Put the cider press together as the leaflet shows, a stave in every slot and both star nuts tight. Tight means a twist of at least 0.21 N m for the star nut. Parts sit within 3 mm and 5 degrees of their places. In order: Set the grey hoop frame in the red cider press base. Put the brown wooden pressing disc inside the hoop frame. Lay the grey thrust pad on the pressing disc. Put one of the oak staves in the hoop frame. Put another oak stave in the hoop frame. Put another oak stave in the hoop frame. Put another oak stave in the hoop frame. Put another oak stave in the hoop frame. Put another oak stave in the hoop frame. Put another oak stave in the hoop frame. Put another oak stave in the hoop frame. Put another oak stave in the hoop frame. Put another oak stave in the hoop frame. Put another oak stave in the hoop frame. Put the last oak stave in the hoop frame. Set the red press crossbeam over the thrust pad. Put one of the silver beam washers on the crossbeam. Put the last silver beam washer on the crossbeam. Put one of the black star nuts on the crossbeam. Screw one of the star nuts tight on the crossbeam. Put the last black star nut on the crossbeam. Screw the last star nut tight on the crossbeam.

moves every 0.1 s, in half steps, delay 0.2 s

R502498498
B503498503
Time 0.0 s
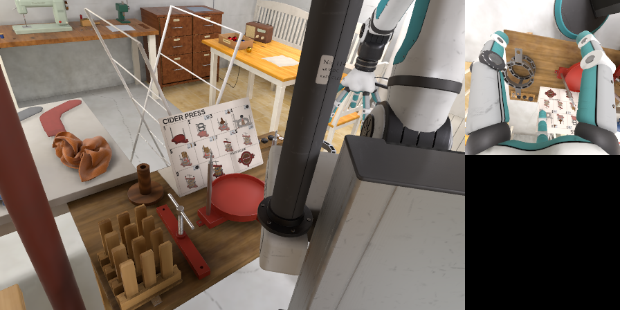C534 R604604472500600500401500514158t500410647i585472647m553573647r447573647l415472647e586479393

B510493510
B520486519
B530479527
R506502504 B538474534
B543470540
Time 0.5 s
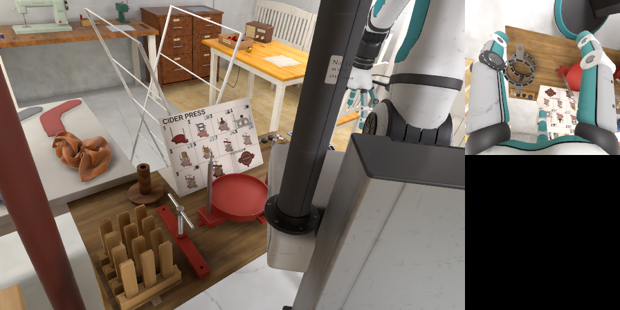C534 R603603478500600500400500510158t500410647i585472647m553573647r447573647l415472647e588479397

B547468544
B549467546
B549468545
B545470542
B539474537
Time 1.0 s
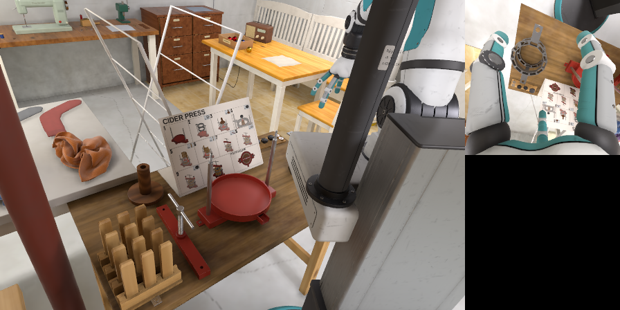C534 R602604504500600500400500494158t500410647i585472647m553573647r447573647l415472647e599479420

B532478531
B524484523
B514490513
hold
hold
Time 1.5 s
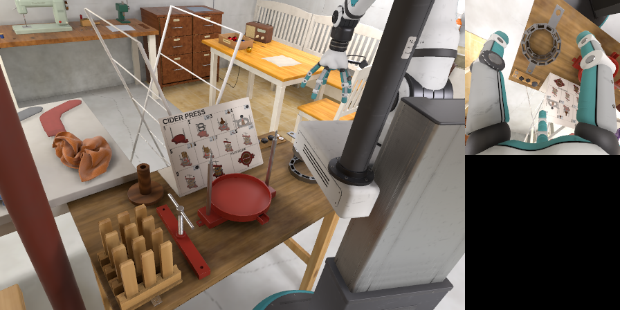C534 R598604521500600500401500483158t500410647i585472647m553573647r447573647l415472647e605479440

hold
hold
hold
hold
hold
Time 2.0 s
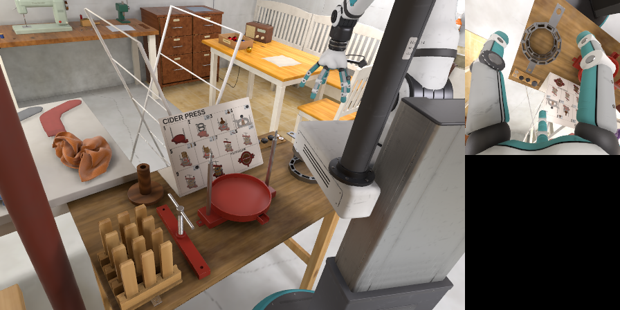C534 R597604522500600500402500482158t500410647i585472647m553573647r447573647l415472647e605479441

hold
hold
R502504498
R502518498e500518502
R502532498e500534500
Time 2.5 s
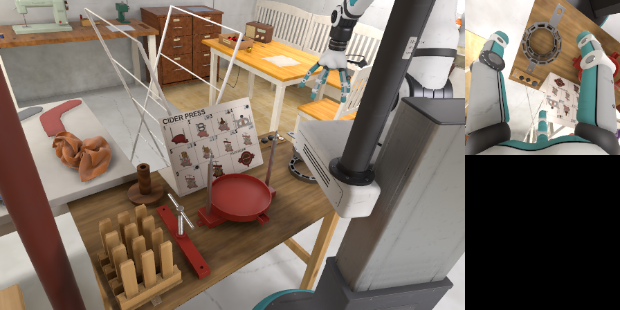C534 R597604522500600500402500482158t500410647i585472647m553573647r447573647l415472647e605479442

R502542498e500544502
R502548498e500544504
R502548498e500544504
R502542498e500542500
R502540498e500542500
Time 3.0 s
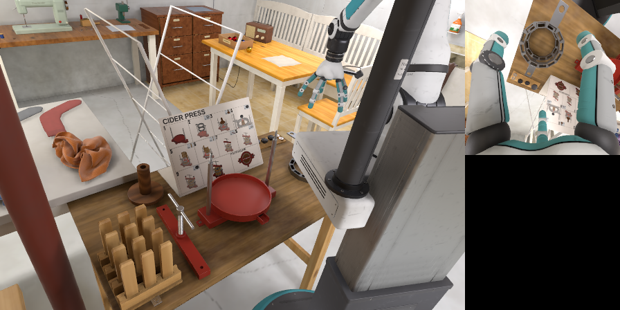C534 R597615522500600500402500482158t500410647i585472647m553573647r447573647l415472647e605488443

R502538498e500542500
R502538498e500542500
R502538498e500542500
R502540498e500542500
R504538498e500542498
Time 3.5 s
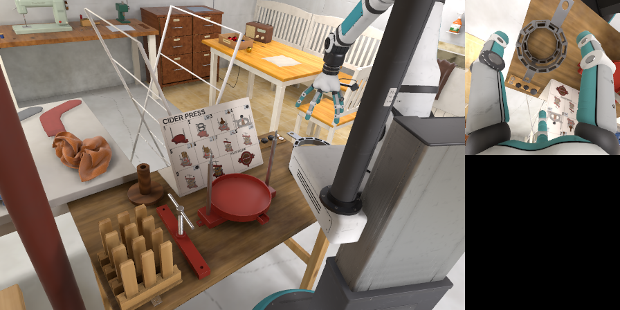C534 R597626522500600500402500482158t500410647i585472647m553573647r447573647l415472647e605499443

R504528498e502540492
R502514498e502524492
hold
hold
hold
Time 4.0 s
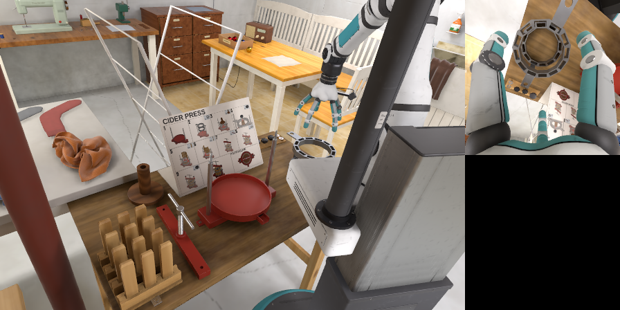C534 R597634522500600500402500482158t500410647i585472647m553573647r447573647l415472647e605509442

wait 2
Rt500498499i502499499m501502499r499502499l498499499
Rt500490495i510497495m506508495r494508495l490497495
Rt500481488i519494489m512516489r488516489l481494489
Rt500476482i523493484m515520484r485520484l477493484
Rt500480485i519494486m512516486r488516486l481494486
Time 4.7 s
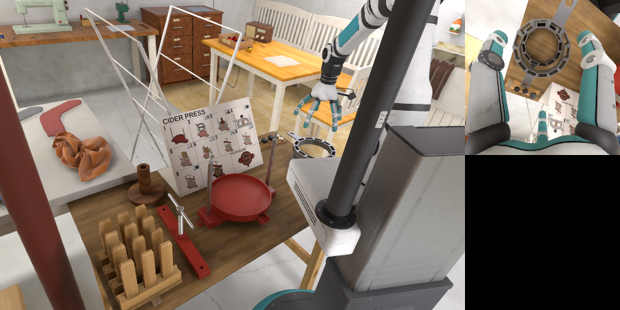C534 R597634522500600500402500482158t500408645i588471646m554575646r446575646l412471646e605509442

Rt500490490
hold
Rt500500499m501502498r499502498
hold
R502502498500496500500t500503503i496501502m498497502r502497502l504501502
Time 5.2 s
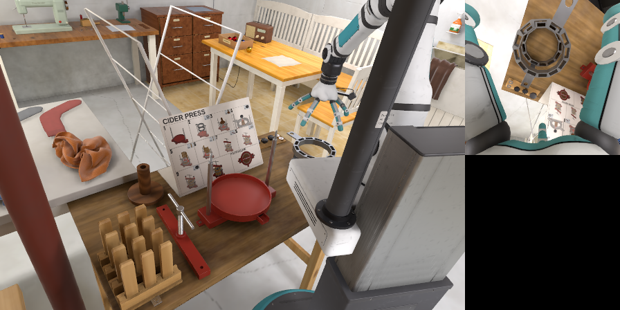C534 R597634522500600500402500482158t500384628i612464629m569595629r431595629l388464629e605509442

R504506496500492500500t500507507i492502505m495494505r505494505l508502505
R504514496500484500500t500510509i489503507m493491507r507491507l511503507
R506520496500476500500t500504502i495502503m497496503r503496503l505502503
R506526496500470500500t500512506i483506509m489485509r511485509l517506509
R508528496500468500500t500503502i499500500m500499500r500499500l501500500
R508528496500466500500i499500501m499499501r501499501l501500501
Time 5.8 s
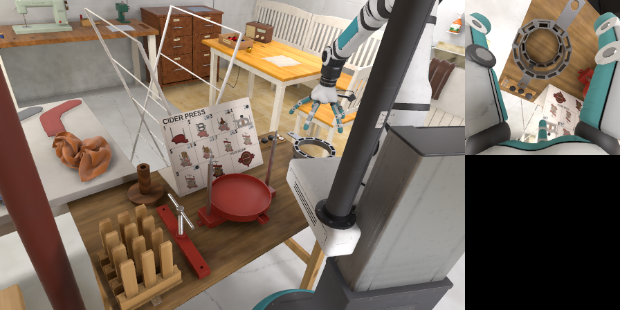C534 R598637522500600500404500471158t500392635i603466635m564588635r436588635l397466635e605510443

R506526496500464502500t500503502i490503505m494491505r506491505l510503505
R506526496500464502500t500499500i501500500m501501500r499501500l499500500
R506528496502466500500
R506530496502466500500
R506530496500466500500
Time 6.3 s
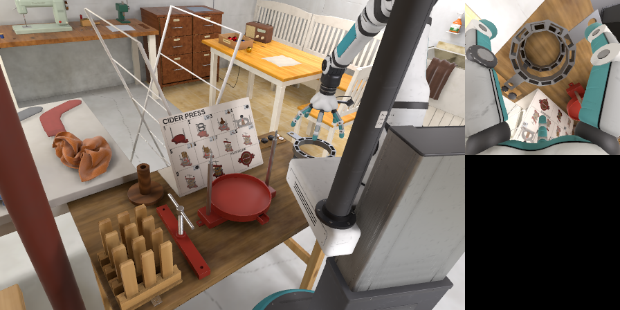C534 R599645521500600499419499441158t500398638i593469641m558579641r442579641l407469641e605512448

R506530496500466500500
R506532496502464500500
R506532496502466500500
R506532496500466500500
R506530498500470500500
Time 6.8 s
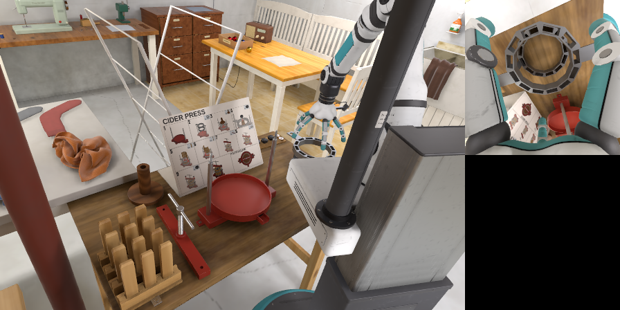C534 R600654521500600500443500418158t500395637i599468638m562585637r438585637l401468638e605514453

R506528496500474500500
R506520496500480500500
R504514498500488500500
R504506498502494500500
R502502498
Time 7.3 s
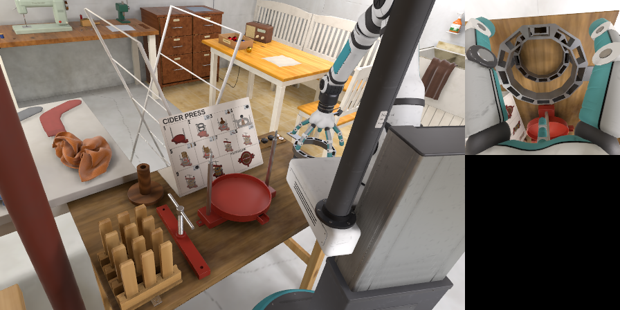C534 R601662520500600500466500406158t500395637i599468638m562585637r438585637l401468638e605518459

R502498498500498502500
hold
R502498500500500500500
hold
hold
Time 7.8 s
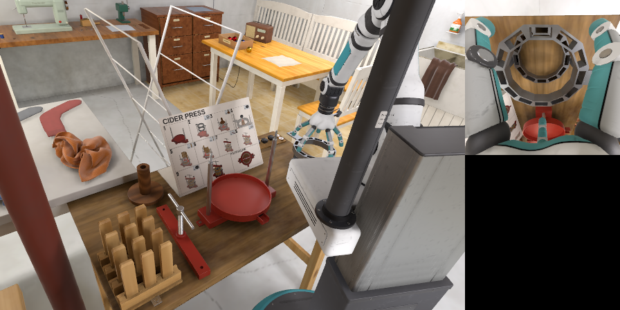C534 R601663520500600500470500405158t500395637i599468638m562585637r438585637l401468638e605518459

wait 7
R502498498
R504498496
hold
R502498498
hold
hold
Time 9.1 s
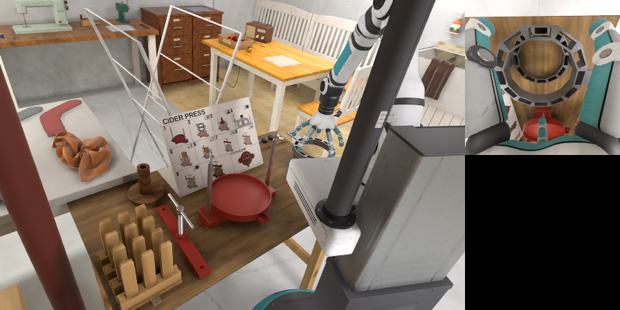C534 R602663520500600500469500405158t500395637i599468638m562585637r438585637l401468638e605518459

R500508500
R500524504t500501501m499499501r501499501
R502532504t500505504i496501503m497496504r503496504l504501503
R502530500t500508506i493502505m495493506r505493506l507502505
R502520498t500511507i490503507m493491507r507491507l510503507
Rt500511506i489504507m493490506r507490506l511504507
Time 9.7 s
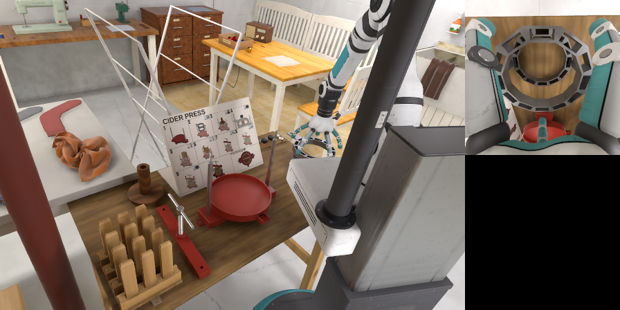C534 R601667521500600500469500405158t500396638i599468638m561584638r439584638l401468638e605521463

R502500498t500511504i489504505m499498501r507490504l501501500
Rt500504501i492503503m493490505r506492504l510503504
Rt500515504i475508507m482475509r516477508l527509508
Rt500527506i459513508m471460509r527462508l545514509
Rt500530507i455515508m469458508r530459508l548515509
Rt500530507
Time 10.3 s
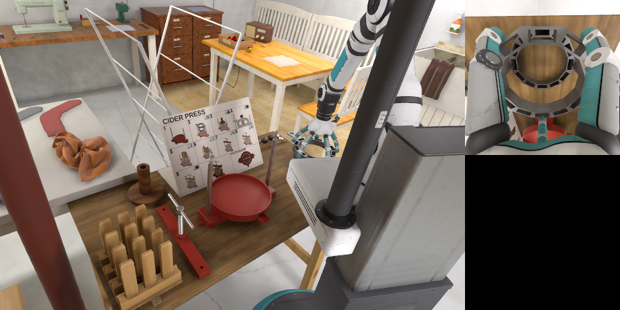C534 R601670521500600500469500405158t500405644i590470644m556578643r444576644l408470642e605522465

Ri456516507r529461507
Rm471459508
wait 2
R500484498500502500500
R498466498500504500500
R488438500502510500500
R474416501502518500500
R458406499500526500500
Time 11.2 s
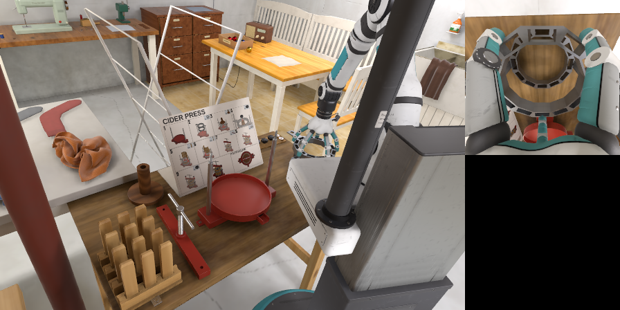C534 R601667521500600499468499405158t500406644i589470644m555577644r445575644l409471643e605520463

R446406500500530500500
R438410500500532502500t500530507i457516507l548513508
R434416498500532502500
R428420495500532500500
R424424491500532500500
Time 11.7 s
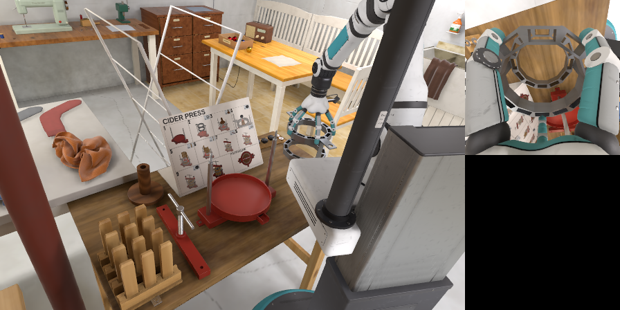C534 R589644521500600500446500416158t500406644i589470644m555577644r445575644l409471643e602512447

R420430489500530502500
R417434487500530502500
R415438483500530502500
R413444477498530502500
R411452469498530502500
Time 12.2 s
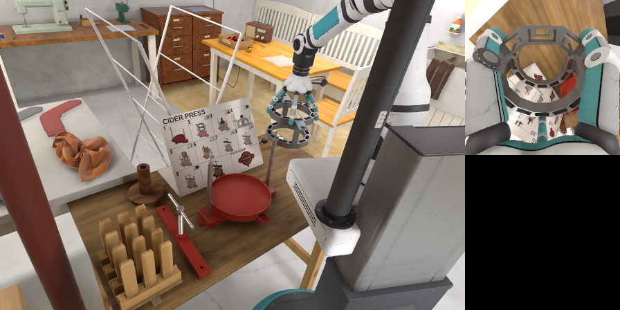C534 R567625519501600501423501436158t500406644i589470644m555577644r445575644l409471643e598508438

R409458465500530502500
R410464457500530502500
R414470449500530502500
R420480439500530500500t500531507i458516507m472458507r528461507l548513508
R425490429500532502500
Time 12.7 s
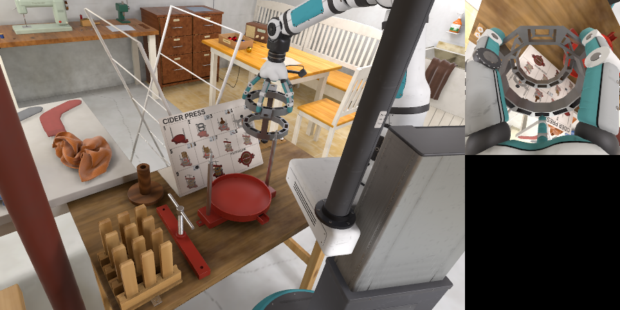C534 R542614512500600500408500461158t500406644i589470644m555577644r445575644l409471643e593508434

R435500420500532502500
R447508412498534502500
R463518405498534502500
R479524403500534502500
R497528402500532500500
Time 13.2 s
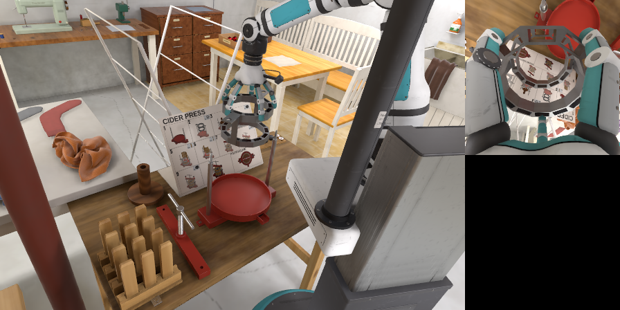C534 R522613492500600500400501491158t500406644i589470644m555577644r445575644l409471643e589507428

R509528404498532500500
R517526417498528502500
R520522433498522502500
R518514453498516500500
R515508469500510500500t499532507i459517507l549512508
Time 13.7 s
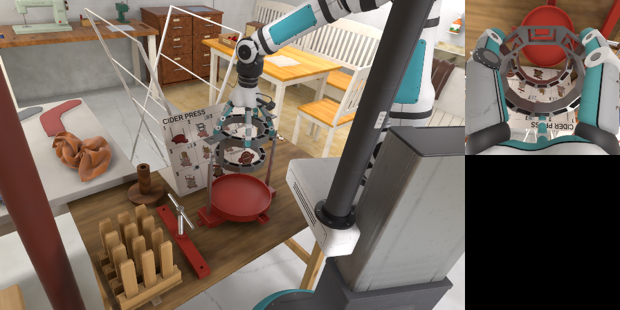C534 R519622467500600501402500521158t500406644i589470644m555577644r445575644l409471643e593505420

R509502486500506500500
hold
R502494500
hold
hold
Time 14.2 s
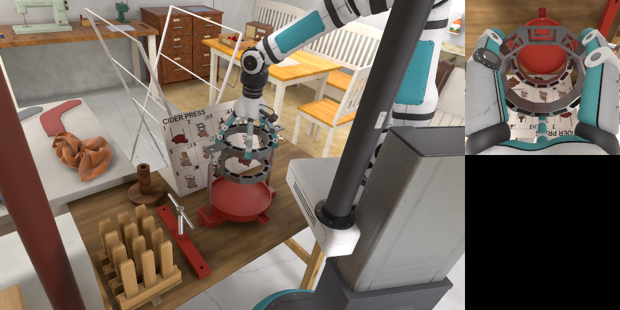C534 R522625460500600500405500530158t500406644i589471644m555577644r445575644l409470643e595505418

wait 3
Rt499532507i459516507m473458507
hold
hold
R504510498500498500500
R504526498500496502500
R502538500
R502540500
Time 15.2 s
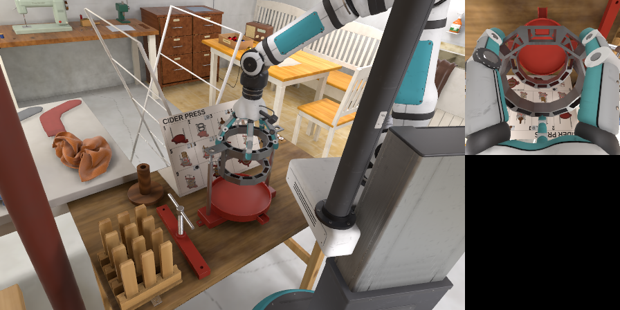C534 R522626460500600500404500530158t500406644i589471644m555577644r445575644l409470643e595505418

R504536498
R504530498
R502530500
R504540500
R504554498
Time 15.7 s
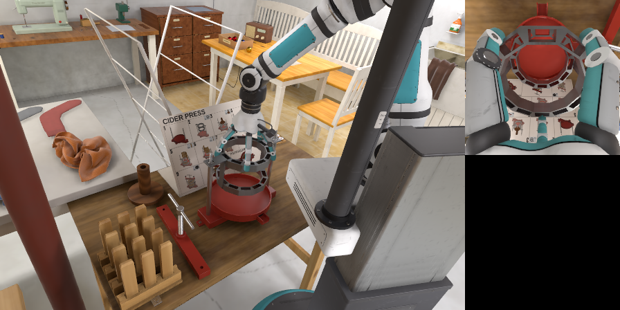C534 R522637460499600500404499529158t500406644i589471644m555577644r445575644l409470643e589506422

R504562498500500500500
R504554498
R502540500
R502528498t499533507i460516507m474458507r528462507l550511508
R504520498
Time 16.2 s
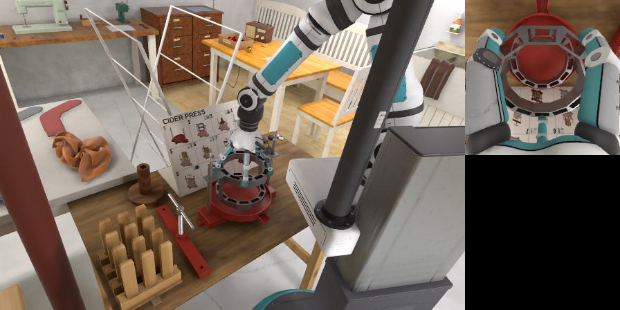C534 R522654460499600500404500529158t500406644i589471644m555577644r445575644l409470643e578510428

R504508498
hold
hold
R502498498t499516505i480508506m487479507r514481506l525505507
R502496500t500499500i500500501m500500501r500500501l500500501
Ri501500500m500501500r500501500l499500500
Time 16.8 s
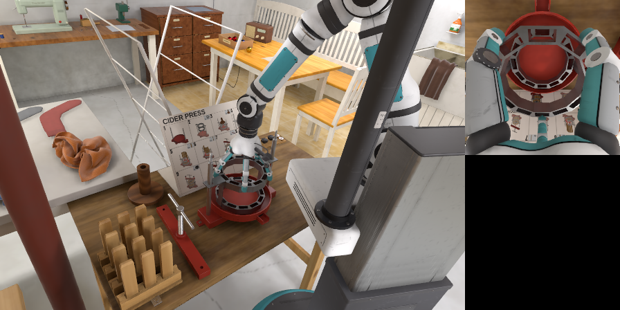C534 R522658460499600500404499529158t500406644i589471644m555577644r445575644l409470643e574512430

Rt500500499
Rt500500499i499500500m500499500r500500499l500500499
R502494498i500500499m500500499
R502486498t500495497i504499496m503503496r497503496l496498496
R502474498t500490493i510497492m506507492r494508493l491497492
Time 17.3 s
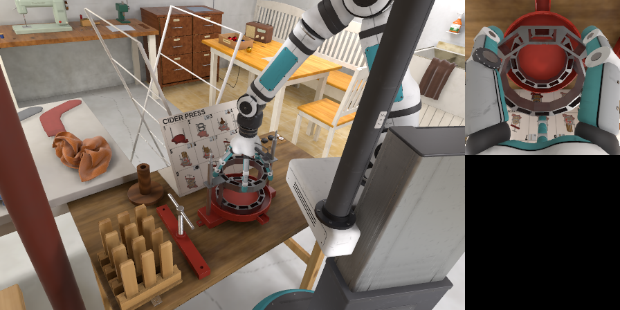C534 R522658460499600500404499529158t500404642i591470643m556579643r444577643l407470642e574512430

R504464498t500491494i510497493m506507494l491497493
R502458500t500495497i506498496m503504497r497505496l494498496
R502464500i502500500m501501500r499502499l499500500
R502474500t500501501l501500501
R502486500l502501502
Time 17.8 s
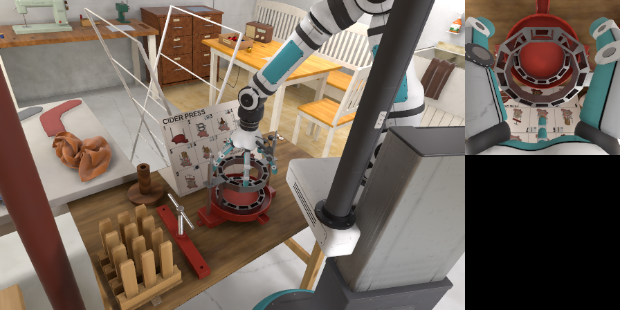C534 R522651460499600500404499529158t500394636i600467636m562585636r438584637l399467635e580510427

hold
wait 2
Rt500501501r501500501l499500500
Rt500504503i504499498m498496503r503497503l497499499
Rt500509507i504498498m494492507r506492507l491497496
Rt500513508i508497496m492489508r507489508l490497494
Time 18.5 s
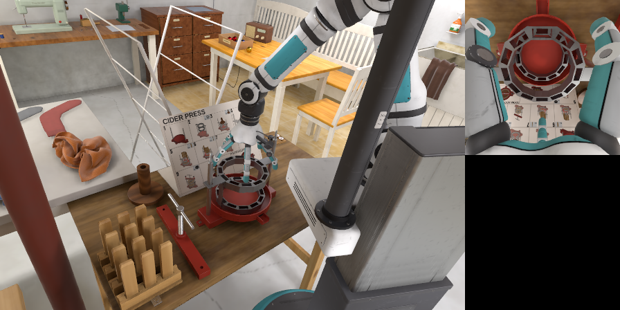C534 R522647460499600500404499529158t500395637i600468637m562585637r438585637l400468637e582509426

Ri509497494m493491507r507490507l494498496
Rt500507503l496498496
Ri504499496r502497502l497499497
Rt500501501
hold
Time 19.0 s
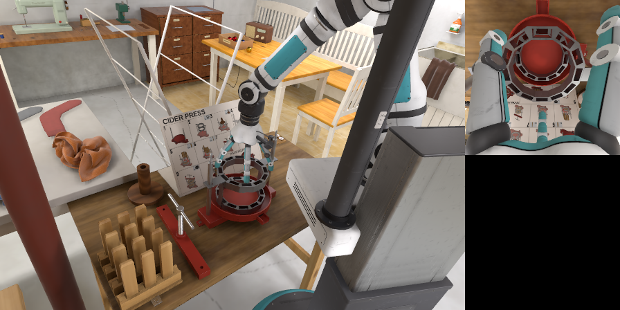C534 R522647460499600500404499529158t500409646i611464631m554574645r446574646l390464631e582509426

R498492496500502500500t500503500m497496500r503496500
R488478494500504500500t500507500m495494500r505494500
R474460489500506500500t500510500m494492500r506492500
R459444483500510500500t500511500m494492500r506492500
R445432482500516500500t500509500m494491500r506491500
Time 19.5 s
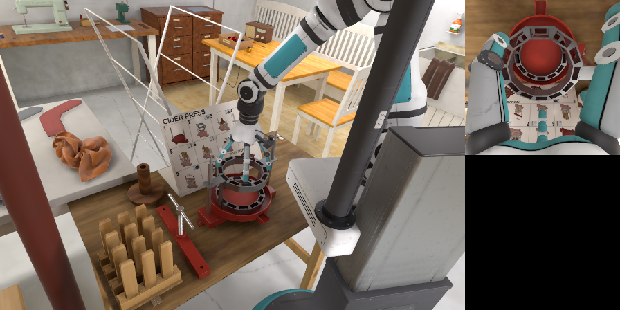C534 R521646459499600500405500530156t500413647i613464629m550570647r450569647l387463629e582508425

R435426482500518500500t500507500m494491500r507491500
R427428483500520500500t500505500m493490500r507490500
R421432485498522500500t500505500m493490500r507490500
R413444487498524500500t500506500m493490500r507490500
R406458491500526500500t500507500m493491500r507491500
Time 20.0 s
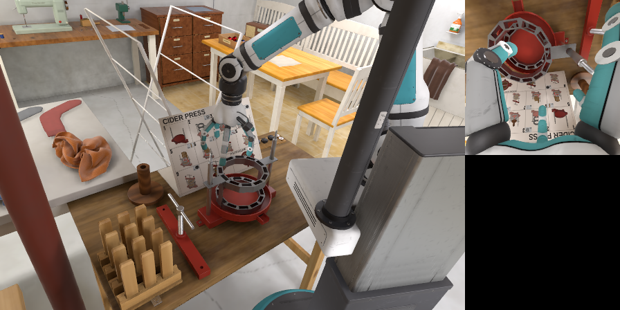C534 R505628455500600501410500544126t500427647i613463629m541557647r459556647l387463629e583508421

R400476498500526502500t500508500m493491500r507491500
R398496504500526502500t500509500m493490500r507490500
R402516509500528500500t500509500m493490500r507490500
R406536513500526502500t500509500m493490500r507490500
R413550517500524502500t500509500m493490500r507490500
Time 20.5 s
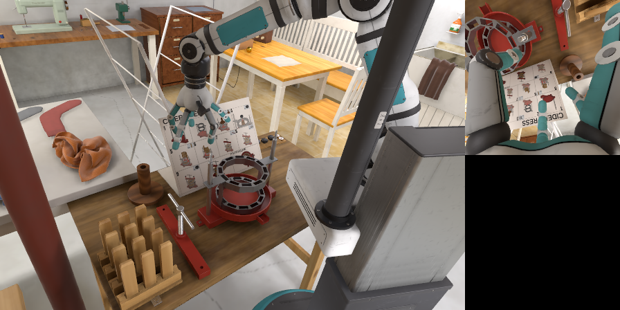C534 R478619454500600500423500564096t500437647i613464629m531543647r469543647l387463629e567515424

R421560519500522502500t500510500m494491500r504495500
R427568521500520502500t500510500m497496500r503496500
R431572522500518502500t500511500m498497500r502497500
R435576524500518502500t500511500
R441578524500516504500t500503499i500500501m498497499r502497499
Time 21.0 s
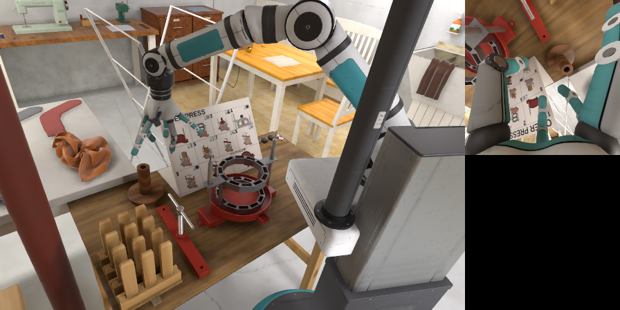C534 R455633459501600500440501580067t500452647i613464629m522530647r477531647l387463629e545533430

R449574522502514504500t500511496i498500502m493491496r507491496l502501502
R459564519502512502500t500503500i500500501m499500500r501500500l499500500
R468548513500508502500t500505499i499500501m499498499r502498499l500500501
R480534511500504502500t500510497i495502504m496495498r504494498l504501503
R490518506500502502500t500500501i501500500m502503501r498503501l501500500
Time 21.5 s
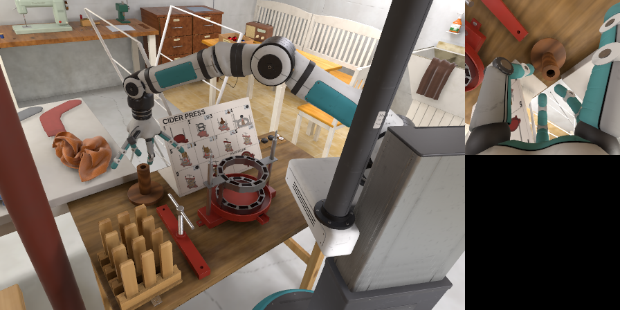C534 R439653465501600500452501588047t500465645i612463630m518524645r482525645l388464630e531557436

Rl499500499
Rl498499498
R502498498t500497501l495498496
hold
hold
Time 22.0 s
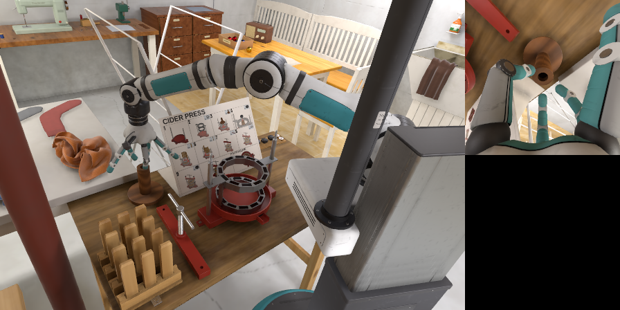C534 R436659467500600499454501589052t500466646i612464630m520528646r480528646l391465633e528564437

hold
hold
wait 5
R504496498
hold
R504496498
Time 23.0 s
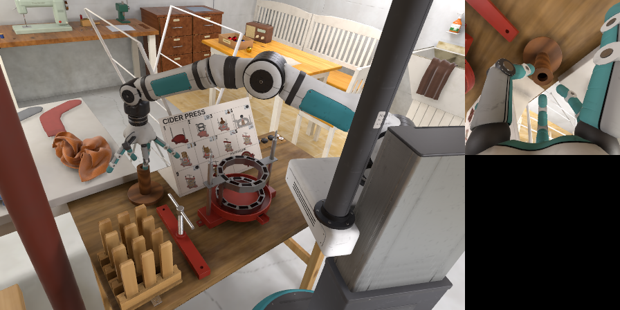C534 R435659467500600499454501589055t500465647i613464629m520529646r480529646l387463629e528564437

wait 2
R504508498
R502522498502502500500
R502534498
R502536498t500502500m500499500r500499500
R504530500t500505500m498496500r502496500
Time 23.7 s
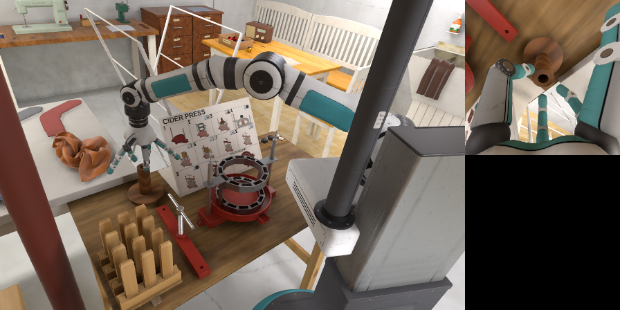C534 R436660467500600500454500589055t500465647i613464629m520529646r480529646l387463629e528565437

R504522500t500509500m496493500r504493500
Rt500511500m494491500r506491500
R502500498t500503498m498498499r502498499
Rt500511494i496501503m494493496r505493496l504501504
Rt500521488i494502505m489486491r510486491l506502505
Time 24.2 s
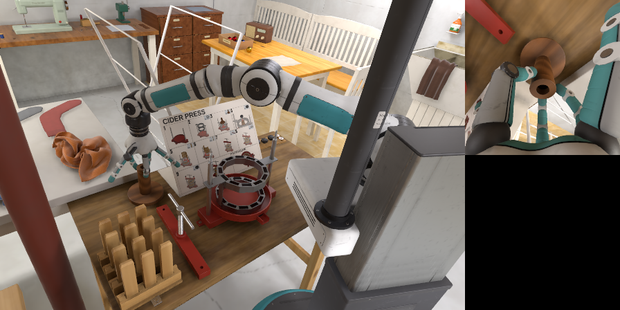C534 R435669467500600500455500589042t500472647i613464629m518523647r483523647l387463629e527569437

Rt500526485i494502505m486481488r513482488l506502505
Rt500524486i494502505l506502505
Rt500524486i494502505m487480488r513482489l506502505
Ri494502504l506502505
Ri494502504l506502504
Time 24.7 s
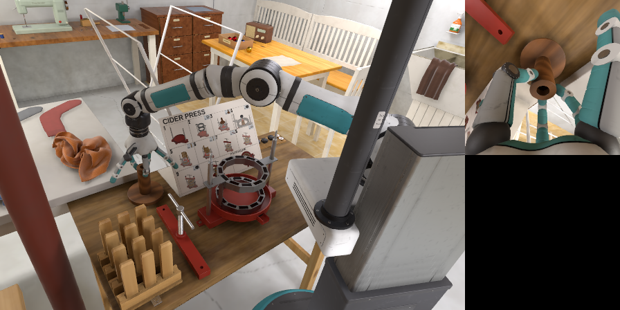C534 R435669467500600500455500589038t500475645i607465634m516523646r484522645l393465634e527569437

Ri494502504l506502504
Rt500523487i493502504r513482489l506502504
Ri493502504l506502504
R504494498i493502504
hold
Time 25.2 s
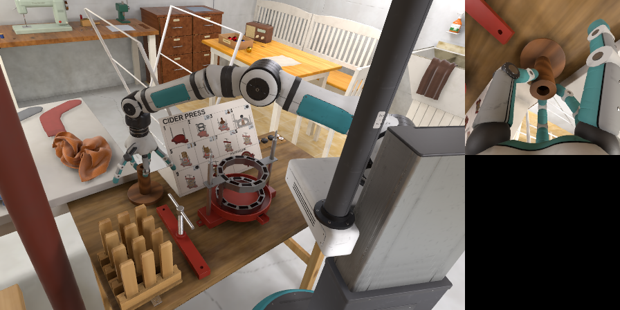C534 R435669467500600500455500589038t500475645i598468640m516523646r484522645l402468641e527569437

Ri495502503
hold
hold
R502480498
R504460498
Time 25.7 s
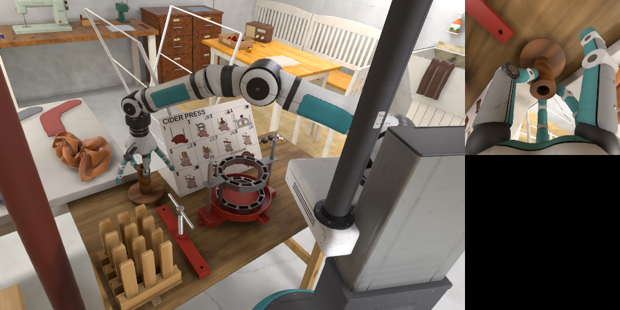C534 R435669467500600500455500589038t500474645i590471645m516523646r484522645l406469644e527569437

R506436492
R509418486500498500500
R517406479
R525400477500498500500
R535400477500498500500
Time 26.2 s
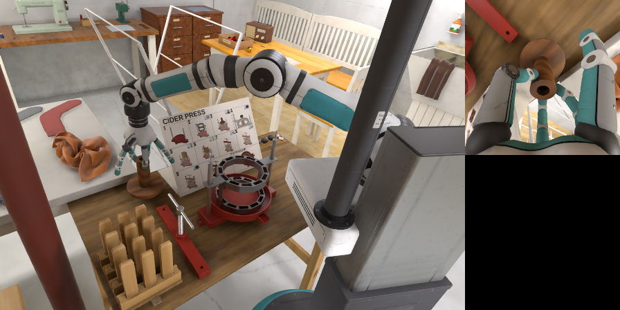C534 R436659466500600500455500589038t500474645i589471645m516523646r484522645l406469644e529561436

R545404478500496500500
R559412484
R570418490500496498500
R580428497500496498500
R586440505500496498500
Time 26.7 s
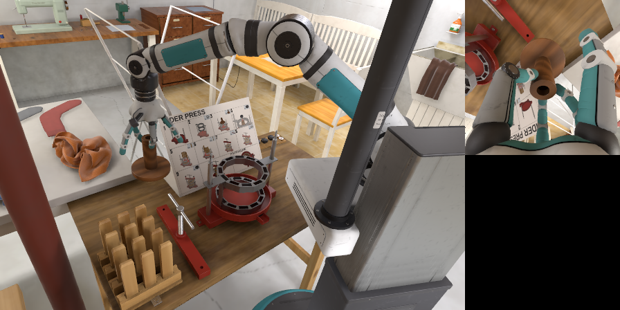C534 R444634461499600501452499588038t500474645i589471645m516523646r484522645l406469644e540539431

R595452513500496498500
R597460517500496500500
R601470518498496500500
R603480520500496498500
R603488520500496498500
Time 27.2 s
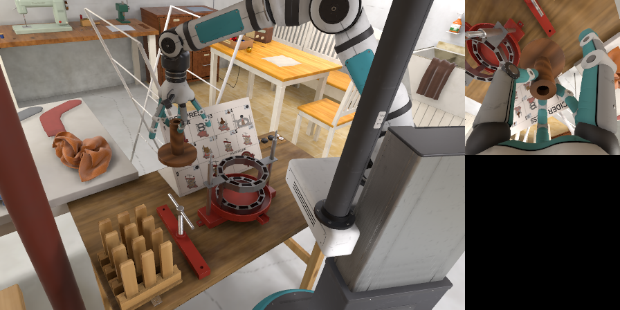C534 R469617462499600501449499586038t500474645i589471645m516523646r484522645l406469644e560519428

R603494518500494498500
R605504512
R604510506500496498500
R602516496500496498500m487479487
R596522489500496500500
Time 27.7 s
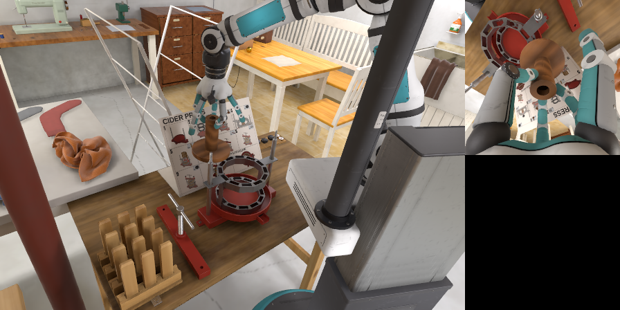C534 R497616466499600500445500583038t500474645i589471645m516523646r484522645l406469644e580509425

R579524479500496500500
R561522472500496498500
R539516473
R525510479
R512502490
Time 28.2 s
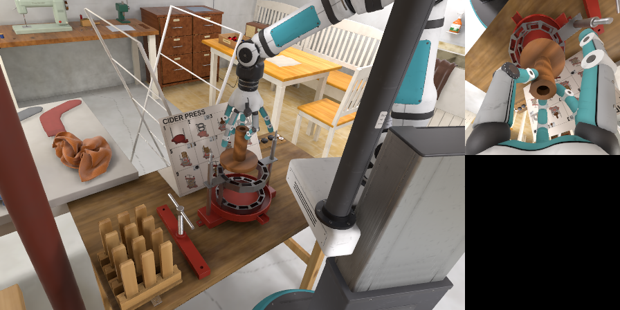C534 R520622462500600500442500581038t500474645i589471645m517522646r484522645l406469644e594505418

R506498496
hold
hold
hold
R502498500
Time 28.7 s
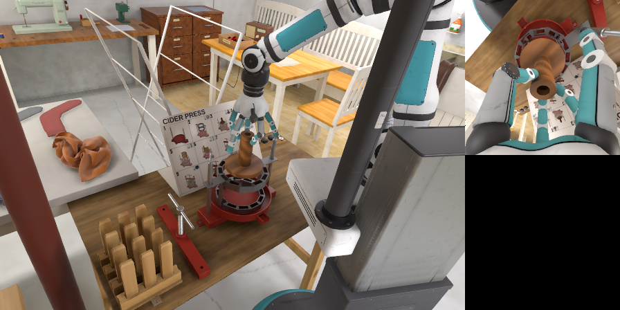C534 R523624459500600500441500581038t500474645i589471645m517522646r484522645l406469644e596504417

R502500500
hold
R502498500
hold
hold
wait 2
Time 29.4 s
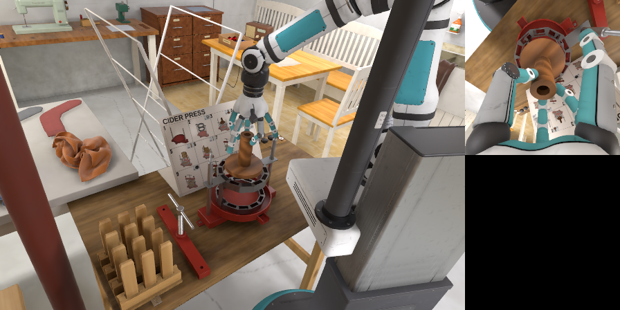C534 R522624460500600500441500581038t500474645i589471645m517522646r484522645l406469644e596504417

Rt500522488m486480486
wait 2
R502510502500498502500
R500524502498498502500
R502538502
R502550500
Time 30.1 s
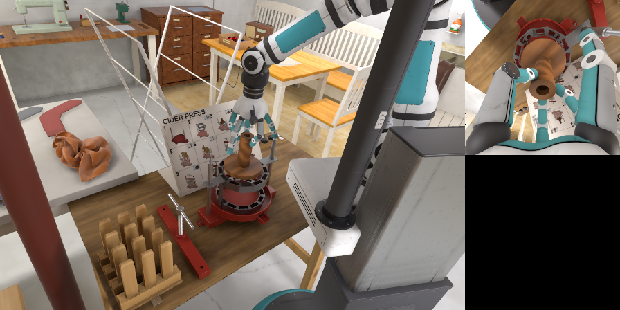C534 R522625460500600500441500581037t500474646i589471645m516522645r484521645l406469644e595505418

R502568500
R502578500
R502574500
R502562500
R504548498
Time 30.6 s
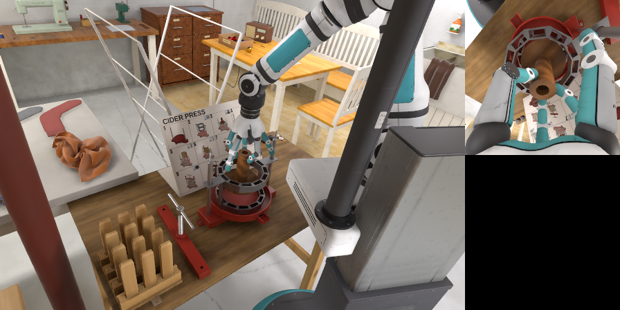C534 R522644460500600499441501581037t500474646i589471645m516522645r484521645l406469644e585507424

R504538498
R502530498
R502522500
R502512500
hold
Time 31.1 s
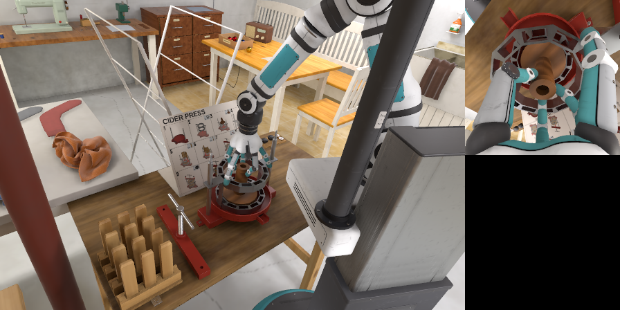C534 R522656460500600499441501580037t500474646i591470644m516522645r484521645l406469644e576512429

hold
Rt500518491i498501501m490485491r510487493l500501500
Rt500506498i499500500m496495498r504496498l500501500
Rt500499500i499500500m500501500r499500500l501500500
R504494500i499500500r499500500l501500500
R504480500t500499499i500500501m500500499r499500499
R504462500t500501499m499499499r501499499
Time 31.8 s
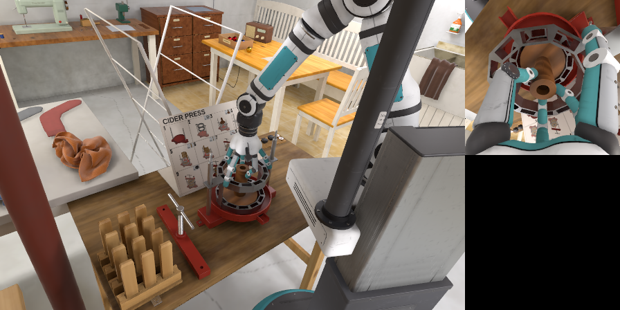C534 R522657460500600499441501580040t500473646i592469643m517523646r484522646l405469643e575512430

R506440500t500499500m501500500r500501500l499500500
R510420502t500495500i500500499m503504500r498504500l498499499
R522408509t500494501i509498494m503504501r497505501l491497494
R537406519t500495501i515496490m503504501r497505501l488496492
R549414532t500497501i513496492l487496491
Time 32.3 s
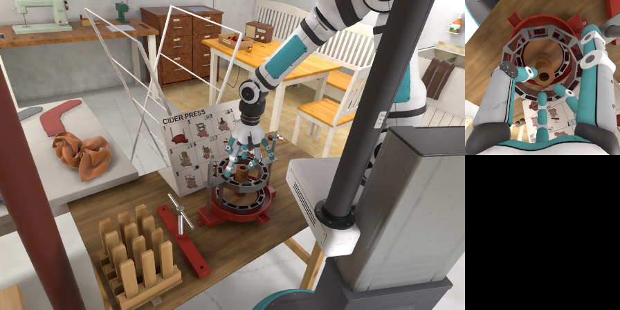C534 R523648460499600499441500581041t500472646i593469644m517523645r483523645l405469643e584508425

R558424544i511496491m501502501l489497492
R564440560i507498494r499501501
R567456570t500499500i506498495l496499496
R565472580
R563484586
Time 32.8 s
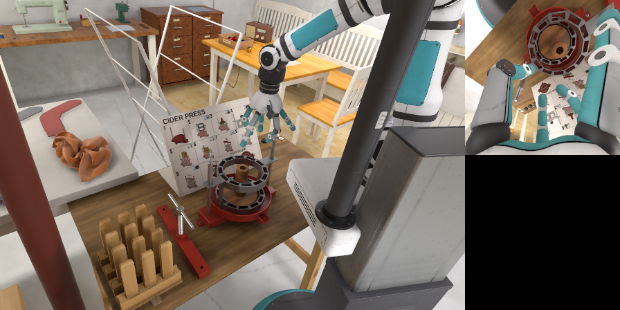C534 R535625468499600499441500580053t500465647i607465634m521528646r480528646l391464633e602504416

R559496592
R555504594502498498500l499500499
R549514596
R545522596
R541528597
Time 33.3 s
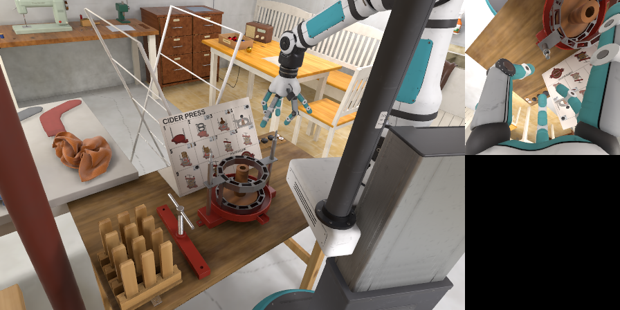C534 R552620490499600498440501580054t500465647i613463629m521528647r479528647l388464630e601504421

R539532597
R533538597
R529542597
R525546595
R523550593
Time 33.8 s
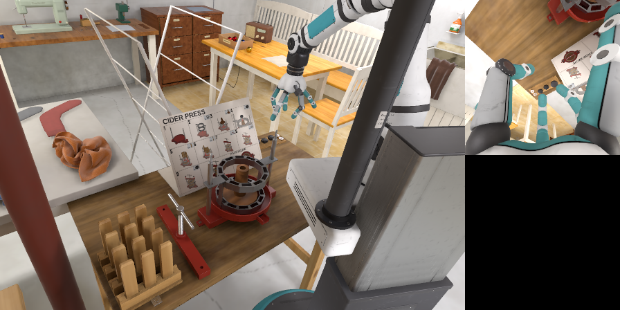C534 R564627519499600498440501580054t500465647i613463629m521528647r479528647l387464629e596509440

R517554591
R513556592
R507560590
R503564586
R497568582
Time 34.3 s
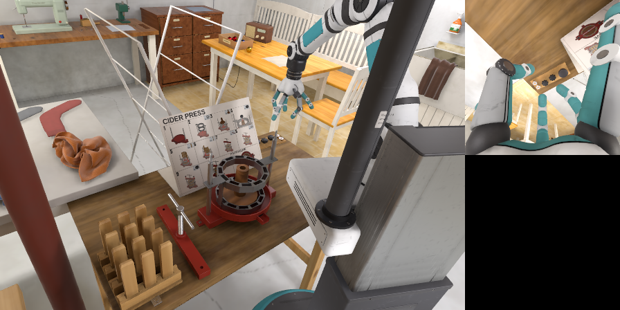C534 R569641544500600498440501580054t500465647i613463629m521528647r479528647l387464629e593522463

R491572580504500500500
R481576573
R470580563
R460580547
R449576530
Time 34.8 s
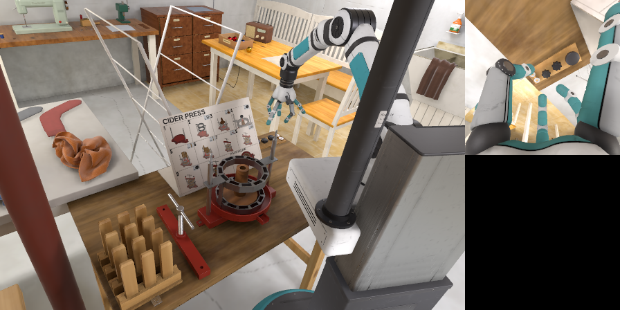C534 R568659566500600499440501580054t500465647i613463629m521528647r479528647l387464629e590543482

R438566502
R431552478
R439534462
R450520454
R465510461
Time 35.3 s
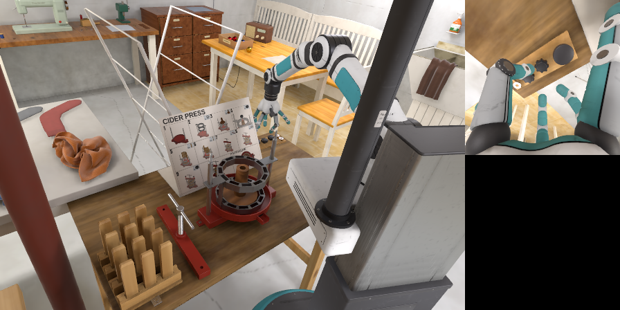C534 R553677572500600499440501580054t500465647i613463629m521528647r479528647l387464629e581561489

R477502473
R491500484
hold
hold
hold
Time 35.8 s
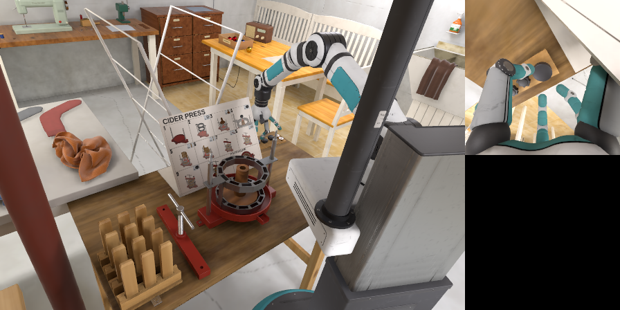C534 R544680564500600500440500580054t500465647i613463629m521528647r479528647l387464629e577559486

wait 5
R504508496
R506520492500498500500
R508532492
R506536494t500502500m499499500r502498500
R502530498t500505500m497496500r504495500
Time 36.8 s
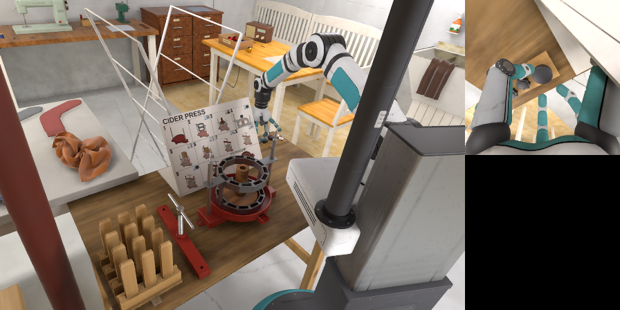C534 R545683563500600500439500580054t500465647i613463629m521528647r479528647l387464629e576560487

R500520502t500509500m495493500r505493500
R498508502t500511500m493491500
R500500502t500505500m497496500r504495500
R500498500t500501499m499499499r501498499
Rt500510494i498501501m494493495r507491495l502501502
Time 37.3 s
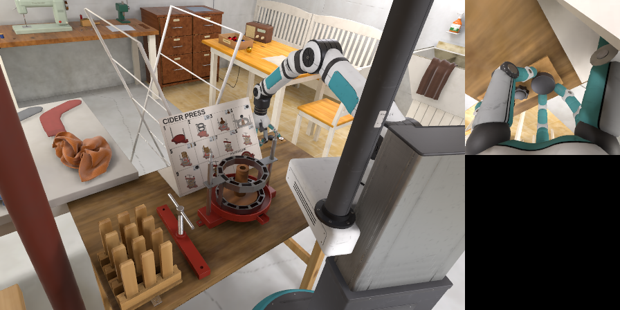C534 R545690563500600500439500579041t500472647i613463629m517523647r483523647l387464629e576565488

Rt500520489i496502504m489486491r511485491l504501504
Rt500527484i494502505m485481487r515480487l506502505
Ri494502505m486481488r515480487l506502505
Ri494502505l506502505
Ri494502505m486480488l506502505
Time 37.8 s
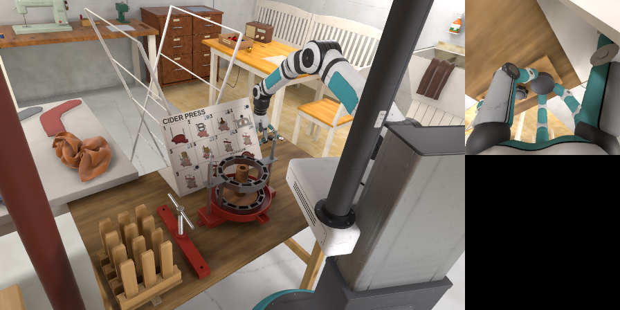C534 R544690563500600500439500579037t500474646i610465632m516522646r484521647l390465632e576565488

Ri494502504l506502504
Ri494502504l506502504
Ri494502504l507502504
Ri493502504l507502504
R502496498
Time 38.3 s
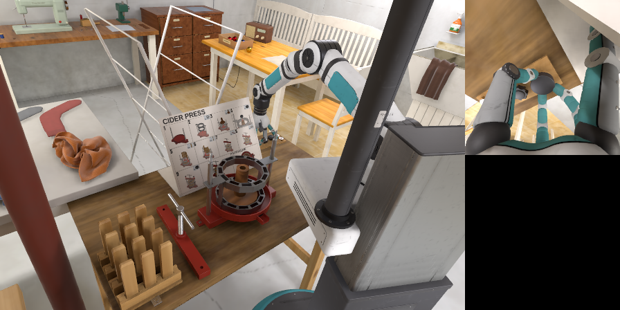C534 R544690563500600500439500579036t500475645i600468639m515522646r484521647l399468639e576565488

Rl507502504
Ri496501502r515480486l506502503
hold
hold
R504480498i498501501
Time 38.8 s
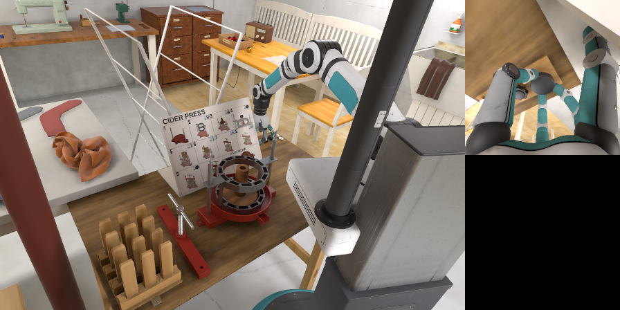C534 R544690563500600500439500579036t500475645i593470643m515522646r484521647l408470644e576565488

R506464504
R519456519
R533456537
R550452552
R562446562
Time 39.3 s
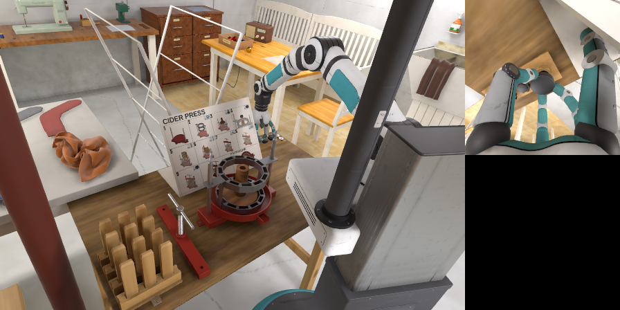C534 R546685565500600500439500579036t500475645i590471645m516521646r484521646l411471645e577562488

R570438562
R572434555
R574428545
R575424535
R575418519
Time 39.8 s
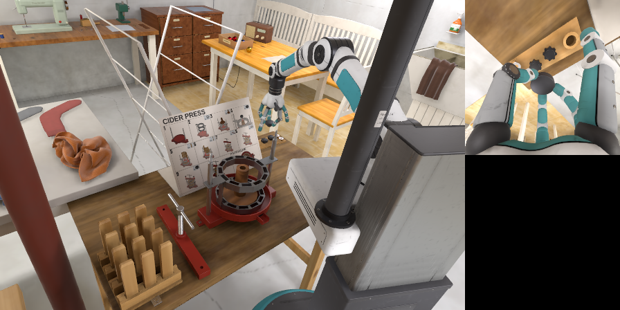C534 R562670581500600500439500579036t500475645i590471645m516521646r484521646l411471645e586563491

R572414503500502500500
R565410482
R557410462
R544414444
R531420429
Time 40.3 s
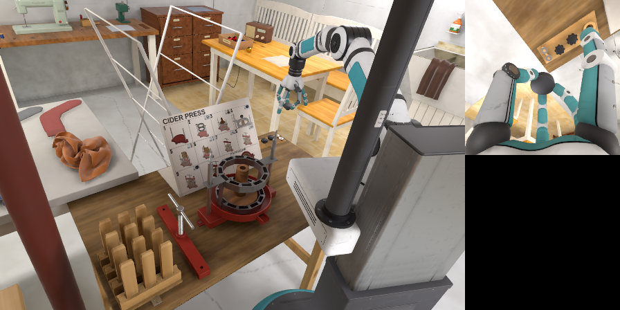C534 R581648584500600500440500580036t500475645i590471645m516521646r484521646l411471645e596551488

R521428415
R511434408
R501442404
R490448400
R484456396
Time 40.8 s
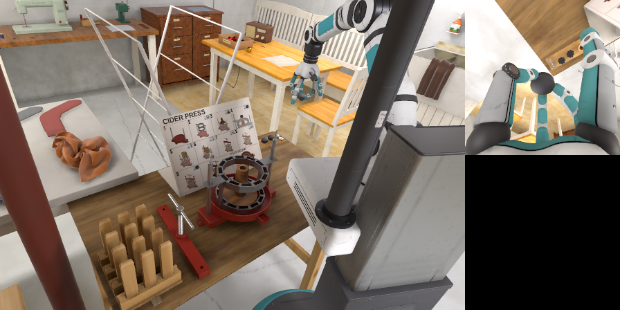C534 R589628564500600501440499580036t500475645i590471645m516521646r484521646l411471645e601527470

R478460395
R472466395
R468470397
R462476397
R458480395
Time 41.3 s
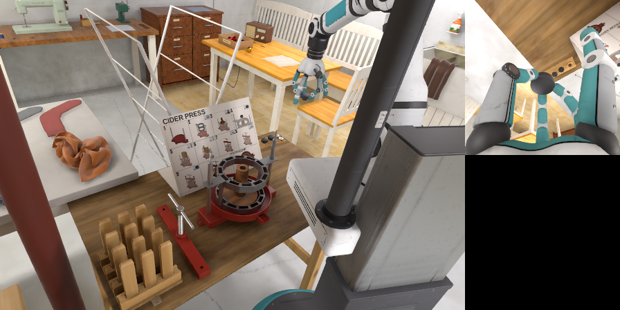C534 R584617537500600501440499580036t500475645i590471645m516521646r484521646l411471645e601511446

R454484398
R450488400
R446494400498502500500t500525486i499500500m487480487r516480487
R444498402
R441502406
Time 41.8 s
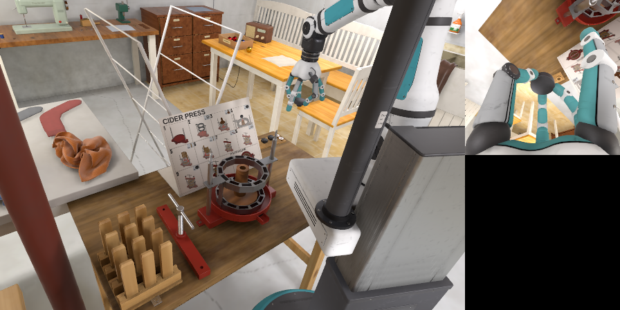C534 R573612513500600501440500580036t500475645i590471645m516521646r484521646l411471645e603505424

R439508408
R435514410
R431520412
R429528418
R427534425
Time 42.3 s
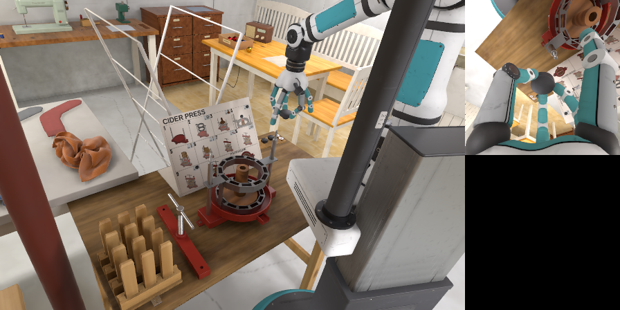C534 R554614485501600501441500581036t500475646i589471645m516521646r485521646l411471645e607503412

R427544431
R428554437
R430566446
R436572458m485481487r514480487
R453572472
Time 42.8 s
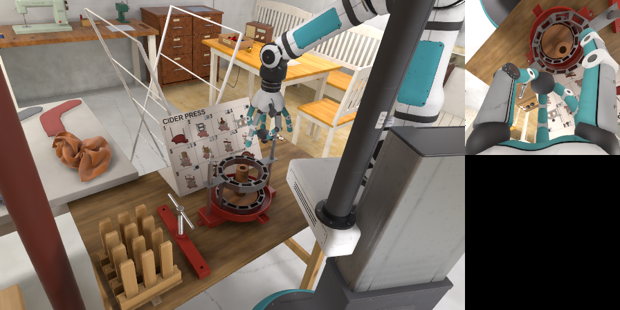C534 R534624466501600500441500581036t500475646i589471645m516521646r485521646l411471645e601504416

R469568483
R484552491
R494534494
R500516498
hold
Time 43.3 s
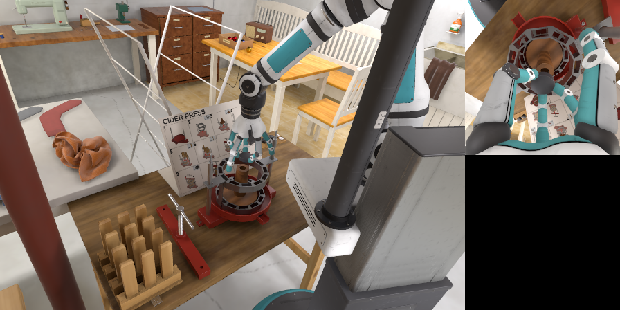C534 R523643460501600500441501581036t500475646i589471645m516521646r485521646l411471645e585507424

hold
R502498498
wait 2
R502498500
R502500500
hold
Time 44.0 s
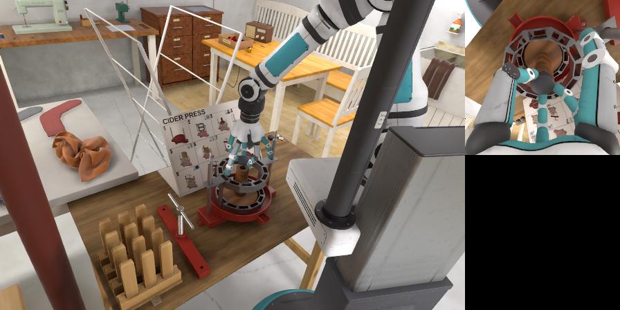C534 R522645459500600500441500580036t500475646i589471645m516521646r485521646l411471645e583508425

hold
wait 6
R500506500502502500500
R500514502
R500518502
R500516502502500500500
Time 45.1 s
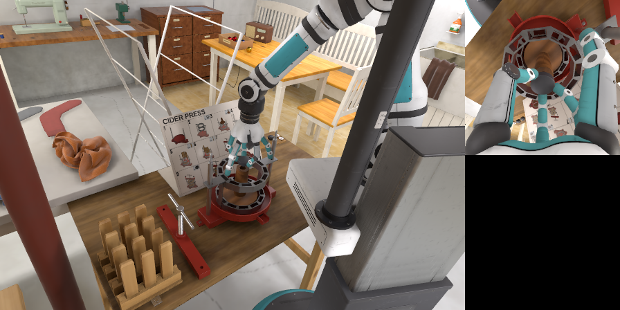C534 R522646460500600500441500581036t500475646i589471645m516521646r485521646l411471645e582508425

R502514500
R502514498
hold
R502500500
hold
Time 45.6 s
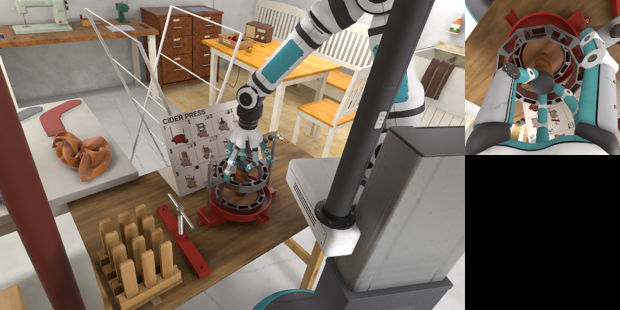C534 R522651460501600501441499581036t500475646i589471645m516521646r485521646l411471645e579510427

hold
Rt500519491m488485491r511484491
Rt500507497m496495497r504494497
Rt500499500m501500500r500501500
R504494500m501501500r500501500
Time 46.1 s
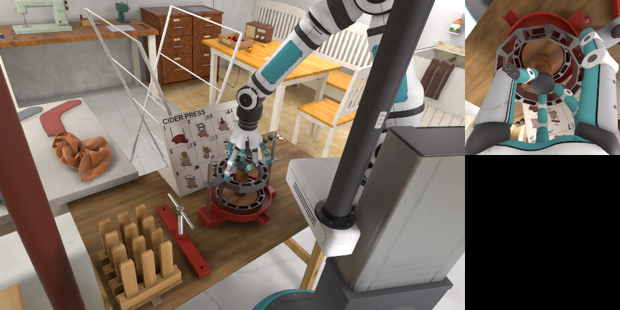C534 R522651460501600501441499581036t500474646i589471645m516521646r484521646l411471645e578510427

R502482498
R502466496t500502499m499499499r501499499
R504450486
R503442470t500501500i509497495m499499500r500500499l491497495
R500442446t500499501i513496492m500500501r499500501l484495491
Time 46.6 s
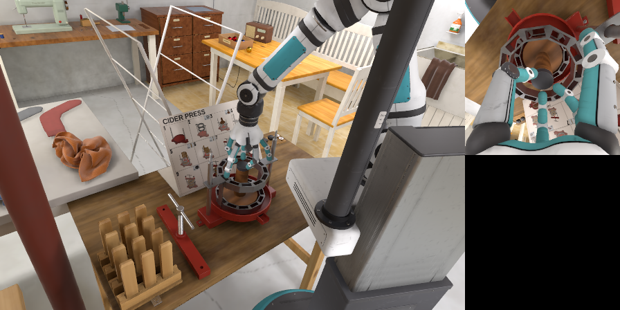C534 R522646459501600501441499581038t500473646i589471645m517522646r484522646l411471645e581509426

R493448424i513496492m500501501r499501501l484495491
R485460408498500500500i512496492l485495490
R477474403t500499500i509497494l491497492
R469486405i507498495l495498495
R461496407i507498495l496499496
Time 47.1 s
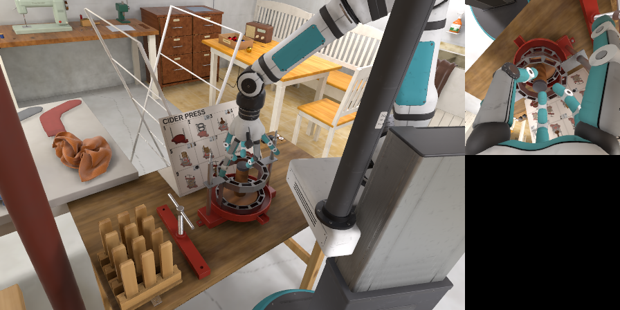C534 R519633441500600502441499581039t500473646i604466636m516522647r483523647l392465634e592505416

R455504410l498499498
R449512412
R443516416
R439522420
R437526422498498502500
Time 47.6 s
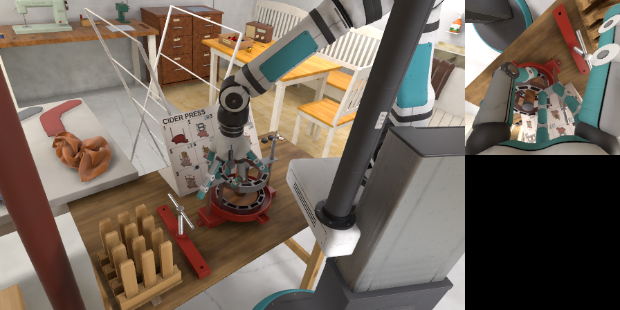C534 R506634417501600502441499581040t500472646i612464630m516522647r483523647l392465634e586506412

R435528424
R433528428
R433530430
R433530430
R438530434498500502500
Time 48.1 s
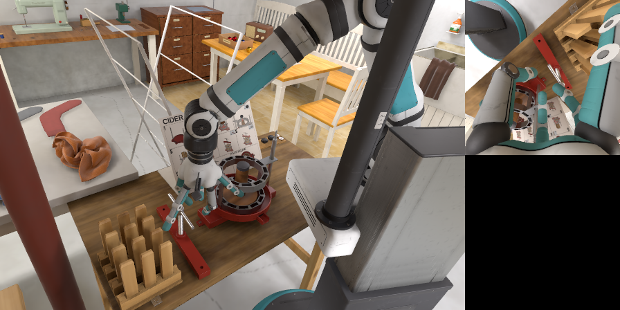C534 R488641396501600501441499581040t500472646i612464630m516522647r483523647l392465634e569513406

R446526442
R456520452
R469514465
R481510479
R492504490
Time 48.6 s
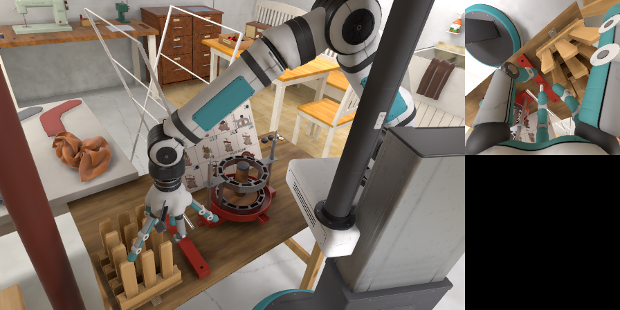C534 R473648381500600501441499581040t500472646i612464630m516522647r483523647l392465634e554523398

hold
hold
hold
hold
hold
R502498504
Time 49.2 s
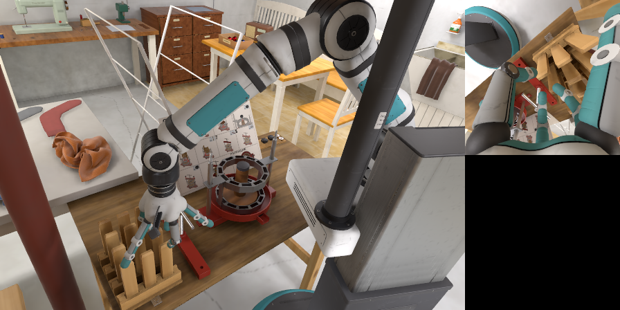C534 R471649378500600501441499581040t500472646i612464630m516522647r483523647l392465634e551525397

hold
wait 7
R500510502498500500500t500503500m498497500r503497500l495498495
R498524500t500504500m497496500r503495500
R498536500498498500500t500504500r504495500
R500540500t500505500m496495500r504495499l496499496
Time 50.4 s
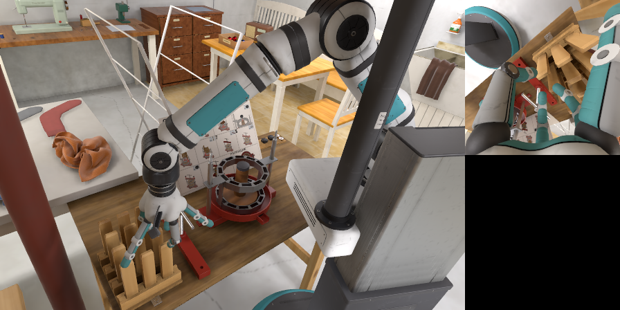C534 R471650379500600500441500581039t500473646i612464630m516522647r484522647l392465634e551526397

R502534502t500507500m495494500r505493499
R502522502t500510500m494492500r504494500
R502510502t500510500m497495500
R502502502t500505500m497495499r503496500
Rt500501499m499498499r501498499
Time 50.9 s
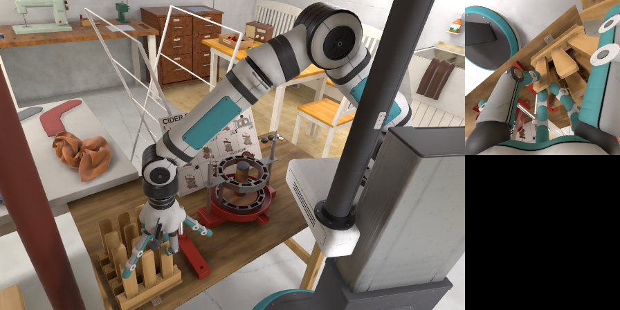C534 R470659379500600499440501580020t500482646i612464630m510515647r490514647l391464633e546530396

Rt500507495i498500502m494492495r505493495l498499498
Rt500516490i495501504m491487491r509488491l501500500
Rt500520486i494502505m489484488r510485489l504501503
Rt500522484i494502505m489484487r510484488l505502504
Rt500521485i494502505m490483488l504502503
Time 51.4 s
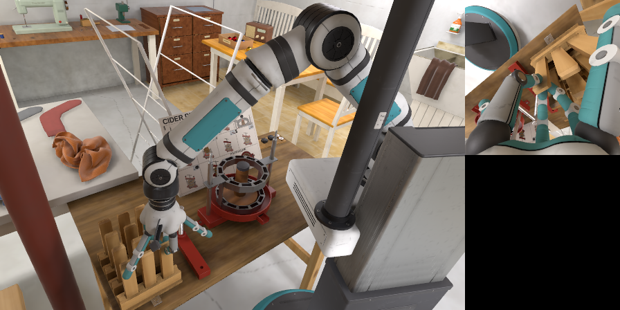C534 R470660379500600499440500580009t500487646i611464631m507510646r493510645l392465634e546530396

R502496500t500522485i494502505m490482487r510484488
R502482500t500522484i494502504m490482486r511483487l501500500
R502466502i494502504
R504448502500502500500m490481486r510483487
R508434506500504500500i495502503
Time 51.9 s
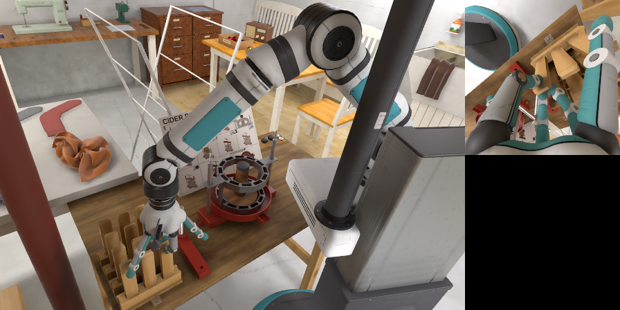C534 R470658379500600499440500580008t500488645i602467639m506510645r494510645l403468642e547529396

R523424515500516500500
R539422527500526500500i496501502r510482487
R549426536500532500500t500523483i496501502
R554430544500536498500
R556434552500538498500i496501502r509482487
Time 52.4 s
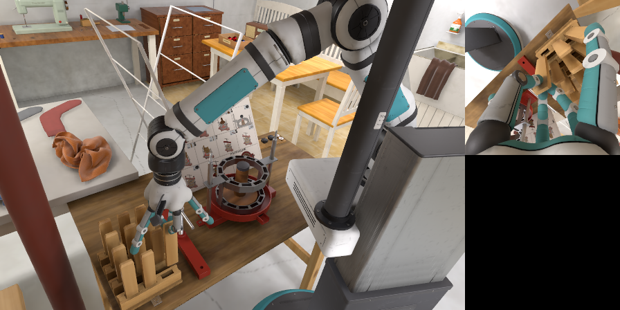C534 R475641381499600499449500586008t500488645i595469642m506510645r494510645l405469643e558520400

R558438558500538498500
R558442564500536498500
R559444570500534498500
R557446574502534498500i498501500m491481486
R557450578502534498500
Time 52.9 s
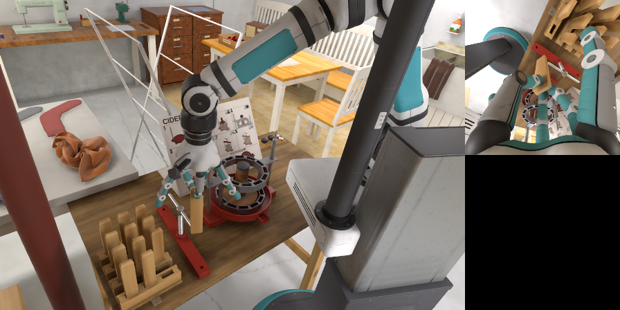C534 R490624395499600499481501598008t500488645i591470645m506510645r494510645l405469643e578509407

R555454582502534500500
R553458584500534500500
R553464586500532498500
R553468590502532498500m492480486r508482487
R551474592502532498500
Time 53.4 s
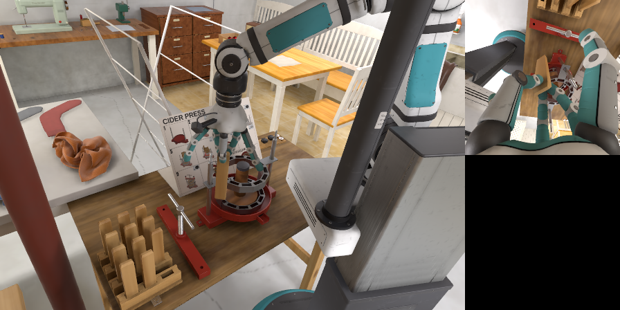C534 R505611416499600499514501599008t500488645i588471645m506510645r494510645l405469643e598504411

R551480592502532498500
R551488594502534498500
R551496594502534500500
R551504594502534500500
R549512594502536498500
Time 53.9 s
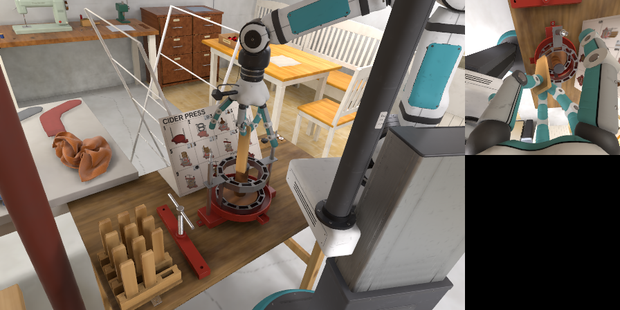C534 R519605440500600499543501590008t500488645i589471645m506510645r494510645l405469643e609503410

R547522590502536498500m492479486r507481488
R545532582502534500500
R540536567502530500500
R532538553502526498500
R519532535502518498500
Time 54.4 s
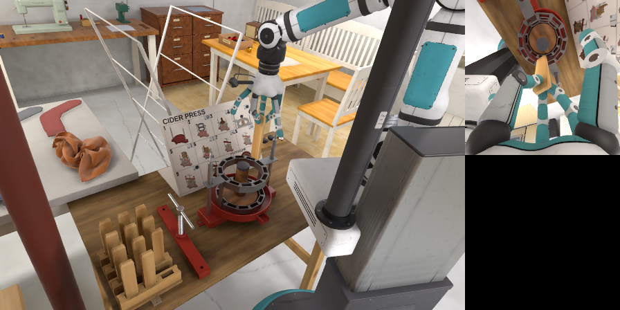C534 R533609464499600499570501571007t500488645i589471645m506509645r493510645l405469643e608503410

R513526520502510500500t500523484m493480486r506482488
R508514508
hold
hold
Rt500522484m494480487
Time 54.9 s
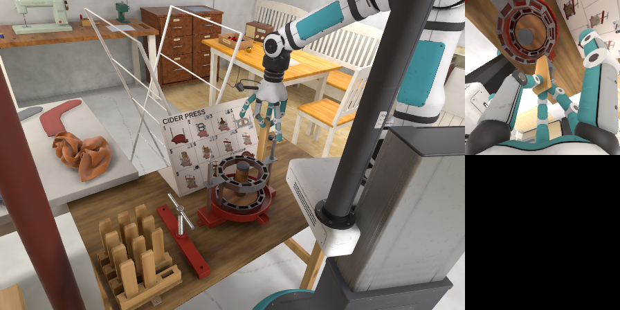C534 R538617473500600500580500560007t500488645i589471645m506509645r493509645l405469643e604503414

hold
Rr505482489
R502498498
hold
R502498498
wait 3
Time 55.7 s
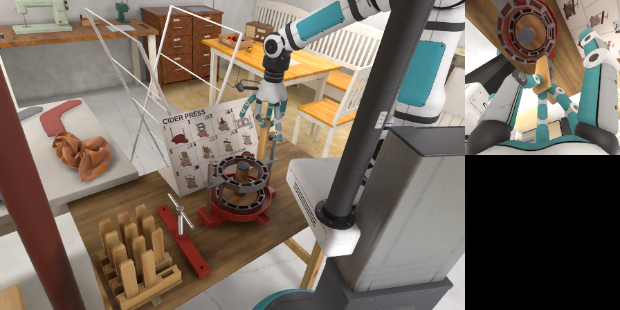C534 R538617472500600500580500560008t500487645i589471645m507509645r493509645l405469643e604503414

Rm495480487r504483489
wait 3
R504510498
R506520498500500502500
R506526498
R504530498
R502544498
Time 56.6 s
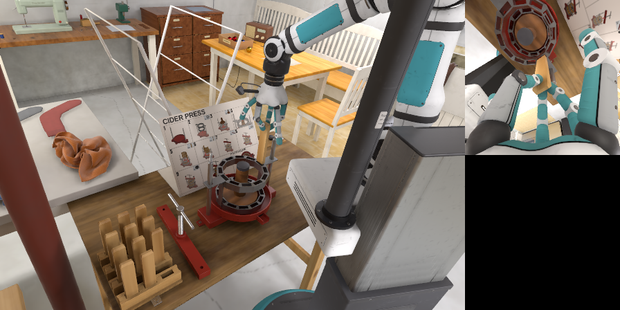C534 R538620472499600500580501560008t500487645i589471645m507509645r493509645l405469643e604504414

R502558500
R502570500
R502574500
R502564500t500523483m496480487r503482490
R504550498
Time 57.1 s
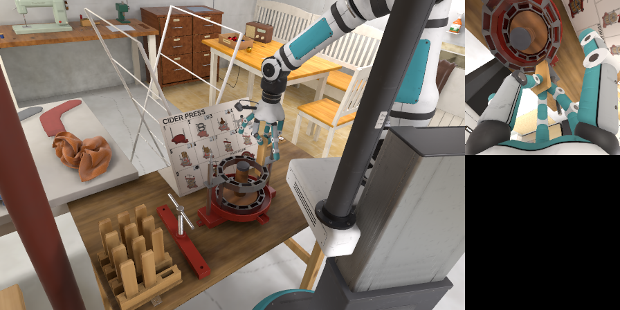C534 R538636472499600500580501560008t500487645i589471645m507509645r493509645l405469643e597505420

R504540498
R504534498
R502528500
R502522500
hold
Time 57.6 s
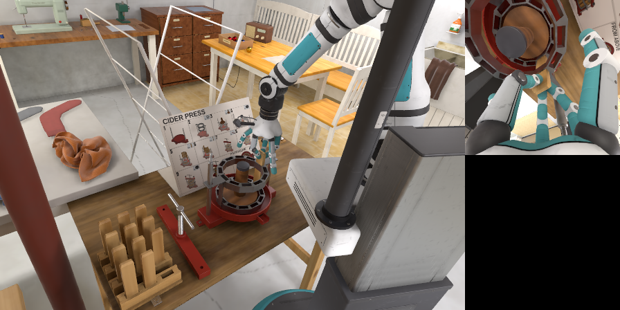C534 R538648472499600500580501560008t500487645i589471645m507509645r493509645l405469643e588507428

R502502498
hold
hold
R502498500t500518488m494487492r502487493l496499498
Rt500506497m499495498r501495498l499500499
Rt500499500m501500500r500501500l501500500
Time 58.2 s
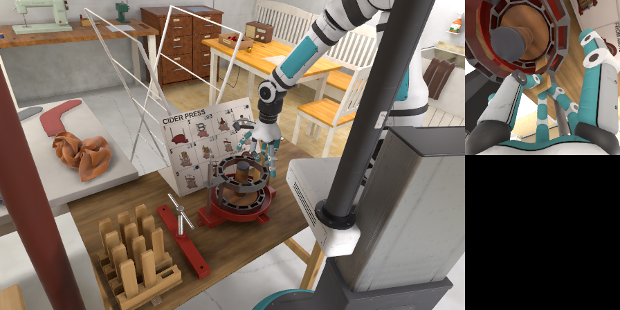C534 R538651472500600500580500560008t500487645i589471645m507509645r493509645l405469643e586508430

R502494500m501500500l501500501
R502482500t500500499m501500499r499500499l503501502
R502466498t500500499m501500499r499500499
R498446494500498500500t500497500i504499498m503503500r497503500l498499499
R492434486500492500500t500496500m504505500r496505500l496499498
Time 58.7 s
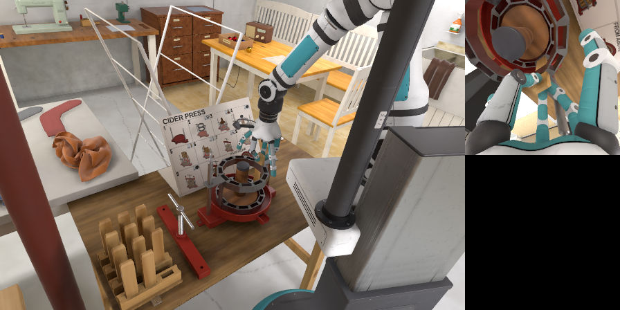C534 R538649472499600500580500560012t500485646i589471645m508511646r493511646l405469643e587508429

R475432467500482500500t500496500l495499497
R458436447500474500500t500499500i507498497l494498496
R446444434500470500500t500499501i510496494m501502501r499501501l490497493
R439454426500466500500i515495491r500501501l493498495
R439466422498464500500i514495490r500501501l490497492
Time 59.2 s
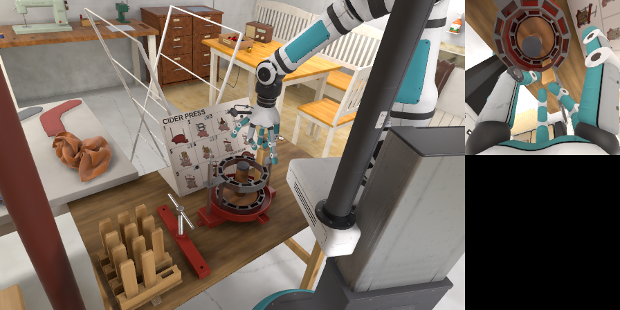C534 R532633465499600501572500569022t500481646i593470643m511515645r489515645l402468642e596505419

R439474420498464500500i511496492
R439482418498466500500i506498495l493498494
R437486416498466500500i504499497
R437492416498464500500t500499500l497499497
R439496414498464500500
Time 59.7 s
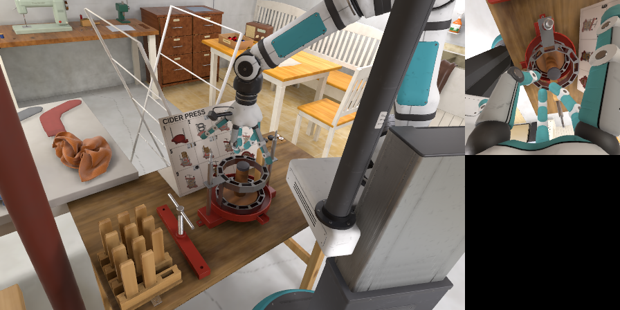C534 R515624445500600501546499589024t500480647i611464631m512516646r488516646l391464632e595504415

R439502414498466500500
R441506414498466502500i502499498l497499497
R441510414498466502500l497499497
R441512414498466502500
R441516416498464500500i501500499
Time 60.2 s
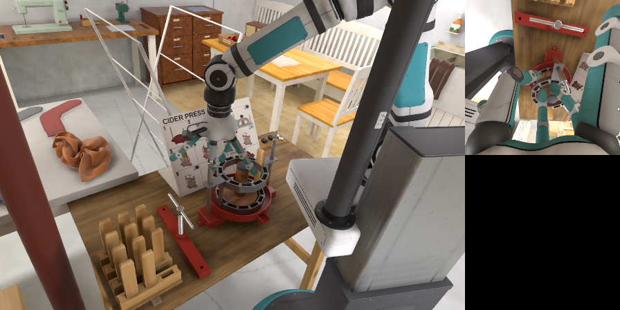C534 R497624422500600500515499599025t500479647i611464631m512516646r488516646l390464631e584507413

R443522416498464500500
R443526416500466502500
R445530418500466502500
R447536420498464502500
R447540422498464500500
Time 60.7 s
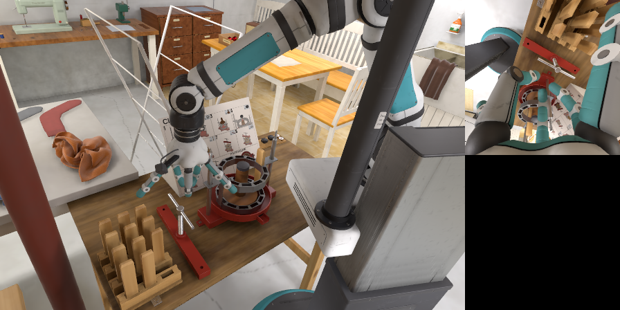C534 R482628401501600500485500599025t500479647i613463629m512516646r488516646l389464631e568513407

R449548424498466500500
R453556428498466502500
R462562439498470502500
R470566455498476502500
R483562475498484502500
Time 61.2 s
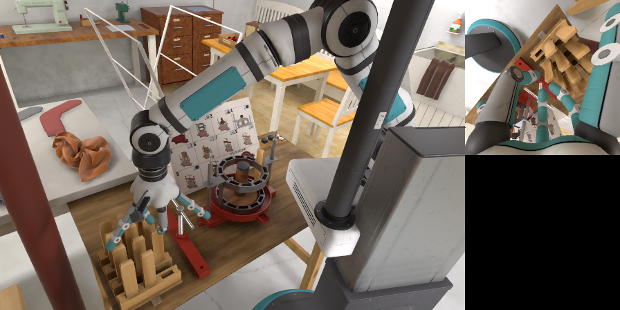C534 R467640380501600500454500589025t500479647i613463629m512516646r488516646l389464631e551526397

R494554490t500502500m499499500r500499500l499499498
R500542500t500505500m497496500r502497500
R502530502t500505500
R502516502t500505500m497496500r502496500
R502504502t500505500m497496500r503496500
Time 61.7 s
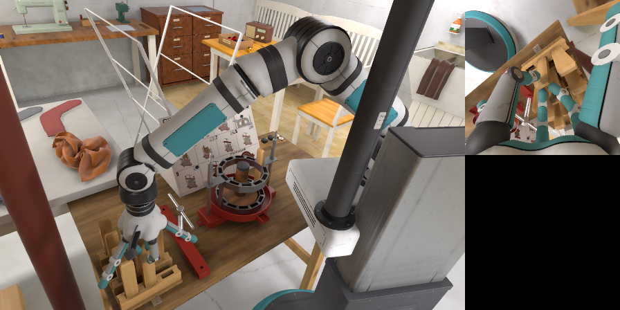C534 R461657371500600500440500580022t500481647i613463629m511516647r489516646l390464632e542536393

Rt500505500m497496500l496499496
Rt500502500m499498500
Rt500509494i497501503m495493495r504494495l497500497
Rt500517488i494502505m491487490r508488491l500501500
Rl504501503
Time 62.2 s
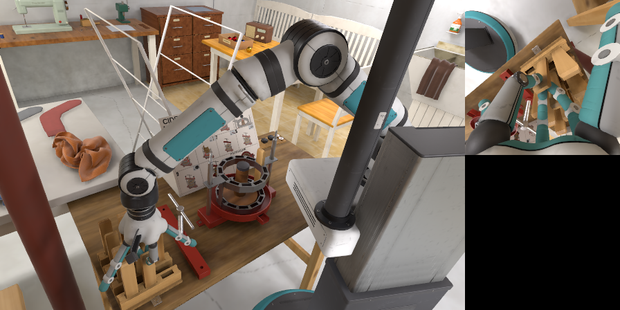C534 R461660371500600499440500580012t500486648i613463629m508512648r492512647l392464633e541537393

Rt500517490i494502505m493487491r507489493l505501504
Rt500518488i494502505m492485490r508487491l504501503
Rt500519487i494502505m492484489r508486490l502501501
Ri494502504r508486491
R502496504t500519488i494502504
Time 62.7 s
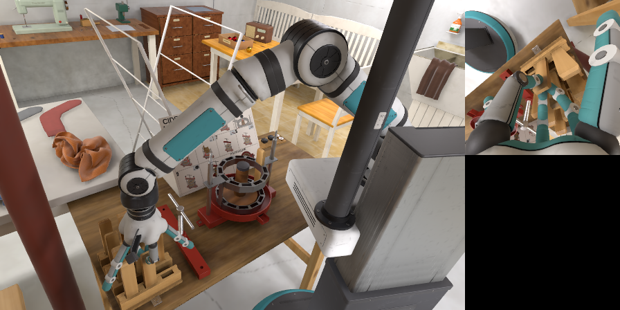C534 R461660371500600499440500580009t500488646i606466635m506511646r493511645l399467639e541537393

Ri493502504l498499499
Ri493502504
hold
Rt500518488i494502503m493485490r507487492
R502490500
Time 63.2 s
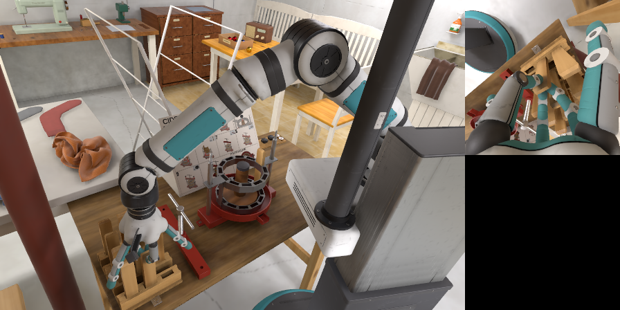C534 R461659371500600499440500580008t500488646i596469642m506510646r493510645l402468641e541536393

R502474502
R502456502t500517489i497501501r506488492
R504442504m494486491
R512428512500504500500r505488492
R527420527500510500500
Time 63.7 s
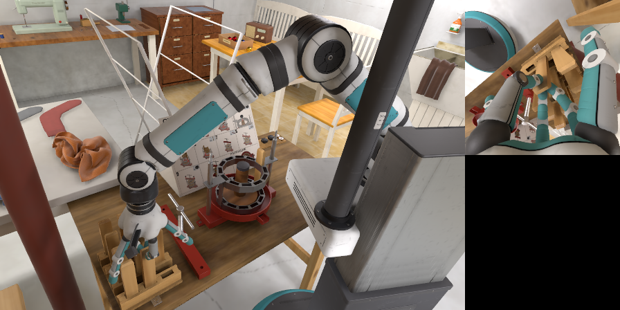C534 R461656371500600499440500580008t500488646i591471644m506510646r493510645l400467640e543534393

R540418545500514500500
R548424556500518498500
R554432564500522498500
R557440570502522498500m494485490r505487492
R559446574502522500500
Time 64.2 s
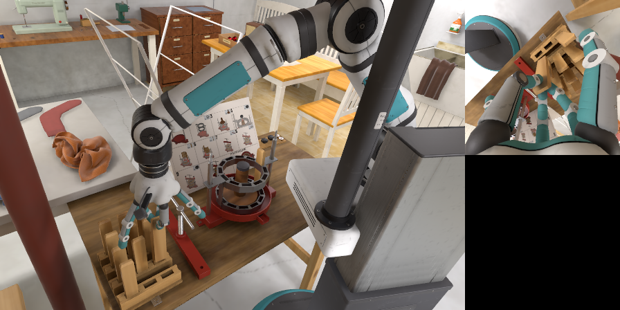C534 R468634379499600499449500586008t500488646i588471645m507510646r493510645l400467640e556521399

R559450576500524500500
R557454580500524498500
R557458582500524498500t500518488
R555462584502522498500
R555464586502522498500
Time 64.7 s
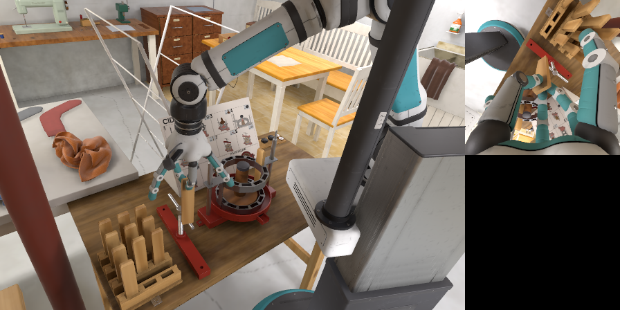C534 R484620399499600499468500595008t500488646i588471645m506510646r493510645l400467640e575510407

R555466586502524498500
R555468588500524500500
R553472590500524500500
R553474590502524498500
R551476592502522498500m495484490
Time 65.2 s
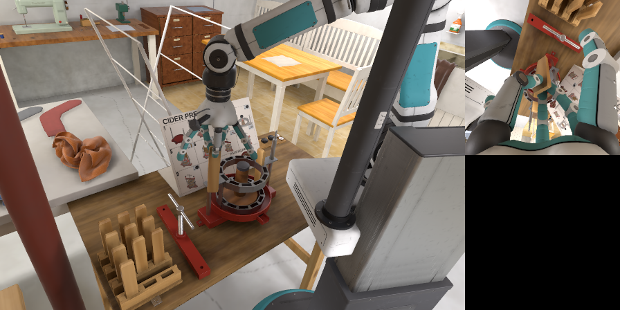C534 R499611422499600499490501599008t500488646i588471645m506510646r493510645l400467640e592505412

R549478592502522500500
R551482594502524500500
R549486594502524498500
R547490594502524498500
R547496596502524498500r504487493
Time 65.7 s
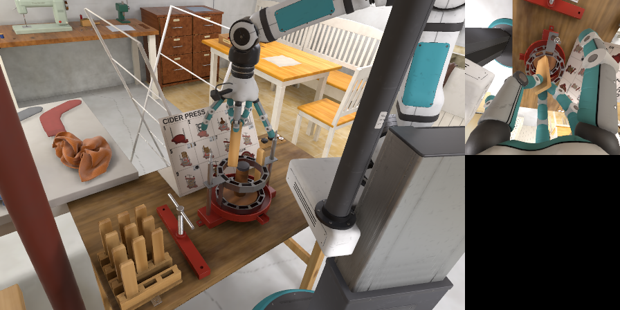C534 R514605447499600499512501599008t500488646i588471645m507510646r493510645l400467640e602504413

R545506592502522500500
R541520585502520500500
R534536569502518500500
R524548549502512500500
R513548526502506498500
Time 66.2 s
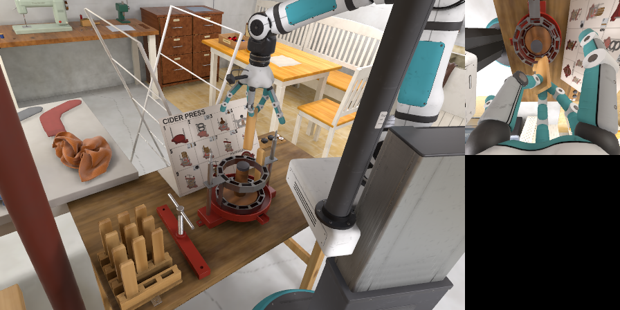C534 R526606471500600499533501594008t500488646i588471645m507510646r493510645l400467640e602504415

R506538510
R504524502
hold
hold
Rm496484491r503487493
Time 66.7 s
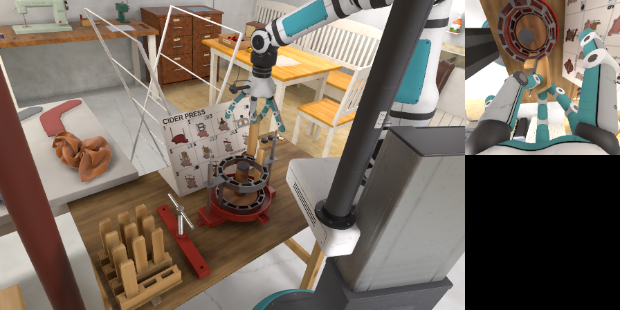C534 R529617478500600500539500592008t500488646i588471645m507510646r493510645l400467640e597505420

hold
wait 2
R502500498
hold
R502498498
hold
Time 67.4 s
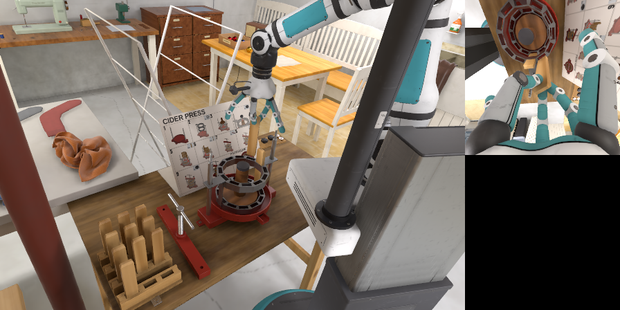C534 R529617478500600500539500592008t500488646i588471645m507510646r493510645l400467640e597505420

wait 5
Rm497484490r502487493
hold
hold
R504508500496502502500
R506516500494502504500
R506522502t500520487m496483490r502486493
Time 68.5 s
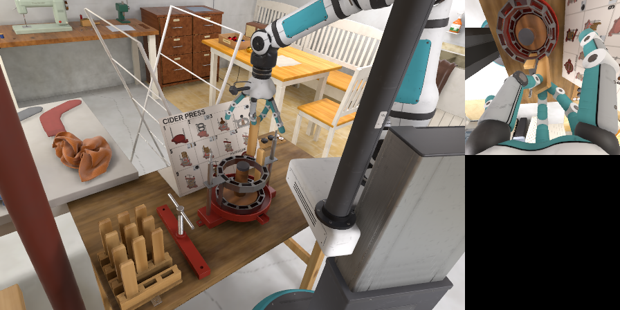C534 R529617478500600500539500592008t500488646i588471645m507510645r493510645l400467640e597505420

R504528500
R504542498
R502556498
R502570500
R502576500
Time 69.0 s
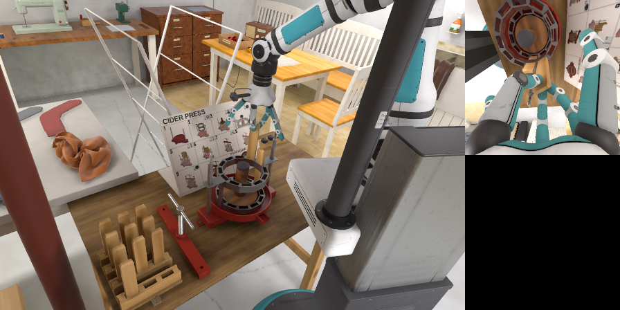C534 R530625478499600497539503592008t500488646i588471645m507510645r493510645l400467640e594505423

R504568500
R502552498m497484491r502487493
R502540498
R504534498
R504530498
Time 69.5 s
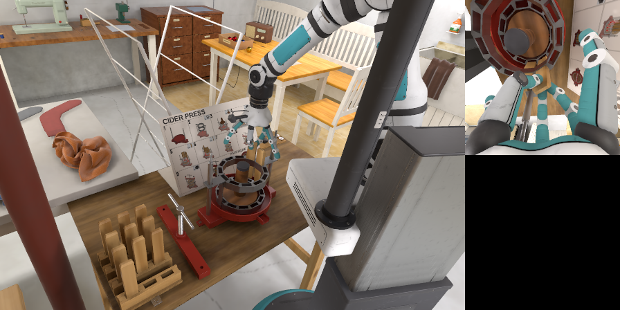C534 R530643478499600497539503592008t500488646i588471645m507510645r493510645l400467640e585509431

R502522498
R502512498
hold
hold
Rt500515491m498487494r503491496
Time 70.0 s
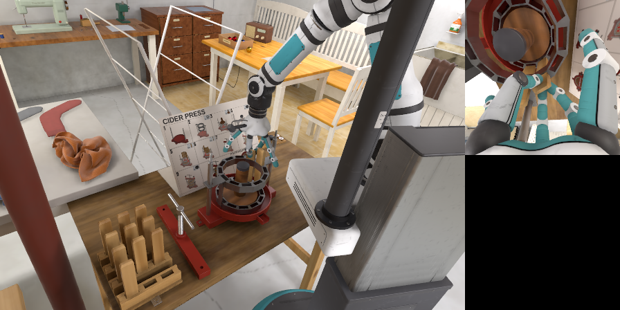C534 R530651478499600497539503592008t500488646i588471645m507510646r493510645l400467640e581511435

R502496500t500505497m499496498r500497498
Rt500499500m500501500r499500500
R502494500r499500500
R502480498m501500500r499500500
R502464498t500500499m501500499r499501499
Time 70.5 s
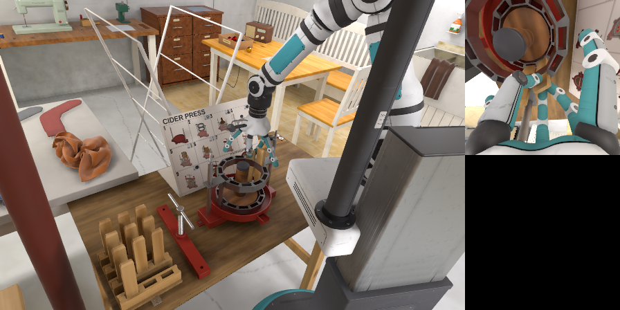C534 R530651478499600498539503592011t500486647i588471645m507511646r492511646l400467640e581511435

R496446496t500497499i502499499m503502499r498502499l499500499
R484432491500498500500t500494499i509497495m504505500r496505500l495499496
R459428479500492500500i513496493m505506500r495506501l492498494
R437432468500486500500i517494490m503504501r497504501l490497492
R424442457500484500500t500499501i514495490r499501501l492497493
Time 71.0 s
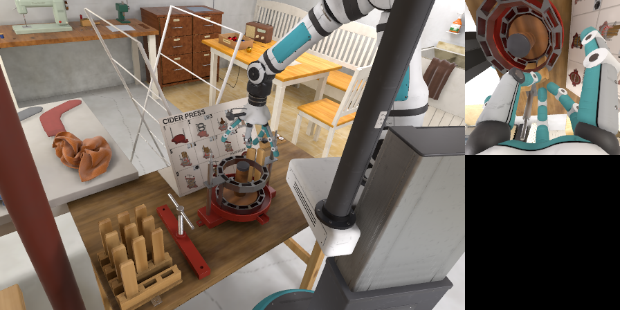C534 R527638477498600498538503592019t500482646i593470643m510514645r490514645l398467639e586508429

R422450447500484500500i511496492m500500501l494498495
R422460439498482500500
R424468433498480502500i503499498l498499498
R425476427500480502500i504499496
R429480420500480502500l499500499
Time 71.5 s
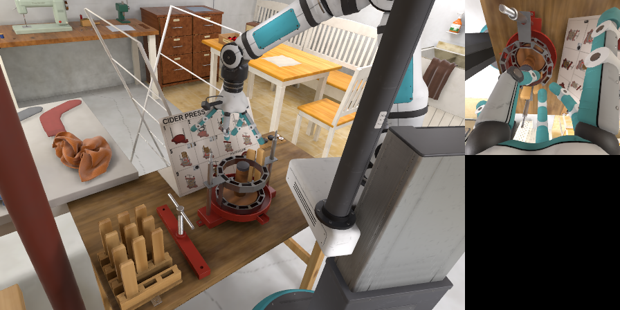C534 R506624464499600498523502597025t500479647i609464633m512517647r488516646l388464630e584508424

R433488416500480500500i503499497
R437494414500478500500
R441498410500478502500
R445502408500478502500
R449508406500478502500
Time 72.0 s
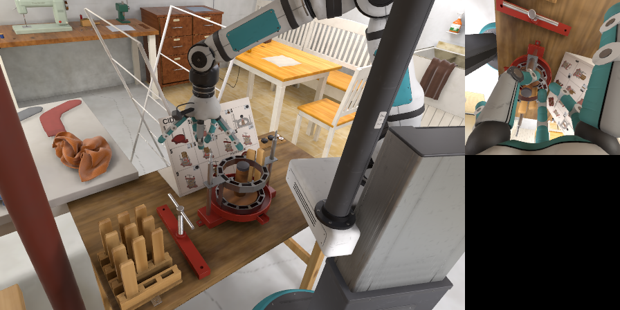C534 R486621442500600499503501600025t500479647i612463629m512517647r488516646l387464629e575510420

R453512406498478502500
R457514403498478502500
R459518403500478500500
R460522401500478500500
R462526401500478502500
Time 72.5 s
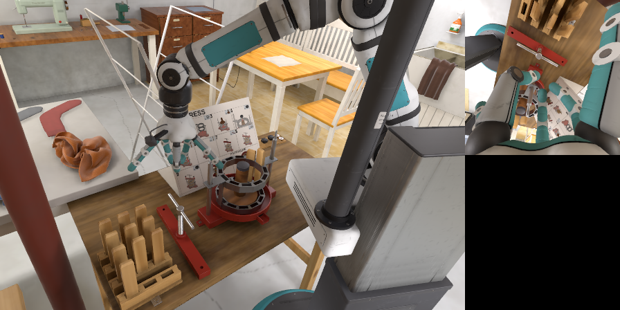C534 R471624416500600499482501598025t500479647i613463629m512517647r488516646l387464629e565515413

R467530403500478502500
R469532405498478500500
R469536405498476500500
R469540405500476502500
R469544409500476502500
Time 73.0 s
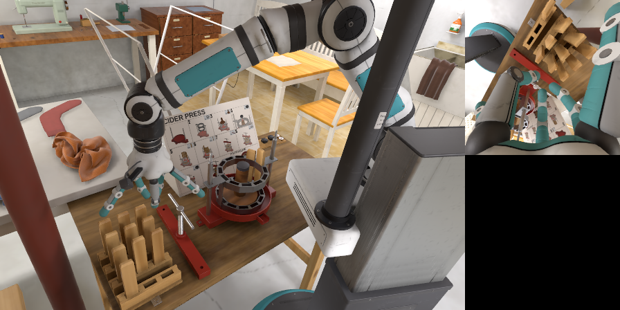C534 R462631392500600500464500593025t500479647i613463629m512517647r488516646l387464629e553523404

R469550413500476502500
R473558425498478502500
R480562441498482500500
R489560466498490500500
R496556488500496502500t500502500m499498500r501499500
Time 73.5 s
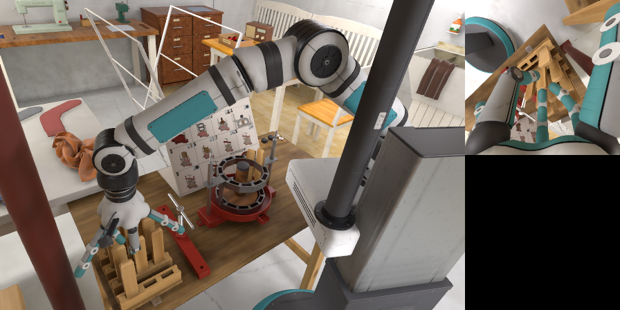C534 R452647367500600500443500582025t500479647i613463629m512517647r488516646l387464629e541537392

R500544500t500505500m497496500r503497500
R502530502t500505500m497496500
R502514502t500505500m497496500r503496500
R502504502t500505500m497495500r503496500
Rt500504500m497496500r503496500
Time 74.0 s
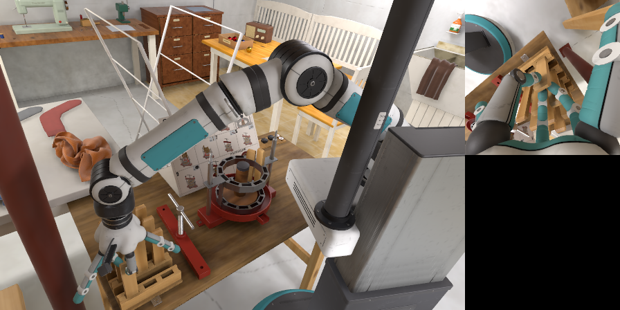C534 R450659363500600500440500580017t500484647i613463629m510513647r490514647l387464629e536545389

Rt500504497m497496497r502497498l501500500
Rt500513491i495502504m493490492r506491493l505501504
Rt500518488i494502505m491487489r508488490l506502505
Rt500516490i494502505m493489492r507490492l506502505
Rt500519487i494502505m491486489r508487490l506502505
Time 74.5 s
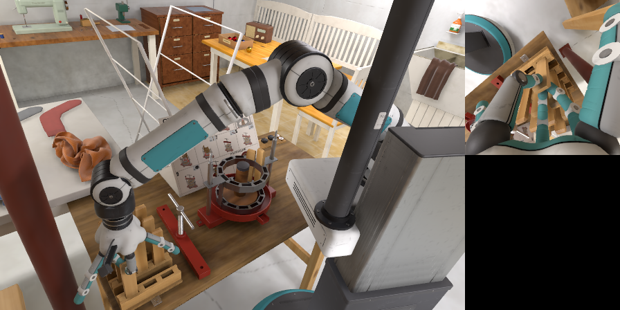C534 R450659363500600500440500580009t500487646i610464631m507510646r493511645l390464631e536545389

Rt500521486i494502505m491484489r509486490l506502505
Rt500521485i494502504m490484488r509485489l506502504
Rt500522485i494502504m490483488l506502504
R502496504i494502504r509484489l506502504
Ri493502504l507502504
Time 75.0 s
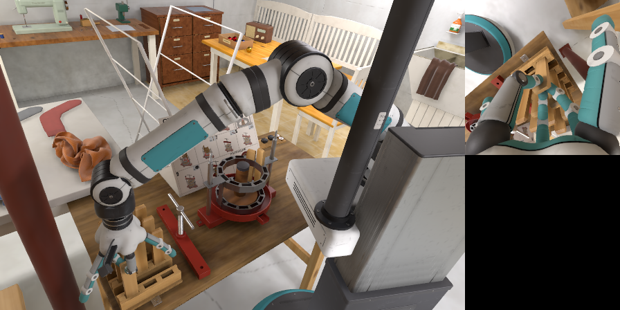C534 R450659363500600500440500580008t500488645i603466637m506510645r494510645l397467637e536545389

Ri493502504m491483487l507502504
Ri493502504l507502504
Rt500521485i494502503l506502503
R502490502
R502474502
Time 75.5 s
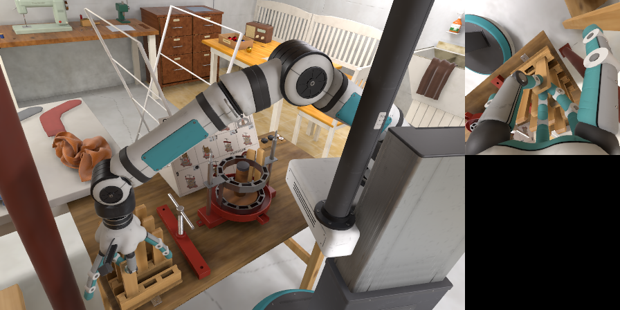C534 R450659364500600500440500580008t500488645i592470643m506510645r494510645l408470644e536545389

R502454502
R504438504
R517428515m492483488r508484489
R535426531500504500500
R552426546500506500500
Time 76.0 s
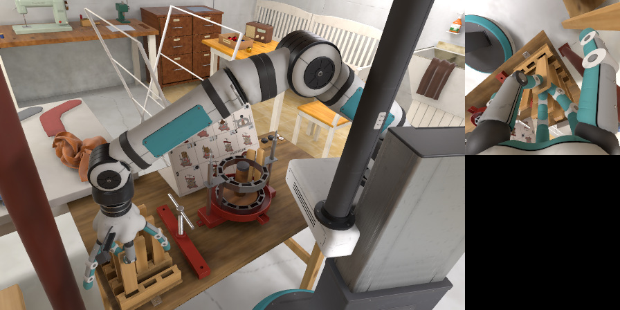C534 R451649364499600500440500580008t500488645i589471645m506510645r494510645l411471645e539541390

R562434558500508498500
R568442566500510498500
R569448572500510498500
R569452576500510498500
R567456578500510500500m493482488r507484489
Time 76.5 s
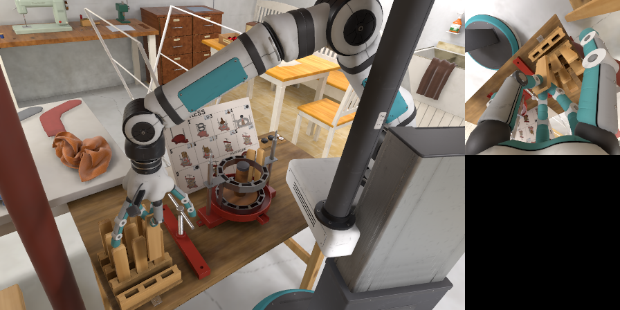C534 R466631378499600500446500584008t500488645i589471645m506510645r494510645l411471645e554523397

R565460580500512500500
R565462584500512498500
R561462586502512498500
R559464588502512498500
R557466590502512498500
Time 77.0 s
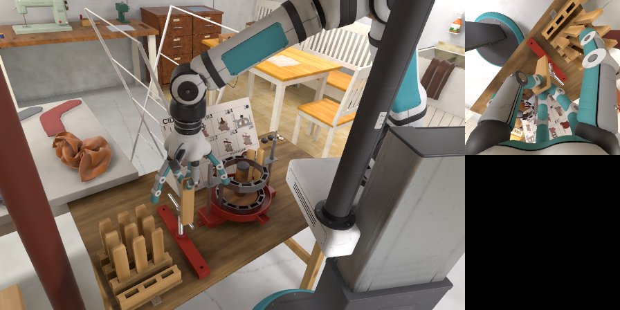C534 R482621397499600499454500589008t500488645i589471645m506510645r494510645l411471645e573511407

R553468592500512498500
R551468594500512498500
R549470596502512500500
R546472598502512500500
R544476601502512498500
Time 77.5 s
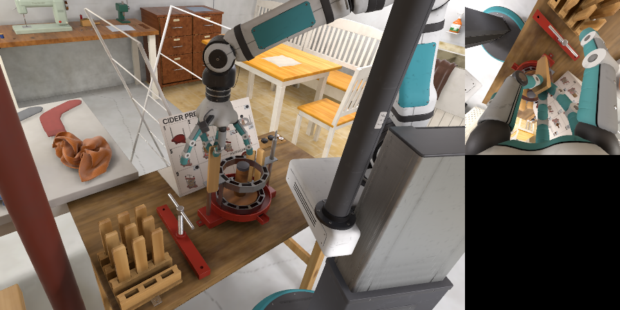C534 R499611423499600499466501594008t500488645i589471645m506510645r494510645l411471645e590505412

R542480601502512498500t500522485m493481488r506483489
R538482603502512500500
R536486605502512500500
R534492607502512498500
R532502605502512498500
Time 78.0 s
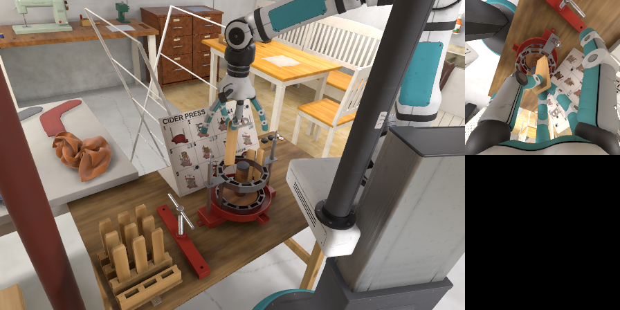C534 R510606450499600499477501597008t500488645i589471645m507510645r493510645l411471645e598504414

R530514601502512500500t500521485m494482488r505484490
R525528587502510500500
R518542565502506500500
R511544540502504500500
R507538518
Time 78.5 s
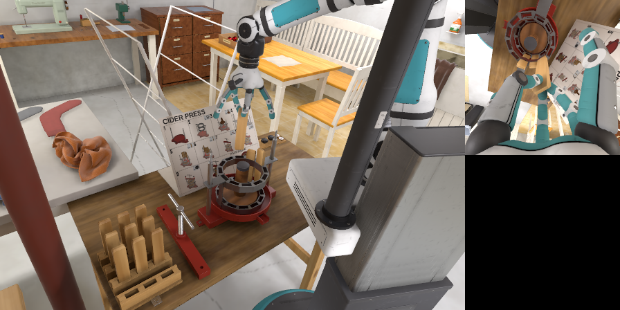C534 R518610476500600499487501599008t500488645i589471645m506510645r493510645l411471645e594505420

R504524506
hold
R502500498
Rm495481488
hold
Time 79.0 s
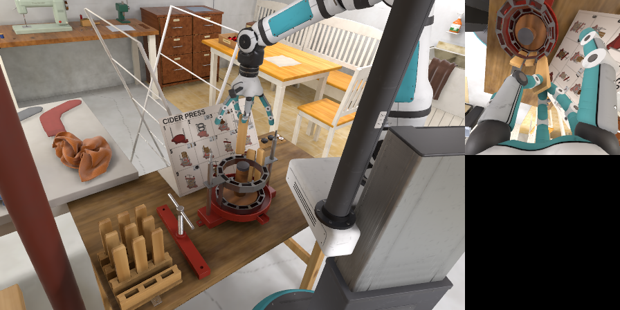C534 R519617480500600500488500599008t500488645i589471645m506510645r493510645l411471645e590506424

hold
hold
R502498496
hold
hold
hold
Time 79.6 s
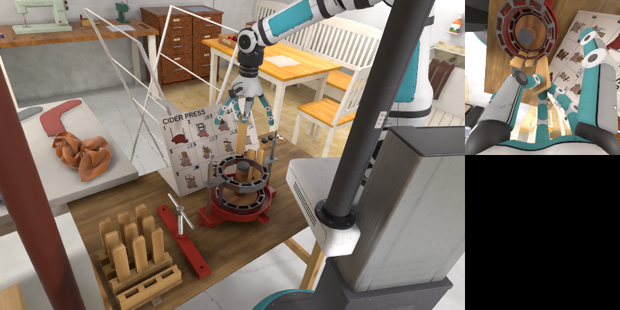C534 R519617480500600500488500599008t500488646i589471645m507509645r493510645l411471645e590506424

hold
hold
Rm496482488r504484490
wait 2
R504508498498500498500t500523483m495481488
R506518498496502498500
R504526500t500524483r504483490
R504530500
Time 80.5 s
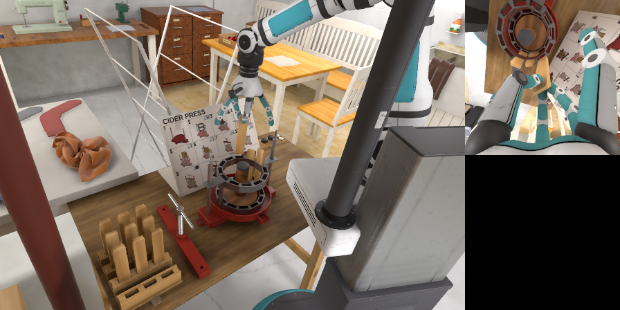C534 R519618479500600499488501599008t500488645i589471645m507509645r493510645l411471645e590506425

R504544498
R502558498
R502570500
R502574500
R502562498
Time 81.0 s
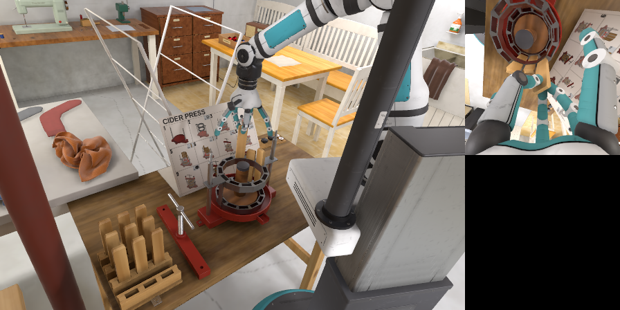C534 R520627479501600498489502599008t500488645i589471645m507509645r493510645l411471645e585508429

R502548498
R504538498
R504532498
R502526498
R502522498
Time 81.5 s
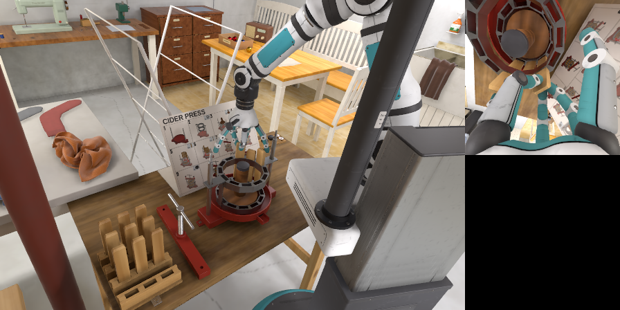C534 R520646479501600498489502599008t500488645i589471645m507509645r493510645l411471645e577512435

R502512498
hold
hold
Rt500518488m497485492r503487493
R502496498t500506497m499495498r501495498
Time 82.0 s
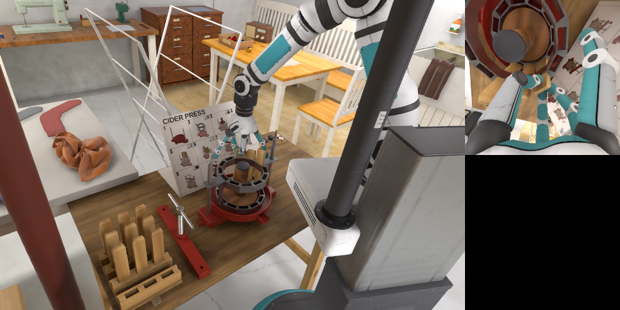C534 R520651479501600498489502599008t500488645i589471645m507510645r493510645l411471645e575514437

Rt500499500m500501500r499500500
R504492498
R504480498t500500499m501500499r499500499
R502464498t500500499m501500499r500500499
R496444494t500497499m502501499r499502499
R490432488500498500500t500496500i502500499m503503500r498503500l498499499
R471428473500494500500t500495501i511496494m503504501r497504501l489496494
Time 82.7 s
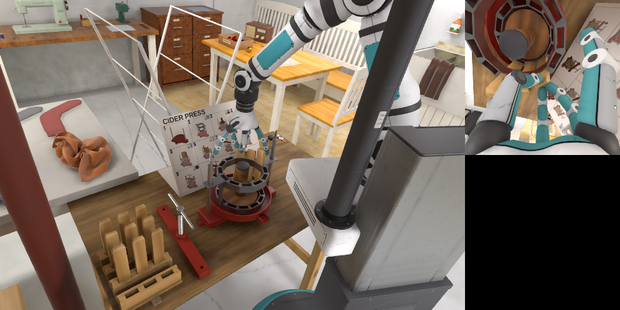C534 R520645479500600498489502599012t500486645i589471645m508511645r492511645l411471645e577513435

R452430458500492500500i516495491m503504501l484495491
R440440444500490500500t500498501r498502501l484495490
R436452434500488500500i512496491m501502501l487496490
R435460428500486500500i509497492r499501501l491497492
R435468424498486502500t500499500r499501501
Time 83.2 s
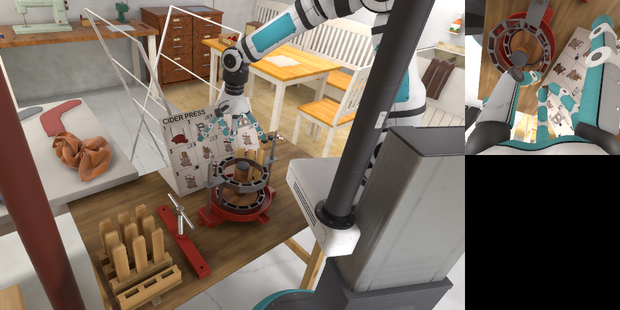C534 R508628469501600499482501598022t500481646i604466637m511516646r489515646l395466636e581509427

R437476422498486502500i505499496l496499497
R437480418500486500500
R441486414500486500500i501500499
R443492412500486502500
R447498410498484502500
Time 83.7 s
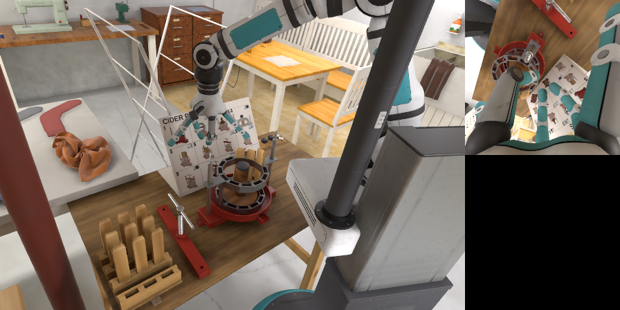C534 R489621448501600499469501595025t500480646i613463629m512517647r488516647l387463629e576510422

R451504410498484502500i503499497
R455510408500486502500i504499496
R457514405500486502500i504499496
R463522405498486500500i504499496
R467532407498486500500
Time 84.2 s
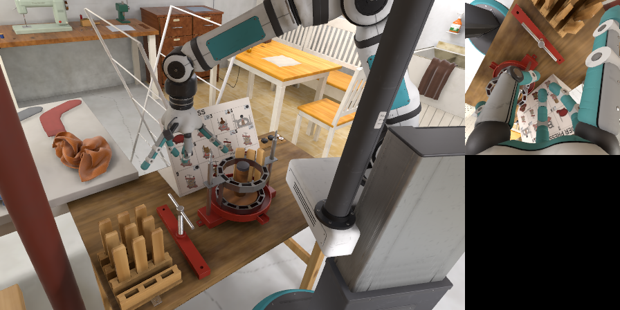C534 R475622426500600500457500590025t500480646i610464632m512517647r488516647l387464629e567514415

R471540411500486502500i504498496
R477548413500486502500
R483560421498488502500
R488572430498490502500i502499498
R490580448500492502500i501500499
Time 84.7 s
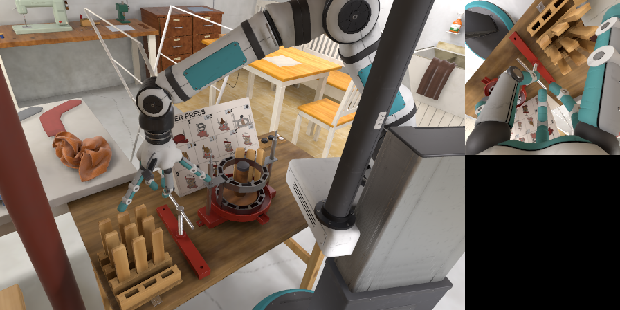C534 R465633399501600500445500583025t500480646i612464630m512517647r488516647l387464629e556520407

R495582466500494500500
R502572486
R502558496t500501500m499498500r501499500
R502542500t500504500m497496500r503496500
R502530500m497496500
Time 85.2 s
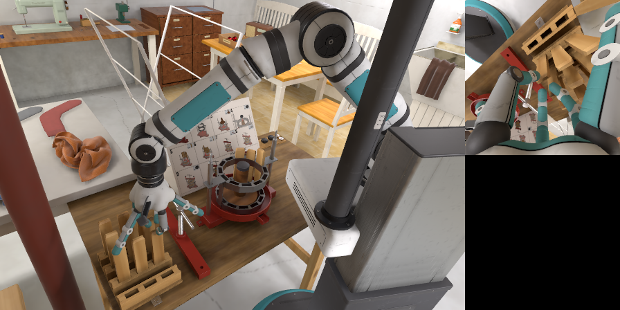C534 R463654389501600500440500580025t500480646i613463629m512517647r488516647l387464629e545530401

R502514502t500505500m497495500r503496500
Rt500505500m497495500r503495500
hold
Rt500504498i499500501m497496498r503496498
Rt500513492i496501504m492490492r507490492l503501502
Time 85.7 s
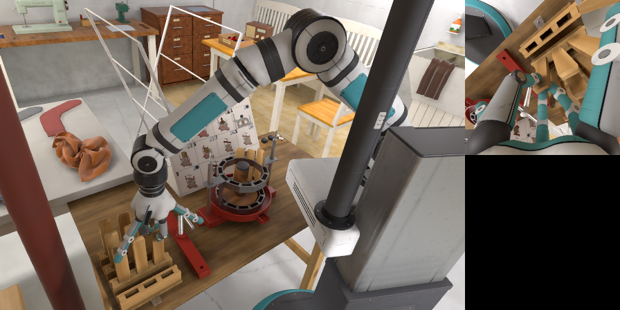C534 R463660389500600500440500580013t500485647i613463629m508511647r492512647l387464629e542533401

Rt500520486i494502505m489485487r510485487l506502505
Rt500517489i494502505m492487490r508488491l506502505
Rt500517489i494502505m492487491r508488491l506502505
Rt500519488i494502505m491485490r509486490l506502505
Rt500520486i494502505m491485489r510485489l506502505
Ri494502504m491484489l506502504
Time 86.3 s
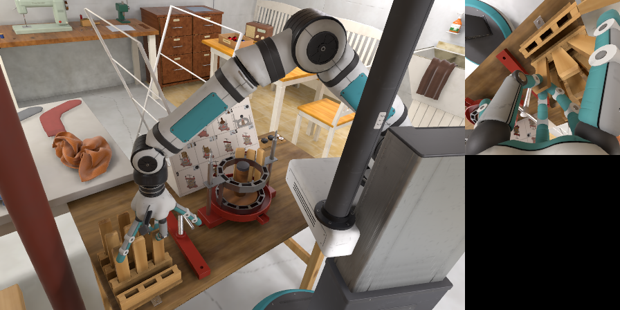C534 R463660389500600500440500580008t500487646i607465634m506510646r494510645l393466635e542533401

R502498502t500520487i495502504l506502504
Rl505501503
Ri496501503r509485489l506502503
Ri499500500
hold
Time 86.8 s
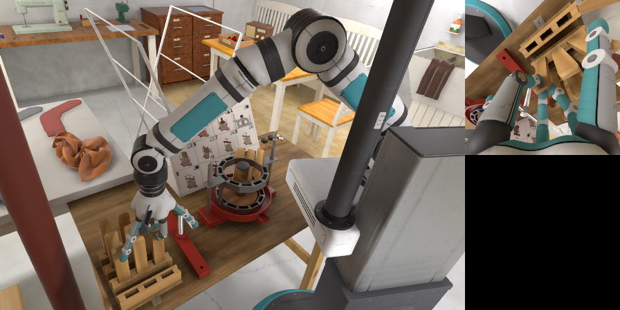C534 R463660389500600500440500580008t500487645i600468640m506510646r494510645l402468641e542533401

R502490502i502499498r509485490l505501502
R502474502
R502456502
R502440502
R508428506t500519488m492485490r508485490l501501501
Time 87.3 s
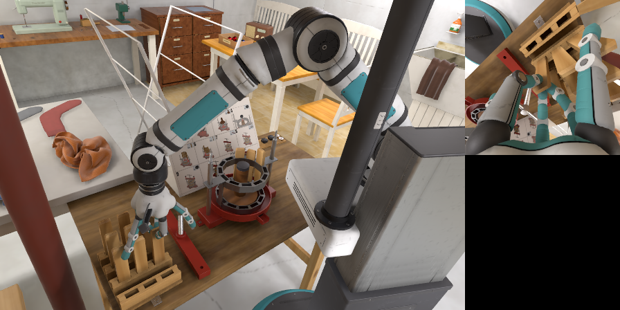C534 R463657389500600500440500580008t500487645i595469643m506509646r494510646l409470644e543532401

R518414511
R533408521
R545410532t500518488m493485490r507486490
R554418542500500500500r507487491
R560426550m494486491
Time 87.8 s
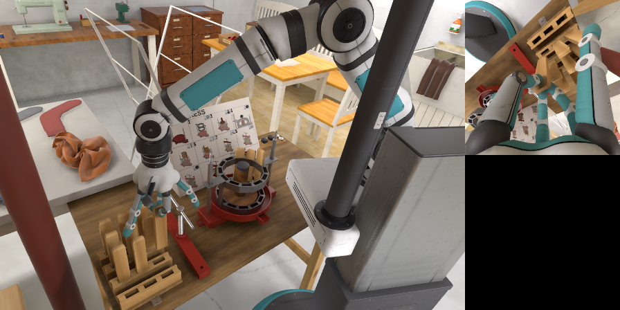C534 R466637391500600500440500580008t500487646i595469643m506509646r494509646l411471645e554522403

R564434554
R564440560
R564444566
R565450572
R561456576
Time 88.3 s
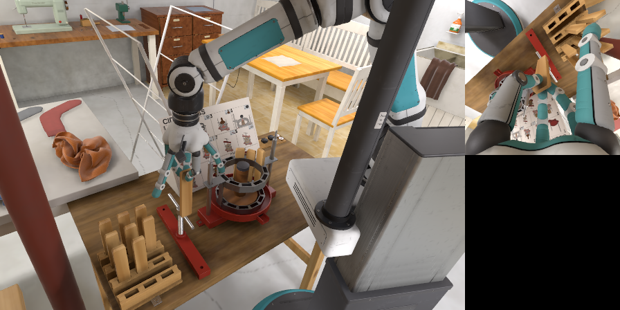C534 R482618404499600499440500580008t500487646i595469643m507509646r494509646l411471645e575510409

R559464580
R555470586
R551478592
R545486596
R540496599m494485491r506486491
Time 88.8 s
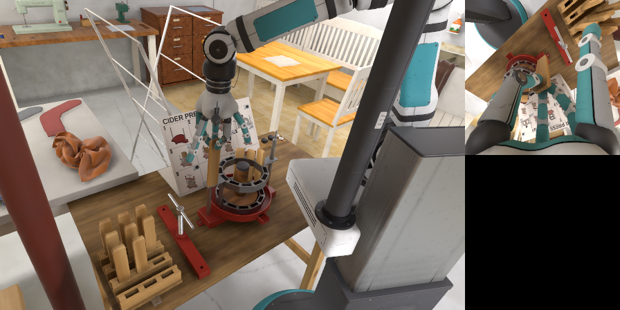C534 R499607425499600499440500580008t500487646i595469643m507509646r494509646l411471645e593505413

R532504601
R526514601
R518522601
R512530600
R505534588
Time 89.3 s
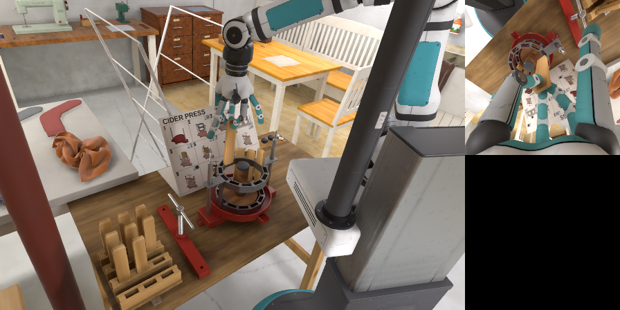C534 R509607451500600499440501580008t500487646i595469643m507509646r494509646l411471645e596504415

R501534572m495486491r505487492
R500528554
R499520538
R501512522
hold
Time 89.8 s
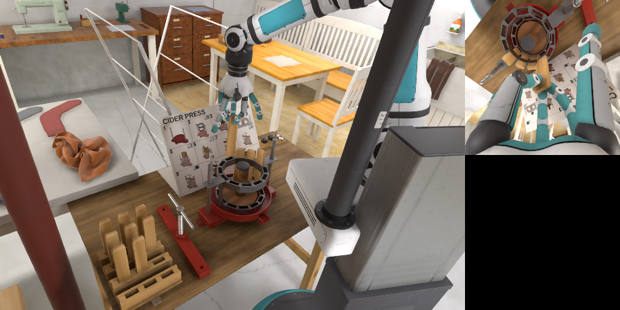C534 R510615473500600499440501580008t500487646i595469643m507509646r494509646l411471645e587507424

hold
R502498498
hold
hold
hold
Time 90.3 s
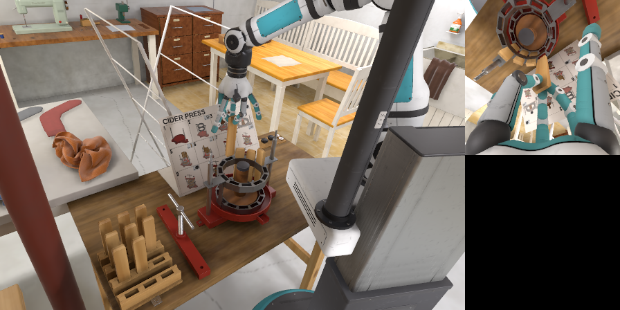C534 R510617476500600500440500580008t500487646i595469643m507509646r493509646l411471645e586508425

hold
R502498496
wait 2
R504498500
hold
Rm496485491r504486492
hold
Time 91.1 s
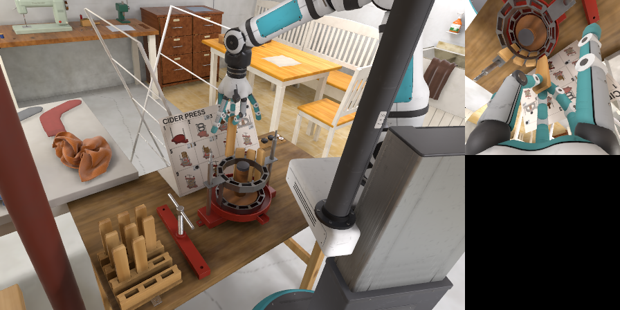C534 R510617476500600500440500580008t500487646i595469643m507509646r494509646l411471645e586508425

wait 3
R502508500
R502520500498498498500
R502526498
R502530500
R502544498
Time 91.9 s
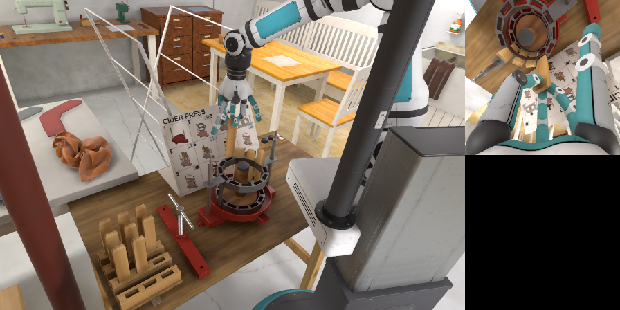C534 R510620476501600499440501580008t500487646i595469643m507509646r493509646l411471645e584508426

R502560498
R502570498
R504572500
R504562500
R502548498
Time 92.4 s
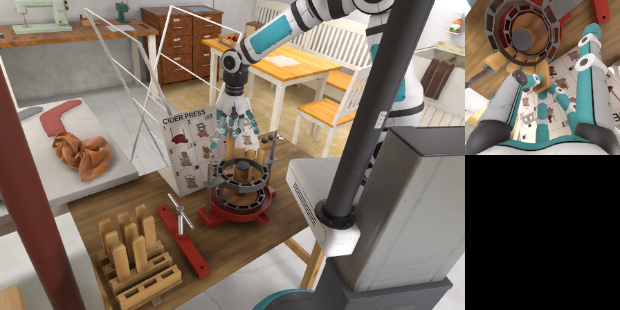C534 R510634476501600499440502580008t500487646i595469643m507509646r493509646l411471645e578511431

R502536498
R502530498
R504526498
R504522498
hold
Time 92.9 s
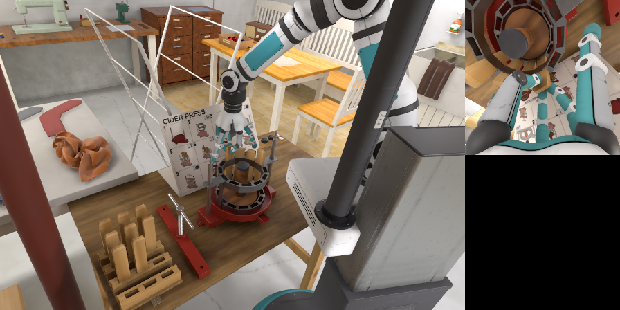C534 R510646476501600499440502580008t500487646i595469643m507509646r493509646l411471645e572515435

R502502498
hold
hold
Rt500514491i504499497m496490494r503490494
R502496500t500505497i501500499m499496498r501496498
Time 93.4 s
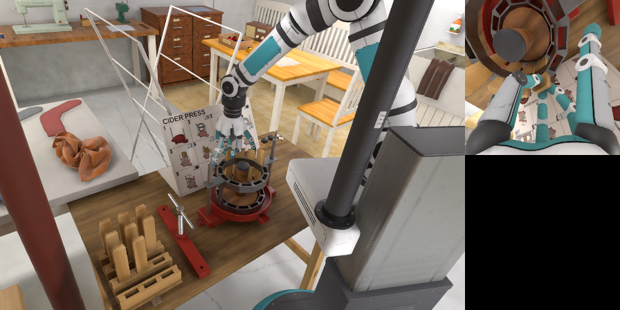C534 R510651476501600499440502580008t500487646i594469644m507509646r493509646l411471645e570516436

Rt500499500i501500500m501500500r500501500
R502492498m501501500
R502480498r499501500
R502464498t500500499m501501499
R496446496t500497500i504499498m502503500r497503500l496499498
R486434489t500494500i508497495m505506500r495506500l489496494
R463432475t500494500i512496491l487496492
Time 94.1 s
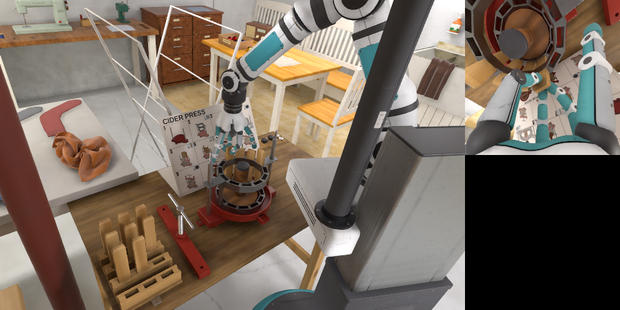C534 R510647476501600499440502580012t500484646i595469643m508511646r492511646l411471645e572515435

R443434462t500497500i508497494m503504500r497504500l487496492
R430442452i507498495l488496491
R426452445i507498494l490496492
R424464437i505499496l492497493
R425470431500502502500
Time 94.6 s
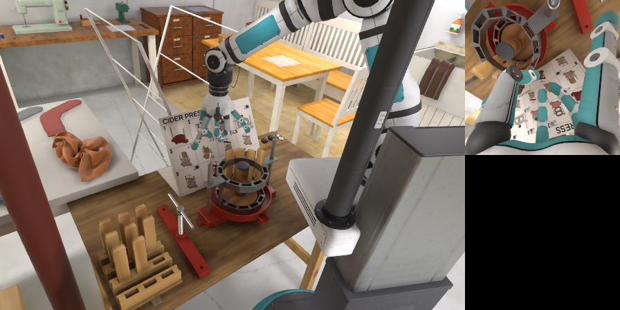C534 R496628467501600499440501580026t500479646i607465635m512517646r488517646l394466635e574512429

R429478426t500501500i504499496
R433484420l498500499
R435492416l499500499
R441496412
R447504410
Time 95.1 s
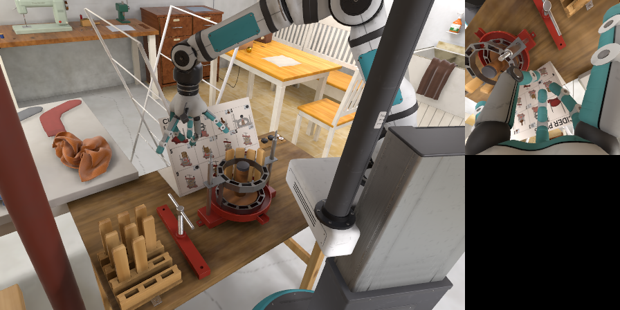C534 R475622448501600499440501580025t500480646i612464630m512517646r488517646l387463629e565516423

R453510408
R459516405
R463522403
R469528403
R475532403
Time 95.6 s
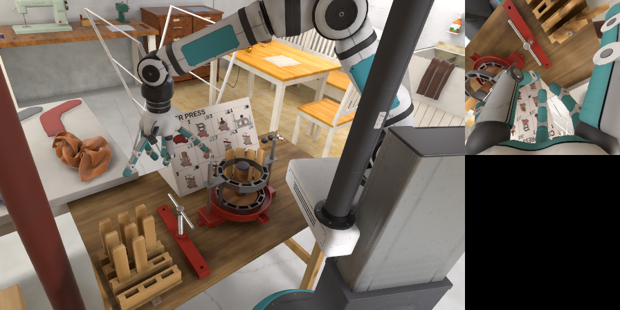C534 R461625423501600499440501580025t500480646i613464629m512517646r488517646l388464629e555521416

R481538405
R487544406500500502500
R491550410
R495556414
R499564426
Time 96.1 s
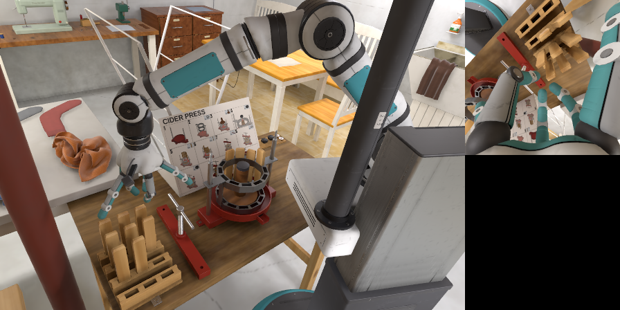C534 R454636397500600500440500580025t500480646i613464629m512517646r488517646l388464629e546528406

R502568442
R503564468
R504556488t500501500
R502542498t500504500m497497500r503497500
R502530502m495494500r505494500
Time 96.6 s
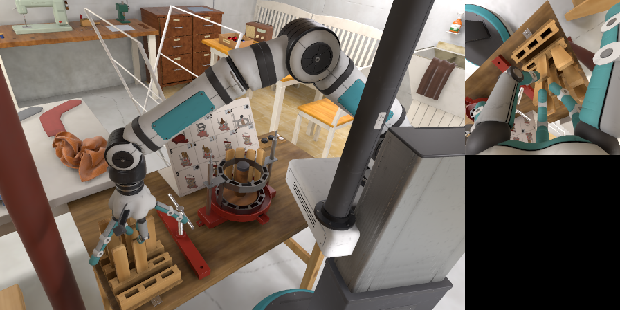C534 R453654381500600500440500580025t500480646i613464629m512517646r488517646l388464629e540537398

R502514502t500504500m495493500r506493500
Rt500504500m498496500r503496500
Rt500504500m498496500r502497500
Rt500500499m500499500r500499500
Rt500509495i497501503m494492495r505492495l502500502
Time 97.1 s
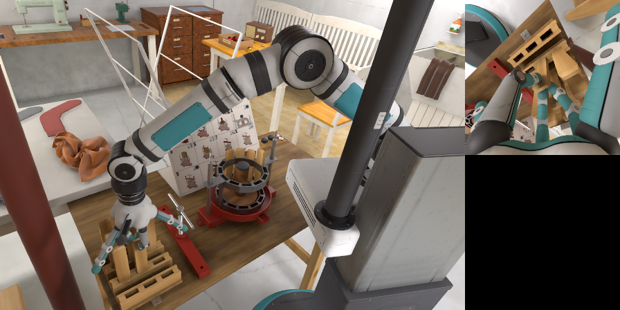C534 R453659381500600500440500580012t500485647i613464629m508511647r492511647l388464629e537540397

Rt500517488i494502505m490486489r510486489l504501503
Rt500521486m488484487r512484487l506502505
Ri494502505l506502505
Rt500521486i494502505m489484487r511483487l506502505
Rt500522485i494502505m488483486r512483486l506502505
R502498502t500522484i494502504r512482486l506502504
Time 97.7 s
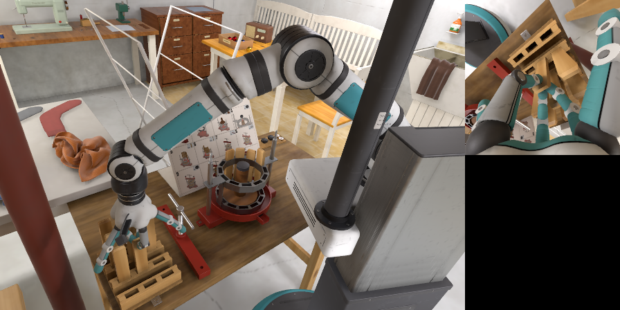C534 R453659381500600500440500580008t500487645i607465634m506509645r494509645l393465633e537540397

Ri494502504l506502504
Ri493502504l506502504
R502498502i493502504m488482486l507502504
Ri493502504l507502504
Ri493502503l507502504
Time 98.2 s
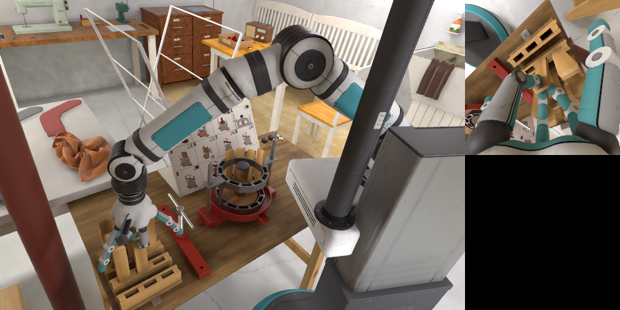C534 R453659381500600500440500580007t500487645i598468640m506509645r494509645l401468639e537540397

R502488502
R502472502i497501502l504502502
R504454502
R506436502
R516422509500498500500
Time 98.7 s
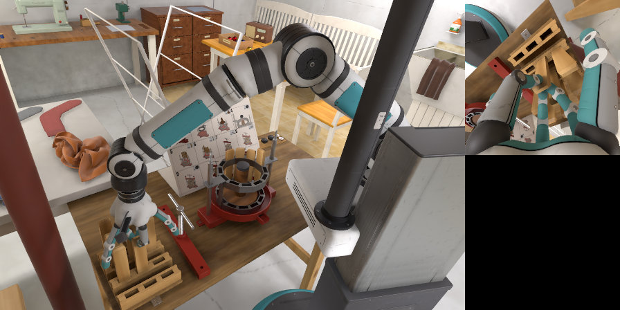C534 R453658381500600500440500580007t500487645i590471644m506509645r494509645l409470644e538539397

R533414523500494500500
R551416536500492500500
R566422546500490500500
R572430553500490498500
R574438559500488498500
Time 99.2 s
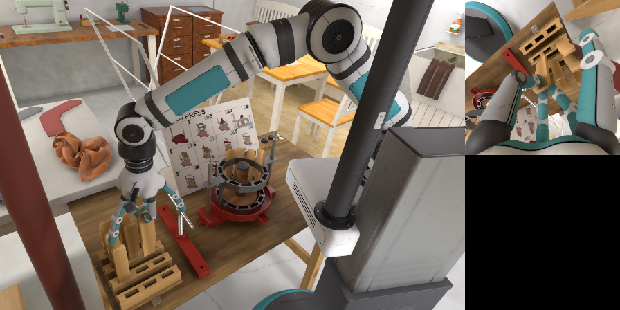C534 R459637386499600500437500578007t500487645i589471645m506509645r494509645l411471645e549526401

R576446563500488498500
R578450567502486500500
R577456571502486500500
R575462575500486498500
R571468582500484498500
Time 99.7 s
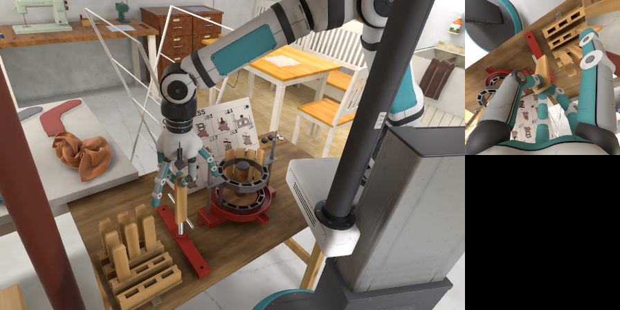C534 R480621401499600499429500570007t500487645i589471645m506509645r494509645l411471645e571511408

R565472588502484498500
R561478594502484498500
R554484598502482498500
R544492603502482500500
R534498607502484500500
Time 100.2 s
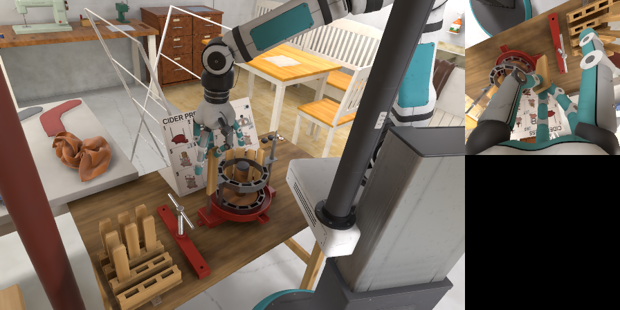C534 R498613423499600499419500559007t500487645i589471645m506509645r494509645l411471645e590505413

R522504611500484498500
R510512612502484498500
R500516602502486500500
R493518586502488500500
R490516566502490500500
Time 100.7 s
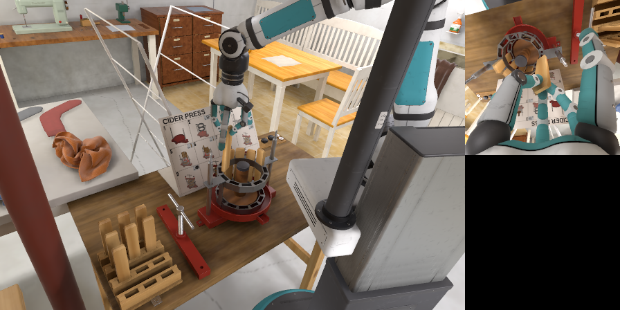C534 R506612449500600499412500547007t500487645i589471645m506509645r494509645l411471645e591505417

R490512546502494500500
R493506526t500521485i500500499m489481485r511481485
hold
R502498502
hold
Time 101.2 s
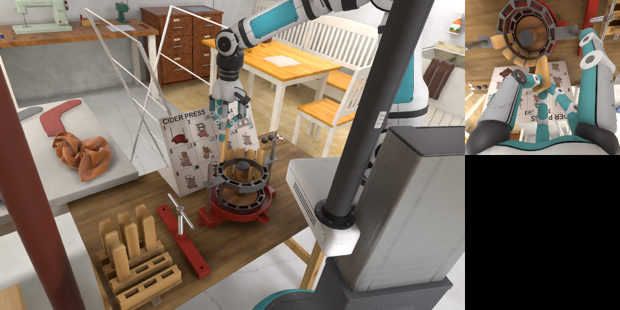C534 R504617468500600499408501539007t500487645i589471645m506509645r494509645l411471645e584508424

hold
hold
hold
R502498496
hold
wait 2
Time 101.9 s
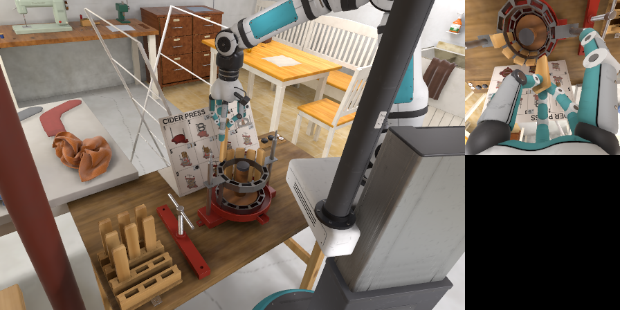C534 R504617468500600500408500539007t500487645i589471645m506509645r494509645l411471645e584508424

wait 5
R504510498
R502520496
R502526498
R502530500
R504544500
R502558498
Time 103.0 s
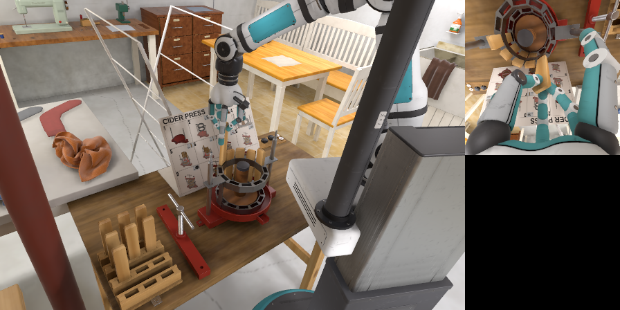C534 R504621467500600500408500539007t500487645i589471645m506509645r494509645l411471645e582508425

R502568498
R502574498
R504564500
R502550500
R502538500
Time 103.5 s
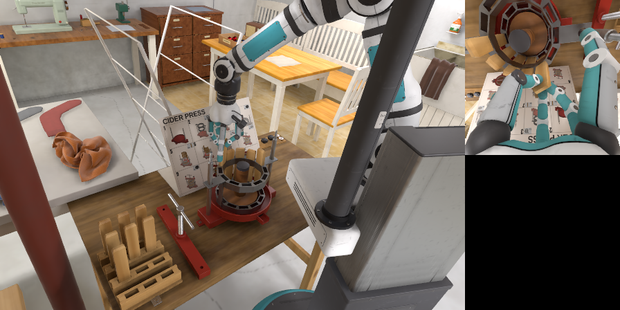C534 R504637467500600499408501539007t500487645i589471645m506509645r494509645l411471645e575512429

R502534498
R504528498
R502522498
hold
R502502498
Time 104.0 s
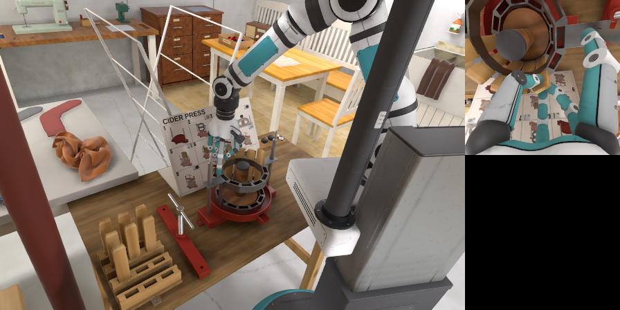C534 R504649467500600500408500539007t500487645i589471645m506509645r494509645l411471645e569516432

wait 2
Rt500511493m494490493r506490493
R502498500t500499500m500499500r500499500
R502496500m500501500r500501500
R504494498m500501500r500501500
R504482498t500500499m500501499r500501499
R504462498t500499499i502499499m501501499r499501499l498499499
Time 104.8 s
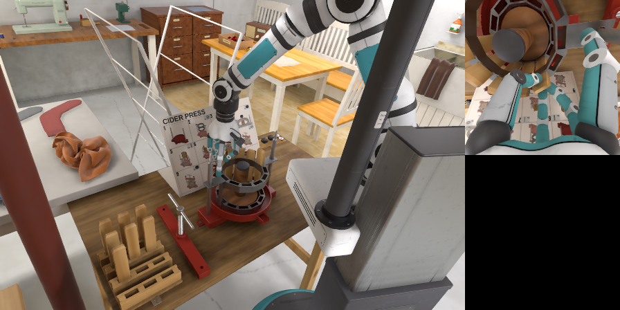C534 R504650467500600500408500539010t500485646i589471645m507510646r493510646l411471645e568516432

R508438494t500496499m502503499r498503499
R511418486t500496500i504499498m503503500r497503500l496499498
R511410468500502500500t500497501i513496493m503504501r497504501l489496494
R506412448500506500500i516495491m503503501r497503501l487496492
R492424430500508500500t500499502i513496492l487496492
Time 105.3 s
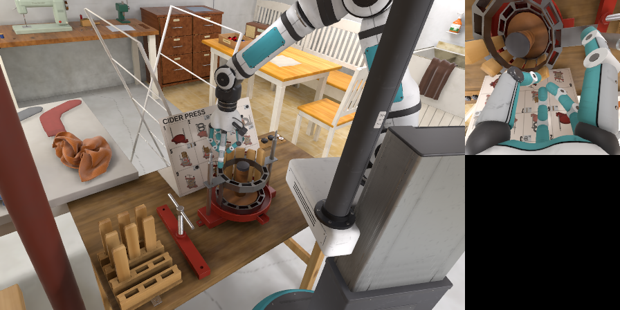C534 R505638466500600500408500539017t500482644i591470644m509513645r491513645l409471644e576511428

R475440419500512498500i511496492m501502501r498502501l489496492
R457460413498514498500t500499501i507498494l491497493
R445474412498514500500l493497494
R439488414498514500500i503499497
R437496414498514500500l497499497
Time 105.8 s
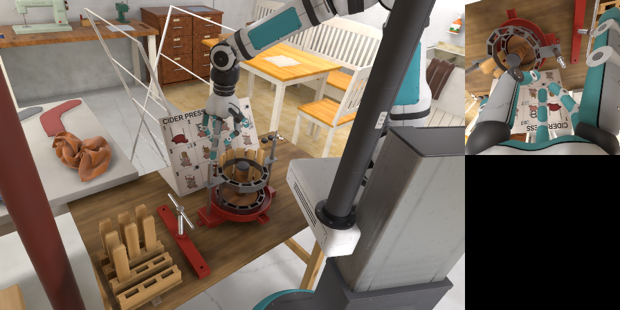C534 R500620447500600500412500548024t500480647i610464632m511516646r488516646l392465633e584507419

R433504416500514500500
R433510416500514502500i502499498
R433516418498514502500
R433520420498514502500
R433526420498512502500i501500499
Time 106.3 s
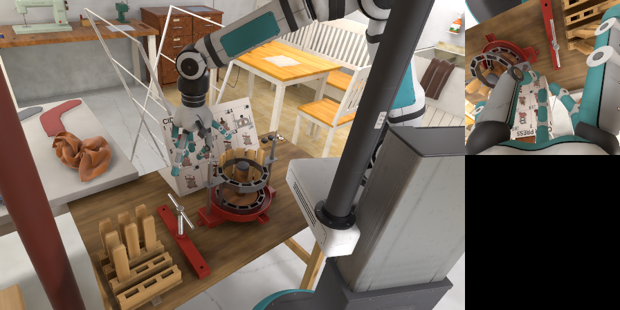C534 R481620424501600501419500559025t500480647i611464631m511517647r488517647l388463629e572511414

R435530420498512502500
R439532420500514502500
R441536420500514502500
R443542422498514502500
R445546422498512502500
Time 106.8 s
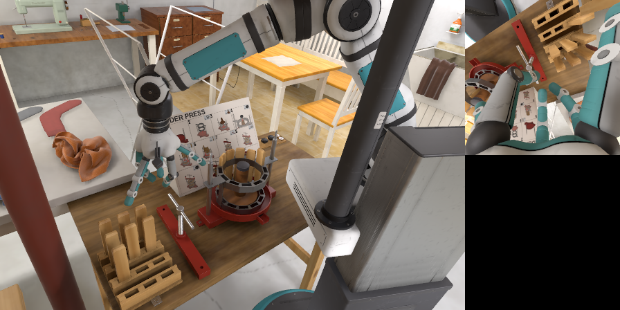C534 R462627403501600500428500569025t500480647i613463629m511517647r488517647l387463629e555521408

R449552424498512502500
R455558426500512502500
R464566435500510502500
R474568447498508502500
R487564468498506502500
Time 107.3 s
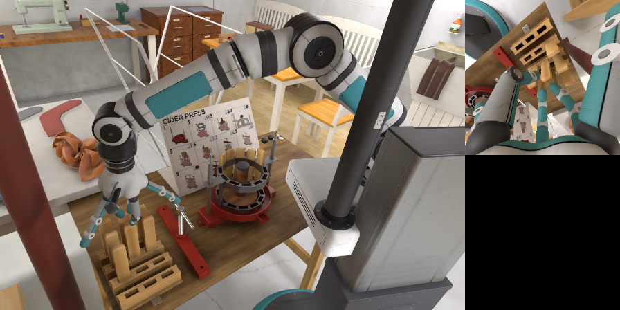C534 R447641382500600500437500577025t500480647i613463629m511517647r488517647l387463629e540537398

R496558486t500502500m499498500r501499500
R500546498t500505500m497496500r503496500
R502532502t500505500
R502514504t500505500m497495500r503496500
Rt500505500m497495500r503496500
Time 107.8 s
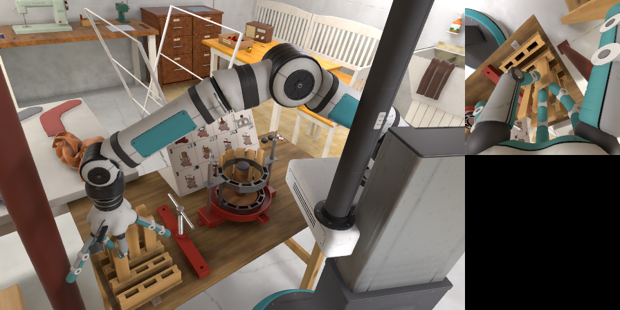C534 R443658373500600500440500580022t500481647i613463629m511515647r489516647l387463629e533549393

R502498502t500501499m499499499r501499499
Rt500511494i497501503m494492495r506492495l502501502
Rt500519487i494502505m490486488r510486489l504501504
Rt500521486m490484488r510485489l506502505
Ri494502505m490484488l506502505
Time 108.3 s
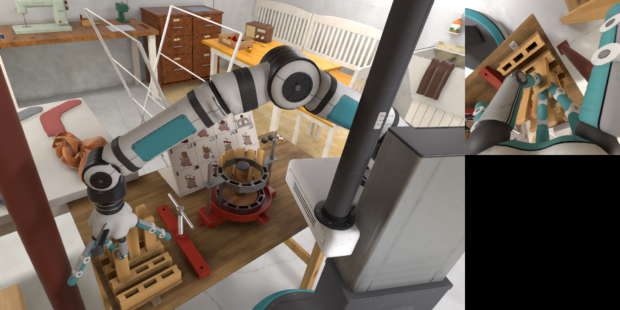C534 R443660373500600500440500580011t500486646i613464629m507511646r492511646l387463629e532549393

Rt500520487i494502505r509485490l506502505
Rt500521486i494502505m490484488r510484489l506502505
Ri494502504l506502504
R502498502i494502504l506502504
R502498504i494502504m491484488r509485489l506502504
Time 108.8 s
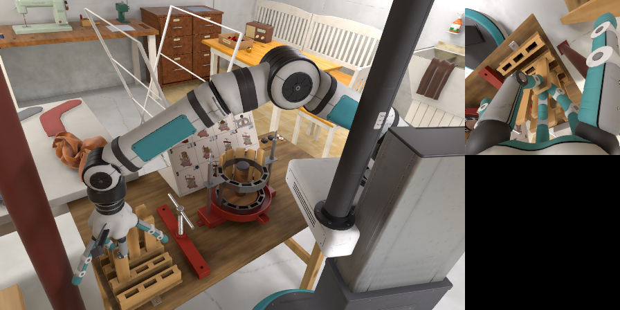C534 R443660373500600500440500580008t500488645i604466637m506510645r493510645l395466636e532549393

Rt500520486i493502504l507502504
hold
Rm491484489r508485489l507502504
Ri497501502l506502503
R502488502
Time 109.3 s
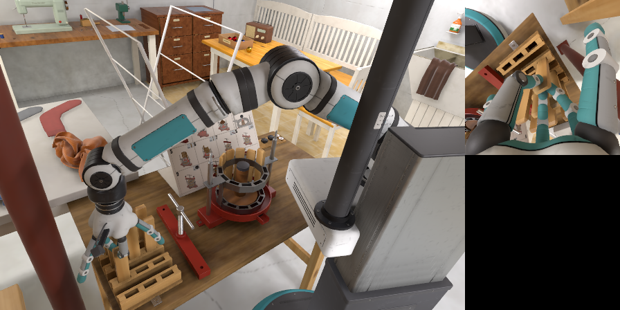C534 R443660374500600500440500580008t500488645i594469643m506510645r494510645l405469642e532549394

R502470502
R504452502
R506436504i500500499m492483488
R514426513500494500500
R531422531500486500500
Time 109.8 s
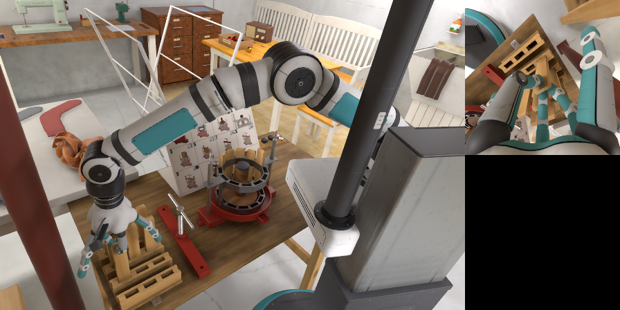C534 R443654374499600500440500580008t500488645i592470645m506510645r494510645l411471645e534546394

R550426546500480500500i498501501m492484489
R566432558500476498500
R574440561500472498500
R580448563500472498500
R582454565502472498500
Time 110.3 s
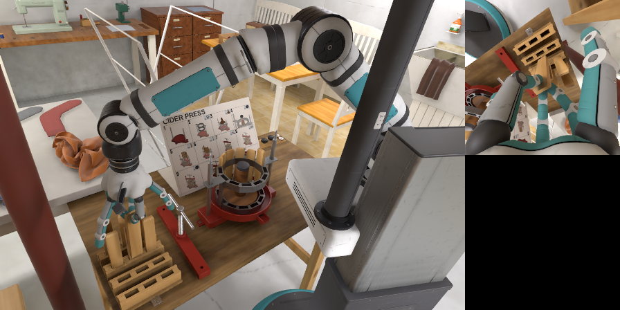C534 R453635383499600500429500571008t500488645i590471645m506510645r494510645l411471645e546530399

R582458565502472500500
R582460567500472500500
R585462569500472498500m493483489r507484490
R583464571502472498500
R579466575502472498500
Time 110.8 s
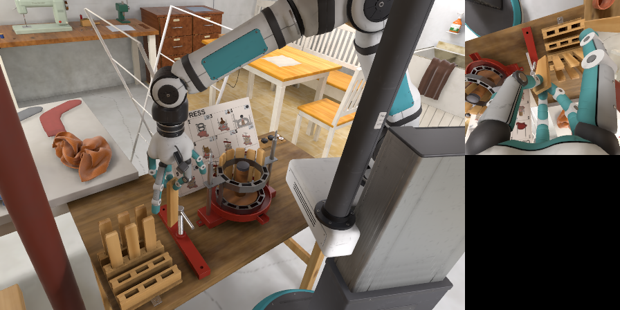C534 R475623400499600499413499550008t500488645i589471645m506510645r494510645l411471645e567513407

R575470579502472498500
R569474586500472498500
R561480592500470498500
R554486598502470498500
R540494605502470500500
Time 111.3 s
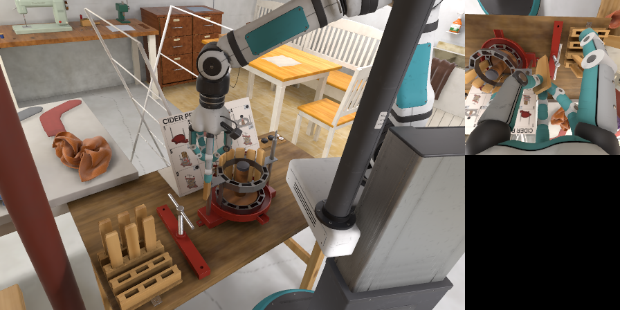C534 R496614420499600499403499525008t500488645i589471645m507510645r494510645l411471645e588506412

R524504609502470500500
R508510602502472498500
R495514588502476498500
R490516568502482500500
R490514546502488500500
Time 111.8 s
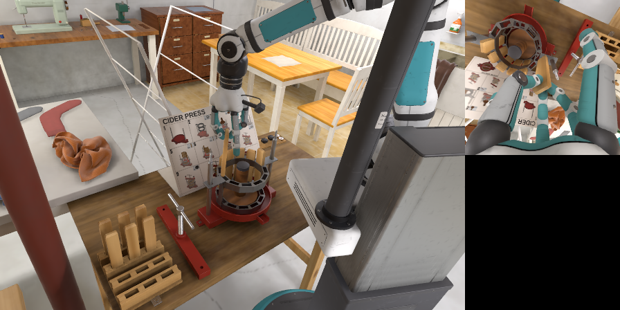C534 R505614447500600499400500498008t500488645i589471645m507510645r494510645l411471645e591505416

R495508526t500520487m494483489r506484490
R498502510
hold
hold
hold
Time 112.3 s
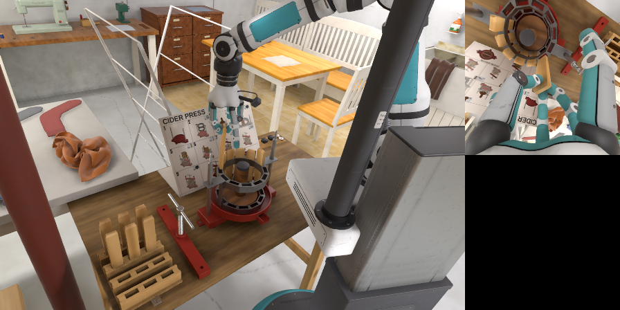C534 R503617458500600499401500488008t500488646i589471645m507510645r493510645l411471645e585507421

hold
R502498498m494484490r505485491
Rt500520487
R502498498m495484490
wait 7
R502508496502500498500
R502518494
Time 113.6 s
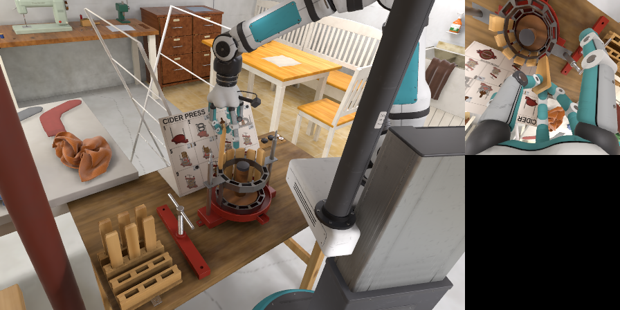C534 R503617458500600500401500488008t500488646i589471645m507510645r493510645l411471645e585507421

R502524496502500498500
R502528498
R502544500
R502558500
R502570500t501520487r504485491
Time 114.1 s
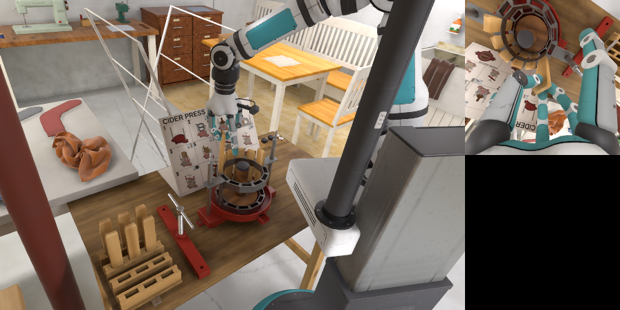C534 R503622457502600501401502488008t500488646i589471645m507510645r493510645l411471645e582508422

R502574500
R504564498
R504550498
R502540500
R502534500
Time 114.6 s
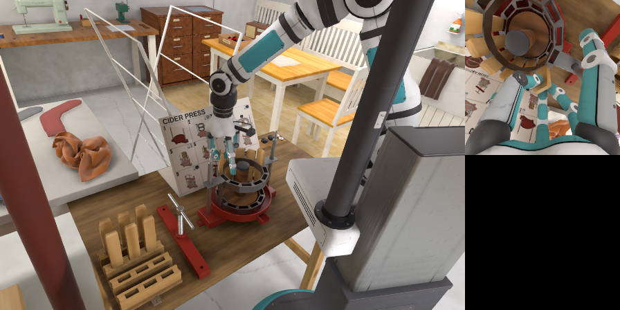C534 R503642457502600501401502488008t500488646i589471645m507510645r493510645l411471645e573512426

R502528500
R504522498t501520486m496484490
R504512498
hold
hold
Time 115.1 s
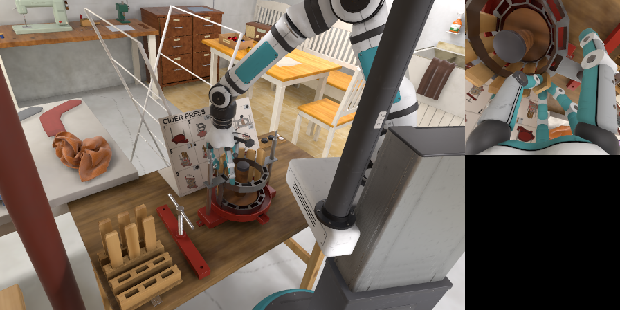C534 R503650457502600501401502488008t500488646i589471645m507510645r493510645l411471645e568515428

R502496500t500511494m498492496r502492496
Rt500500501m500499500r500499500
Rt500499500m500501500r500501500
R502494498m501501500r499501500
R502482498t500500498
R502464500t500500499m501500499r499501499
R496442498500504500500t500496499i502499499m503503499r497503499l498500499
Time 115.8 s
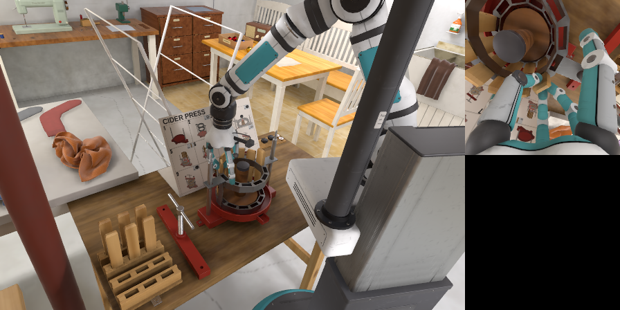C534 R503650457502600501401502488012t500485647i589471645m507511646r493511646l411471645e568515428

R488424494500508500500t500494500i512496493m504505500r496505500l489496494
R467418485500516500500i513495492l484495491
R447422474500524500500t500497501i513496492m502503501r498503501
R434436458500528500500i512496491m501501501r499501501l488496491
R428452445500532502500i510497493l491497493
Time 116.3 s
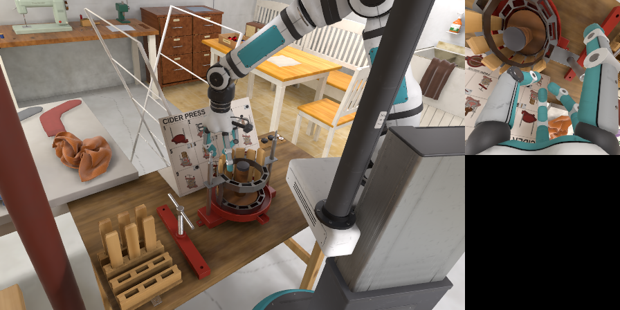C534 R499634456502600501400502495022t500480646i597469641m511515646r489515645l402468641e574511424

R428472435500534502500i508497493l493498494
R431488426500534502500i505498495
R435502420498534502500l498499498
R441512416498534502500
R447524416500534502500i502499498
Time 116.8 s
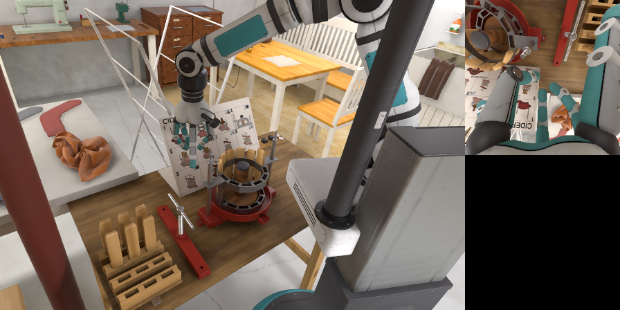C534 R479624441501600501403501525025t500479646i610464632m512516647r488517646l389464630e567514420

R451534416500534502500
R457542417498534502500
R461548419498534502500
R467556423498536502500i504499496
R471562429498536502500
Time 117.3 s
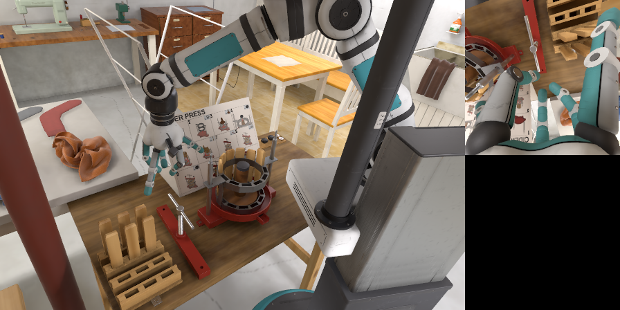C534 R465630421501600501414500552025t500479646i608464633m512516647r488517646l388463629e554522413

R478568439498534502500
R484570451498528502500i502500498
R493566470500518502500
R498554490500508502500t500502500i505499496m499499500r501499500
R502542500t500505500m497496500r503496500
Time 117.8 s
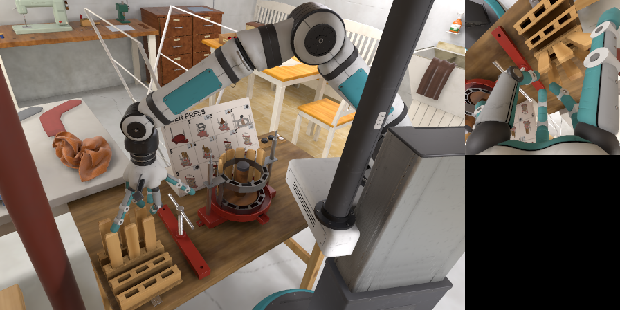C534 R456649400501600500437501578025t500479646i608465634m512516647r488517646l388463629e543532406

R502530500
R502516500t500505500m497496500r503496500
R502502500t500505500m497496500r503496500
Rt500502500m499499500r500499500
Rt500508496i500500499m495494496r504494496l502501501
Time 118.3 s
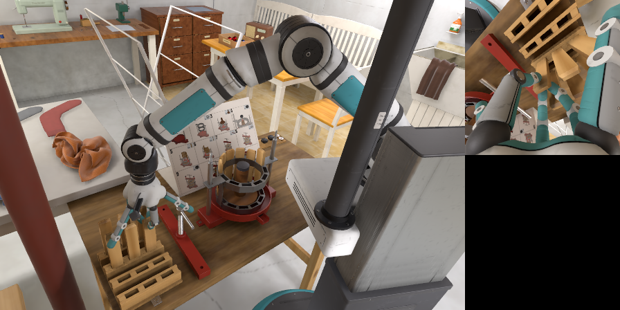C534 R455660399500600500440500580016t500484647i611464631m509513647r491513647l388463629e538537405

Rt500517489i498500502m491487490r509487490l505502504
Rt500521485i494501505m488483487r512483487l506502505
Ri494502505m490484489r510485489l506502505
Rt500521486i493502505m490484489r510484489l506502505
Rt500521485i494502504m490483488r510484488l506502505
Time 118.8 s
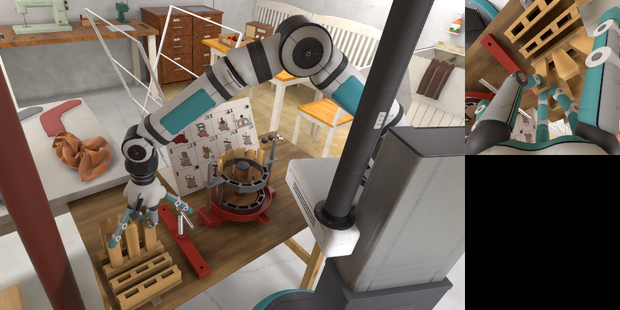C534 R455660399500600500440500580008t500488645i609465633m506510645r493510645l392465632e538537405

Ri494502504m490483487l506502504
R502498502i494502504l506502504
Ri493502504l506502504
Rm491483488l507502504
Ri496502502l507502504
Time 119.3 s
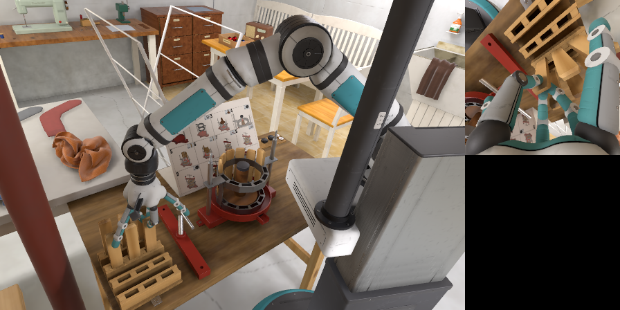C534 R455660399500600500440500580008t500488645i600467639m506510645r494510645l399467639e538537405

Ri496502502l506502503
Ri496502502r509484489l505502502
R502488502
R502472502
R502454500
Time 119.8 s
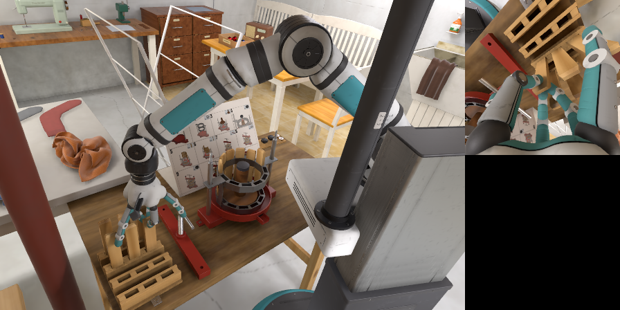C534 R455660399500600500440500580008t500488645i592471644m506510645r494510645l409470644e538537405

R504440500500502500500
R510430504500510500500
R520424509500522500500
R528426513500532500500t500521486i499500501m492483488
R533434517500536500500
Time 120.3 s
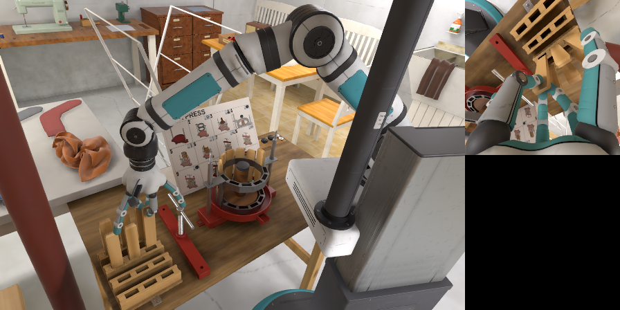C534 R456647399500600500442500582008t500488645i590471645m506510645r494510645l411471645e544531406

R537442519500538498500
R539446521500538498500
R541448523500536500500m493483488r508484489
R543450524500536500500
R547454526500536498500
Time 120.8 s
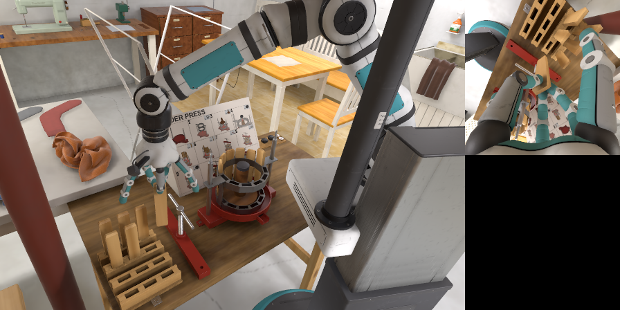C534 R464630404500600500472500596008t500488645i590471645m506510645r494510645l411471645e556520408

R549456528500536498500t500520486i500500499m493483489r507484490
R549458532500538500500
R553460534500538500500
R557464536500536498500
R559466540500536498500
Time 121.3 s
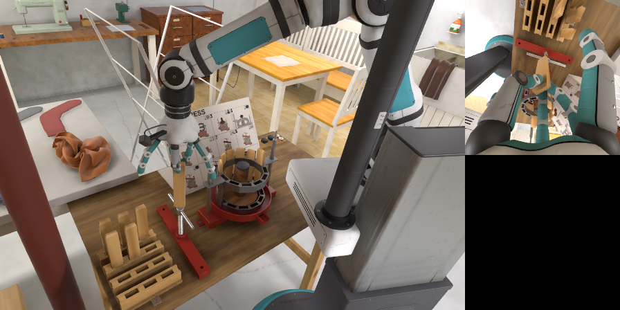C534 R475619410500600500503500600008t500488646i589471645m507510645r494510645l411471645e570512411

R560468544500536500500
R562472544500536500500
R566476548500536498500
R568480552500538498500m494484489r506485490
R568484554502538498500
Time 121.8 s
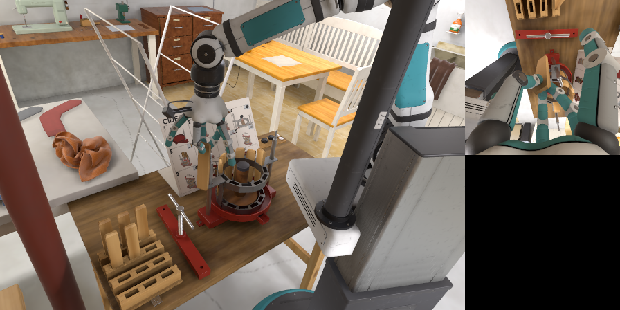C534 R493609421499600499540501591008t500488646i589471645m507510645r494510645l411471645e587506413

R568488554502536500500
R568494556500536500500
R570500556500536498500
R568506558502536498500
R566510558502536500500
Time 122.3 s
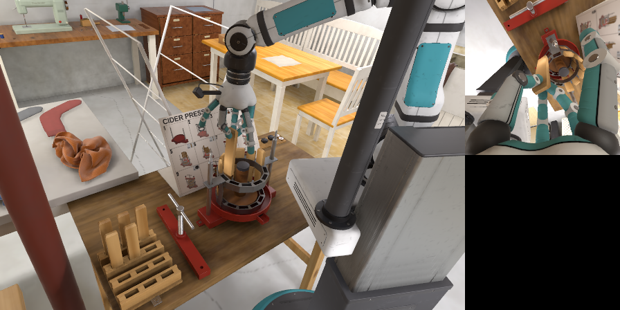C534 R511606436499600499570501572008t500488646i589471645m507510645r494510645l411471645e603504412

R564514556500536500500
R562518556500538498500
R558522554502536498500
R554526550502536498500m495483490r505484490
R548526544502534500500
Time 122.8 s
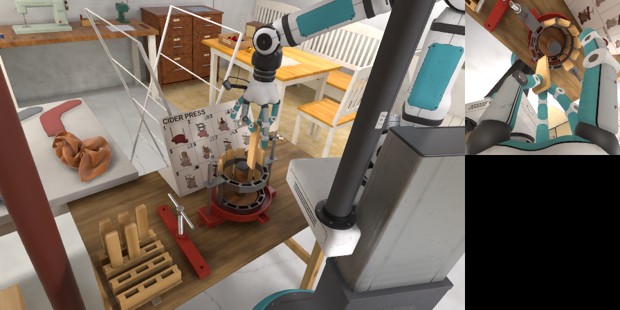C534 R529609451499600499590501543008t500488646i589471645m507510645r494510645l411471645e611503409

R539522537502528500500
R529518527500522500500
R519514517500514500500
R510508510502508498500
R506502504
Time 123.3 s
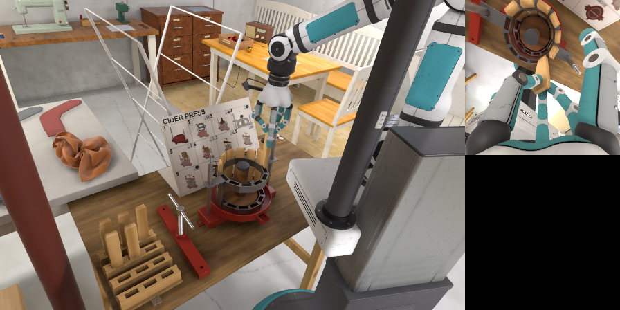C534 R540616461499600499599501516008t500488646i589471645m507509645r493510645l411471645e611503408

hold
hold
hold
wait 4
R504508500498502504500
R506518500498502506500
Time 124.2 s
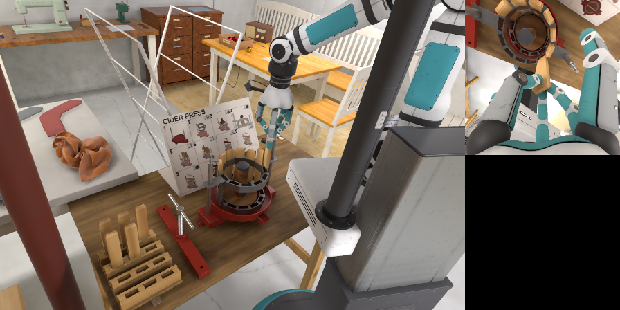C534 R541617463500600500599500513008t500488646i589471645m507509645r493510645l411471645e611503408

R506526500m496483490r504484491
R504530500
R502544500
R502558500
R504570498
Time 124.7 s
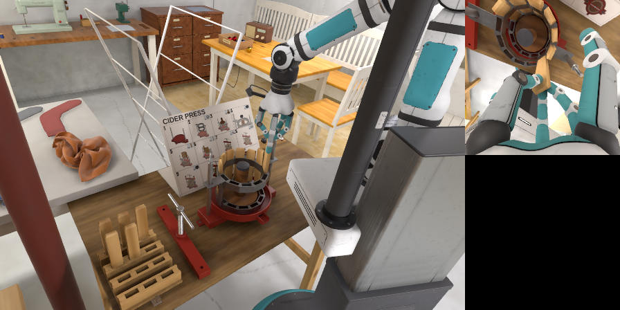C534 R542623463498600499599502512008t500487646i589471645m507509645r493509645l411471645e609503410

R504574500
R502566500
R502552500
R502540500500500502500
R502534500
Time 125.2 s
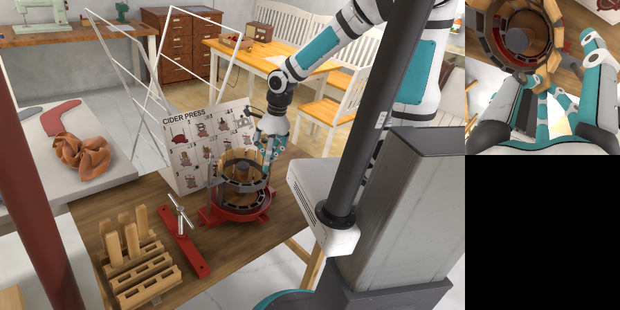C534 R542639463498600499599502512008t500487646i589471645m507509645r493509645l411471645e598504419

R502528498
R502522498
R502512500
hold
hold
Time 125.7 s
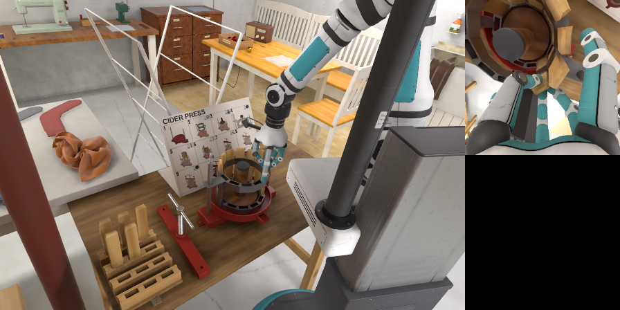C534 R542650463498600499599502512008t500487646i589471645m507509645r493509645l411471645e591506424

R502498498t500516490m495489493r504489494
Rt500506497m499495498r501496498
R502498500t500499500m501500500r499500500
R502494500m501500500r499500500
R502480500m501501500r499500500
R502464498t500500499r499500499
R498442492500492500500t500498499i502499499m502502499r498503499l498499499
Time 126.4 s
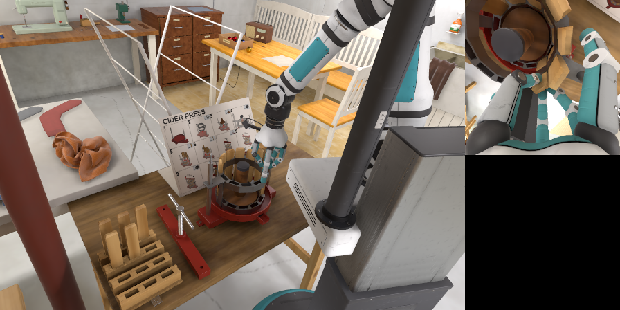C534 R542651463498600499599503512011t500486646i589471645m507510646r493511646l411471645e591506424

R493426484500482500500t500495500i509497496m504505500r496505500l491497496
R483426473500474500500t500494500i513496493m504505500r496505501l487496493
R475432465500466500500t500496501i513496492m503504501l484495490
R467440459500462500500i512496491l487496491
R462448455500462500500i511496491l489496491
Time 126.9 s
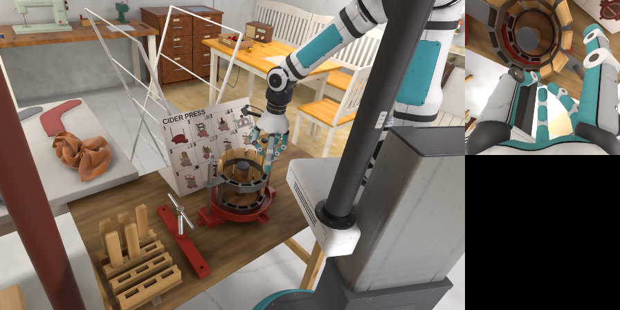C534 R540635459497600499597503523021t500481646i597469641m511515646r489515646l404469642e602504415

R456454452500462500500l493498494
R452458450500462500500i506498495l495498496
R448464448500462500500
R444470446500462500500
R438476444498464500500
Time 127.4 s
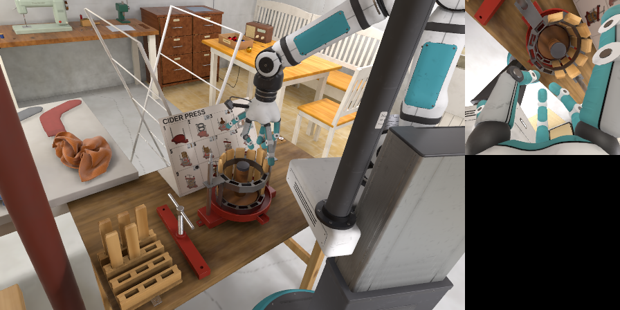C534 R529622448498600500585502553025t500479647i610464631m512516646r488516646l389464631e607503411

R432482442498464500500
R428490443500462500500
R426496443500462502500
R424502441498462502500
R422508441498462502500
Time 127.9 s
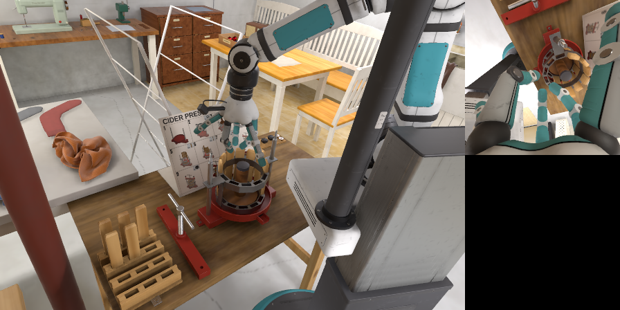C534 R510616432499600500558500582025t500479647i613463629m512516646r488516646l387463629e598504413

R422516443500462502500
R422520447500464502500
R424526449500464500500
R426530451500462500500
R426532453498462502500
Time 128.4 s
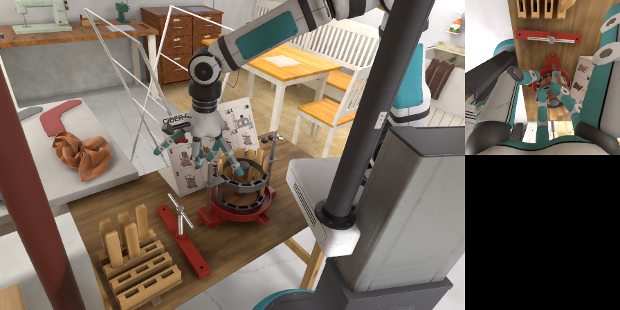C534 R488619417499600500525500597025t500479647i613463629m512516646r488516646l387463629e579508412

R430534454498462502500
R434538458500462502500
R437542462500462502500
R439542464500464502500
R443544466500464502500
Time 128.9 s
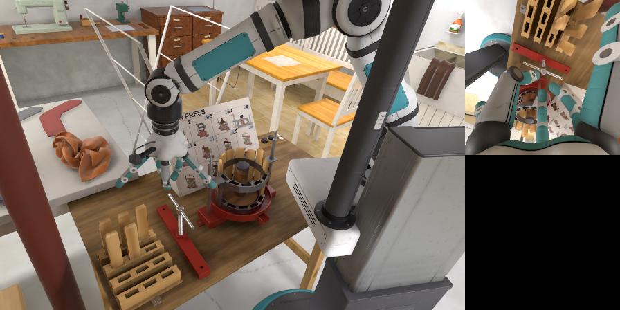C534 R467628404500600500489500599025t500479647i613463629m512516646r488516646l387463629e558519408

R447548468500462502500
R451552470498462502500
R455556474498464502500
R461558479500468502500
R476558487500478500500
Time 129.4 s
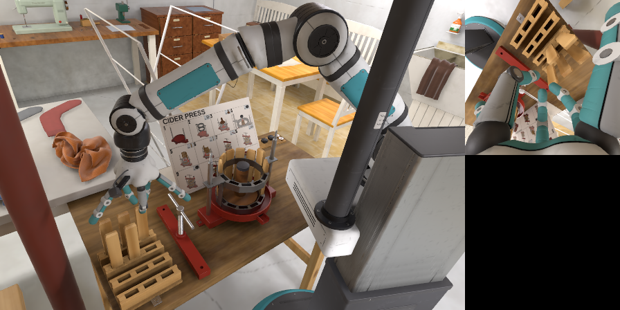C534 R451642395500600500455500589025t500479647i613463629m512516646r488516646l387463629e542533404

R490556494500488500500t500502500m499499500r501499500
R500546500t500505500m497497500r503497500
R502532500t500505500
R502514500t500505500m497496500r503496500
R502504500t500505500m498496500r502496500
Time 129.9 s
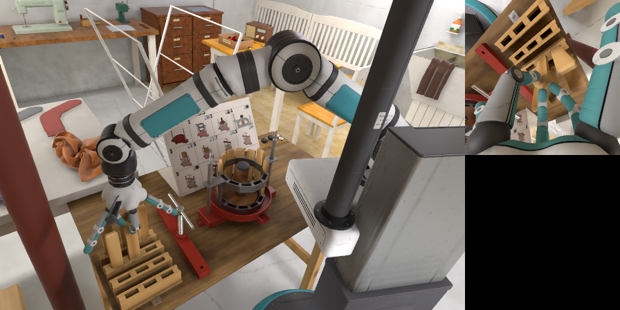C534 R445657392501600500440500580022t500481647i613463629m511516646r489516646l387463629e534544402

Rt500505500m498496500r502496500
Rt500505497m498496498r502497498
Rt500514491i495501504m493490493r507490493l503501503
Rt500521485i494502505m489484487r511484487l506502505
Rt500518488i494502505m491487490r509486490l506502505
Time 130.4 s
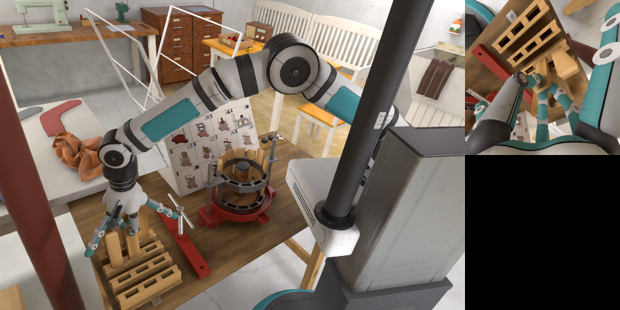C534 R445659392500600500440500580012t500487647i613463629m508512647r492512647l387463629e533545402

Rt500519488i494502505m491486490r509485490l506502505
R502494502t500521486i494502505m490484489r510484489l506502505
R502480502i494502504l506502505
R502464502i494502504m491484489l506502504
R506446502t500520486i494502504r509484489l506502504
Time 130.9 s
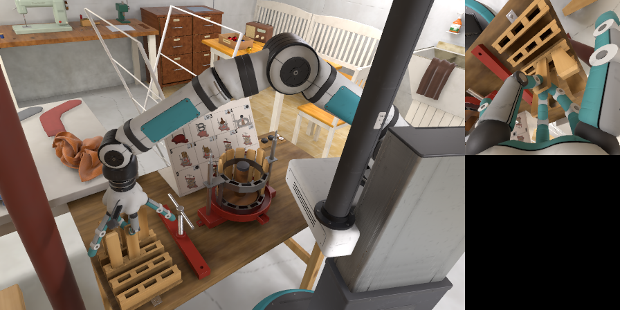C534 R445659392500600500440500580008t500488646i605466636m506511645r494511645l395466636e533545402

R510434504i493502504m491485489r509485489
R526424513500496500500t500519487i493502504m492485490r508485490l505502503
R547418524500494500500i493502504l505502503
R563420534500492500500i494502503m492486490
R573426537500490500500l503501502
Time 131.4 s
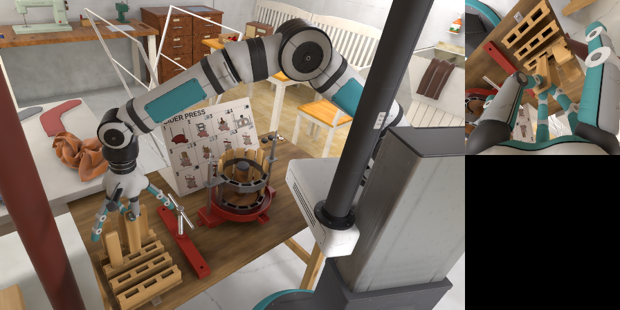C534 R447645393500600500439500579008t500488646i595469642m506510645r494510645l403468641e539537403

R578434543500488500500l503501501
R580438545500488498500r507485490
R582444549500488498500
R584448551500488498500t500519488m493486490l502501501
R586452553502486498500
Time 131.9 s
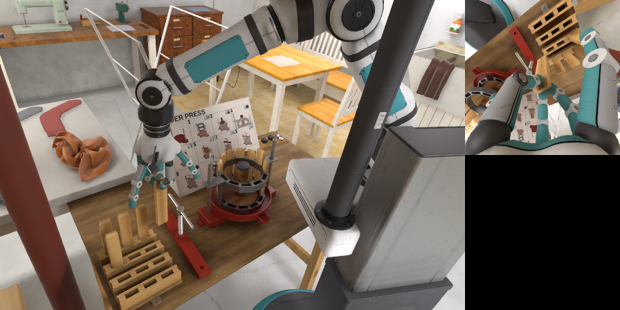C534 R466626403499600499432500573008t500488646i590471645m506510645r494510645l409470644e559518408

R586454553502486498500
R586460555500486498500
R586464559500486498500
R588468561502486498500
R588474561502486498500
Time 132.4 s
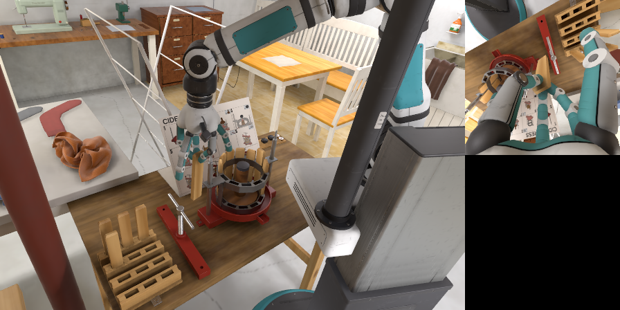C534 R487614415499600500424500565008t500488646i590471645m506510645r493510645l410471645e583507412

R588480563500486498500t500518488m494486491r506486491
R588486565500486500500
R588494565502484500500
R588502565502484498500
R586512565502486498500
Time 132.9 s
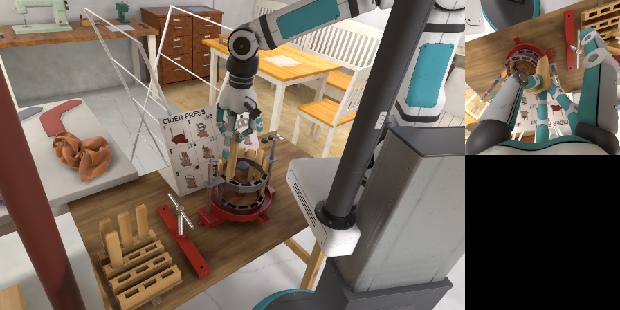C534 R513607433499600499415499553008t500488646i590471645m506510645r493510645l410471645e605503411

R582522563502488498500
R570528554502488498500
R554532542500490498500
R535530529
R521526515502498500500
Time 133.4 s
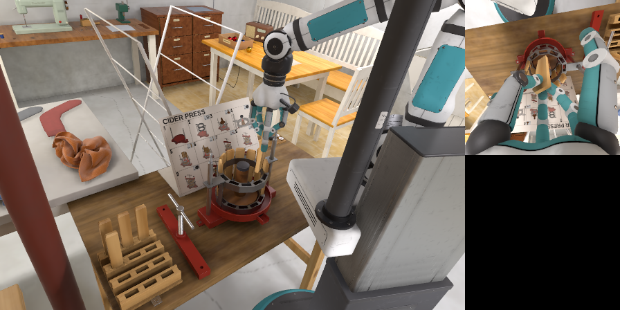C534 R534610447499600499410499543008t500488646i590471645m506510645r493510645l410471645e617504406

R510514506
R506504502
hold
Rt500519487m495486491r506485490
hold
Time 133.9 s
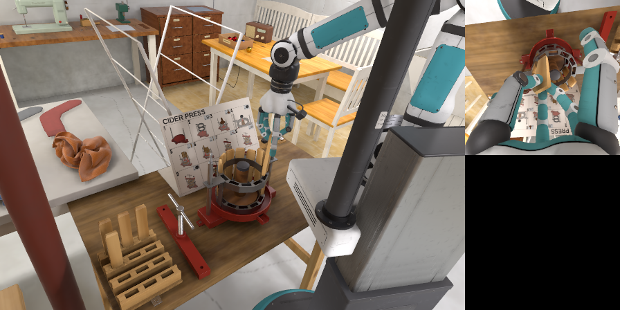C534 R540617452499600500408499539008t500488646i590471645m506510645r493510645l410471645e616504405

hold
hold
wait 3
R500508500500500496500
R498518498498500494500
R498526498498500496500
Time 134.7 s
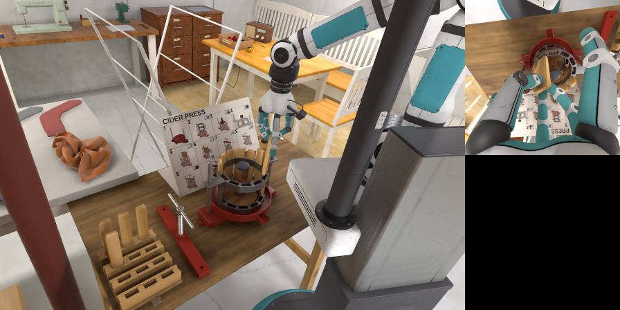C534 R540617452500600500408500539008t500488646i590471645m507510645r493510645l410471645e616504405

R500530500
R504542500
R504556500t500520487m495485491r505484490
R502570500
R502576500
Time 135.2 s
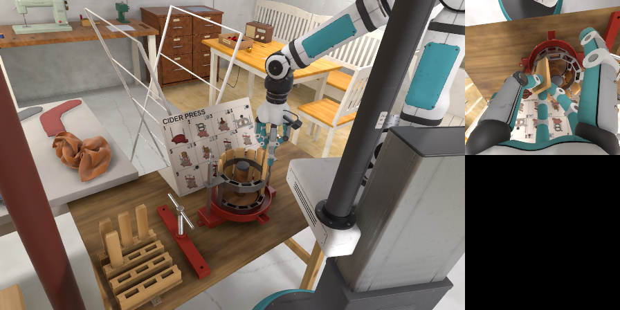C534 R540627452502600499408503539008t500488646i590471645m507510645r493510645l410471645e609503410

R502566500
R502552500
R504542500
R504534500
R502528500t500519487m496485492r504485491
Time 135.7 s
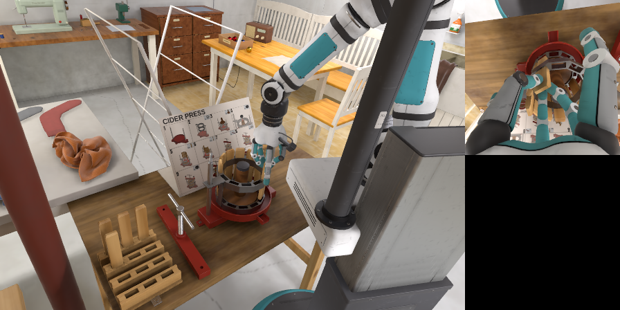C534 R540644452503600499408503539008t500488646i590471645m507510645r493510645l410471645e596504418

R502522500
R502512498
hold
hold
hold
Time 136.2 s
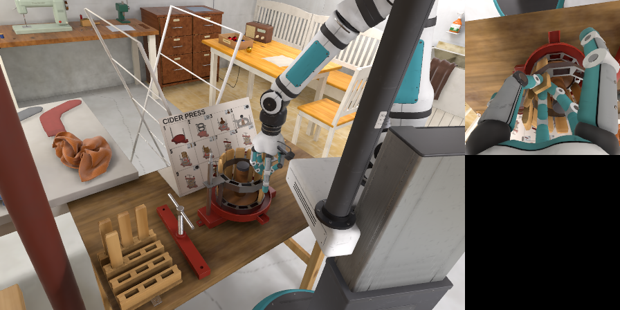C534 R540650452502600499408503539008t500488646i590471645m507510646r493510645l410471645e590506421

hold
hold
R502500500
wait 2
Rt500510494m498492496r502492496
R502498500t500501500m500499500r500499500
Rt500499500m500501500r500501500
R502496500m501501500r499501500
R502482500t500500499
R502464498t500500499m501501499r499500499
R498446492t500495499i502500499m503504499r497504499l498499499
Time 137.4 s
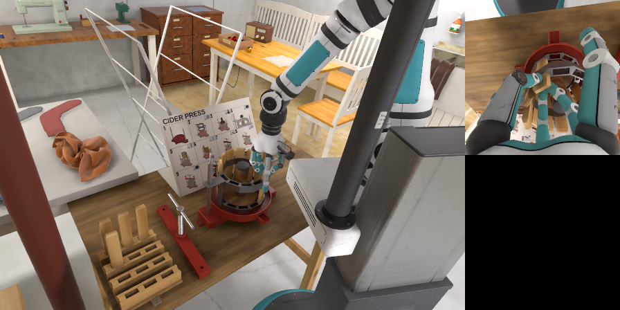C534 R540650452502600499408503539012t500485647i590471645m507512646r492512646l410471645e591506421

R487436484500504500500t500494500i511497494m505505500r496505500l488496493
R465436467500508500500i516495491m504504501l487496492
R446444450500512500500l487496492
R430458438500514500500i512496492r499501501l488496491
R422472435500514500500i509497493l490496492
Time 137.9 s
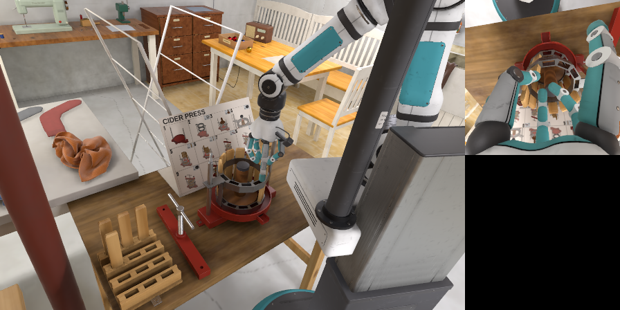C534 R536636448502600499409502542023t500480646i598468640m511516646r489516645l402468641e600504414

R416482435500514500500i507498494l492497493
R414488435498514502500
R414494435498514502500i502499498
R414498435498514502500
R410502437498512502500l499500499
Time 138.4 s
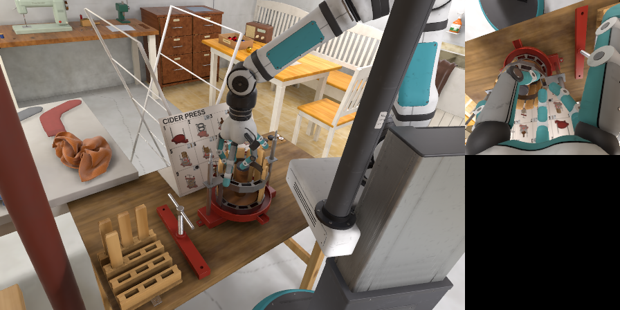C534 R511629430502600500416502555025t500479646i611464631m512516646r488517646l388464630e592505414

R410506439498512502500
R410508441500514502500
R410510441500512502500
R410514441498512502500
R410518443498512502500
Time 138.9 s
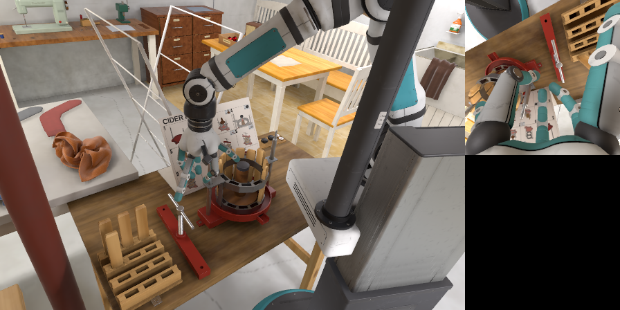C534 R486630413502600500424501565025t500479646i613463629m512516646r488517646l387464629e573510412

R410520445500512502500
R408522445500512504500
R410526447500512502500
R412530449500512502500
R412536449498510502500
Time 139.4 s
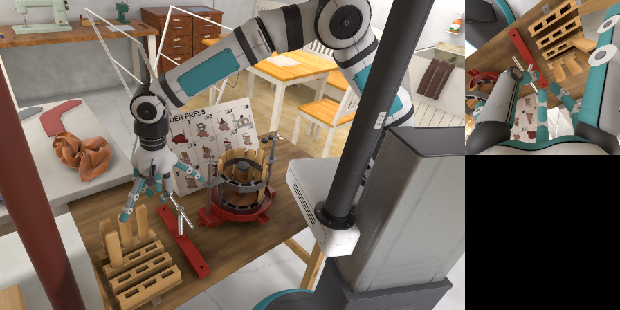C534 R460635398501600500432501573025t500479646i613463629m512516646r488517646l387463629e552523406

R416542451498510504500
R428550459500510504500
R443558470500508502500
R467560483
R488556494t500501500m499499500r501499500
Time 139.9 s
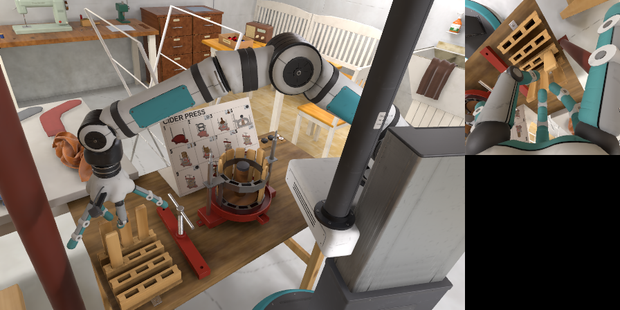C534 R438647386501600500439500579025t500479646i613463629m512516646r488517646l387463629e534544400

R498544500t500505500m497497500r503496500
R500532500
R502516502t500505500m497496500r503496500
R502504502t500505500m498496500r503496500
Rt500505500m498496500r503496500
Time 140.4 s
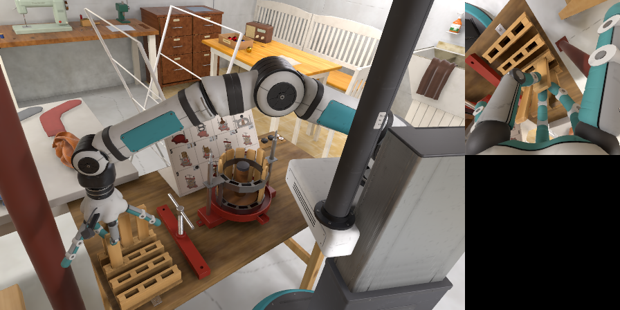C534 R435660384501600500440501580018t500483647i613463629m510514646r490514647l387463629e528556398

Rt500503499m499498499r502498499
Rt500511493i498501502m494492494r506491494l503501503
Rt500518487i495502505m490486489r510486489l505501504
Ri493503507r509486490l506502505
Ri493502506r508486490l506502505
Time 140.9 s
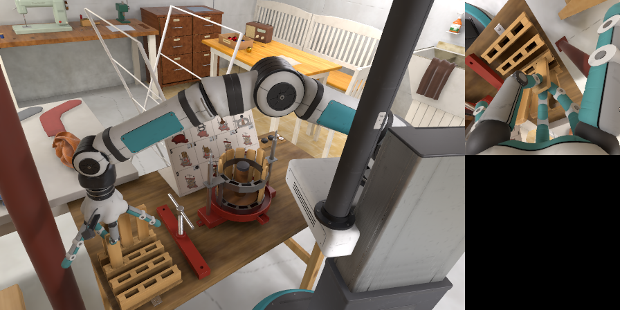C534 R435660384500600500440500580010t500487646i612464630m507511646r493511646l388464630e528556398

Rt500519487i493502506m491485489r509484488l506502505
Rt500520486i494502504m490484488l506502505
Rr510483487l506502504
R504496502t500521485i497501502m490484488l506502504
Ri495502503l506502504
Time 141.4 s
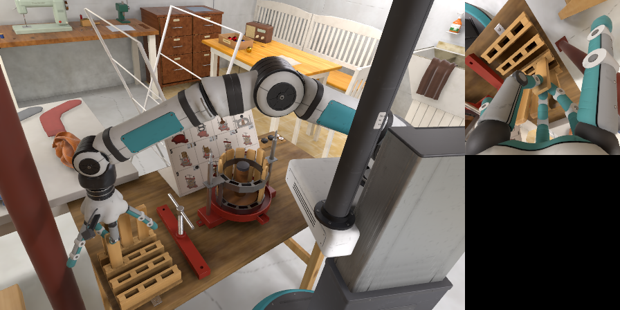C534 R435660384500600500440500580008t500488645i602467638m507510645r494510645l396466636e528556398

R502496502i494502504l507502504
Ri495501503m491483488l507502504
Ri496501502l507502504
R502490500
R502474500
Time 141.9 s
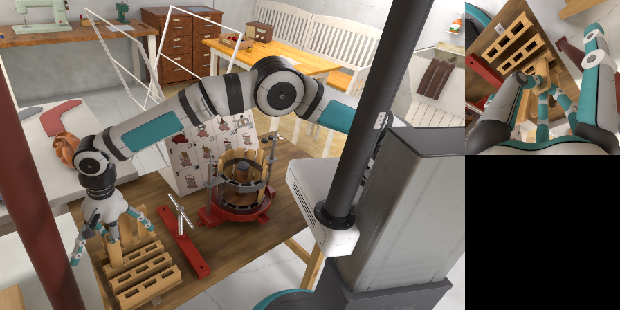C534 R435660384500600500440500580008t500488645i595469643m507510645r494510645l406469643e528556398

R504454502i498501501r509482487l502501501
R506440502
R516432509
R535428521i498501501
R553430532
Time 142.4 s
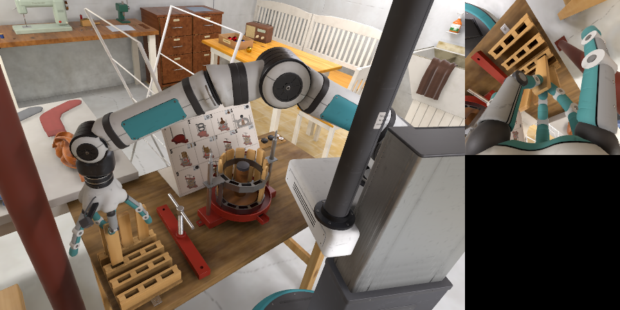C534 R435649385500600500440500580008t500488645i592470644m507510645r494510645l411471645e530552399

R569436540
R578442547
R582448551
R584452551
R586456551
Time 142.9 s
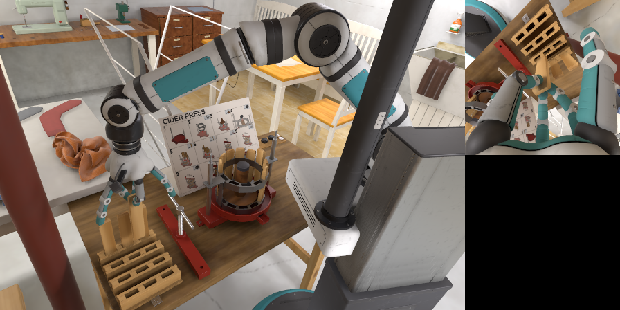C534 R452632394499600500440500580008t500488645i590471645m506510645r494510645l411471645e544531403

R586460553
R586462553
R586464555
R588466555
R590470555
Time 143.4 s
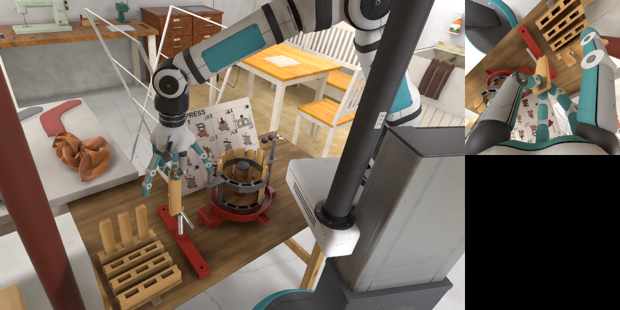C534 R475622408499600499440500580008t500488645i590471645m506510645r494510645l411471645e565514409

R590474557i499500500m492483488r508482487
R588478559
R588482559
R590488559
R590492559
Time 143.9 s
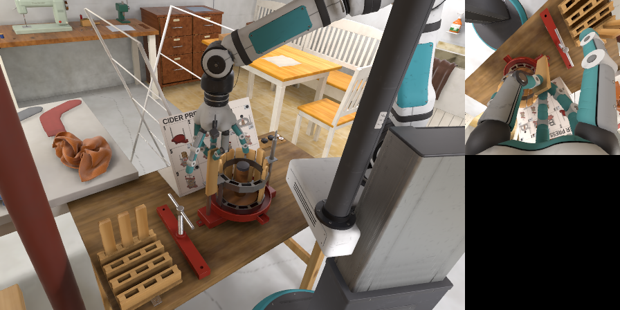C534 R499615422499600499440500580008t500488645i589471645m507510645r494510645l411471645e588506412

R590498559
R588504559
R580508553
R568512546
R553514536m493482488r507481487
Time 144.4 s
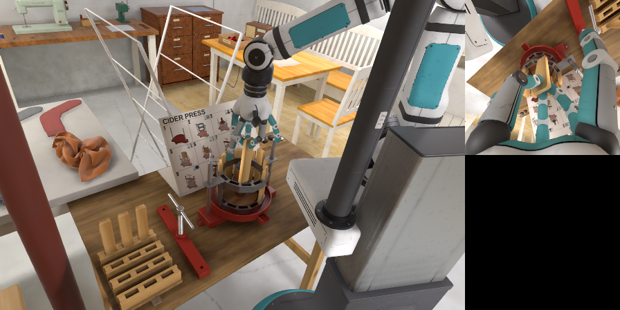C534 R521614436500600499440500580008t500488645i589471645m507510645r494510645l411471645e608503410

R537512527
R523506515
R510502508
hold
hold
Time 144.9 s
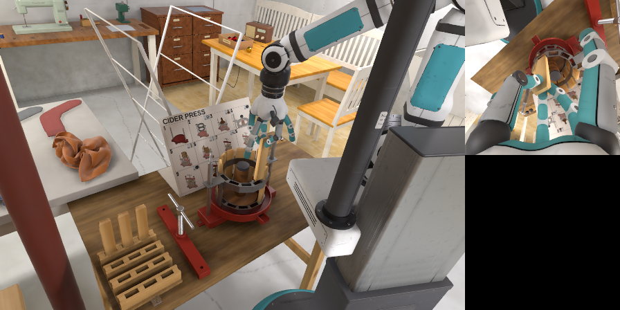C534 R534617444500600499440501580008t500488645i589471645m507510645r493510645l411471645e614504408

hold
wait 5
R500508498
R500520498
R500528498
R502530500
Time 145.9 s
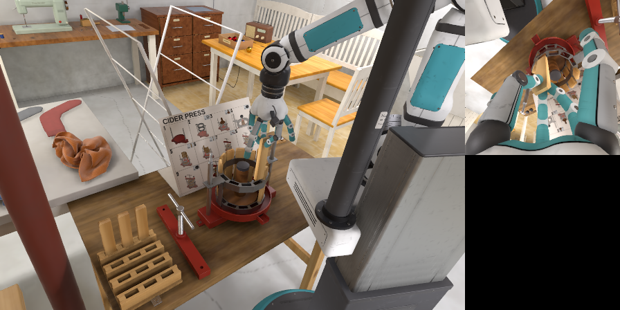C534 R534618444500600500440500580008t500488645i589471645m507510645r493510645l411471645e613504408

R502542500
R502558500
R502570500
R502574500
R502566500t500522484m494482488r506481487
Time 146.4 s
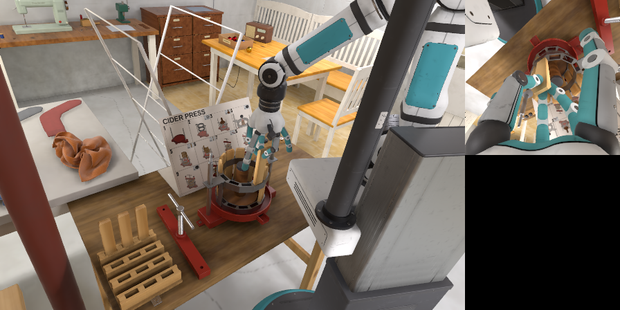C534 R533629444501600500440501580008t500488645i589471645m507510645r493510645l411471645e606503411

R502552500
R504540500
R504532500
R502526500500500500500
R502522500m494481488
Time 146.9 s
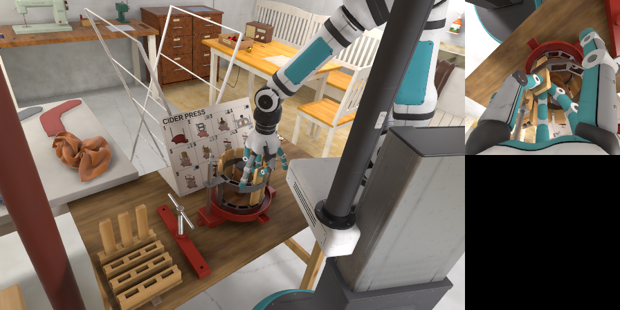C534 R533646444501600500440501580008t500488645i589471645m507510645r493510645l411471645e593505417

R502512500t500523483
hold
hold
hold
hold
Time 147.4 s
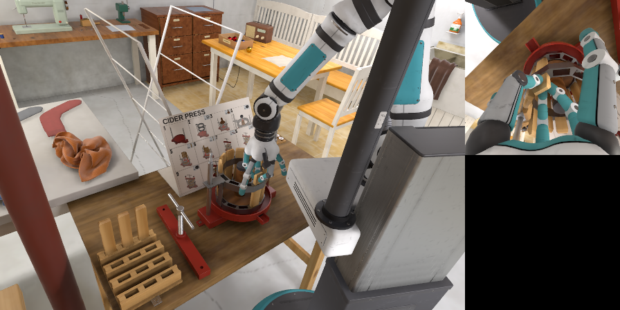C534 R533651444501600500440501580008t500488645i589471645m507510645r493510645l411471645e588506420

R502500498
R500500498
hold
R502500500
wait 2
Rt500512492m497490494r504490494
R502498500t500501500m500499500r500499500
Rt500499500m500501500r500501500
R502496500m501501500r499501500
R502482500t500500499
R502466498t500500499m501500499r499500499
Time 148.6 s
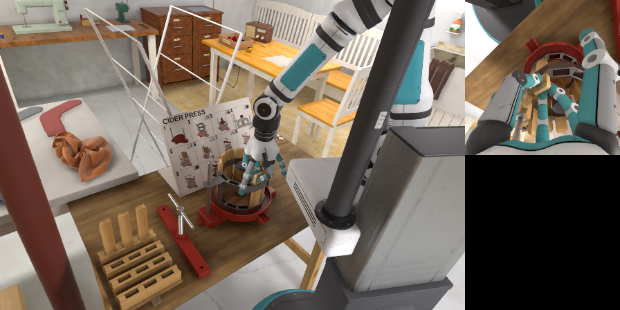C534 R533651444501600500440501580010t500486646i589471645m507511645r493511646l411471645e588506419

R498448494t500497499m503503499r498503499
R490438488t500496499r497503499
R471438473t500497500
R450444458t500498501i511496494m502502501r498502501l489496494
R432456446t500498501i516495491m501502502r498502502l485495491
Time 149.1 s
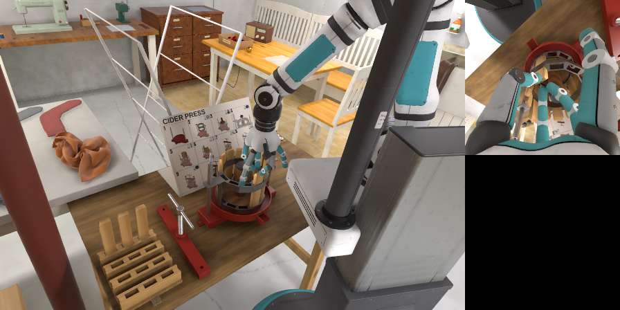C534 R532641443500600500440500580017t500483645i589471645m509513644r491513645l411471645e597504415

R422468443i518494489m501502502l485495491
R416480443t500499501i512496491l488496491
R412488447t500499501i507498494l490497492
R410494451498500502500r500501500l495499496
R408500453i506498495l493498494
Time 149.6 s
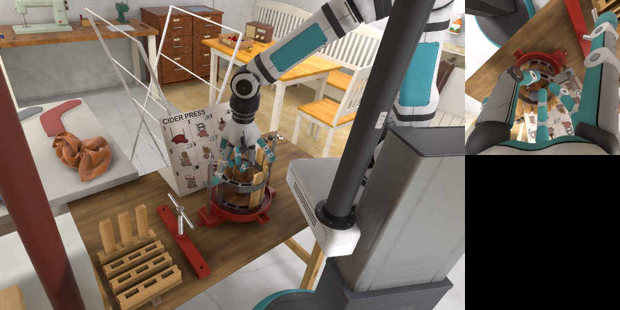C534 R513630429501600500440501580024t500480646i607465634m511516646r488516646l394465635e592505414

R406506457l496499496
R405510461
R405516465l498499498
R405522469i503499497l497499497
R407528473m501500500
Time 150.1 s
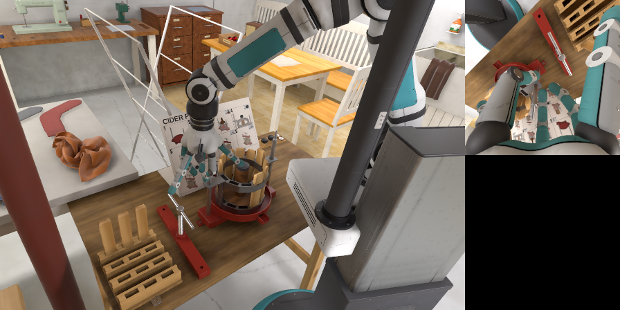C534 R487631417501600500440501580025t500480647i610464631m511516646r488517646l389464631e571511413

R407534477l498499498
R409542481
R411548487500500504500
R426556493l500500499
R444562496
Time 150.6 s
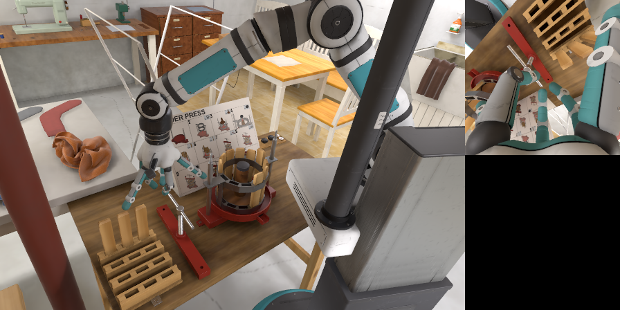C534 R460640411501600500440501580025t500480647i611464631m512516646r488517646l388463630e549526411

R468560499
R488552502t500502500i502499498m499499500r500499500
R498540502t500505500m497497500r502496500l499500500
R502530502t500505500
R502516502t500506500m497496500r503496500
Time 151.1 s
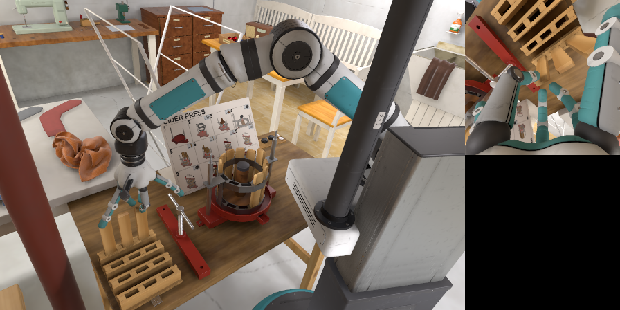C534 R447655410500600500440500580025t500480647i612464630m512516646r488517646l388463629e536541410

Rt500505500m497496500r503496500
R502498500m497496500r503496500
Rt500504497i499500500m498497498r502497498
Rt500513491i497501503m494491493r506491493l503501503
Rt500519487i494502506m491487490r509487490l506502506
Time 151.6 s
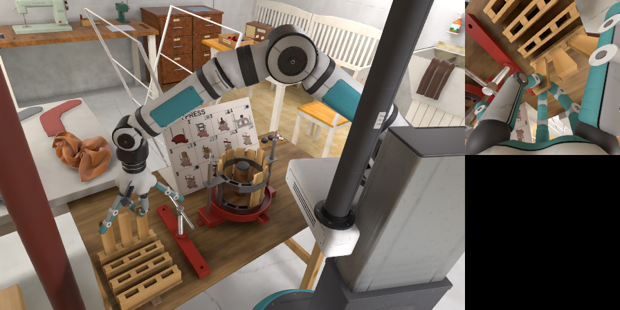C534 R447660410500600500440500580013t500486648i613463629m509512647r491512647l387463629e534543410

Rt500517489i493503506m493488491r507488491l507502506
Rt500520486i493503506m491485489r509486489l507502506
R502494500t500521485i494502505m491484488r509484488l506502505
R502482500t500522484i494502504m491484488l506502505
R502466500i496501503m491483488r509483488
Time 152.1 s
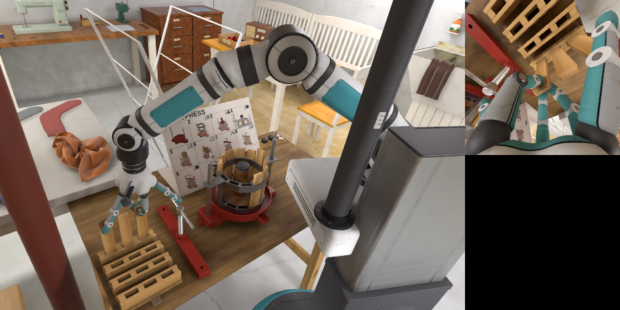C534 R447660410500600500440500580009t500488645i605466636m507511645r493511645l394465635e534543410

R504450502t500523483m491483487
R506436502i497501502r509482487
R512422508500502500500i499500500m491482487l501500501
R522412513500506500500
R539410521500508500500i499500500
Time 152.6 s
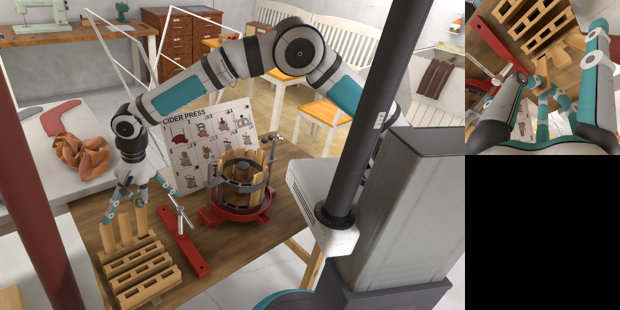C534 R447650410499600500440500580008t500489645i600468640m506511645r494511645l399467639e538538410

R553414526500510498500i496501502
R563422530500514498500i494502503
R573434533500516498500
R581444537500518498500i495502502
R585452537500518500500i496502502
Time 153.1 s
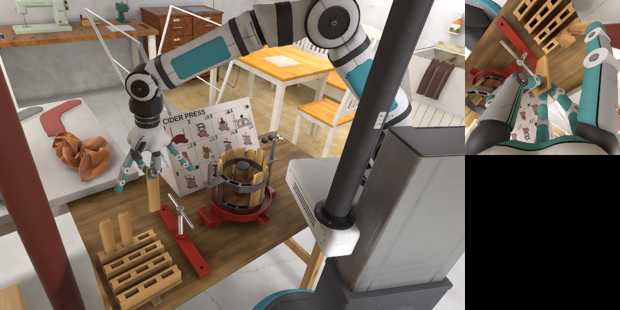C534 R458627415499600500447500585008t500489645i595469642m506510645r493511645l402468641e552523412

R589460537500518500500
R593468535500518498500
R597478535502518498500
R597484537502518498500m492481487r508481487
R599492537500518498500
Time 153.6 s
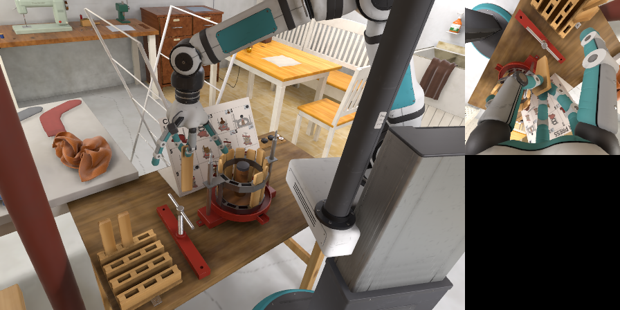C534 R481615425499600499462500593008t500489645i590471645m506510645r493511645l402468641e575510414

R597498537500518498500
R595504537500518498500
R591508537500516498500
R579510533500514498500
R565510528502512498500
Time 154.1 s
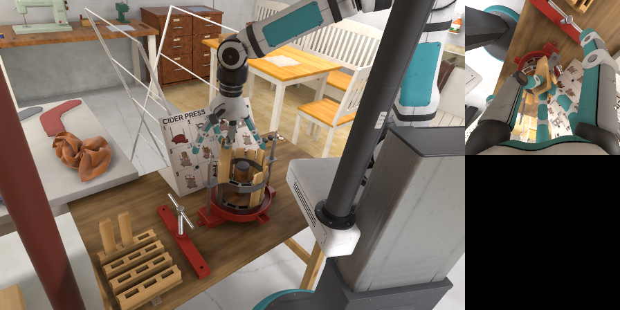C534 R508614434499600500478500598008t500489645i590471645m506510645r493510645l402468641e596504413

R549510520502508498500
R533508515500504500500
R516504507500502500500m493481487r507481487
hold
hold
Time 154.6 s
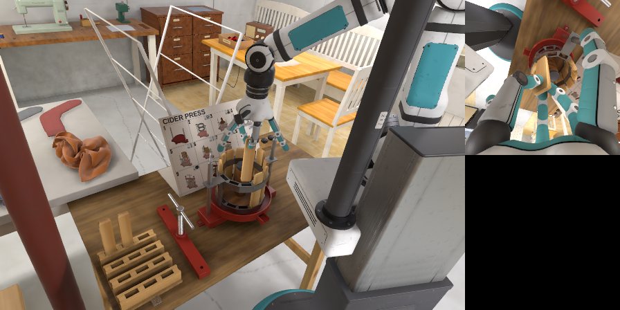C534 R524617441500600500488500599008t500489645i589471645m506510645r493510645l402468641e607503411

hold
R504498500
hold
hold
hold
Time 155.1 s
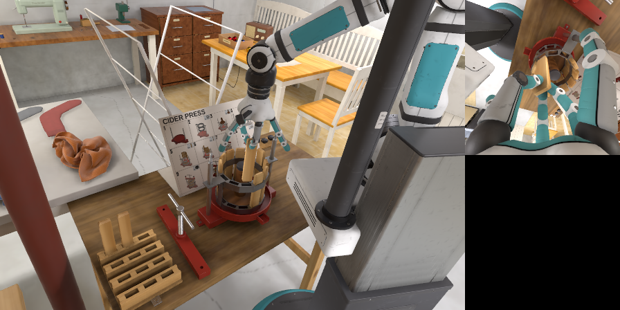C534 R524617441500600500488500599008t500489645i589471645m507510645r493510645l402468641e607503411

Rt500524483m494480487r506480487
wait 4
R502510500498500500500
R502522500t500523483m495481488
R502528500498500500500
R502530500
R502540500
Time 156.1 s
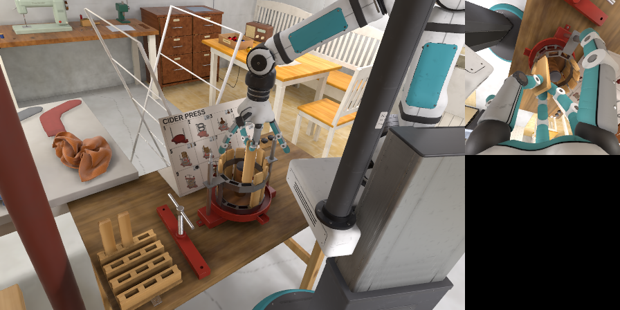C534 R524620441500600499488501599008t500488645i589471645m507510645r493510645l402468641e606503411

R502554500
R502570500t500524483r505481488
R502578500
R502568500
R504554500
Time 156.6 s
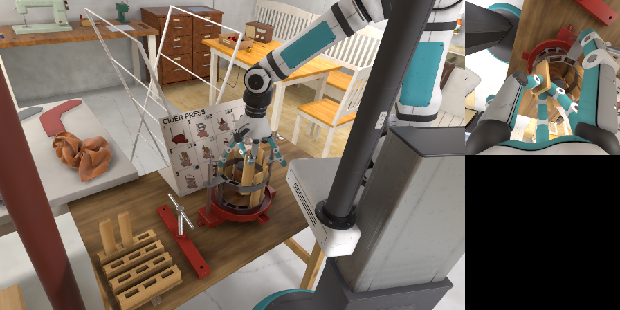C534 R524633441500600498488502599008t500488645i590471645m507510645r493510645l402468641e597504415

R504542500
R502534500
R502528500
R502522500
R502512500
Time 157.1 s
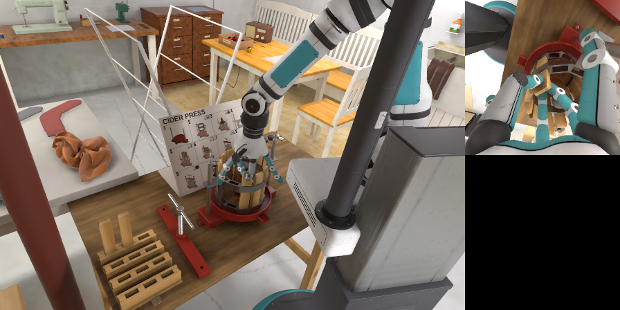C534 R524648441500600498488502599008t500488645i590471645m507510645r493510645l402468641e585507419

Rm496481488r504481488
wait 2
Rt500513493m497491495r503491495l499500500
R502498500t500501500m499500500r500500501
Rt500499500m500501500r500501500
R504496500m501500500r499500500
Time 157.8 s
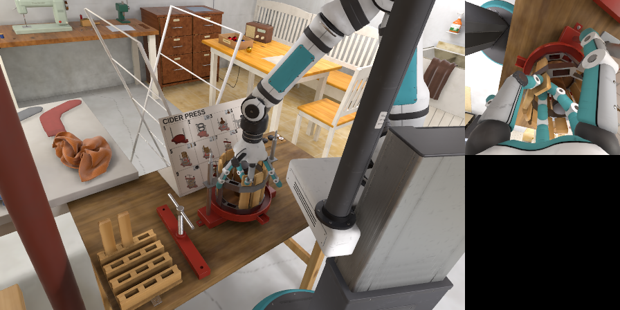C534 R524651441500600498488501599008t500488646i590471645m507510645r493510645l401468641e582508420

R504482500t500500499m501500499r499500499l501500501
R502464498t500500499m501500499r499500499
R496446494500498500500t500497499m503503499r497503499l501500501
R489436484t500496499m503503500
R471436467500494500500
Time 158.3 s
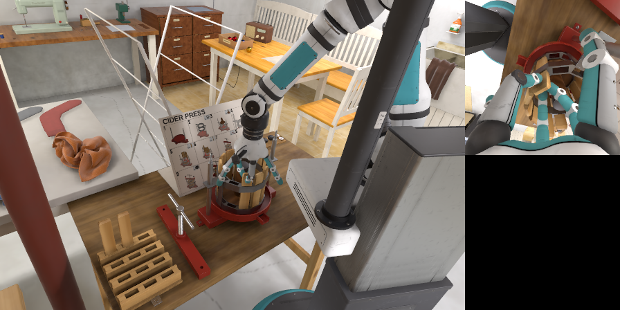C534 R524647441500600498488501599013t500486646i590471645m508512645r492512645l401468641e586507419

R452444450500490500500t500497500i509497495r499502501l494498496
R436456440500486500500t500498501i513495492m501501501
R426466437500484500500i513495492r499501501l489497491
R418478439500484500500t500499501i512496491m501501501r499501501l492498494
R412488443498484500500i510497493m501501501r499501501
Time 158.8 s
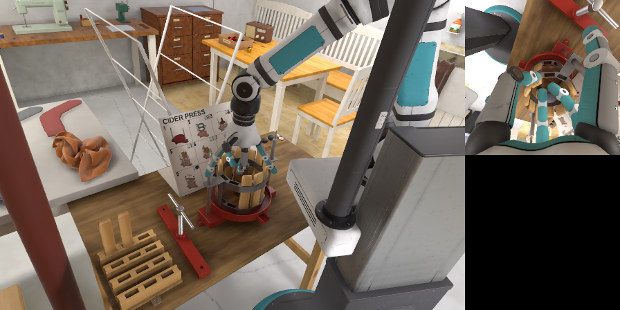C534 R514632431500600499481501598021t500481645i596469642m511515645r489515645l399467640e591505414

R408496449498484500500i508498494l495498496
R406502453500482502500i505498496l496499496
R406508457500482502500i504499497l496499496
R405512461498484502500l496499496
R405518467498484502500l496498497
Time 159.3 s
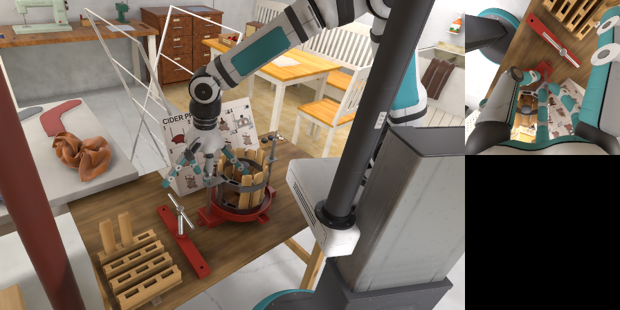C534 R488630416501600500465501594024t500480646i610464632m512516646r488516646l392465633e573510412

R403522471500484502500
R403528473500484502500l496499496
R405534475500484502500l497499497
R407542477500484502500
R411546479500486502500
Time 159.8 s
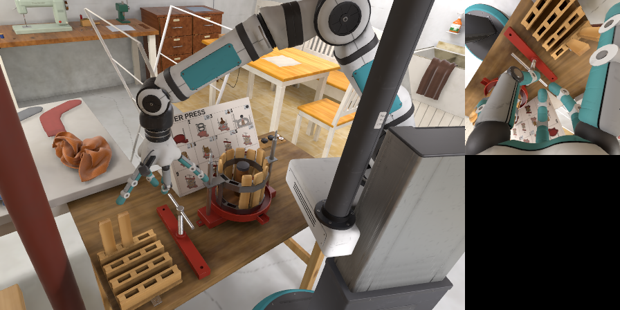C534 R461635408501600500451501587024t500480646i613464629m512516646r488516646l390464631e551524409

R425554485500488502500
R442558488500490504500
R466558493
R488554496t500501500m499499500r500499500
R500542500t500505500m498497500r502497500
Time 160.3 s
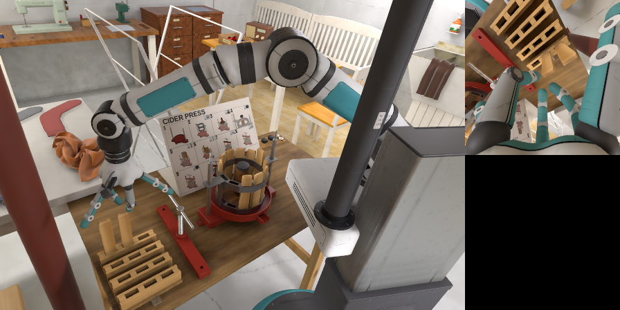C534 R439649403501600500441500581024t500480646i613464629m512516646r488516646l388463629e533545407

R502530502
R502516502t500505500m497496500r503497500
Rt500505500m497496500r503496500
Rm497496500
Rt500501500m499498500
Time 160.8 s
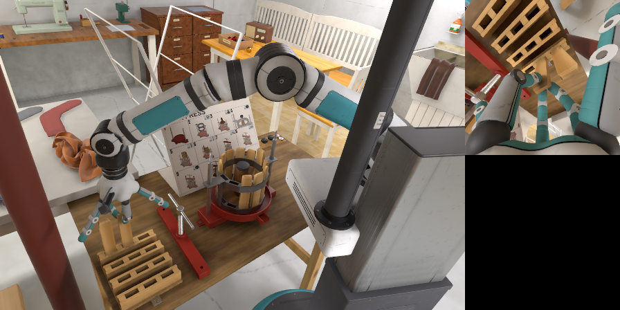C534 R437660402500600500440500580017t500485646i613464629m510513646r490514646l388463629e529552407

Rt500509494i498500501m495493495r504493495l502501502
Rt500518488i495501504m491487490r509488490l506502505
Rt500519487i494502505m491486489r509487490
Ri494502505m492486490l506502505
Rt500520487i494502505m491485489r508486490l506502505
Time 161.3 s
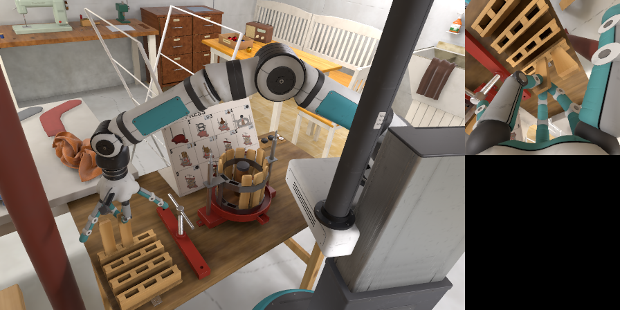C534 R437660402500600500440500580009t500488646i610464632m507511646r493511645l391465632e529552407

Rt500521485i494502505m491484488r509485489l506502505
Ri494502504l506502504
R504496500i494502504r509484489l506502504
Ri494502504m491483488l507502504
Rt500521485i493502504l507502504
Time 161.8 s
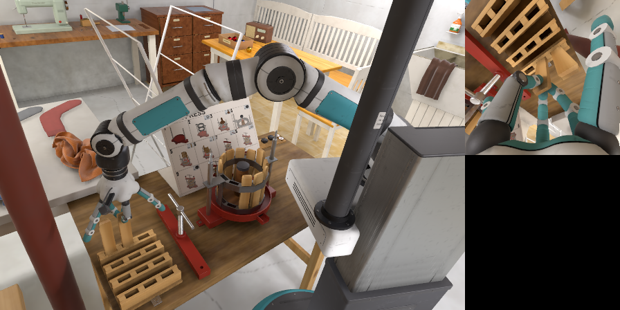C534 R437660402500600500440500580008t500488645i601467639m506510645r494511645l399467639e529552407

Rt500522485i493502504l507502504
Rl506502503
R502490500i495502502l505502502
R502474500
R504454502500498500500
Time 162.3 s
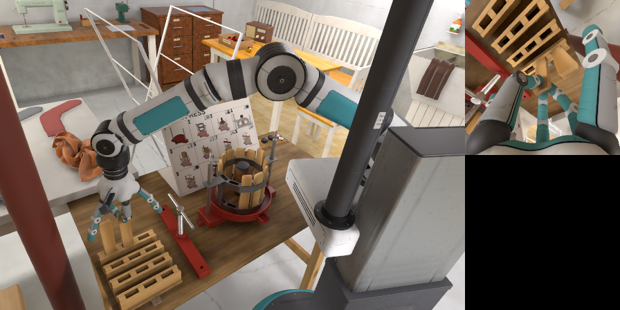C534 R437660402500600500440500580008t500488645i593470643m506510645r494510645l408470644e529551407

R506438502500496500500
R510436504500488500500
R518440505500476500500t500521485m492482488r508484489
R528446507500468498500
R532450509500464500500
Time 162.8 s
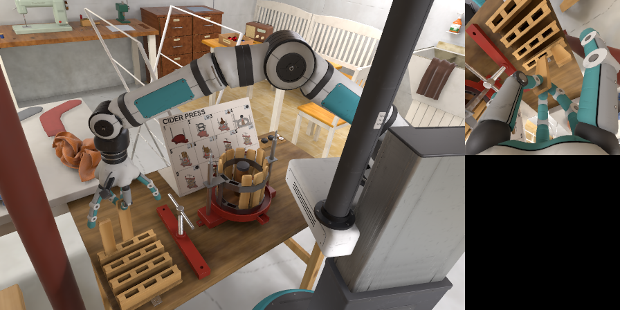C534 R438646403499600500435500576008t500488645i590471645m506510645r494510645l411471645e533545407

R534454511500464500500
R536456513500464500500
R538460513500464498500
R542462513500464498500
R545464514500464500500i499500501m493482488r507483489
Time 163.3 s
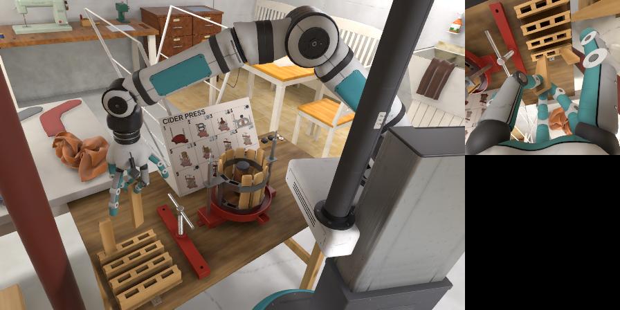C534 R447634405499600500413500550008t500488645i590471645m507510645r494510645l411471645e542533408

R547466514500462500500
R549468516500462500500
R549468516500464500500
R551470518500464498500
R553474520502464498500
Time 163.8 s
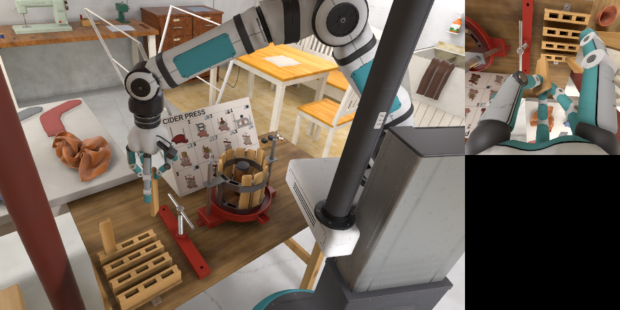C534 R459625409499600499401499517008t500488645i589471645m507510645r494510645l411471645e553523410

R555476524502464500500
R557476524500464500500
R559478524500464498500
R559482528500464498500m493481488r506483490
R559486530500464500500
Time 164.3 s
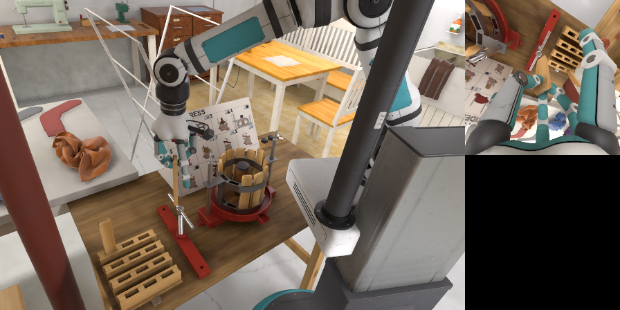C534 R474619415499600500402499483008t500488645i589471645m507510645r494510645l411471645e566514412

R561488530500462500500
R561488532500462500500
R559490534500464498500
R559494536502464498500t500521486m494482488r505484490
R557498538502464500500
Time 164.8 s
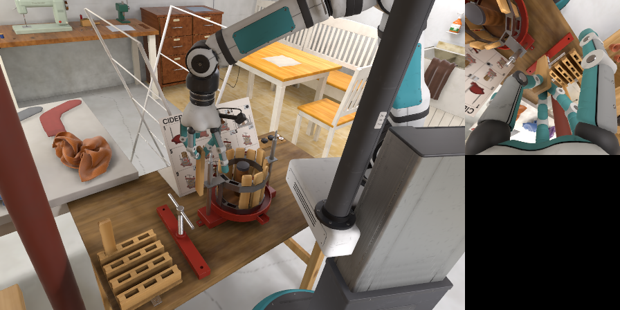C534 R490615422499600499414499450008t500488645i589471645m507510645r493510645l411471645e580508413

R557500540500464500500
R555500540500464500500t500520486m495483489r504484490
R551502538500464500500
R547504538502464498500
R541506537502466498500
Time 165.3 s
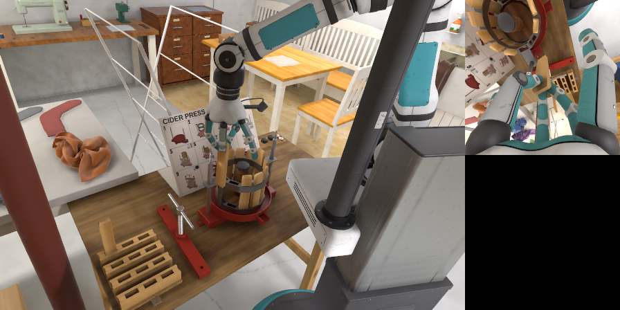C534 R503615432499600499433499426008t500488646i589471645m507510645r493510645l411471645e592505414

R533506533500472500500
R525504525500478500500
R519502517502484500500
R510502510502490500500
R504500504
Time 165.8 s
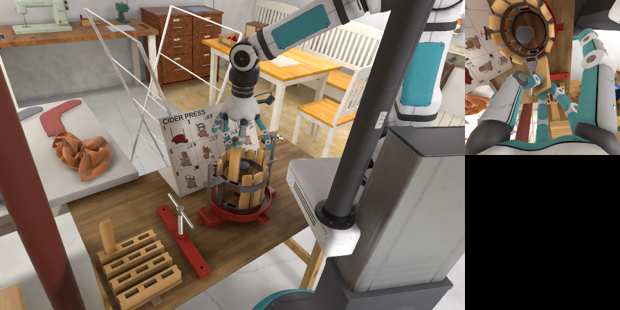C534 R514617441500600499458499409008t500488646i589471645m507510645r493510645l411471645e598504414

hold
hold
Rt500521486m496482489r504485491
hold
hold
hold
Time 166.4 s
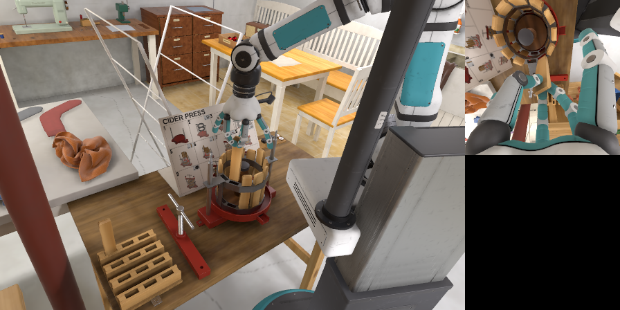C534 R514618442500600500461500408008t500488646i589471645m507509645r493510645l411471645e598504414

hold
hold
Rr503485492
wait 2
R504508498502502500500
R504518498m497483490r502485492
R504526498502502500500
R504530500
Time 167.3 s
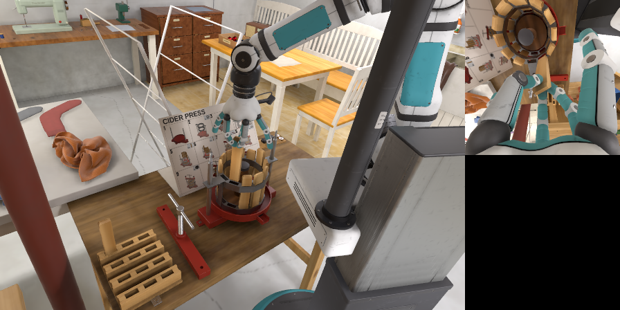C534 R515618442500600501461501408008t500488646i589471645m507509645r493510645l411471645e598504414

R504544500
R502558500
R502570500
R502574500
R502564500
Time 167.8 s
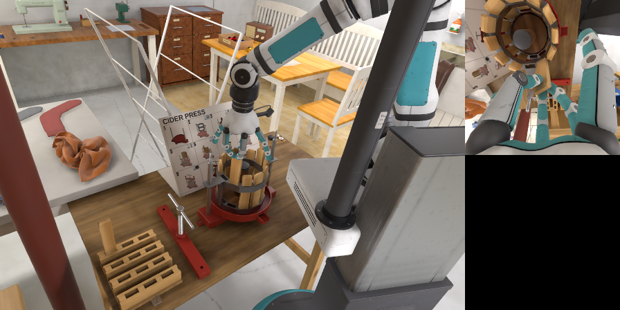C534 R515629441500600501460501408008t500488646i589471645m507509645r493510645l411471645e592505416

R502550500
R504540500
R504534500
R502528500
R502522500
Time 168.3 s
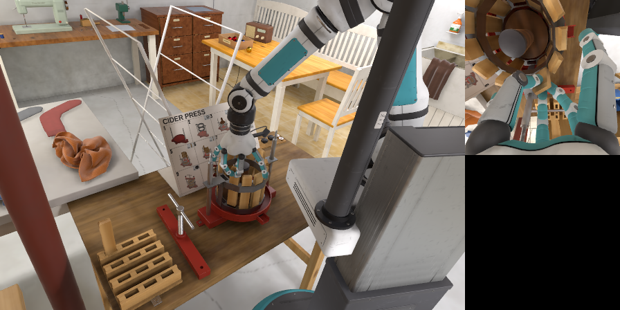C534 R514645441500600501460501408008t500488646i589471645m507509645r493510645l411471645e581508419

R502512500
hold
hold
hold
hold
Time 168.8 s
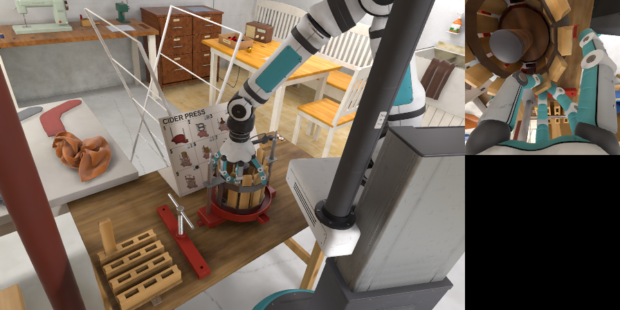C534 R515651441500600502460501408008t500488646i589471645m507509645r493510645l411471645e577510421

hold
R502500500
hold
Rm498483490r501485492
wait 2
Rt500511494m498492496r501493497
R502498500t500501500m499500500r500500501
Rt500499500m500501500r500501500
R502496500m501500500r499500500
R502482498t500499499m501500499r499500499
R502462498i502499499m501500499r499501499l498499499
R498438494500498500500t500496499i503499499m504504499r497504499l497499499
R489420484500494500500t500495499i513496493m504505500r496505500l487496493
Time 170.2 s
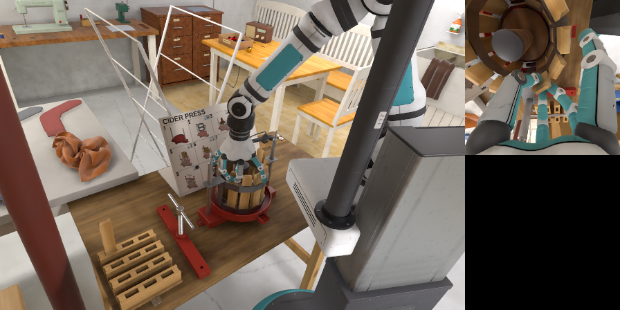C534 R515648441500600501460501408013t500485646i589471645m508511646r492511646l411471645e578509420

R473418467500484500500t500495500i516495490m503505501r497504501l484495491
R454426450500476498500i516495489l485495490
R436444438498472498500t500499501i511496492r499501501l488496491
R424460433498470500500i509497493l492497493
R416474435498470500500
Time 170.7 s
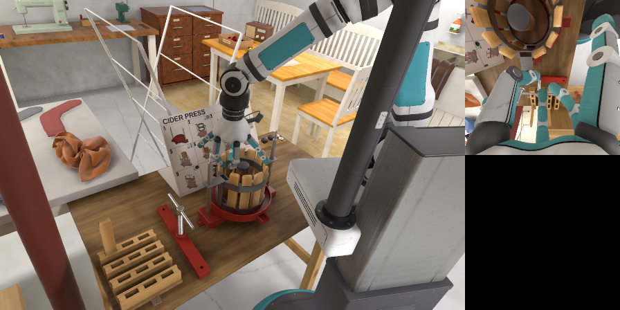C534 R508630435500600502470502405024t500480646i603466637m511516646r489516646l396466637e587506415

R412484437498470500500i503499497
R410496441498470500500l498499498
R408506443498470500500i502499498
R406512447498470502500i503499497
R404518451498470502500l499500499
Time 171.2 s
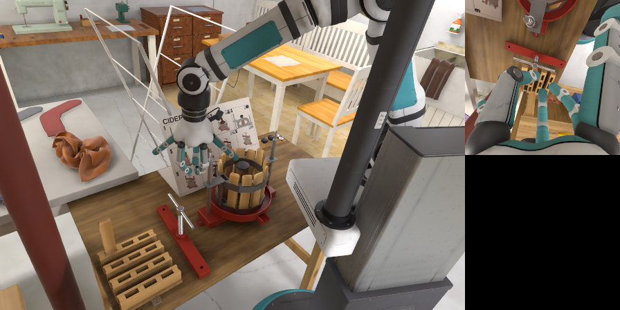C534 R482624416501600501501501400024t500479646i610464631m511516646r488516646l389464631e573511412

R404524453498470502500i502500498
R404530455498470502500
R406536459500470502500
R407542463500470502500
R409548465498468502500i503499497
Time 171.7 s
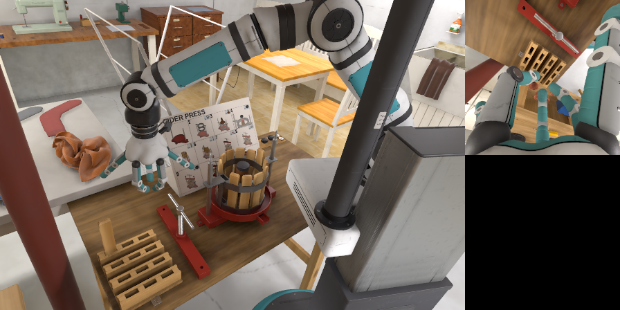C534 R455631403501600500529500404024t500479646i611464631m511516646r488516646l387463629e550525408

R413554469498468502500
R423562475498470504500
R437568480498474504500
R462566489498484502500
R484560497500494502500t500501500i501499499m500500501r500499500
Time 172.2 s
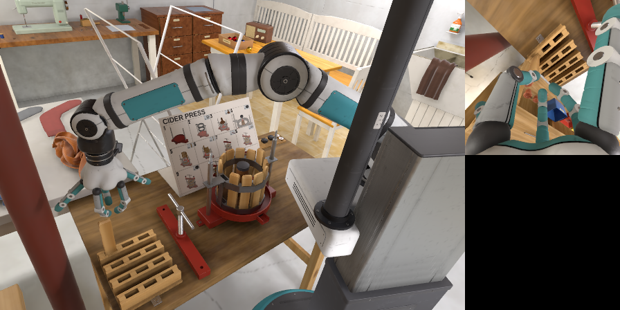C534 R433644396501600500553500415024t500479646i612464630m511516646r488516646l387463629e530550404

R496546502t500505500m498497500r502497500
R502534502m498497500
R502518502t500505500i501500499m497496500r503497500
Rt500505500m498496500r503496500
Rt500505500m498496500
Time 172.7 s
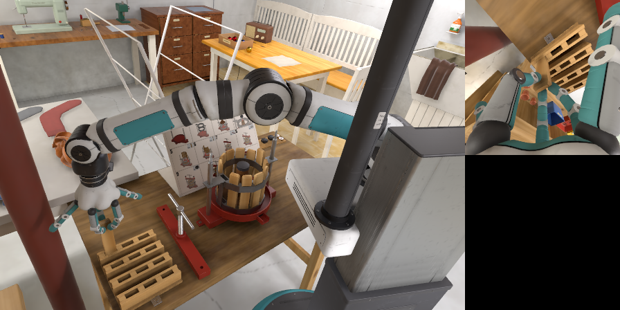C534 R427660394500600500560500420018t500484647i612463630m510514646r490514646l387463629e524564403

Rt500501500m500499500r500499500
Rt500509494i500500499m495493495r505493495l503501502
Rt500518488i497501502m490487490r510487490l506502505
Rt500520486i494502505m489485488r511485488l506502505
Ri494502505r509485489l506502505
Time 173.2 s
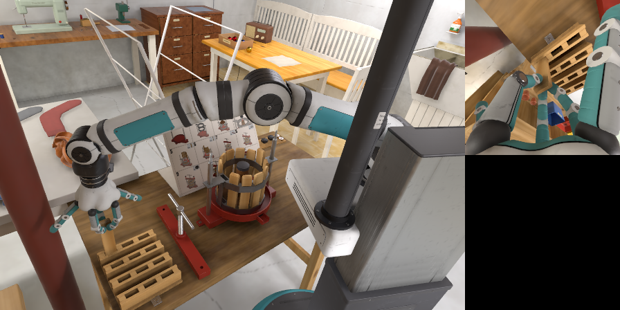C534 R427660394500600500559500420011t500487646i610464632m508511646r492511646l389464630e524564403

Rt500520485i496501503m491484488r509484488l506502505
Rt500521485i498501502m490483488r510483488l506502505
R504496500t500522484i499500501m490483487r510483487l506502504
Rm490482487r510482487l506502504
Ri499500500l506502504
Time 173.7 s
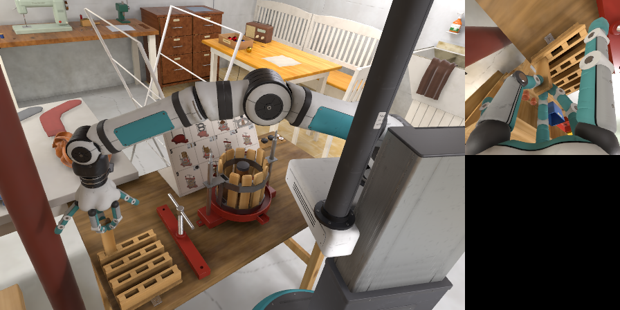C534 R427660394500600500559500420008t500489645i600468640m506511645r494511645l397467638e524564403

Rr510482486l507502504
Rl507502504
hold
R504488502l504501502
R504472502
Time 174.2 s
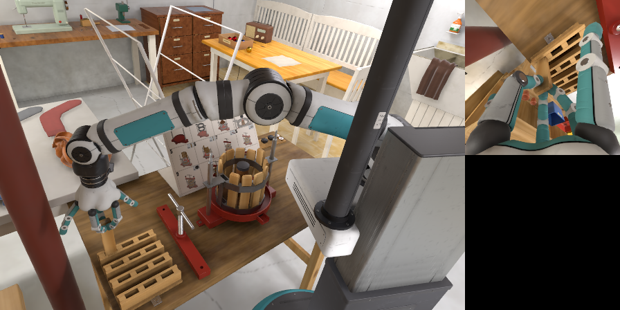C534 R427660394500600500559500420008t500489645i595469643m506511645r494511645l407470643e524564403

R504454502
R504440504r509481487l502501501
R510430514500510500500
R521424531500522500500
R532424545500532500500m491481487
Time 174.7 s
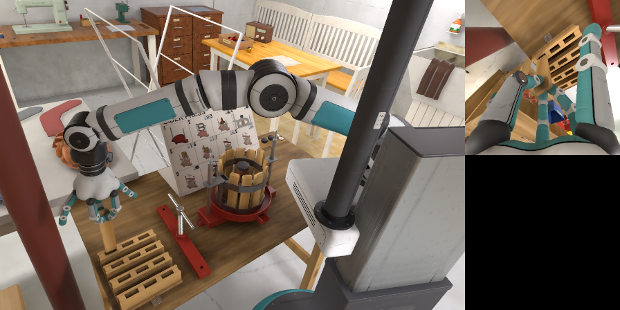C534 R428651395500600500559500420008t500489645i595469643m506511645r494511645l410470645e526559403

R540428555500536500500
R544434558500536498500
R546438560500536498500
R550440562500536500500
R554442564500536500500
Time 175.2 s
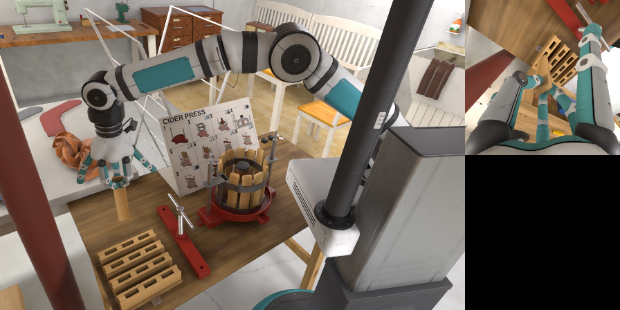C534 R437631408500600500531500405008t500489645i595469643m506510645r494510645l411471645e535542409

R558444566500536498500
R562448568500538498500m492482487r508481487
R566450568500538498500
R570452568500536498500
R572454565500536498500
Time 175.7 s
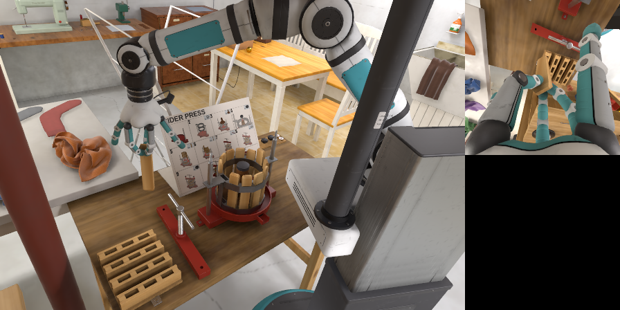C534 R453616426500600499496499400008t500489645i595469643m506510645r494510645l411471645e549526416

R576458563502536500500
R580462559502536500500
R584466555500536498500
R584472547500536498500
R585480539500536498500m493481487r507481487
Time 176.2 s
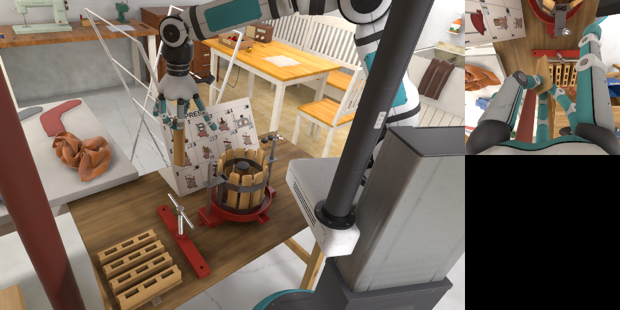C534 R471606441499600500466500406008t500489645i595469643m506510645r494510645l411471645e567514420

R585488529500536498500
R583498519500536498500
R576514509502536498500
R570530498502534500500
R556544492500528500500
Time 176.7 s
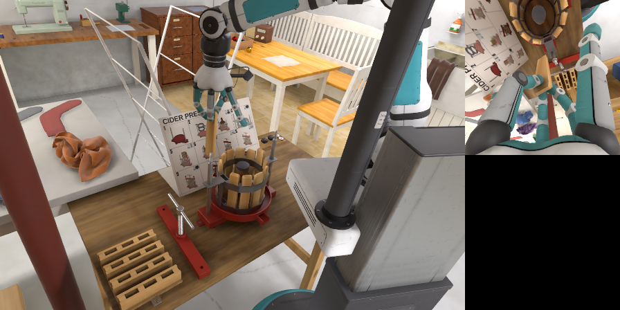C534 R496602451500600499433499425008t500488645i595469643m507510645r493510645l411471645e585507418

R538554489500518498500
R520554491500510498500
R510542496
R506522498500502500500
R504508500
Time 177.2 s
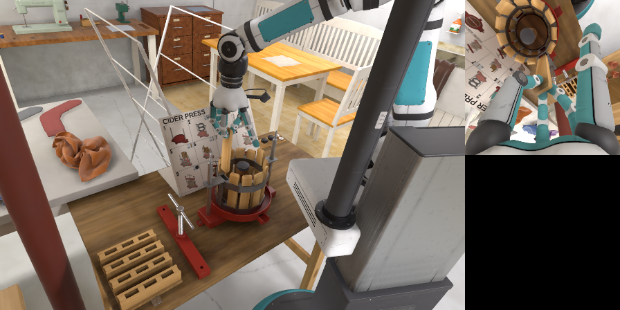C534 R506615449500600500420500439008t500488645i595469643m507510645r493510645l411471645e591505417

hold
hold
Rm494481488r506480487
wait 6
R502508498
R502520496
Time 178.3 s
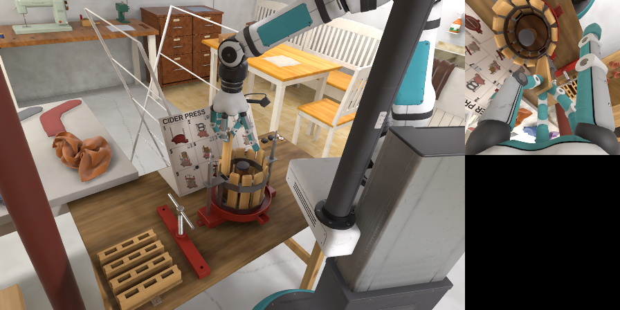C534 R506618449500600500420500440008t500488645i595469643m507510645r493510645l411471645e590505417

R502526498
R502530500
R502544500
R502558500
R502570500
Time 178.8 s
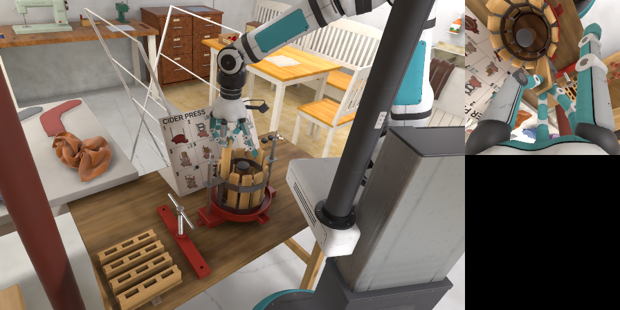C534 R506623448500600500420500440008t500488645i595469643m507510645r493510645l411471645e587506418

R502574500t500523483m495481488r505480487
R502564498
R502550498
R504540500
R504534500
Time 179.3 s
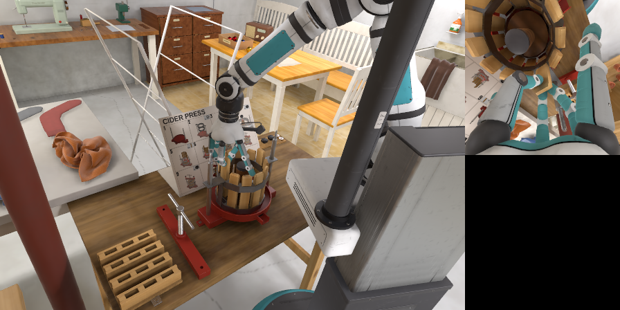C534 R506641448501600500420500440008t500488645i595469643m507510645r493510645l411471645e577510422

R502528500
R502522498
hold
R504502500
hold
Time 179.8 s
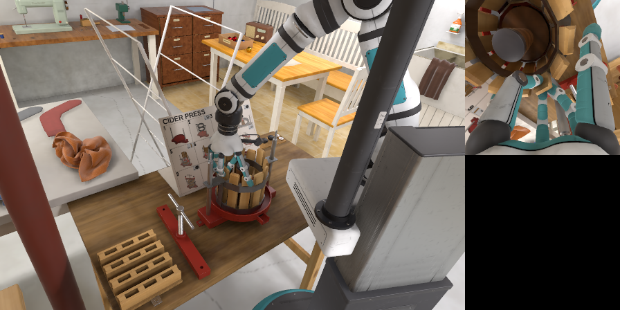C534 R506651448500600500420500440008t500488645i595469643m507510645r493510645l411471645e571513424

hold
R502498500t500518488i504499498m496485491r504485491
R502496500t500507496i501500499m499495497r501495497
Rt500499500i499500500m500501500r500501500
R502494500i499500501
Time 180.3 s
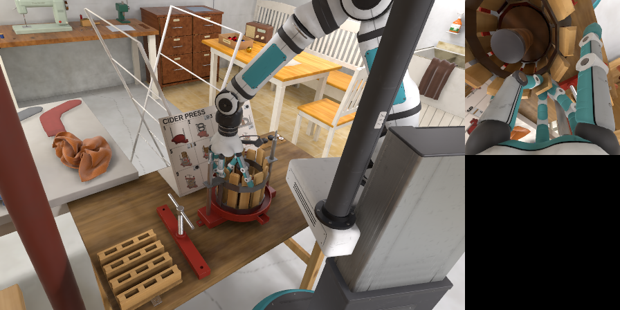C534 R506651448500600500420500440008t500488645i596469643m507510645r493510645l411471645e571513424

R502486500i497501502m501500500r499500500
R502474498t500500499m501500499r499500499
R502462498t500497500i502499499m503502500r497502500l496499498
R502458500t500496500i504499498m503503500r497503500
R502464500t500496499i505499497m503503500
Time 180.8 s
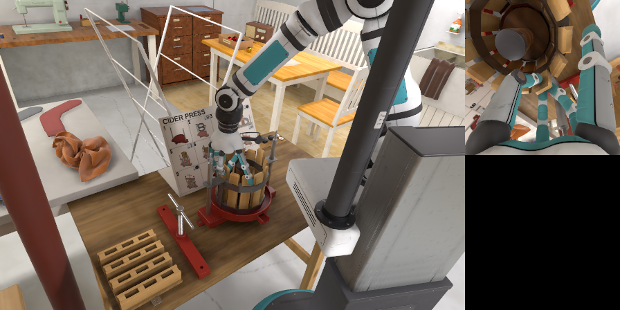C534 R506647448500600500420500440013t500485646i593470644m508512645r492512645l411471645e573512424

R502474500t500497500i508498495m502502500l491497495
R502486500i506498496m501502501r499502501l487496492
Rt500499501i510496492m501502501r499502501l486495491
Rt500499501i506498495l489496491
Ri506498495m501501501l491497493
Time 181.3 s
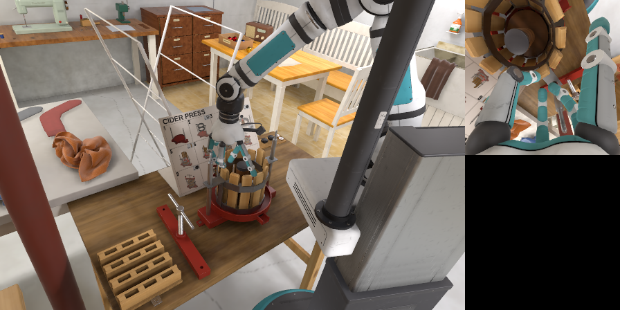C534 R506640448500600500420500440022t500481646i602467639m511515646r489515646l399467639e578509422

Ri507498494
Ri506498494l496499496
hold
R502500498
hold
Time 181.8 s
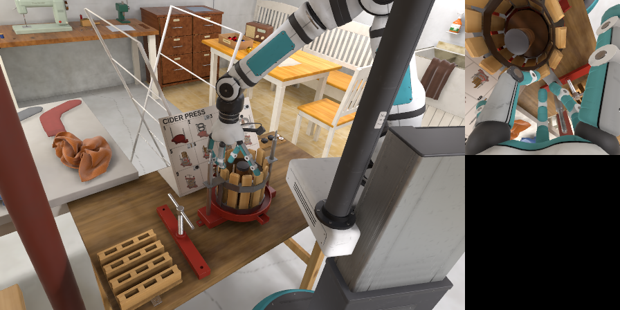C534 R506641448500600500420500440024t500480646i611464631m512517647r489516646l389464630e577510422

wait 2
Rt500496502i499500501m502503501r497503502l501500501
Rt500480506i493502506m512516505r488517506l507502506
Rt500455506i483505513m526536506r473537506l516505513
Rt500445502i477508515m535549500r464549500l523507515
Rt500450495i479507513m531543495r469543495l521507513
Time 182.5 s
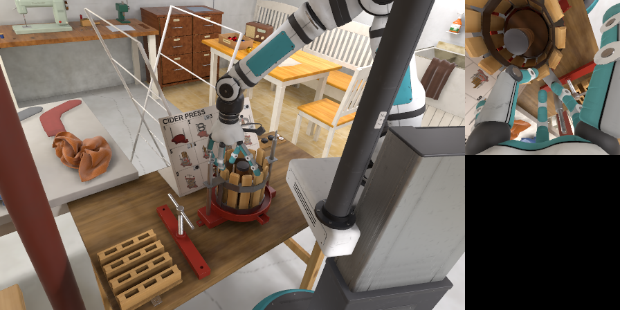C534 R506641448500600500420500440044t500469650i609464632m517524650r483524650l391465632e577510422

hold
Rt500485495
Rl503501501
hold
hold
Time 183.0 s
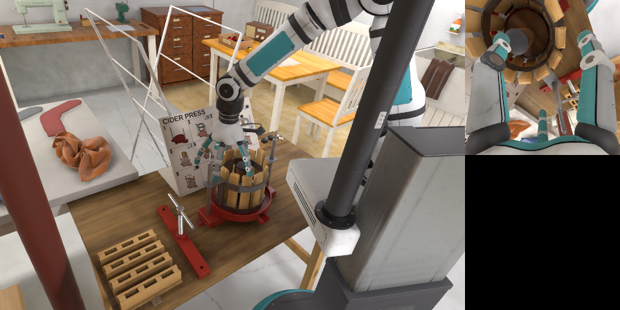C534 R506641448500600500420500440158t500411647i586472647m552572647r448572647l414472647e577510422

R486496493500494500500t500505500i496501500m498497500r502497500l503501500
R467492483500486500500t500509500i493502500m496494500r504494500l506502500
R447490474500480500500t500511500i491503500m495492500r505492500l509503500
R431490466500474502500t500510499i490503499m494492499r506492499l510503499
R422494455500470502500t500508499i490503499m494492499r506492499l510503499
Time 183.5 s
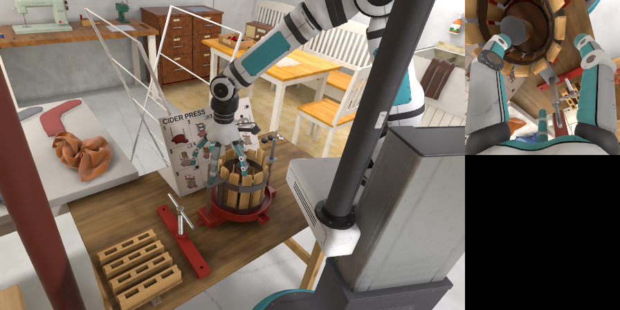C534 R501640446501600500424500435152t500416647i580474647m550568647r451568647l419474647e575510422

R420498445500466500500t500506500i490503500m494491500r506492500l510503500
R428508435500464500500t500505500i490503500m494491500r506492500l510503500
R439518426498466502500t500505500i490504500m493491500r506491500l511504500
R459530421498468502500t500507500i489504500m493490500r506491500l511504500
R477542425500472502500t500508500i489504500m493490500r506491500l511504500
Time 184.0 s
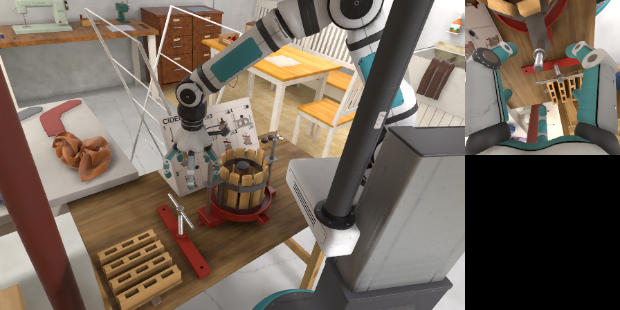C534 R480641432501600500448501415124t500428647i565478647m541556647r459556647l434479647e562516419

R492552442500480502500t500508500i489504500m493490500r507491500l511504500
R499552464498488502500t500508500i489504500m493490500r507491500l511504500
R501542482t500508500i489504500m493490500r507491500l511503500
R502530492t500509500i488504500m493490500r507490500l512503500
R502516498t500509500i495501500m497496500r506491500l505501500
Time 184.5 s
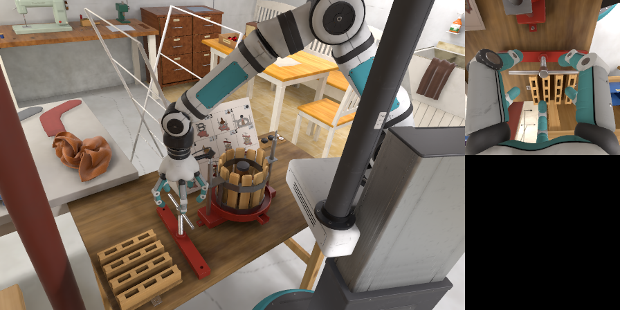C534 R475652417500600500465500406097t500438647i551484647m531543646r468544647l449484647e553523413

Rt500510500i495501500m497496500r503496500l505502500
Rt500511500i497501500m498498500r502497500l503501500
Rt500504500i498501500m499499500l501501500
Rt500506499i488504497m493490497r508489497l512504497
Rt500501500i499500500m499499500r501499500l501500500
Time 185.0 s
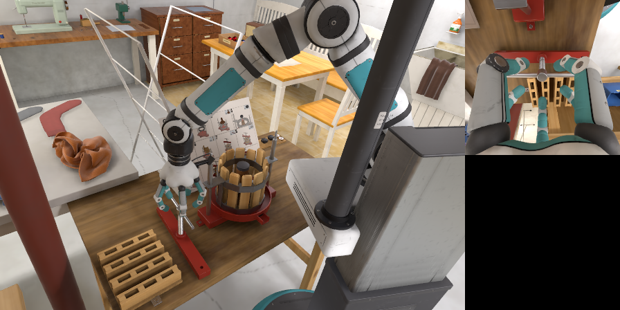C534 R475656416500600499465499406071t500454647i541487647m525534647r475534647l460487647e550525413

Rt500505500
Rt500508498i493502498m496495498r504495498l507502498
Rt500503500i502499500m502502500r498503500l498499500
hold
hold
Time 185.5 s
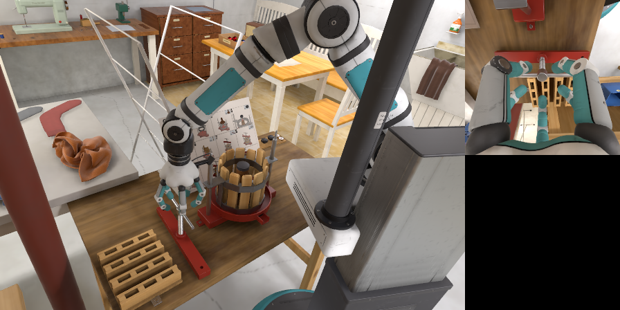C534 R475656416500600499465499406058t500461645i534489645m521529645r479529646l465489645e551525413

Ri503499501m502503501l497499501
hold
hold
R504512502502498500500
R504530502
R502544500
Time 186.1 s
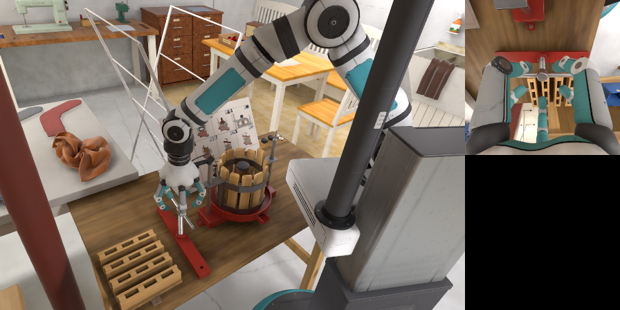C534 R475656416500600499465499406065t500460646i539487647m524533646r476533646l461487646e551524413

R502550500t500501500i498501500m499499500r500499500l501501500
R502542500t500504500i495502500m497497500r502497500l504502500
R502528500
R504514500t500504500i495502500m497496500r503497500l505501500
Rt500504500i495502500m498496500r503497500l505501500
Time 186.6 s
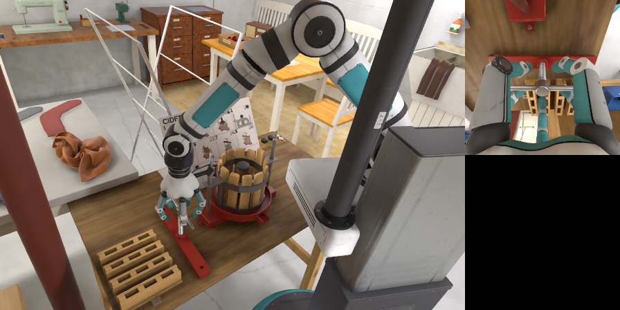C534 R475666416500600500466500406065t500460646i538487647m524533646r476533646l461487647e545530413

Rt500504500i495502500m498496500r502497500l505501500
Rt500504500i495501500m498496500r502497500l505502500
Rt500504500i495501500m497497500r502497500l505502500
Rt500504500i495501500m497497500r502497500l505502500
Rt500504500i495502500m497497500r502497500l505502500
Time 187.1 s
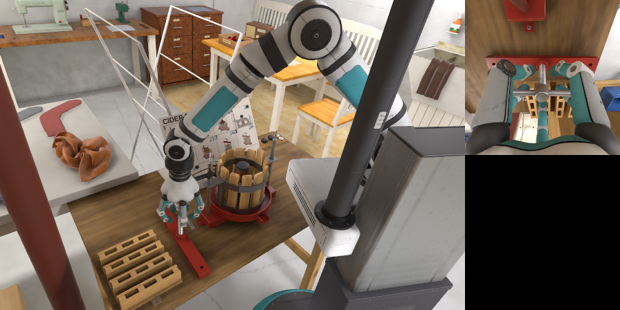C534 R475669416500600500466500406051t500467646i530490647m520527646r480528646l469490647e544531413

Rt500504500i495502500m497496500r502497500l505502500
Rt500504500i495502500r502497500l505502500
Rt500504500i495502500m497496500r502497500l505501500
Rt500504500i495502500m497496500r502497500l505501500
Rt500504500i495502500m497496500r502497500l505501500
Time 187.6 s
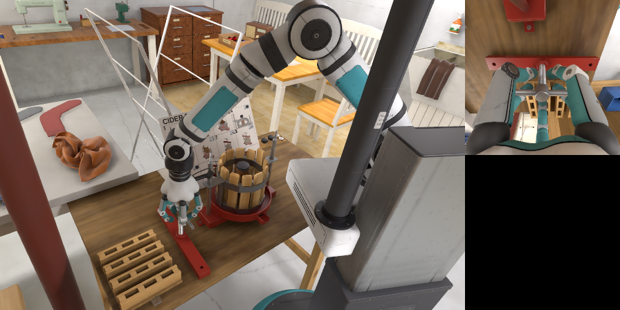C534 R475669416500600500466500406040t500473646i523492647m516522646r483524646l476492647e544531413

Rt500504500i495502500m497496500r502497500l506501500
Rt500504501i494502500m497495500r502497501l506501500
R502498502t500504501i494502500m497495500r502497501l506502500
Rt500505500i494502500m497495500r503496500l507502499
Rt500506499i497501499m497495499r504495499l507502499
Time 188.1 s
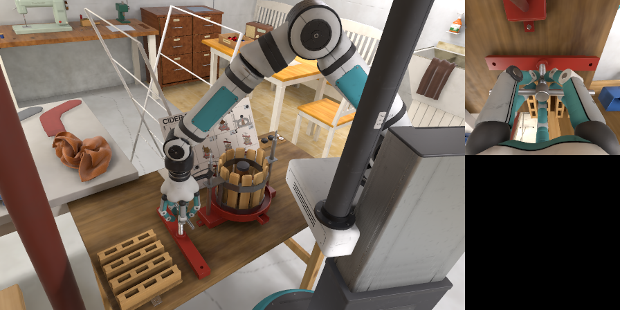C534 R475669416500600500466500406029t500479646i516495647m512518647r485520646l481494647e544531413

Rt500506500i499500499m497494500r504495500l507501499
Rt500505500m497494499r503496500l503500499
R502496500t500499500r503496500
R502482500t500499499m499497499r503495500
R500464502500504500500r503495500
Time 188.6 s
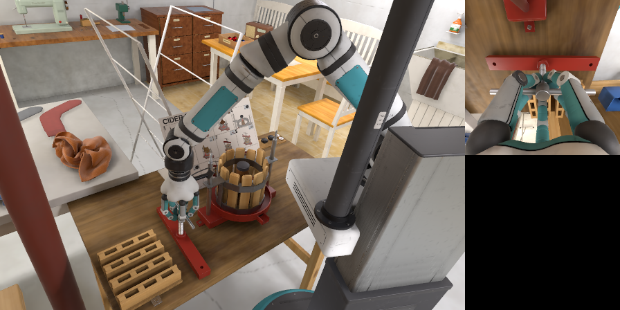C534 R475669416500600500466500406016t500485648i515496648m508513648r490515647l486497648e544531413

R498438512500514500500t500503498i496501498m499497498r501498499l503500498
R493416522500524500500t500515493i480506489m490484490r508489491l518504490
R493404530500532502500t500525485i464511474m483472477r516478479l531505478
R495408536500536500500t500523485i468510475m481473475r517476477l531509476
R497410538500538500500i473509477m483476476r516478478l528509476
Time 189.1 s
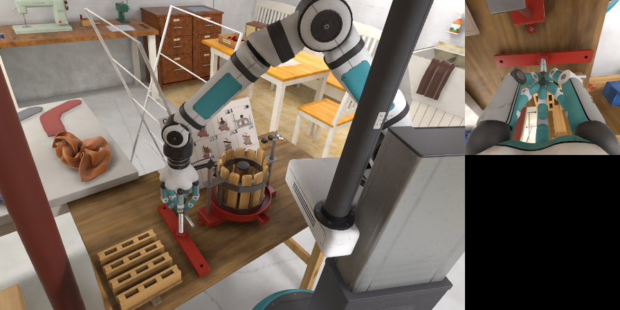C534 R474658419500600500457500410009t500486646i514496647m507510647r493510646l489497646e549525414

R499412538500538500500t500498502i502500502m501502502r499502503l498500502
R503412540500536500500t500499500i498501499m498497498r501499499l503501499
R507412542500536498500t500510493i484506489m490485488r510487489l516506488
R514412544500538498500t500500501i500500501m500500501r500500501l500500501
R518412543500538500500t500501500i499501499m499498499r501499500l502501499
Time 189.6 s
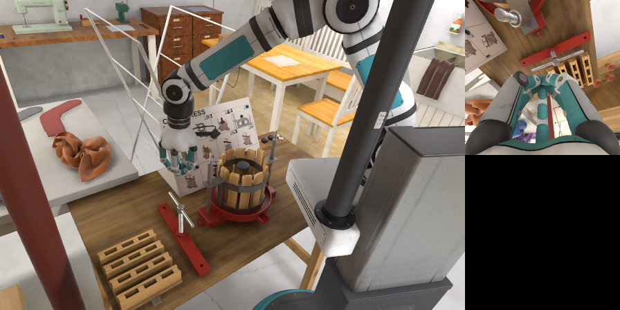C534 R473636428499600500431500428005t500489645i509497645m505508646r493509645l491497645e561517417

R526412545500536500500i499501499
R532412549500536500500t500501500i500501500m500499500r501500500l500501500
R540416551500536500500m500498499r501499499l501501499
R548420550500538498500t500503499i496502498m498496498r503496498l504502498
R562428550500538498500t500504498m497495497
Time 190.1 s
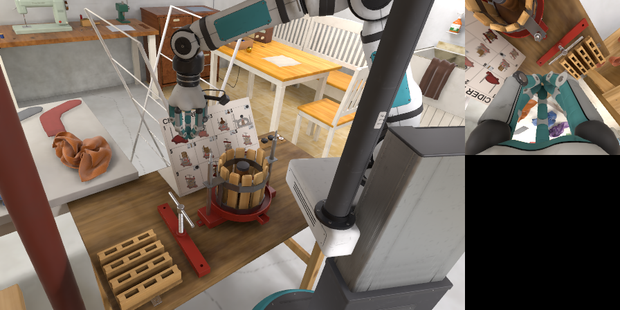C534 R478612440500600500410500456007t500487646i511496646m506509646r493510646l491497646e573511419

R572436547500536500500l505502498
R584450543500536500500
R593468539500536498500m497496498
R595488533500536498500i496502498
R593504525502536498500t500501500i501500500m499500500r500499500l500500499
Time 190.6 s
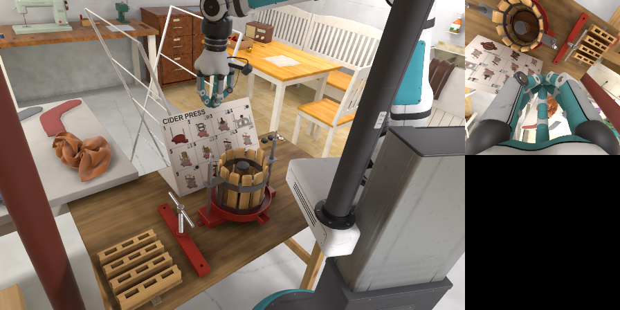C534 R496591454499600500400499493007t500488646i511496646m506508647r493510646l491497647e590506418

R581514517502532498500t500503499i496502498m497496497r503496498l504501498
R564520510500526500500
R544520502500518500500t500504498l505502497
R528514501500512498500
R514506500500506498500t500501499i500500499m499499499r501499499l501500499
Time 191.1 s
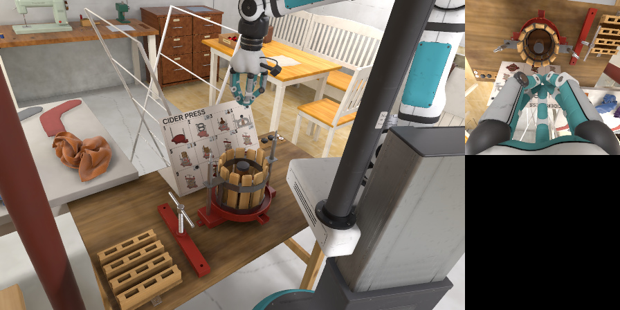C534 R519593460499600500403499524007t500488647i511496646m506508647r493509647l491497647e605503412

Rt500504498i496501497m497496497r503496497l504501497
Ri496502497
Rt500504498i496502498
Rr503496498l504502498
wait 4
Rm498496498r504496497
hold
hold
R490500496500496500500t500500499i499501499m499498498r502498498l500500499
R474504493500488500500t500488501i511497501m507509501r494508501l488496501
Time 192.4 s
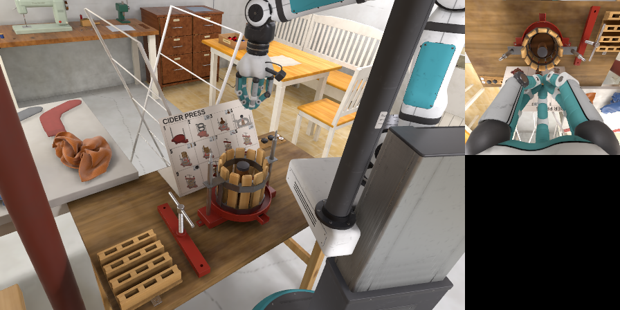C534 R522595460500600500404500529006t500489646i511496646m506508647r494510646l491497646e607503411

R453508486500480500500t500479501i524492501m515521501r486520501l474492501
R439510478500472500500t500477500i527492500m517524500r485521500l474492500
R429514473500468502500t500480500i521493500r487518500l478493500
R427520469500466502500
R431524464500464502500t500494500m503504500
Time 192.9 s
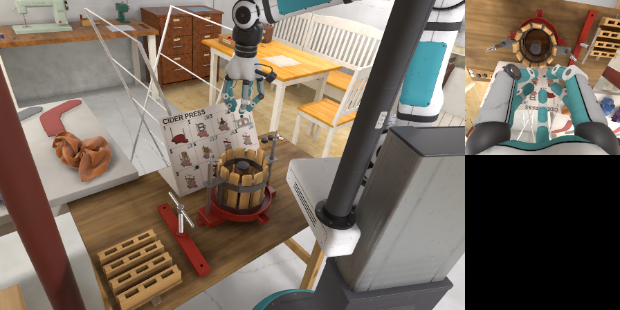C534 R512596457501600500401501515042t500471647i528491647m517523647r484523647l472491647e600504414

R435528462500464502500
R443532460500464500500r499501500l500499500
R449538460500464500500r499500500
R455542460498464502500
R461544461498464502500
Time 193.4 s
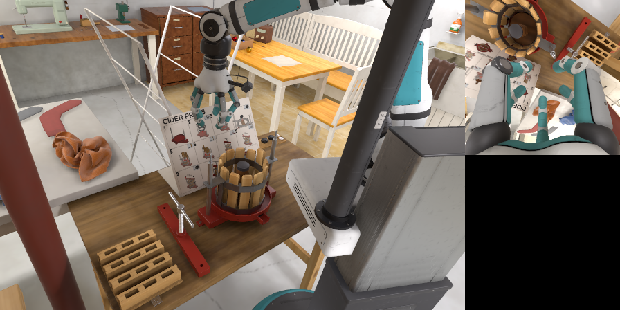C534 R493604448501600500402501482066t500459647i539487646m524533647r477533647l461487647e584507418

R465548461500464502500
R471552461500464502500l500501500
R475554461500464502500
R479556463500466502500
R483560463500466500500
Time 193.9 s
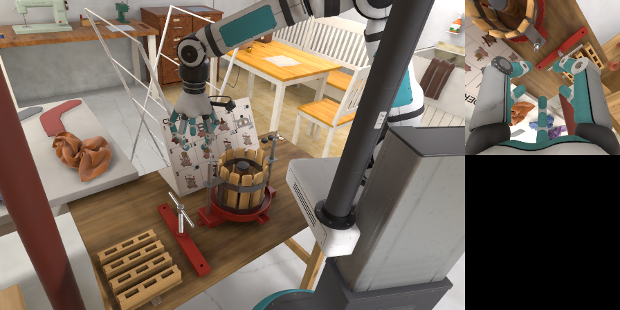C534 R482616438501600500412501453066t500459647i539487646m524533647r476533647l461487647e572511418

R487562462500464500500
R491564462498464502500
R493566464498464502500
R497568466500464502500
R499568468500466500500
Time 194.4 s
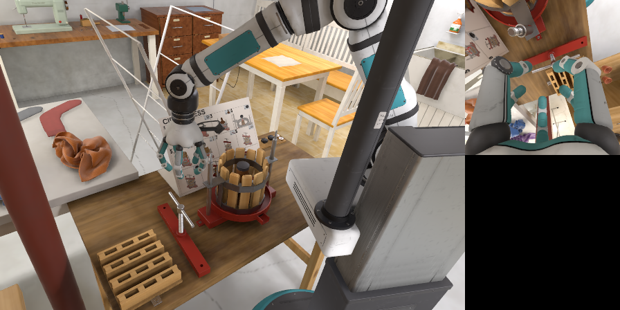C534 R476634427500600500435500424066t500459647i539487646m524533647r476533647l461488647e562517416

R501564472500472500500
R501554480500476502500
R502542486500482502500
R502528492500490500500
R502514496
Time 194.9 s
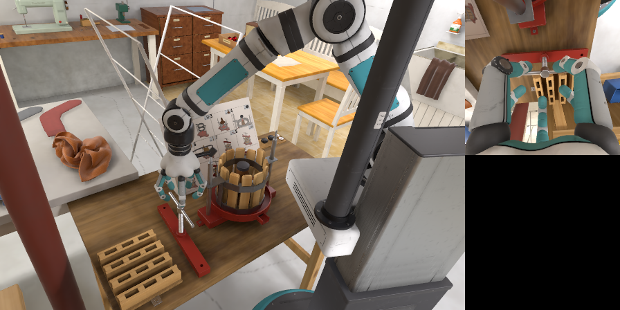C534 R475652419500600500460500408066t500459647i539487646m524533647r476533647l461488647e553523414

hold
hold
hold
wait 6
R502514500
R502530500498500502500
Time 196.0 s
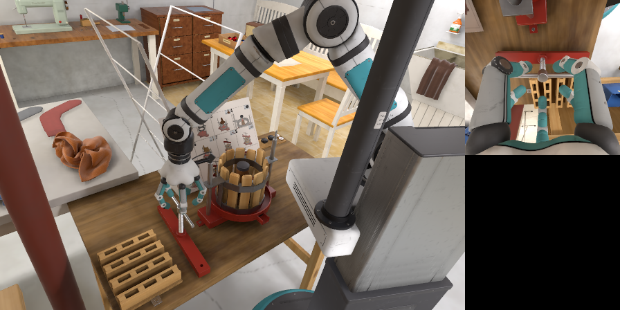C534 R475656418500600500464500407066t500459647i539487646m524533647r476533647l461488647e550525414

R502546500
R504550500t500502500i499500500m499499500r501498500l502500500
R502542500t500506500i496501500m497496500r503496500l505501500
R502528500r503496500
R504514500t500506500i496502500m497496500r503496500l505501500
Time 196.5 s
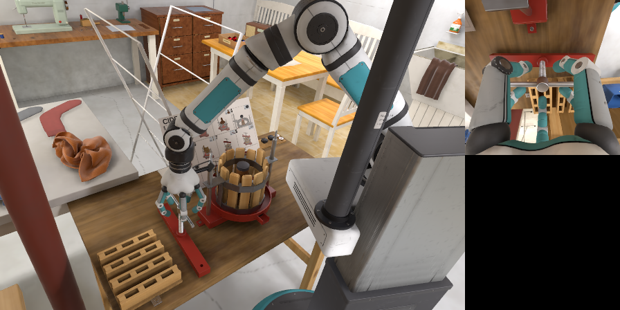C534 R475664418500600499464499407066t500459647i539487646m524533647r476533647l461488647e546529414

Rt500506500i496502500m497496500r503496500l505502500
R502498500t500505500i496502500m497496500r503496500
Rt500506500i496501500m497496500r503496500l504502500
Rt500505500i495501500m497496500r503496500l505502500
Rt500505500i495501500m497496500r503496500
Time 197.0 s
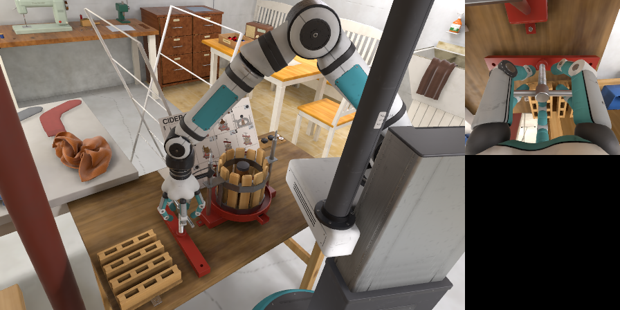C534 R475669418500600499464499407050t500469647i534489646m520527647r480527647l468490647e544531414

Rt500505500m497496500r503496500l505501500
Rt500505500i495502500m497496500r503496500l505501500
Rt500505500i496502500m497496500r503496500l505501500
Rt500505500i495502500m497496500r503495500l505502500
Rt500505500i495501500m497496500r503495500l505502500
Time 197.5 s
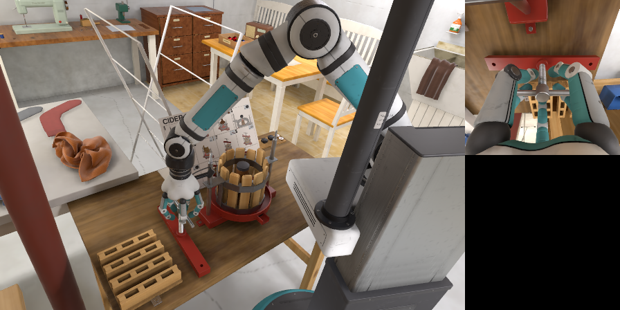C534 R475669418500600499464499407036t500476647i528491647m516522647r484521647l474492647e544531414

Rt500505500i495501500m497495500r504495500l505502500
Rt500506500i495501500m497495500r504495500l506501500
Rt500506500i495502500m497495500r504495500l506501500
Rt500506500i495502500m497494500r504495500l506501500
Rt500500499i495502500m496494499r504495499l507501499
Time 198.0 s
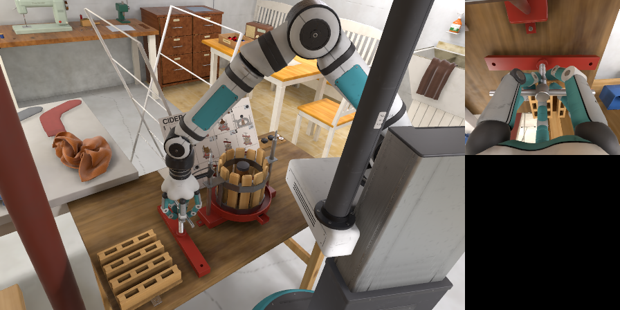C534 R475669418500600499464499407021t500484647i521493647m512517647r489515647l480494647e544531414

Ri495502500m496493499r503496499l507501499
Ri495502500r501499499l507501499
R502496500t500501499m499497499
R502482502t500512494i486504491m492487491r509488491l514504491
R500464504500502500500t500522487i474508480m484477479r517477480l527508479
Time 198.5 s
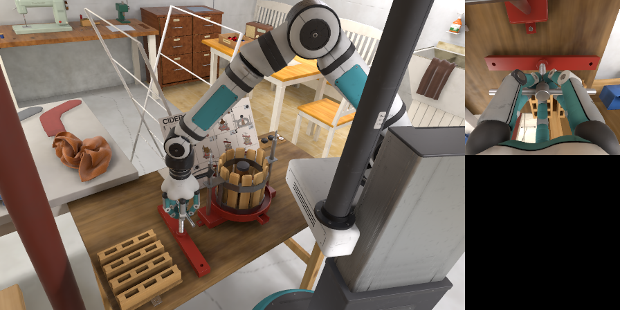C534 R475669418500600499464499407013t500484647i515495648m508512648r492510647l486496648e544531414

R498438510500514502500t500528481i465511469m479471470r521471471l534510469
R495414518500524502500i466510471m480472472r520473473l532509472
R493396526500532500500i466510471r519473473
R493396530500536500500m481472472
R497402532500536500500l531508473
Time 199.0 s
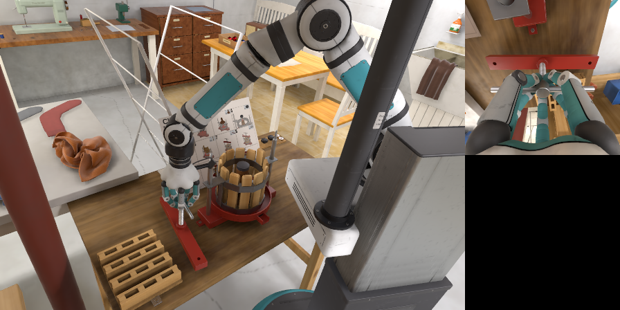C534 R474659420499600499456499410008t500485647i514496647m506510646r494508645l489498646e550525415

R501408534500538500500
R503410536500538498500
R507410538500536498500t500527481i465509470
R511410538500536500500
R515408541502538500500
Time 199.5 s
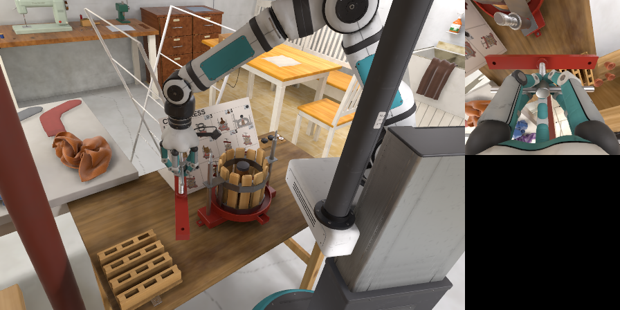C534 R474634429499600499427499431008t500486647i514496647m506510646r494508645l489497646e561517417

R522408543500538500500
R530410545500536500500
R538412547500536498500m482471472r519474474l532507473
R546412546500538498500
R558418548500538500500
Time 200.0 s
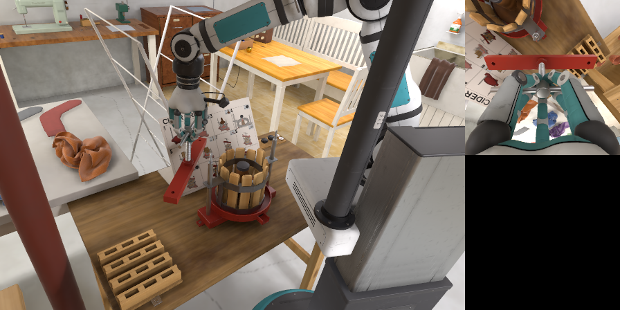C534 R479611441499600499408499460008t500486647i514496647m506510646r494508645l489497646e572511419

R570426550500536500500
R582440547500534498500
R590454543502534498500
R595474535502534498500i464508469r519474475
R599492527500534498500
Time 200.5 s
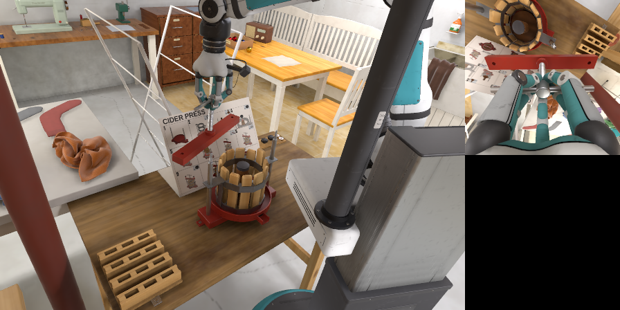C534 R493594453499600499400499491008t500485647i514496647m506510646r494508645l489497646e589506418

R587508517500532498500
R568516508500526500500
R546516502500518500500m482472473l532506474
R530510499500512498500
R516502499500506498500
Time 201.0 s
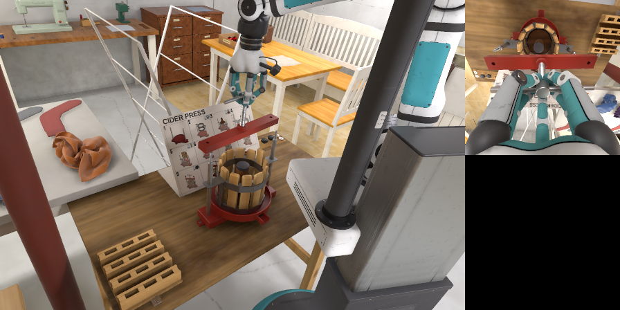C534 R518593460499600500403499524008t500485647i514496647m506510646r494508645l489497646e605503412

Rm483472473r518475476
hold
hold
hold
hold
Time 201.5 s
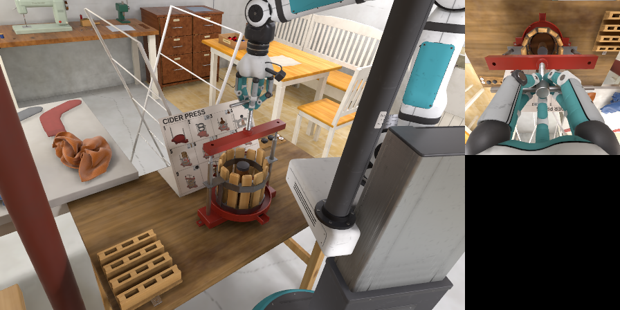C534 R522595460500600500404500529008t500485647i514496647m506509646r494508645l489497646e607503411

hold
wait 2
R500498496502502500500
R500504494t501527480i463508468m483472474r518476477l531506474
R500508496500502500500
R502506498
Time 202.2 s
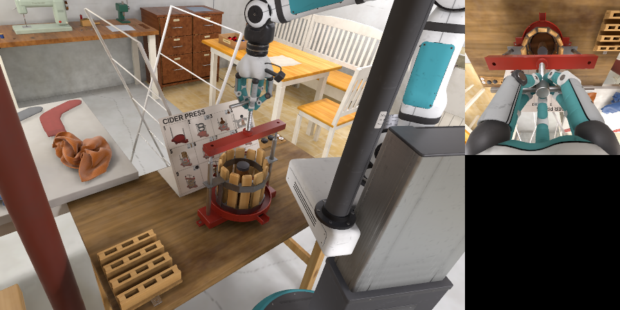C534 R522596460500600500405500530008t500485647i514496647m506509646r494508645l489497646e607503411

R502500500
Rt501528480i463508466m483472473l532506474
hold
hold
R504504498
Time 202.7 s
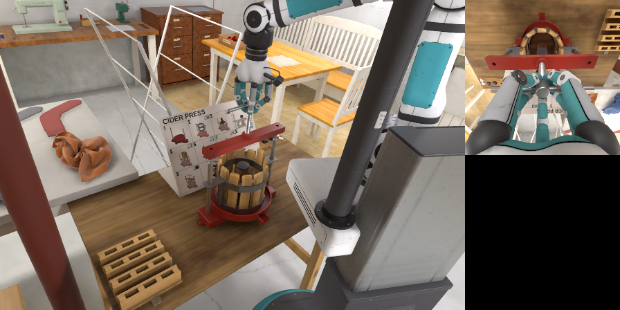C534 R521598460500600500405500530008t500485647i514496647m506510646r494508645l489497646e606503412

R504514498
R502520498
R502518500
R502514500
R504508498
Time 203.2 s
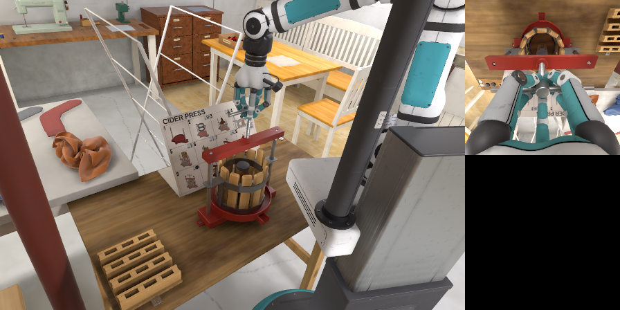C534 R521603460500600500405500530008t500485647i514496646m506509646r494508645l489497646e605503412

R504500498
Rt501528480m483472474r517476478l532505474
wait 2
R502500498t501520487i472506479m488479483r512484486l522503485
Rt501504498i495498498m499494497r501499499l498495501
Rt500467508i548482507m522527508r477532509l447481508
Rt500439504i581473496m540554504r463552506l416472496
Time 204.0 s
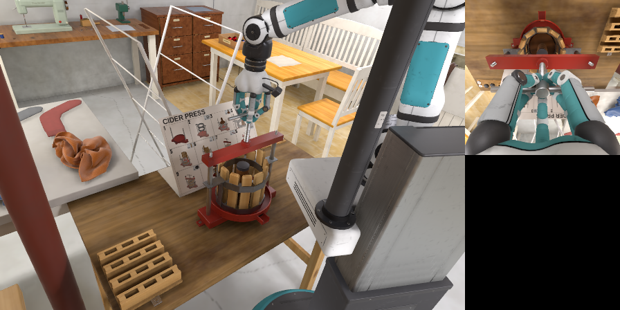C534 R522606460500600500405500530008t500485647i514496646m506509646r494508646l489497646e603503413

Rt500438501i593471482m539554502r460556501l412473486
Rt500460496m526538497r471540495
Rt500477494i529492482m515522494r484522494l474492485
Ri510497491m509513495r491512495l490497493
Rt500492497i505499495l495499496
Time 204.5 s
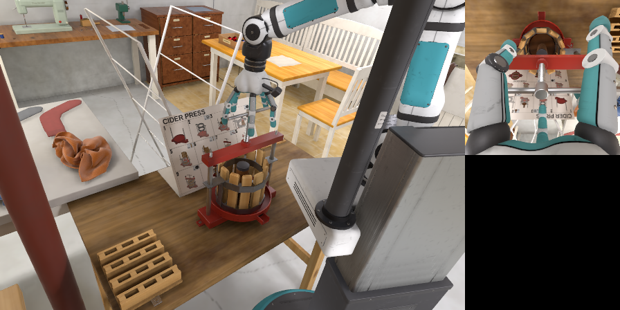C534 R521606460500600500405500530142t500420650i606465636m546563651r453565650l398467639e603503413

Rt500496498l496499496
R502498500t500498499l494498495
R502496500l495498495
R502486500
R502472500
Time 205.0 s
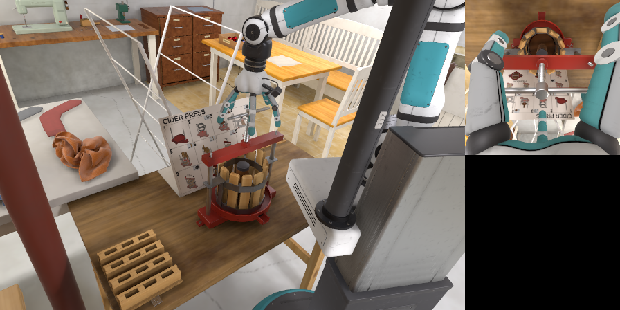C534 R521606460500600500405500530158t500410646i612464629m553573646r447573646l390464632e603503413

R504454500t500505500m498497500r502497500
R504436502t500508500m496494500r505494500
R506432514500502500500t500511500m494491500r506492500
R509442536500506500500t500511500m494491500r506491500
R514460564500512500500t500509500m494491500r506491500
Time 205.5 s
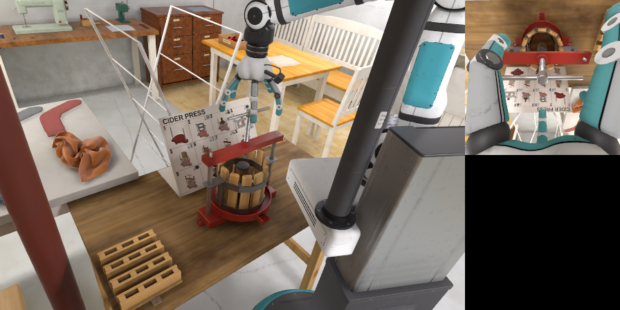C534 R522594460500600500405500531153t500415647i612464629m550569647r450568647l387463629e606503411

R519480585500518500500t500507500m494491500r507491500
R525502597500520500500t500505500m493491500r507491500
R532524599500520500500t500505500m493491500r507491500
R533540595502518500500t500506500m493491500r507490500
R533548591502518500500t500507500m493490500r507490500
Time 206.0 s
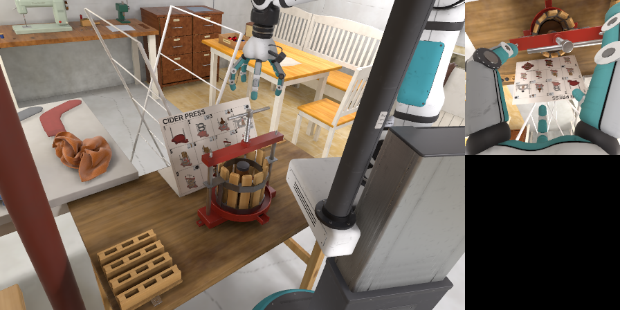C534 R527589480500600499410500544123t500428647i613464629m540555647r460555647l387463629e603504414

R535556587502518500500t500508500m493490500r507490500
R537562583502516500500t500508500m493490500r507490500
R537566579502516500500t500509500m493490500r507490500
R537568577502516500500t500509500m493490496r507490496
R537570573502514500500t500509500m493490492r507490492
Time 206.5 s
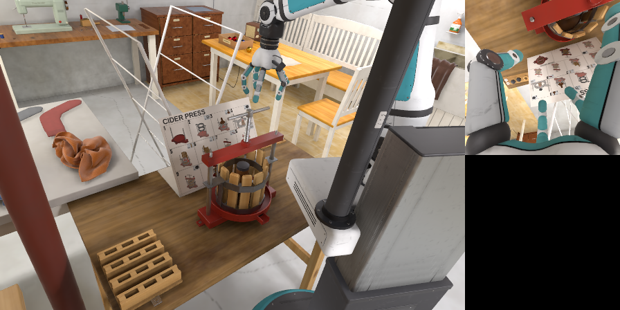C534 R535602502500600499417500556096t500438647i613464629m531543647r469543647l387463629e595506427

R537570571502514500500t500509500m493491490r507491489
R537572571502514500500t500510499m494492489r506492489
R536574569502514500500t500511496m494492493r506492493
R536574569502512500500t500512492m494492496r506491497
R538574567502512500500t500511489m494492499r505493499
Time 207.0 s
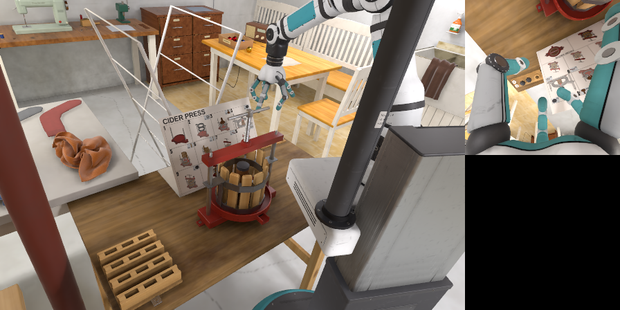C534 R545621523500600499426500567062t500452647i613464629m520528637r480528636l387463629e590512444

R538574567502512500500t500510490m497495500
R538574567502512500500t500510493m498497499
R538576567502512500500t500509497m499499500r501499500
R538576565502512500500t500508499
R538576565502512500500t500497501m499499499r501499499
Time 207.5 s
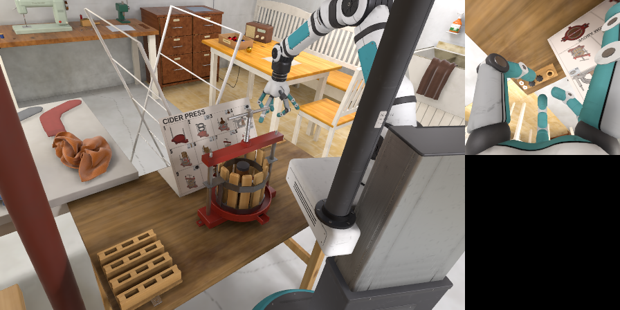C534 R556644543500600499435501576035t500471633i613464629m514519633r486519633l387463629e587523463

R540576565502512500500t500502500m500499500r500499500
R540576565502510500500t500503500
R538574565502510500500t500505499
R538574565502510500500
R538574563502510500500
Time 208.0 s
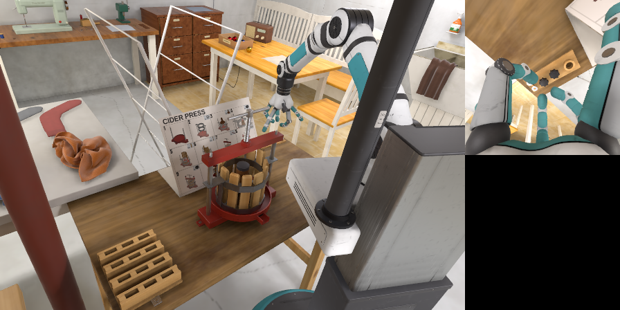C534 R567665561500600499444501583030t500476633i613464629m513518633r487518633l387463629e588541480

R538568557502510500500m500501500
R532556549502508500500
R523542539502506502500
R517530527502504502500
R512516514502502500500
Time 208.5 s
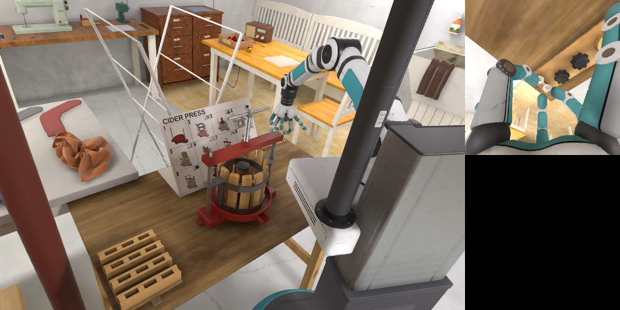C534 R576684577500600499451501587029t500478632i613464629m513518633r487518633l387463629e592563493

R506504504
R502498500
hold
hold
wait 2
R500496498
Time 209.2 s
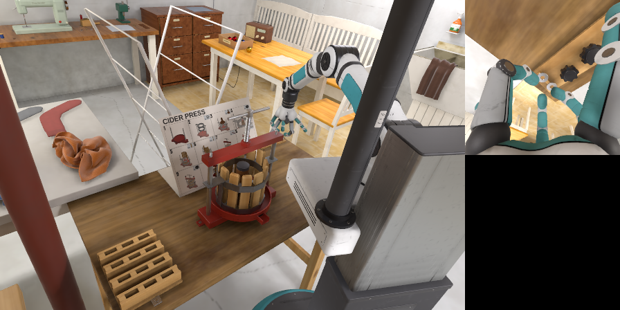C534 R578687580500600500452500588029t500478632i613464629m513519633r487518633l387463629e593569495

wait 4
R502498498
hold
hold
hold
R502510500
R502524500500502500500
R504532500
R502528500
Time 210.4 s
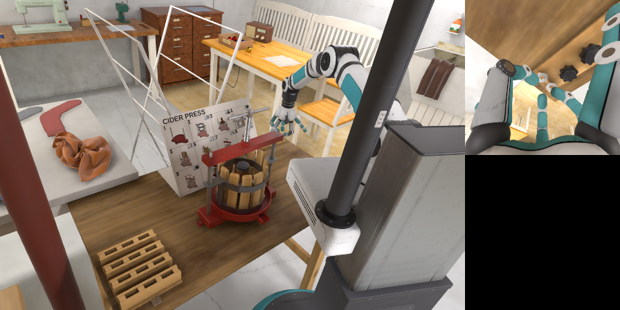C534 R578688580500600500452500588029t500478632i613464629m513519633r487518633l387463629e593570495

R502522498
R502516498
R502508498
hold
hold
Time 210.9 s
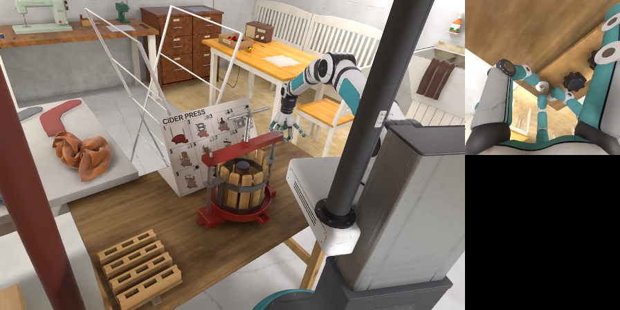C534 R578695580500600499453500588029t500478632i613464629m513519633r487518633l387463629e593576496

Rt500503500m498497500r502497500
Rt500505500m497496500r503496500
Rm497496500r503496500
Rt500505500m497496500r504496500
Rt500499500m497496500r503496500
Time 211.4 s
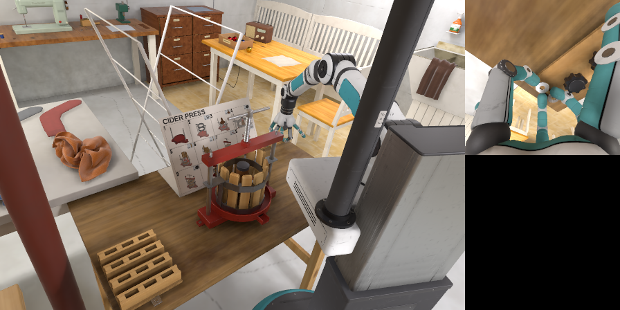C534 R578695580500600500453500588025t500480632i613464629m512517633r488516633l387463629e593576496

Rt500501499m499499499r501499499
Rt500503497i498501502m498498497r502498497l504501504
R502500498t500503498i496501503m498500497l506502505
Ri495501504l506502505
Ri495501504m498500499l506502505
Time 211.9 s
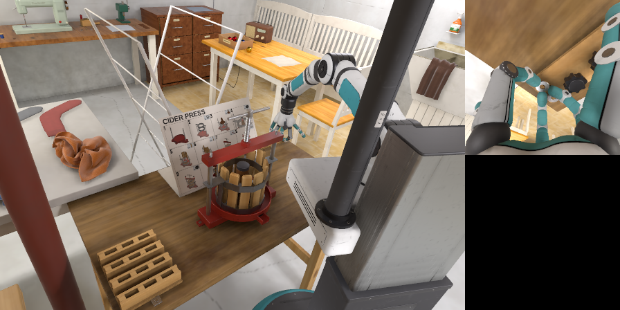C534 R578695580500600500453500588019t500482633i612464629m511514633r489514633l388463629e593576496

Ri497501503l506502505
Ri497501503l506502504
Ri496502503
R502492498i495502504
R502482498i495502504l501501501
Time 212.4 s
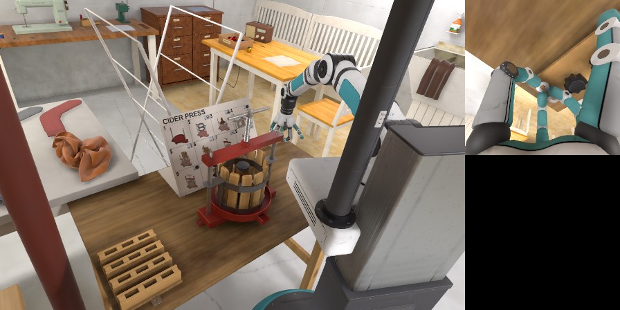C534 R578695580500600500453500588019t500482632i607465634m511514632r489514633l397466637e593576496

R500468494502496500500m498499499
R500454488500492500500r501499500
R495438474500484500500m499498498r501499499
R492426456500474500500i499500501
R490420442500466502500t500502499m499497499r500498499
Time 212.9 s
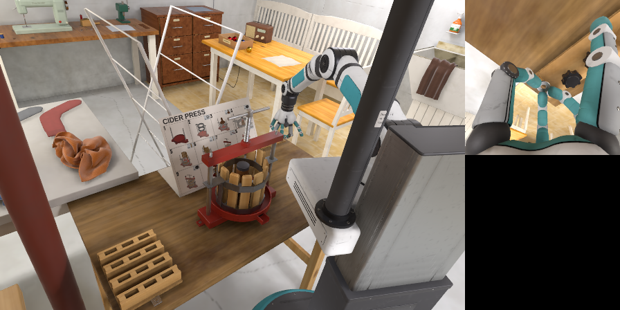C534 R578689579500600500451500587018t500483632i601467639m510515633r490513632l400468639e593570495

R492422434498464502500i498501501l501500501
R492424430498462500500i499500500l502500501
R491426428498462500500t500503498i498501501m498497498r501498499l504501502
R491428424498462500500i496501502
R493430420498462500500i495502503l504501502
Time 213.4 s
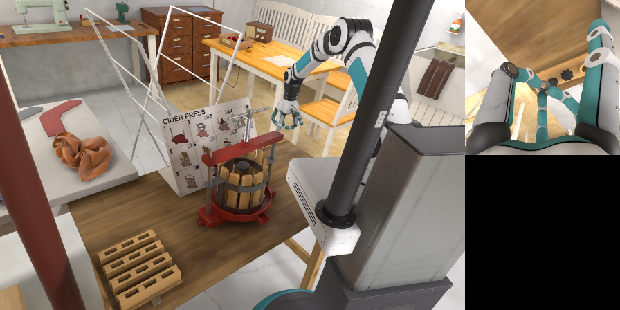C534 R575669564499600500427499568018t500483632i599468640m511514633r490513632l400468640e592545484

R493430418498462500500
R491430414498462500500
R491432412498464502500
R491434412498464502500
R491434410498464500500
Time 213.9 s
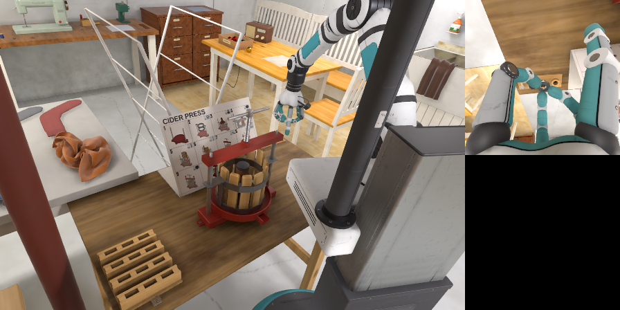C534 R571651543499600500408499538018t500483632i595469642m511514633r490513632l405469642e593524465

R489436408498464500500
R487440408498464502500
R485444406498466502500
R481448405498466500500
R475454403498464500500
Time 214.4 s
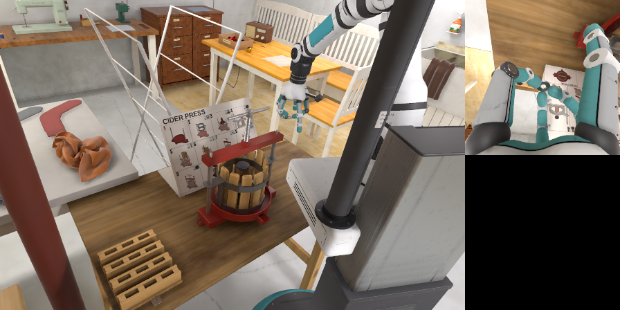C534 R567634519498600500400498505018t500483632i594470643m511514633r490513632l406469642e597510442

R469462403498464502500
R463472403498466502500
R457484413498468502500
R455496428498472502500
R460506447498478502500
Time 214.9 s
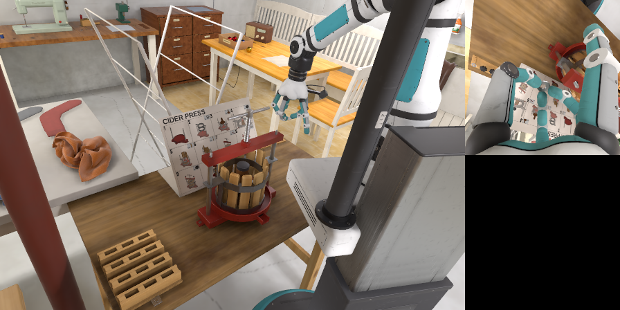C534 R559623493498600499404497473018t500483632i594470643m511514633r490513632l406469642e603504419

R469510469498484500500
R481508485498490500500
R494502494
R500500498500500502500i499500500m499496498r500498500l501500501
hold
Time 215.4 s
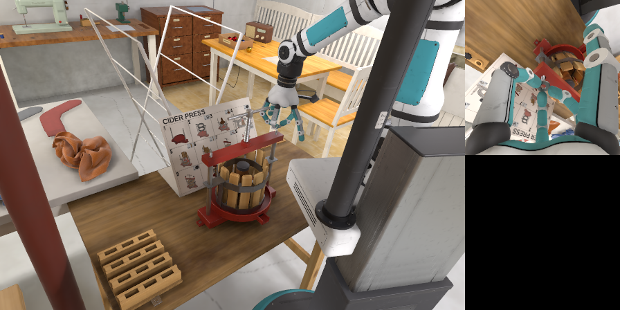C534 R549624480498600498411497455018t500483632i594470643m511514633r490513632l406469642e603504416

hold
hold
hold
hold
hold
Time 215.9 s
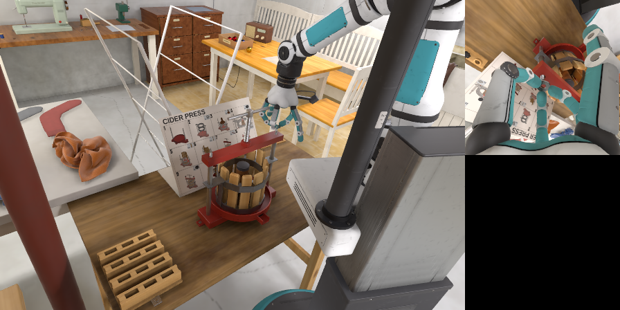C534 R549624480497600498411496455018t500483632i593470643m511513633r489512633l407469643e603504416

hold
Rt500504498m498497497r502499499
hold
R504498500
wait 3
R504508500
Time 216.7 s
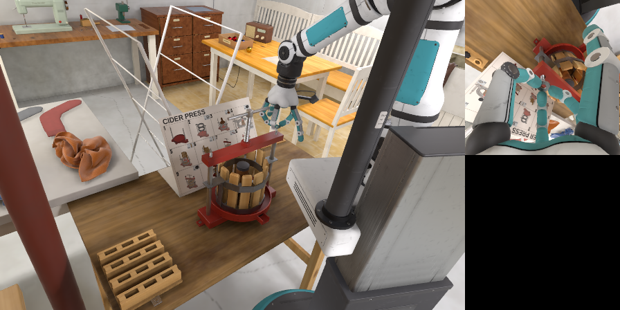C534 R549624480497600498411496455018t500484632i593470643m512513633r490512633l407469643e603504416

R504514500
R504514500
R502512500
R502510500
R502508500
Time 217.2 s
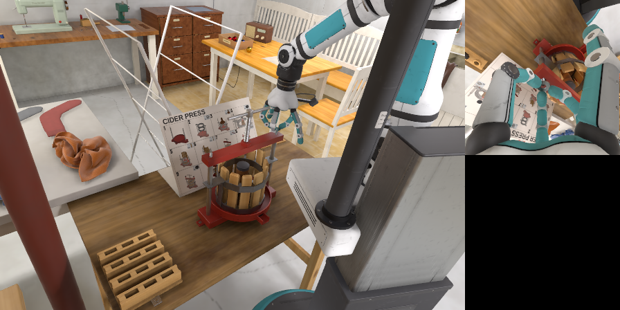C534 R549627480497600498411496455018t500484632i593470643m512513633r490512633l407469643e603504417

hold
hold
hold
R502502498
R502508498
R502510500
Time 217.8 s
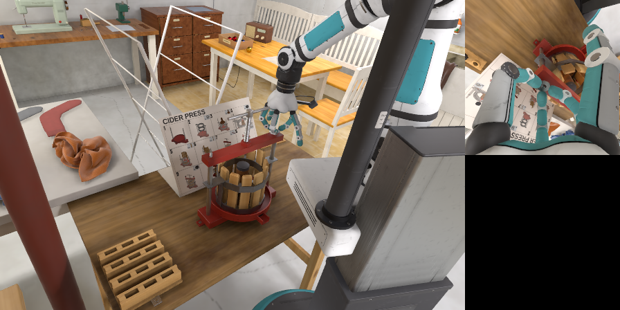C534 R549628480497600498411496455018t500484632i593470643m512513633r490512633l407469643e602504418

R504508500
R504504498m496497497r502499498
hold
hold
hold
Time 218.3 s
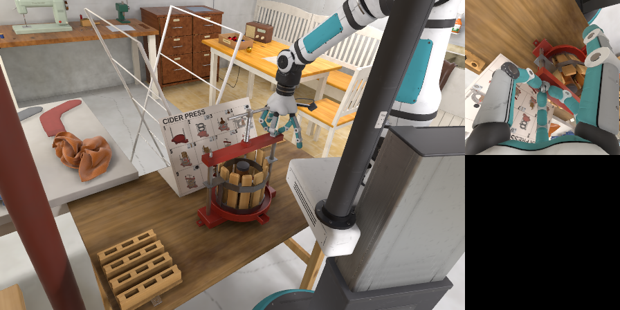C534 R549631480497600498411496455018t500484632i593470643m511514633r490513633l407469643e601504419

R502498500t500501499m499498499r501499499
Rt500499500m501500500r500499500
R502496500r499500500
R502494500t500499500m501501500r499501500
R502480500t500498500i502499499m501502500r498503500l498499499
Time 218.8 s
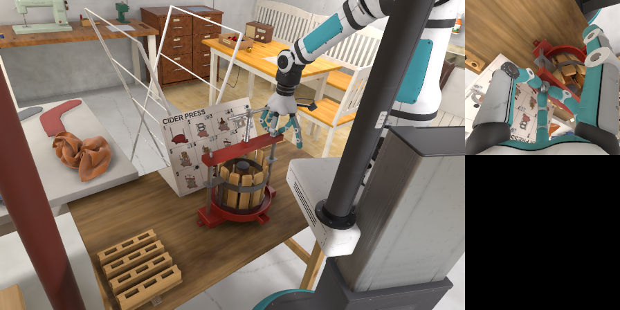C534 R549631480497600498411496455018t500483632i593470643m511514633r490513633l407469643e601504419

R506466500i510497494r499502500l489497493
R520456503500502500500t500495500i515495491m502504500r498504500l487496491
R534456513500504500500i514495490m501503500l488496491
R547470532500510498500i510497492l490497492
R554488554500518498500i505499496r499502500l493498494
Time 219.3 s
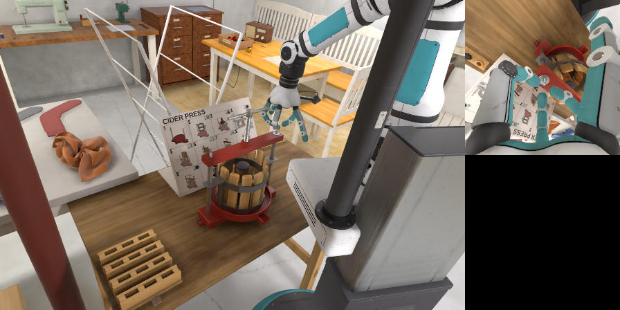C534 R552623481497600498410496456025t500480632i605466636m513516633r488516633l397466637e604504416

R549510576500526498500l495498496
R539528591500530498500i504499497l497499497
R529542597500532498500i504498496
R521550597500534498500
R515556596502534498500i502499498
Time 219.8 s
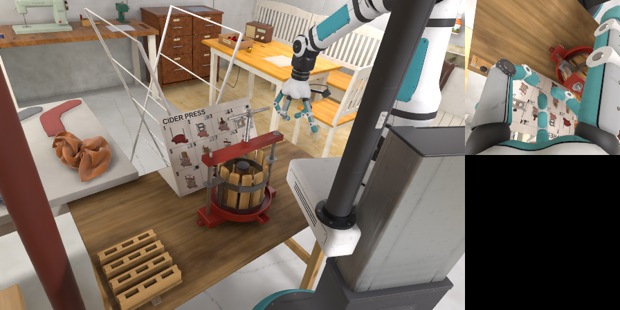C534 R564624499498600498403497476029t500478632i610465632m513518633r487518633l388463630e602504422

R513558594502534498500l498500498
R509560594502534500500
R507562592502534500500l498499498
R505564590502532500500l495498495
R505564588502532498500
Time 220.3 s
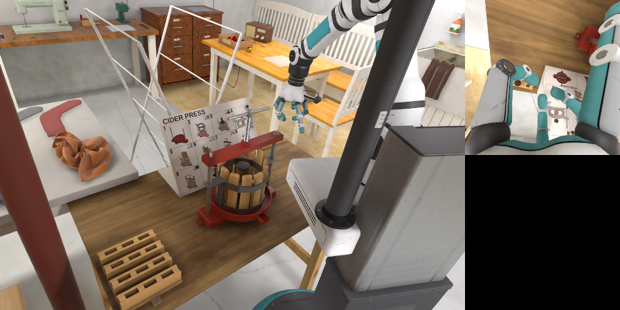C534 R568640525498600498400498507029t500477632i613463629m513518633r487518633l392465634e595513448

R505566588502534498500
R503566588504534500500l498499498
R505566588504534500500l498499498
R505566588502534500500
R505568588502534500500l496499496
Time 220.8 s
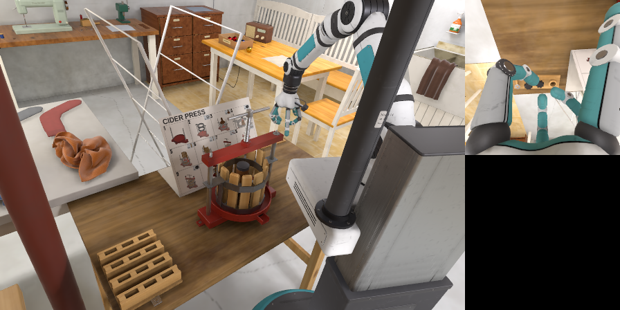C534 R569656547499600498406500535029t500477632i613463629m513518633r487518633l391464633e591530471

R507568588502536500500
R507568586502536500500
R509566582504534500500l498499498
R511558574504530498500
R510548562502526500500
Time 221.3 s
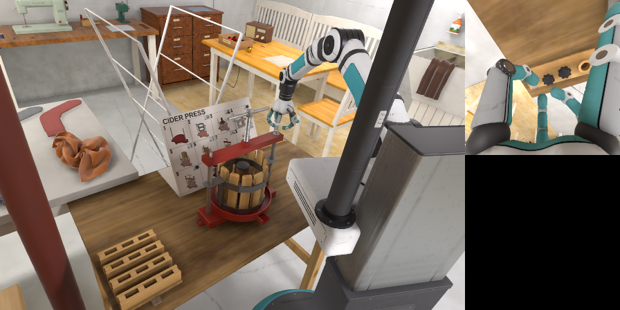C534 R572676574499600498424501565029t500477632i613463629m513518633r487518633l391465633e591555489

R506536544502520500500l496499496
R505524528502514500500
R504510514
hold
hold
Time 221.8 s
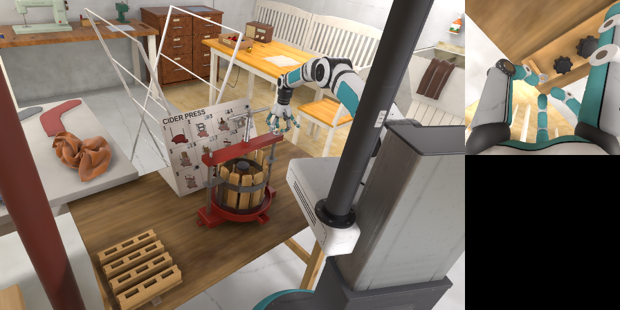C534 R574687587500600499438501579029t500477632i613463629m513518633r487518633l392465633e591579497

hold
hold
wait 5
R500510498
R498522500502500500500
R500528500
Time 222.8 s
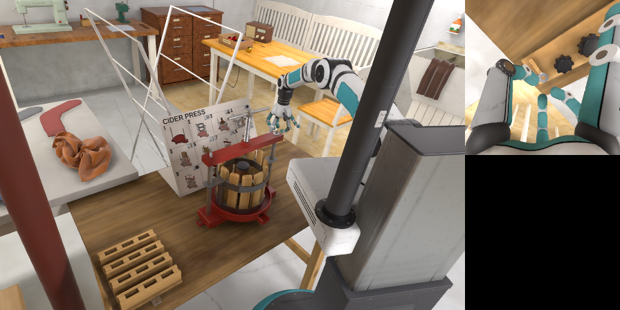C534 R574687587500600499438500579029t500477632i613463629m513518633r487518633l392465633e592580497

R500526500
R502522498
R502516498
hold
hold
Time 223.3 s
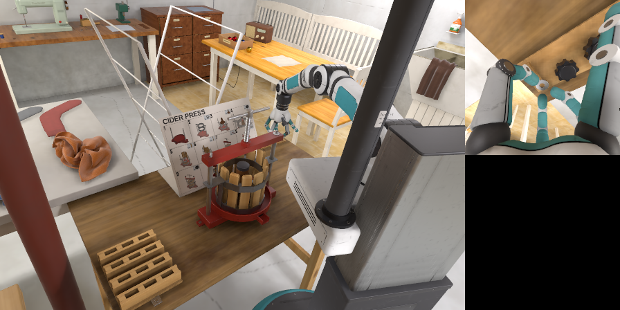C534 R574694587500600500438500579029t500477632i613463629m513518633r487518633l392465633e591586497

R502498498t500501501m499499500r501498500l495499496
Rt500504501m497496500r503496500
Rr503496500
Rt500505500m497496500r503496500l497499497
Rt500505500m497496500r501500500
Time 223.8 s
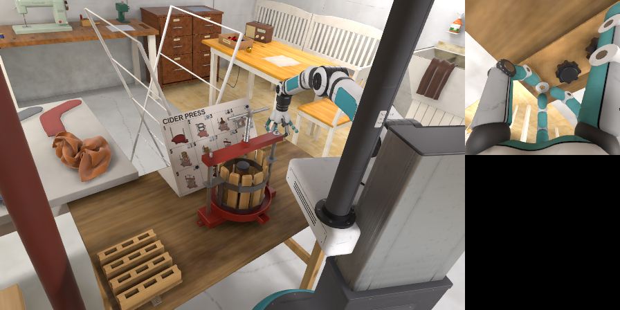C534 R574695587500600500438500579026t500479632i613463629m512517633r487517633l390464632e591587497

Rt500505500m497496500
Rt500500499m499499499r501498499
Rt500502498i498501502m498497497r502496498l500500499
Rt500502497i495502505m498496496r502496498l503501503
Ri493502506m499497497r502498498l505501504
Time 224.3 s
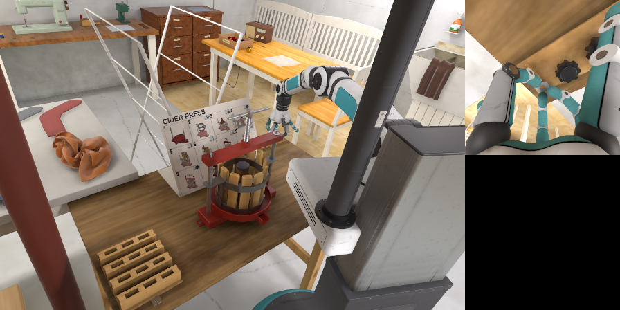C534 R574695588500600500438500579019t500484634i613463629m510514634r489515633l389464631e591587497

Ri494502506l504501503
Ri495502504m499497498l504501503
Rt500502499i496501503r501499499l503501502
R502496498i499500501l503501502
R502488498
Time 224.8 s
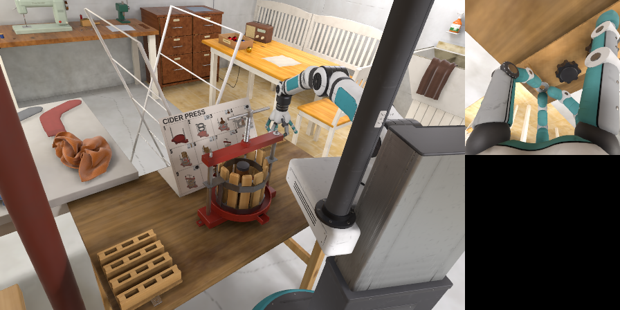C534 R574695587500600500438500579018t500483632i606466635m510514632r490514632l395466636e591587497

R502474496l503501502
R500458492500504500500
R497442484500506500500
R495424468500510500500
R490410454500516500500
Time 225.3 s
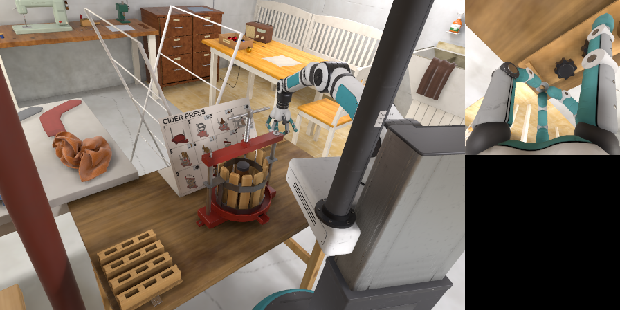C534 R573691587500600500439500579018t500483633i604466637m510514632r490514632l399467639e591582497

R486404444500520500500
R482406439500520500500t500503498l502501501
R480410435500520500500i500501500r501498499l503501502
R478414431498520500500i499501501m499497498l504501502
R475416427498520500500l504501502
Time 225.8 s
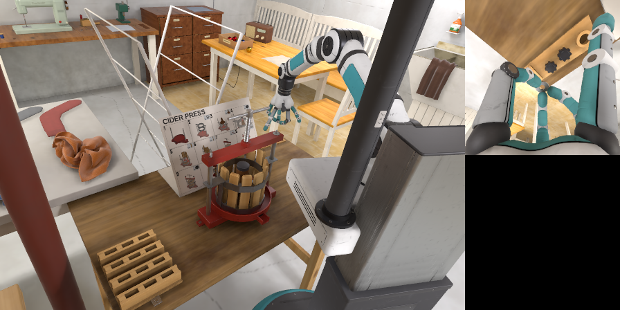C534 R570668575500600501451499587018t500483633i604466637m510513632r490514632l400468639e590553488

R475418425498522500500t500504497
R473422423498522500500i500499500l502501501
R471424421498520500500
R469426421498520500500
R469428419500520500500
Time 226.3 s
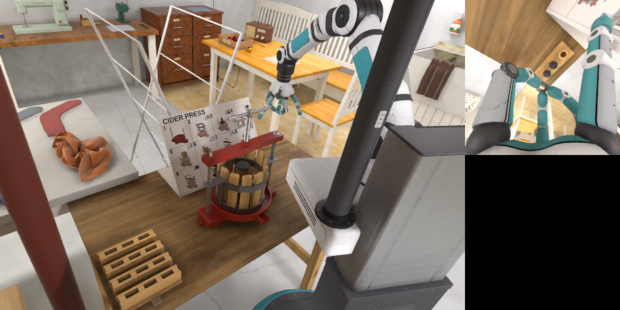C534 R562646556501600501470499595018t500483632i603467638m510513632r490514632l405469642e589530471

R467432417500520500500
R465434415498520500500
R465436413498520500500
R463438413498520500500
R463442411498520500500
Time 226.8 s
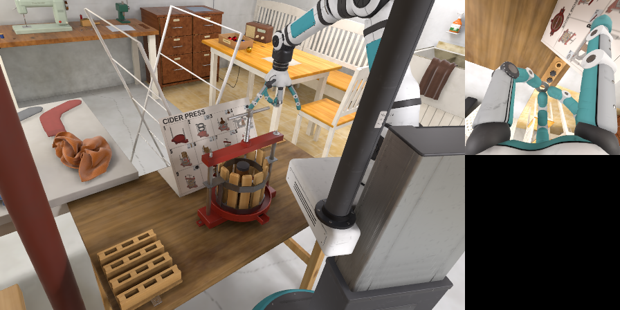C534 R553627534501600502488498599018t500483632i602466638m510514632r490514632l406470642e589515451

R461444411500520500500
R461446411500520500500
R459450409498520500500
R457454407498520500500
R457454407498520500500
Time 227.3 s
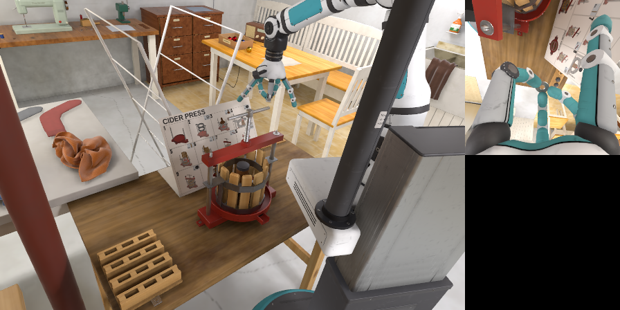C534 R542613513502600502505497600018t500483632i602466638m510514633r490514632l406470642e593507432

R455458408498520502500
R455462406500520502500
R453466404500518500500
R451470404498518500500
R449476406498520500500
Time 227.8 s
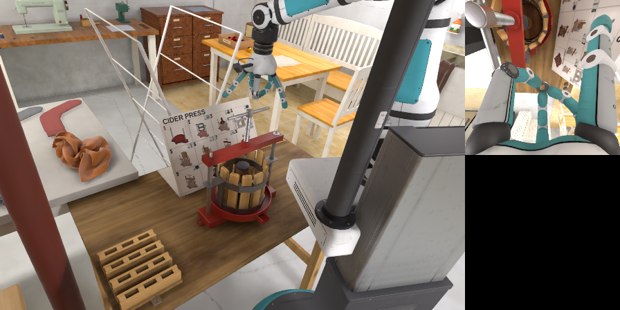C534 R528601485502600503526497597018t500483632i602466638m510514633r490514632l406470642e599504419

R449480406498520500500
R447486404500520502500
R445494404500522502500
R443506406498522502500
R443520410498522500500
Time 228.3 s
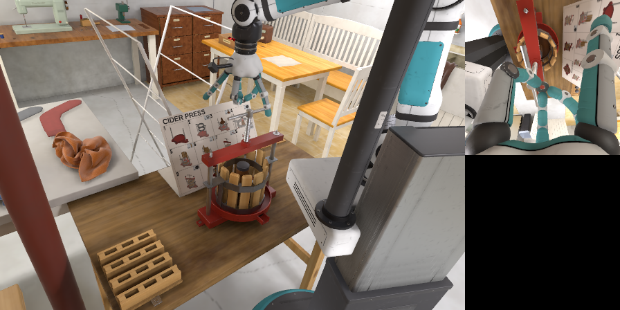C534 R513595460503600503543496590018t500483632i602466638m510514633r490514632l406470642e600504414

R445536422500522500500
R452552436500520502500i499501500m499496498r500499500l501500501
R463570459498518502500
R475580483498516502500
R488580506500512502500i496502503
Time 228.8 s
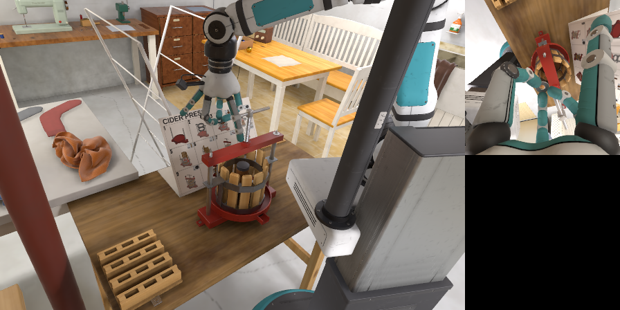C534 R499601439503600503559496580018t500483632i602466638m510514633r490514632l406470642e590505414

R501570520500508502500i493502504
R505552522
R507532518t500503498i497501501m498497498
R504514510l499500499
Ri503499499l497499498
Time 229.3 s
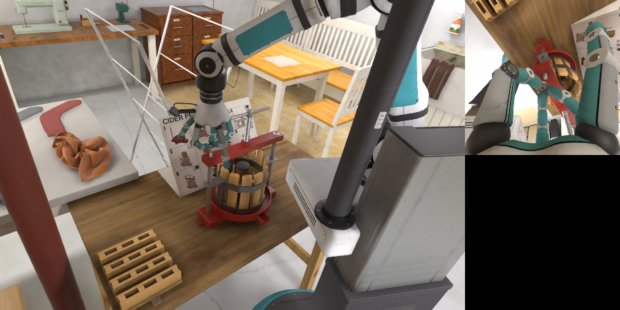C534 R494621438503600502568496573018t500483632i597469641m511513633r490514633l406470643e579508417

Rt500502498i503499498l496499497
R502498500i503499498l496499497
hold
hold
Ri501499499l498499499
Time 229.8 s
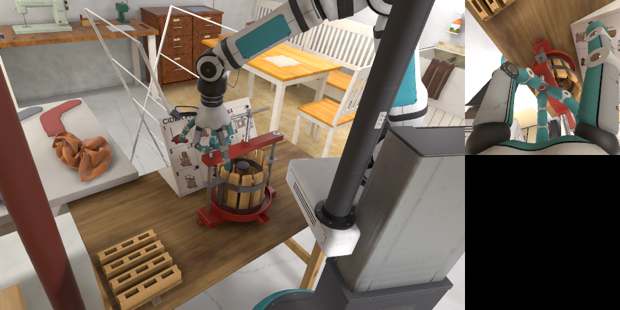C534 R495624440503600502568497573018t500483632i597469641m510513633r489514633l403469641e579509418

hold
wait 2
R502508500500502500500
R502514502
R502516502
R504512502
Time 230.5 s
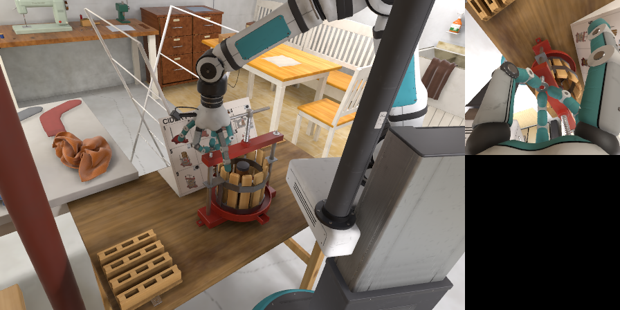C534 R495625440503600502569496572018t500483632i599467639m510513633r489514633l400468639e578509418

R504510500
R502508500
hold
hold
Rt500502499i501500500r502499499
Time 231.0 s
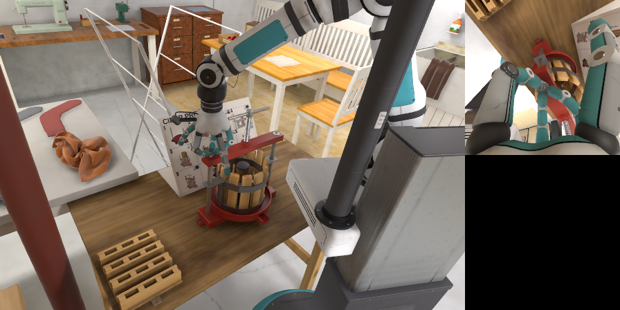C534 R495628440503600502569496572018t500483632i599467639m510513633r489514633l400468639e576510418

hold
R504500500
R504504500
R502506500
R502508500
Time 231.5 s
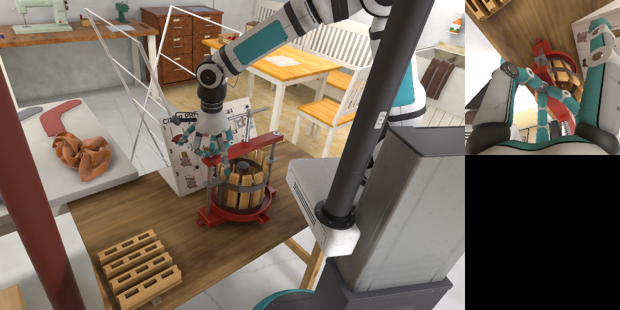C534 R495629440503600502569497572018t500483632i600467639m511513633r490514633l400468639e576510418

R502508500
hold
R502500500
hold
hold
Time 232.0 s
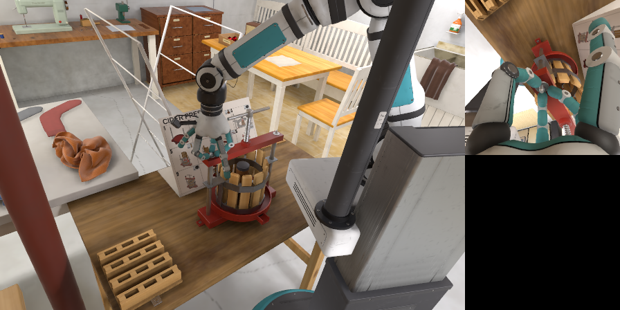C534 R495631440503600502569496572018t500483632i600467639m511513633r490514633l400468639e575510418

Rt500501499m499499499r501500499
R502496498t500500499m500499500r500499500
Rt500499500m500501500r500501500
R502496500m501501500r499501500
R502488500t500498500m501502500r499502500
R502478500t500496500i505499497m503504500r497504500l495498497
R504468500t500493501i509497494m504506500r496506500l492497494
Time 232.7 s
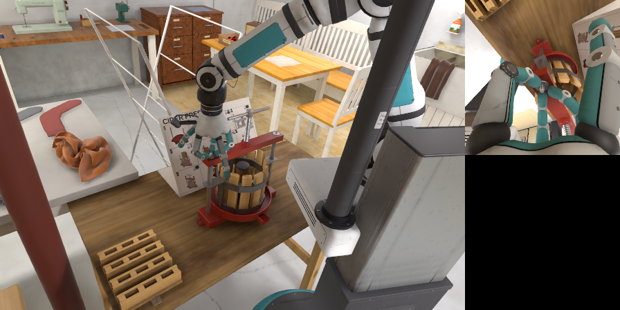C534 R495630440503600502569496572019t500482632i600467639m511513633r489514633l400468639e575510418

R504464500i510497492l491497493
R502468500i508498493m502504500r498503500l492498493
R502478500t500499500i505498495l494498495
R502488500
hold
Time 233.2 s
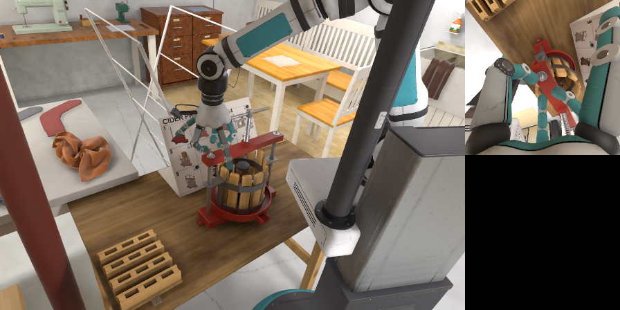C534 R495622440502600502569497572033t500475633i610464632m515520633r486520633l391464632e579508417

Ri501500499l499500499
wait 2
Rt500492506i497501503m504506506r495506506l503501503
Rt500476514i488504510m516522515r484523515l512504510
Rt500455516i479507515m527538516r472538516l521507515
Rt500448509i477508514m533545508r467545508l523508514
Ri482506510m523532501r477532501l518506510
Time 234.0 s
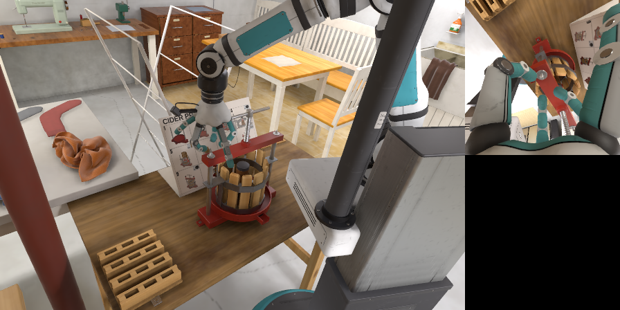C534 R495622440503600502569496572049t500467639i610464632m519526639r481526639l390465632e580508417

Rt500476497m514520497r486519497
Ri496501502l504501502
hold
Rr499501499
R502496500t500505500i498500500m499498500r501499499l502500500
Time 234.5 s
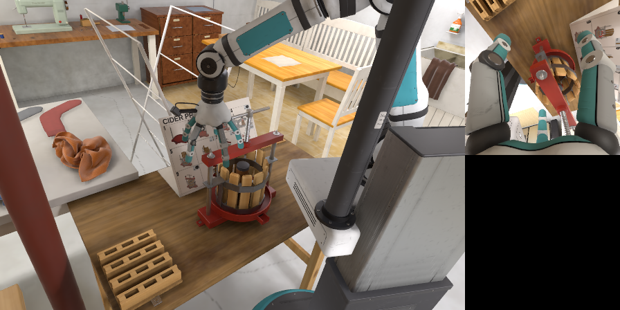C534 R495622440503600502569496572158t500412647i586472647m552572647r448572648l414472647e580508417

R510484498500498500500t500510500i495502500m497495500r503496500l505501500
R518466497500496500500t500512500i492503500m495493500r505494500l508503500
R532444501500494500500t500509500i491503500m494492500r506492500l509503500
R544426506498490500500t500506499i490503499m494492499r506492499l510503499
R553416516498486500500t500505499i490503499m494492499r506492499l510503499
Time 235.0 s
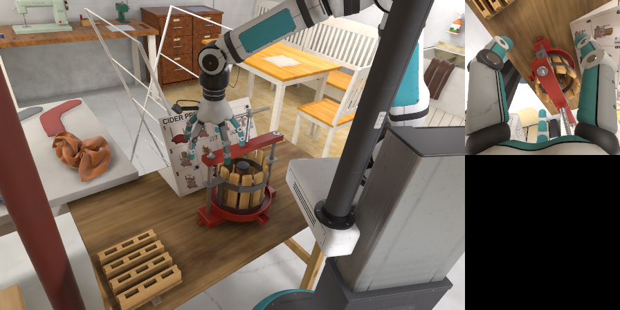C534 R496618440503600502568496574150t500420647i581474647m550568647r450569647l419474647e583507417

R557416530500482498500i490503499m494492499r506492499l510503499
R560424548500478498500t500505500i490503500m494492500r506491500l510503500
R560434564500476498500t500506500i489503500m494491500r506491500l511504500
R557450578500474498500t500507500i489504500m493491500r507490500l511504500
R553466588500472500500t500508500i488504500m493490500r507490500l511504500
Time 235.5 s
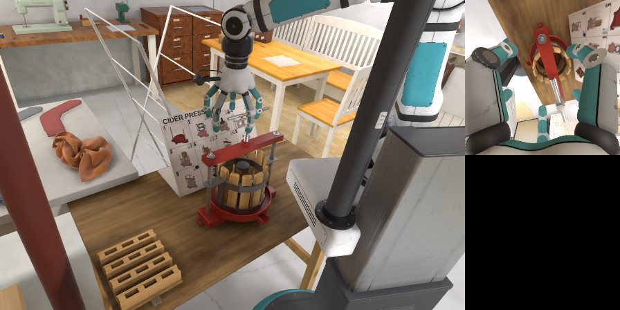C534 R510597446502600502556497583124t500428646i566479646m541556646r460556646l434478646e601504413

R549482596500472500500t500508500i489504500m493490500r507490500l511504500
R548496600500472498500t500508500i488504500m493490500r507490500l512504500
R544510603500472498500t500508500i489504500m493490500r507490500l511504500
R538518603500472498500t500509500i489504500m493490500r507491500l511503500
R536526603500472500500t500510500i489503500m493490500r507491500l511503500
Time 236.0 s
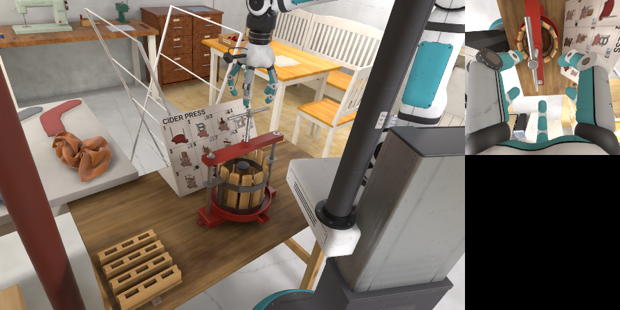C534 R525590469501600501533498594094t500440646i549484646m531542647r469542646l450484646e605503412

R534534603502472500500t500511500i489503500m493490500r507491500l511503500
R532538599502472500500t500511500i489503500m493490500r507491500l511504500
R529544597502472500500t500511500i494502500m497496500r503496500l509503500
R529548595502474500500t500511500i496502500m497496500r503496500l504502500
R529550595502474500500t500511500i497501500r502497500l503501500
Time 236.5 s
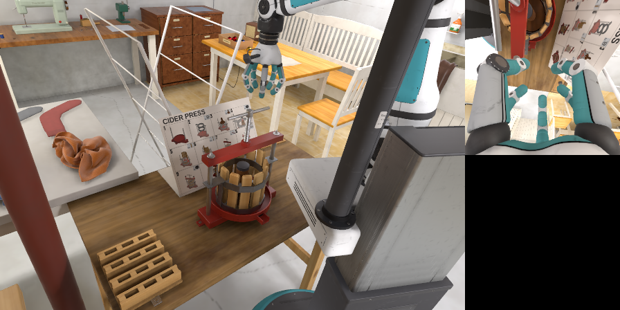C534 R534597496501600500507500600061t500455646i534489646m521528647r479529647l466489646e598505422

R527554593500474500500t500502500i496501499m497496499r503496499l504501499
R527558589500472500500t500509496i483505493m489485493r510485493l517505493
R527560587502472500500t500502500i499500500m499499500r500499500l501500500
R525562585502474500500t500503500
R525564583502474500500t500500502m505507503
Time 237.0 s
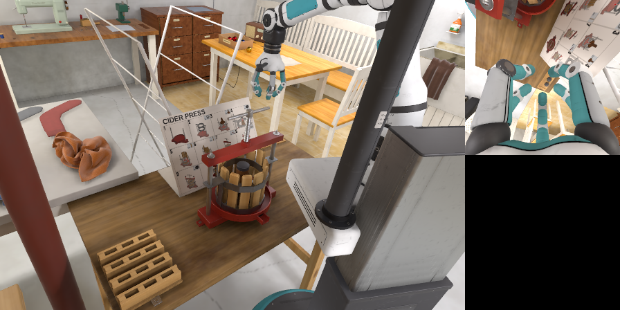C534 R542611522501600500482501598042t500466646i526491645m516522646r484522645l475492645e590511441

R527566583502472500500t500505498i494502497m496495497r504495497l506502497
R527568581502472500500t500512494i481506490m488484490r512484490l519506490
R527570579502472502500t500499501i501500501m501501501r500501501l499500501
R527574575500472502500t500496503i508498504m505507504r495507504l492497504
R527576573500472500500i513496506m508511506r492511506
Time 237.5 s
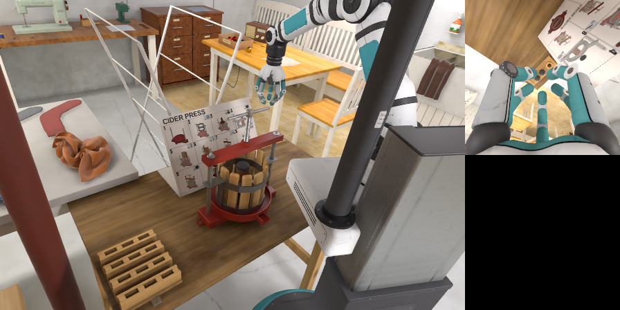C534 R549629545501600500458501591029t500474644i520493643m512517643r487517643l480493643e586522461

R526578569502472500500
R528580565502472502500
R530582563502472502500
R530586559502472500500l499500500
R528590551502474500500
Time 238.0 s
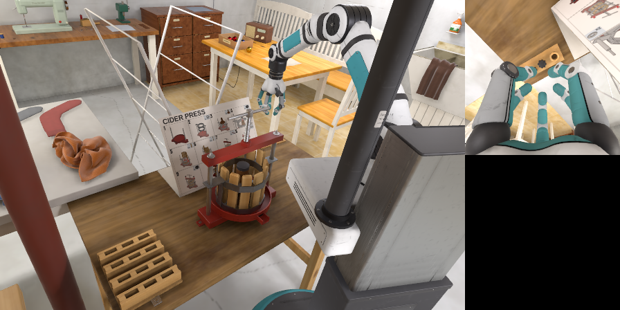C534 R556648563501600499437501578042t500470647i527491646m517523647r483523647l473491647e585540479

R526590543502476500500
R523582531502480502500
R517570519502486502500
R510552510
R506534502502498500500
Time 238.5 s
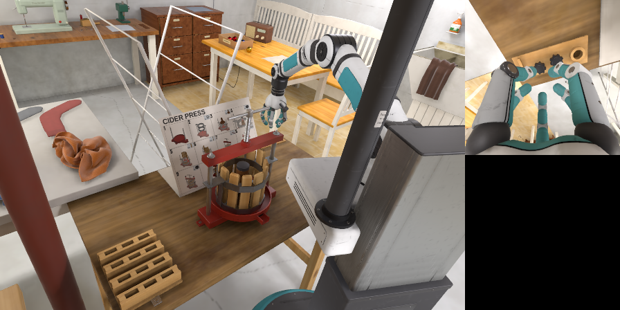C534 R564674578500600499419501559043t500470647i528491646m517523647r483524647l472491647e587562491

R502516498
hold
R502498500500500500500
hold
hold
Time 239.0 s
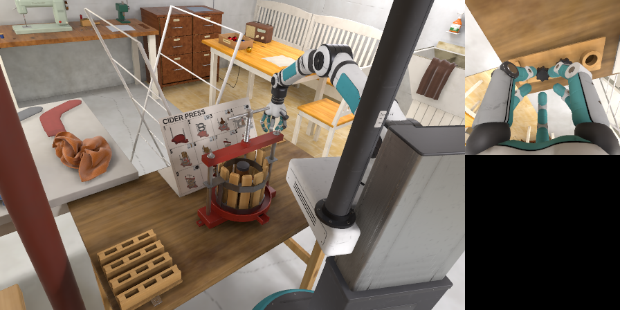C534 R565683579500600500417500556043t500470647i528491646m517523647r483524647l472491647e587569493

hold
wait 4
R506506492t500497500i503499500m502503500r498503500l497499500
R510516488t500496500i504499500m503504500r497504500l496499500
R512528488l496499500
R510534490t500503500i498501500m498498500r501498500l502501500
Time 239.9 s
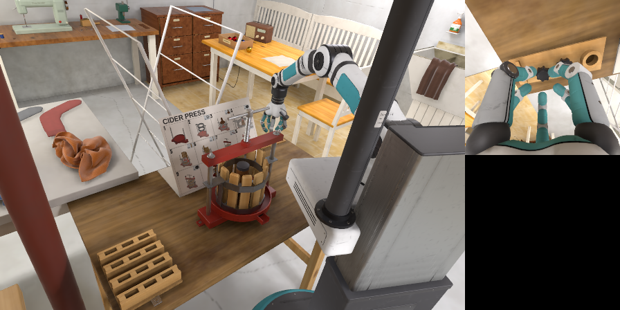C534 R565683579500600500417500556043t500470647i528491646m517524647r483524647l472491647e587569493

R504532496t500508500i494502500m495494500r504494500l507502500
R498522502t500511500i490503500m493491500r507491500l510503500
R494510504t500509500i489503500m494491500r502498500l511504500
R494502504i495501500m497495500r498503500l505502500
R496496504t500504500i495502500m497496500l505502500
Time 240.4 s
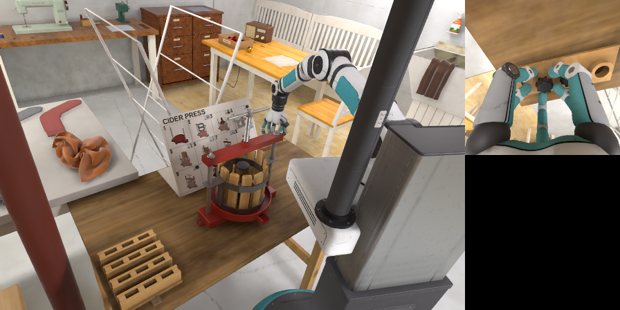C534 R566691578500600500417500556038t500474647i526492647m516522647r484522647l474491647e587573494

R496496504t500505497i494502496m495493495r506492496l508503495
Rt500512493i485505491m489485489r513482491l517506490
R500498500t500517489i478507485m484479483r518475485l524508483
Rt500511494i486504492m488485489r510486493l518506490
Rt500513493i483505490m486483488r511485491l520507488
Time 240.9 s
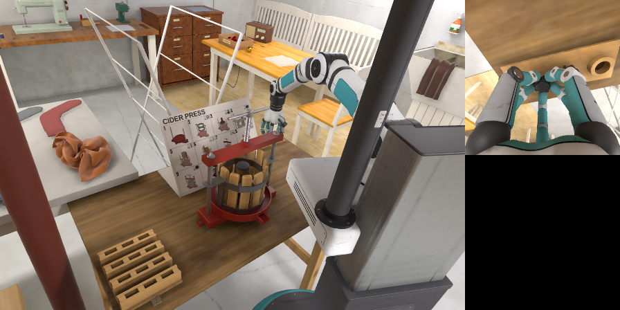C534 R565692579500600500417500556028t500480646i519494646m513517647r485520645l479493647e586575495

R502498498t500514492i481505488m485481486r512483489l521508487
Ri480506488m485481485r513482488l522509486
Rt500515492m484480485r513482487
Rt500515491i480505487l523509485
R502496498i479506487m484480484r514481486
R502482498t500516491m483479484r514480486l524509485
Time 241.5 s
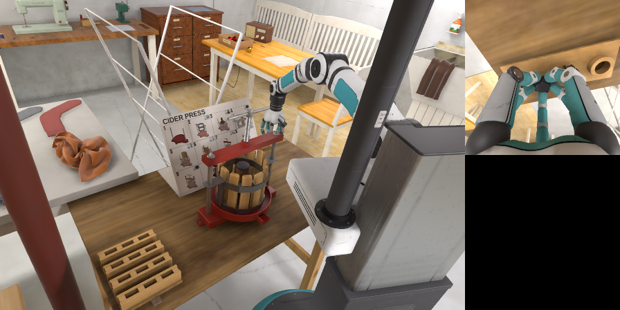C534 R565692579500600500417500556025t500481645i518495645m513516646r487518645l481493646e586575495

R502464496500498500500t500516490i478506486m483479483r515480485l525509484
R501442482500490502500t500517490i477506485r515479484l525510483
R499426466500484502500m482478482
R496418446500476500500t500518489i475507483m481477480r517477482l527510481
R496420430498468500500t500520488i474507482m480476479r517476481l528511480
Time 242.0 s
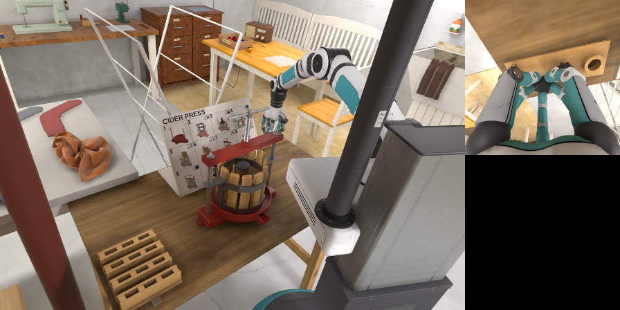C534 R564685578500600500416500554024t500481645i518494645m513516646r487517645l481493646e587569493

R495426420498464502500
R493430418498462502500
R493430418498462500500
R495430416498462500500
R495430416498462502500
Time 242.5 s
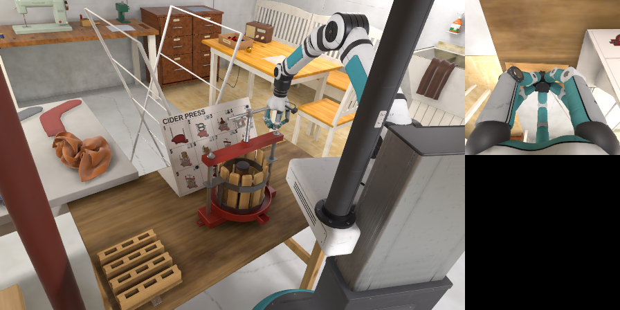C534 R562665560498600500404499527024t500482645i518494645m513516646r488517645l481493646e587542480

R493430416498464502500
R493430416498466500500
R493432414498464500500
R493432414498464502500t500519488i474506483
R491434414498466502500
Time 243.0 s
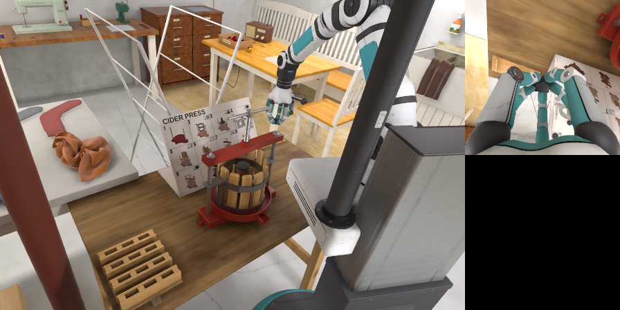C534 R560648540498600499400498496024t500482645i518494645m513516646r488517645l481493646e589522461

R491436412498466502500
R491438410498466502500r518476480
R491442408498466502500
R489446406498466502500
R487454404500466502500
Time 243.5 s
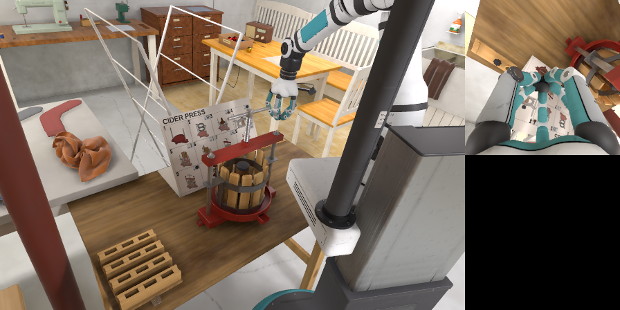C534 R556629514497600498408496461024t500481645i518494645m513516646r488517645l481493646e595509438

R487464404500466502500
R487476412498470502500
R489486426498476500500
R492494446498482500500
R495500464498488502500
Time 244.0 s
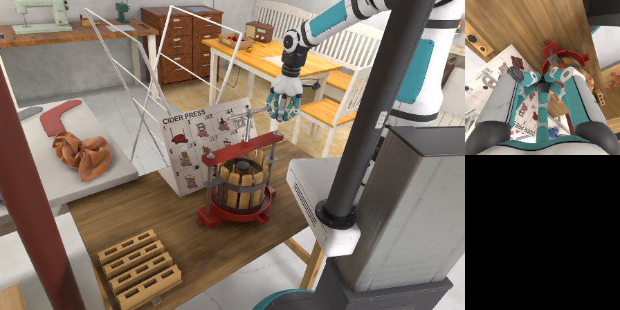C534 R552618489496600498424495435024t500481645i518494645m513515646r488517645l481493646e603504417

R497500482498494502500t501519488i474506483r518475479
hold
hold
hold
hold
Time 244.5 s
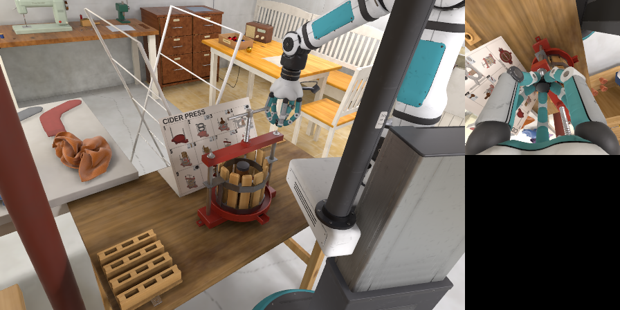C534 R550618480496600497431495428024t500481645i518494645m513515646r488517644l481493646e606503413

hold
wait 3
R502508500
R502516500502498500500
R502518500t501520488m479477479r518474478l528510480
R502514500
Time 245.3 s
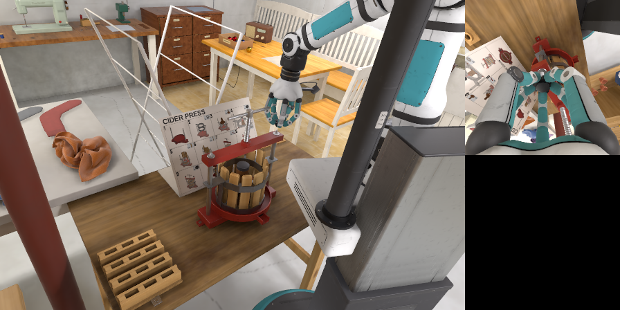C534 R550619480496600497431495428024t500481645i518494645m513515646r488517644l481493646e606503413

R504512500
R504510500
R502508500t501519488i474505483l528511480
R502508500
Rt501520488m479478480
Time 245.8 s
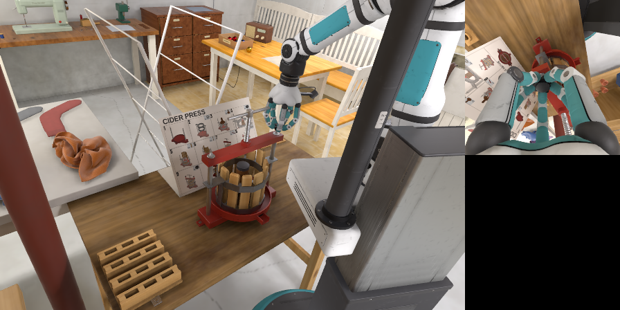C534 R550623481496600497431495428024t500481645i518494645m513515646r488517644l481492646e605504415

Rt501520488i473506483m479478480
Rt501521487i473506482m478477479r518474478l529512479
Rt501521487
Rt501521487
R502502498t501521487
R502498498t501521487
R500496498t501521487
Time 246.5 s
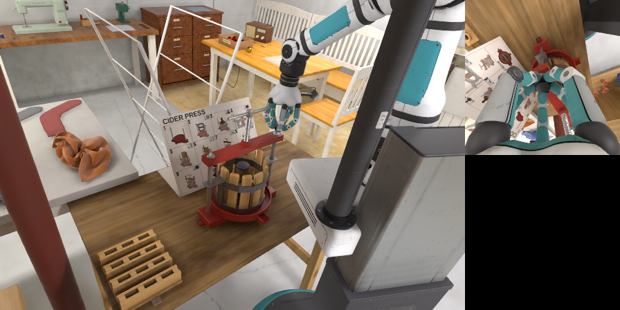C534 R550623481496600497431495428024t500481645i518493645m513515645r488516644l481492645e604504415

Rt501521487
R500498500t501521487
Rt502521487
R502502500t502521487m479478480
R502504498t502521487
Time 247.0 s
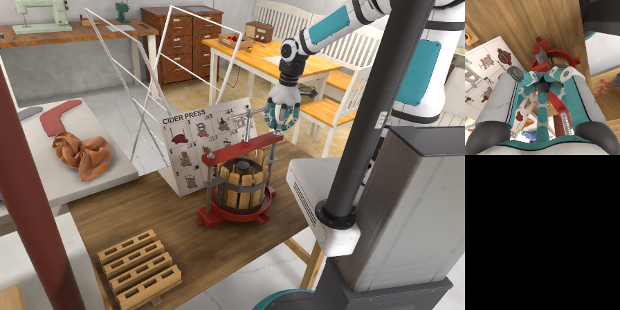C534 R550623480496600497431495427024t500481645i518493645m513515645r488516644l481492646e604504415

R502504498t502521487
R502506500t502521487
R504504500t502521487
R504504500t502521487
R502502500500500500500t502521487
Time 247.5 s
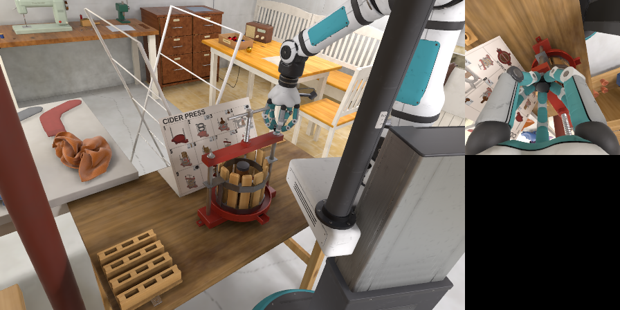C534 R549624480496600497431495428024t500481645i518493645m513515645r488516644l481492646e604504416

Rt502521487i473505482m479477479r519473477
Rt502521487
Rt502520487
R504500502500506500500t502520487
R504500502498540500500t502520487
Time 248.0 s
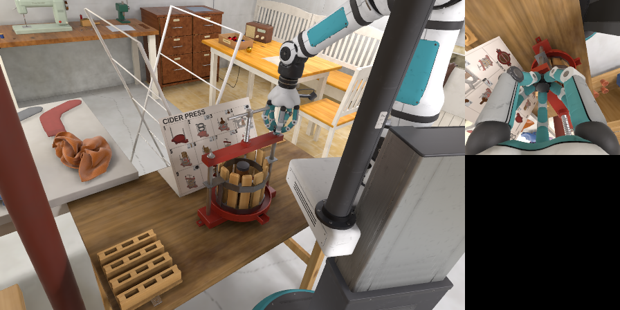C534 R550625480496600497431495428024t500481645i518494645m513515646r488517644l481492645e604504416

R502500500496576498500t502520487m478477479r519472476
R502500502496594498500t502521487i472505481m477477478r519472475
R502500502496598498500t502521487
R504498502496598498500t502521487m477476478
R502498502496596498500t502521487i472506481
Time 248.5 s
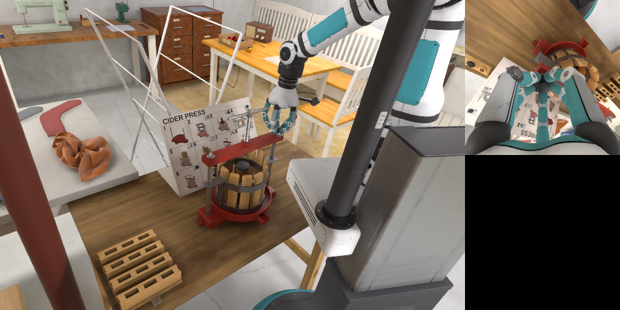C534 R550625480496600497403496475024t500482645i518493645m514515646r489517644l482493645e604504416

R502500502496596498500t502521487r518471475l529510479
R504500502496596498500t502516491i478505487m482481485r514477483l522508486
R504498502496598498500t501506497i492502496m493493496r505492496l508503496
R504498502496594498500t500500499i499500500m499500500r500500501l499500500
R502498502496568498500t500500499i500500499m499501499r499501500
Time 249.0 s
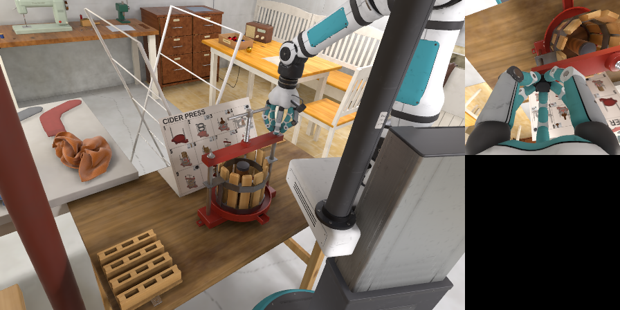C534 R549625480496600497420499560024t500481645i519493645m515515646r489517644l482493645e604504416

R500498500498534500500t500500499m499501499l499500500
R500500500500476502500t500500499i500501499m499501500l499500500
R502498500504426502500t500498500i502500499m500503500r498502500l498499500
R502498500504404502500t500493500i506498500m503507500r495506501l493498500
R502498498504398504500t500491501i507498500m502507500r494507502l491498500
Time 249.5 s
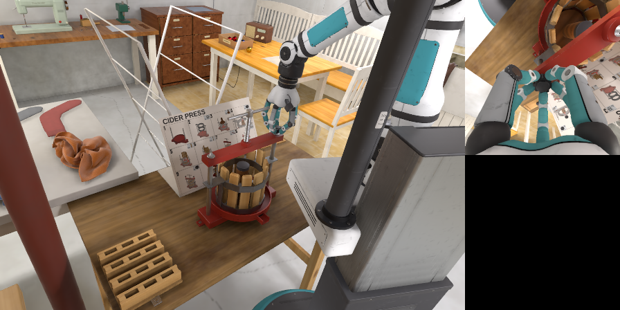C534 R549625480496600497437500577029t500478645i521493646m516517647r488519644l479492646e604504416

R502500500504398504500t500494501l493499501
R502500500504398504500i503499501r497502501l497500501
R502498500504398502500i501500501
R502498498504400502500r500499500
R502498498504400504500
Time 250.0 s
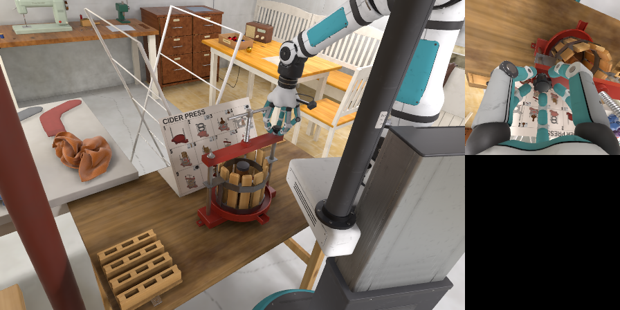C534 R549625480496600497400496493044t500470646i528491646m518524647r482525646l471490647e604504416

R504498500504398504500
R504498500504398504500
R502500500504398504500r500500501
R502500498504398502500
R502498500504400502500t500501500i498500500m499499500l502501500
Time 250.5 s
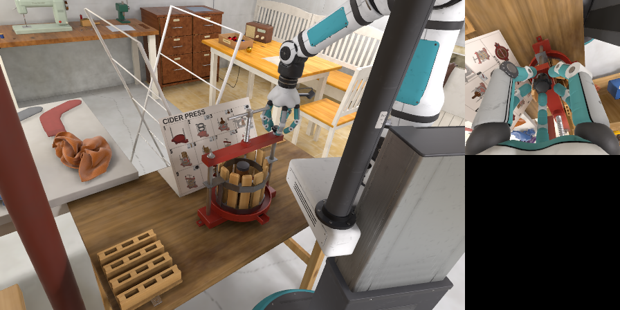C534 R549624480496600497448495415044t500470646i529491647m518524647r482525646l472491647e604504416

R502498500504400504500t500505500i495502500m497496500r502497500l505502500
R502498498504404504500t500508500i492503500m495493500r504494500l508503500
R504498498502428502500t500509500i495502500m497496500r506491500l505502500
R504498500502466502500t500505500i495502500m497496500r503495500l505502500
R502500500500524500500t500499500i495501500m497496500r504495500l504501500
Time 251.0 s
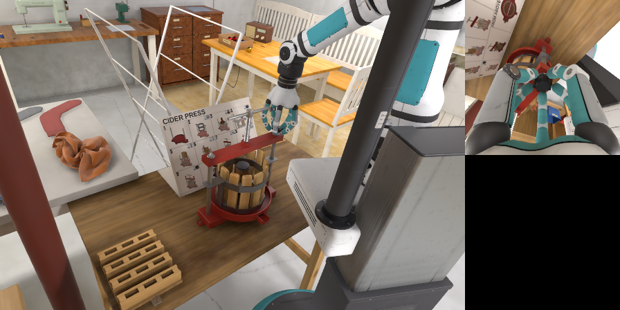C534 R549624480496600497536499407034t500476646i524493647m515520647r484522647l477493647e604504416

R502500498496576498500t500506497i491503496m494492496r505493495l509503496
R502500498496598498500t500515492i481506489m488484489r512483488l519506489
R502498500496602496500t500521488i474510481m484479482r515477481l527508482
R502496500496602496500t500519489i476510483m485480484r514478483l525507483
R502496500496602498500r513477483l525506483
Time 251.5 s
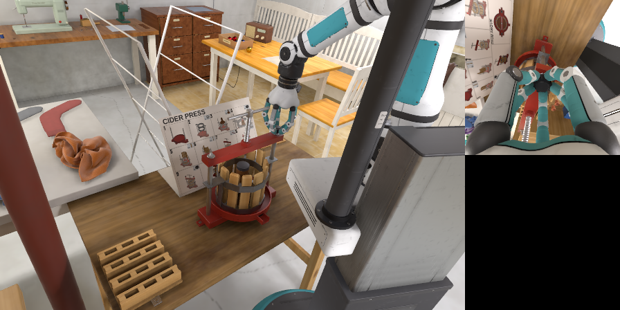C534 R549625480496600497499497400026t500479646i519493646m512516646r488518646l480494646e604504416

R502496500496602498500t500519489i475511482m485478483r513475482l527506482
R502496500496602496500t500520488i474511481m484477481r514474481l528506481
R502496500496600496500i473511480r514474480
R502496500496600498500
R502496500496602498500i473512480r513473480
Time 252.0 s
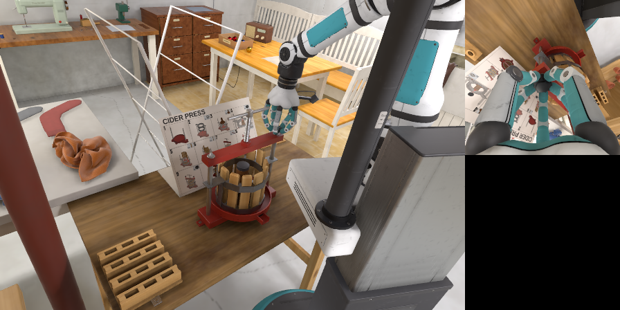C534 R549625480496600497413496451024t500480645i518493646m512516646r490518646l481495646e603504416

R502494500496602498500
R502494500494602498500t500521487m483476480l529506480
R504496500494602498500t500516491i479510486m487482486r511480486l523505486
R504494500496602498500t500506497i492504496m495493496r504492496l508502496
R502494500496596498500t500499500i500500499m500501500r500500501l499500500
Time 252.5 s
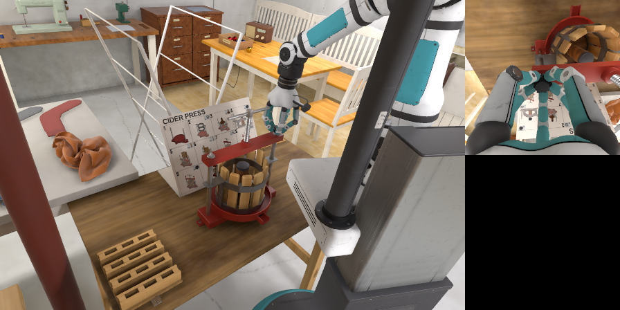C534 R549625480496600497410498543024t500480645i519493646m512516646r490517645l481494645e603504416

R502496500496570498500i500500499r499500500
R502498498496542498500i500500499m500501500r499500500
R502498498498520500500t500500499i500501499r499500499l500500499
Rt500498499i502500499m502502499r498502499l498499499
Rt500493500i507499500m504506500r495505500l494497500
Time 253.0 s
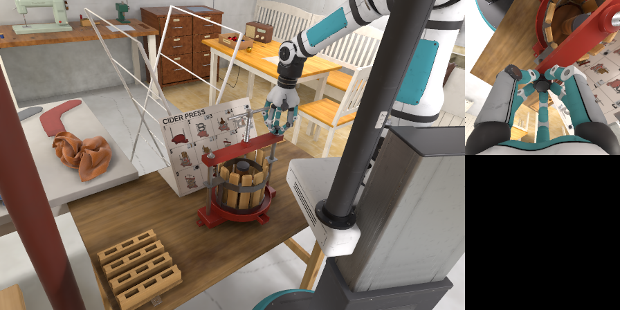C534 R549625480496600497454501589029t500477646i521491646m513517646r489520646l479495646e603504416

Rt500492500i509499500m504506500r493506500l492496500
Rt500495501i506499501r495504501l494497501
R502500500500492500500
R502500500502456502500
R504498498504420502500r500499500
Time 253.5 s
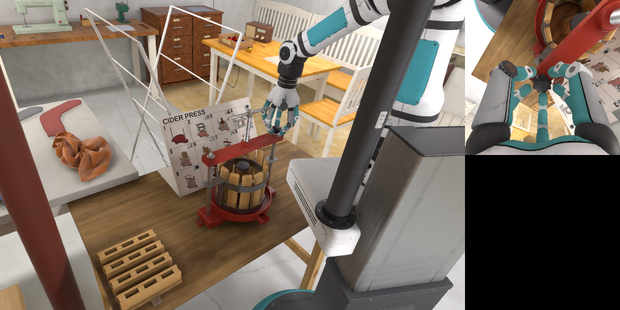C534 R549624480496600497454501589043t500470646i528491646m517523646r483525646l472491646e603504416

R504498498504402504500m501501500r500499500
R502498500504398504500
R502500500504398502500
R502498500504400502500
R502498500504400504500
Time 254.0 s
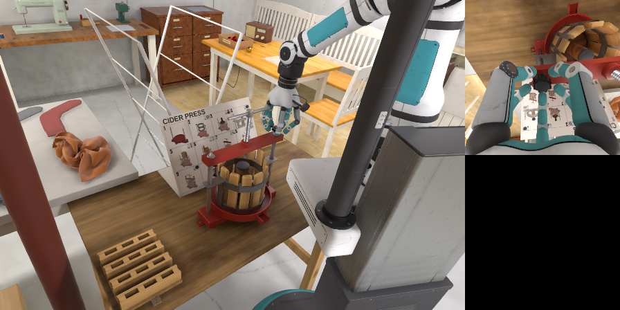C534 R549625480496600497405497531044t500470646i529490646m518524646r482524647l471491646e604504416

R502498500504398504500
R502500498504398504500
R502498498504398504500
R504498500504400502500
R504498500504400502500
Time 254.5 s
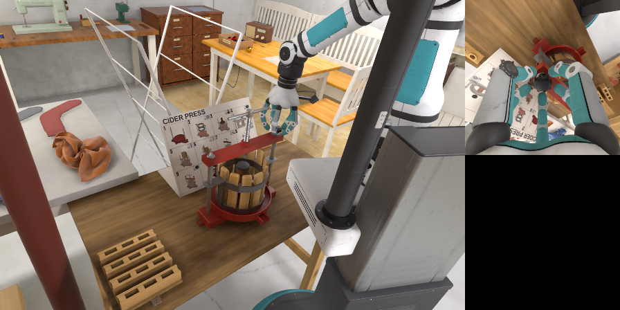C534 R549625480496600497420495440044t500470646i529490646m518524646r482524647l471491646e603504416

R502500498504398504500
R502500498504398504500t500501500i499501500m499499500r501499500l501500500
R502498500504398504500t500505500i495502500m497496500r503496500l504501500
R502498500504404504500t500508500i492503500m495494500r505493500l507502500
R502498500502430502500t500510500i490503500m494492500l510503500
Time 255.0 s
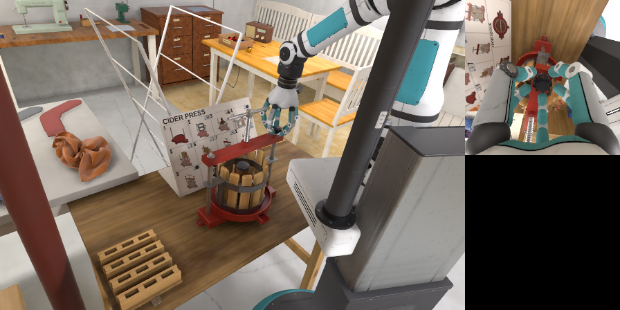C534 R549625480496600497503497400043t500471646i528491646m518524646r483524647l471491646e603504416

R504498500502466502500t500505500i495502500m497496500l504501500
R502498500500524500500t500504500m497496500r503496500l504501500
R502498498498576498500t500505498i492502496m496494497r505494497l506502497
R502500498496598496500t500514492i480507488m488484489r512484488l519506489
R502500498496602498500t500520487i471510479m482477480r517476480l528509481
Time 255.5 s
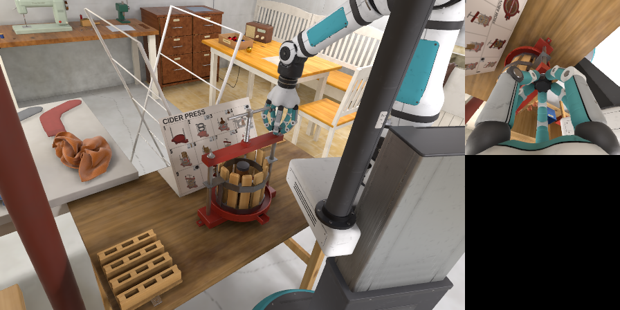C534 R549624480496600497527498404028t500479647i522493647m513518647r487518647l479493647e604504416

R502498498496602498500t500518489i475510483m484480484r515480484l524507485
R502496498496602498500t500516491i476509485m485481486r514481486l522506487
R502496498496602496500t500518490i474510483m484480484r516479484l525506485
R502496498496602496500t500519489i473511482m483479483r516479483l525506484
R502496498496600498500
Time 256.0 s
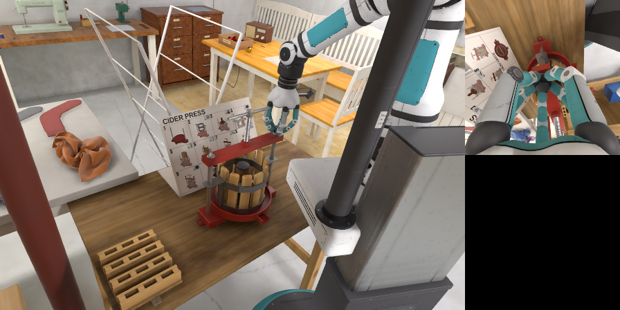C534 R549625480496600497437496422024t500481646i520493646m513516646r488516646l481495645e604504416

R502496498496600498500t500518489l525505484
R502496498494602498500i474510482l525505485
R502496500494602498500
R502496500496602498500
R500496498496602498500t500514493i479508488m487484488r513484489l519504490
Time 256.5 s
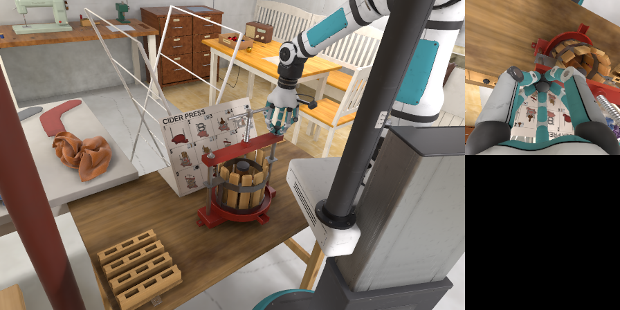C534 R549625480496600497400496506024t500481646i520493646m512516646r488516646l481494645e603504416

R500496498496602498500t500505498i493503497m495494497r505494497l507501497
R502496500494596498500t500499500i501500500m500501500r500501500l500501500
R502496500496570498500m500501500l499500500
R502498498498534500500t500500499i500500499m500501499r499501499
R502500498500476502500t500500499i500500499l500499499
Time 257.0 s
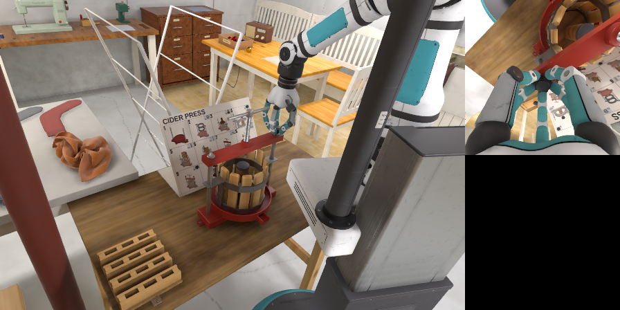C534 R549625480496600497444500583027t500479647i522492647m514517647r487517646l480494646e603504416

R502500500502426502500t500498499i503499499m501502499r498502499l499498499
R502500500504404504500t500493500i507498500m504506500r496506500l494497500
R502498498504398504500t500491500r495507501l492497501
R504498500504398504500m503505501r497505501l494498501
R502498500504398504500t500497501
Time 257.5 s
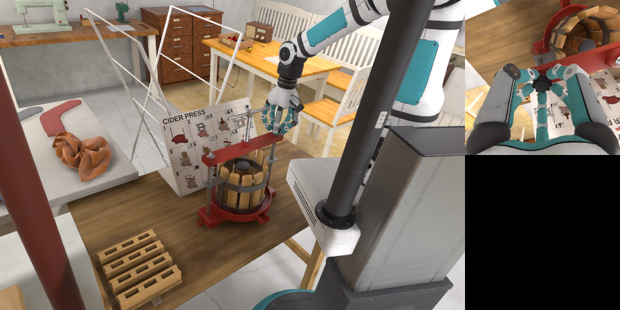C534 R549625480496600497413498549036t500474646i525491646m515520646r484521645l476492645e603504416

R502500500504398502500
R502498500504398502500t500501500
R502498498504400504500t500501500
R504498498504400504500
R504500500504398504500
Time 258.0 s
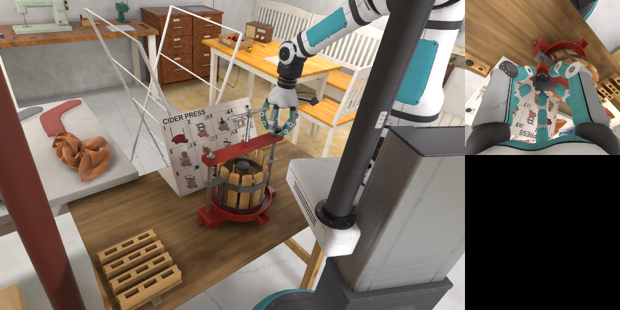C534 R549625480496600497406496465044t500469647i529490647m517524646r482524646l471491646e603504416

R502498500504398504500
R502498500504400504500
R502498498504400502500t500502500i499501500m499499500l501500500
R502500498504398502500t500505500i495502500m497496500r503497500l504501500
R502500500504402504500t500508500i492503500m495493500r505494500l507502500
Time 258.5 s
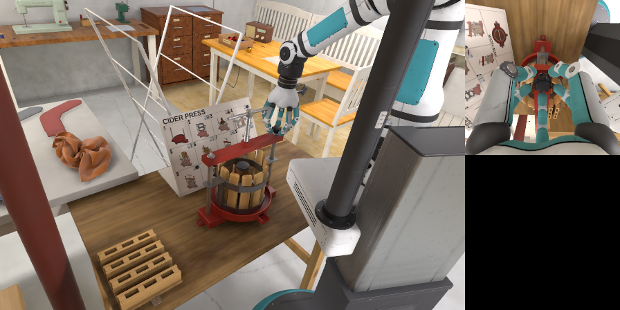C534 R549625480496600497483496401044t500470647i529490647m517524646r482524646l471491646e603504416

R504498500504430504500t500505500i490503500m497496500r506492500l510503500
R504498500502466502500t500505500i495502500m497496500r502496500l504501500
R502498500498524500500t500504500i496501500m497496500r502496500l504502500
R502498500496576498500t500505498i493502496m496494497r504495497l507503497
R502498498496598496500t500514492i479507487m487483487r512483488l520507488
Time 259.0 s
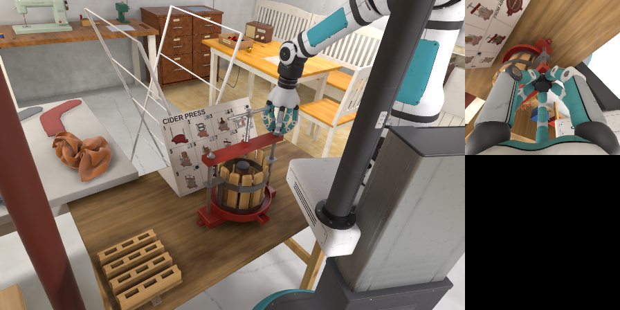C534 R549625480496600497541499409029t500478647i521493647m513519647r487518646l478493647e603504416

R502500498496602496500t500522486i470510478m480474477r518475479l529509479
R502498498496602498500t500519488i473510481m482477481r516478482l525508482
R502496498496602498500
R502496498496602496500t500520488i472509480m480477480r517477481l526510482
R502496498496602496500t500520487i470509479m479476478r518476480l527511481
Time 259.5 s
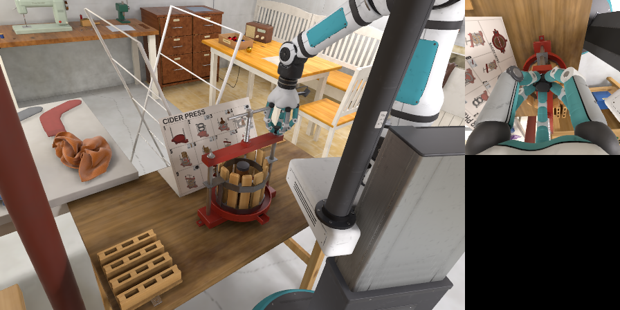C534 R549625480496600497453495412025t500480645i519494646m513516646r488516645l482493645e603504416

R502496498496600496500t500521487i469509478m479475477r518475479l527511480
R502496498496600498500
R500496498496602498500
R500496500496602498500r519475479
R500496500496602498500m478475477
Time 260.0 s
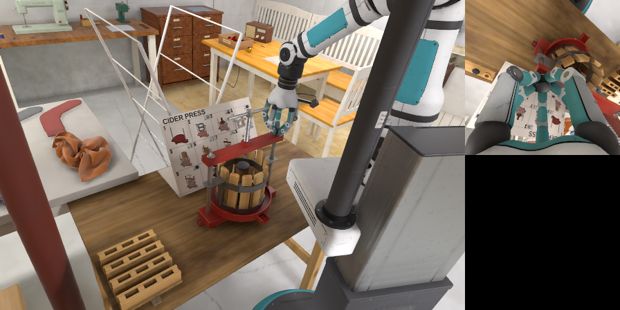C534 R549625480496600497401496487024t500481645i519495646m513516646r488516645l482493645e603504416

R500496500496602498500t500516490i476507484m483480483r515481485l521509486
R500494500494602498500t500506497i491503495m493493495r505493496l508503496
R500494500494596498500t500499500i500501500m500501500r499500500l500500501
R502496500496570498500i501500500l499500500
R502498498498542500500m500501500r499501500
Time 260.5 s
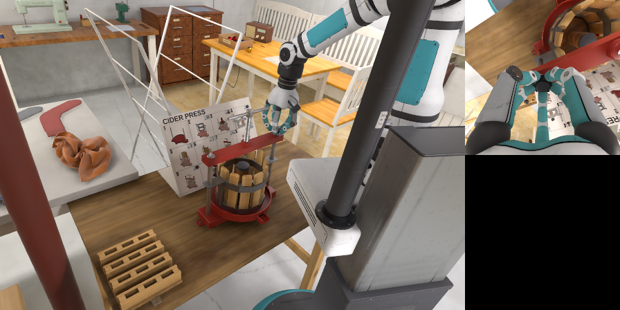C534 R549625480496600497432499573026t500479646i520494646m514517646r488516645l481493645e603504416

R502498500500520500500t500500499i500500499l500500499
R502498500t500498499i502500499m501502499r498502499l498499499
Rt500494500i507498500m504506500r496505500l494498500
Rt500492500i508497500r496506501l492498501
Rt500494501i506498501m502504501
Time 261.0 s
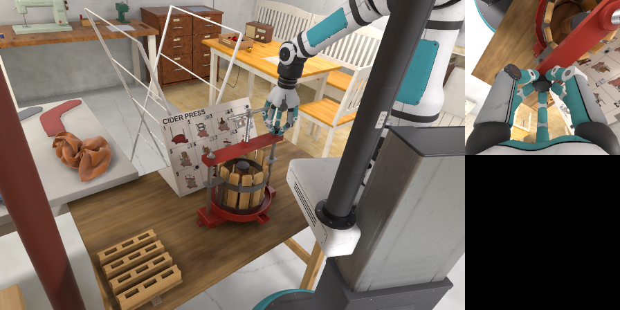C534 R549625480496600498455501589031t500476645i522493646m515519646r486519645l478492645e603504416

R504500500500492500500l497500501
R502500498500458502500t500500501
R502498498502420504500m500501500
R502498500504402504500
R504498500504398502500
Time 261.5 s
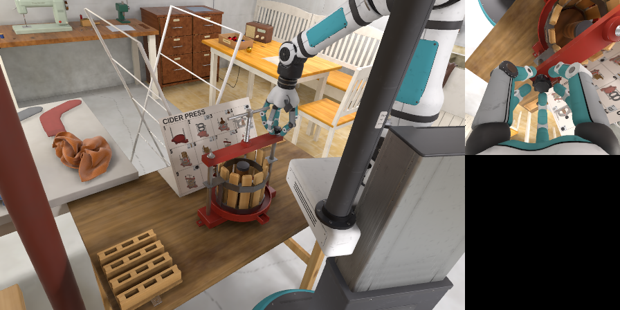C534 R549625480496600497437500577043t500470647i529491647m517524647r483524646l472491646e603504416

R502498500504398502500
R502498500504398504500
R502500498504398504500
R504500498504400504500
R502498500504400504500
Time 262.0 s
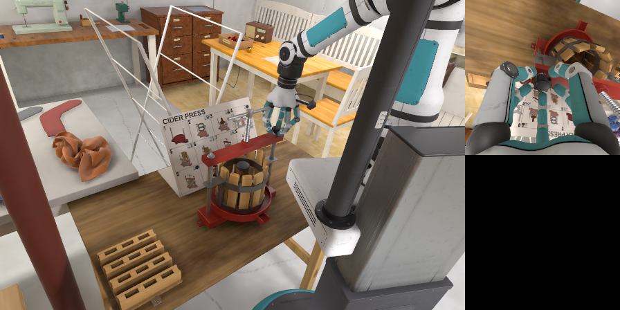C534 R549625480496600497400496493044t500470647i529491647m518524647r483524646l472491646e603504416

R502498500504398504500
R502498500504398502500
R504498500504398502500
R502498498504398504500
R502500498504400504500t500502500i498500500m499498500r500499500l501500500
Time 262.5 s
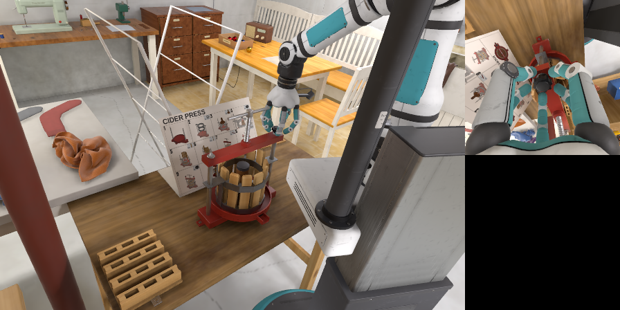C534 R549625480497600497448495415044t500470647i529491647m518524647r483524646l472491646e603504417

R502500500504400504500t500506500i495501500m497495500r502496500l504501500
R502498500504404504500t500506500i492502500m495493500r504494500l508502500
R502498500504430504500t500506500i495502500m497496500r506492500l509503500
R504498498502466502500t500505500i495502500m496495500r503497500l504502500
R504498498498524500500t500505500i495502500m499498500r503496500l504502500
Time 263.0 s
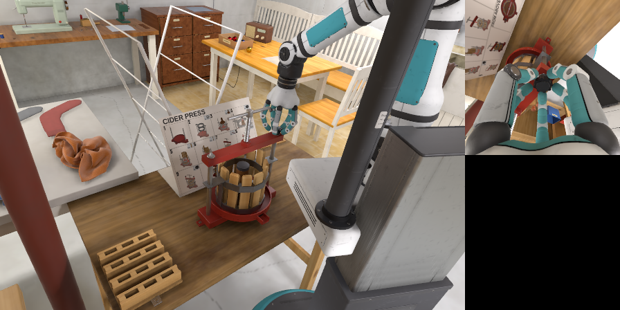C534 R549625480496600497536499407034t500476647i524492647m515520647r485520646l476492647e603504416

R502498500496574498500t500506497i491503496m494492496r505494496l507503496
R502500500496598496500t500514492i481506489m488484489r510485490l518506490
R502500500496602496500t500519488i474508482m483478482r515478483l524507484
R502498498496602496500t500516490i478507485m486480485r512481486l521506487
R504496498496602498500t500516491i477507485m486479485r513480486l521507487
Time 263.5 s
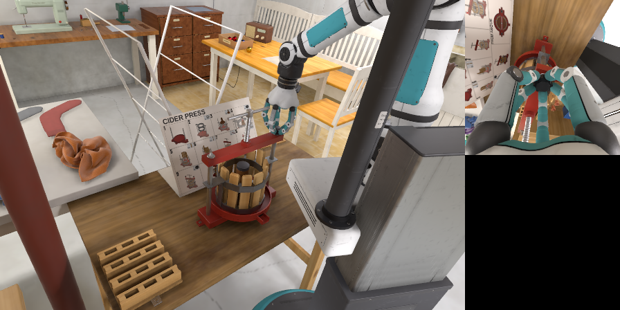C534 R549625480496600497490497401026t500479646i520494646m512518646r488517646l481494646e603504416

R504496498496602498500t500518489i475508483m486477483r514479484l522508485
R502496498496602496500t500520488i472508481m484475481r516477482l525510483
R502496498496600496500i472509480m484474480r516477481l525510482
R502496498496600498500t500521487i471509479m484474479
R502496498496602498500r515476481
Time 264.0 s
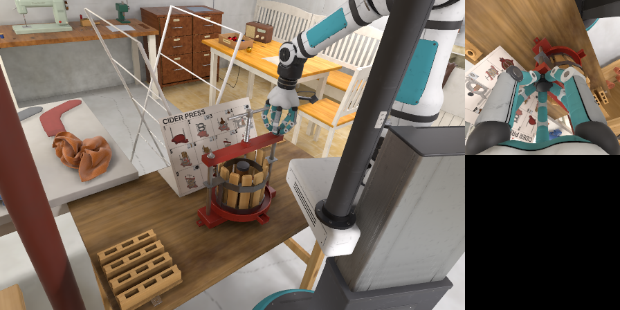C534 R549625480496600497413496451024t500480646i520494646m511517646r489516645l482494645e603504416

R502496498494602498500
R502494498494602498500m484473478l525510482
R502494498496602496500t500516491i477507485m487479485r512481487l520508488
R502494498496602496500t500506497i491503496m495492496r504493496l507503497
R502494498496596498500t500499500i500501500m500501500r500500501l500500501
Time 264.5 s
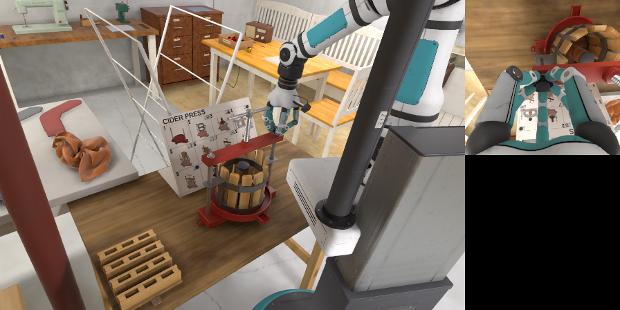C534 R549625480496600497410498543024t500480646i520494646m511517646r489516645l482494645e603504416

R502496498496570500500i501500500r500501500l499500500
R502498498498534500500t500500499m500501499r500501499
R502500498500476502500t500500499i500500499m500500499r500500499l500500499
R502500498502422504500t500498499i502499499m502502499r498501499l498499499
R502498500504398504500t500493500i507498500m505506500r495505500l494498500
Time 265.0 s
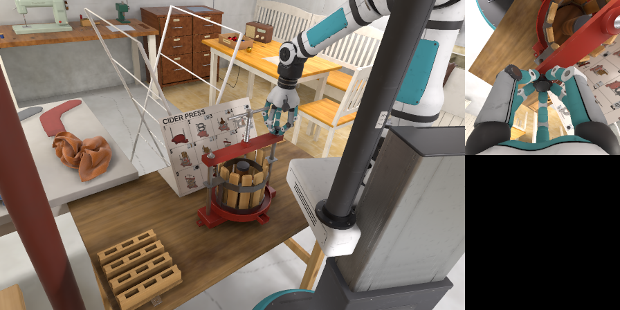C534 R549625480496600497448500586029t500477646i522493647m512519646r488518646l480493646e603504416

R502498500504394504500m506506500r494507501l492498500
R502498500504394504500t500495501m504504501l493499501
R502498500504394502500i502499500r498503501l496499501
R502498500504396502500i501499500r500500501l499500501
R502500498504396504500
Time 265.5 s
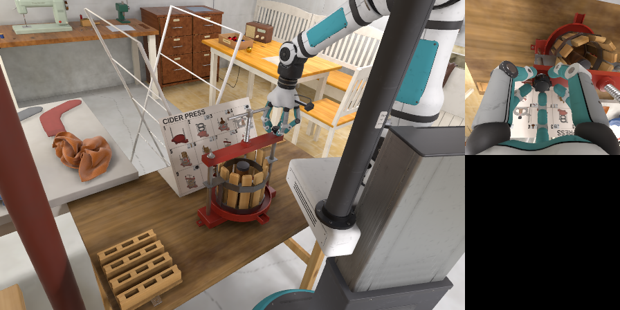C534 R549625480496600497400496508044t500470646i528492647m518525646r482524646l472491646e603504416

R504500498504394504500
R504498500504394504500
R502498500504394504500
R502498500504394504500
R502498498504396504500t500503500i497501500m498497500r502497500l503501500
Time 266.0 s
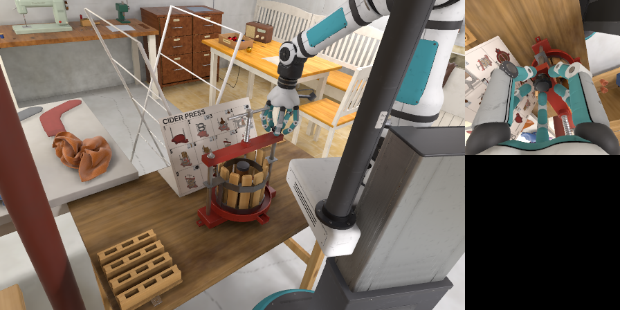C534 R549625480496600497439495421044t500470646i528491647m518525647r482524647l472491647e603504417

R502498498504396504500t500506500i494502500m496495500r504494500l506502500
R504500500504406504500t500509500i491503500m494492500r503495500l509503500
R504500500504436502500t500505500i495502500m497496500r504495500l505502500
R502498500502482500500t500505500i495502500m497495500r504495500l505502500
R502498498498544500500t500503499i495501498m497496498r504495498l505502498
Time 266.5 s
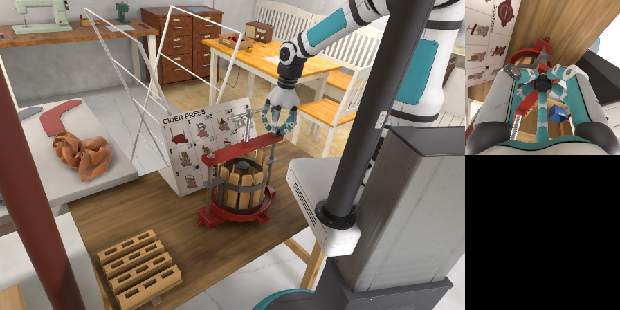C534 R549625480496600497526498403032t500477647i523493647m514520647r485519647l477493647e603504417

R502498498496588498500t500512494i482506490m489485490r511485489l518506490
R502498500496604496500t500520487i471510479m482477480r517476479l528508480
R502498500496606496500t500519488i473510481m484479482r516478482l527507482
R502496500496606498500t500517490i474510483m484480484r515480484l525506484
R502496498496606498500t500520488i471512479m482477480r518476480l529506480
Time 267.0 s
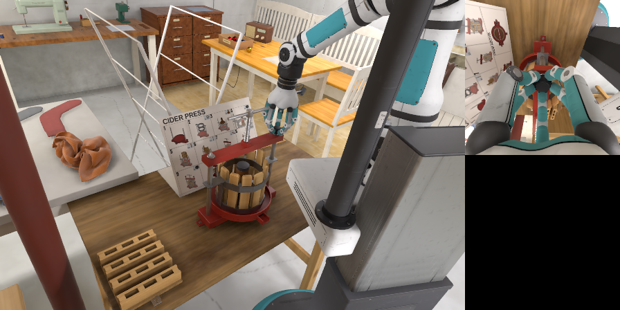C534 R549625480497600497468496405024t500480645i520493646m512516646r488516646l481495645e603504417

R502496498496606496500t500521487i470513478m481475479r519475479l530507479
R502494498496606496500
R502494498496606498500l530506479
R502494498496606498500
R502494498494606498500
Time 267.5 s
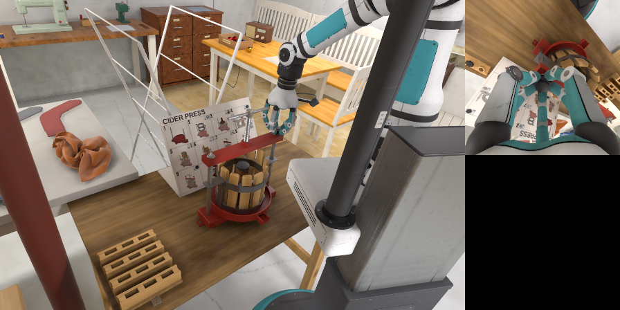C534 R549625480496600497403496475023t500481645i520493646m512516645r488516646l481495645e603504417

R502494498494604498500t500519488i472512480m482478481r517478481l527505482
R502494498496604496500t500509495i487506492m491489493r508489493l513502493
R502494498496606496500t500499500i499500500m500500501r500500501l500500501
R502496498496586498500i501500500m500501500r500501500l499500500
R502496498496554500500m500501500r500501500
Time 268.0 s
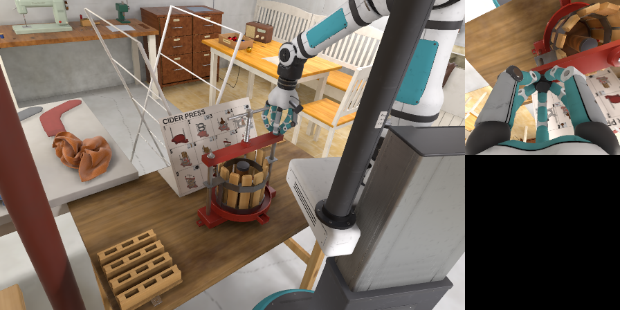C534 R549625480497600498426499567024t500480645i520492646m512516646r488516646l481495645e603504416

R502498500498528500500t500500499i500500499m500501499r500500499l500500499
Rt500499499i501500499m501501499r499500499l500499499
Rt500494499i506498499m504505499r496505499l496497499
Rt500492501i507498500m504506500r495506500l493496500
Ri506499501l493495501
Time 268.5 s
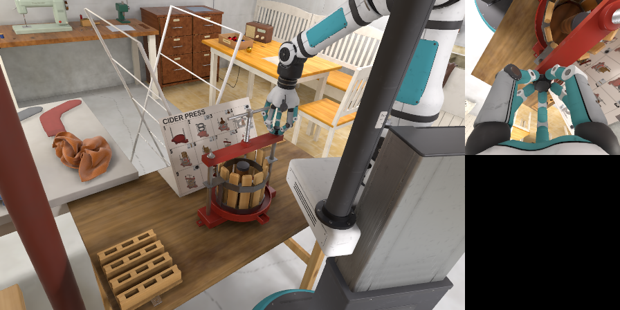C534 R549625480496600497455501589029t500477645i522492646m514518646r487518646l478495646e603504417

Rt500497501m502503501r498503501l496498501
R502500498500472502500
R502500498502430502500
R504498500504404504500
R502498500504396504500m500501500
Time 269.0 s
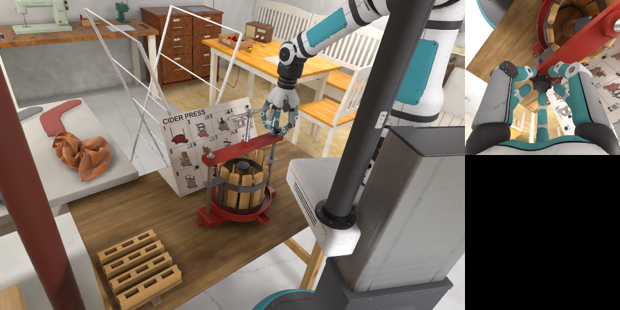C534 R549625480496600497441500581043t500470646i529490647m518523646r482524646l471491646e603504417

R502498498504394504500
R502498500504394504500
R504498500504394504500
R504500500504394502500
R502500498506394502500
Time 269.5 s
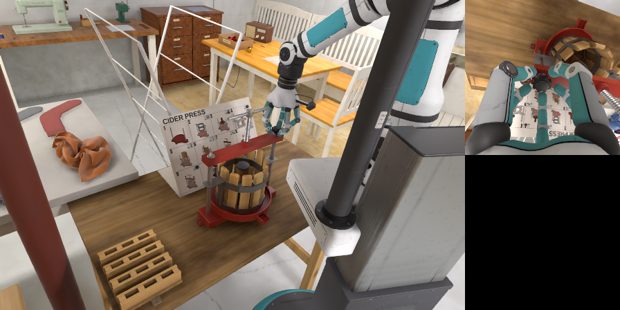C534 R549625480496600497400496497044t500470646i529491647m518524646r482524646l471491646e603504417

R502498498504394504500
R502498500504396504500
R502498500504396504500
R502498500504394504500i498501500m499499500r501499500
R502498500504394504500t500504500i495502500m497496500r503496500l504501500
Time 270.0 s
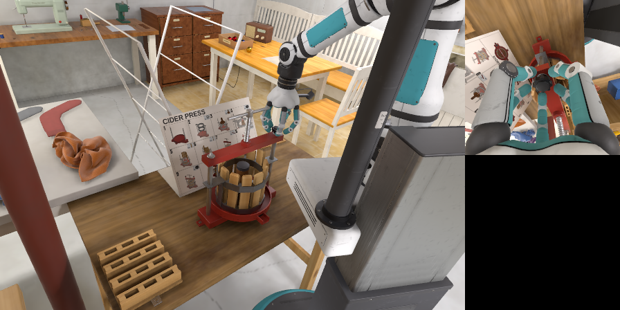C534 R549625480496600497448496414044t500470646i529491647m518524646r482524646l471491646e603504417

R502500498504398504500t500508500i492503500m495493500r505494500l507502500
R502500498504424502500t500510500i495502500m494492500l510503500
R504498500502460502500t500504500i495502500m497496500r503496500l504501500
R504498500500520500500t500504500i495501500r503496500l504501500
R502498500498574498500t500504498i494502497m497494496r503495497l505502497
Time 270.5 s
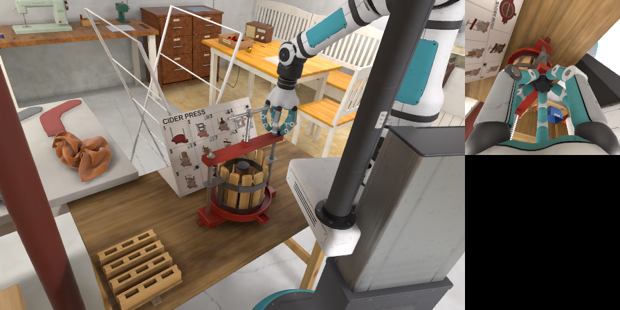C534 R549625480497600497529498404030t500478646i522493647m513519647r487519647l478493646e603504417

R502498500496600498500t500514493i482506489m488483489r511484489l518506490
R502498500496606498500t500522486i471510479m481474479r517475479l528509480
R502498498496606496500l527508482
R502496498496606496500t500522487i472510480r516475480l527509482
R502496498496606498500t500522486i470510478m482473478r517474479l527510481
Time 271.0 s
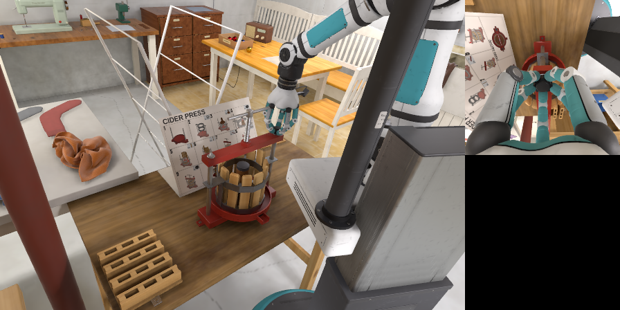C534 R549625480496600497458496410025t500480646i519494646m511517646r489517645l482494645e603504416

R502496498496606498500t500523486i469510477m482472477r517473478l528511480
R502494498494606498500
R502494498494606498500t500523485
R502496498496606496500r517474478l527511480
R502494498496606496500
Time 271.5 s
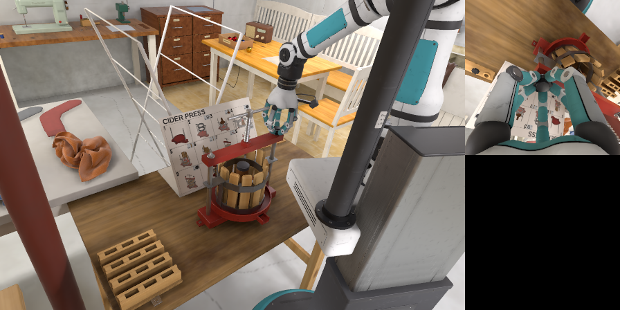C534 R549626480496600497401496487024t500480645i519494646m511517646r489516645l482493645e603504417

R502494498496606498500t500514492i480506488m489482488r511483489l517507490
R502494498496606498500t500503499i496501499m498497499r502497499l503501499
R502494498496596498500t500499500i501500500m500501500r499500500l499500500
R502496498496566500500r499500500
R502498498498524500500t500500499m500501499r500500499l500500499
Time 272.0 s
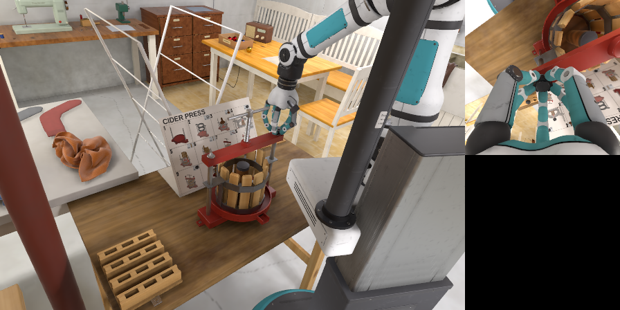C534 R549625480497600498434500575026t500478646i520493647m512518646r489517646l481493645e603504416

R502500498500464502500t500500499i501500499r500500499
R502500498502416504500t500497499i504499499m503503499r498502499l498498499
R502498500504396504500t500493500i507498500m505506500r495506500l494498500
R502498500504394504500m505505501r494507501l492499501
R502498500504394502500t500496501i505498501r496505501
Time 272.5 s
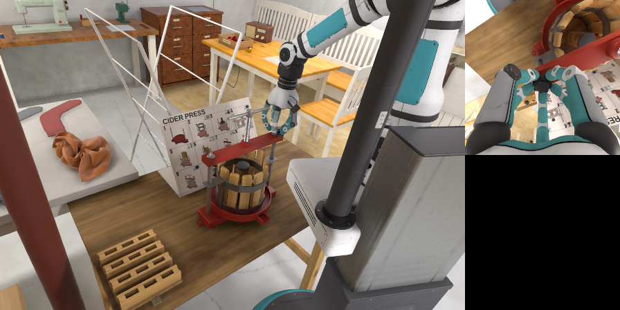C534 R549625480496600497420499560032t500476645i522493645m513520645r487519645l478491645e603504417

R504500500504394502500r498502501l497500501
R504500498504394504500
R504498498504394504500
R502498500504394504500
R502498500504396504500
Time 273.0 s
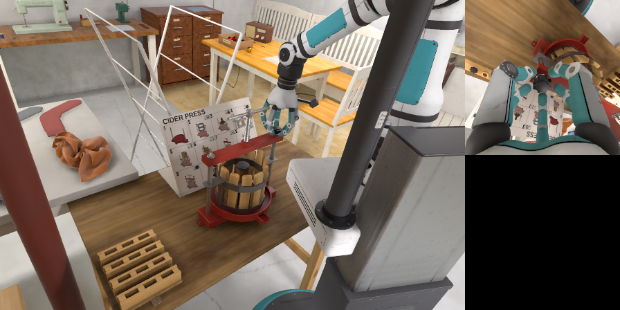C534 R549625480496600497406495465044t500470646i528491646m517524647r482525647l472490646e603504417

R502498500504396504500
R502498498504394504500l499500500
R502500498504394504500t500503500i497501500m498497500r502497500l502501500
R502500500504394504500t500507500i494502500m496494500r504494500l506502500
R502498500504412504500t500510500i490503500m494491500r506492500l509503500
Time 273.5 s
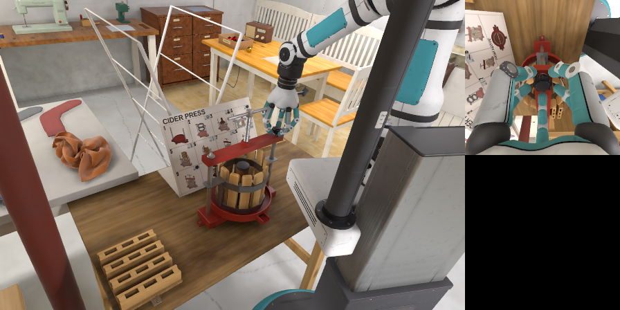C534 R549625480496600497478496403044t500470646i528491646m517524647r482525647l471490646e603504417

R504498500504444502500t500503499i496501498m497496498r503496498l504501499
R504498498500496500500t500511495i484505492m490486492r510486492l515505493
R502498498498556498500t500519488i473509482m484477482r517477482l526509483
R502498500496592498500t500518490i476509486m486481486r515480486l523508486
R502496500496604498500t500518490i476510485m485481486r515480486l523506486
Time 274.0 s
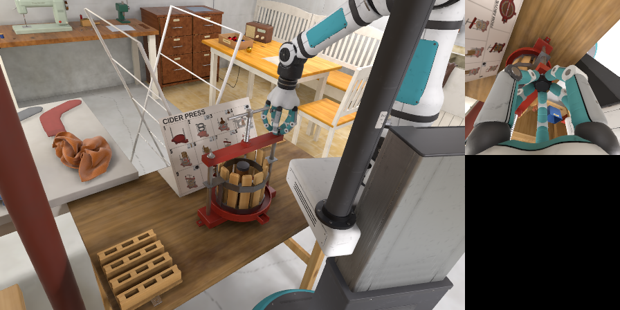C534 R549625480496600497521498402026t500479645i520492645m512516645r488517645l480494645e603504417

R502496500496606496500t500521488i472512481m482477481r517476481l527506482
R502496498496606496500t500523485i469513477m481474477r519474477l530507478
R502496498496606498500
R502496498496606498500i470513477m481474477r519474477l530506478
R502496498496606496500
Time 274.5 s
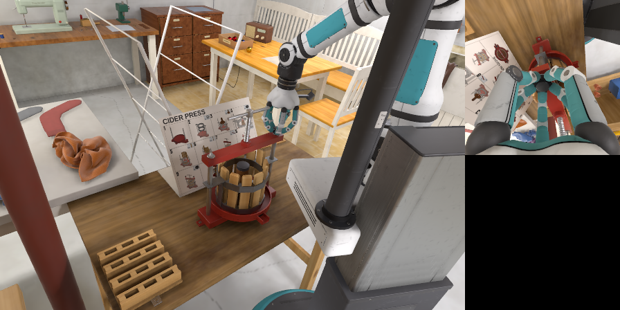C534 R549626480496600497431495428024t500480645i519492645m512516645r488516645l481495644e603504417

R502496498496606496500
R502496498496606498500
R502496498496606498500
R502496498494606498500t500518489i475511483m484479483r516479483l525504484
R502496498494604498500t500507497i490505495m493491495r507491495l510502495
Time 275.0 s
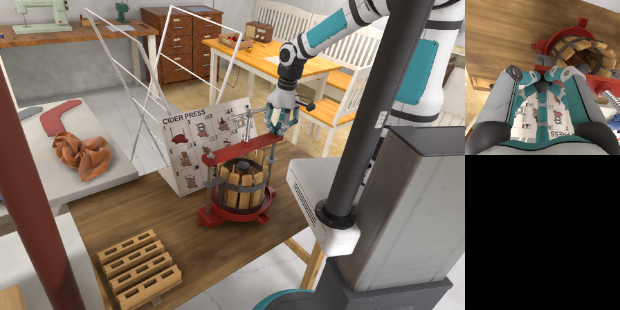C534 R549626480496600498402497518024t500480645i519492645m512516645r488516645l481495644e603504416

R502496498494602498500t500499500i499500500m500500501r500500501l500500501
R502496498496580498500i500500499m500501500r499500500l499500500
R502498498498550498500t500500499i500500499m500501499r499500499
R502500498498522500500t500500499i500501499m500501499r500500499l500500499
R502500498498506500500t500498499i502500499m501502499r499501499l499499499
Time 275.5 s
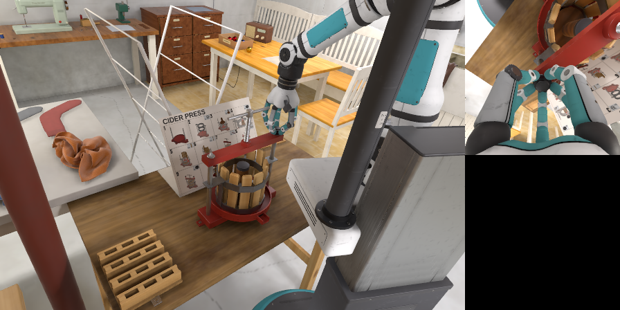C534 R549625480496600498449500586028t500478645i521491646m513517646r487518646l479495645e603504416

Rt500494500i506499500m504505500r497504500l496497500
R502498500500500500500t500493501i507499501m504505501r496506501l494495501
R504498500500498500500m503505501l493495502
R504498500502464502500t500497501i503500501m502503501l496498502
R502498498504422504500t500499501
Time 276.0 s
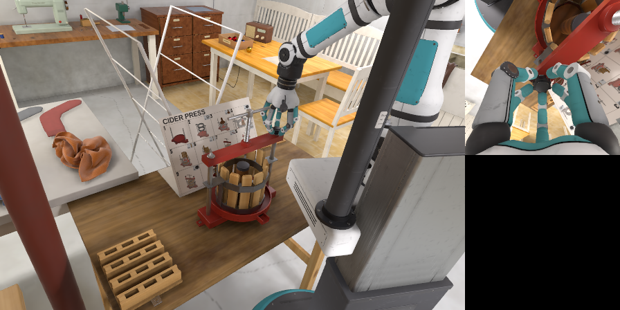C534 R549625480496600497454501589039t500472645i526490646m516522646r484522645l474492645e603504417

R502498498504400504500
R502500500504396502500i501500500
R502500500504394502500
R502498500504394504500
R502498500504394504500
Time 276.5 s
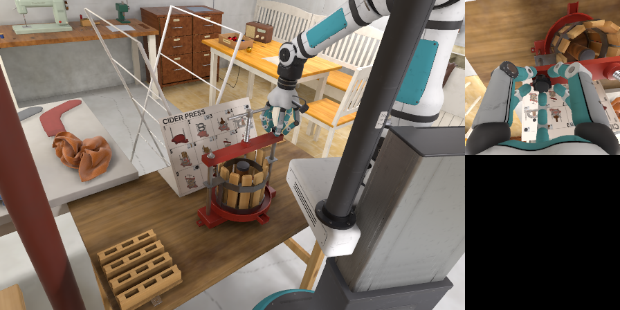C534 R549625480496600497405497532043t500470646i528490646m517524646r482524646l471491647e603504417

R504498500504396504500
R502498498504396504500
R502498498504394504500
R502500500504394504500
R504500500504394504500
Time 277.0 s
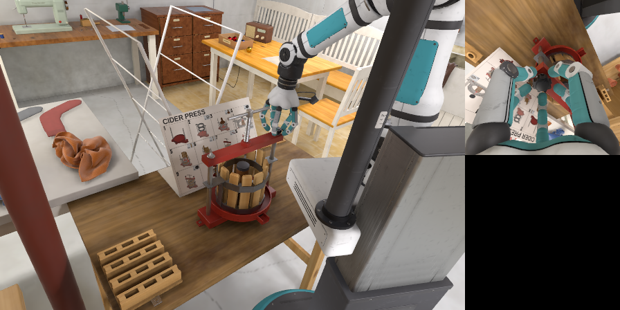C534 R549625480496600497422495438043t500470646i528490646m517524646r482524646l471491647e603504417

R504498500506394504500t500502500i498501500m499499500r501499500l502501500
R502498500506396504500t500506500i495502500m497496500r503496500l506502500
R502498498504402502500t500509500i492503500m495493500r505493500l509503500
R502498500502430502500t500505500i491503500m494493500r506492500l505501500
R502498500t500505500i496502500m497496500r502497500l505502500
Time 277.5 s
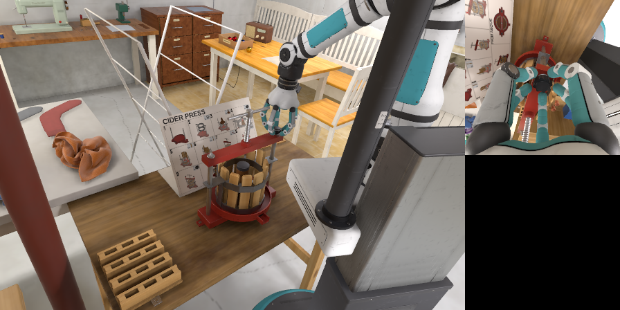C534 R549625480496600497509498400038t500474646i526491646m516522646r484522646l474492647e603504416

R502498500500532500500t500499500i496501500m500501500r502497500l504501500
R502500498498582498500t500508496i489503494m494491494r506492495l512504494
R502500498496602496500t500514492i481506488m487483488r512484489l520506488
R502498498496606496500t500521488i474510482m483477482r515478482l525508482
R502498498496606498500t500523486i472511479m482475480r516476480l527509480
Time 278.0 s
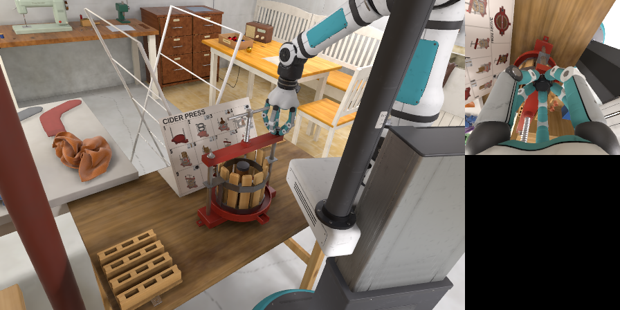C534 R549625480496600497492497400027t500478646i520493647m513518646r488517646l481494646e603504416

R504496498496606498500t500524485i470512477m482474478r517474478l529509479
R504496498494606496500i469511477m482473478l528510479
R502496498494606496500m482472477r517474478l529510479
R502496498496606498500i469511476
R502496496496606498500t500524485l529511479
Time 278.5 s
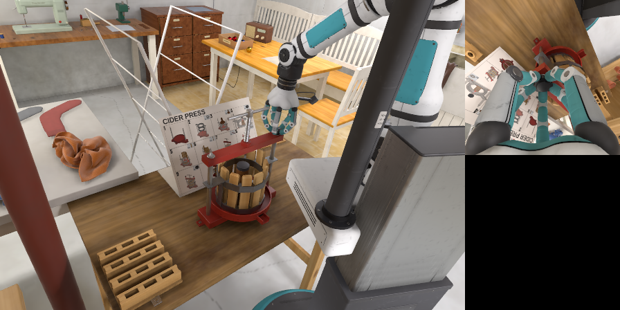C534 R549626480497600497412495453024t500480645i519494646m511517645r489516645l482494645e603504417

R502496496496606498500
R502496498496606496500
R502494498494606498500t500513493i483506490m491484490r510486490l516506491
R502494498494604498500t500499500i499500500m500499500r500500501l501500500
R502496498496590498500i501500500m500501500r499500500l499500500
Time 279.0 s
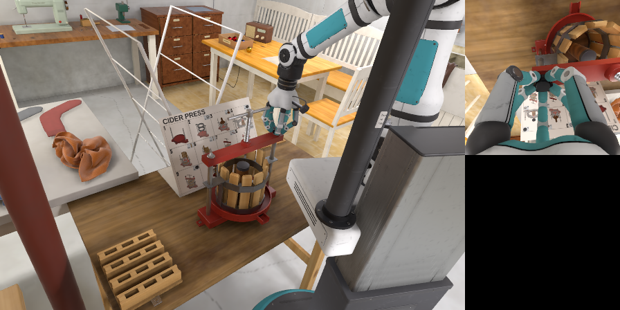C534 R549626480497600498412498548024t500480645i519494646m511517645r489516645l482494645e603504417

R500496498498560498500r499500500
R502498498498532500500t500500499m500501499r500500499l500500499
Rt500500499i501500499r500500499l500499499
Rt500496499i505499499m503504499r497503499l497498499
R502498498500500500500t500493500i508498500m505505500r495505500l493497500
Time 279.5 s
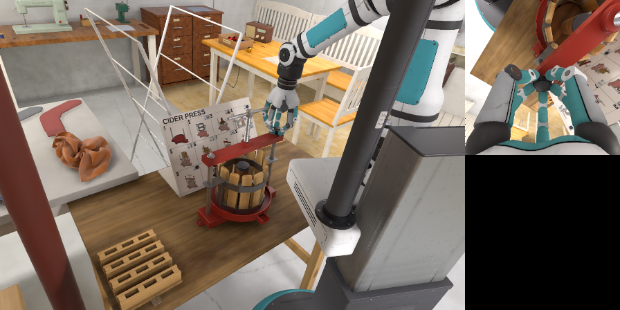C534 R549625480496600497454501589029t500477646i521493646m512519646r488519646l479493646e603504417

Rt500493501i506498501m505504501r494506501l492498501
Rt500496501r496504501l494499501
R502498500500482502500t500499501m502501501r498502501
R502498500502444502500l499500501
R502498500504412502500
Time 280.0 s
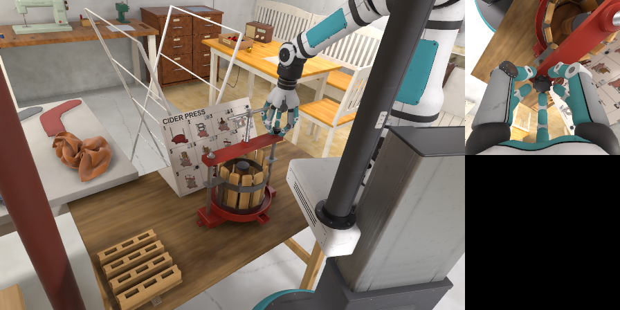C534 R549625480496600497453501588043t500470646i528491646m517523646r483524646l472491646e603504417

R502500500504402504500
R504500500504402504500
R504498500504402504500
R502498500504400502500i501500500
R502498500504400502500
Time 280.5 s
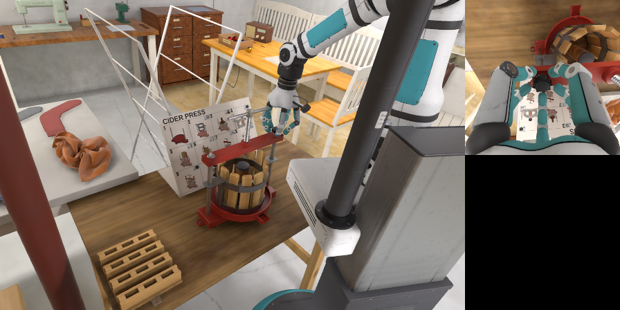C534 R549626480496600497403497526044t500470647i528491646m517524646r482525646l471491647e603504417

R502498498504402504500
R502498498504402504500
R502500500504402502500
R502500500504400502500
R502498500504400504500
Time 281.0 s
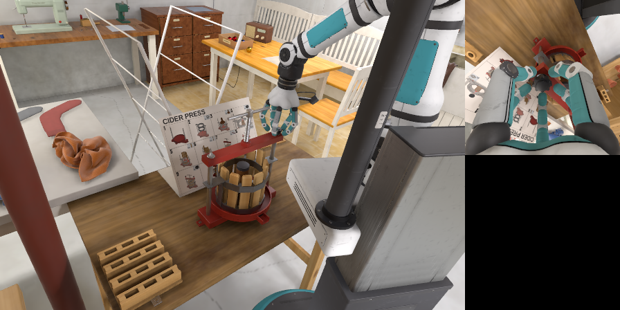C534 R549625480496600497422495438044t500470647i529491646m517524646r482525646l471491647e603504416

R504498498504402504500
R504498498504402504500t500503500i497501500m499498500r501498500l503501500
R502498500504402504500t500507500i494502500m496495500r503495500l507502500
R502498500504414502500t500510500i491503500m494493500r505493500l510503500
R502500500502442502500t500505500i495501500m497497500r506492500l505502500
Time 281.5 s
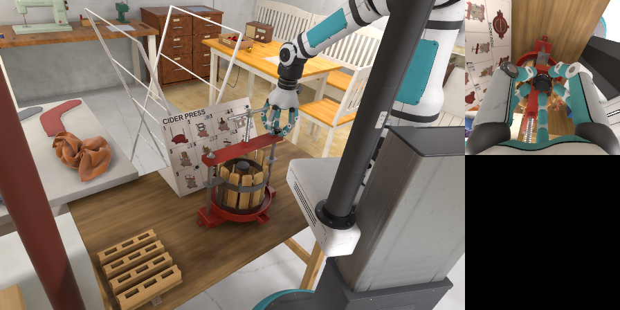C534 R549625480496600497504497400042t500471647i528491646m517523646r483524646l472491647e603504416

R502500498500488500500t500505500i495501500m497496500r506492500l506502500
R502498498498544498500t500500499i495501500m497496500r503496500l506502500
R502498500498582498500i499500500r500501500
R504500500496596498500t500506497i494503496m497496497r505493496l506502496
R504500500496598498500t500516492i480508487m488484488r513481487l520506487
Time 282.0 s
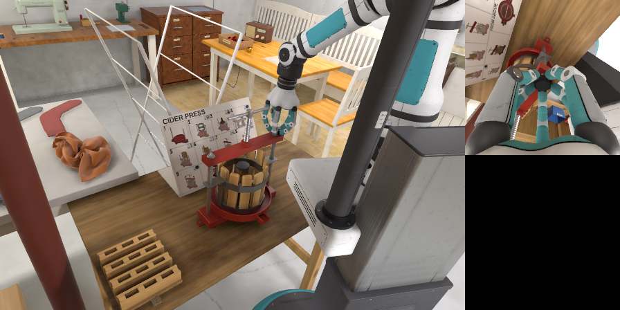C534 R549625480496600497515498401028t500477647i521492648m513518647r488518648l480494648e603504417

R502500500496598496500t500525486i468512477m481474477r521471476l532509475
R502498498496596496500t500526483i465513473m478471473r522469471l536509471
R504496498496596498500i467514474l535508473
R504496498496598498500l535507474
R502496498496598496500t500525484i468515475l535506474
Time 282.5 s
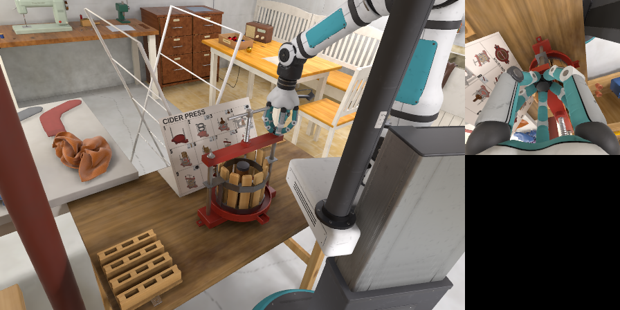C534 R549626480496600497431495428023t500481646i519491646m513516646r489516646l482497646e603504417

R502496498496596496500r521470472
R502496496496596498500
R502496496496596498500i468517474m476473473r520469473l535504475
R502496496496598498500
R502496496496586498500i469519474m474475473l535501475
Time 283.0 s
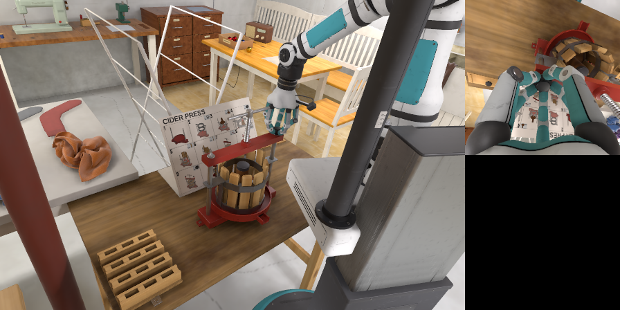C534 R549626480496600497401497510023t500481645i518489646m515515646r491517646l482498645e603504417

R500496496496558500500
R500496496498532500500i470523474m471477473r515467474l535497476
Ri471525474m469478473r513466474l535494476
hold
Rt500526483i472527474m468479473r512465474l535492476
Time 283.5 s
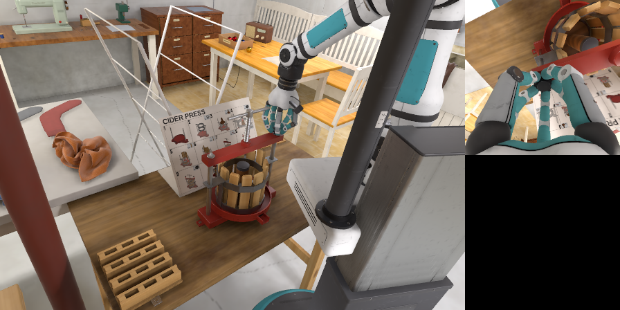C534 R550626480496600498421499561024t500481645i517487645m517513646r494518646l482501645e603504417

Ri472528474m468479473l536491476
Rt501526483i472529473m467480473r512465473l536490476
hold
Rt500515492i480516486m483484487r509479487l523499487
R500494498t500501499i498501499m499498499r503499499l503501499
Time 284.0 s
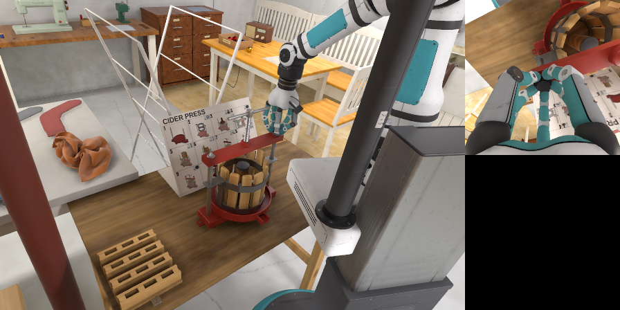C534 R549626480496600498420499561023t500481645i518488646m515514646r492517646l482498645e603504417

Rt500499500i500499500m502499500r503502500l500501500
R500494498i500499500m501500500r502501500
Rt500500499i500500499m501500499r501501499l500500499
Rt500500499i501500499m500501499
R502488498t500497499i504500499m503504499r499503498l498498498
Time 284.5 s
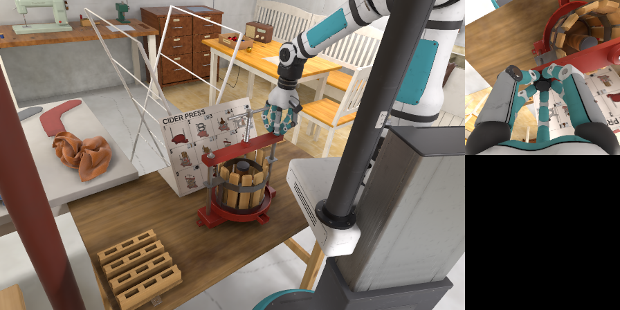C534 R549625480496600497421499561028t500478646i519486646m517515647r490519647l479499647e603504417

R502472498t500492500i510501500m502508500r494507499l492494499
R506458504500498500500t500495501i505502501m500504501r495504500l496494500
R514452513500490500500t500495501i505502501m500505501r494503501l494494501
R521460533500484500500t500499501i502503501m499503501l498497501
R524478555500478500500
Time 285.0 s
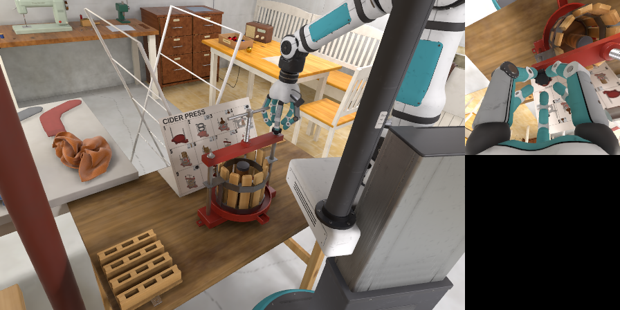C534 R550619481496600497420499560040t500472646i526488646m519520646r486524646l474494646e605503414

R525502575502476500500m499502500
R521524589502474500500i501501500r499500500
R517542595502474498500
R513554594502476498500l500499500
R509560590504478500500
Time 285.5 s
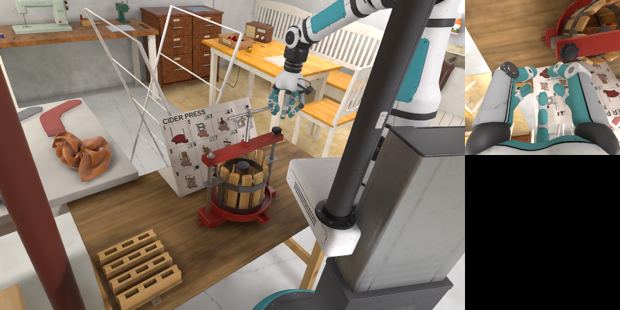C534 R556618499497600497409498542042t500471647i528491647m517523646r483524646l472492646e602504422

R507562586504478500500
R505564584504478500500
R505568582504478500500
R503570580504478500500
R501572580504478500500t500499500
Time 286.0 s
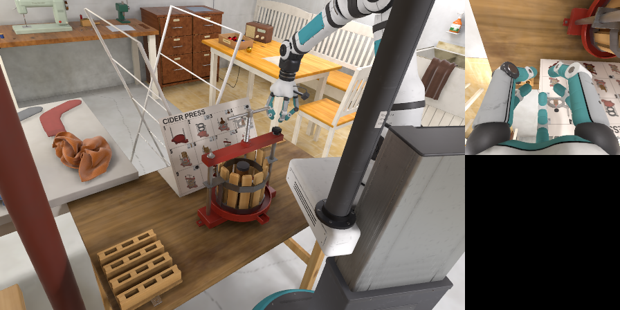C534 R558635523498600497402498522042t500471647i528491647m517524646r483524646l472491646e593512446

R499572578502478500500
R499574576502478500500
R497574576504476500500
R495576576504476500500
R495576574504476500500
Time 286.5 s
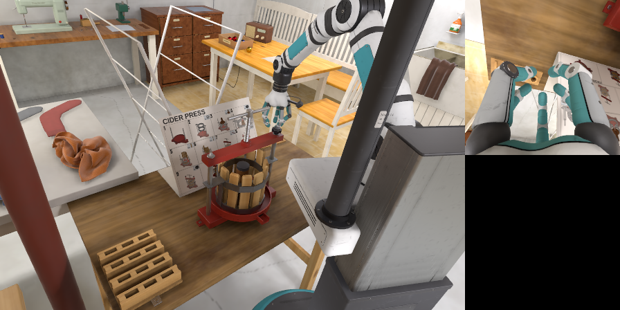C534 R558656545499600498400499501043t500470647i528491647m517524646r483524646l472491646e587528468

R495576572504474500500
R494570566504474500500
R494560558502478500500
R496546546502482500500
R497534530502486500500
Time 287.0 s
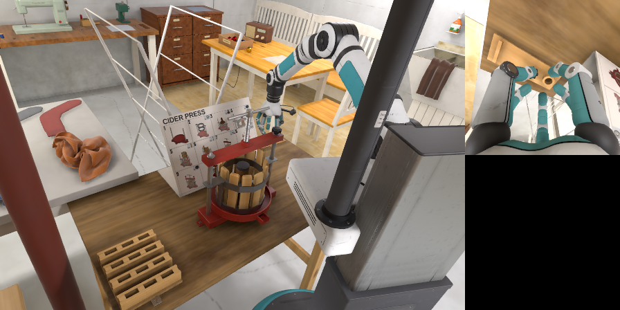C534 R557676565500600499403500477043t500470647i528491647m517524646r483524646l472491646e583551485

R499520518504492500500
hold
R500498500
R500496498500500502500
hold
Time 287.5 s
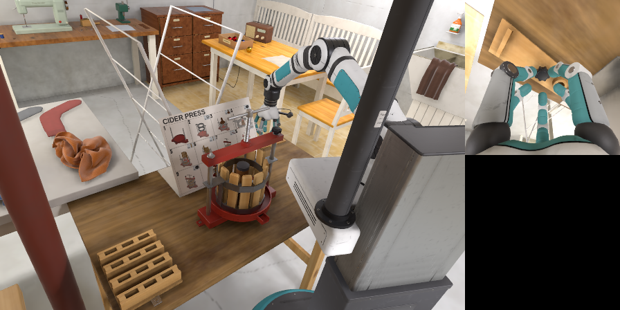C534 R556683571500600500405500469043t500470647i528491647m517524646r483524646l472491646e582563490

hold
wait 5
R504508496t500497500i503499500m502503500r498502500l497499500
R508520494
R508532494
R506534496t500503500i498501500m499498500r501499500l501501500
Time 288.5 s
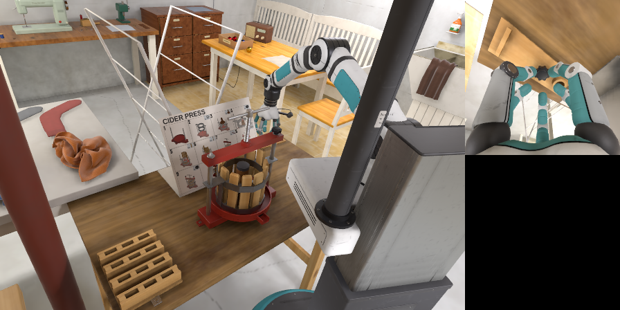C534 R556683571500600500405500469044t500470647i528491647m517524646r483524646l472491646e582563490

R502530498t500507500i494502500m496495500r503496500l505502500
R500520502502500500500t500510500i491503500m494492500r505493500l509503500
R500510502t500511500i489504500m493491500r506491500l511503500
R498500502t500506500i495502500m497496500r503496500l504501500
Rt500504500i495502500m497496500r503496500l505501500
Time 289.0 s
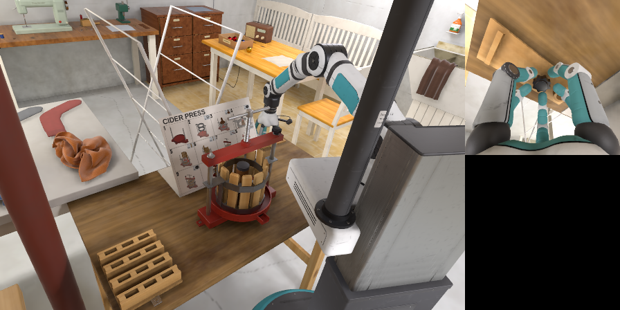C534 R556692571500600500405500469039t500474647i526491647m516522647r484523646l473491646e582569492

R500498500t500505498i493502497m496494497r504495497l506502497
Rt500514492i481506489m489484489r511485490l518506490
Rt500519488i474508482m484478482r516478483l525508483
Rt500516491i478507486m487482487r513482487l521507487
Rt500514492i480507488m488483488r513483488l520505489
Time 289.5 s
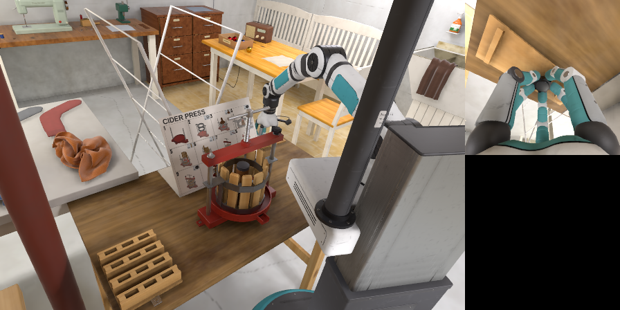C534 R556692571500600500405500469026t500480647i520493647m512517647r487518646l480494646e582570492

Rt500515491i479508487m487481486r515482486l522506487
Rt500516491m486481486
Ri478509486r515481486
Rl523506486
R502494498
R502480498r516481486
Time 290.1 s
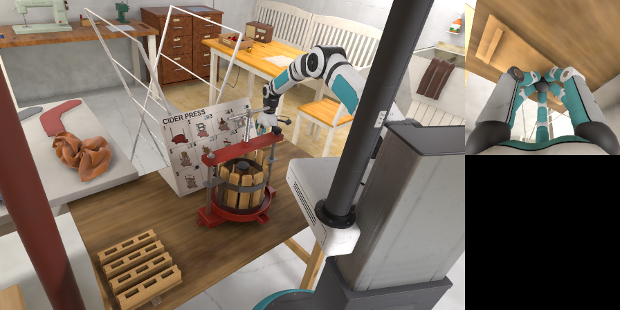C534 R556692571500600500405500469024t500481646i519493646m512516646r487517646l480494646e582570492

R502462498
R502436490
R503416476
R503402462
R502400452
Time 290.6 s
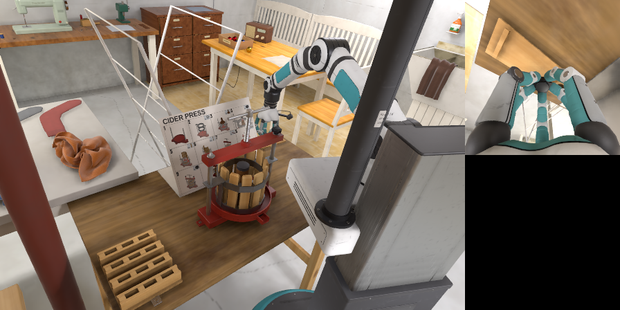C534 R556682570500600500405500469024t500481646i519493646m511516646r487517646l480494645e582563490

R498402444
R494406438498500498500
R492410432498502498500
R490412430i479510487r516482486
R485414426
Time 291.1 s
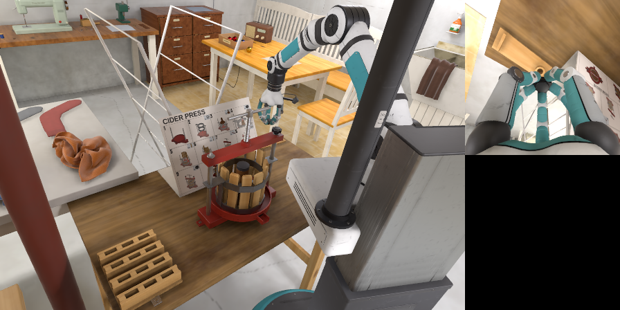C534 R554656556500600501405501469024t500481646i519493646m511516646r487517646l480494645e584539477

R481418425500502500500
R477422423
R475424421
R473426419498500498500
R471428417498502498500i479509486l522505487
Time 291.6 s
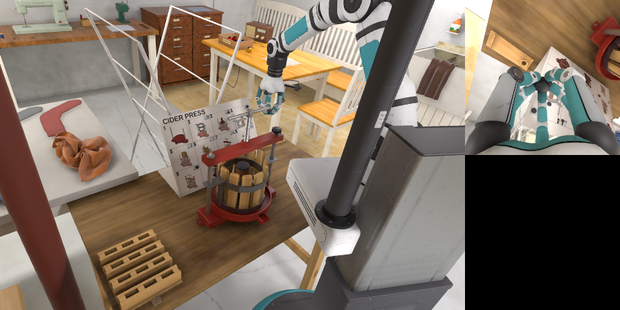C534 R549634536500600502404501471024t500481646i519494646m511517646r487517646l480494645e586520458

R467432417
R465434415
R461438415500502500500
R459440413
R457444411498502500500
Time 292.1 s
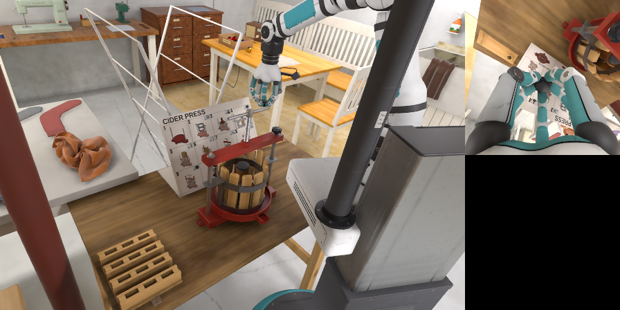C534 R539616514501600501404502472024t500481646i519494646m511517646r487517646l480494645e590510438

R455448412498502500500
R453452412r517482486
R451454412500502500500
R447458410
R445464410498502500500
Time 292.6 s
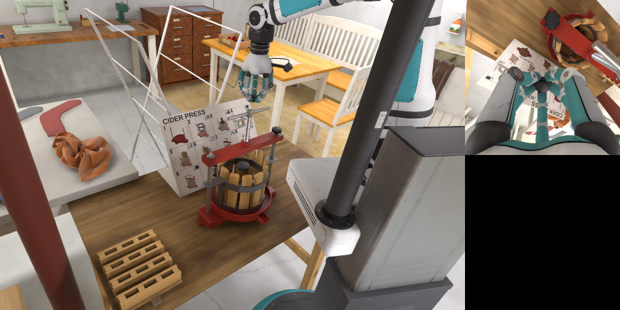C534 R526602491502600502403502474024t500481646i519494646m511517646r487517646l480494645e594505424

R443470410498502500500
R441474408498502500500
R441482408500504500500
R441488408
R439498410498502500500
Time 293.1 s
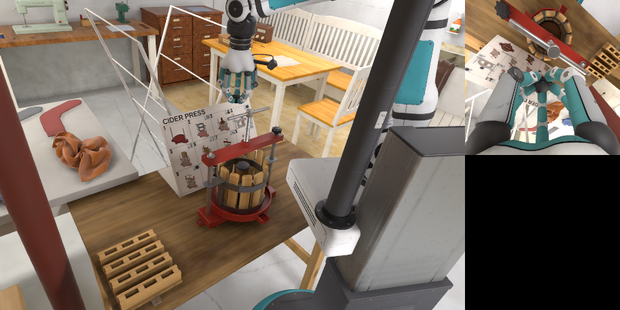C534 R510594466503600502403503476024t500481646i519494646m511517646r487517646l480494645e595505418

R439510412498502500500
R445530418500504500500
R455544428500504500500
R474560447
R493570468500502500500t499516491i479510486r518483485
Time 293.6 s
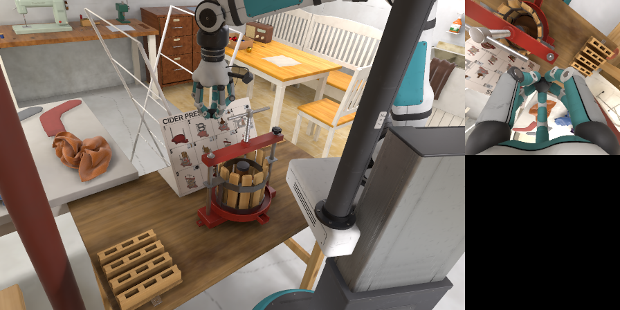C534 R493598443504600503402504479024t500481646i519494646m511517646r487517646l480494645e587506416

R512572490
R524566505
R526548511
R520530509500502502500
R512512506
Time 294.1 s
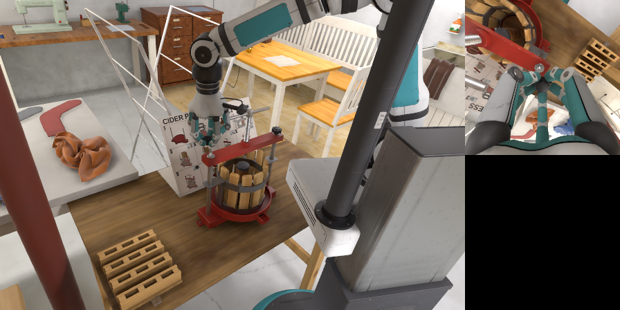C534 R493616438505600503402505481024t500481646i519494646m512516646r487517646l480494645e580508416

R506502502500500500500
hold
hold
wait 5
R500508502
R500516502
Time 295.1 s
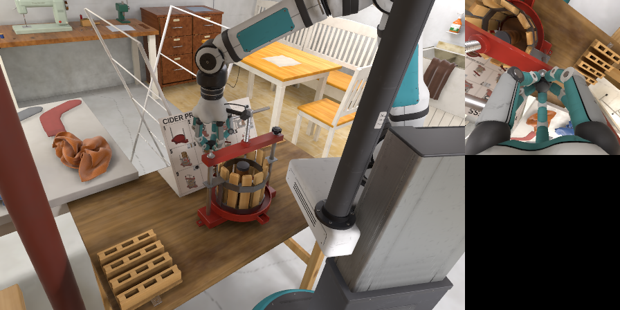C534 R495619439504600503402505481024t500481646i519494646m512516646r487517646l480494645e581508417

R500518502
R502514502
R502510500
R502508500
R502508500
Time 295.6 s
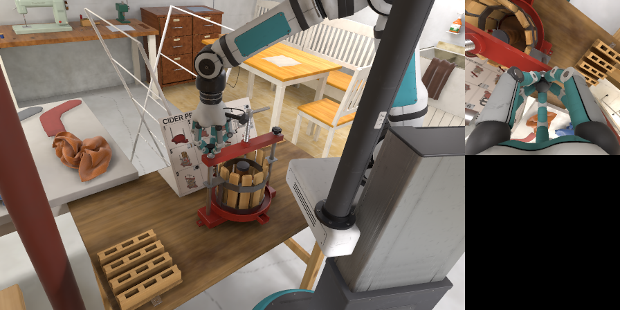C534 R495622439504600503402505481024t500481646i519494646m512516646r487517646l480494645e579509417

R502510500
hold
hold
hold
R500498500502544502500
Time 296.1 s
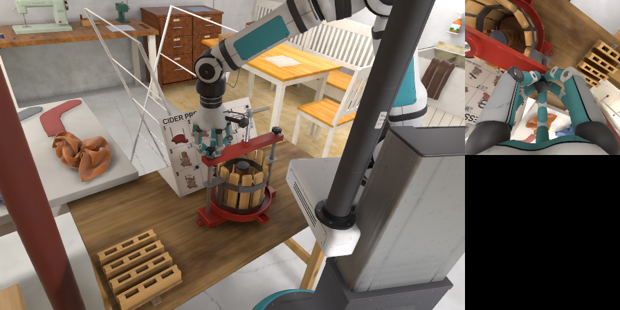C534 R495625440504600503402505481024t500481646i519493646m512516646r488517645l480493646e578509418

R500498500502586502500
R500498500504602504500
R500498500506604504500
R500498500504606504500
R500498500504606504500
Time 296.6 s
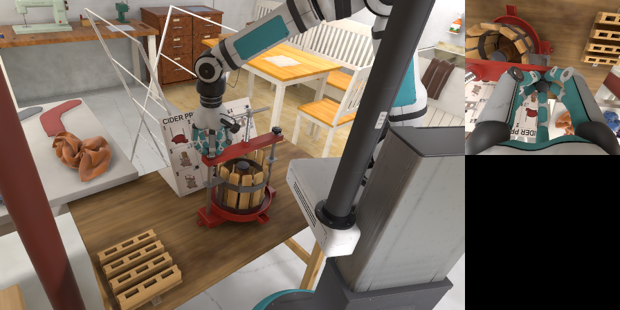C534 R495625440504600503405503531024t500481646i519493646m512516646r488517645l480494646e578509418

R500498500504604502500t499516490i479511486l523505486
R500498500504604502500
R502498500506604504500
R502498500506604504500t499517490i478512486m485480485r518481484l525505485
R502498500504604502500t499519489i476512484m484478483r519479482l527505483
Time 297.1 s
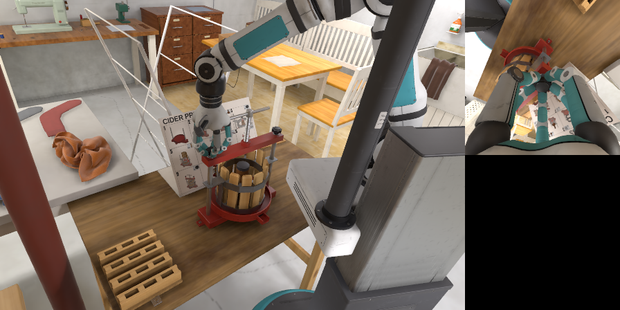C534 R495625439504600502472499596024t500481646i519493646m512516646r487517645l480494646e577509418

R502498500504604502500t499519489i475512483m483477482r520478481
R502498500506604502500t499519489
R502498500506604504500t499518489i476512483
R502498500504604504500t499511494i485508491m489485490r513486490l517503491
R504498500504602504500t500502499i497501499m498497499r502497499l503501499
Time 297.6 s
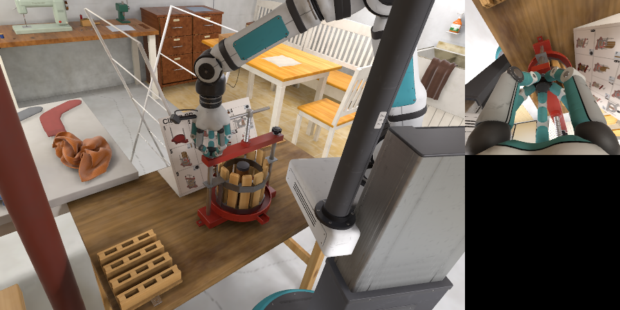C534 R495625439504600503564495577024t500481645i519494646m512517646r487517646l481494645e577509418

R502498500504594502500t500499500i501500500m500500499r499500500l499500500
R502498500502566500500m500500499r499500500
R502498500502524500500t500499499m499500499r499500499l499499499
R504498500500462500500i500500499m499500499r500501499
R504498500496414498500t500496500i503499500m501503500r498503500l497498500
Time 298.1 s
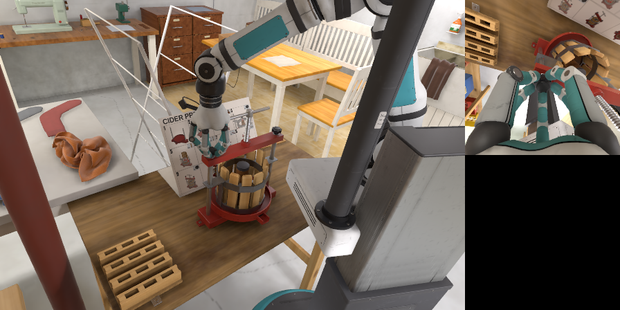C534 R495624440504600503600496506028t500480646i521493647m514518647r487519646l479494646e577509418

R502498500496396496500t500491501i507498500m504506500r496507500l493497501
R502500500496394496500t500490500m506507500
R502498500496394498500t500494501m504504501r498503501
R502498500496394498500t500499500m502502500
R502498500496396496500
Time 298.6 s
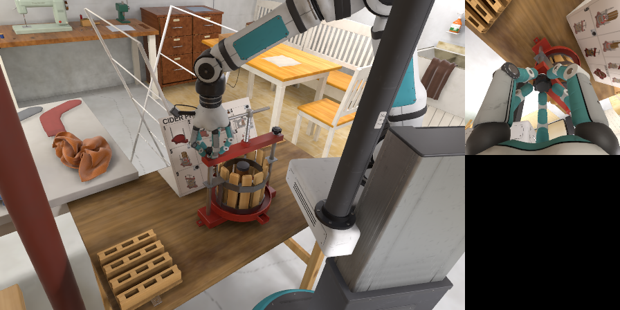C534 R495625440505600503575495566041t500471646i526492646m516523646r483524646l474492646e577509418

R502500500496396496500t500501500
R502498500494394498500
R504498500494394498500
R504498500496394496500
R502498500496394496500
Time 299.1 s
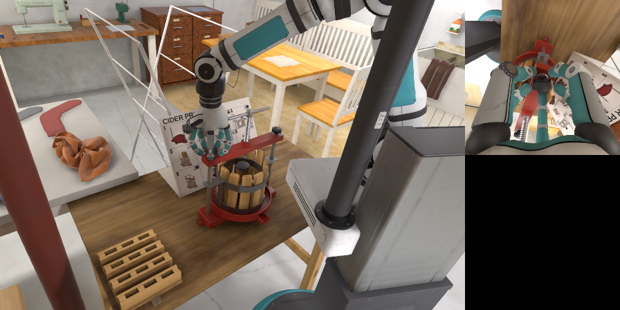C534 R495625440504600503486498599044t500470646i528491646m518525646r483524647l472491646e577509418

R502498500496394498500
R502498500496394498500
R502498500496394496500
R502498500496396496500t500502500i498500500m499499500r502497499l502501500
R502500500496396498500t500505500i495501500m497496500r504494499l505502500
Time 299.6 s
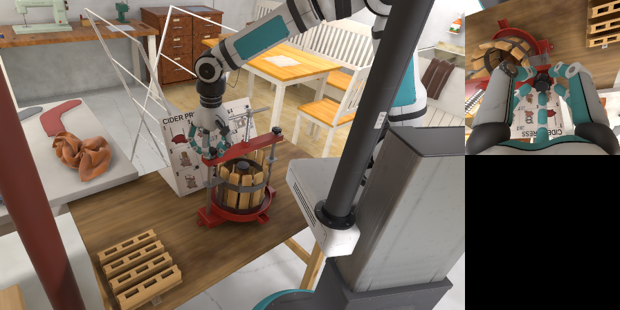C534 R495624440504600503409502542044t500470646i528491646m518525646r483524647l472491646e578509418

R502500500496404498500t500508500i492503500m495493500r506492499l508503500
R504498500498432498500i494502500m494492500r503496500
R502498500500476500500i496502500m497496500r502497500
R502498500502538502500t500499500i496501500m497496500r502497500l504501500
R502498500504586502500t500507496i490503495m494492495r506492495l509503495
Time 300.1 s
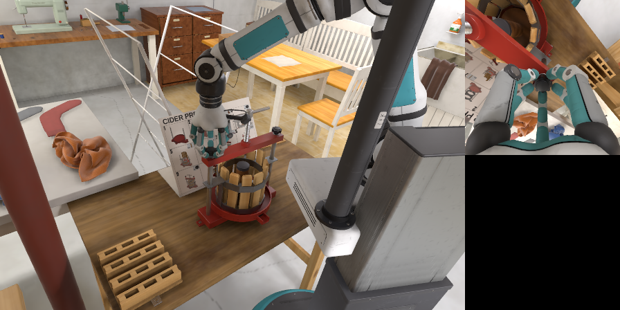C534 R495625440504600503409505458030t500477646i522493647m514519647r487518646l478493647e577509418

R502498500504604502500t500518490i477507486m486481486r513481486l522507486
R502498500504606504500t500526484i468512475m480473476r519472475l532510476
R502496500504606504500t500525484i468512475m481474476r518471475l532509475
R502496500504606504500i469513476l532508476
R502496500504606504500
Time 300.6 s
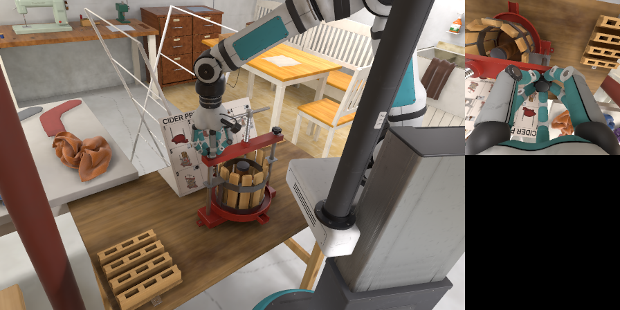C534 R495625440505600503403504526024t500479645i519492645m512516645r490517645l481495645e577509418

R502494500504606504500r516470475
R502494500504606504500t500523485
R502494500506606504500
R502494500506606504500i471514477r516469475l533507476
R502494500506606504500
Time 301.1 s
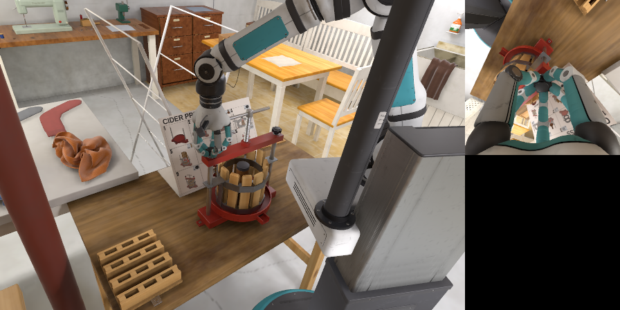C534 R495625440504600502469499595024t500480645i518492645m511516645r490517645l481495645e577509418

R502494500504606504500
R502494500504604504500
R502494500506606502500
R502494500506606502500t500515492i480510487m488481487r512478485l523505486
R502494500506606504500t500504498i495502497m497495497r503494497l506501497
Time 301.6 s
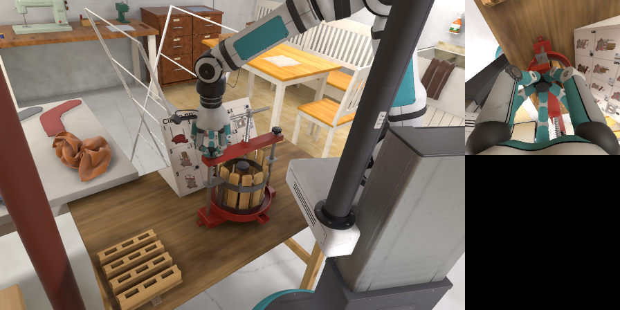C534 R495625440504600502562496578024t500480645i518493645m511516645r489517646l481495645e578509418

R502494500506596502500t500499500i500499500m500500499r499500500l499500500
R502496500504566502500i500500499m500500499
R502498500502536500500t500499499i500500499m500500499r500500499
R502498500502516500500i501500499m500500499r500499499l500499499
Rt500497500i503500500m502502500r498502499l498498500
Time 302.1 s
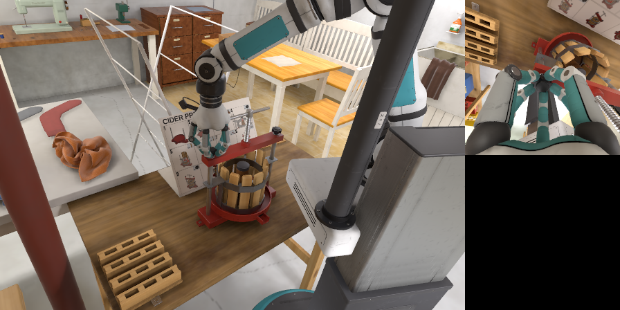C534 R495625440504600502600496502028t500478645i520492646m512518646r488520647l479495646e578509418

Rt500494501i508499500m504506500r495504499l494496500
Rt500494502i507499501m505506501r494505500l493496501
Rr495503501l495497501
R504500500500486500500t500497501i503499501m502502501r498501501
R504500500498448498500
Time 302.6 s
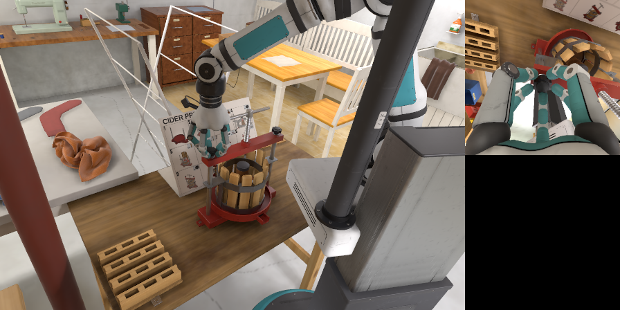C534 R495625440504600503600496495039t500473645i525491645m515522646r485523646l474492646e577509418

R502498500496412498500
R502498500496396496500
R502498500496394496500
R502498498496394498500
R502498500494396498500
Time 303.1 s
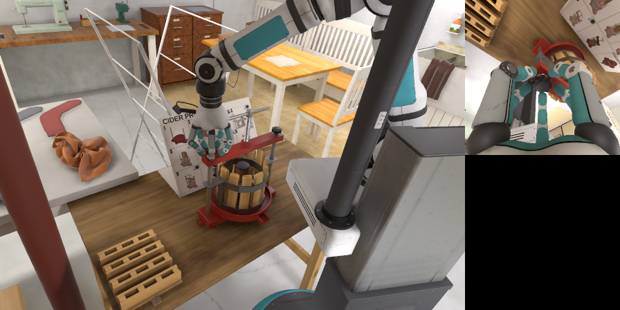C534 R495625440504600503587495549044t500470646i528491646m517524647r482524646l472491646e577509418

R504498500496396496500
R502498500496394496500
R502498500496394496500
R502498500496394498500
R504498500496394498500
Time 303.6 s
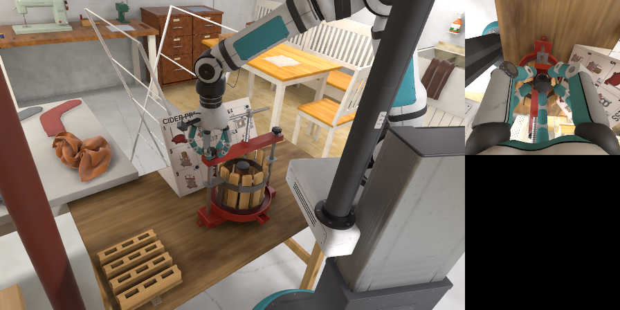C534 R495625440504600503506497600044t500470646i528491646m517524647r483524646l472491646e577509418

R504498500496396496500
R502498500496396496500
R500500500496394496500
R502500500496394496500t500503500i498501500m498497500r502497500l503501500
R502498500494394496500t500506500i495502500m496494500r504495500l506502500
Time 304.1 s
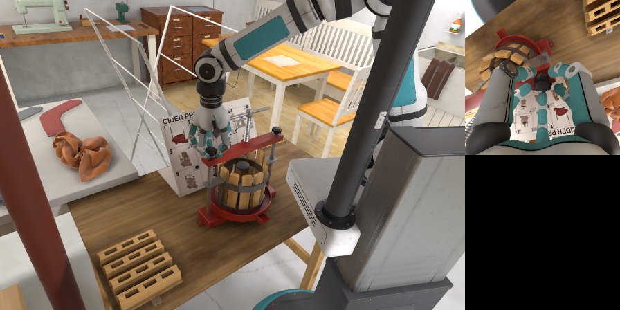C534 R495625440504600503420501560044t500470646i528491646m517524647r483524646l472491646e578509418

R502498500496410498500t500509500i491503500m494492500r506492500l509503500
R502498500498440500500t500504500i491503500m497496500r503496500l505502500
R504498500500488500500t500505500i496501500m497495500r503496500l505502500
R502498500502550502500t500504498i496501498m497495498r503496498l505502498
R502498500504590502500t500514493i483505490m489483489r511484490l518506490
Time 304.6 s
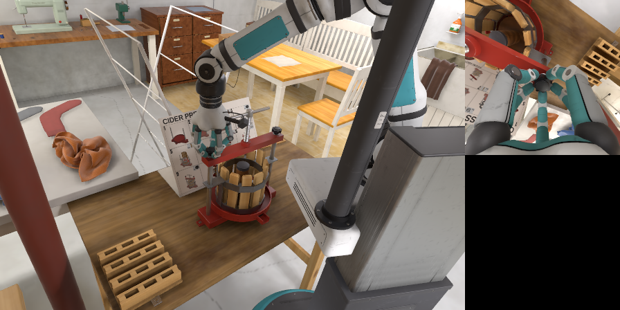C534 R495625440504600503402504480029t500477647i522493647m513518647r487518647l479493647e578509418

R502498500504604502500t500522487i472510481m481475479r517475480l529509480
R502498500504606504500t500522486i472510480m481475478r517474479l529509479
R502496500504606504500t500521487i474511481m482476480l528508480
R502496500504606504500r515475480
R502496500504606504500t500522487i473512481m481475479r515473479l530507479
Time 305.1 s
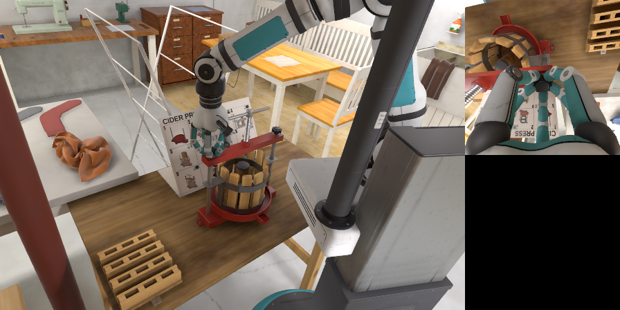C534 R495625440504600503414502551024t500479646i518492645m512516646r490517646l481495646e577509418

R502496500504606504500t500523486i472513479m481474477r516471477l531507477
R502496500504606504500
R502496500506606504500
R502494500506606504500
R502494500504606504500
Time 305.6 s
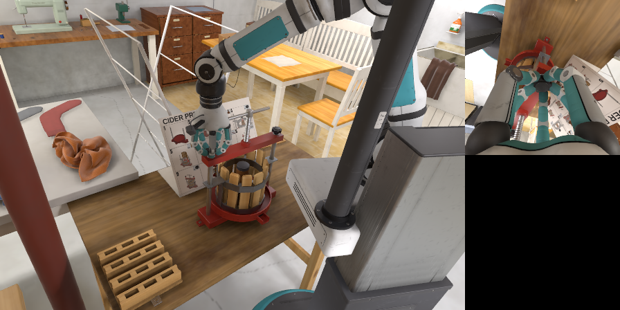C534 R495625440504600502496498600024t500480645i518492645m511516646r490517646l481495646e577509418

R502494500504606504500i473514479m480474476r515470476l531507477
R502494500506604502500t500520488i475511482m482476479r516473479l529506480
R502494500506604502500t500510495i488506493m491488492r507486492l514503493
R502494500506606502500t500499500i500499500m500499500r501500500l500500501
R502496500504586502500m501500500r500501500l499500500
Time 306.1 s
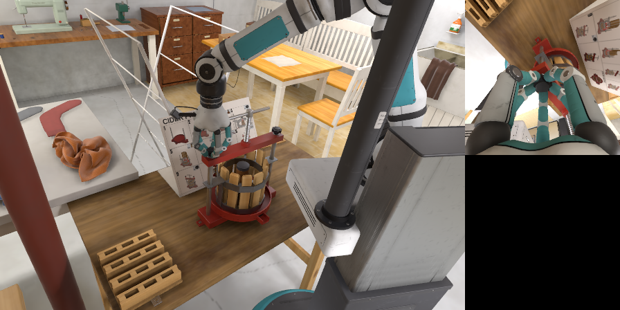C534 R495625440504600502582495558024t500480645i518493645m511516646r490517646l481495645e577509418

R502496500504554502500t500499500i500500499
R502498500502500500500i500501499m500500499r499499499l500499499
R502498500498440498500t500498500i502500500m500501499r498500499l500499499
R502498500496404496500t500494500i506499500m504505499r495504499l495497499
R502500500496394496500t500491500i508499501m505507499r494505499l492497500
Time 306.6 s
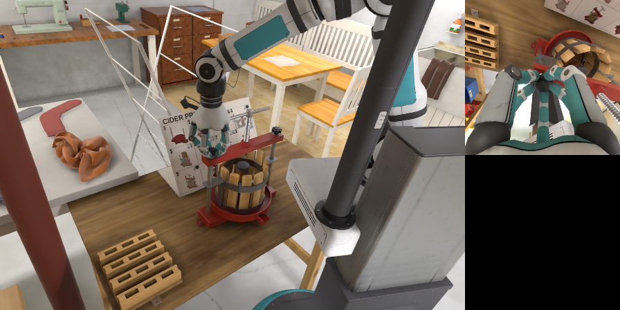C534 R495625440504600503600496500029t500478646i520491645m513517647r489520647l478495646e578509418

R504500500496394498500t500494501m505507500r495504500l492497500
R504498500496394498500t500498501m502504501r497502501l496498501
R504498500496394498500m501501501
R502498500496394496500
R502498500496396496500
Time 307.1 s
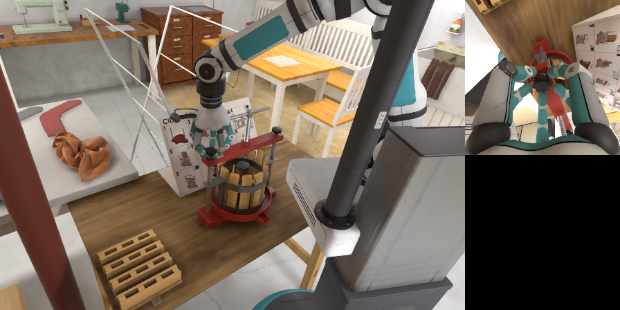C534 R495625440504600503555495584044t500470646i527491646m518525646r483524646l471491646e578509418

R502498500496396498500
R502500500496394498500
R502498500496394496500t500499500
R502498500496394496500
R502498500496394496500
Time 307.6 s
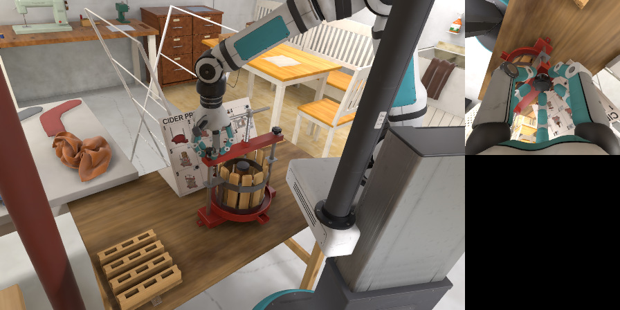C534 R495625440504600503460499592044t500471647i528491646m518525647r482524647l471490646e578509418

R502498500496396496500t500502500m499499500r501499500l501500500
R502498500496396496500t500505500i496501500m497496500r503496500l504501500
R504500500494396496500t500509500i493502500m495494500r505493500l507503500
R504500500496420498500t500505500i491503500m494492500r503496500l510504500
R502498500498456500500t500505500i496501500m497496500r503495500l504502500
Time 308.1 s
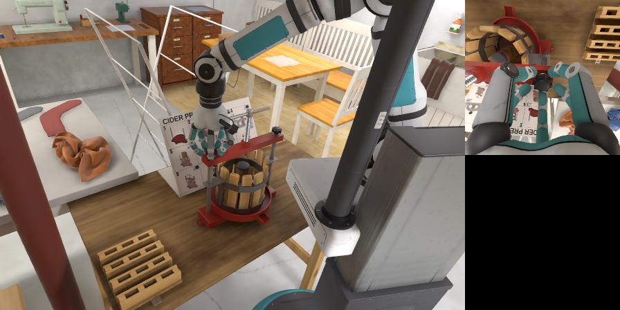C534 R495625440504600503401504517042t500472647i528491646m517524647r483523647l472491646e577509418

R502498500500514500500t500502500i496502500m497496500r503496500l505501500
R502498500504570502500t500506497i493502496m495493496r505493496l507502496
R502498500504598504500t500512494i485505492m490486491r509487491l515505492
R502498500504606504500t500517490i477508485m486481485r513480485l522507486
R502496500504606504500t500518490i477509485m486480484r514479484l523507485
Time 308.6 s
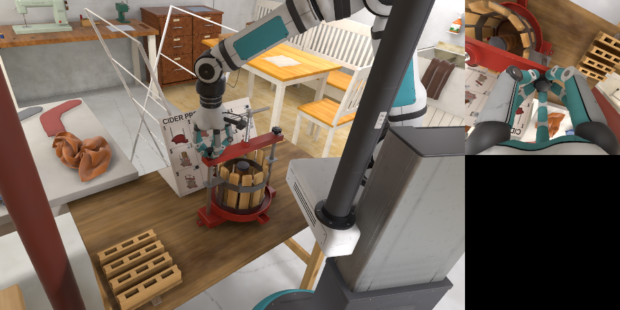C534 R495625440504600503400504503028t500478647i521492647m513518647r488518647l480494647e577509418

R502496500504606504500t500520488i474511482m484478482r516476482l525507483
R502494500504606504500t500521487i472512480m482476480r517474479l529508480
R502494500504606504500t500522486i472513479m482476479r517473478l529507479
R502494500504606504500
R502494500506606504500m482475478r518472476l530507478
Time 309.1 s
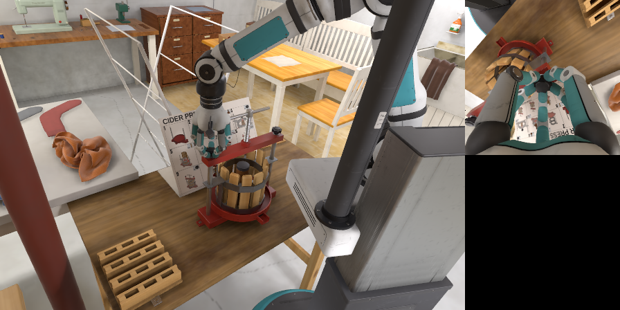C534 R495625440504600502448500585024t500480645i518492645m512516645r488517646l481495645e577509418

R502494500506606502500t500522486i471513478m481474477l531507478
R502494502504604502500i471513477r519471475
R502494502504604504500t500523486i470514477m481473476l531507477
R502494500506606504500
R502494500506606504500t500516491i478510486m486480485r514478484l523506486
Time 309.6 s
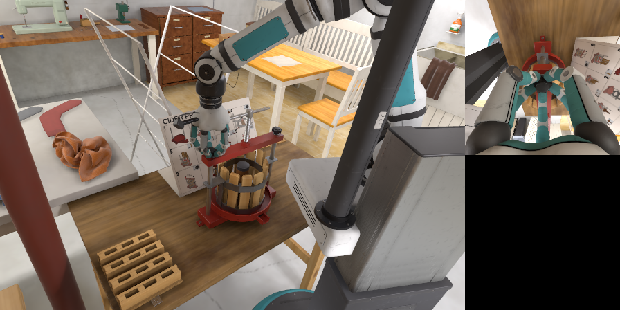C534 R495625440505600502543496590024t500480645i518493645m511516645r488517646l481495645e577509418

R502494500506606502500t500505498i493503497m495494497r504493497l507502497
R502494500506600502500t500499500i500499500m500500499r499500500l500500501
R502494502504574502500m500500499l499499500
R502496502502542502500t500499499i500500499m500500499r500500499
R502498500502518500500t500499499i501501499r500500499l500499499
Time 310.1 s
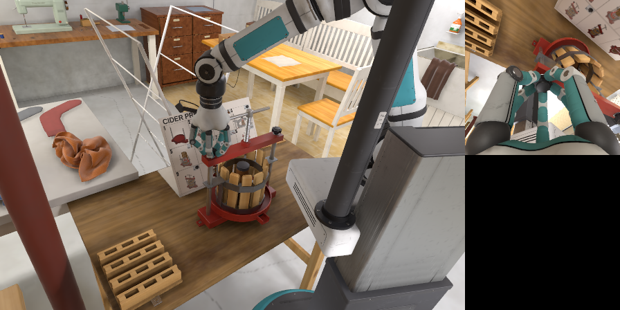C534 R495625440504600503599496515027t500479646i519492646m512518647r488519647l480495646e577509418

Rt500497500i503500499m501502500r499502499l499498499
Rt500493501i507499500m504506500r496505500l495496500
R504500500500500500500i508499501m505507500r495505500l493496500
Rt500495501m504505500r497504500l494497501
R502498500500492500500i503500501m502502501r499501500l497499501
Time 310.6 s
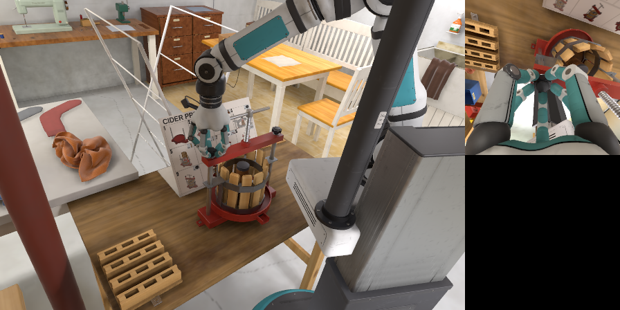C534 R495625440504600503600496495033t500476645i522491645m514520646r486521646l477493645e577509418

R502498500498456498500
R502498500496416498500
R504498500496398498500
R504498500496396496500t500499500
R502498500496394496500
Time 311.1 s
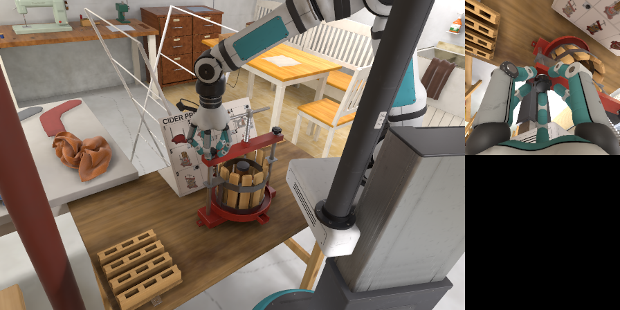C534 R495625440504600503596495527043t500471646i528491646m517524647r483524646l472491647e577509418

R502500500496394498500
R502500500496396498500
R502498500496396496500
R502498500496394496500
R502498500494394496500
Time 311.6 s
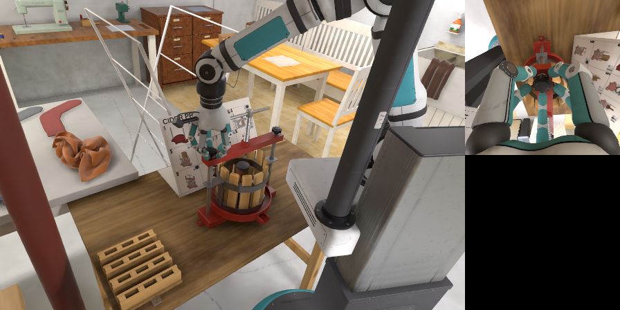C534 R495625440504600503539496592044t500470646i528491646m517524647r483524646l472491647e578509418

R502498500494394496500
R502498500496394498500
R504498500496396498500
R504498500496396496500
R502498500496394496500t500502500i498501500m498497500r501498500l503501500
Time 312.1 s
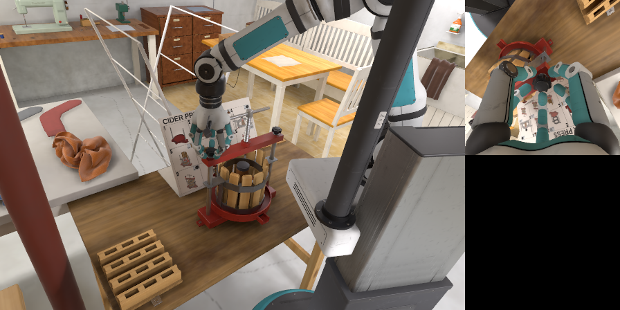C534 R495625440504600503436501577044t500470646i528491646m517524647r483524646l472491647e577509418

R502498500496394498500t500506500i495502500m496494500r503495500l506502500
R502498500496404498500t500509500i492503500m497495500r505493500l509503500
R502498500498434498500i496501500m497495499r503496500l505502500
R502498500498476500500i495501500m496495500r503496500l505502500
R502498500502538502500t500501499i498501499m498498499r501499499l502501499
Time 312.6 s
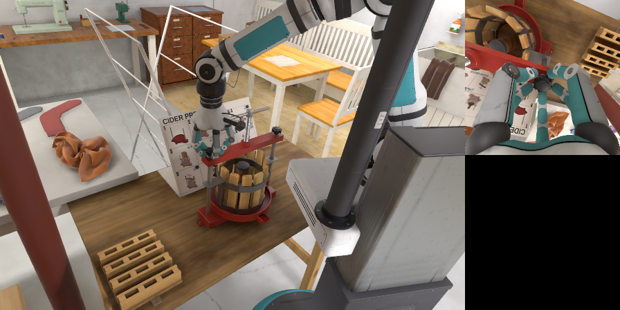C534 R495625440504600503400504499037t500473646i526492646m515521647r484522646l475492647e578509418

R502498500504586502500t500511494i484505491m490487491r510486491l516505491
R502500500504602502500t500520488i473510482m483477481r517476482l528508481
R502498500504606504500t500524485i468512476m480473475r520472476l533509475
R502496500504606504500m480473476l533509475
R502496500504606504500i469514476
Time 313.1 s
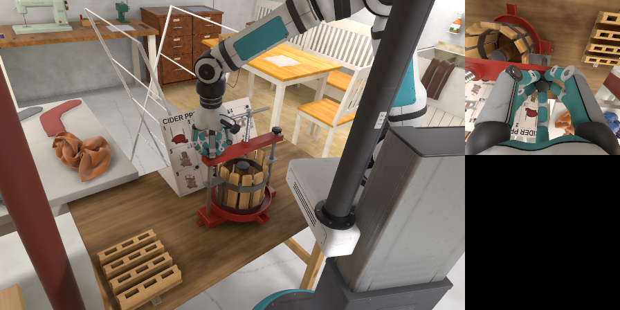C534 R495625440504600503402504520026t500479645i520492646m512517646r488517646l481495646e577509418

R500496500504606504500l533507476
R500496500504606504500m479474476
R500496500506606504500
R500496500506606504500
R500496502506604504500
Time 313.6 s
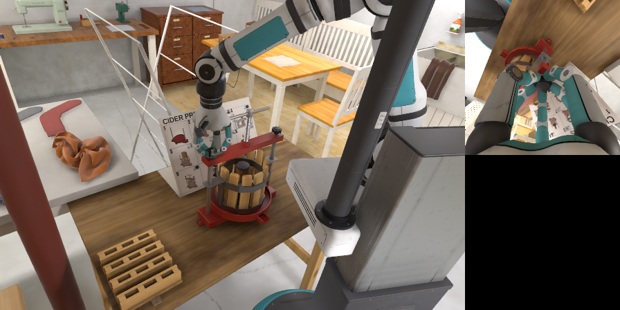C534 R495625440504600502473499596024t500481645i518492645m512516645r488516645l481496645e577509418

R502496502504604504500i470515477m480473475r520473475l533506475
R502496502504606504500
R502496502506606504500
R502494502506606502500t500511494i484508490m489485490r511485490l519503490
R502494502506606502500t500500501i499500500m500499500r501500500l500500501
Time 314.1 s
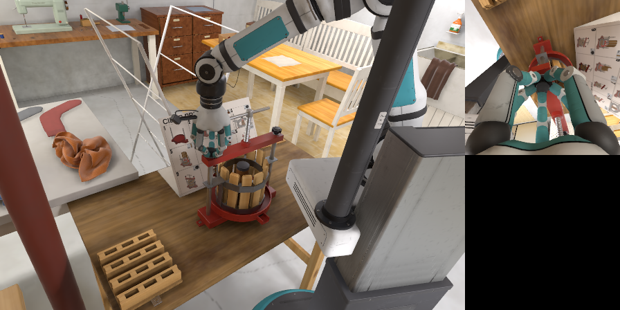C534 R495625439504600502566496575024t500481644i519492645m512516645r488516645l482495645e577509418

R502496502506590502500t500499500i500499500m500501500r500501500
R502498502504560502500l499500500
R504500502502512500500t500500499i500500499m500500499r500500499
R504500500498452498500t500499499i501501499m500500499r500500499l500499499
R502500500496410498500t500495499i505500499m503504499r497503499l497498498
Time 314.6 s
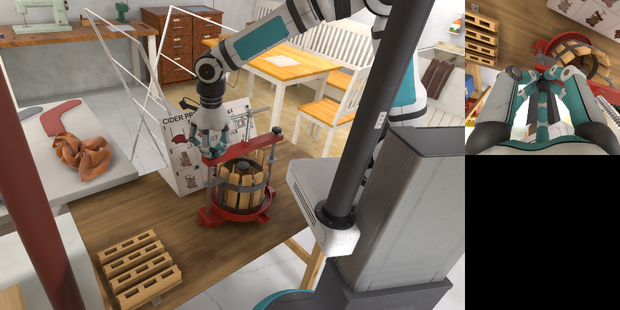C534 R495625440504600503600496505028t500479645i520491646m513518646r487518646l479496647e577509418

R502498500496396498500t500492500i508500500m504506500r496506500l493496499
R504498500496394496500t500491501i507499501m505507500r496506500l492496500
R504498500496394496500t500496502m503504501r498504501
R502498500496394498500i502500501l498499501
R502498500496394498500i501500501m500500501l500500501
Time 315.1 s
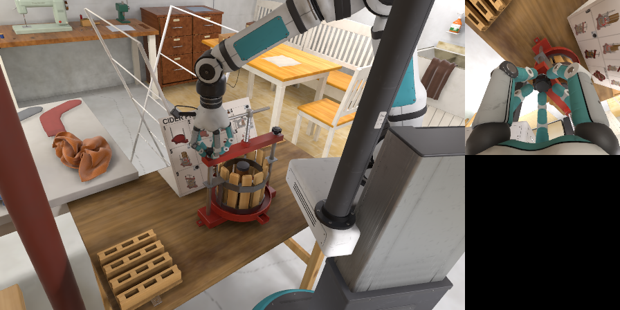C534 R495625440504600503573495568041t500471645i526491645m516523646r483523646l474492645e577509418

R502498500496394498500
R502498500496394496500
R502498500496396496500
R502500500496396498500
R502500500496394498500
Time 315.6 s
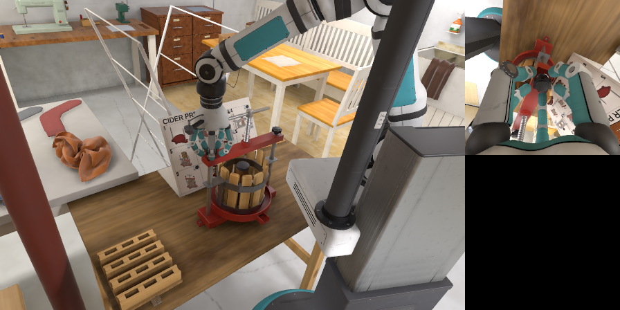C534 R495625440504600503482498598044t500470646i528491646m518524647r482524646l471491646e577509418

R502498500496394496500
R502498500496394496500
R502498500496394496500t500504500i496501500m497497500r502497500l504501500
R504498500496396496500t500507500i493503500m495494500r504495500l507502500
R502498500496416498500t500510500i490503500m494491500r506492500l510503500
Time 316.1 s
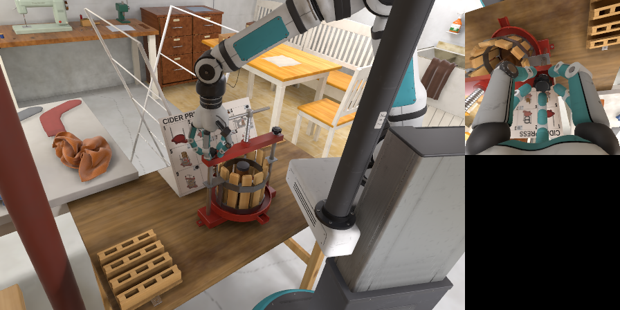C534 R495625440504600503408503539044t500470646i528491647m518524647r482524646l471491646e577509418

R502498500498446498500t500503499i495502498m497495498r503496498l505502498
R502498500500500500500t500512494i483506491m489485491r511485491l517506491
R502498500502560502500t500521487i472509480m483476480r517477481l527509481
R502498500504596504500t500519489i475509484m485479484r515479485l524507484
R502496500504606504500m485480484l524506485
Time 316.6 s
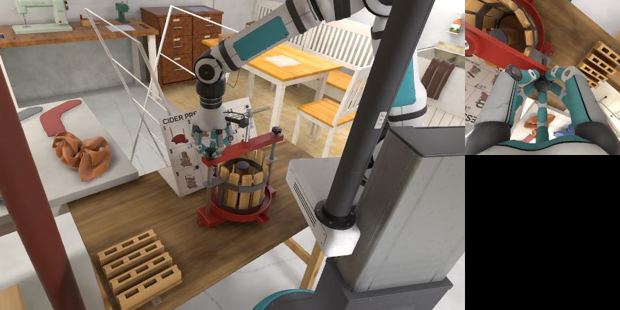C534 R495625440504600503402505483028t500478646i520493646m512517646r487518645l480494645e577509418

R502496500504606504500t500521487i472512480m482476480r517476481l529506481
R502496500504606504500t500523486i469513477m480474477r519473478l532507478
R502496500504606504500
R502496500504606504500i470513477l531506477
R502496500506606502500r519473477
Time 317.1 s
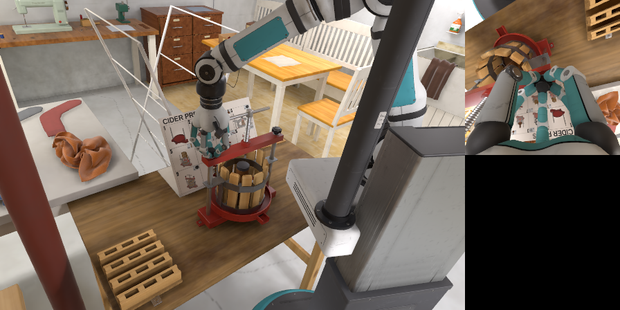C534 R495626440504600503429501570024t500480645i518492645m512516645r488517645l481495645e577509418

R502496500506606502500
R502496502506606504500
R502494502504606504500
R502494502504604504500i470514477m479474476l532505477
R502496502506604504500
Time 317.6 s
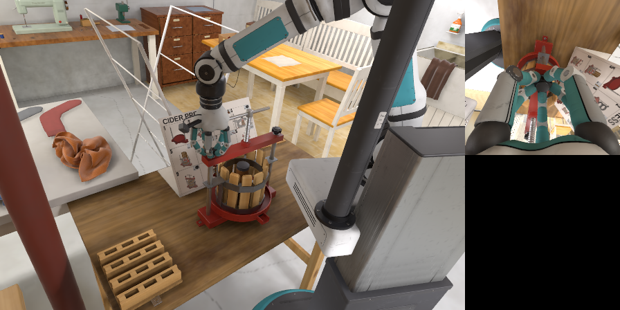C534 R495626440504600503520497598024t500481645i518492645m512516645r488516645l481495645e577509418

R502496502506606502500t500518489i475511483m482478482r517479483l526505483
R502494502506606502500t500507497i490505495m493491495r507491495l511502495
R502496502506604502500t500499500i500499500m500499500r501500500l500501500
R504496502504580502500m500500499r500501500l499500500
R504498502504548502500t500499500i500500499m500500499
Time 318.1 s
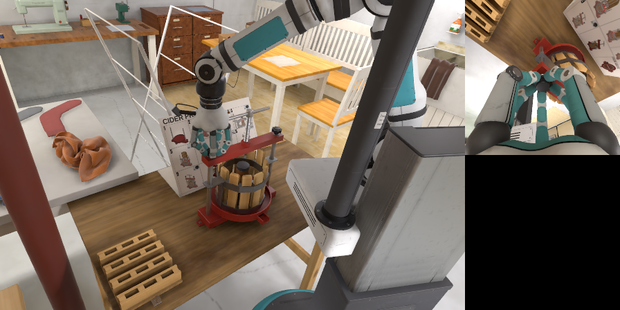C534 R495625440504600502593495537025t500480645i519493645m512517646r487516645l481495645e577509418

R502500500502522500500i500501499m500501499r500500499l500499499
R502498500t500498499i502501499m501502499r499501499l499498499
Rt500494500i506500500m504506500r497505500l495496500
Rt500492501i508500501r496506501l493495501
Rt500494501m503505501
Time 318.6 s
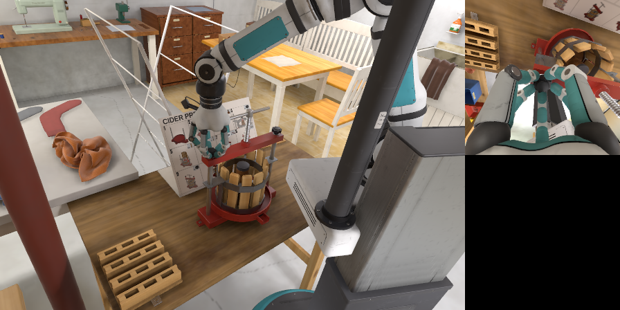C534 R495625440504600503600496495029t500478645i521491645m514518646r486518646l478495645e577509418

R502500500500498500500t500497501
R502500500500464500500m501502501
R502498500498422498500
R504498498496400498500r500501500
R502498500494396498500
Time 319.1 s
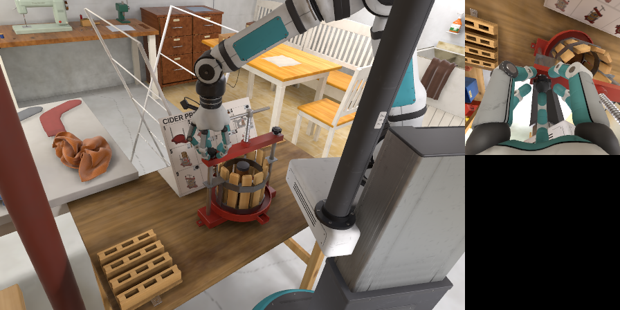C534 R495625440504600503600496506043t500470646i528491646m517524646r482524646l471491646e577509418

R502498500496396496500
R502498500496394496500
R502498500496394498500
R502498500496394498500
R504498500496394496500
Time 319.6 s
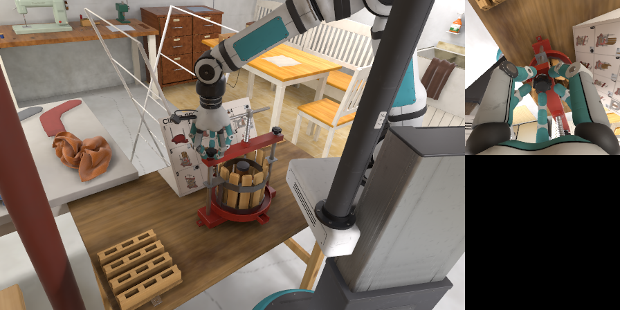C534 R495625440504600503551495586044t500470646i528491646m518524647r482524646l471490646e577509418

R502498500496396496500
R502498500496396496500
R502500500496394496500
R502500500494394498500t500502500i499500500m499498500r501498500l501501500
R502498500494394498500t500505500i496501500m497495500r503496500l504502500
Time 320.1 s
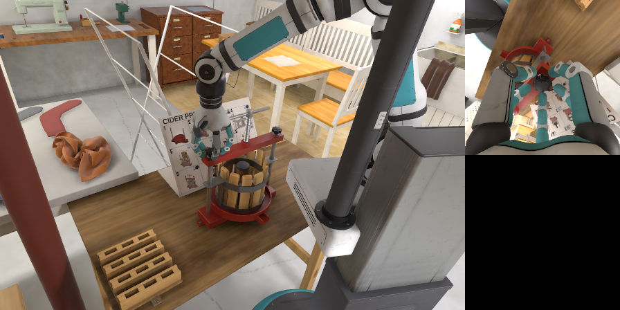C534 R495625440504600503456499590044t500470646i528491646m518524647r482525646l471490646e577509418

R504498500496402498500t500508500i492502500m495493500r505493500l508503500
R502498500498430498500t500505500i490503500m497496500r506492500l510503500
Rt500504500i496501500m497496500r503496500l504501500
R502498500502532500500t500504500i496502500m497496500r503496500l504501500
R502498500504582502500t500506498i492503496m494492496r505493496l508502496
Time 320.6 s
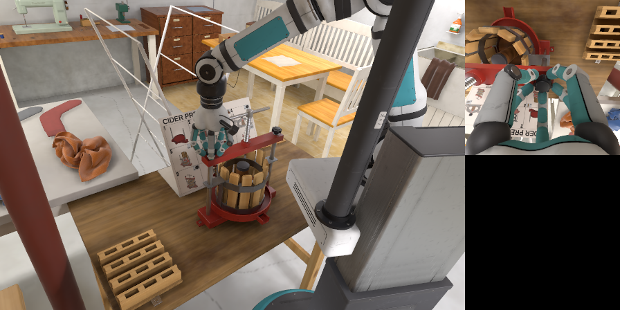C534 R495625440504600503403503523031t500477646i523492646m514519647r486519647l477493646e577509418

R502498500504602504500t500515492i478507487m486481486r513482487l522507487
R502498500504606504500t500522486i470510479m480474477r518475478l530510479
R502498500504606504500t500519488i474509482m482477481r516477481l526509482
R502496500504606504500r515478482l525509483
R502496500504606504500i474508482m482477480r516477481l525510482
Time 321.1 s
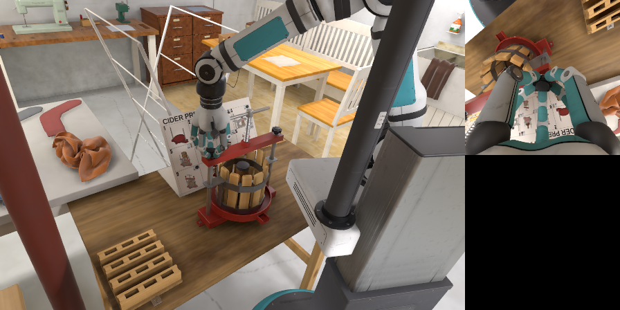C534 R495625440504600503430501571025t500479646i519493646m513517646r488516646l481493646e577509418

R502496500504606504500t500520487i472508480m480476478r518476479l527511480
R502496500504606504500i471508479m480475477r518475478l528511479
R502496500506606502500t500521487
R502496502506606502500t500521486i470508478m479474475r519474476l529511478
R502496502504606504500t500522486i469509477m478473475r519473476
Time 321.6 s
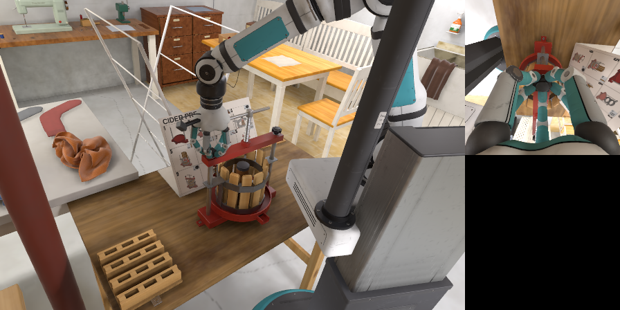C534 R495626440504600502522497597024t500480645i519494645m513516646r489516646l481493645e577509418

R502494502504606504500t500512493i483505490m488485489r511485489l516506490
R502494502506604502500t500500501i499500500m500499500r500499500l500500501
R502496502506590502500t500499500i501500500m500501500r500501500
R502496502504560502500l499500500
R504498502502512500500t500500499i500500499m500500499r500500499l500500499
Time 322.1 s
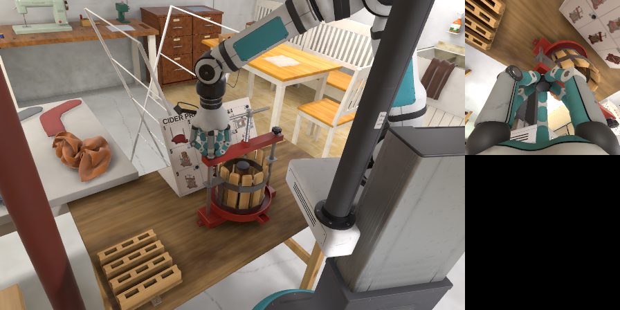C534 R495626440504600502597495525026t500480645i520494646m513517647r488517646l481493645e577509418

R504500500498452498500t500500499i501500499m500500499
R504500500496410498500t500496499i505498500m503504499r497503499l497499499
R502498500496396498500t500492501i507497501m504506500r495507500l493499500
R502498500496394498500t500491501i507497501r494508500l492498500
R502498500496394496500t500496501i504498501r497504501l495499501
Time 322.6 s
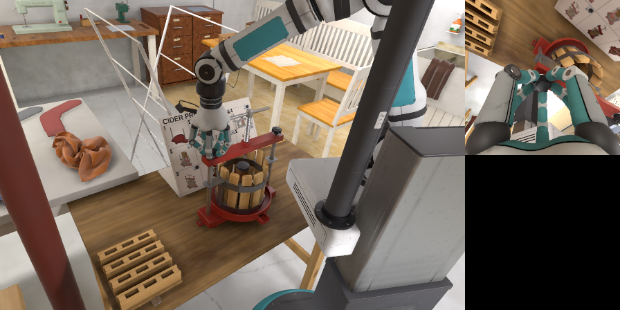C534 R495625440504600503597495525029t500478645i522494645m514518646r487518646l478492646e577509418

R502498500496394496500t500499501
R502498500496394498500m500501500
R504500500496394498500
R504498500496396496500
R502498500496396496500
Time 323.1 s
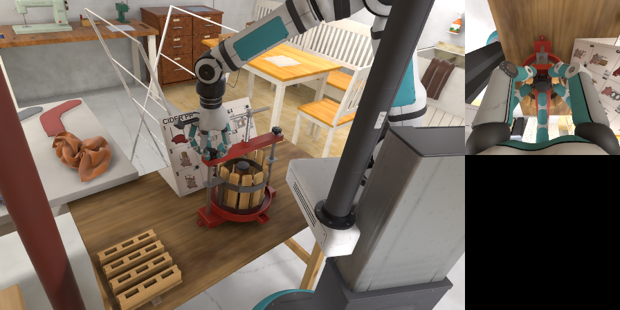C534 R495625440504600503522496598044t500470647i528491647m518524646r482525647l471491646e577509418

R500498500496394498500
R502498500496394498500t500501500i499500500r501499500
R502498500496394496500t500505500i496501500m498497500r503496500l504501500
R502498500496396496500t500508500i493503500m496494500r505494500l507502500
R502498500496418498500t500505500i491503500m494491500r506492500l510503500
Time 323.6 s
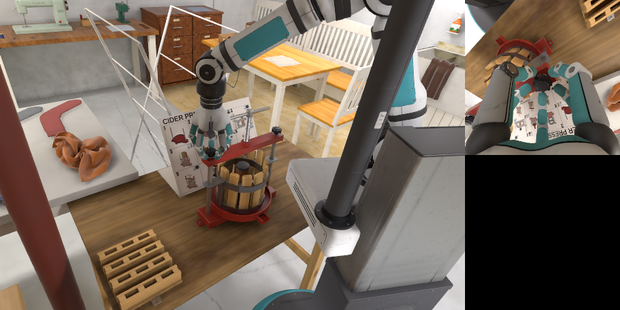C534 R495625440504600503430500572044t500470647i528491647m518524646r482524647l471491646e578509418

R504498500498452498500t500505500i495502500m497496500r503496500l504501500
R502498500500508500500t500504500i495502500m497496500r503496500l505501500
R502500500502564502500t500506497i492503495m495494496r505493495l507502496
R502500500504596504500t500514492i480507488m488484489r512483488l518506489
R502498500504606504500t500520487i472510480m483477481r517475480l526509482
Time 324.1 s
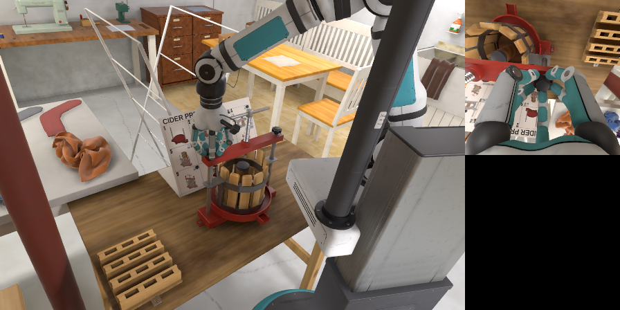C534 R495625440504600503404503526029t500478647i521493647m513518647r487518647l479493647e577509418

R502498500504606504500t500518490i475510483m485479484r515477483l524507485
R502496500504606504500t500519488i473512480m483477481r517475480l526507482
R502496500504606502500t500521487i471513478m481476479r519474478l529507480
R502496502504606502500
R502496502506606504500t500521487i470514478m481475478r519473477l530507479
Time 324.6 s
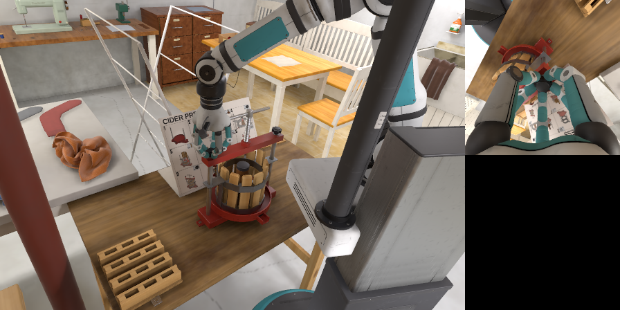C534 R495626440504600503465499594024t500480645i519492646m512516645r488517646l481495645e577509418

R502496502506606504500
R502494502504606504500
R502494502504606504500
R502496502506606504500t500515492i478510486m486481486r515480485l522504487
R502496502506604502500t500505498i493503497m496494497r505494497l507501497
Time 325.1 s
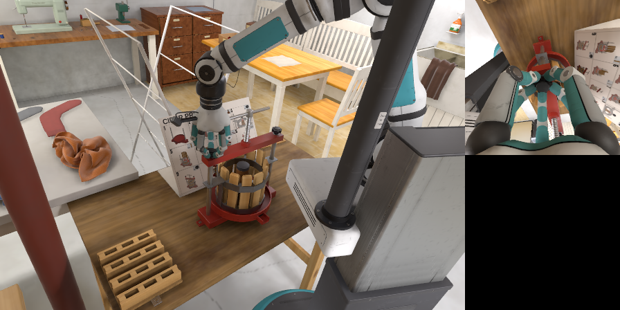C534 R495626440504600502560496580024t500481645i519492645m512516645r488516646l481495645e577509418

R502494502506600502500t500499500i500499500m501500500r500501500l500500501
R502496502504574502500i500500499l499500500
R504498502502542502500t500499499i500500499m500500499r500500499
R504500502502518500500i501501499m500501499r500500499l500499499
Rt500497499i503500499m501503499r498502499l498498499
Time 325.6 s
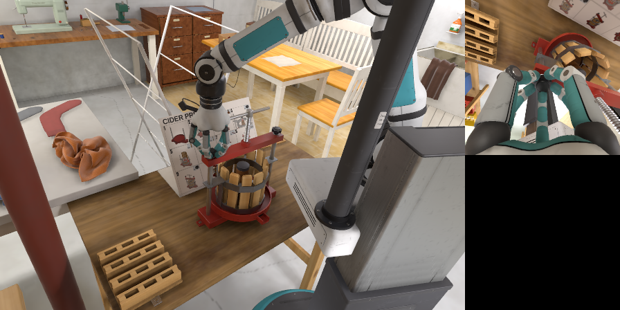C534 R495625440504600502600496504028t500479646i520491646m514517646r487518647l479495646e577509418

R502498500t500493501i507500500m503506501r496506500l495496500
R502498500500500500500t500492501i508500500m504506501r496506500l493495500
Rt500495501i506500501l494496501
R502498500500492500500l497499501
R502498500498456500500
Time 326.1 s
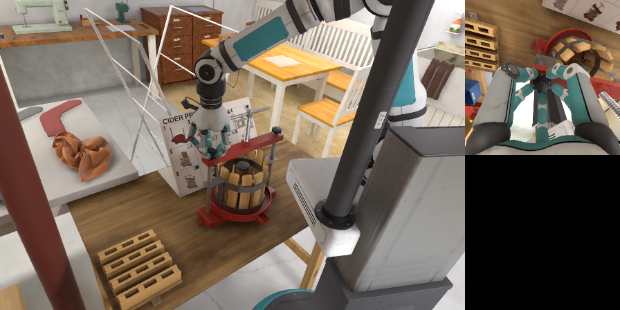C534 R495625440504600503600496495039t500472646i526491646m516521646r484522646l475492646e577509418

R502498500496416498500
R504500500496398496500
R502500500496396498500
R502498500496396498500
R502498500496394496500
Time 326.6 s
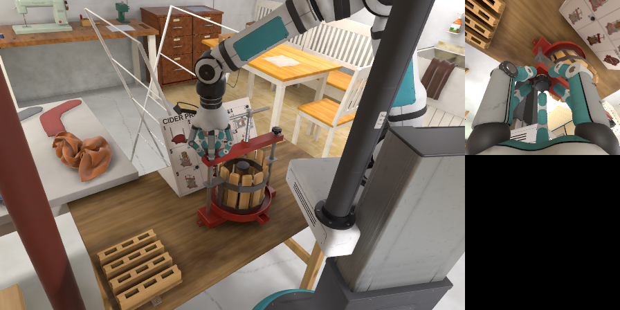C534 R495625440504600503589495546044t500470646i528491646m518524646r482524646l471491646e577509418

R502498500496394496500
R502498500496396498500
R504498500496396498500
R504498500496394496500
R502498500496394496500
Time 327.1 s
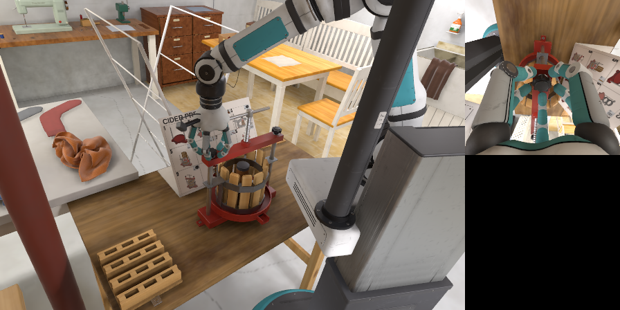C534 R495626440504600503520496598044t500470646i528491646m518524646r482524646l471491646e577509418

R500498500496396496500
R502498500496396496500t500502500i498501500m498498500r501498500l503501500
R502498500494394496500t500506500i495502500m496495500r503496500l506502500
R502498500496406498500t500509500i491503500m494493500r505493500l509503500
R502500500498436498500t500507500i491503500m497496500r506492500l505501500
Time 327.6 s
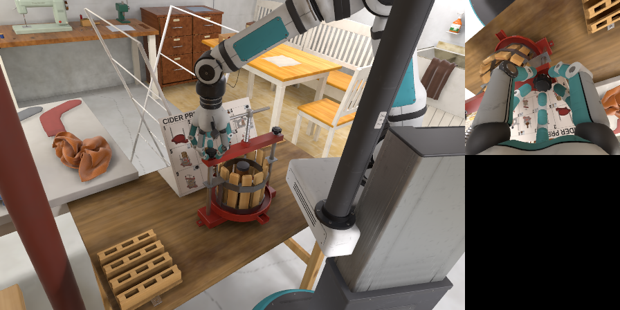C534 R495625440504600503429501571044t500470646i528491646m518524646r482524646l471491646e577509418

R504500498500482500500i496501500m497496500r506492500l505501500
R502498500502544502500t500499500i500499500m500499500r503496500l505501500
R502498500502588502500t500501500i497500499m498497499r501499499l503501499
R502500500504602504500t500512494i482506490m489486490r509486490l516505490
R504498500504604504500t500523487i470511480m482476480r516476480l528509480
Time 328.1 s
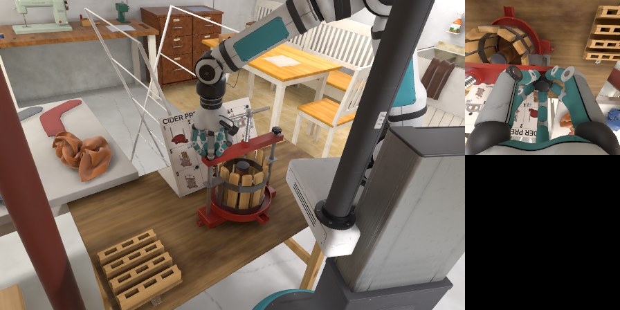C534 R495625440504600503406503535028t500478647i522493647m514519647r488517647l479493647e577509418

R502498500504604504500t500527482i465513473m479471474r519471474l533510474
R502496500504606504500t500526483m481471475
R502496500504606504500t500525484i466511474m482471476l531510476
R502494500504604504500
R500494500504604502500t500520488i471509481m486475482r515475481l525509483
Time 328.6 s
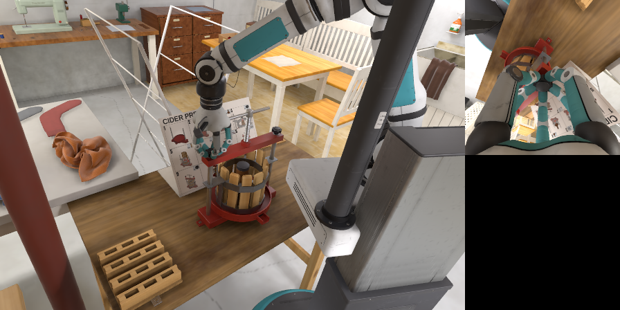C534 R495626440504600503476498597024t500480645i519494646m510517645r489516645l482494645e577509418

R500496502506606502500t500517490i475508484m488478485r512478484l522507486
R500494502506606504500t500520488i472510481m485476482r513475481l525507483
R502496502506604504500t500523485i469513477m482474478r514471477l529506479
R502494500504582502500t500525484i470518475m478475476r513467474l534502476
R502494500502552502500i473522476m476478477r510465475l535496477
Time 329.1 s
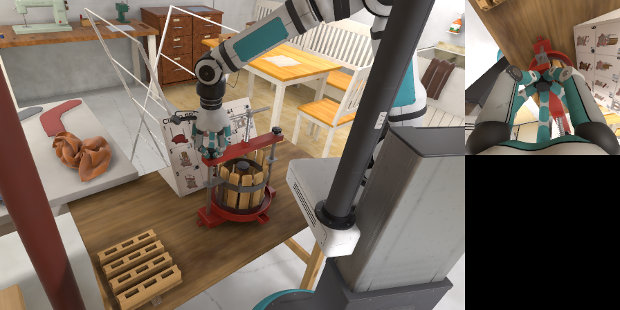C534 R495626440504600503567495574024t500480645i517490645m514514645r493518645l480498645e577509418

R502494500502526502500i474524476m474480477r507464475l535493477
Ri475526476r505463475l535491477
Ri475527476m473480477l536490477
Ri475528475r504462474l536490476
Ri475528475m473481477r504462474l537489476
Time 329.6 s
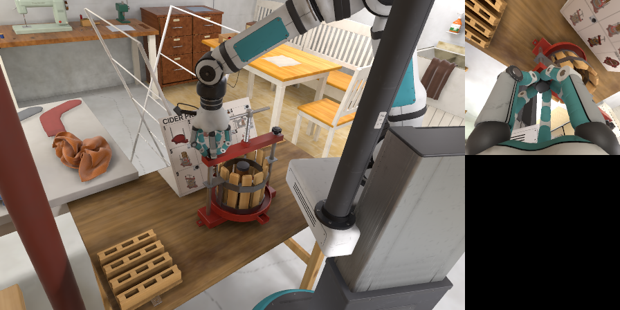C534 R495626440504600503592496539023t500480645i515487645m515512645r496519645l480501644e577509418

Ri475529475r504461474
hold
R502494498500512500500i475527475r507462473l537502474
R504494496502522500500i474523476m480478478l537506474
R504494496502522500500l537508473
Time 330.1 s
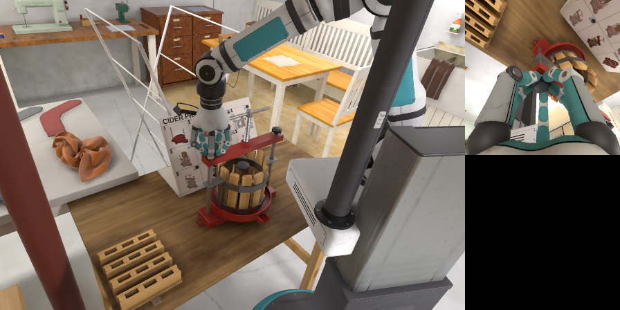C534 R495626440504600503592495539023t500480645i517494645m509515645r489517646l480490646e577509418

hold
hold
Rt500522487i474518478m483479481r512464473l534508477
R504492496t500510495i488510493m492490493r507483491l517503492
Rt500499500i500501500m499500500r500499500l501500500
Ri501501500m500501500r499500500l500499500
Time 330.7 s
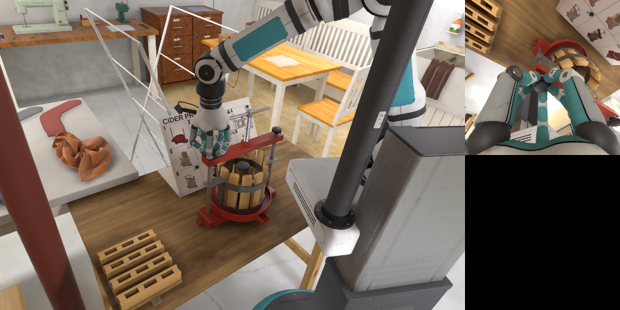C534 R495626440504600503595495530023t500480645i517494645m509516645r488517646l479490646e577509418

Ri501501499r499500499l500499499
R502492496t500500499m500500499r498499499l500499499
R502480498t500499499i500501499m500501499r498500499l499499499
R500468498t500494500i505499499m503505499r495504500l495499500
R488462498t500493501i508498500m506506500r495505500l494500500
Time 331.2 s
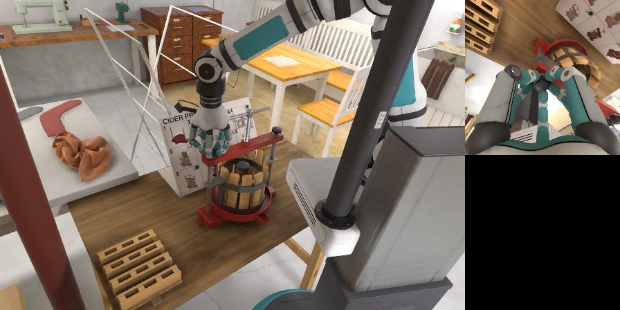C534 R495624440504600503596495528029t500478645i520493646m511518646r487520647l478489647e577509418

R472462499498500502500m506505501r496504500l495501500
R454456488t500497501i506498501m505503501r498502500
R447446474498500504500i503499501
R457440462496500504500
R472442457496500504500l499501500
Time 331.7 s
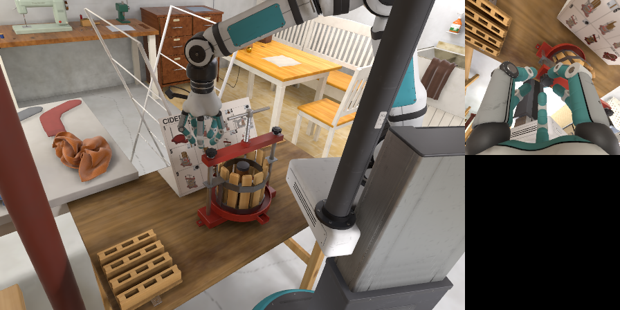C534 R487613438503600502596497528042t500471646i527491646m516523646r482524646l472490646e577509417

R485452463t500499500
R491466470498500502500
R497482484
hold
hold
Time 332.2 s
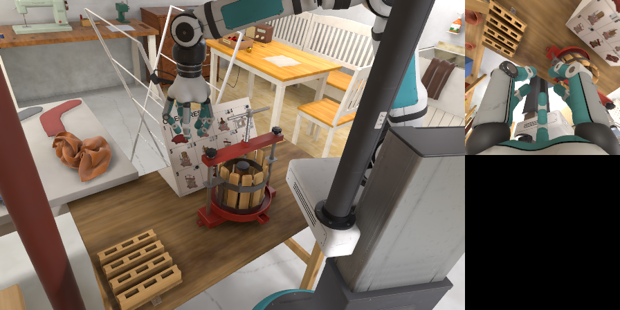C534 R480601429500600500596500528043t500470646i528491646m517524646r482524646l471491646e577509415

hold
R502498500t500496502i505498502m503504502r497504502l496498502
Rt500474505i526492505m516522505r484522505l475492505
Rt500443499i556482499m534546500r465548499l444482499
Rt500428485i567478488m543558488r459557488l433478488
Rt500439477i562480477m538552478r462553477l437480477
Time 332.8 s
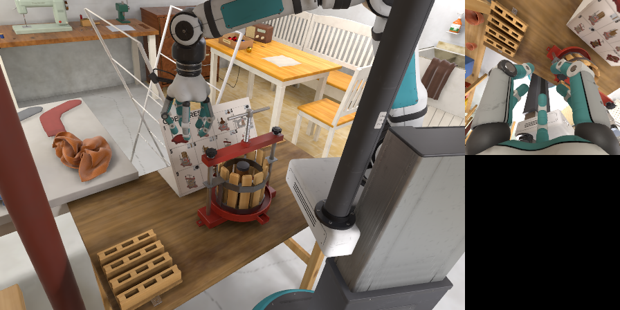C534 R480601429500600500596500528056t500464649i534489649m521529648r479529649l466489649e577509415

Rt500464480i539487479m524534479
hold
hold
Rt500494494l498499498
Rt500499497r499501499
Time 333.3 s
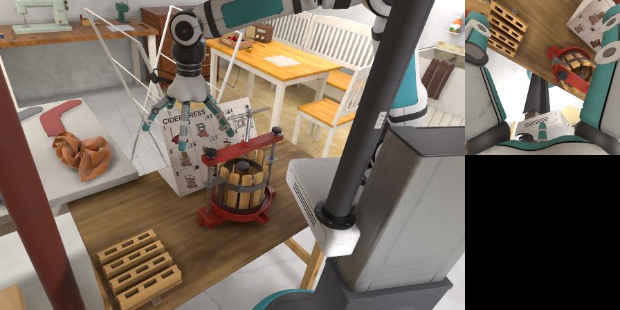C534 R480601429500600500596500528158t500386632i612464629m569595630r432594630l388464630e577509415

hold
R502496508500502500500
R503490524500504500500
R506486546500508500500
R506482568498512500500
R507482584498516498500
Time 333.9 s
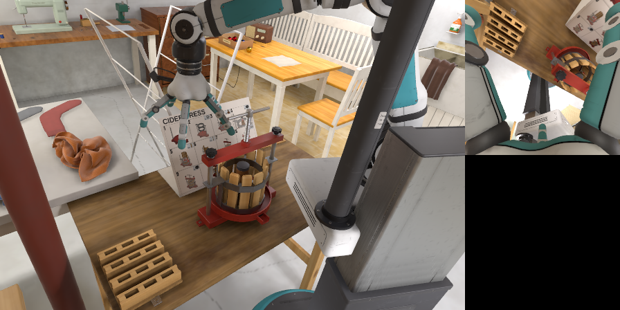C534 R480600431500600500596500527158t500384628i613463629m569596629r431595629l387463629e577509415

R507486596498518498500
R510492602498520498500
R516498604498520496500
R520508601498522496500
R523516597498522496500
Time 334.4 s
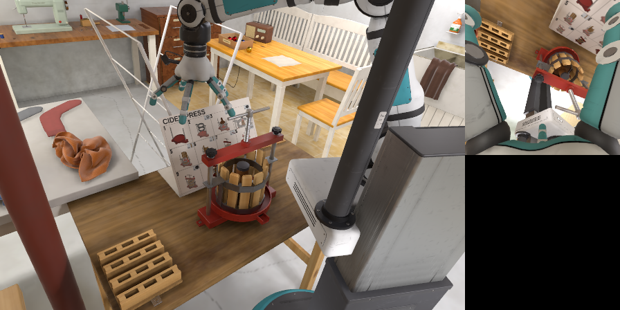C534 R482597454501600497599499512158t500384628i613463629m569596629r431595629l387463629e575511422

R529524593498522496500
R537534589498524496500
R543542583498524496500
R549548574498522496500
R552556564500522496500
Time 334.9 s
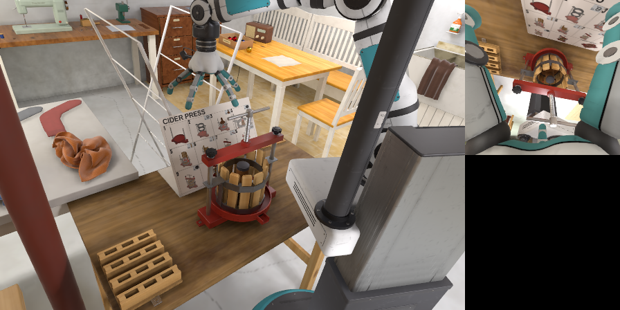C534 R489603480504600493599495491158t500384628i613463629m569596629r431595629l387463629e571514433

R558562556500522496500
R560568546500520496500
R557574538500516496500
R547576524500512498500
R530572513500508498500
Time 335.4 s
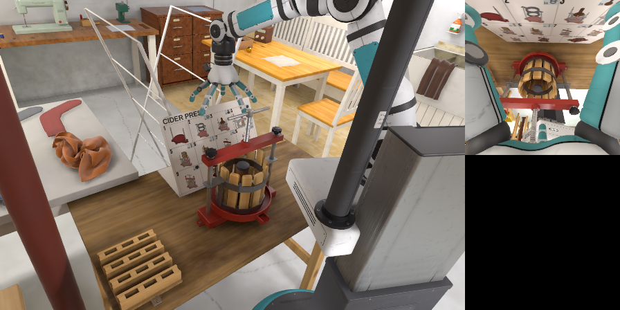C534 R504619497506599489595491471158t500384628i613463629m569596629r431595629l387463629e572518442

R518562503
R508552500502502500500
R506542496
R508532492
R506518492
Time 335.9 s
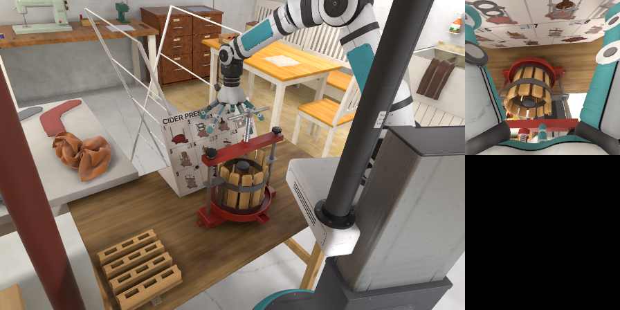C534 R511638501507599488593489464158t500384628i613463629m569596629r431595629l387463629e569522448

R504506496
hold
hold
hold
hold
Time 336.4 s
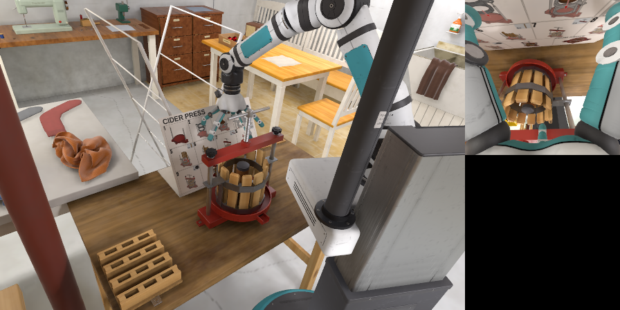C534 R512643500507599489593489464158t500384628i613463629m569596629r431595629l387463629e568523449

hold
R502496498
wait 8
R508508492
R513518486
R515522483
R515522483
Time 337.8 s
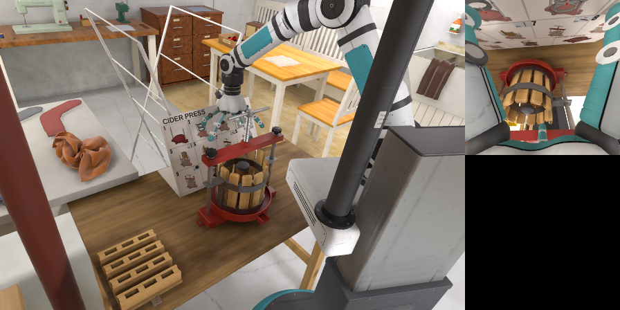C534 R512644499507599489593489464158t500384628i613463629m569596629r431595629l387463629e568523449

R515522483
R515520483
R516514491
R514506498
R510500502
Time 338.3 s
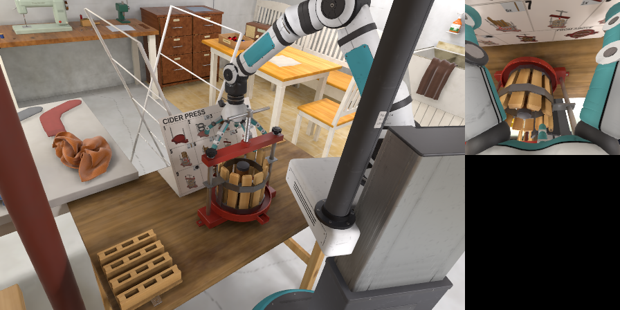C534 R516650495507599489593489464158t500384628i613463629m569596629r431595629l387463629e568522448

R506498502
R506498502
R506498502
R506498502
R506498500
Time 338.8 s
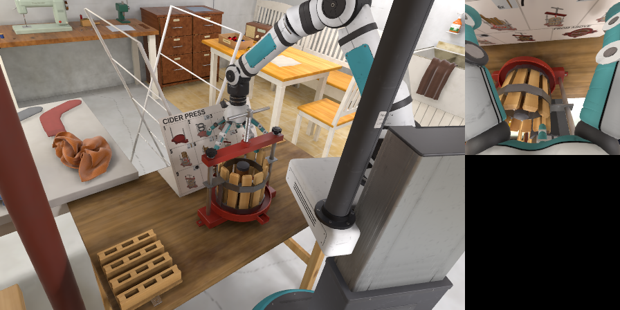C534 R517651496507599489593489464158t500384628i613463629m569596629r431595629l387463629e569522449

hold
hold
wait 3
R496488508
R491476516500498500500
R487464520
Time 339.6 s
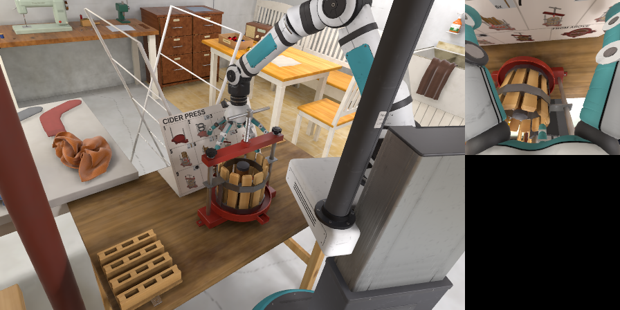C534 R518651496507599489593489464158t500384628i613463629m569596629r431595629l387463629e569522449

R485454523
R483440527
R483428531
R485416535
R485410537
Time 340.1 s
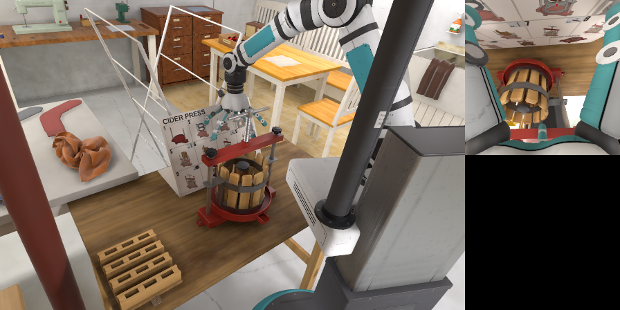C534 R514641502507599489593489465158t500384628i613463629m569596629r431595629l387463629e570522449

R487416534
R491428530
R495446522
R496464514
R500482506
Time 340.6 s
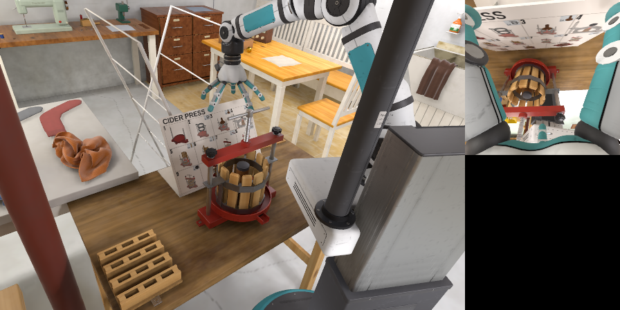C534 R510619512507599489593489465158t500384628i613463629m569596629r431595629l387463629e571521449

hold
hold
hold
hold
hold
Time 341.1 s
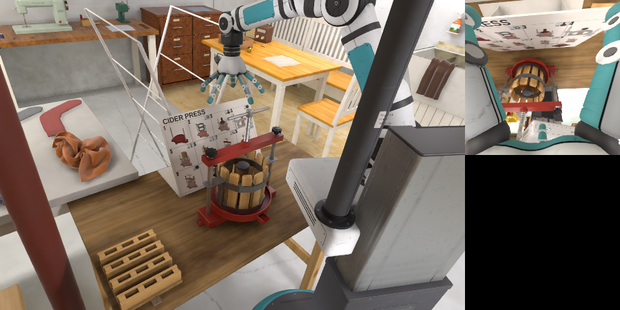C534 R509615514507599489593489465158t500384628i613463629m569596629r431595629l387463629e571521450

hold
hold
hold
hold
hold
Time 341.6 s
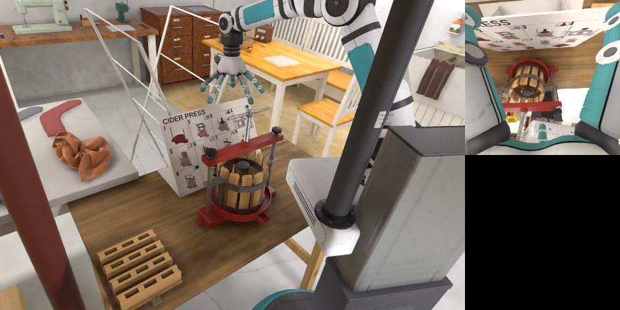C534 R509615514507599489593489465158t500384628i613463629m569596629r431595629l387463629e571521450

done
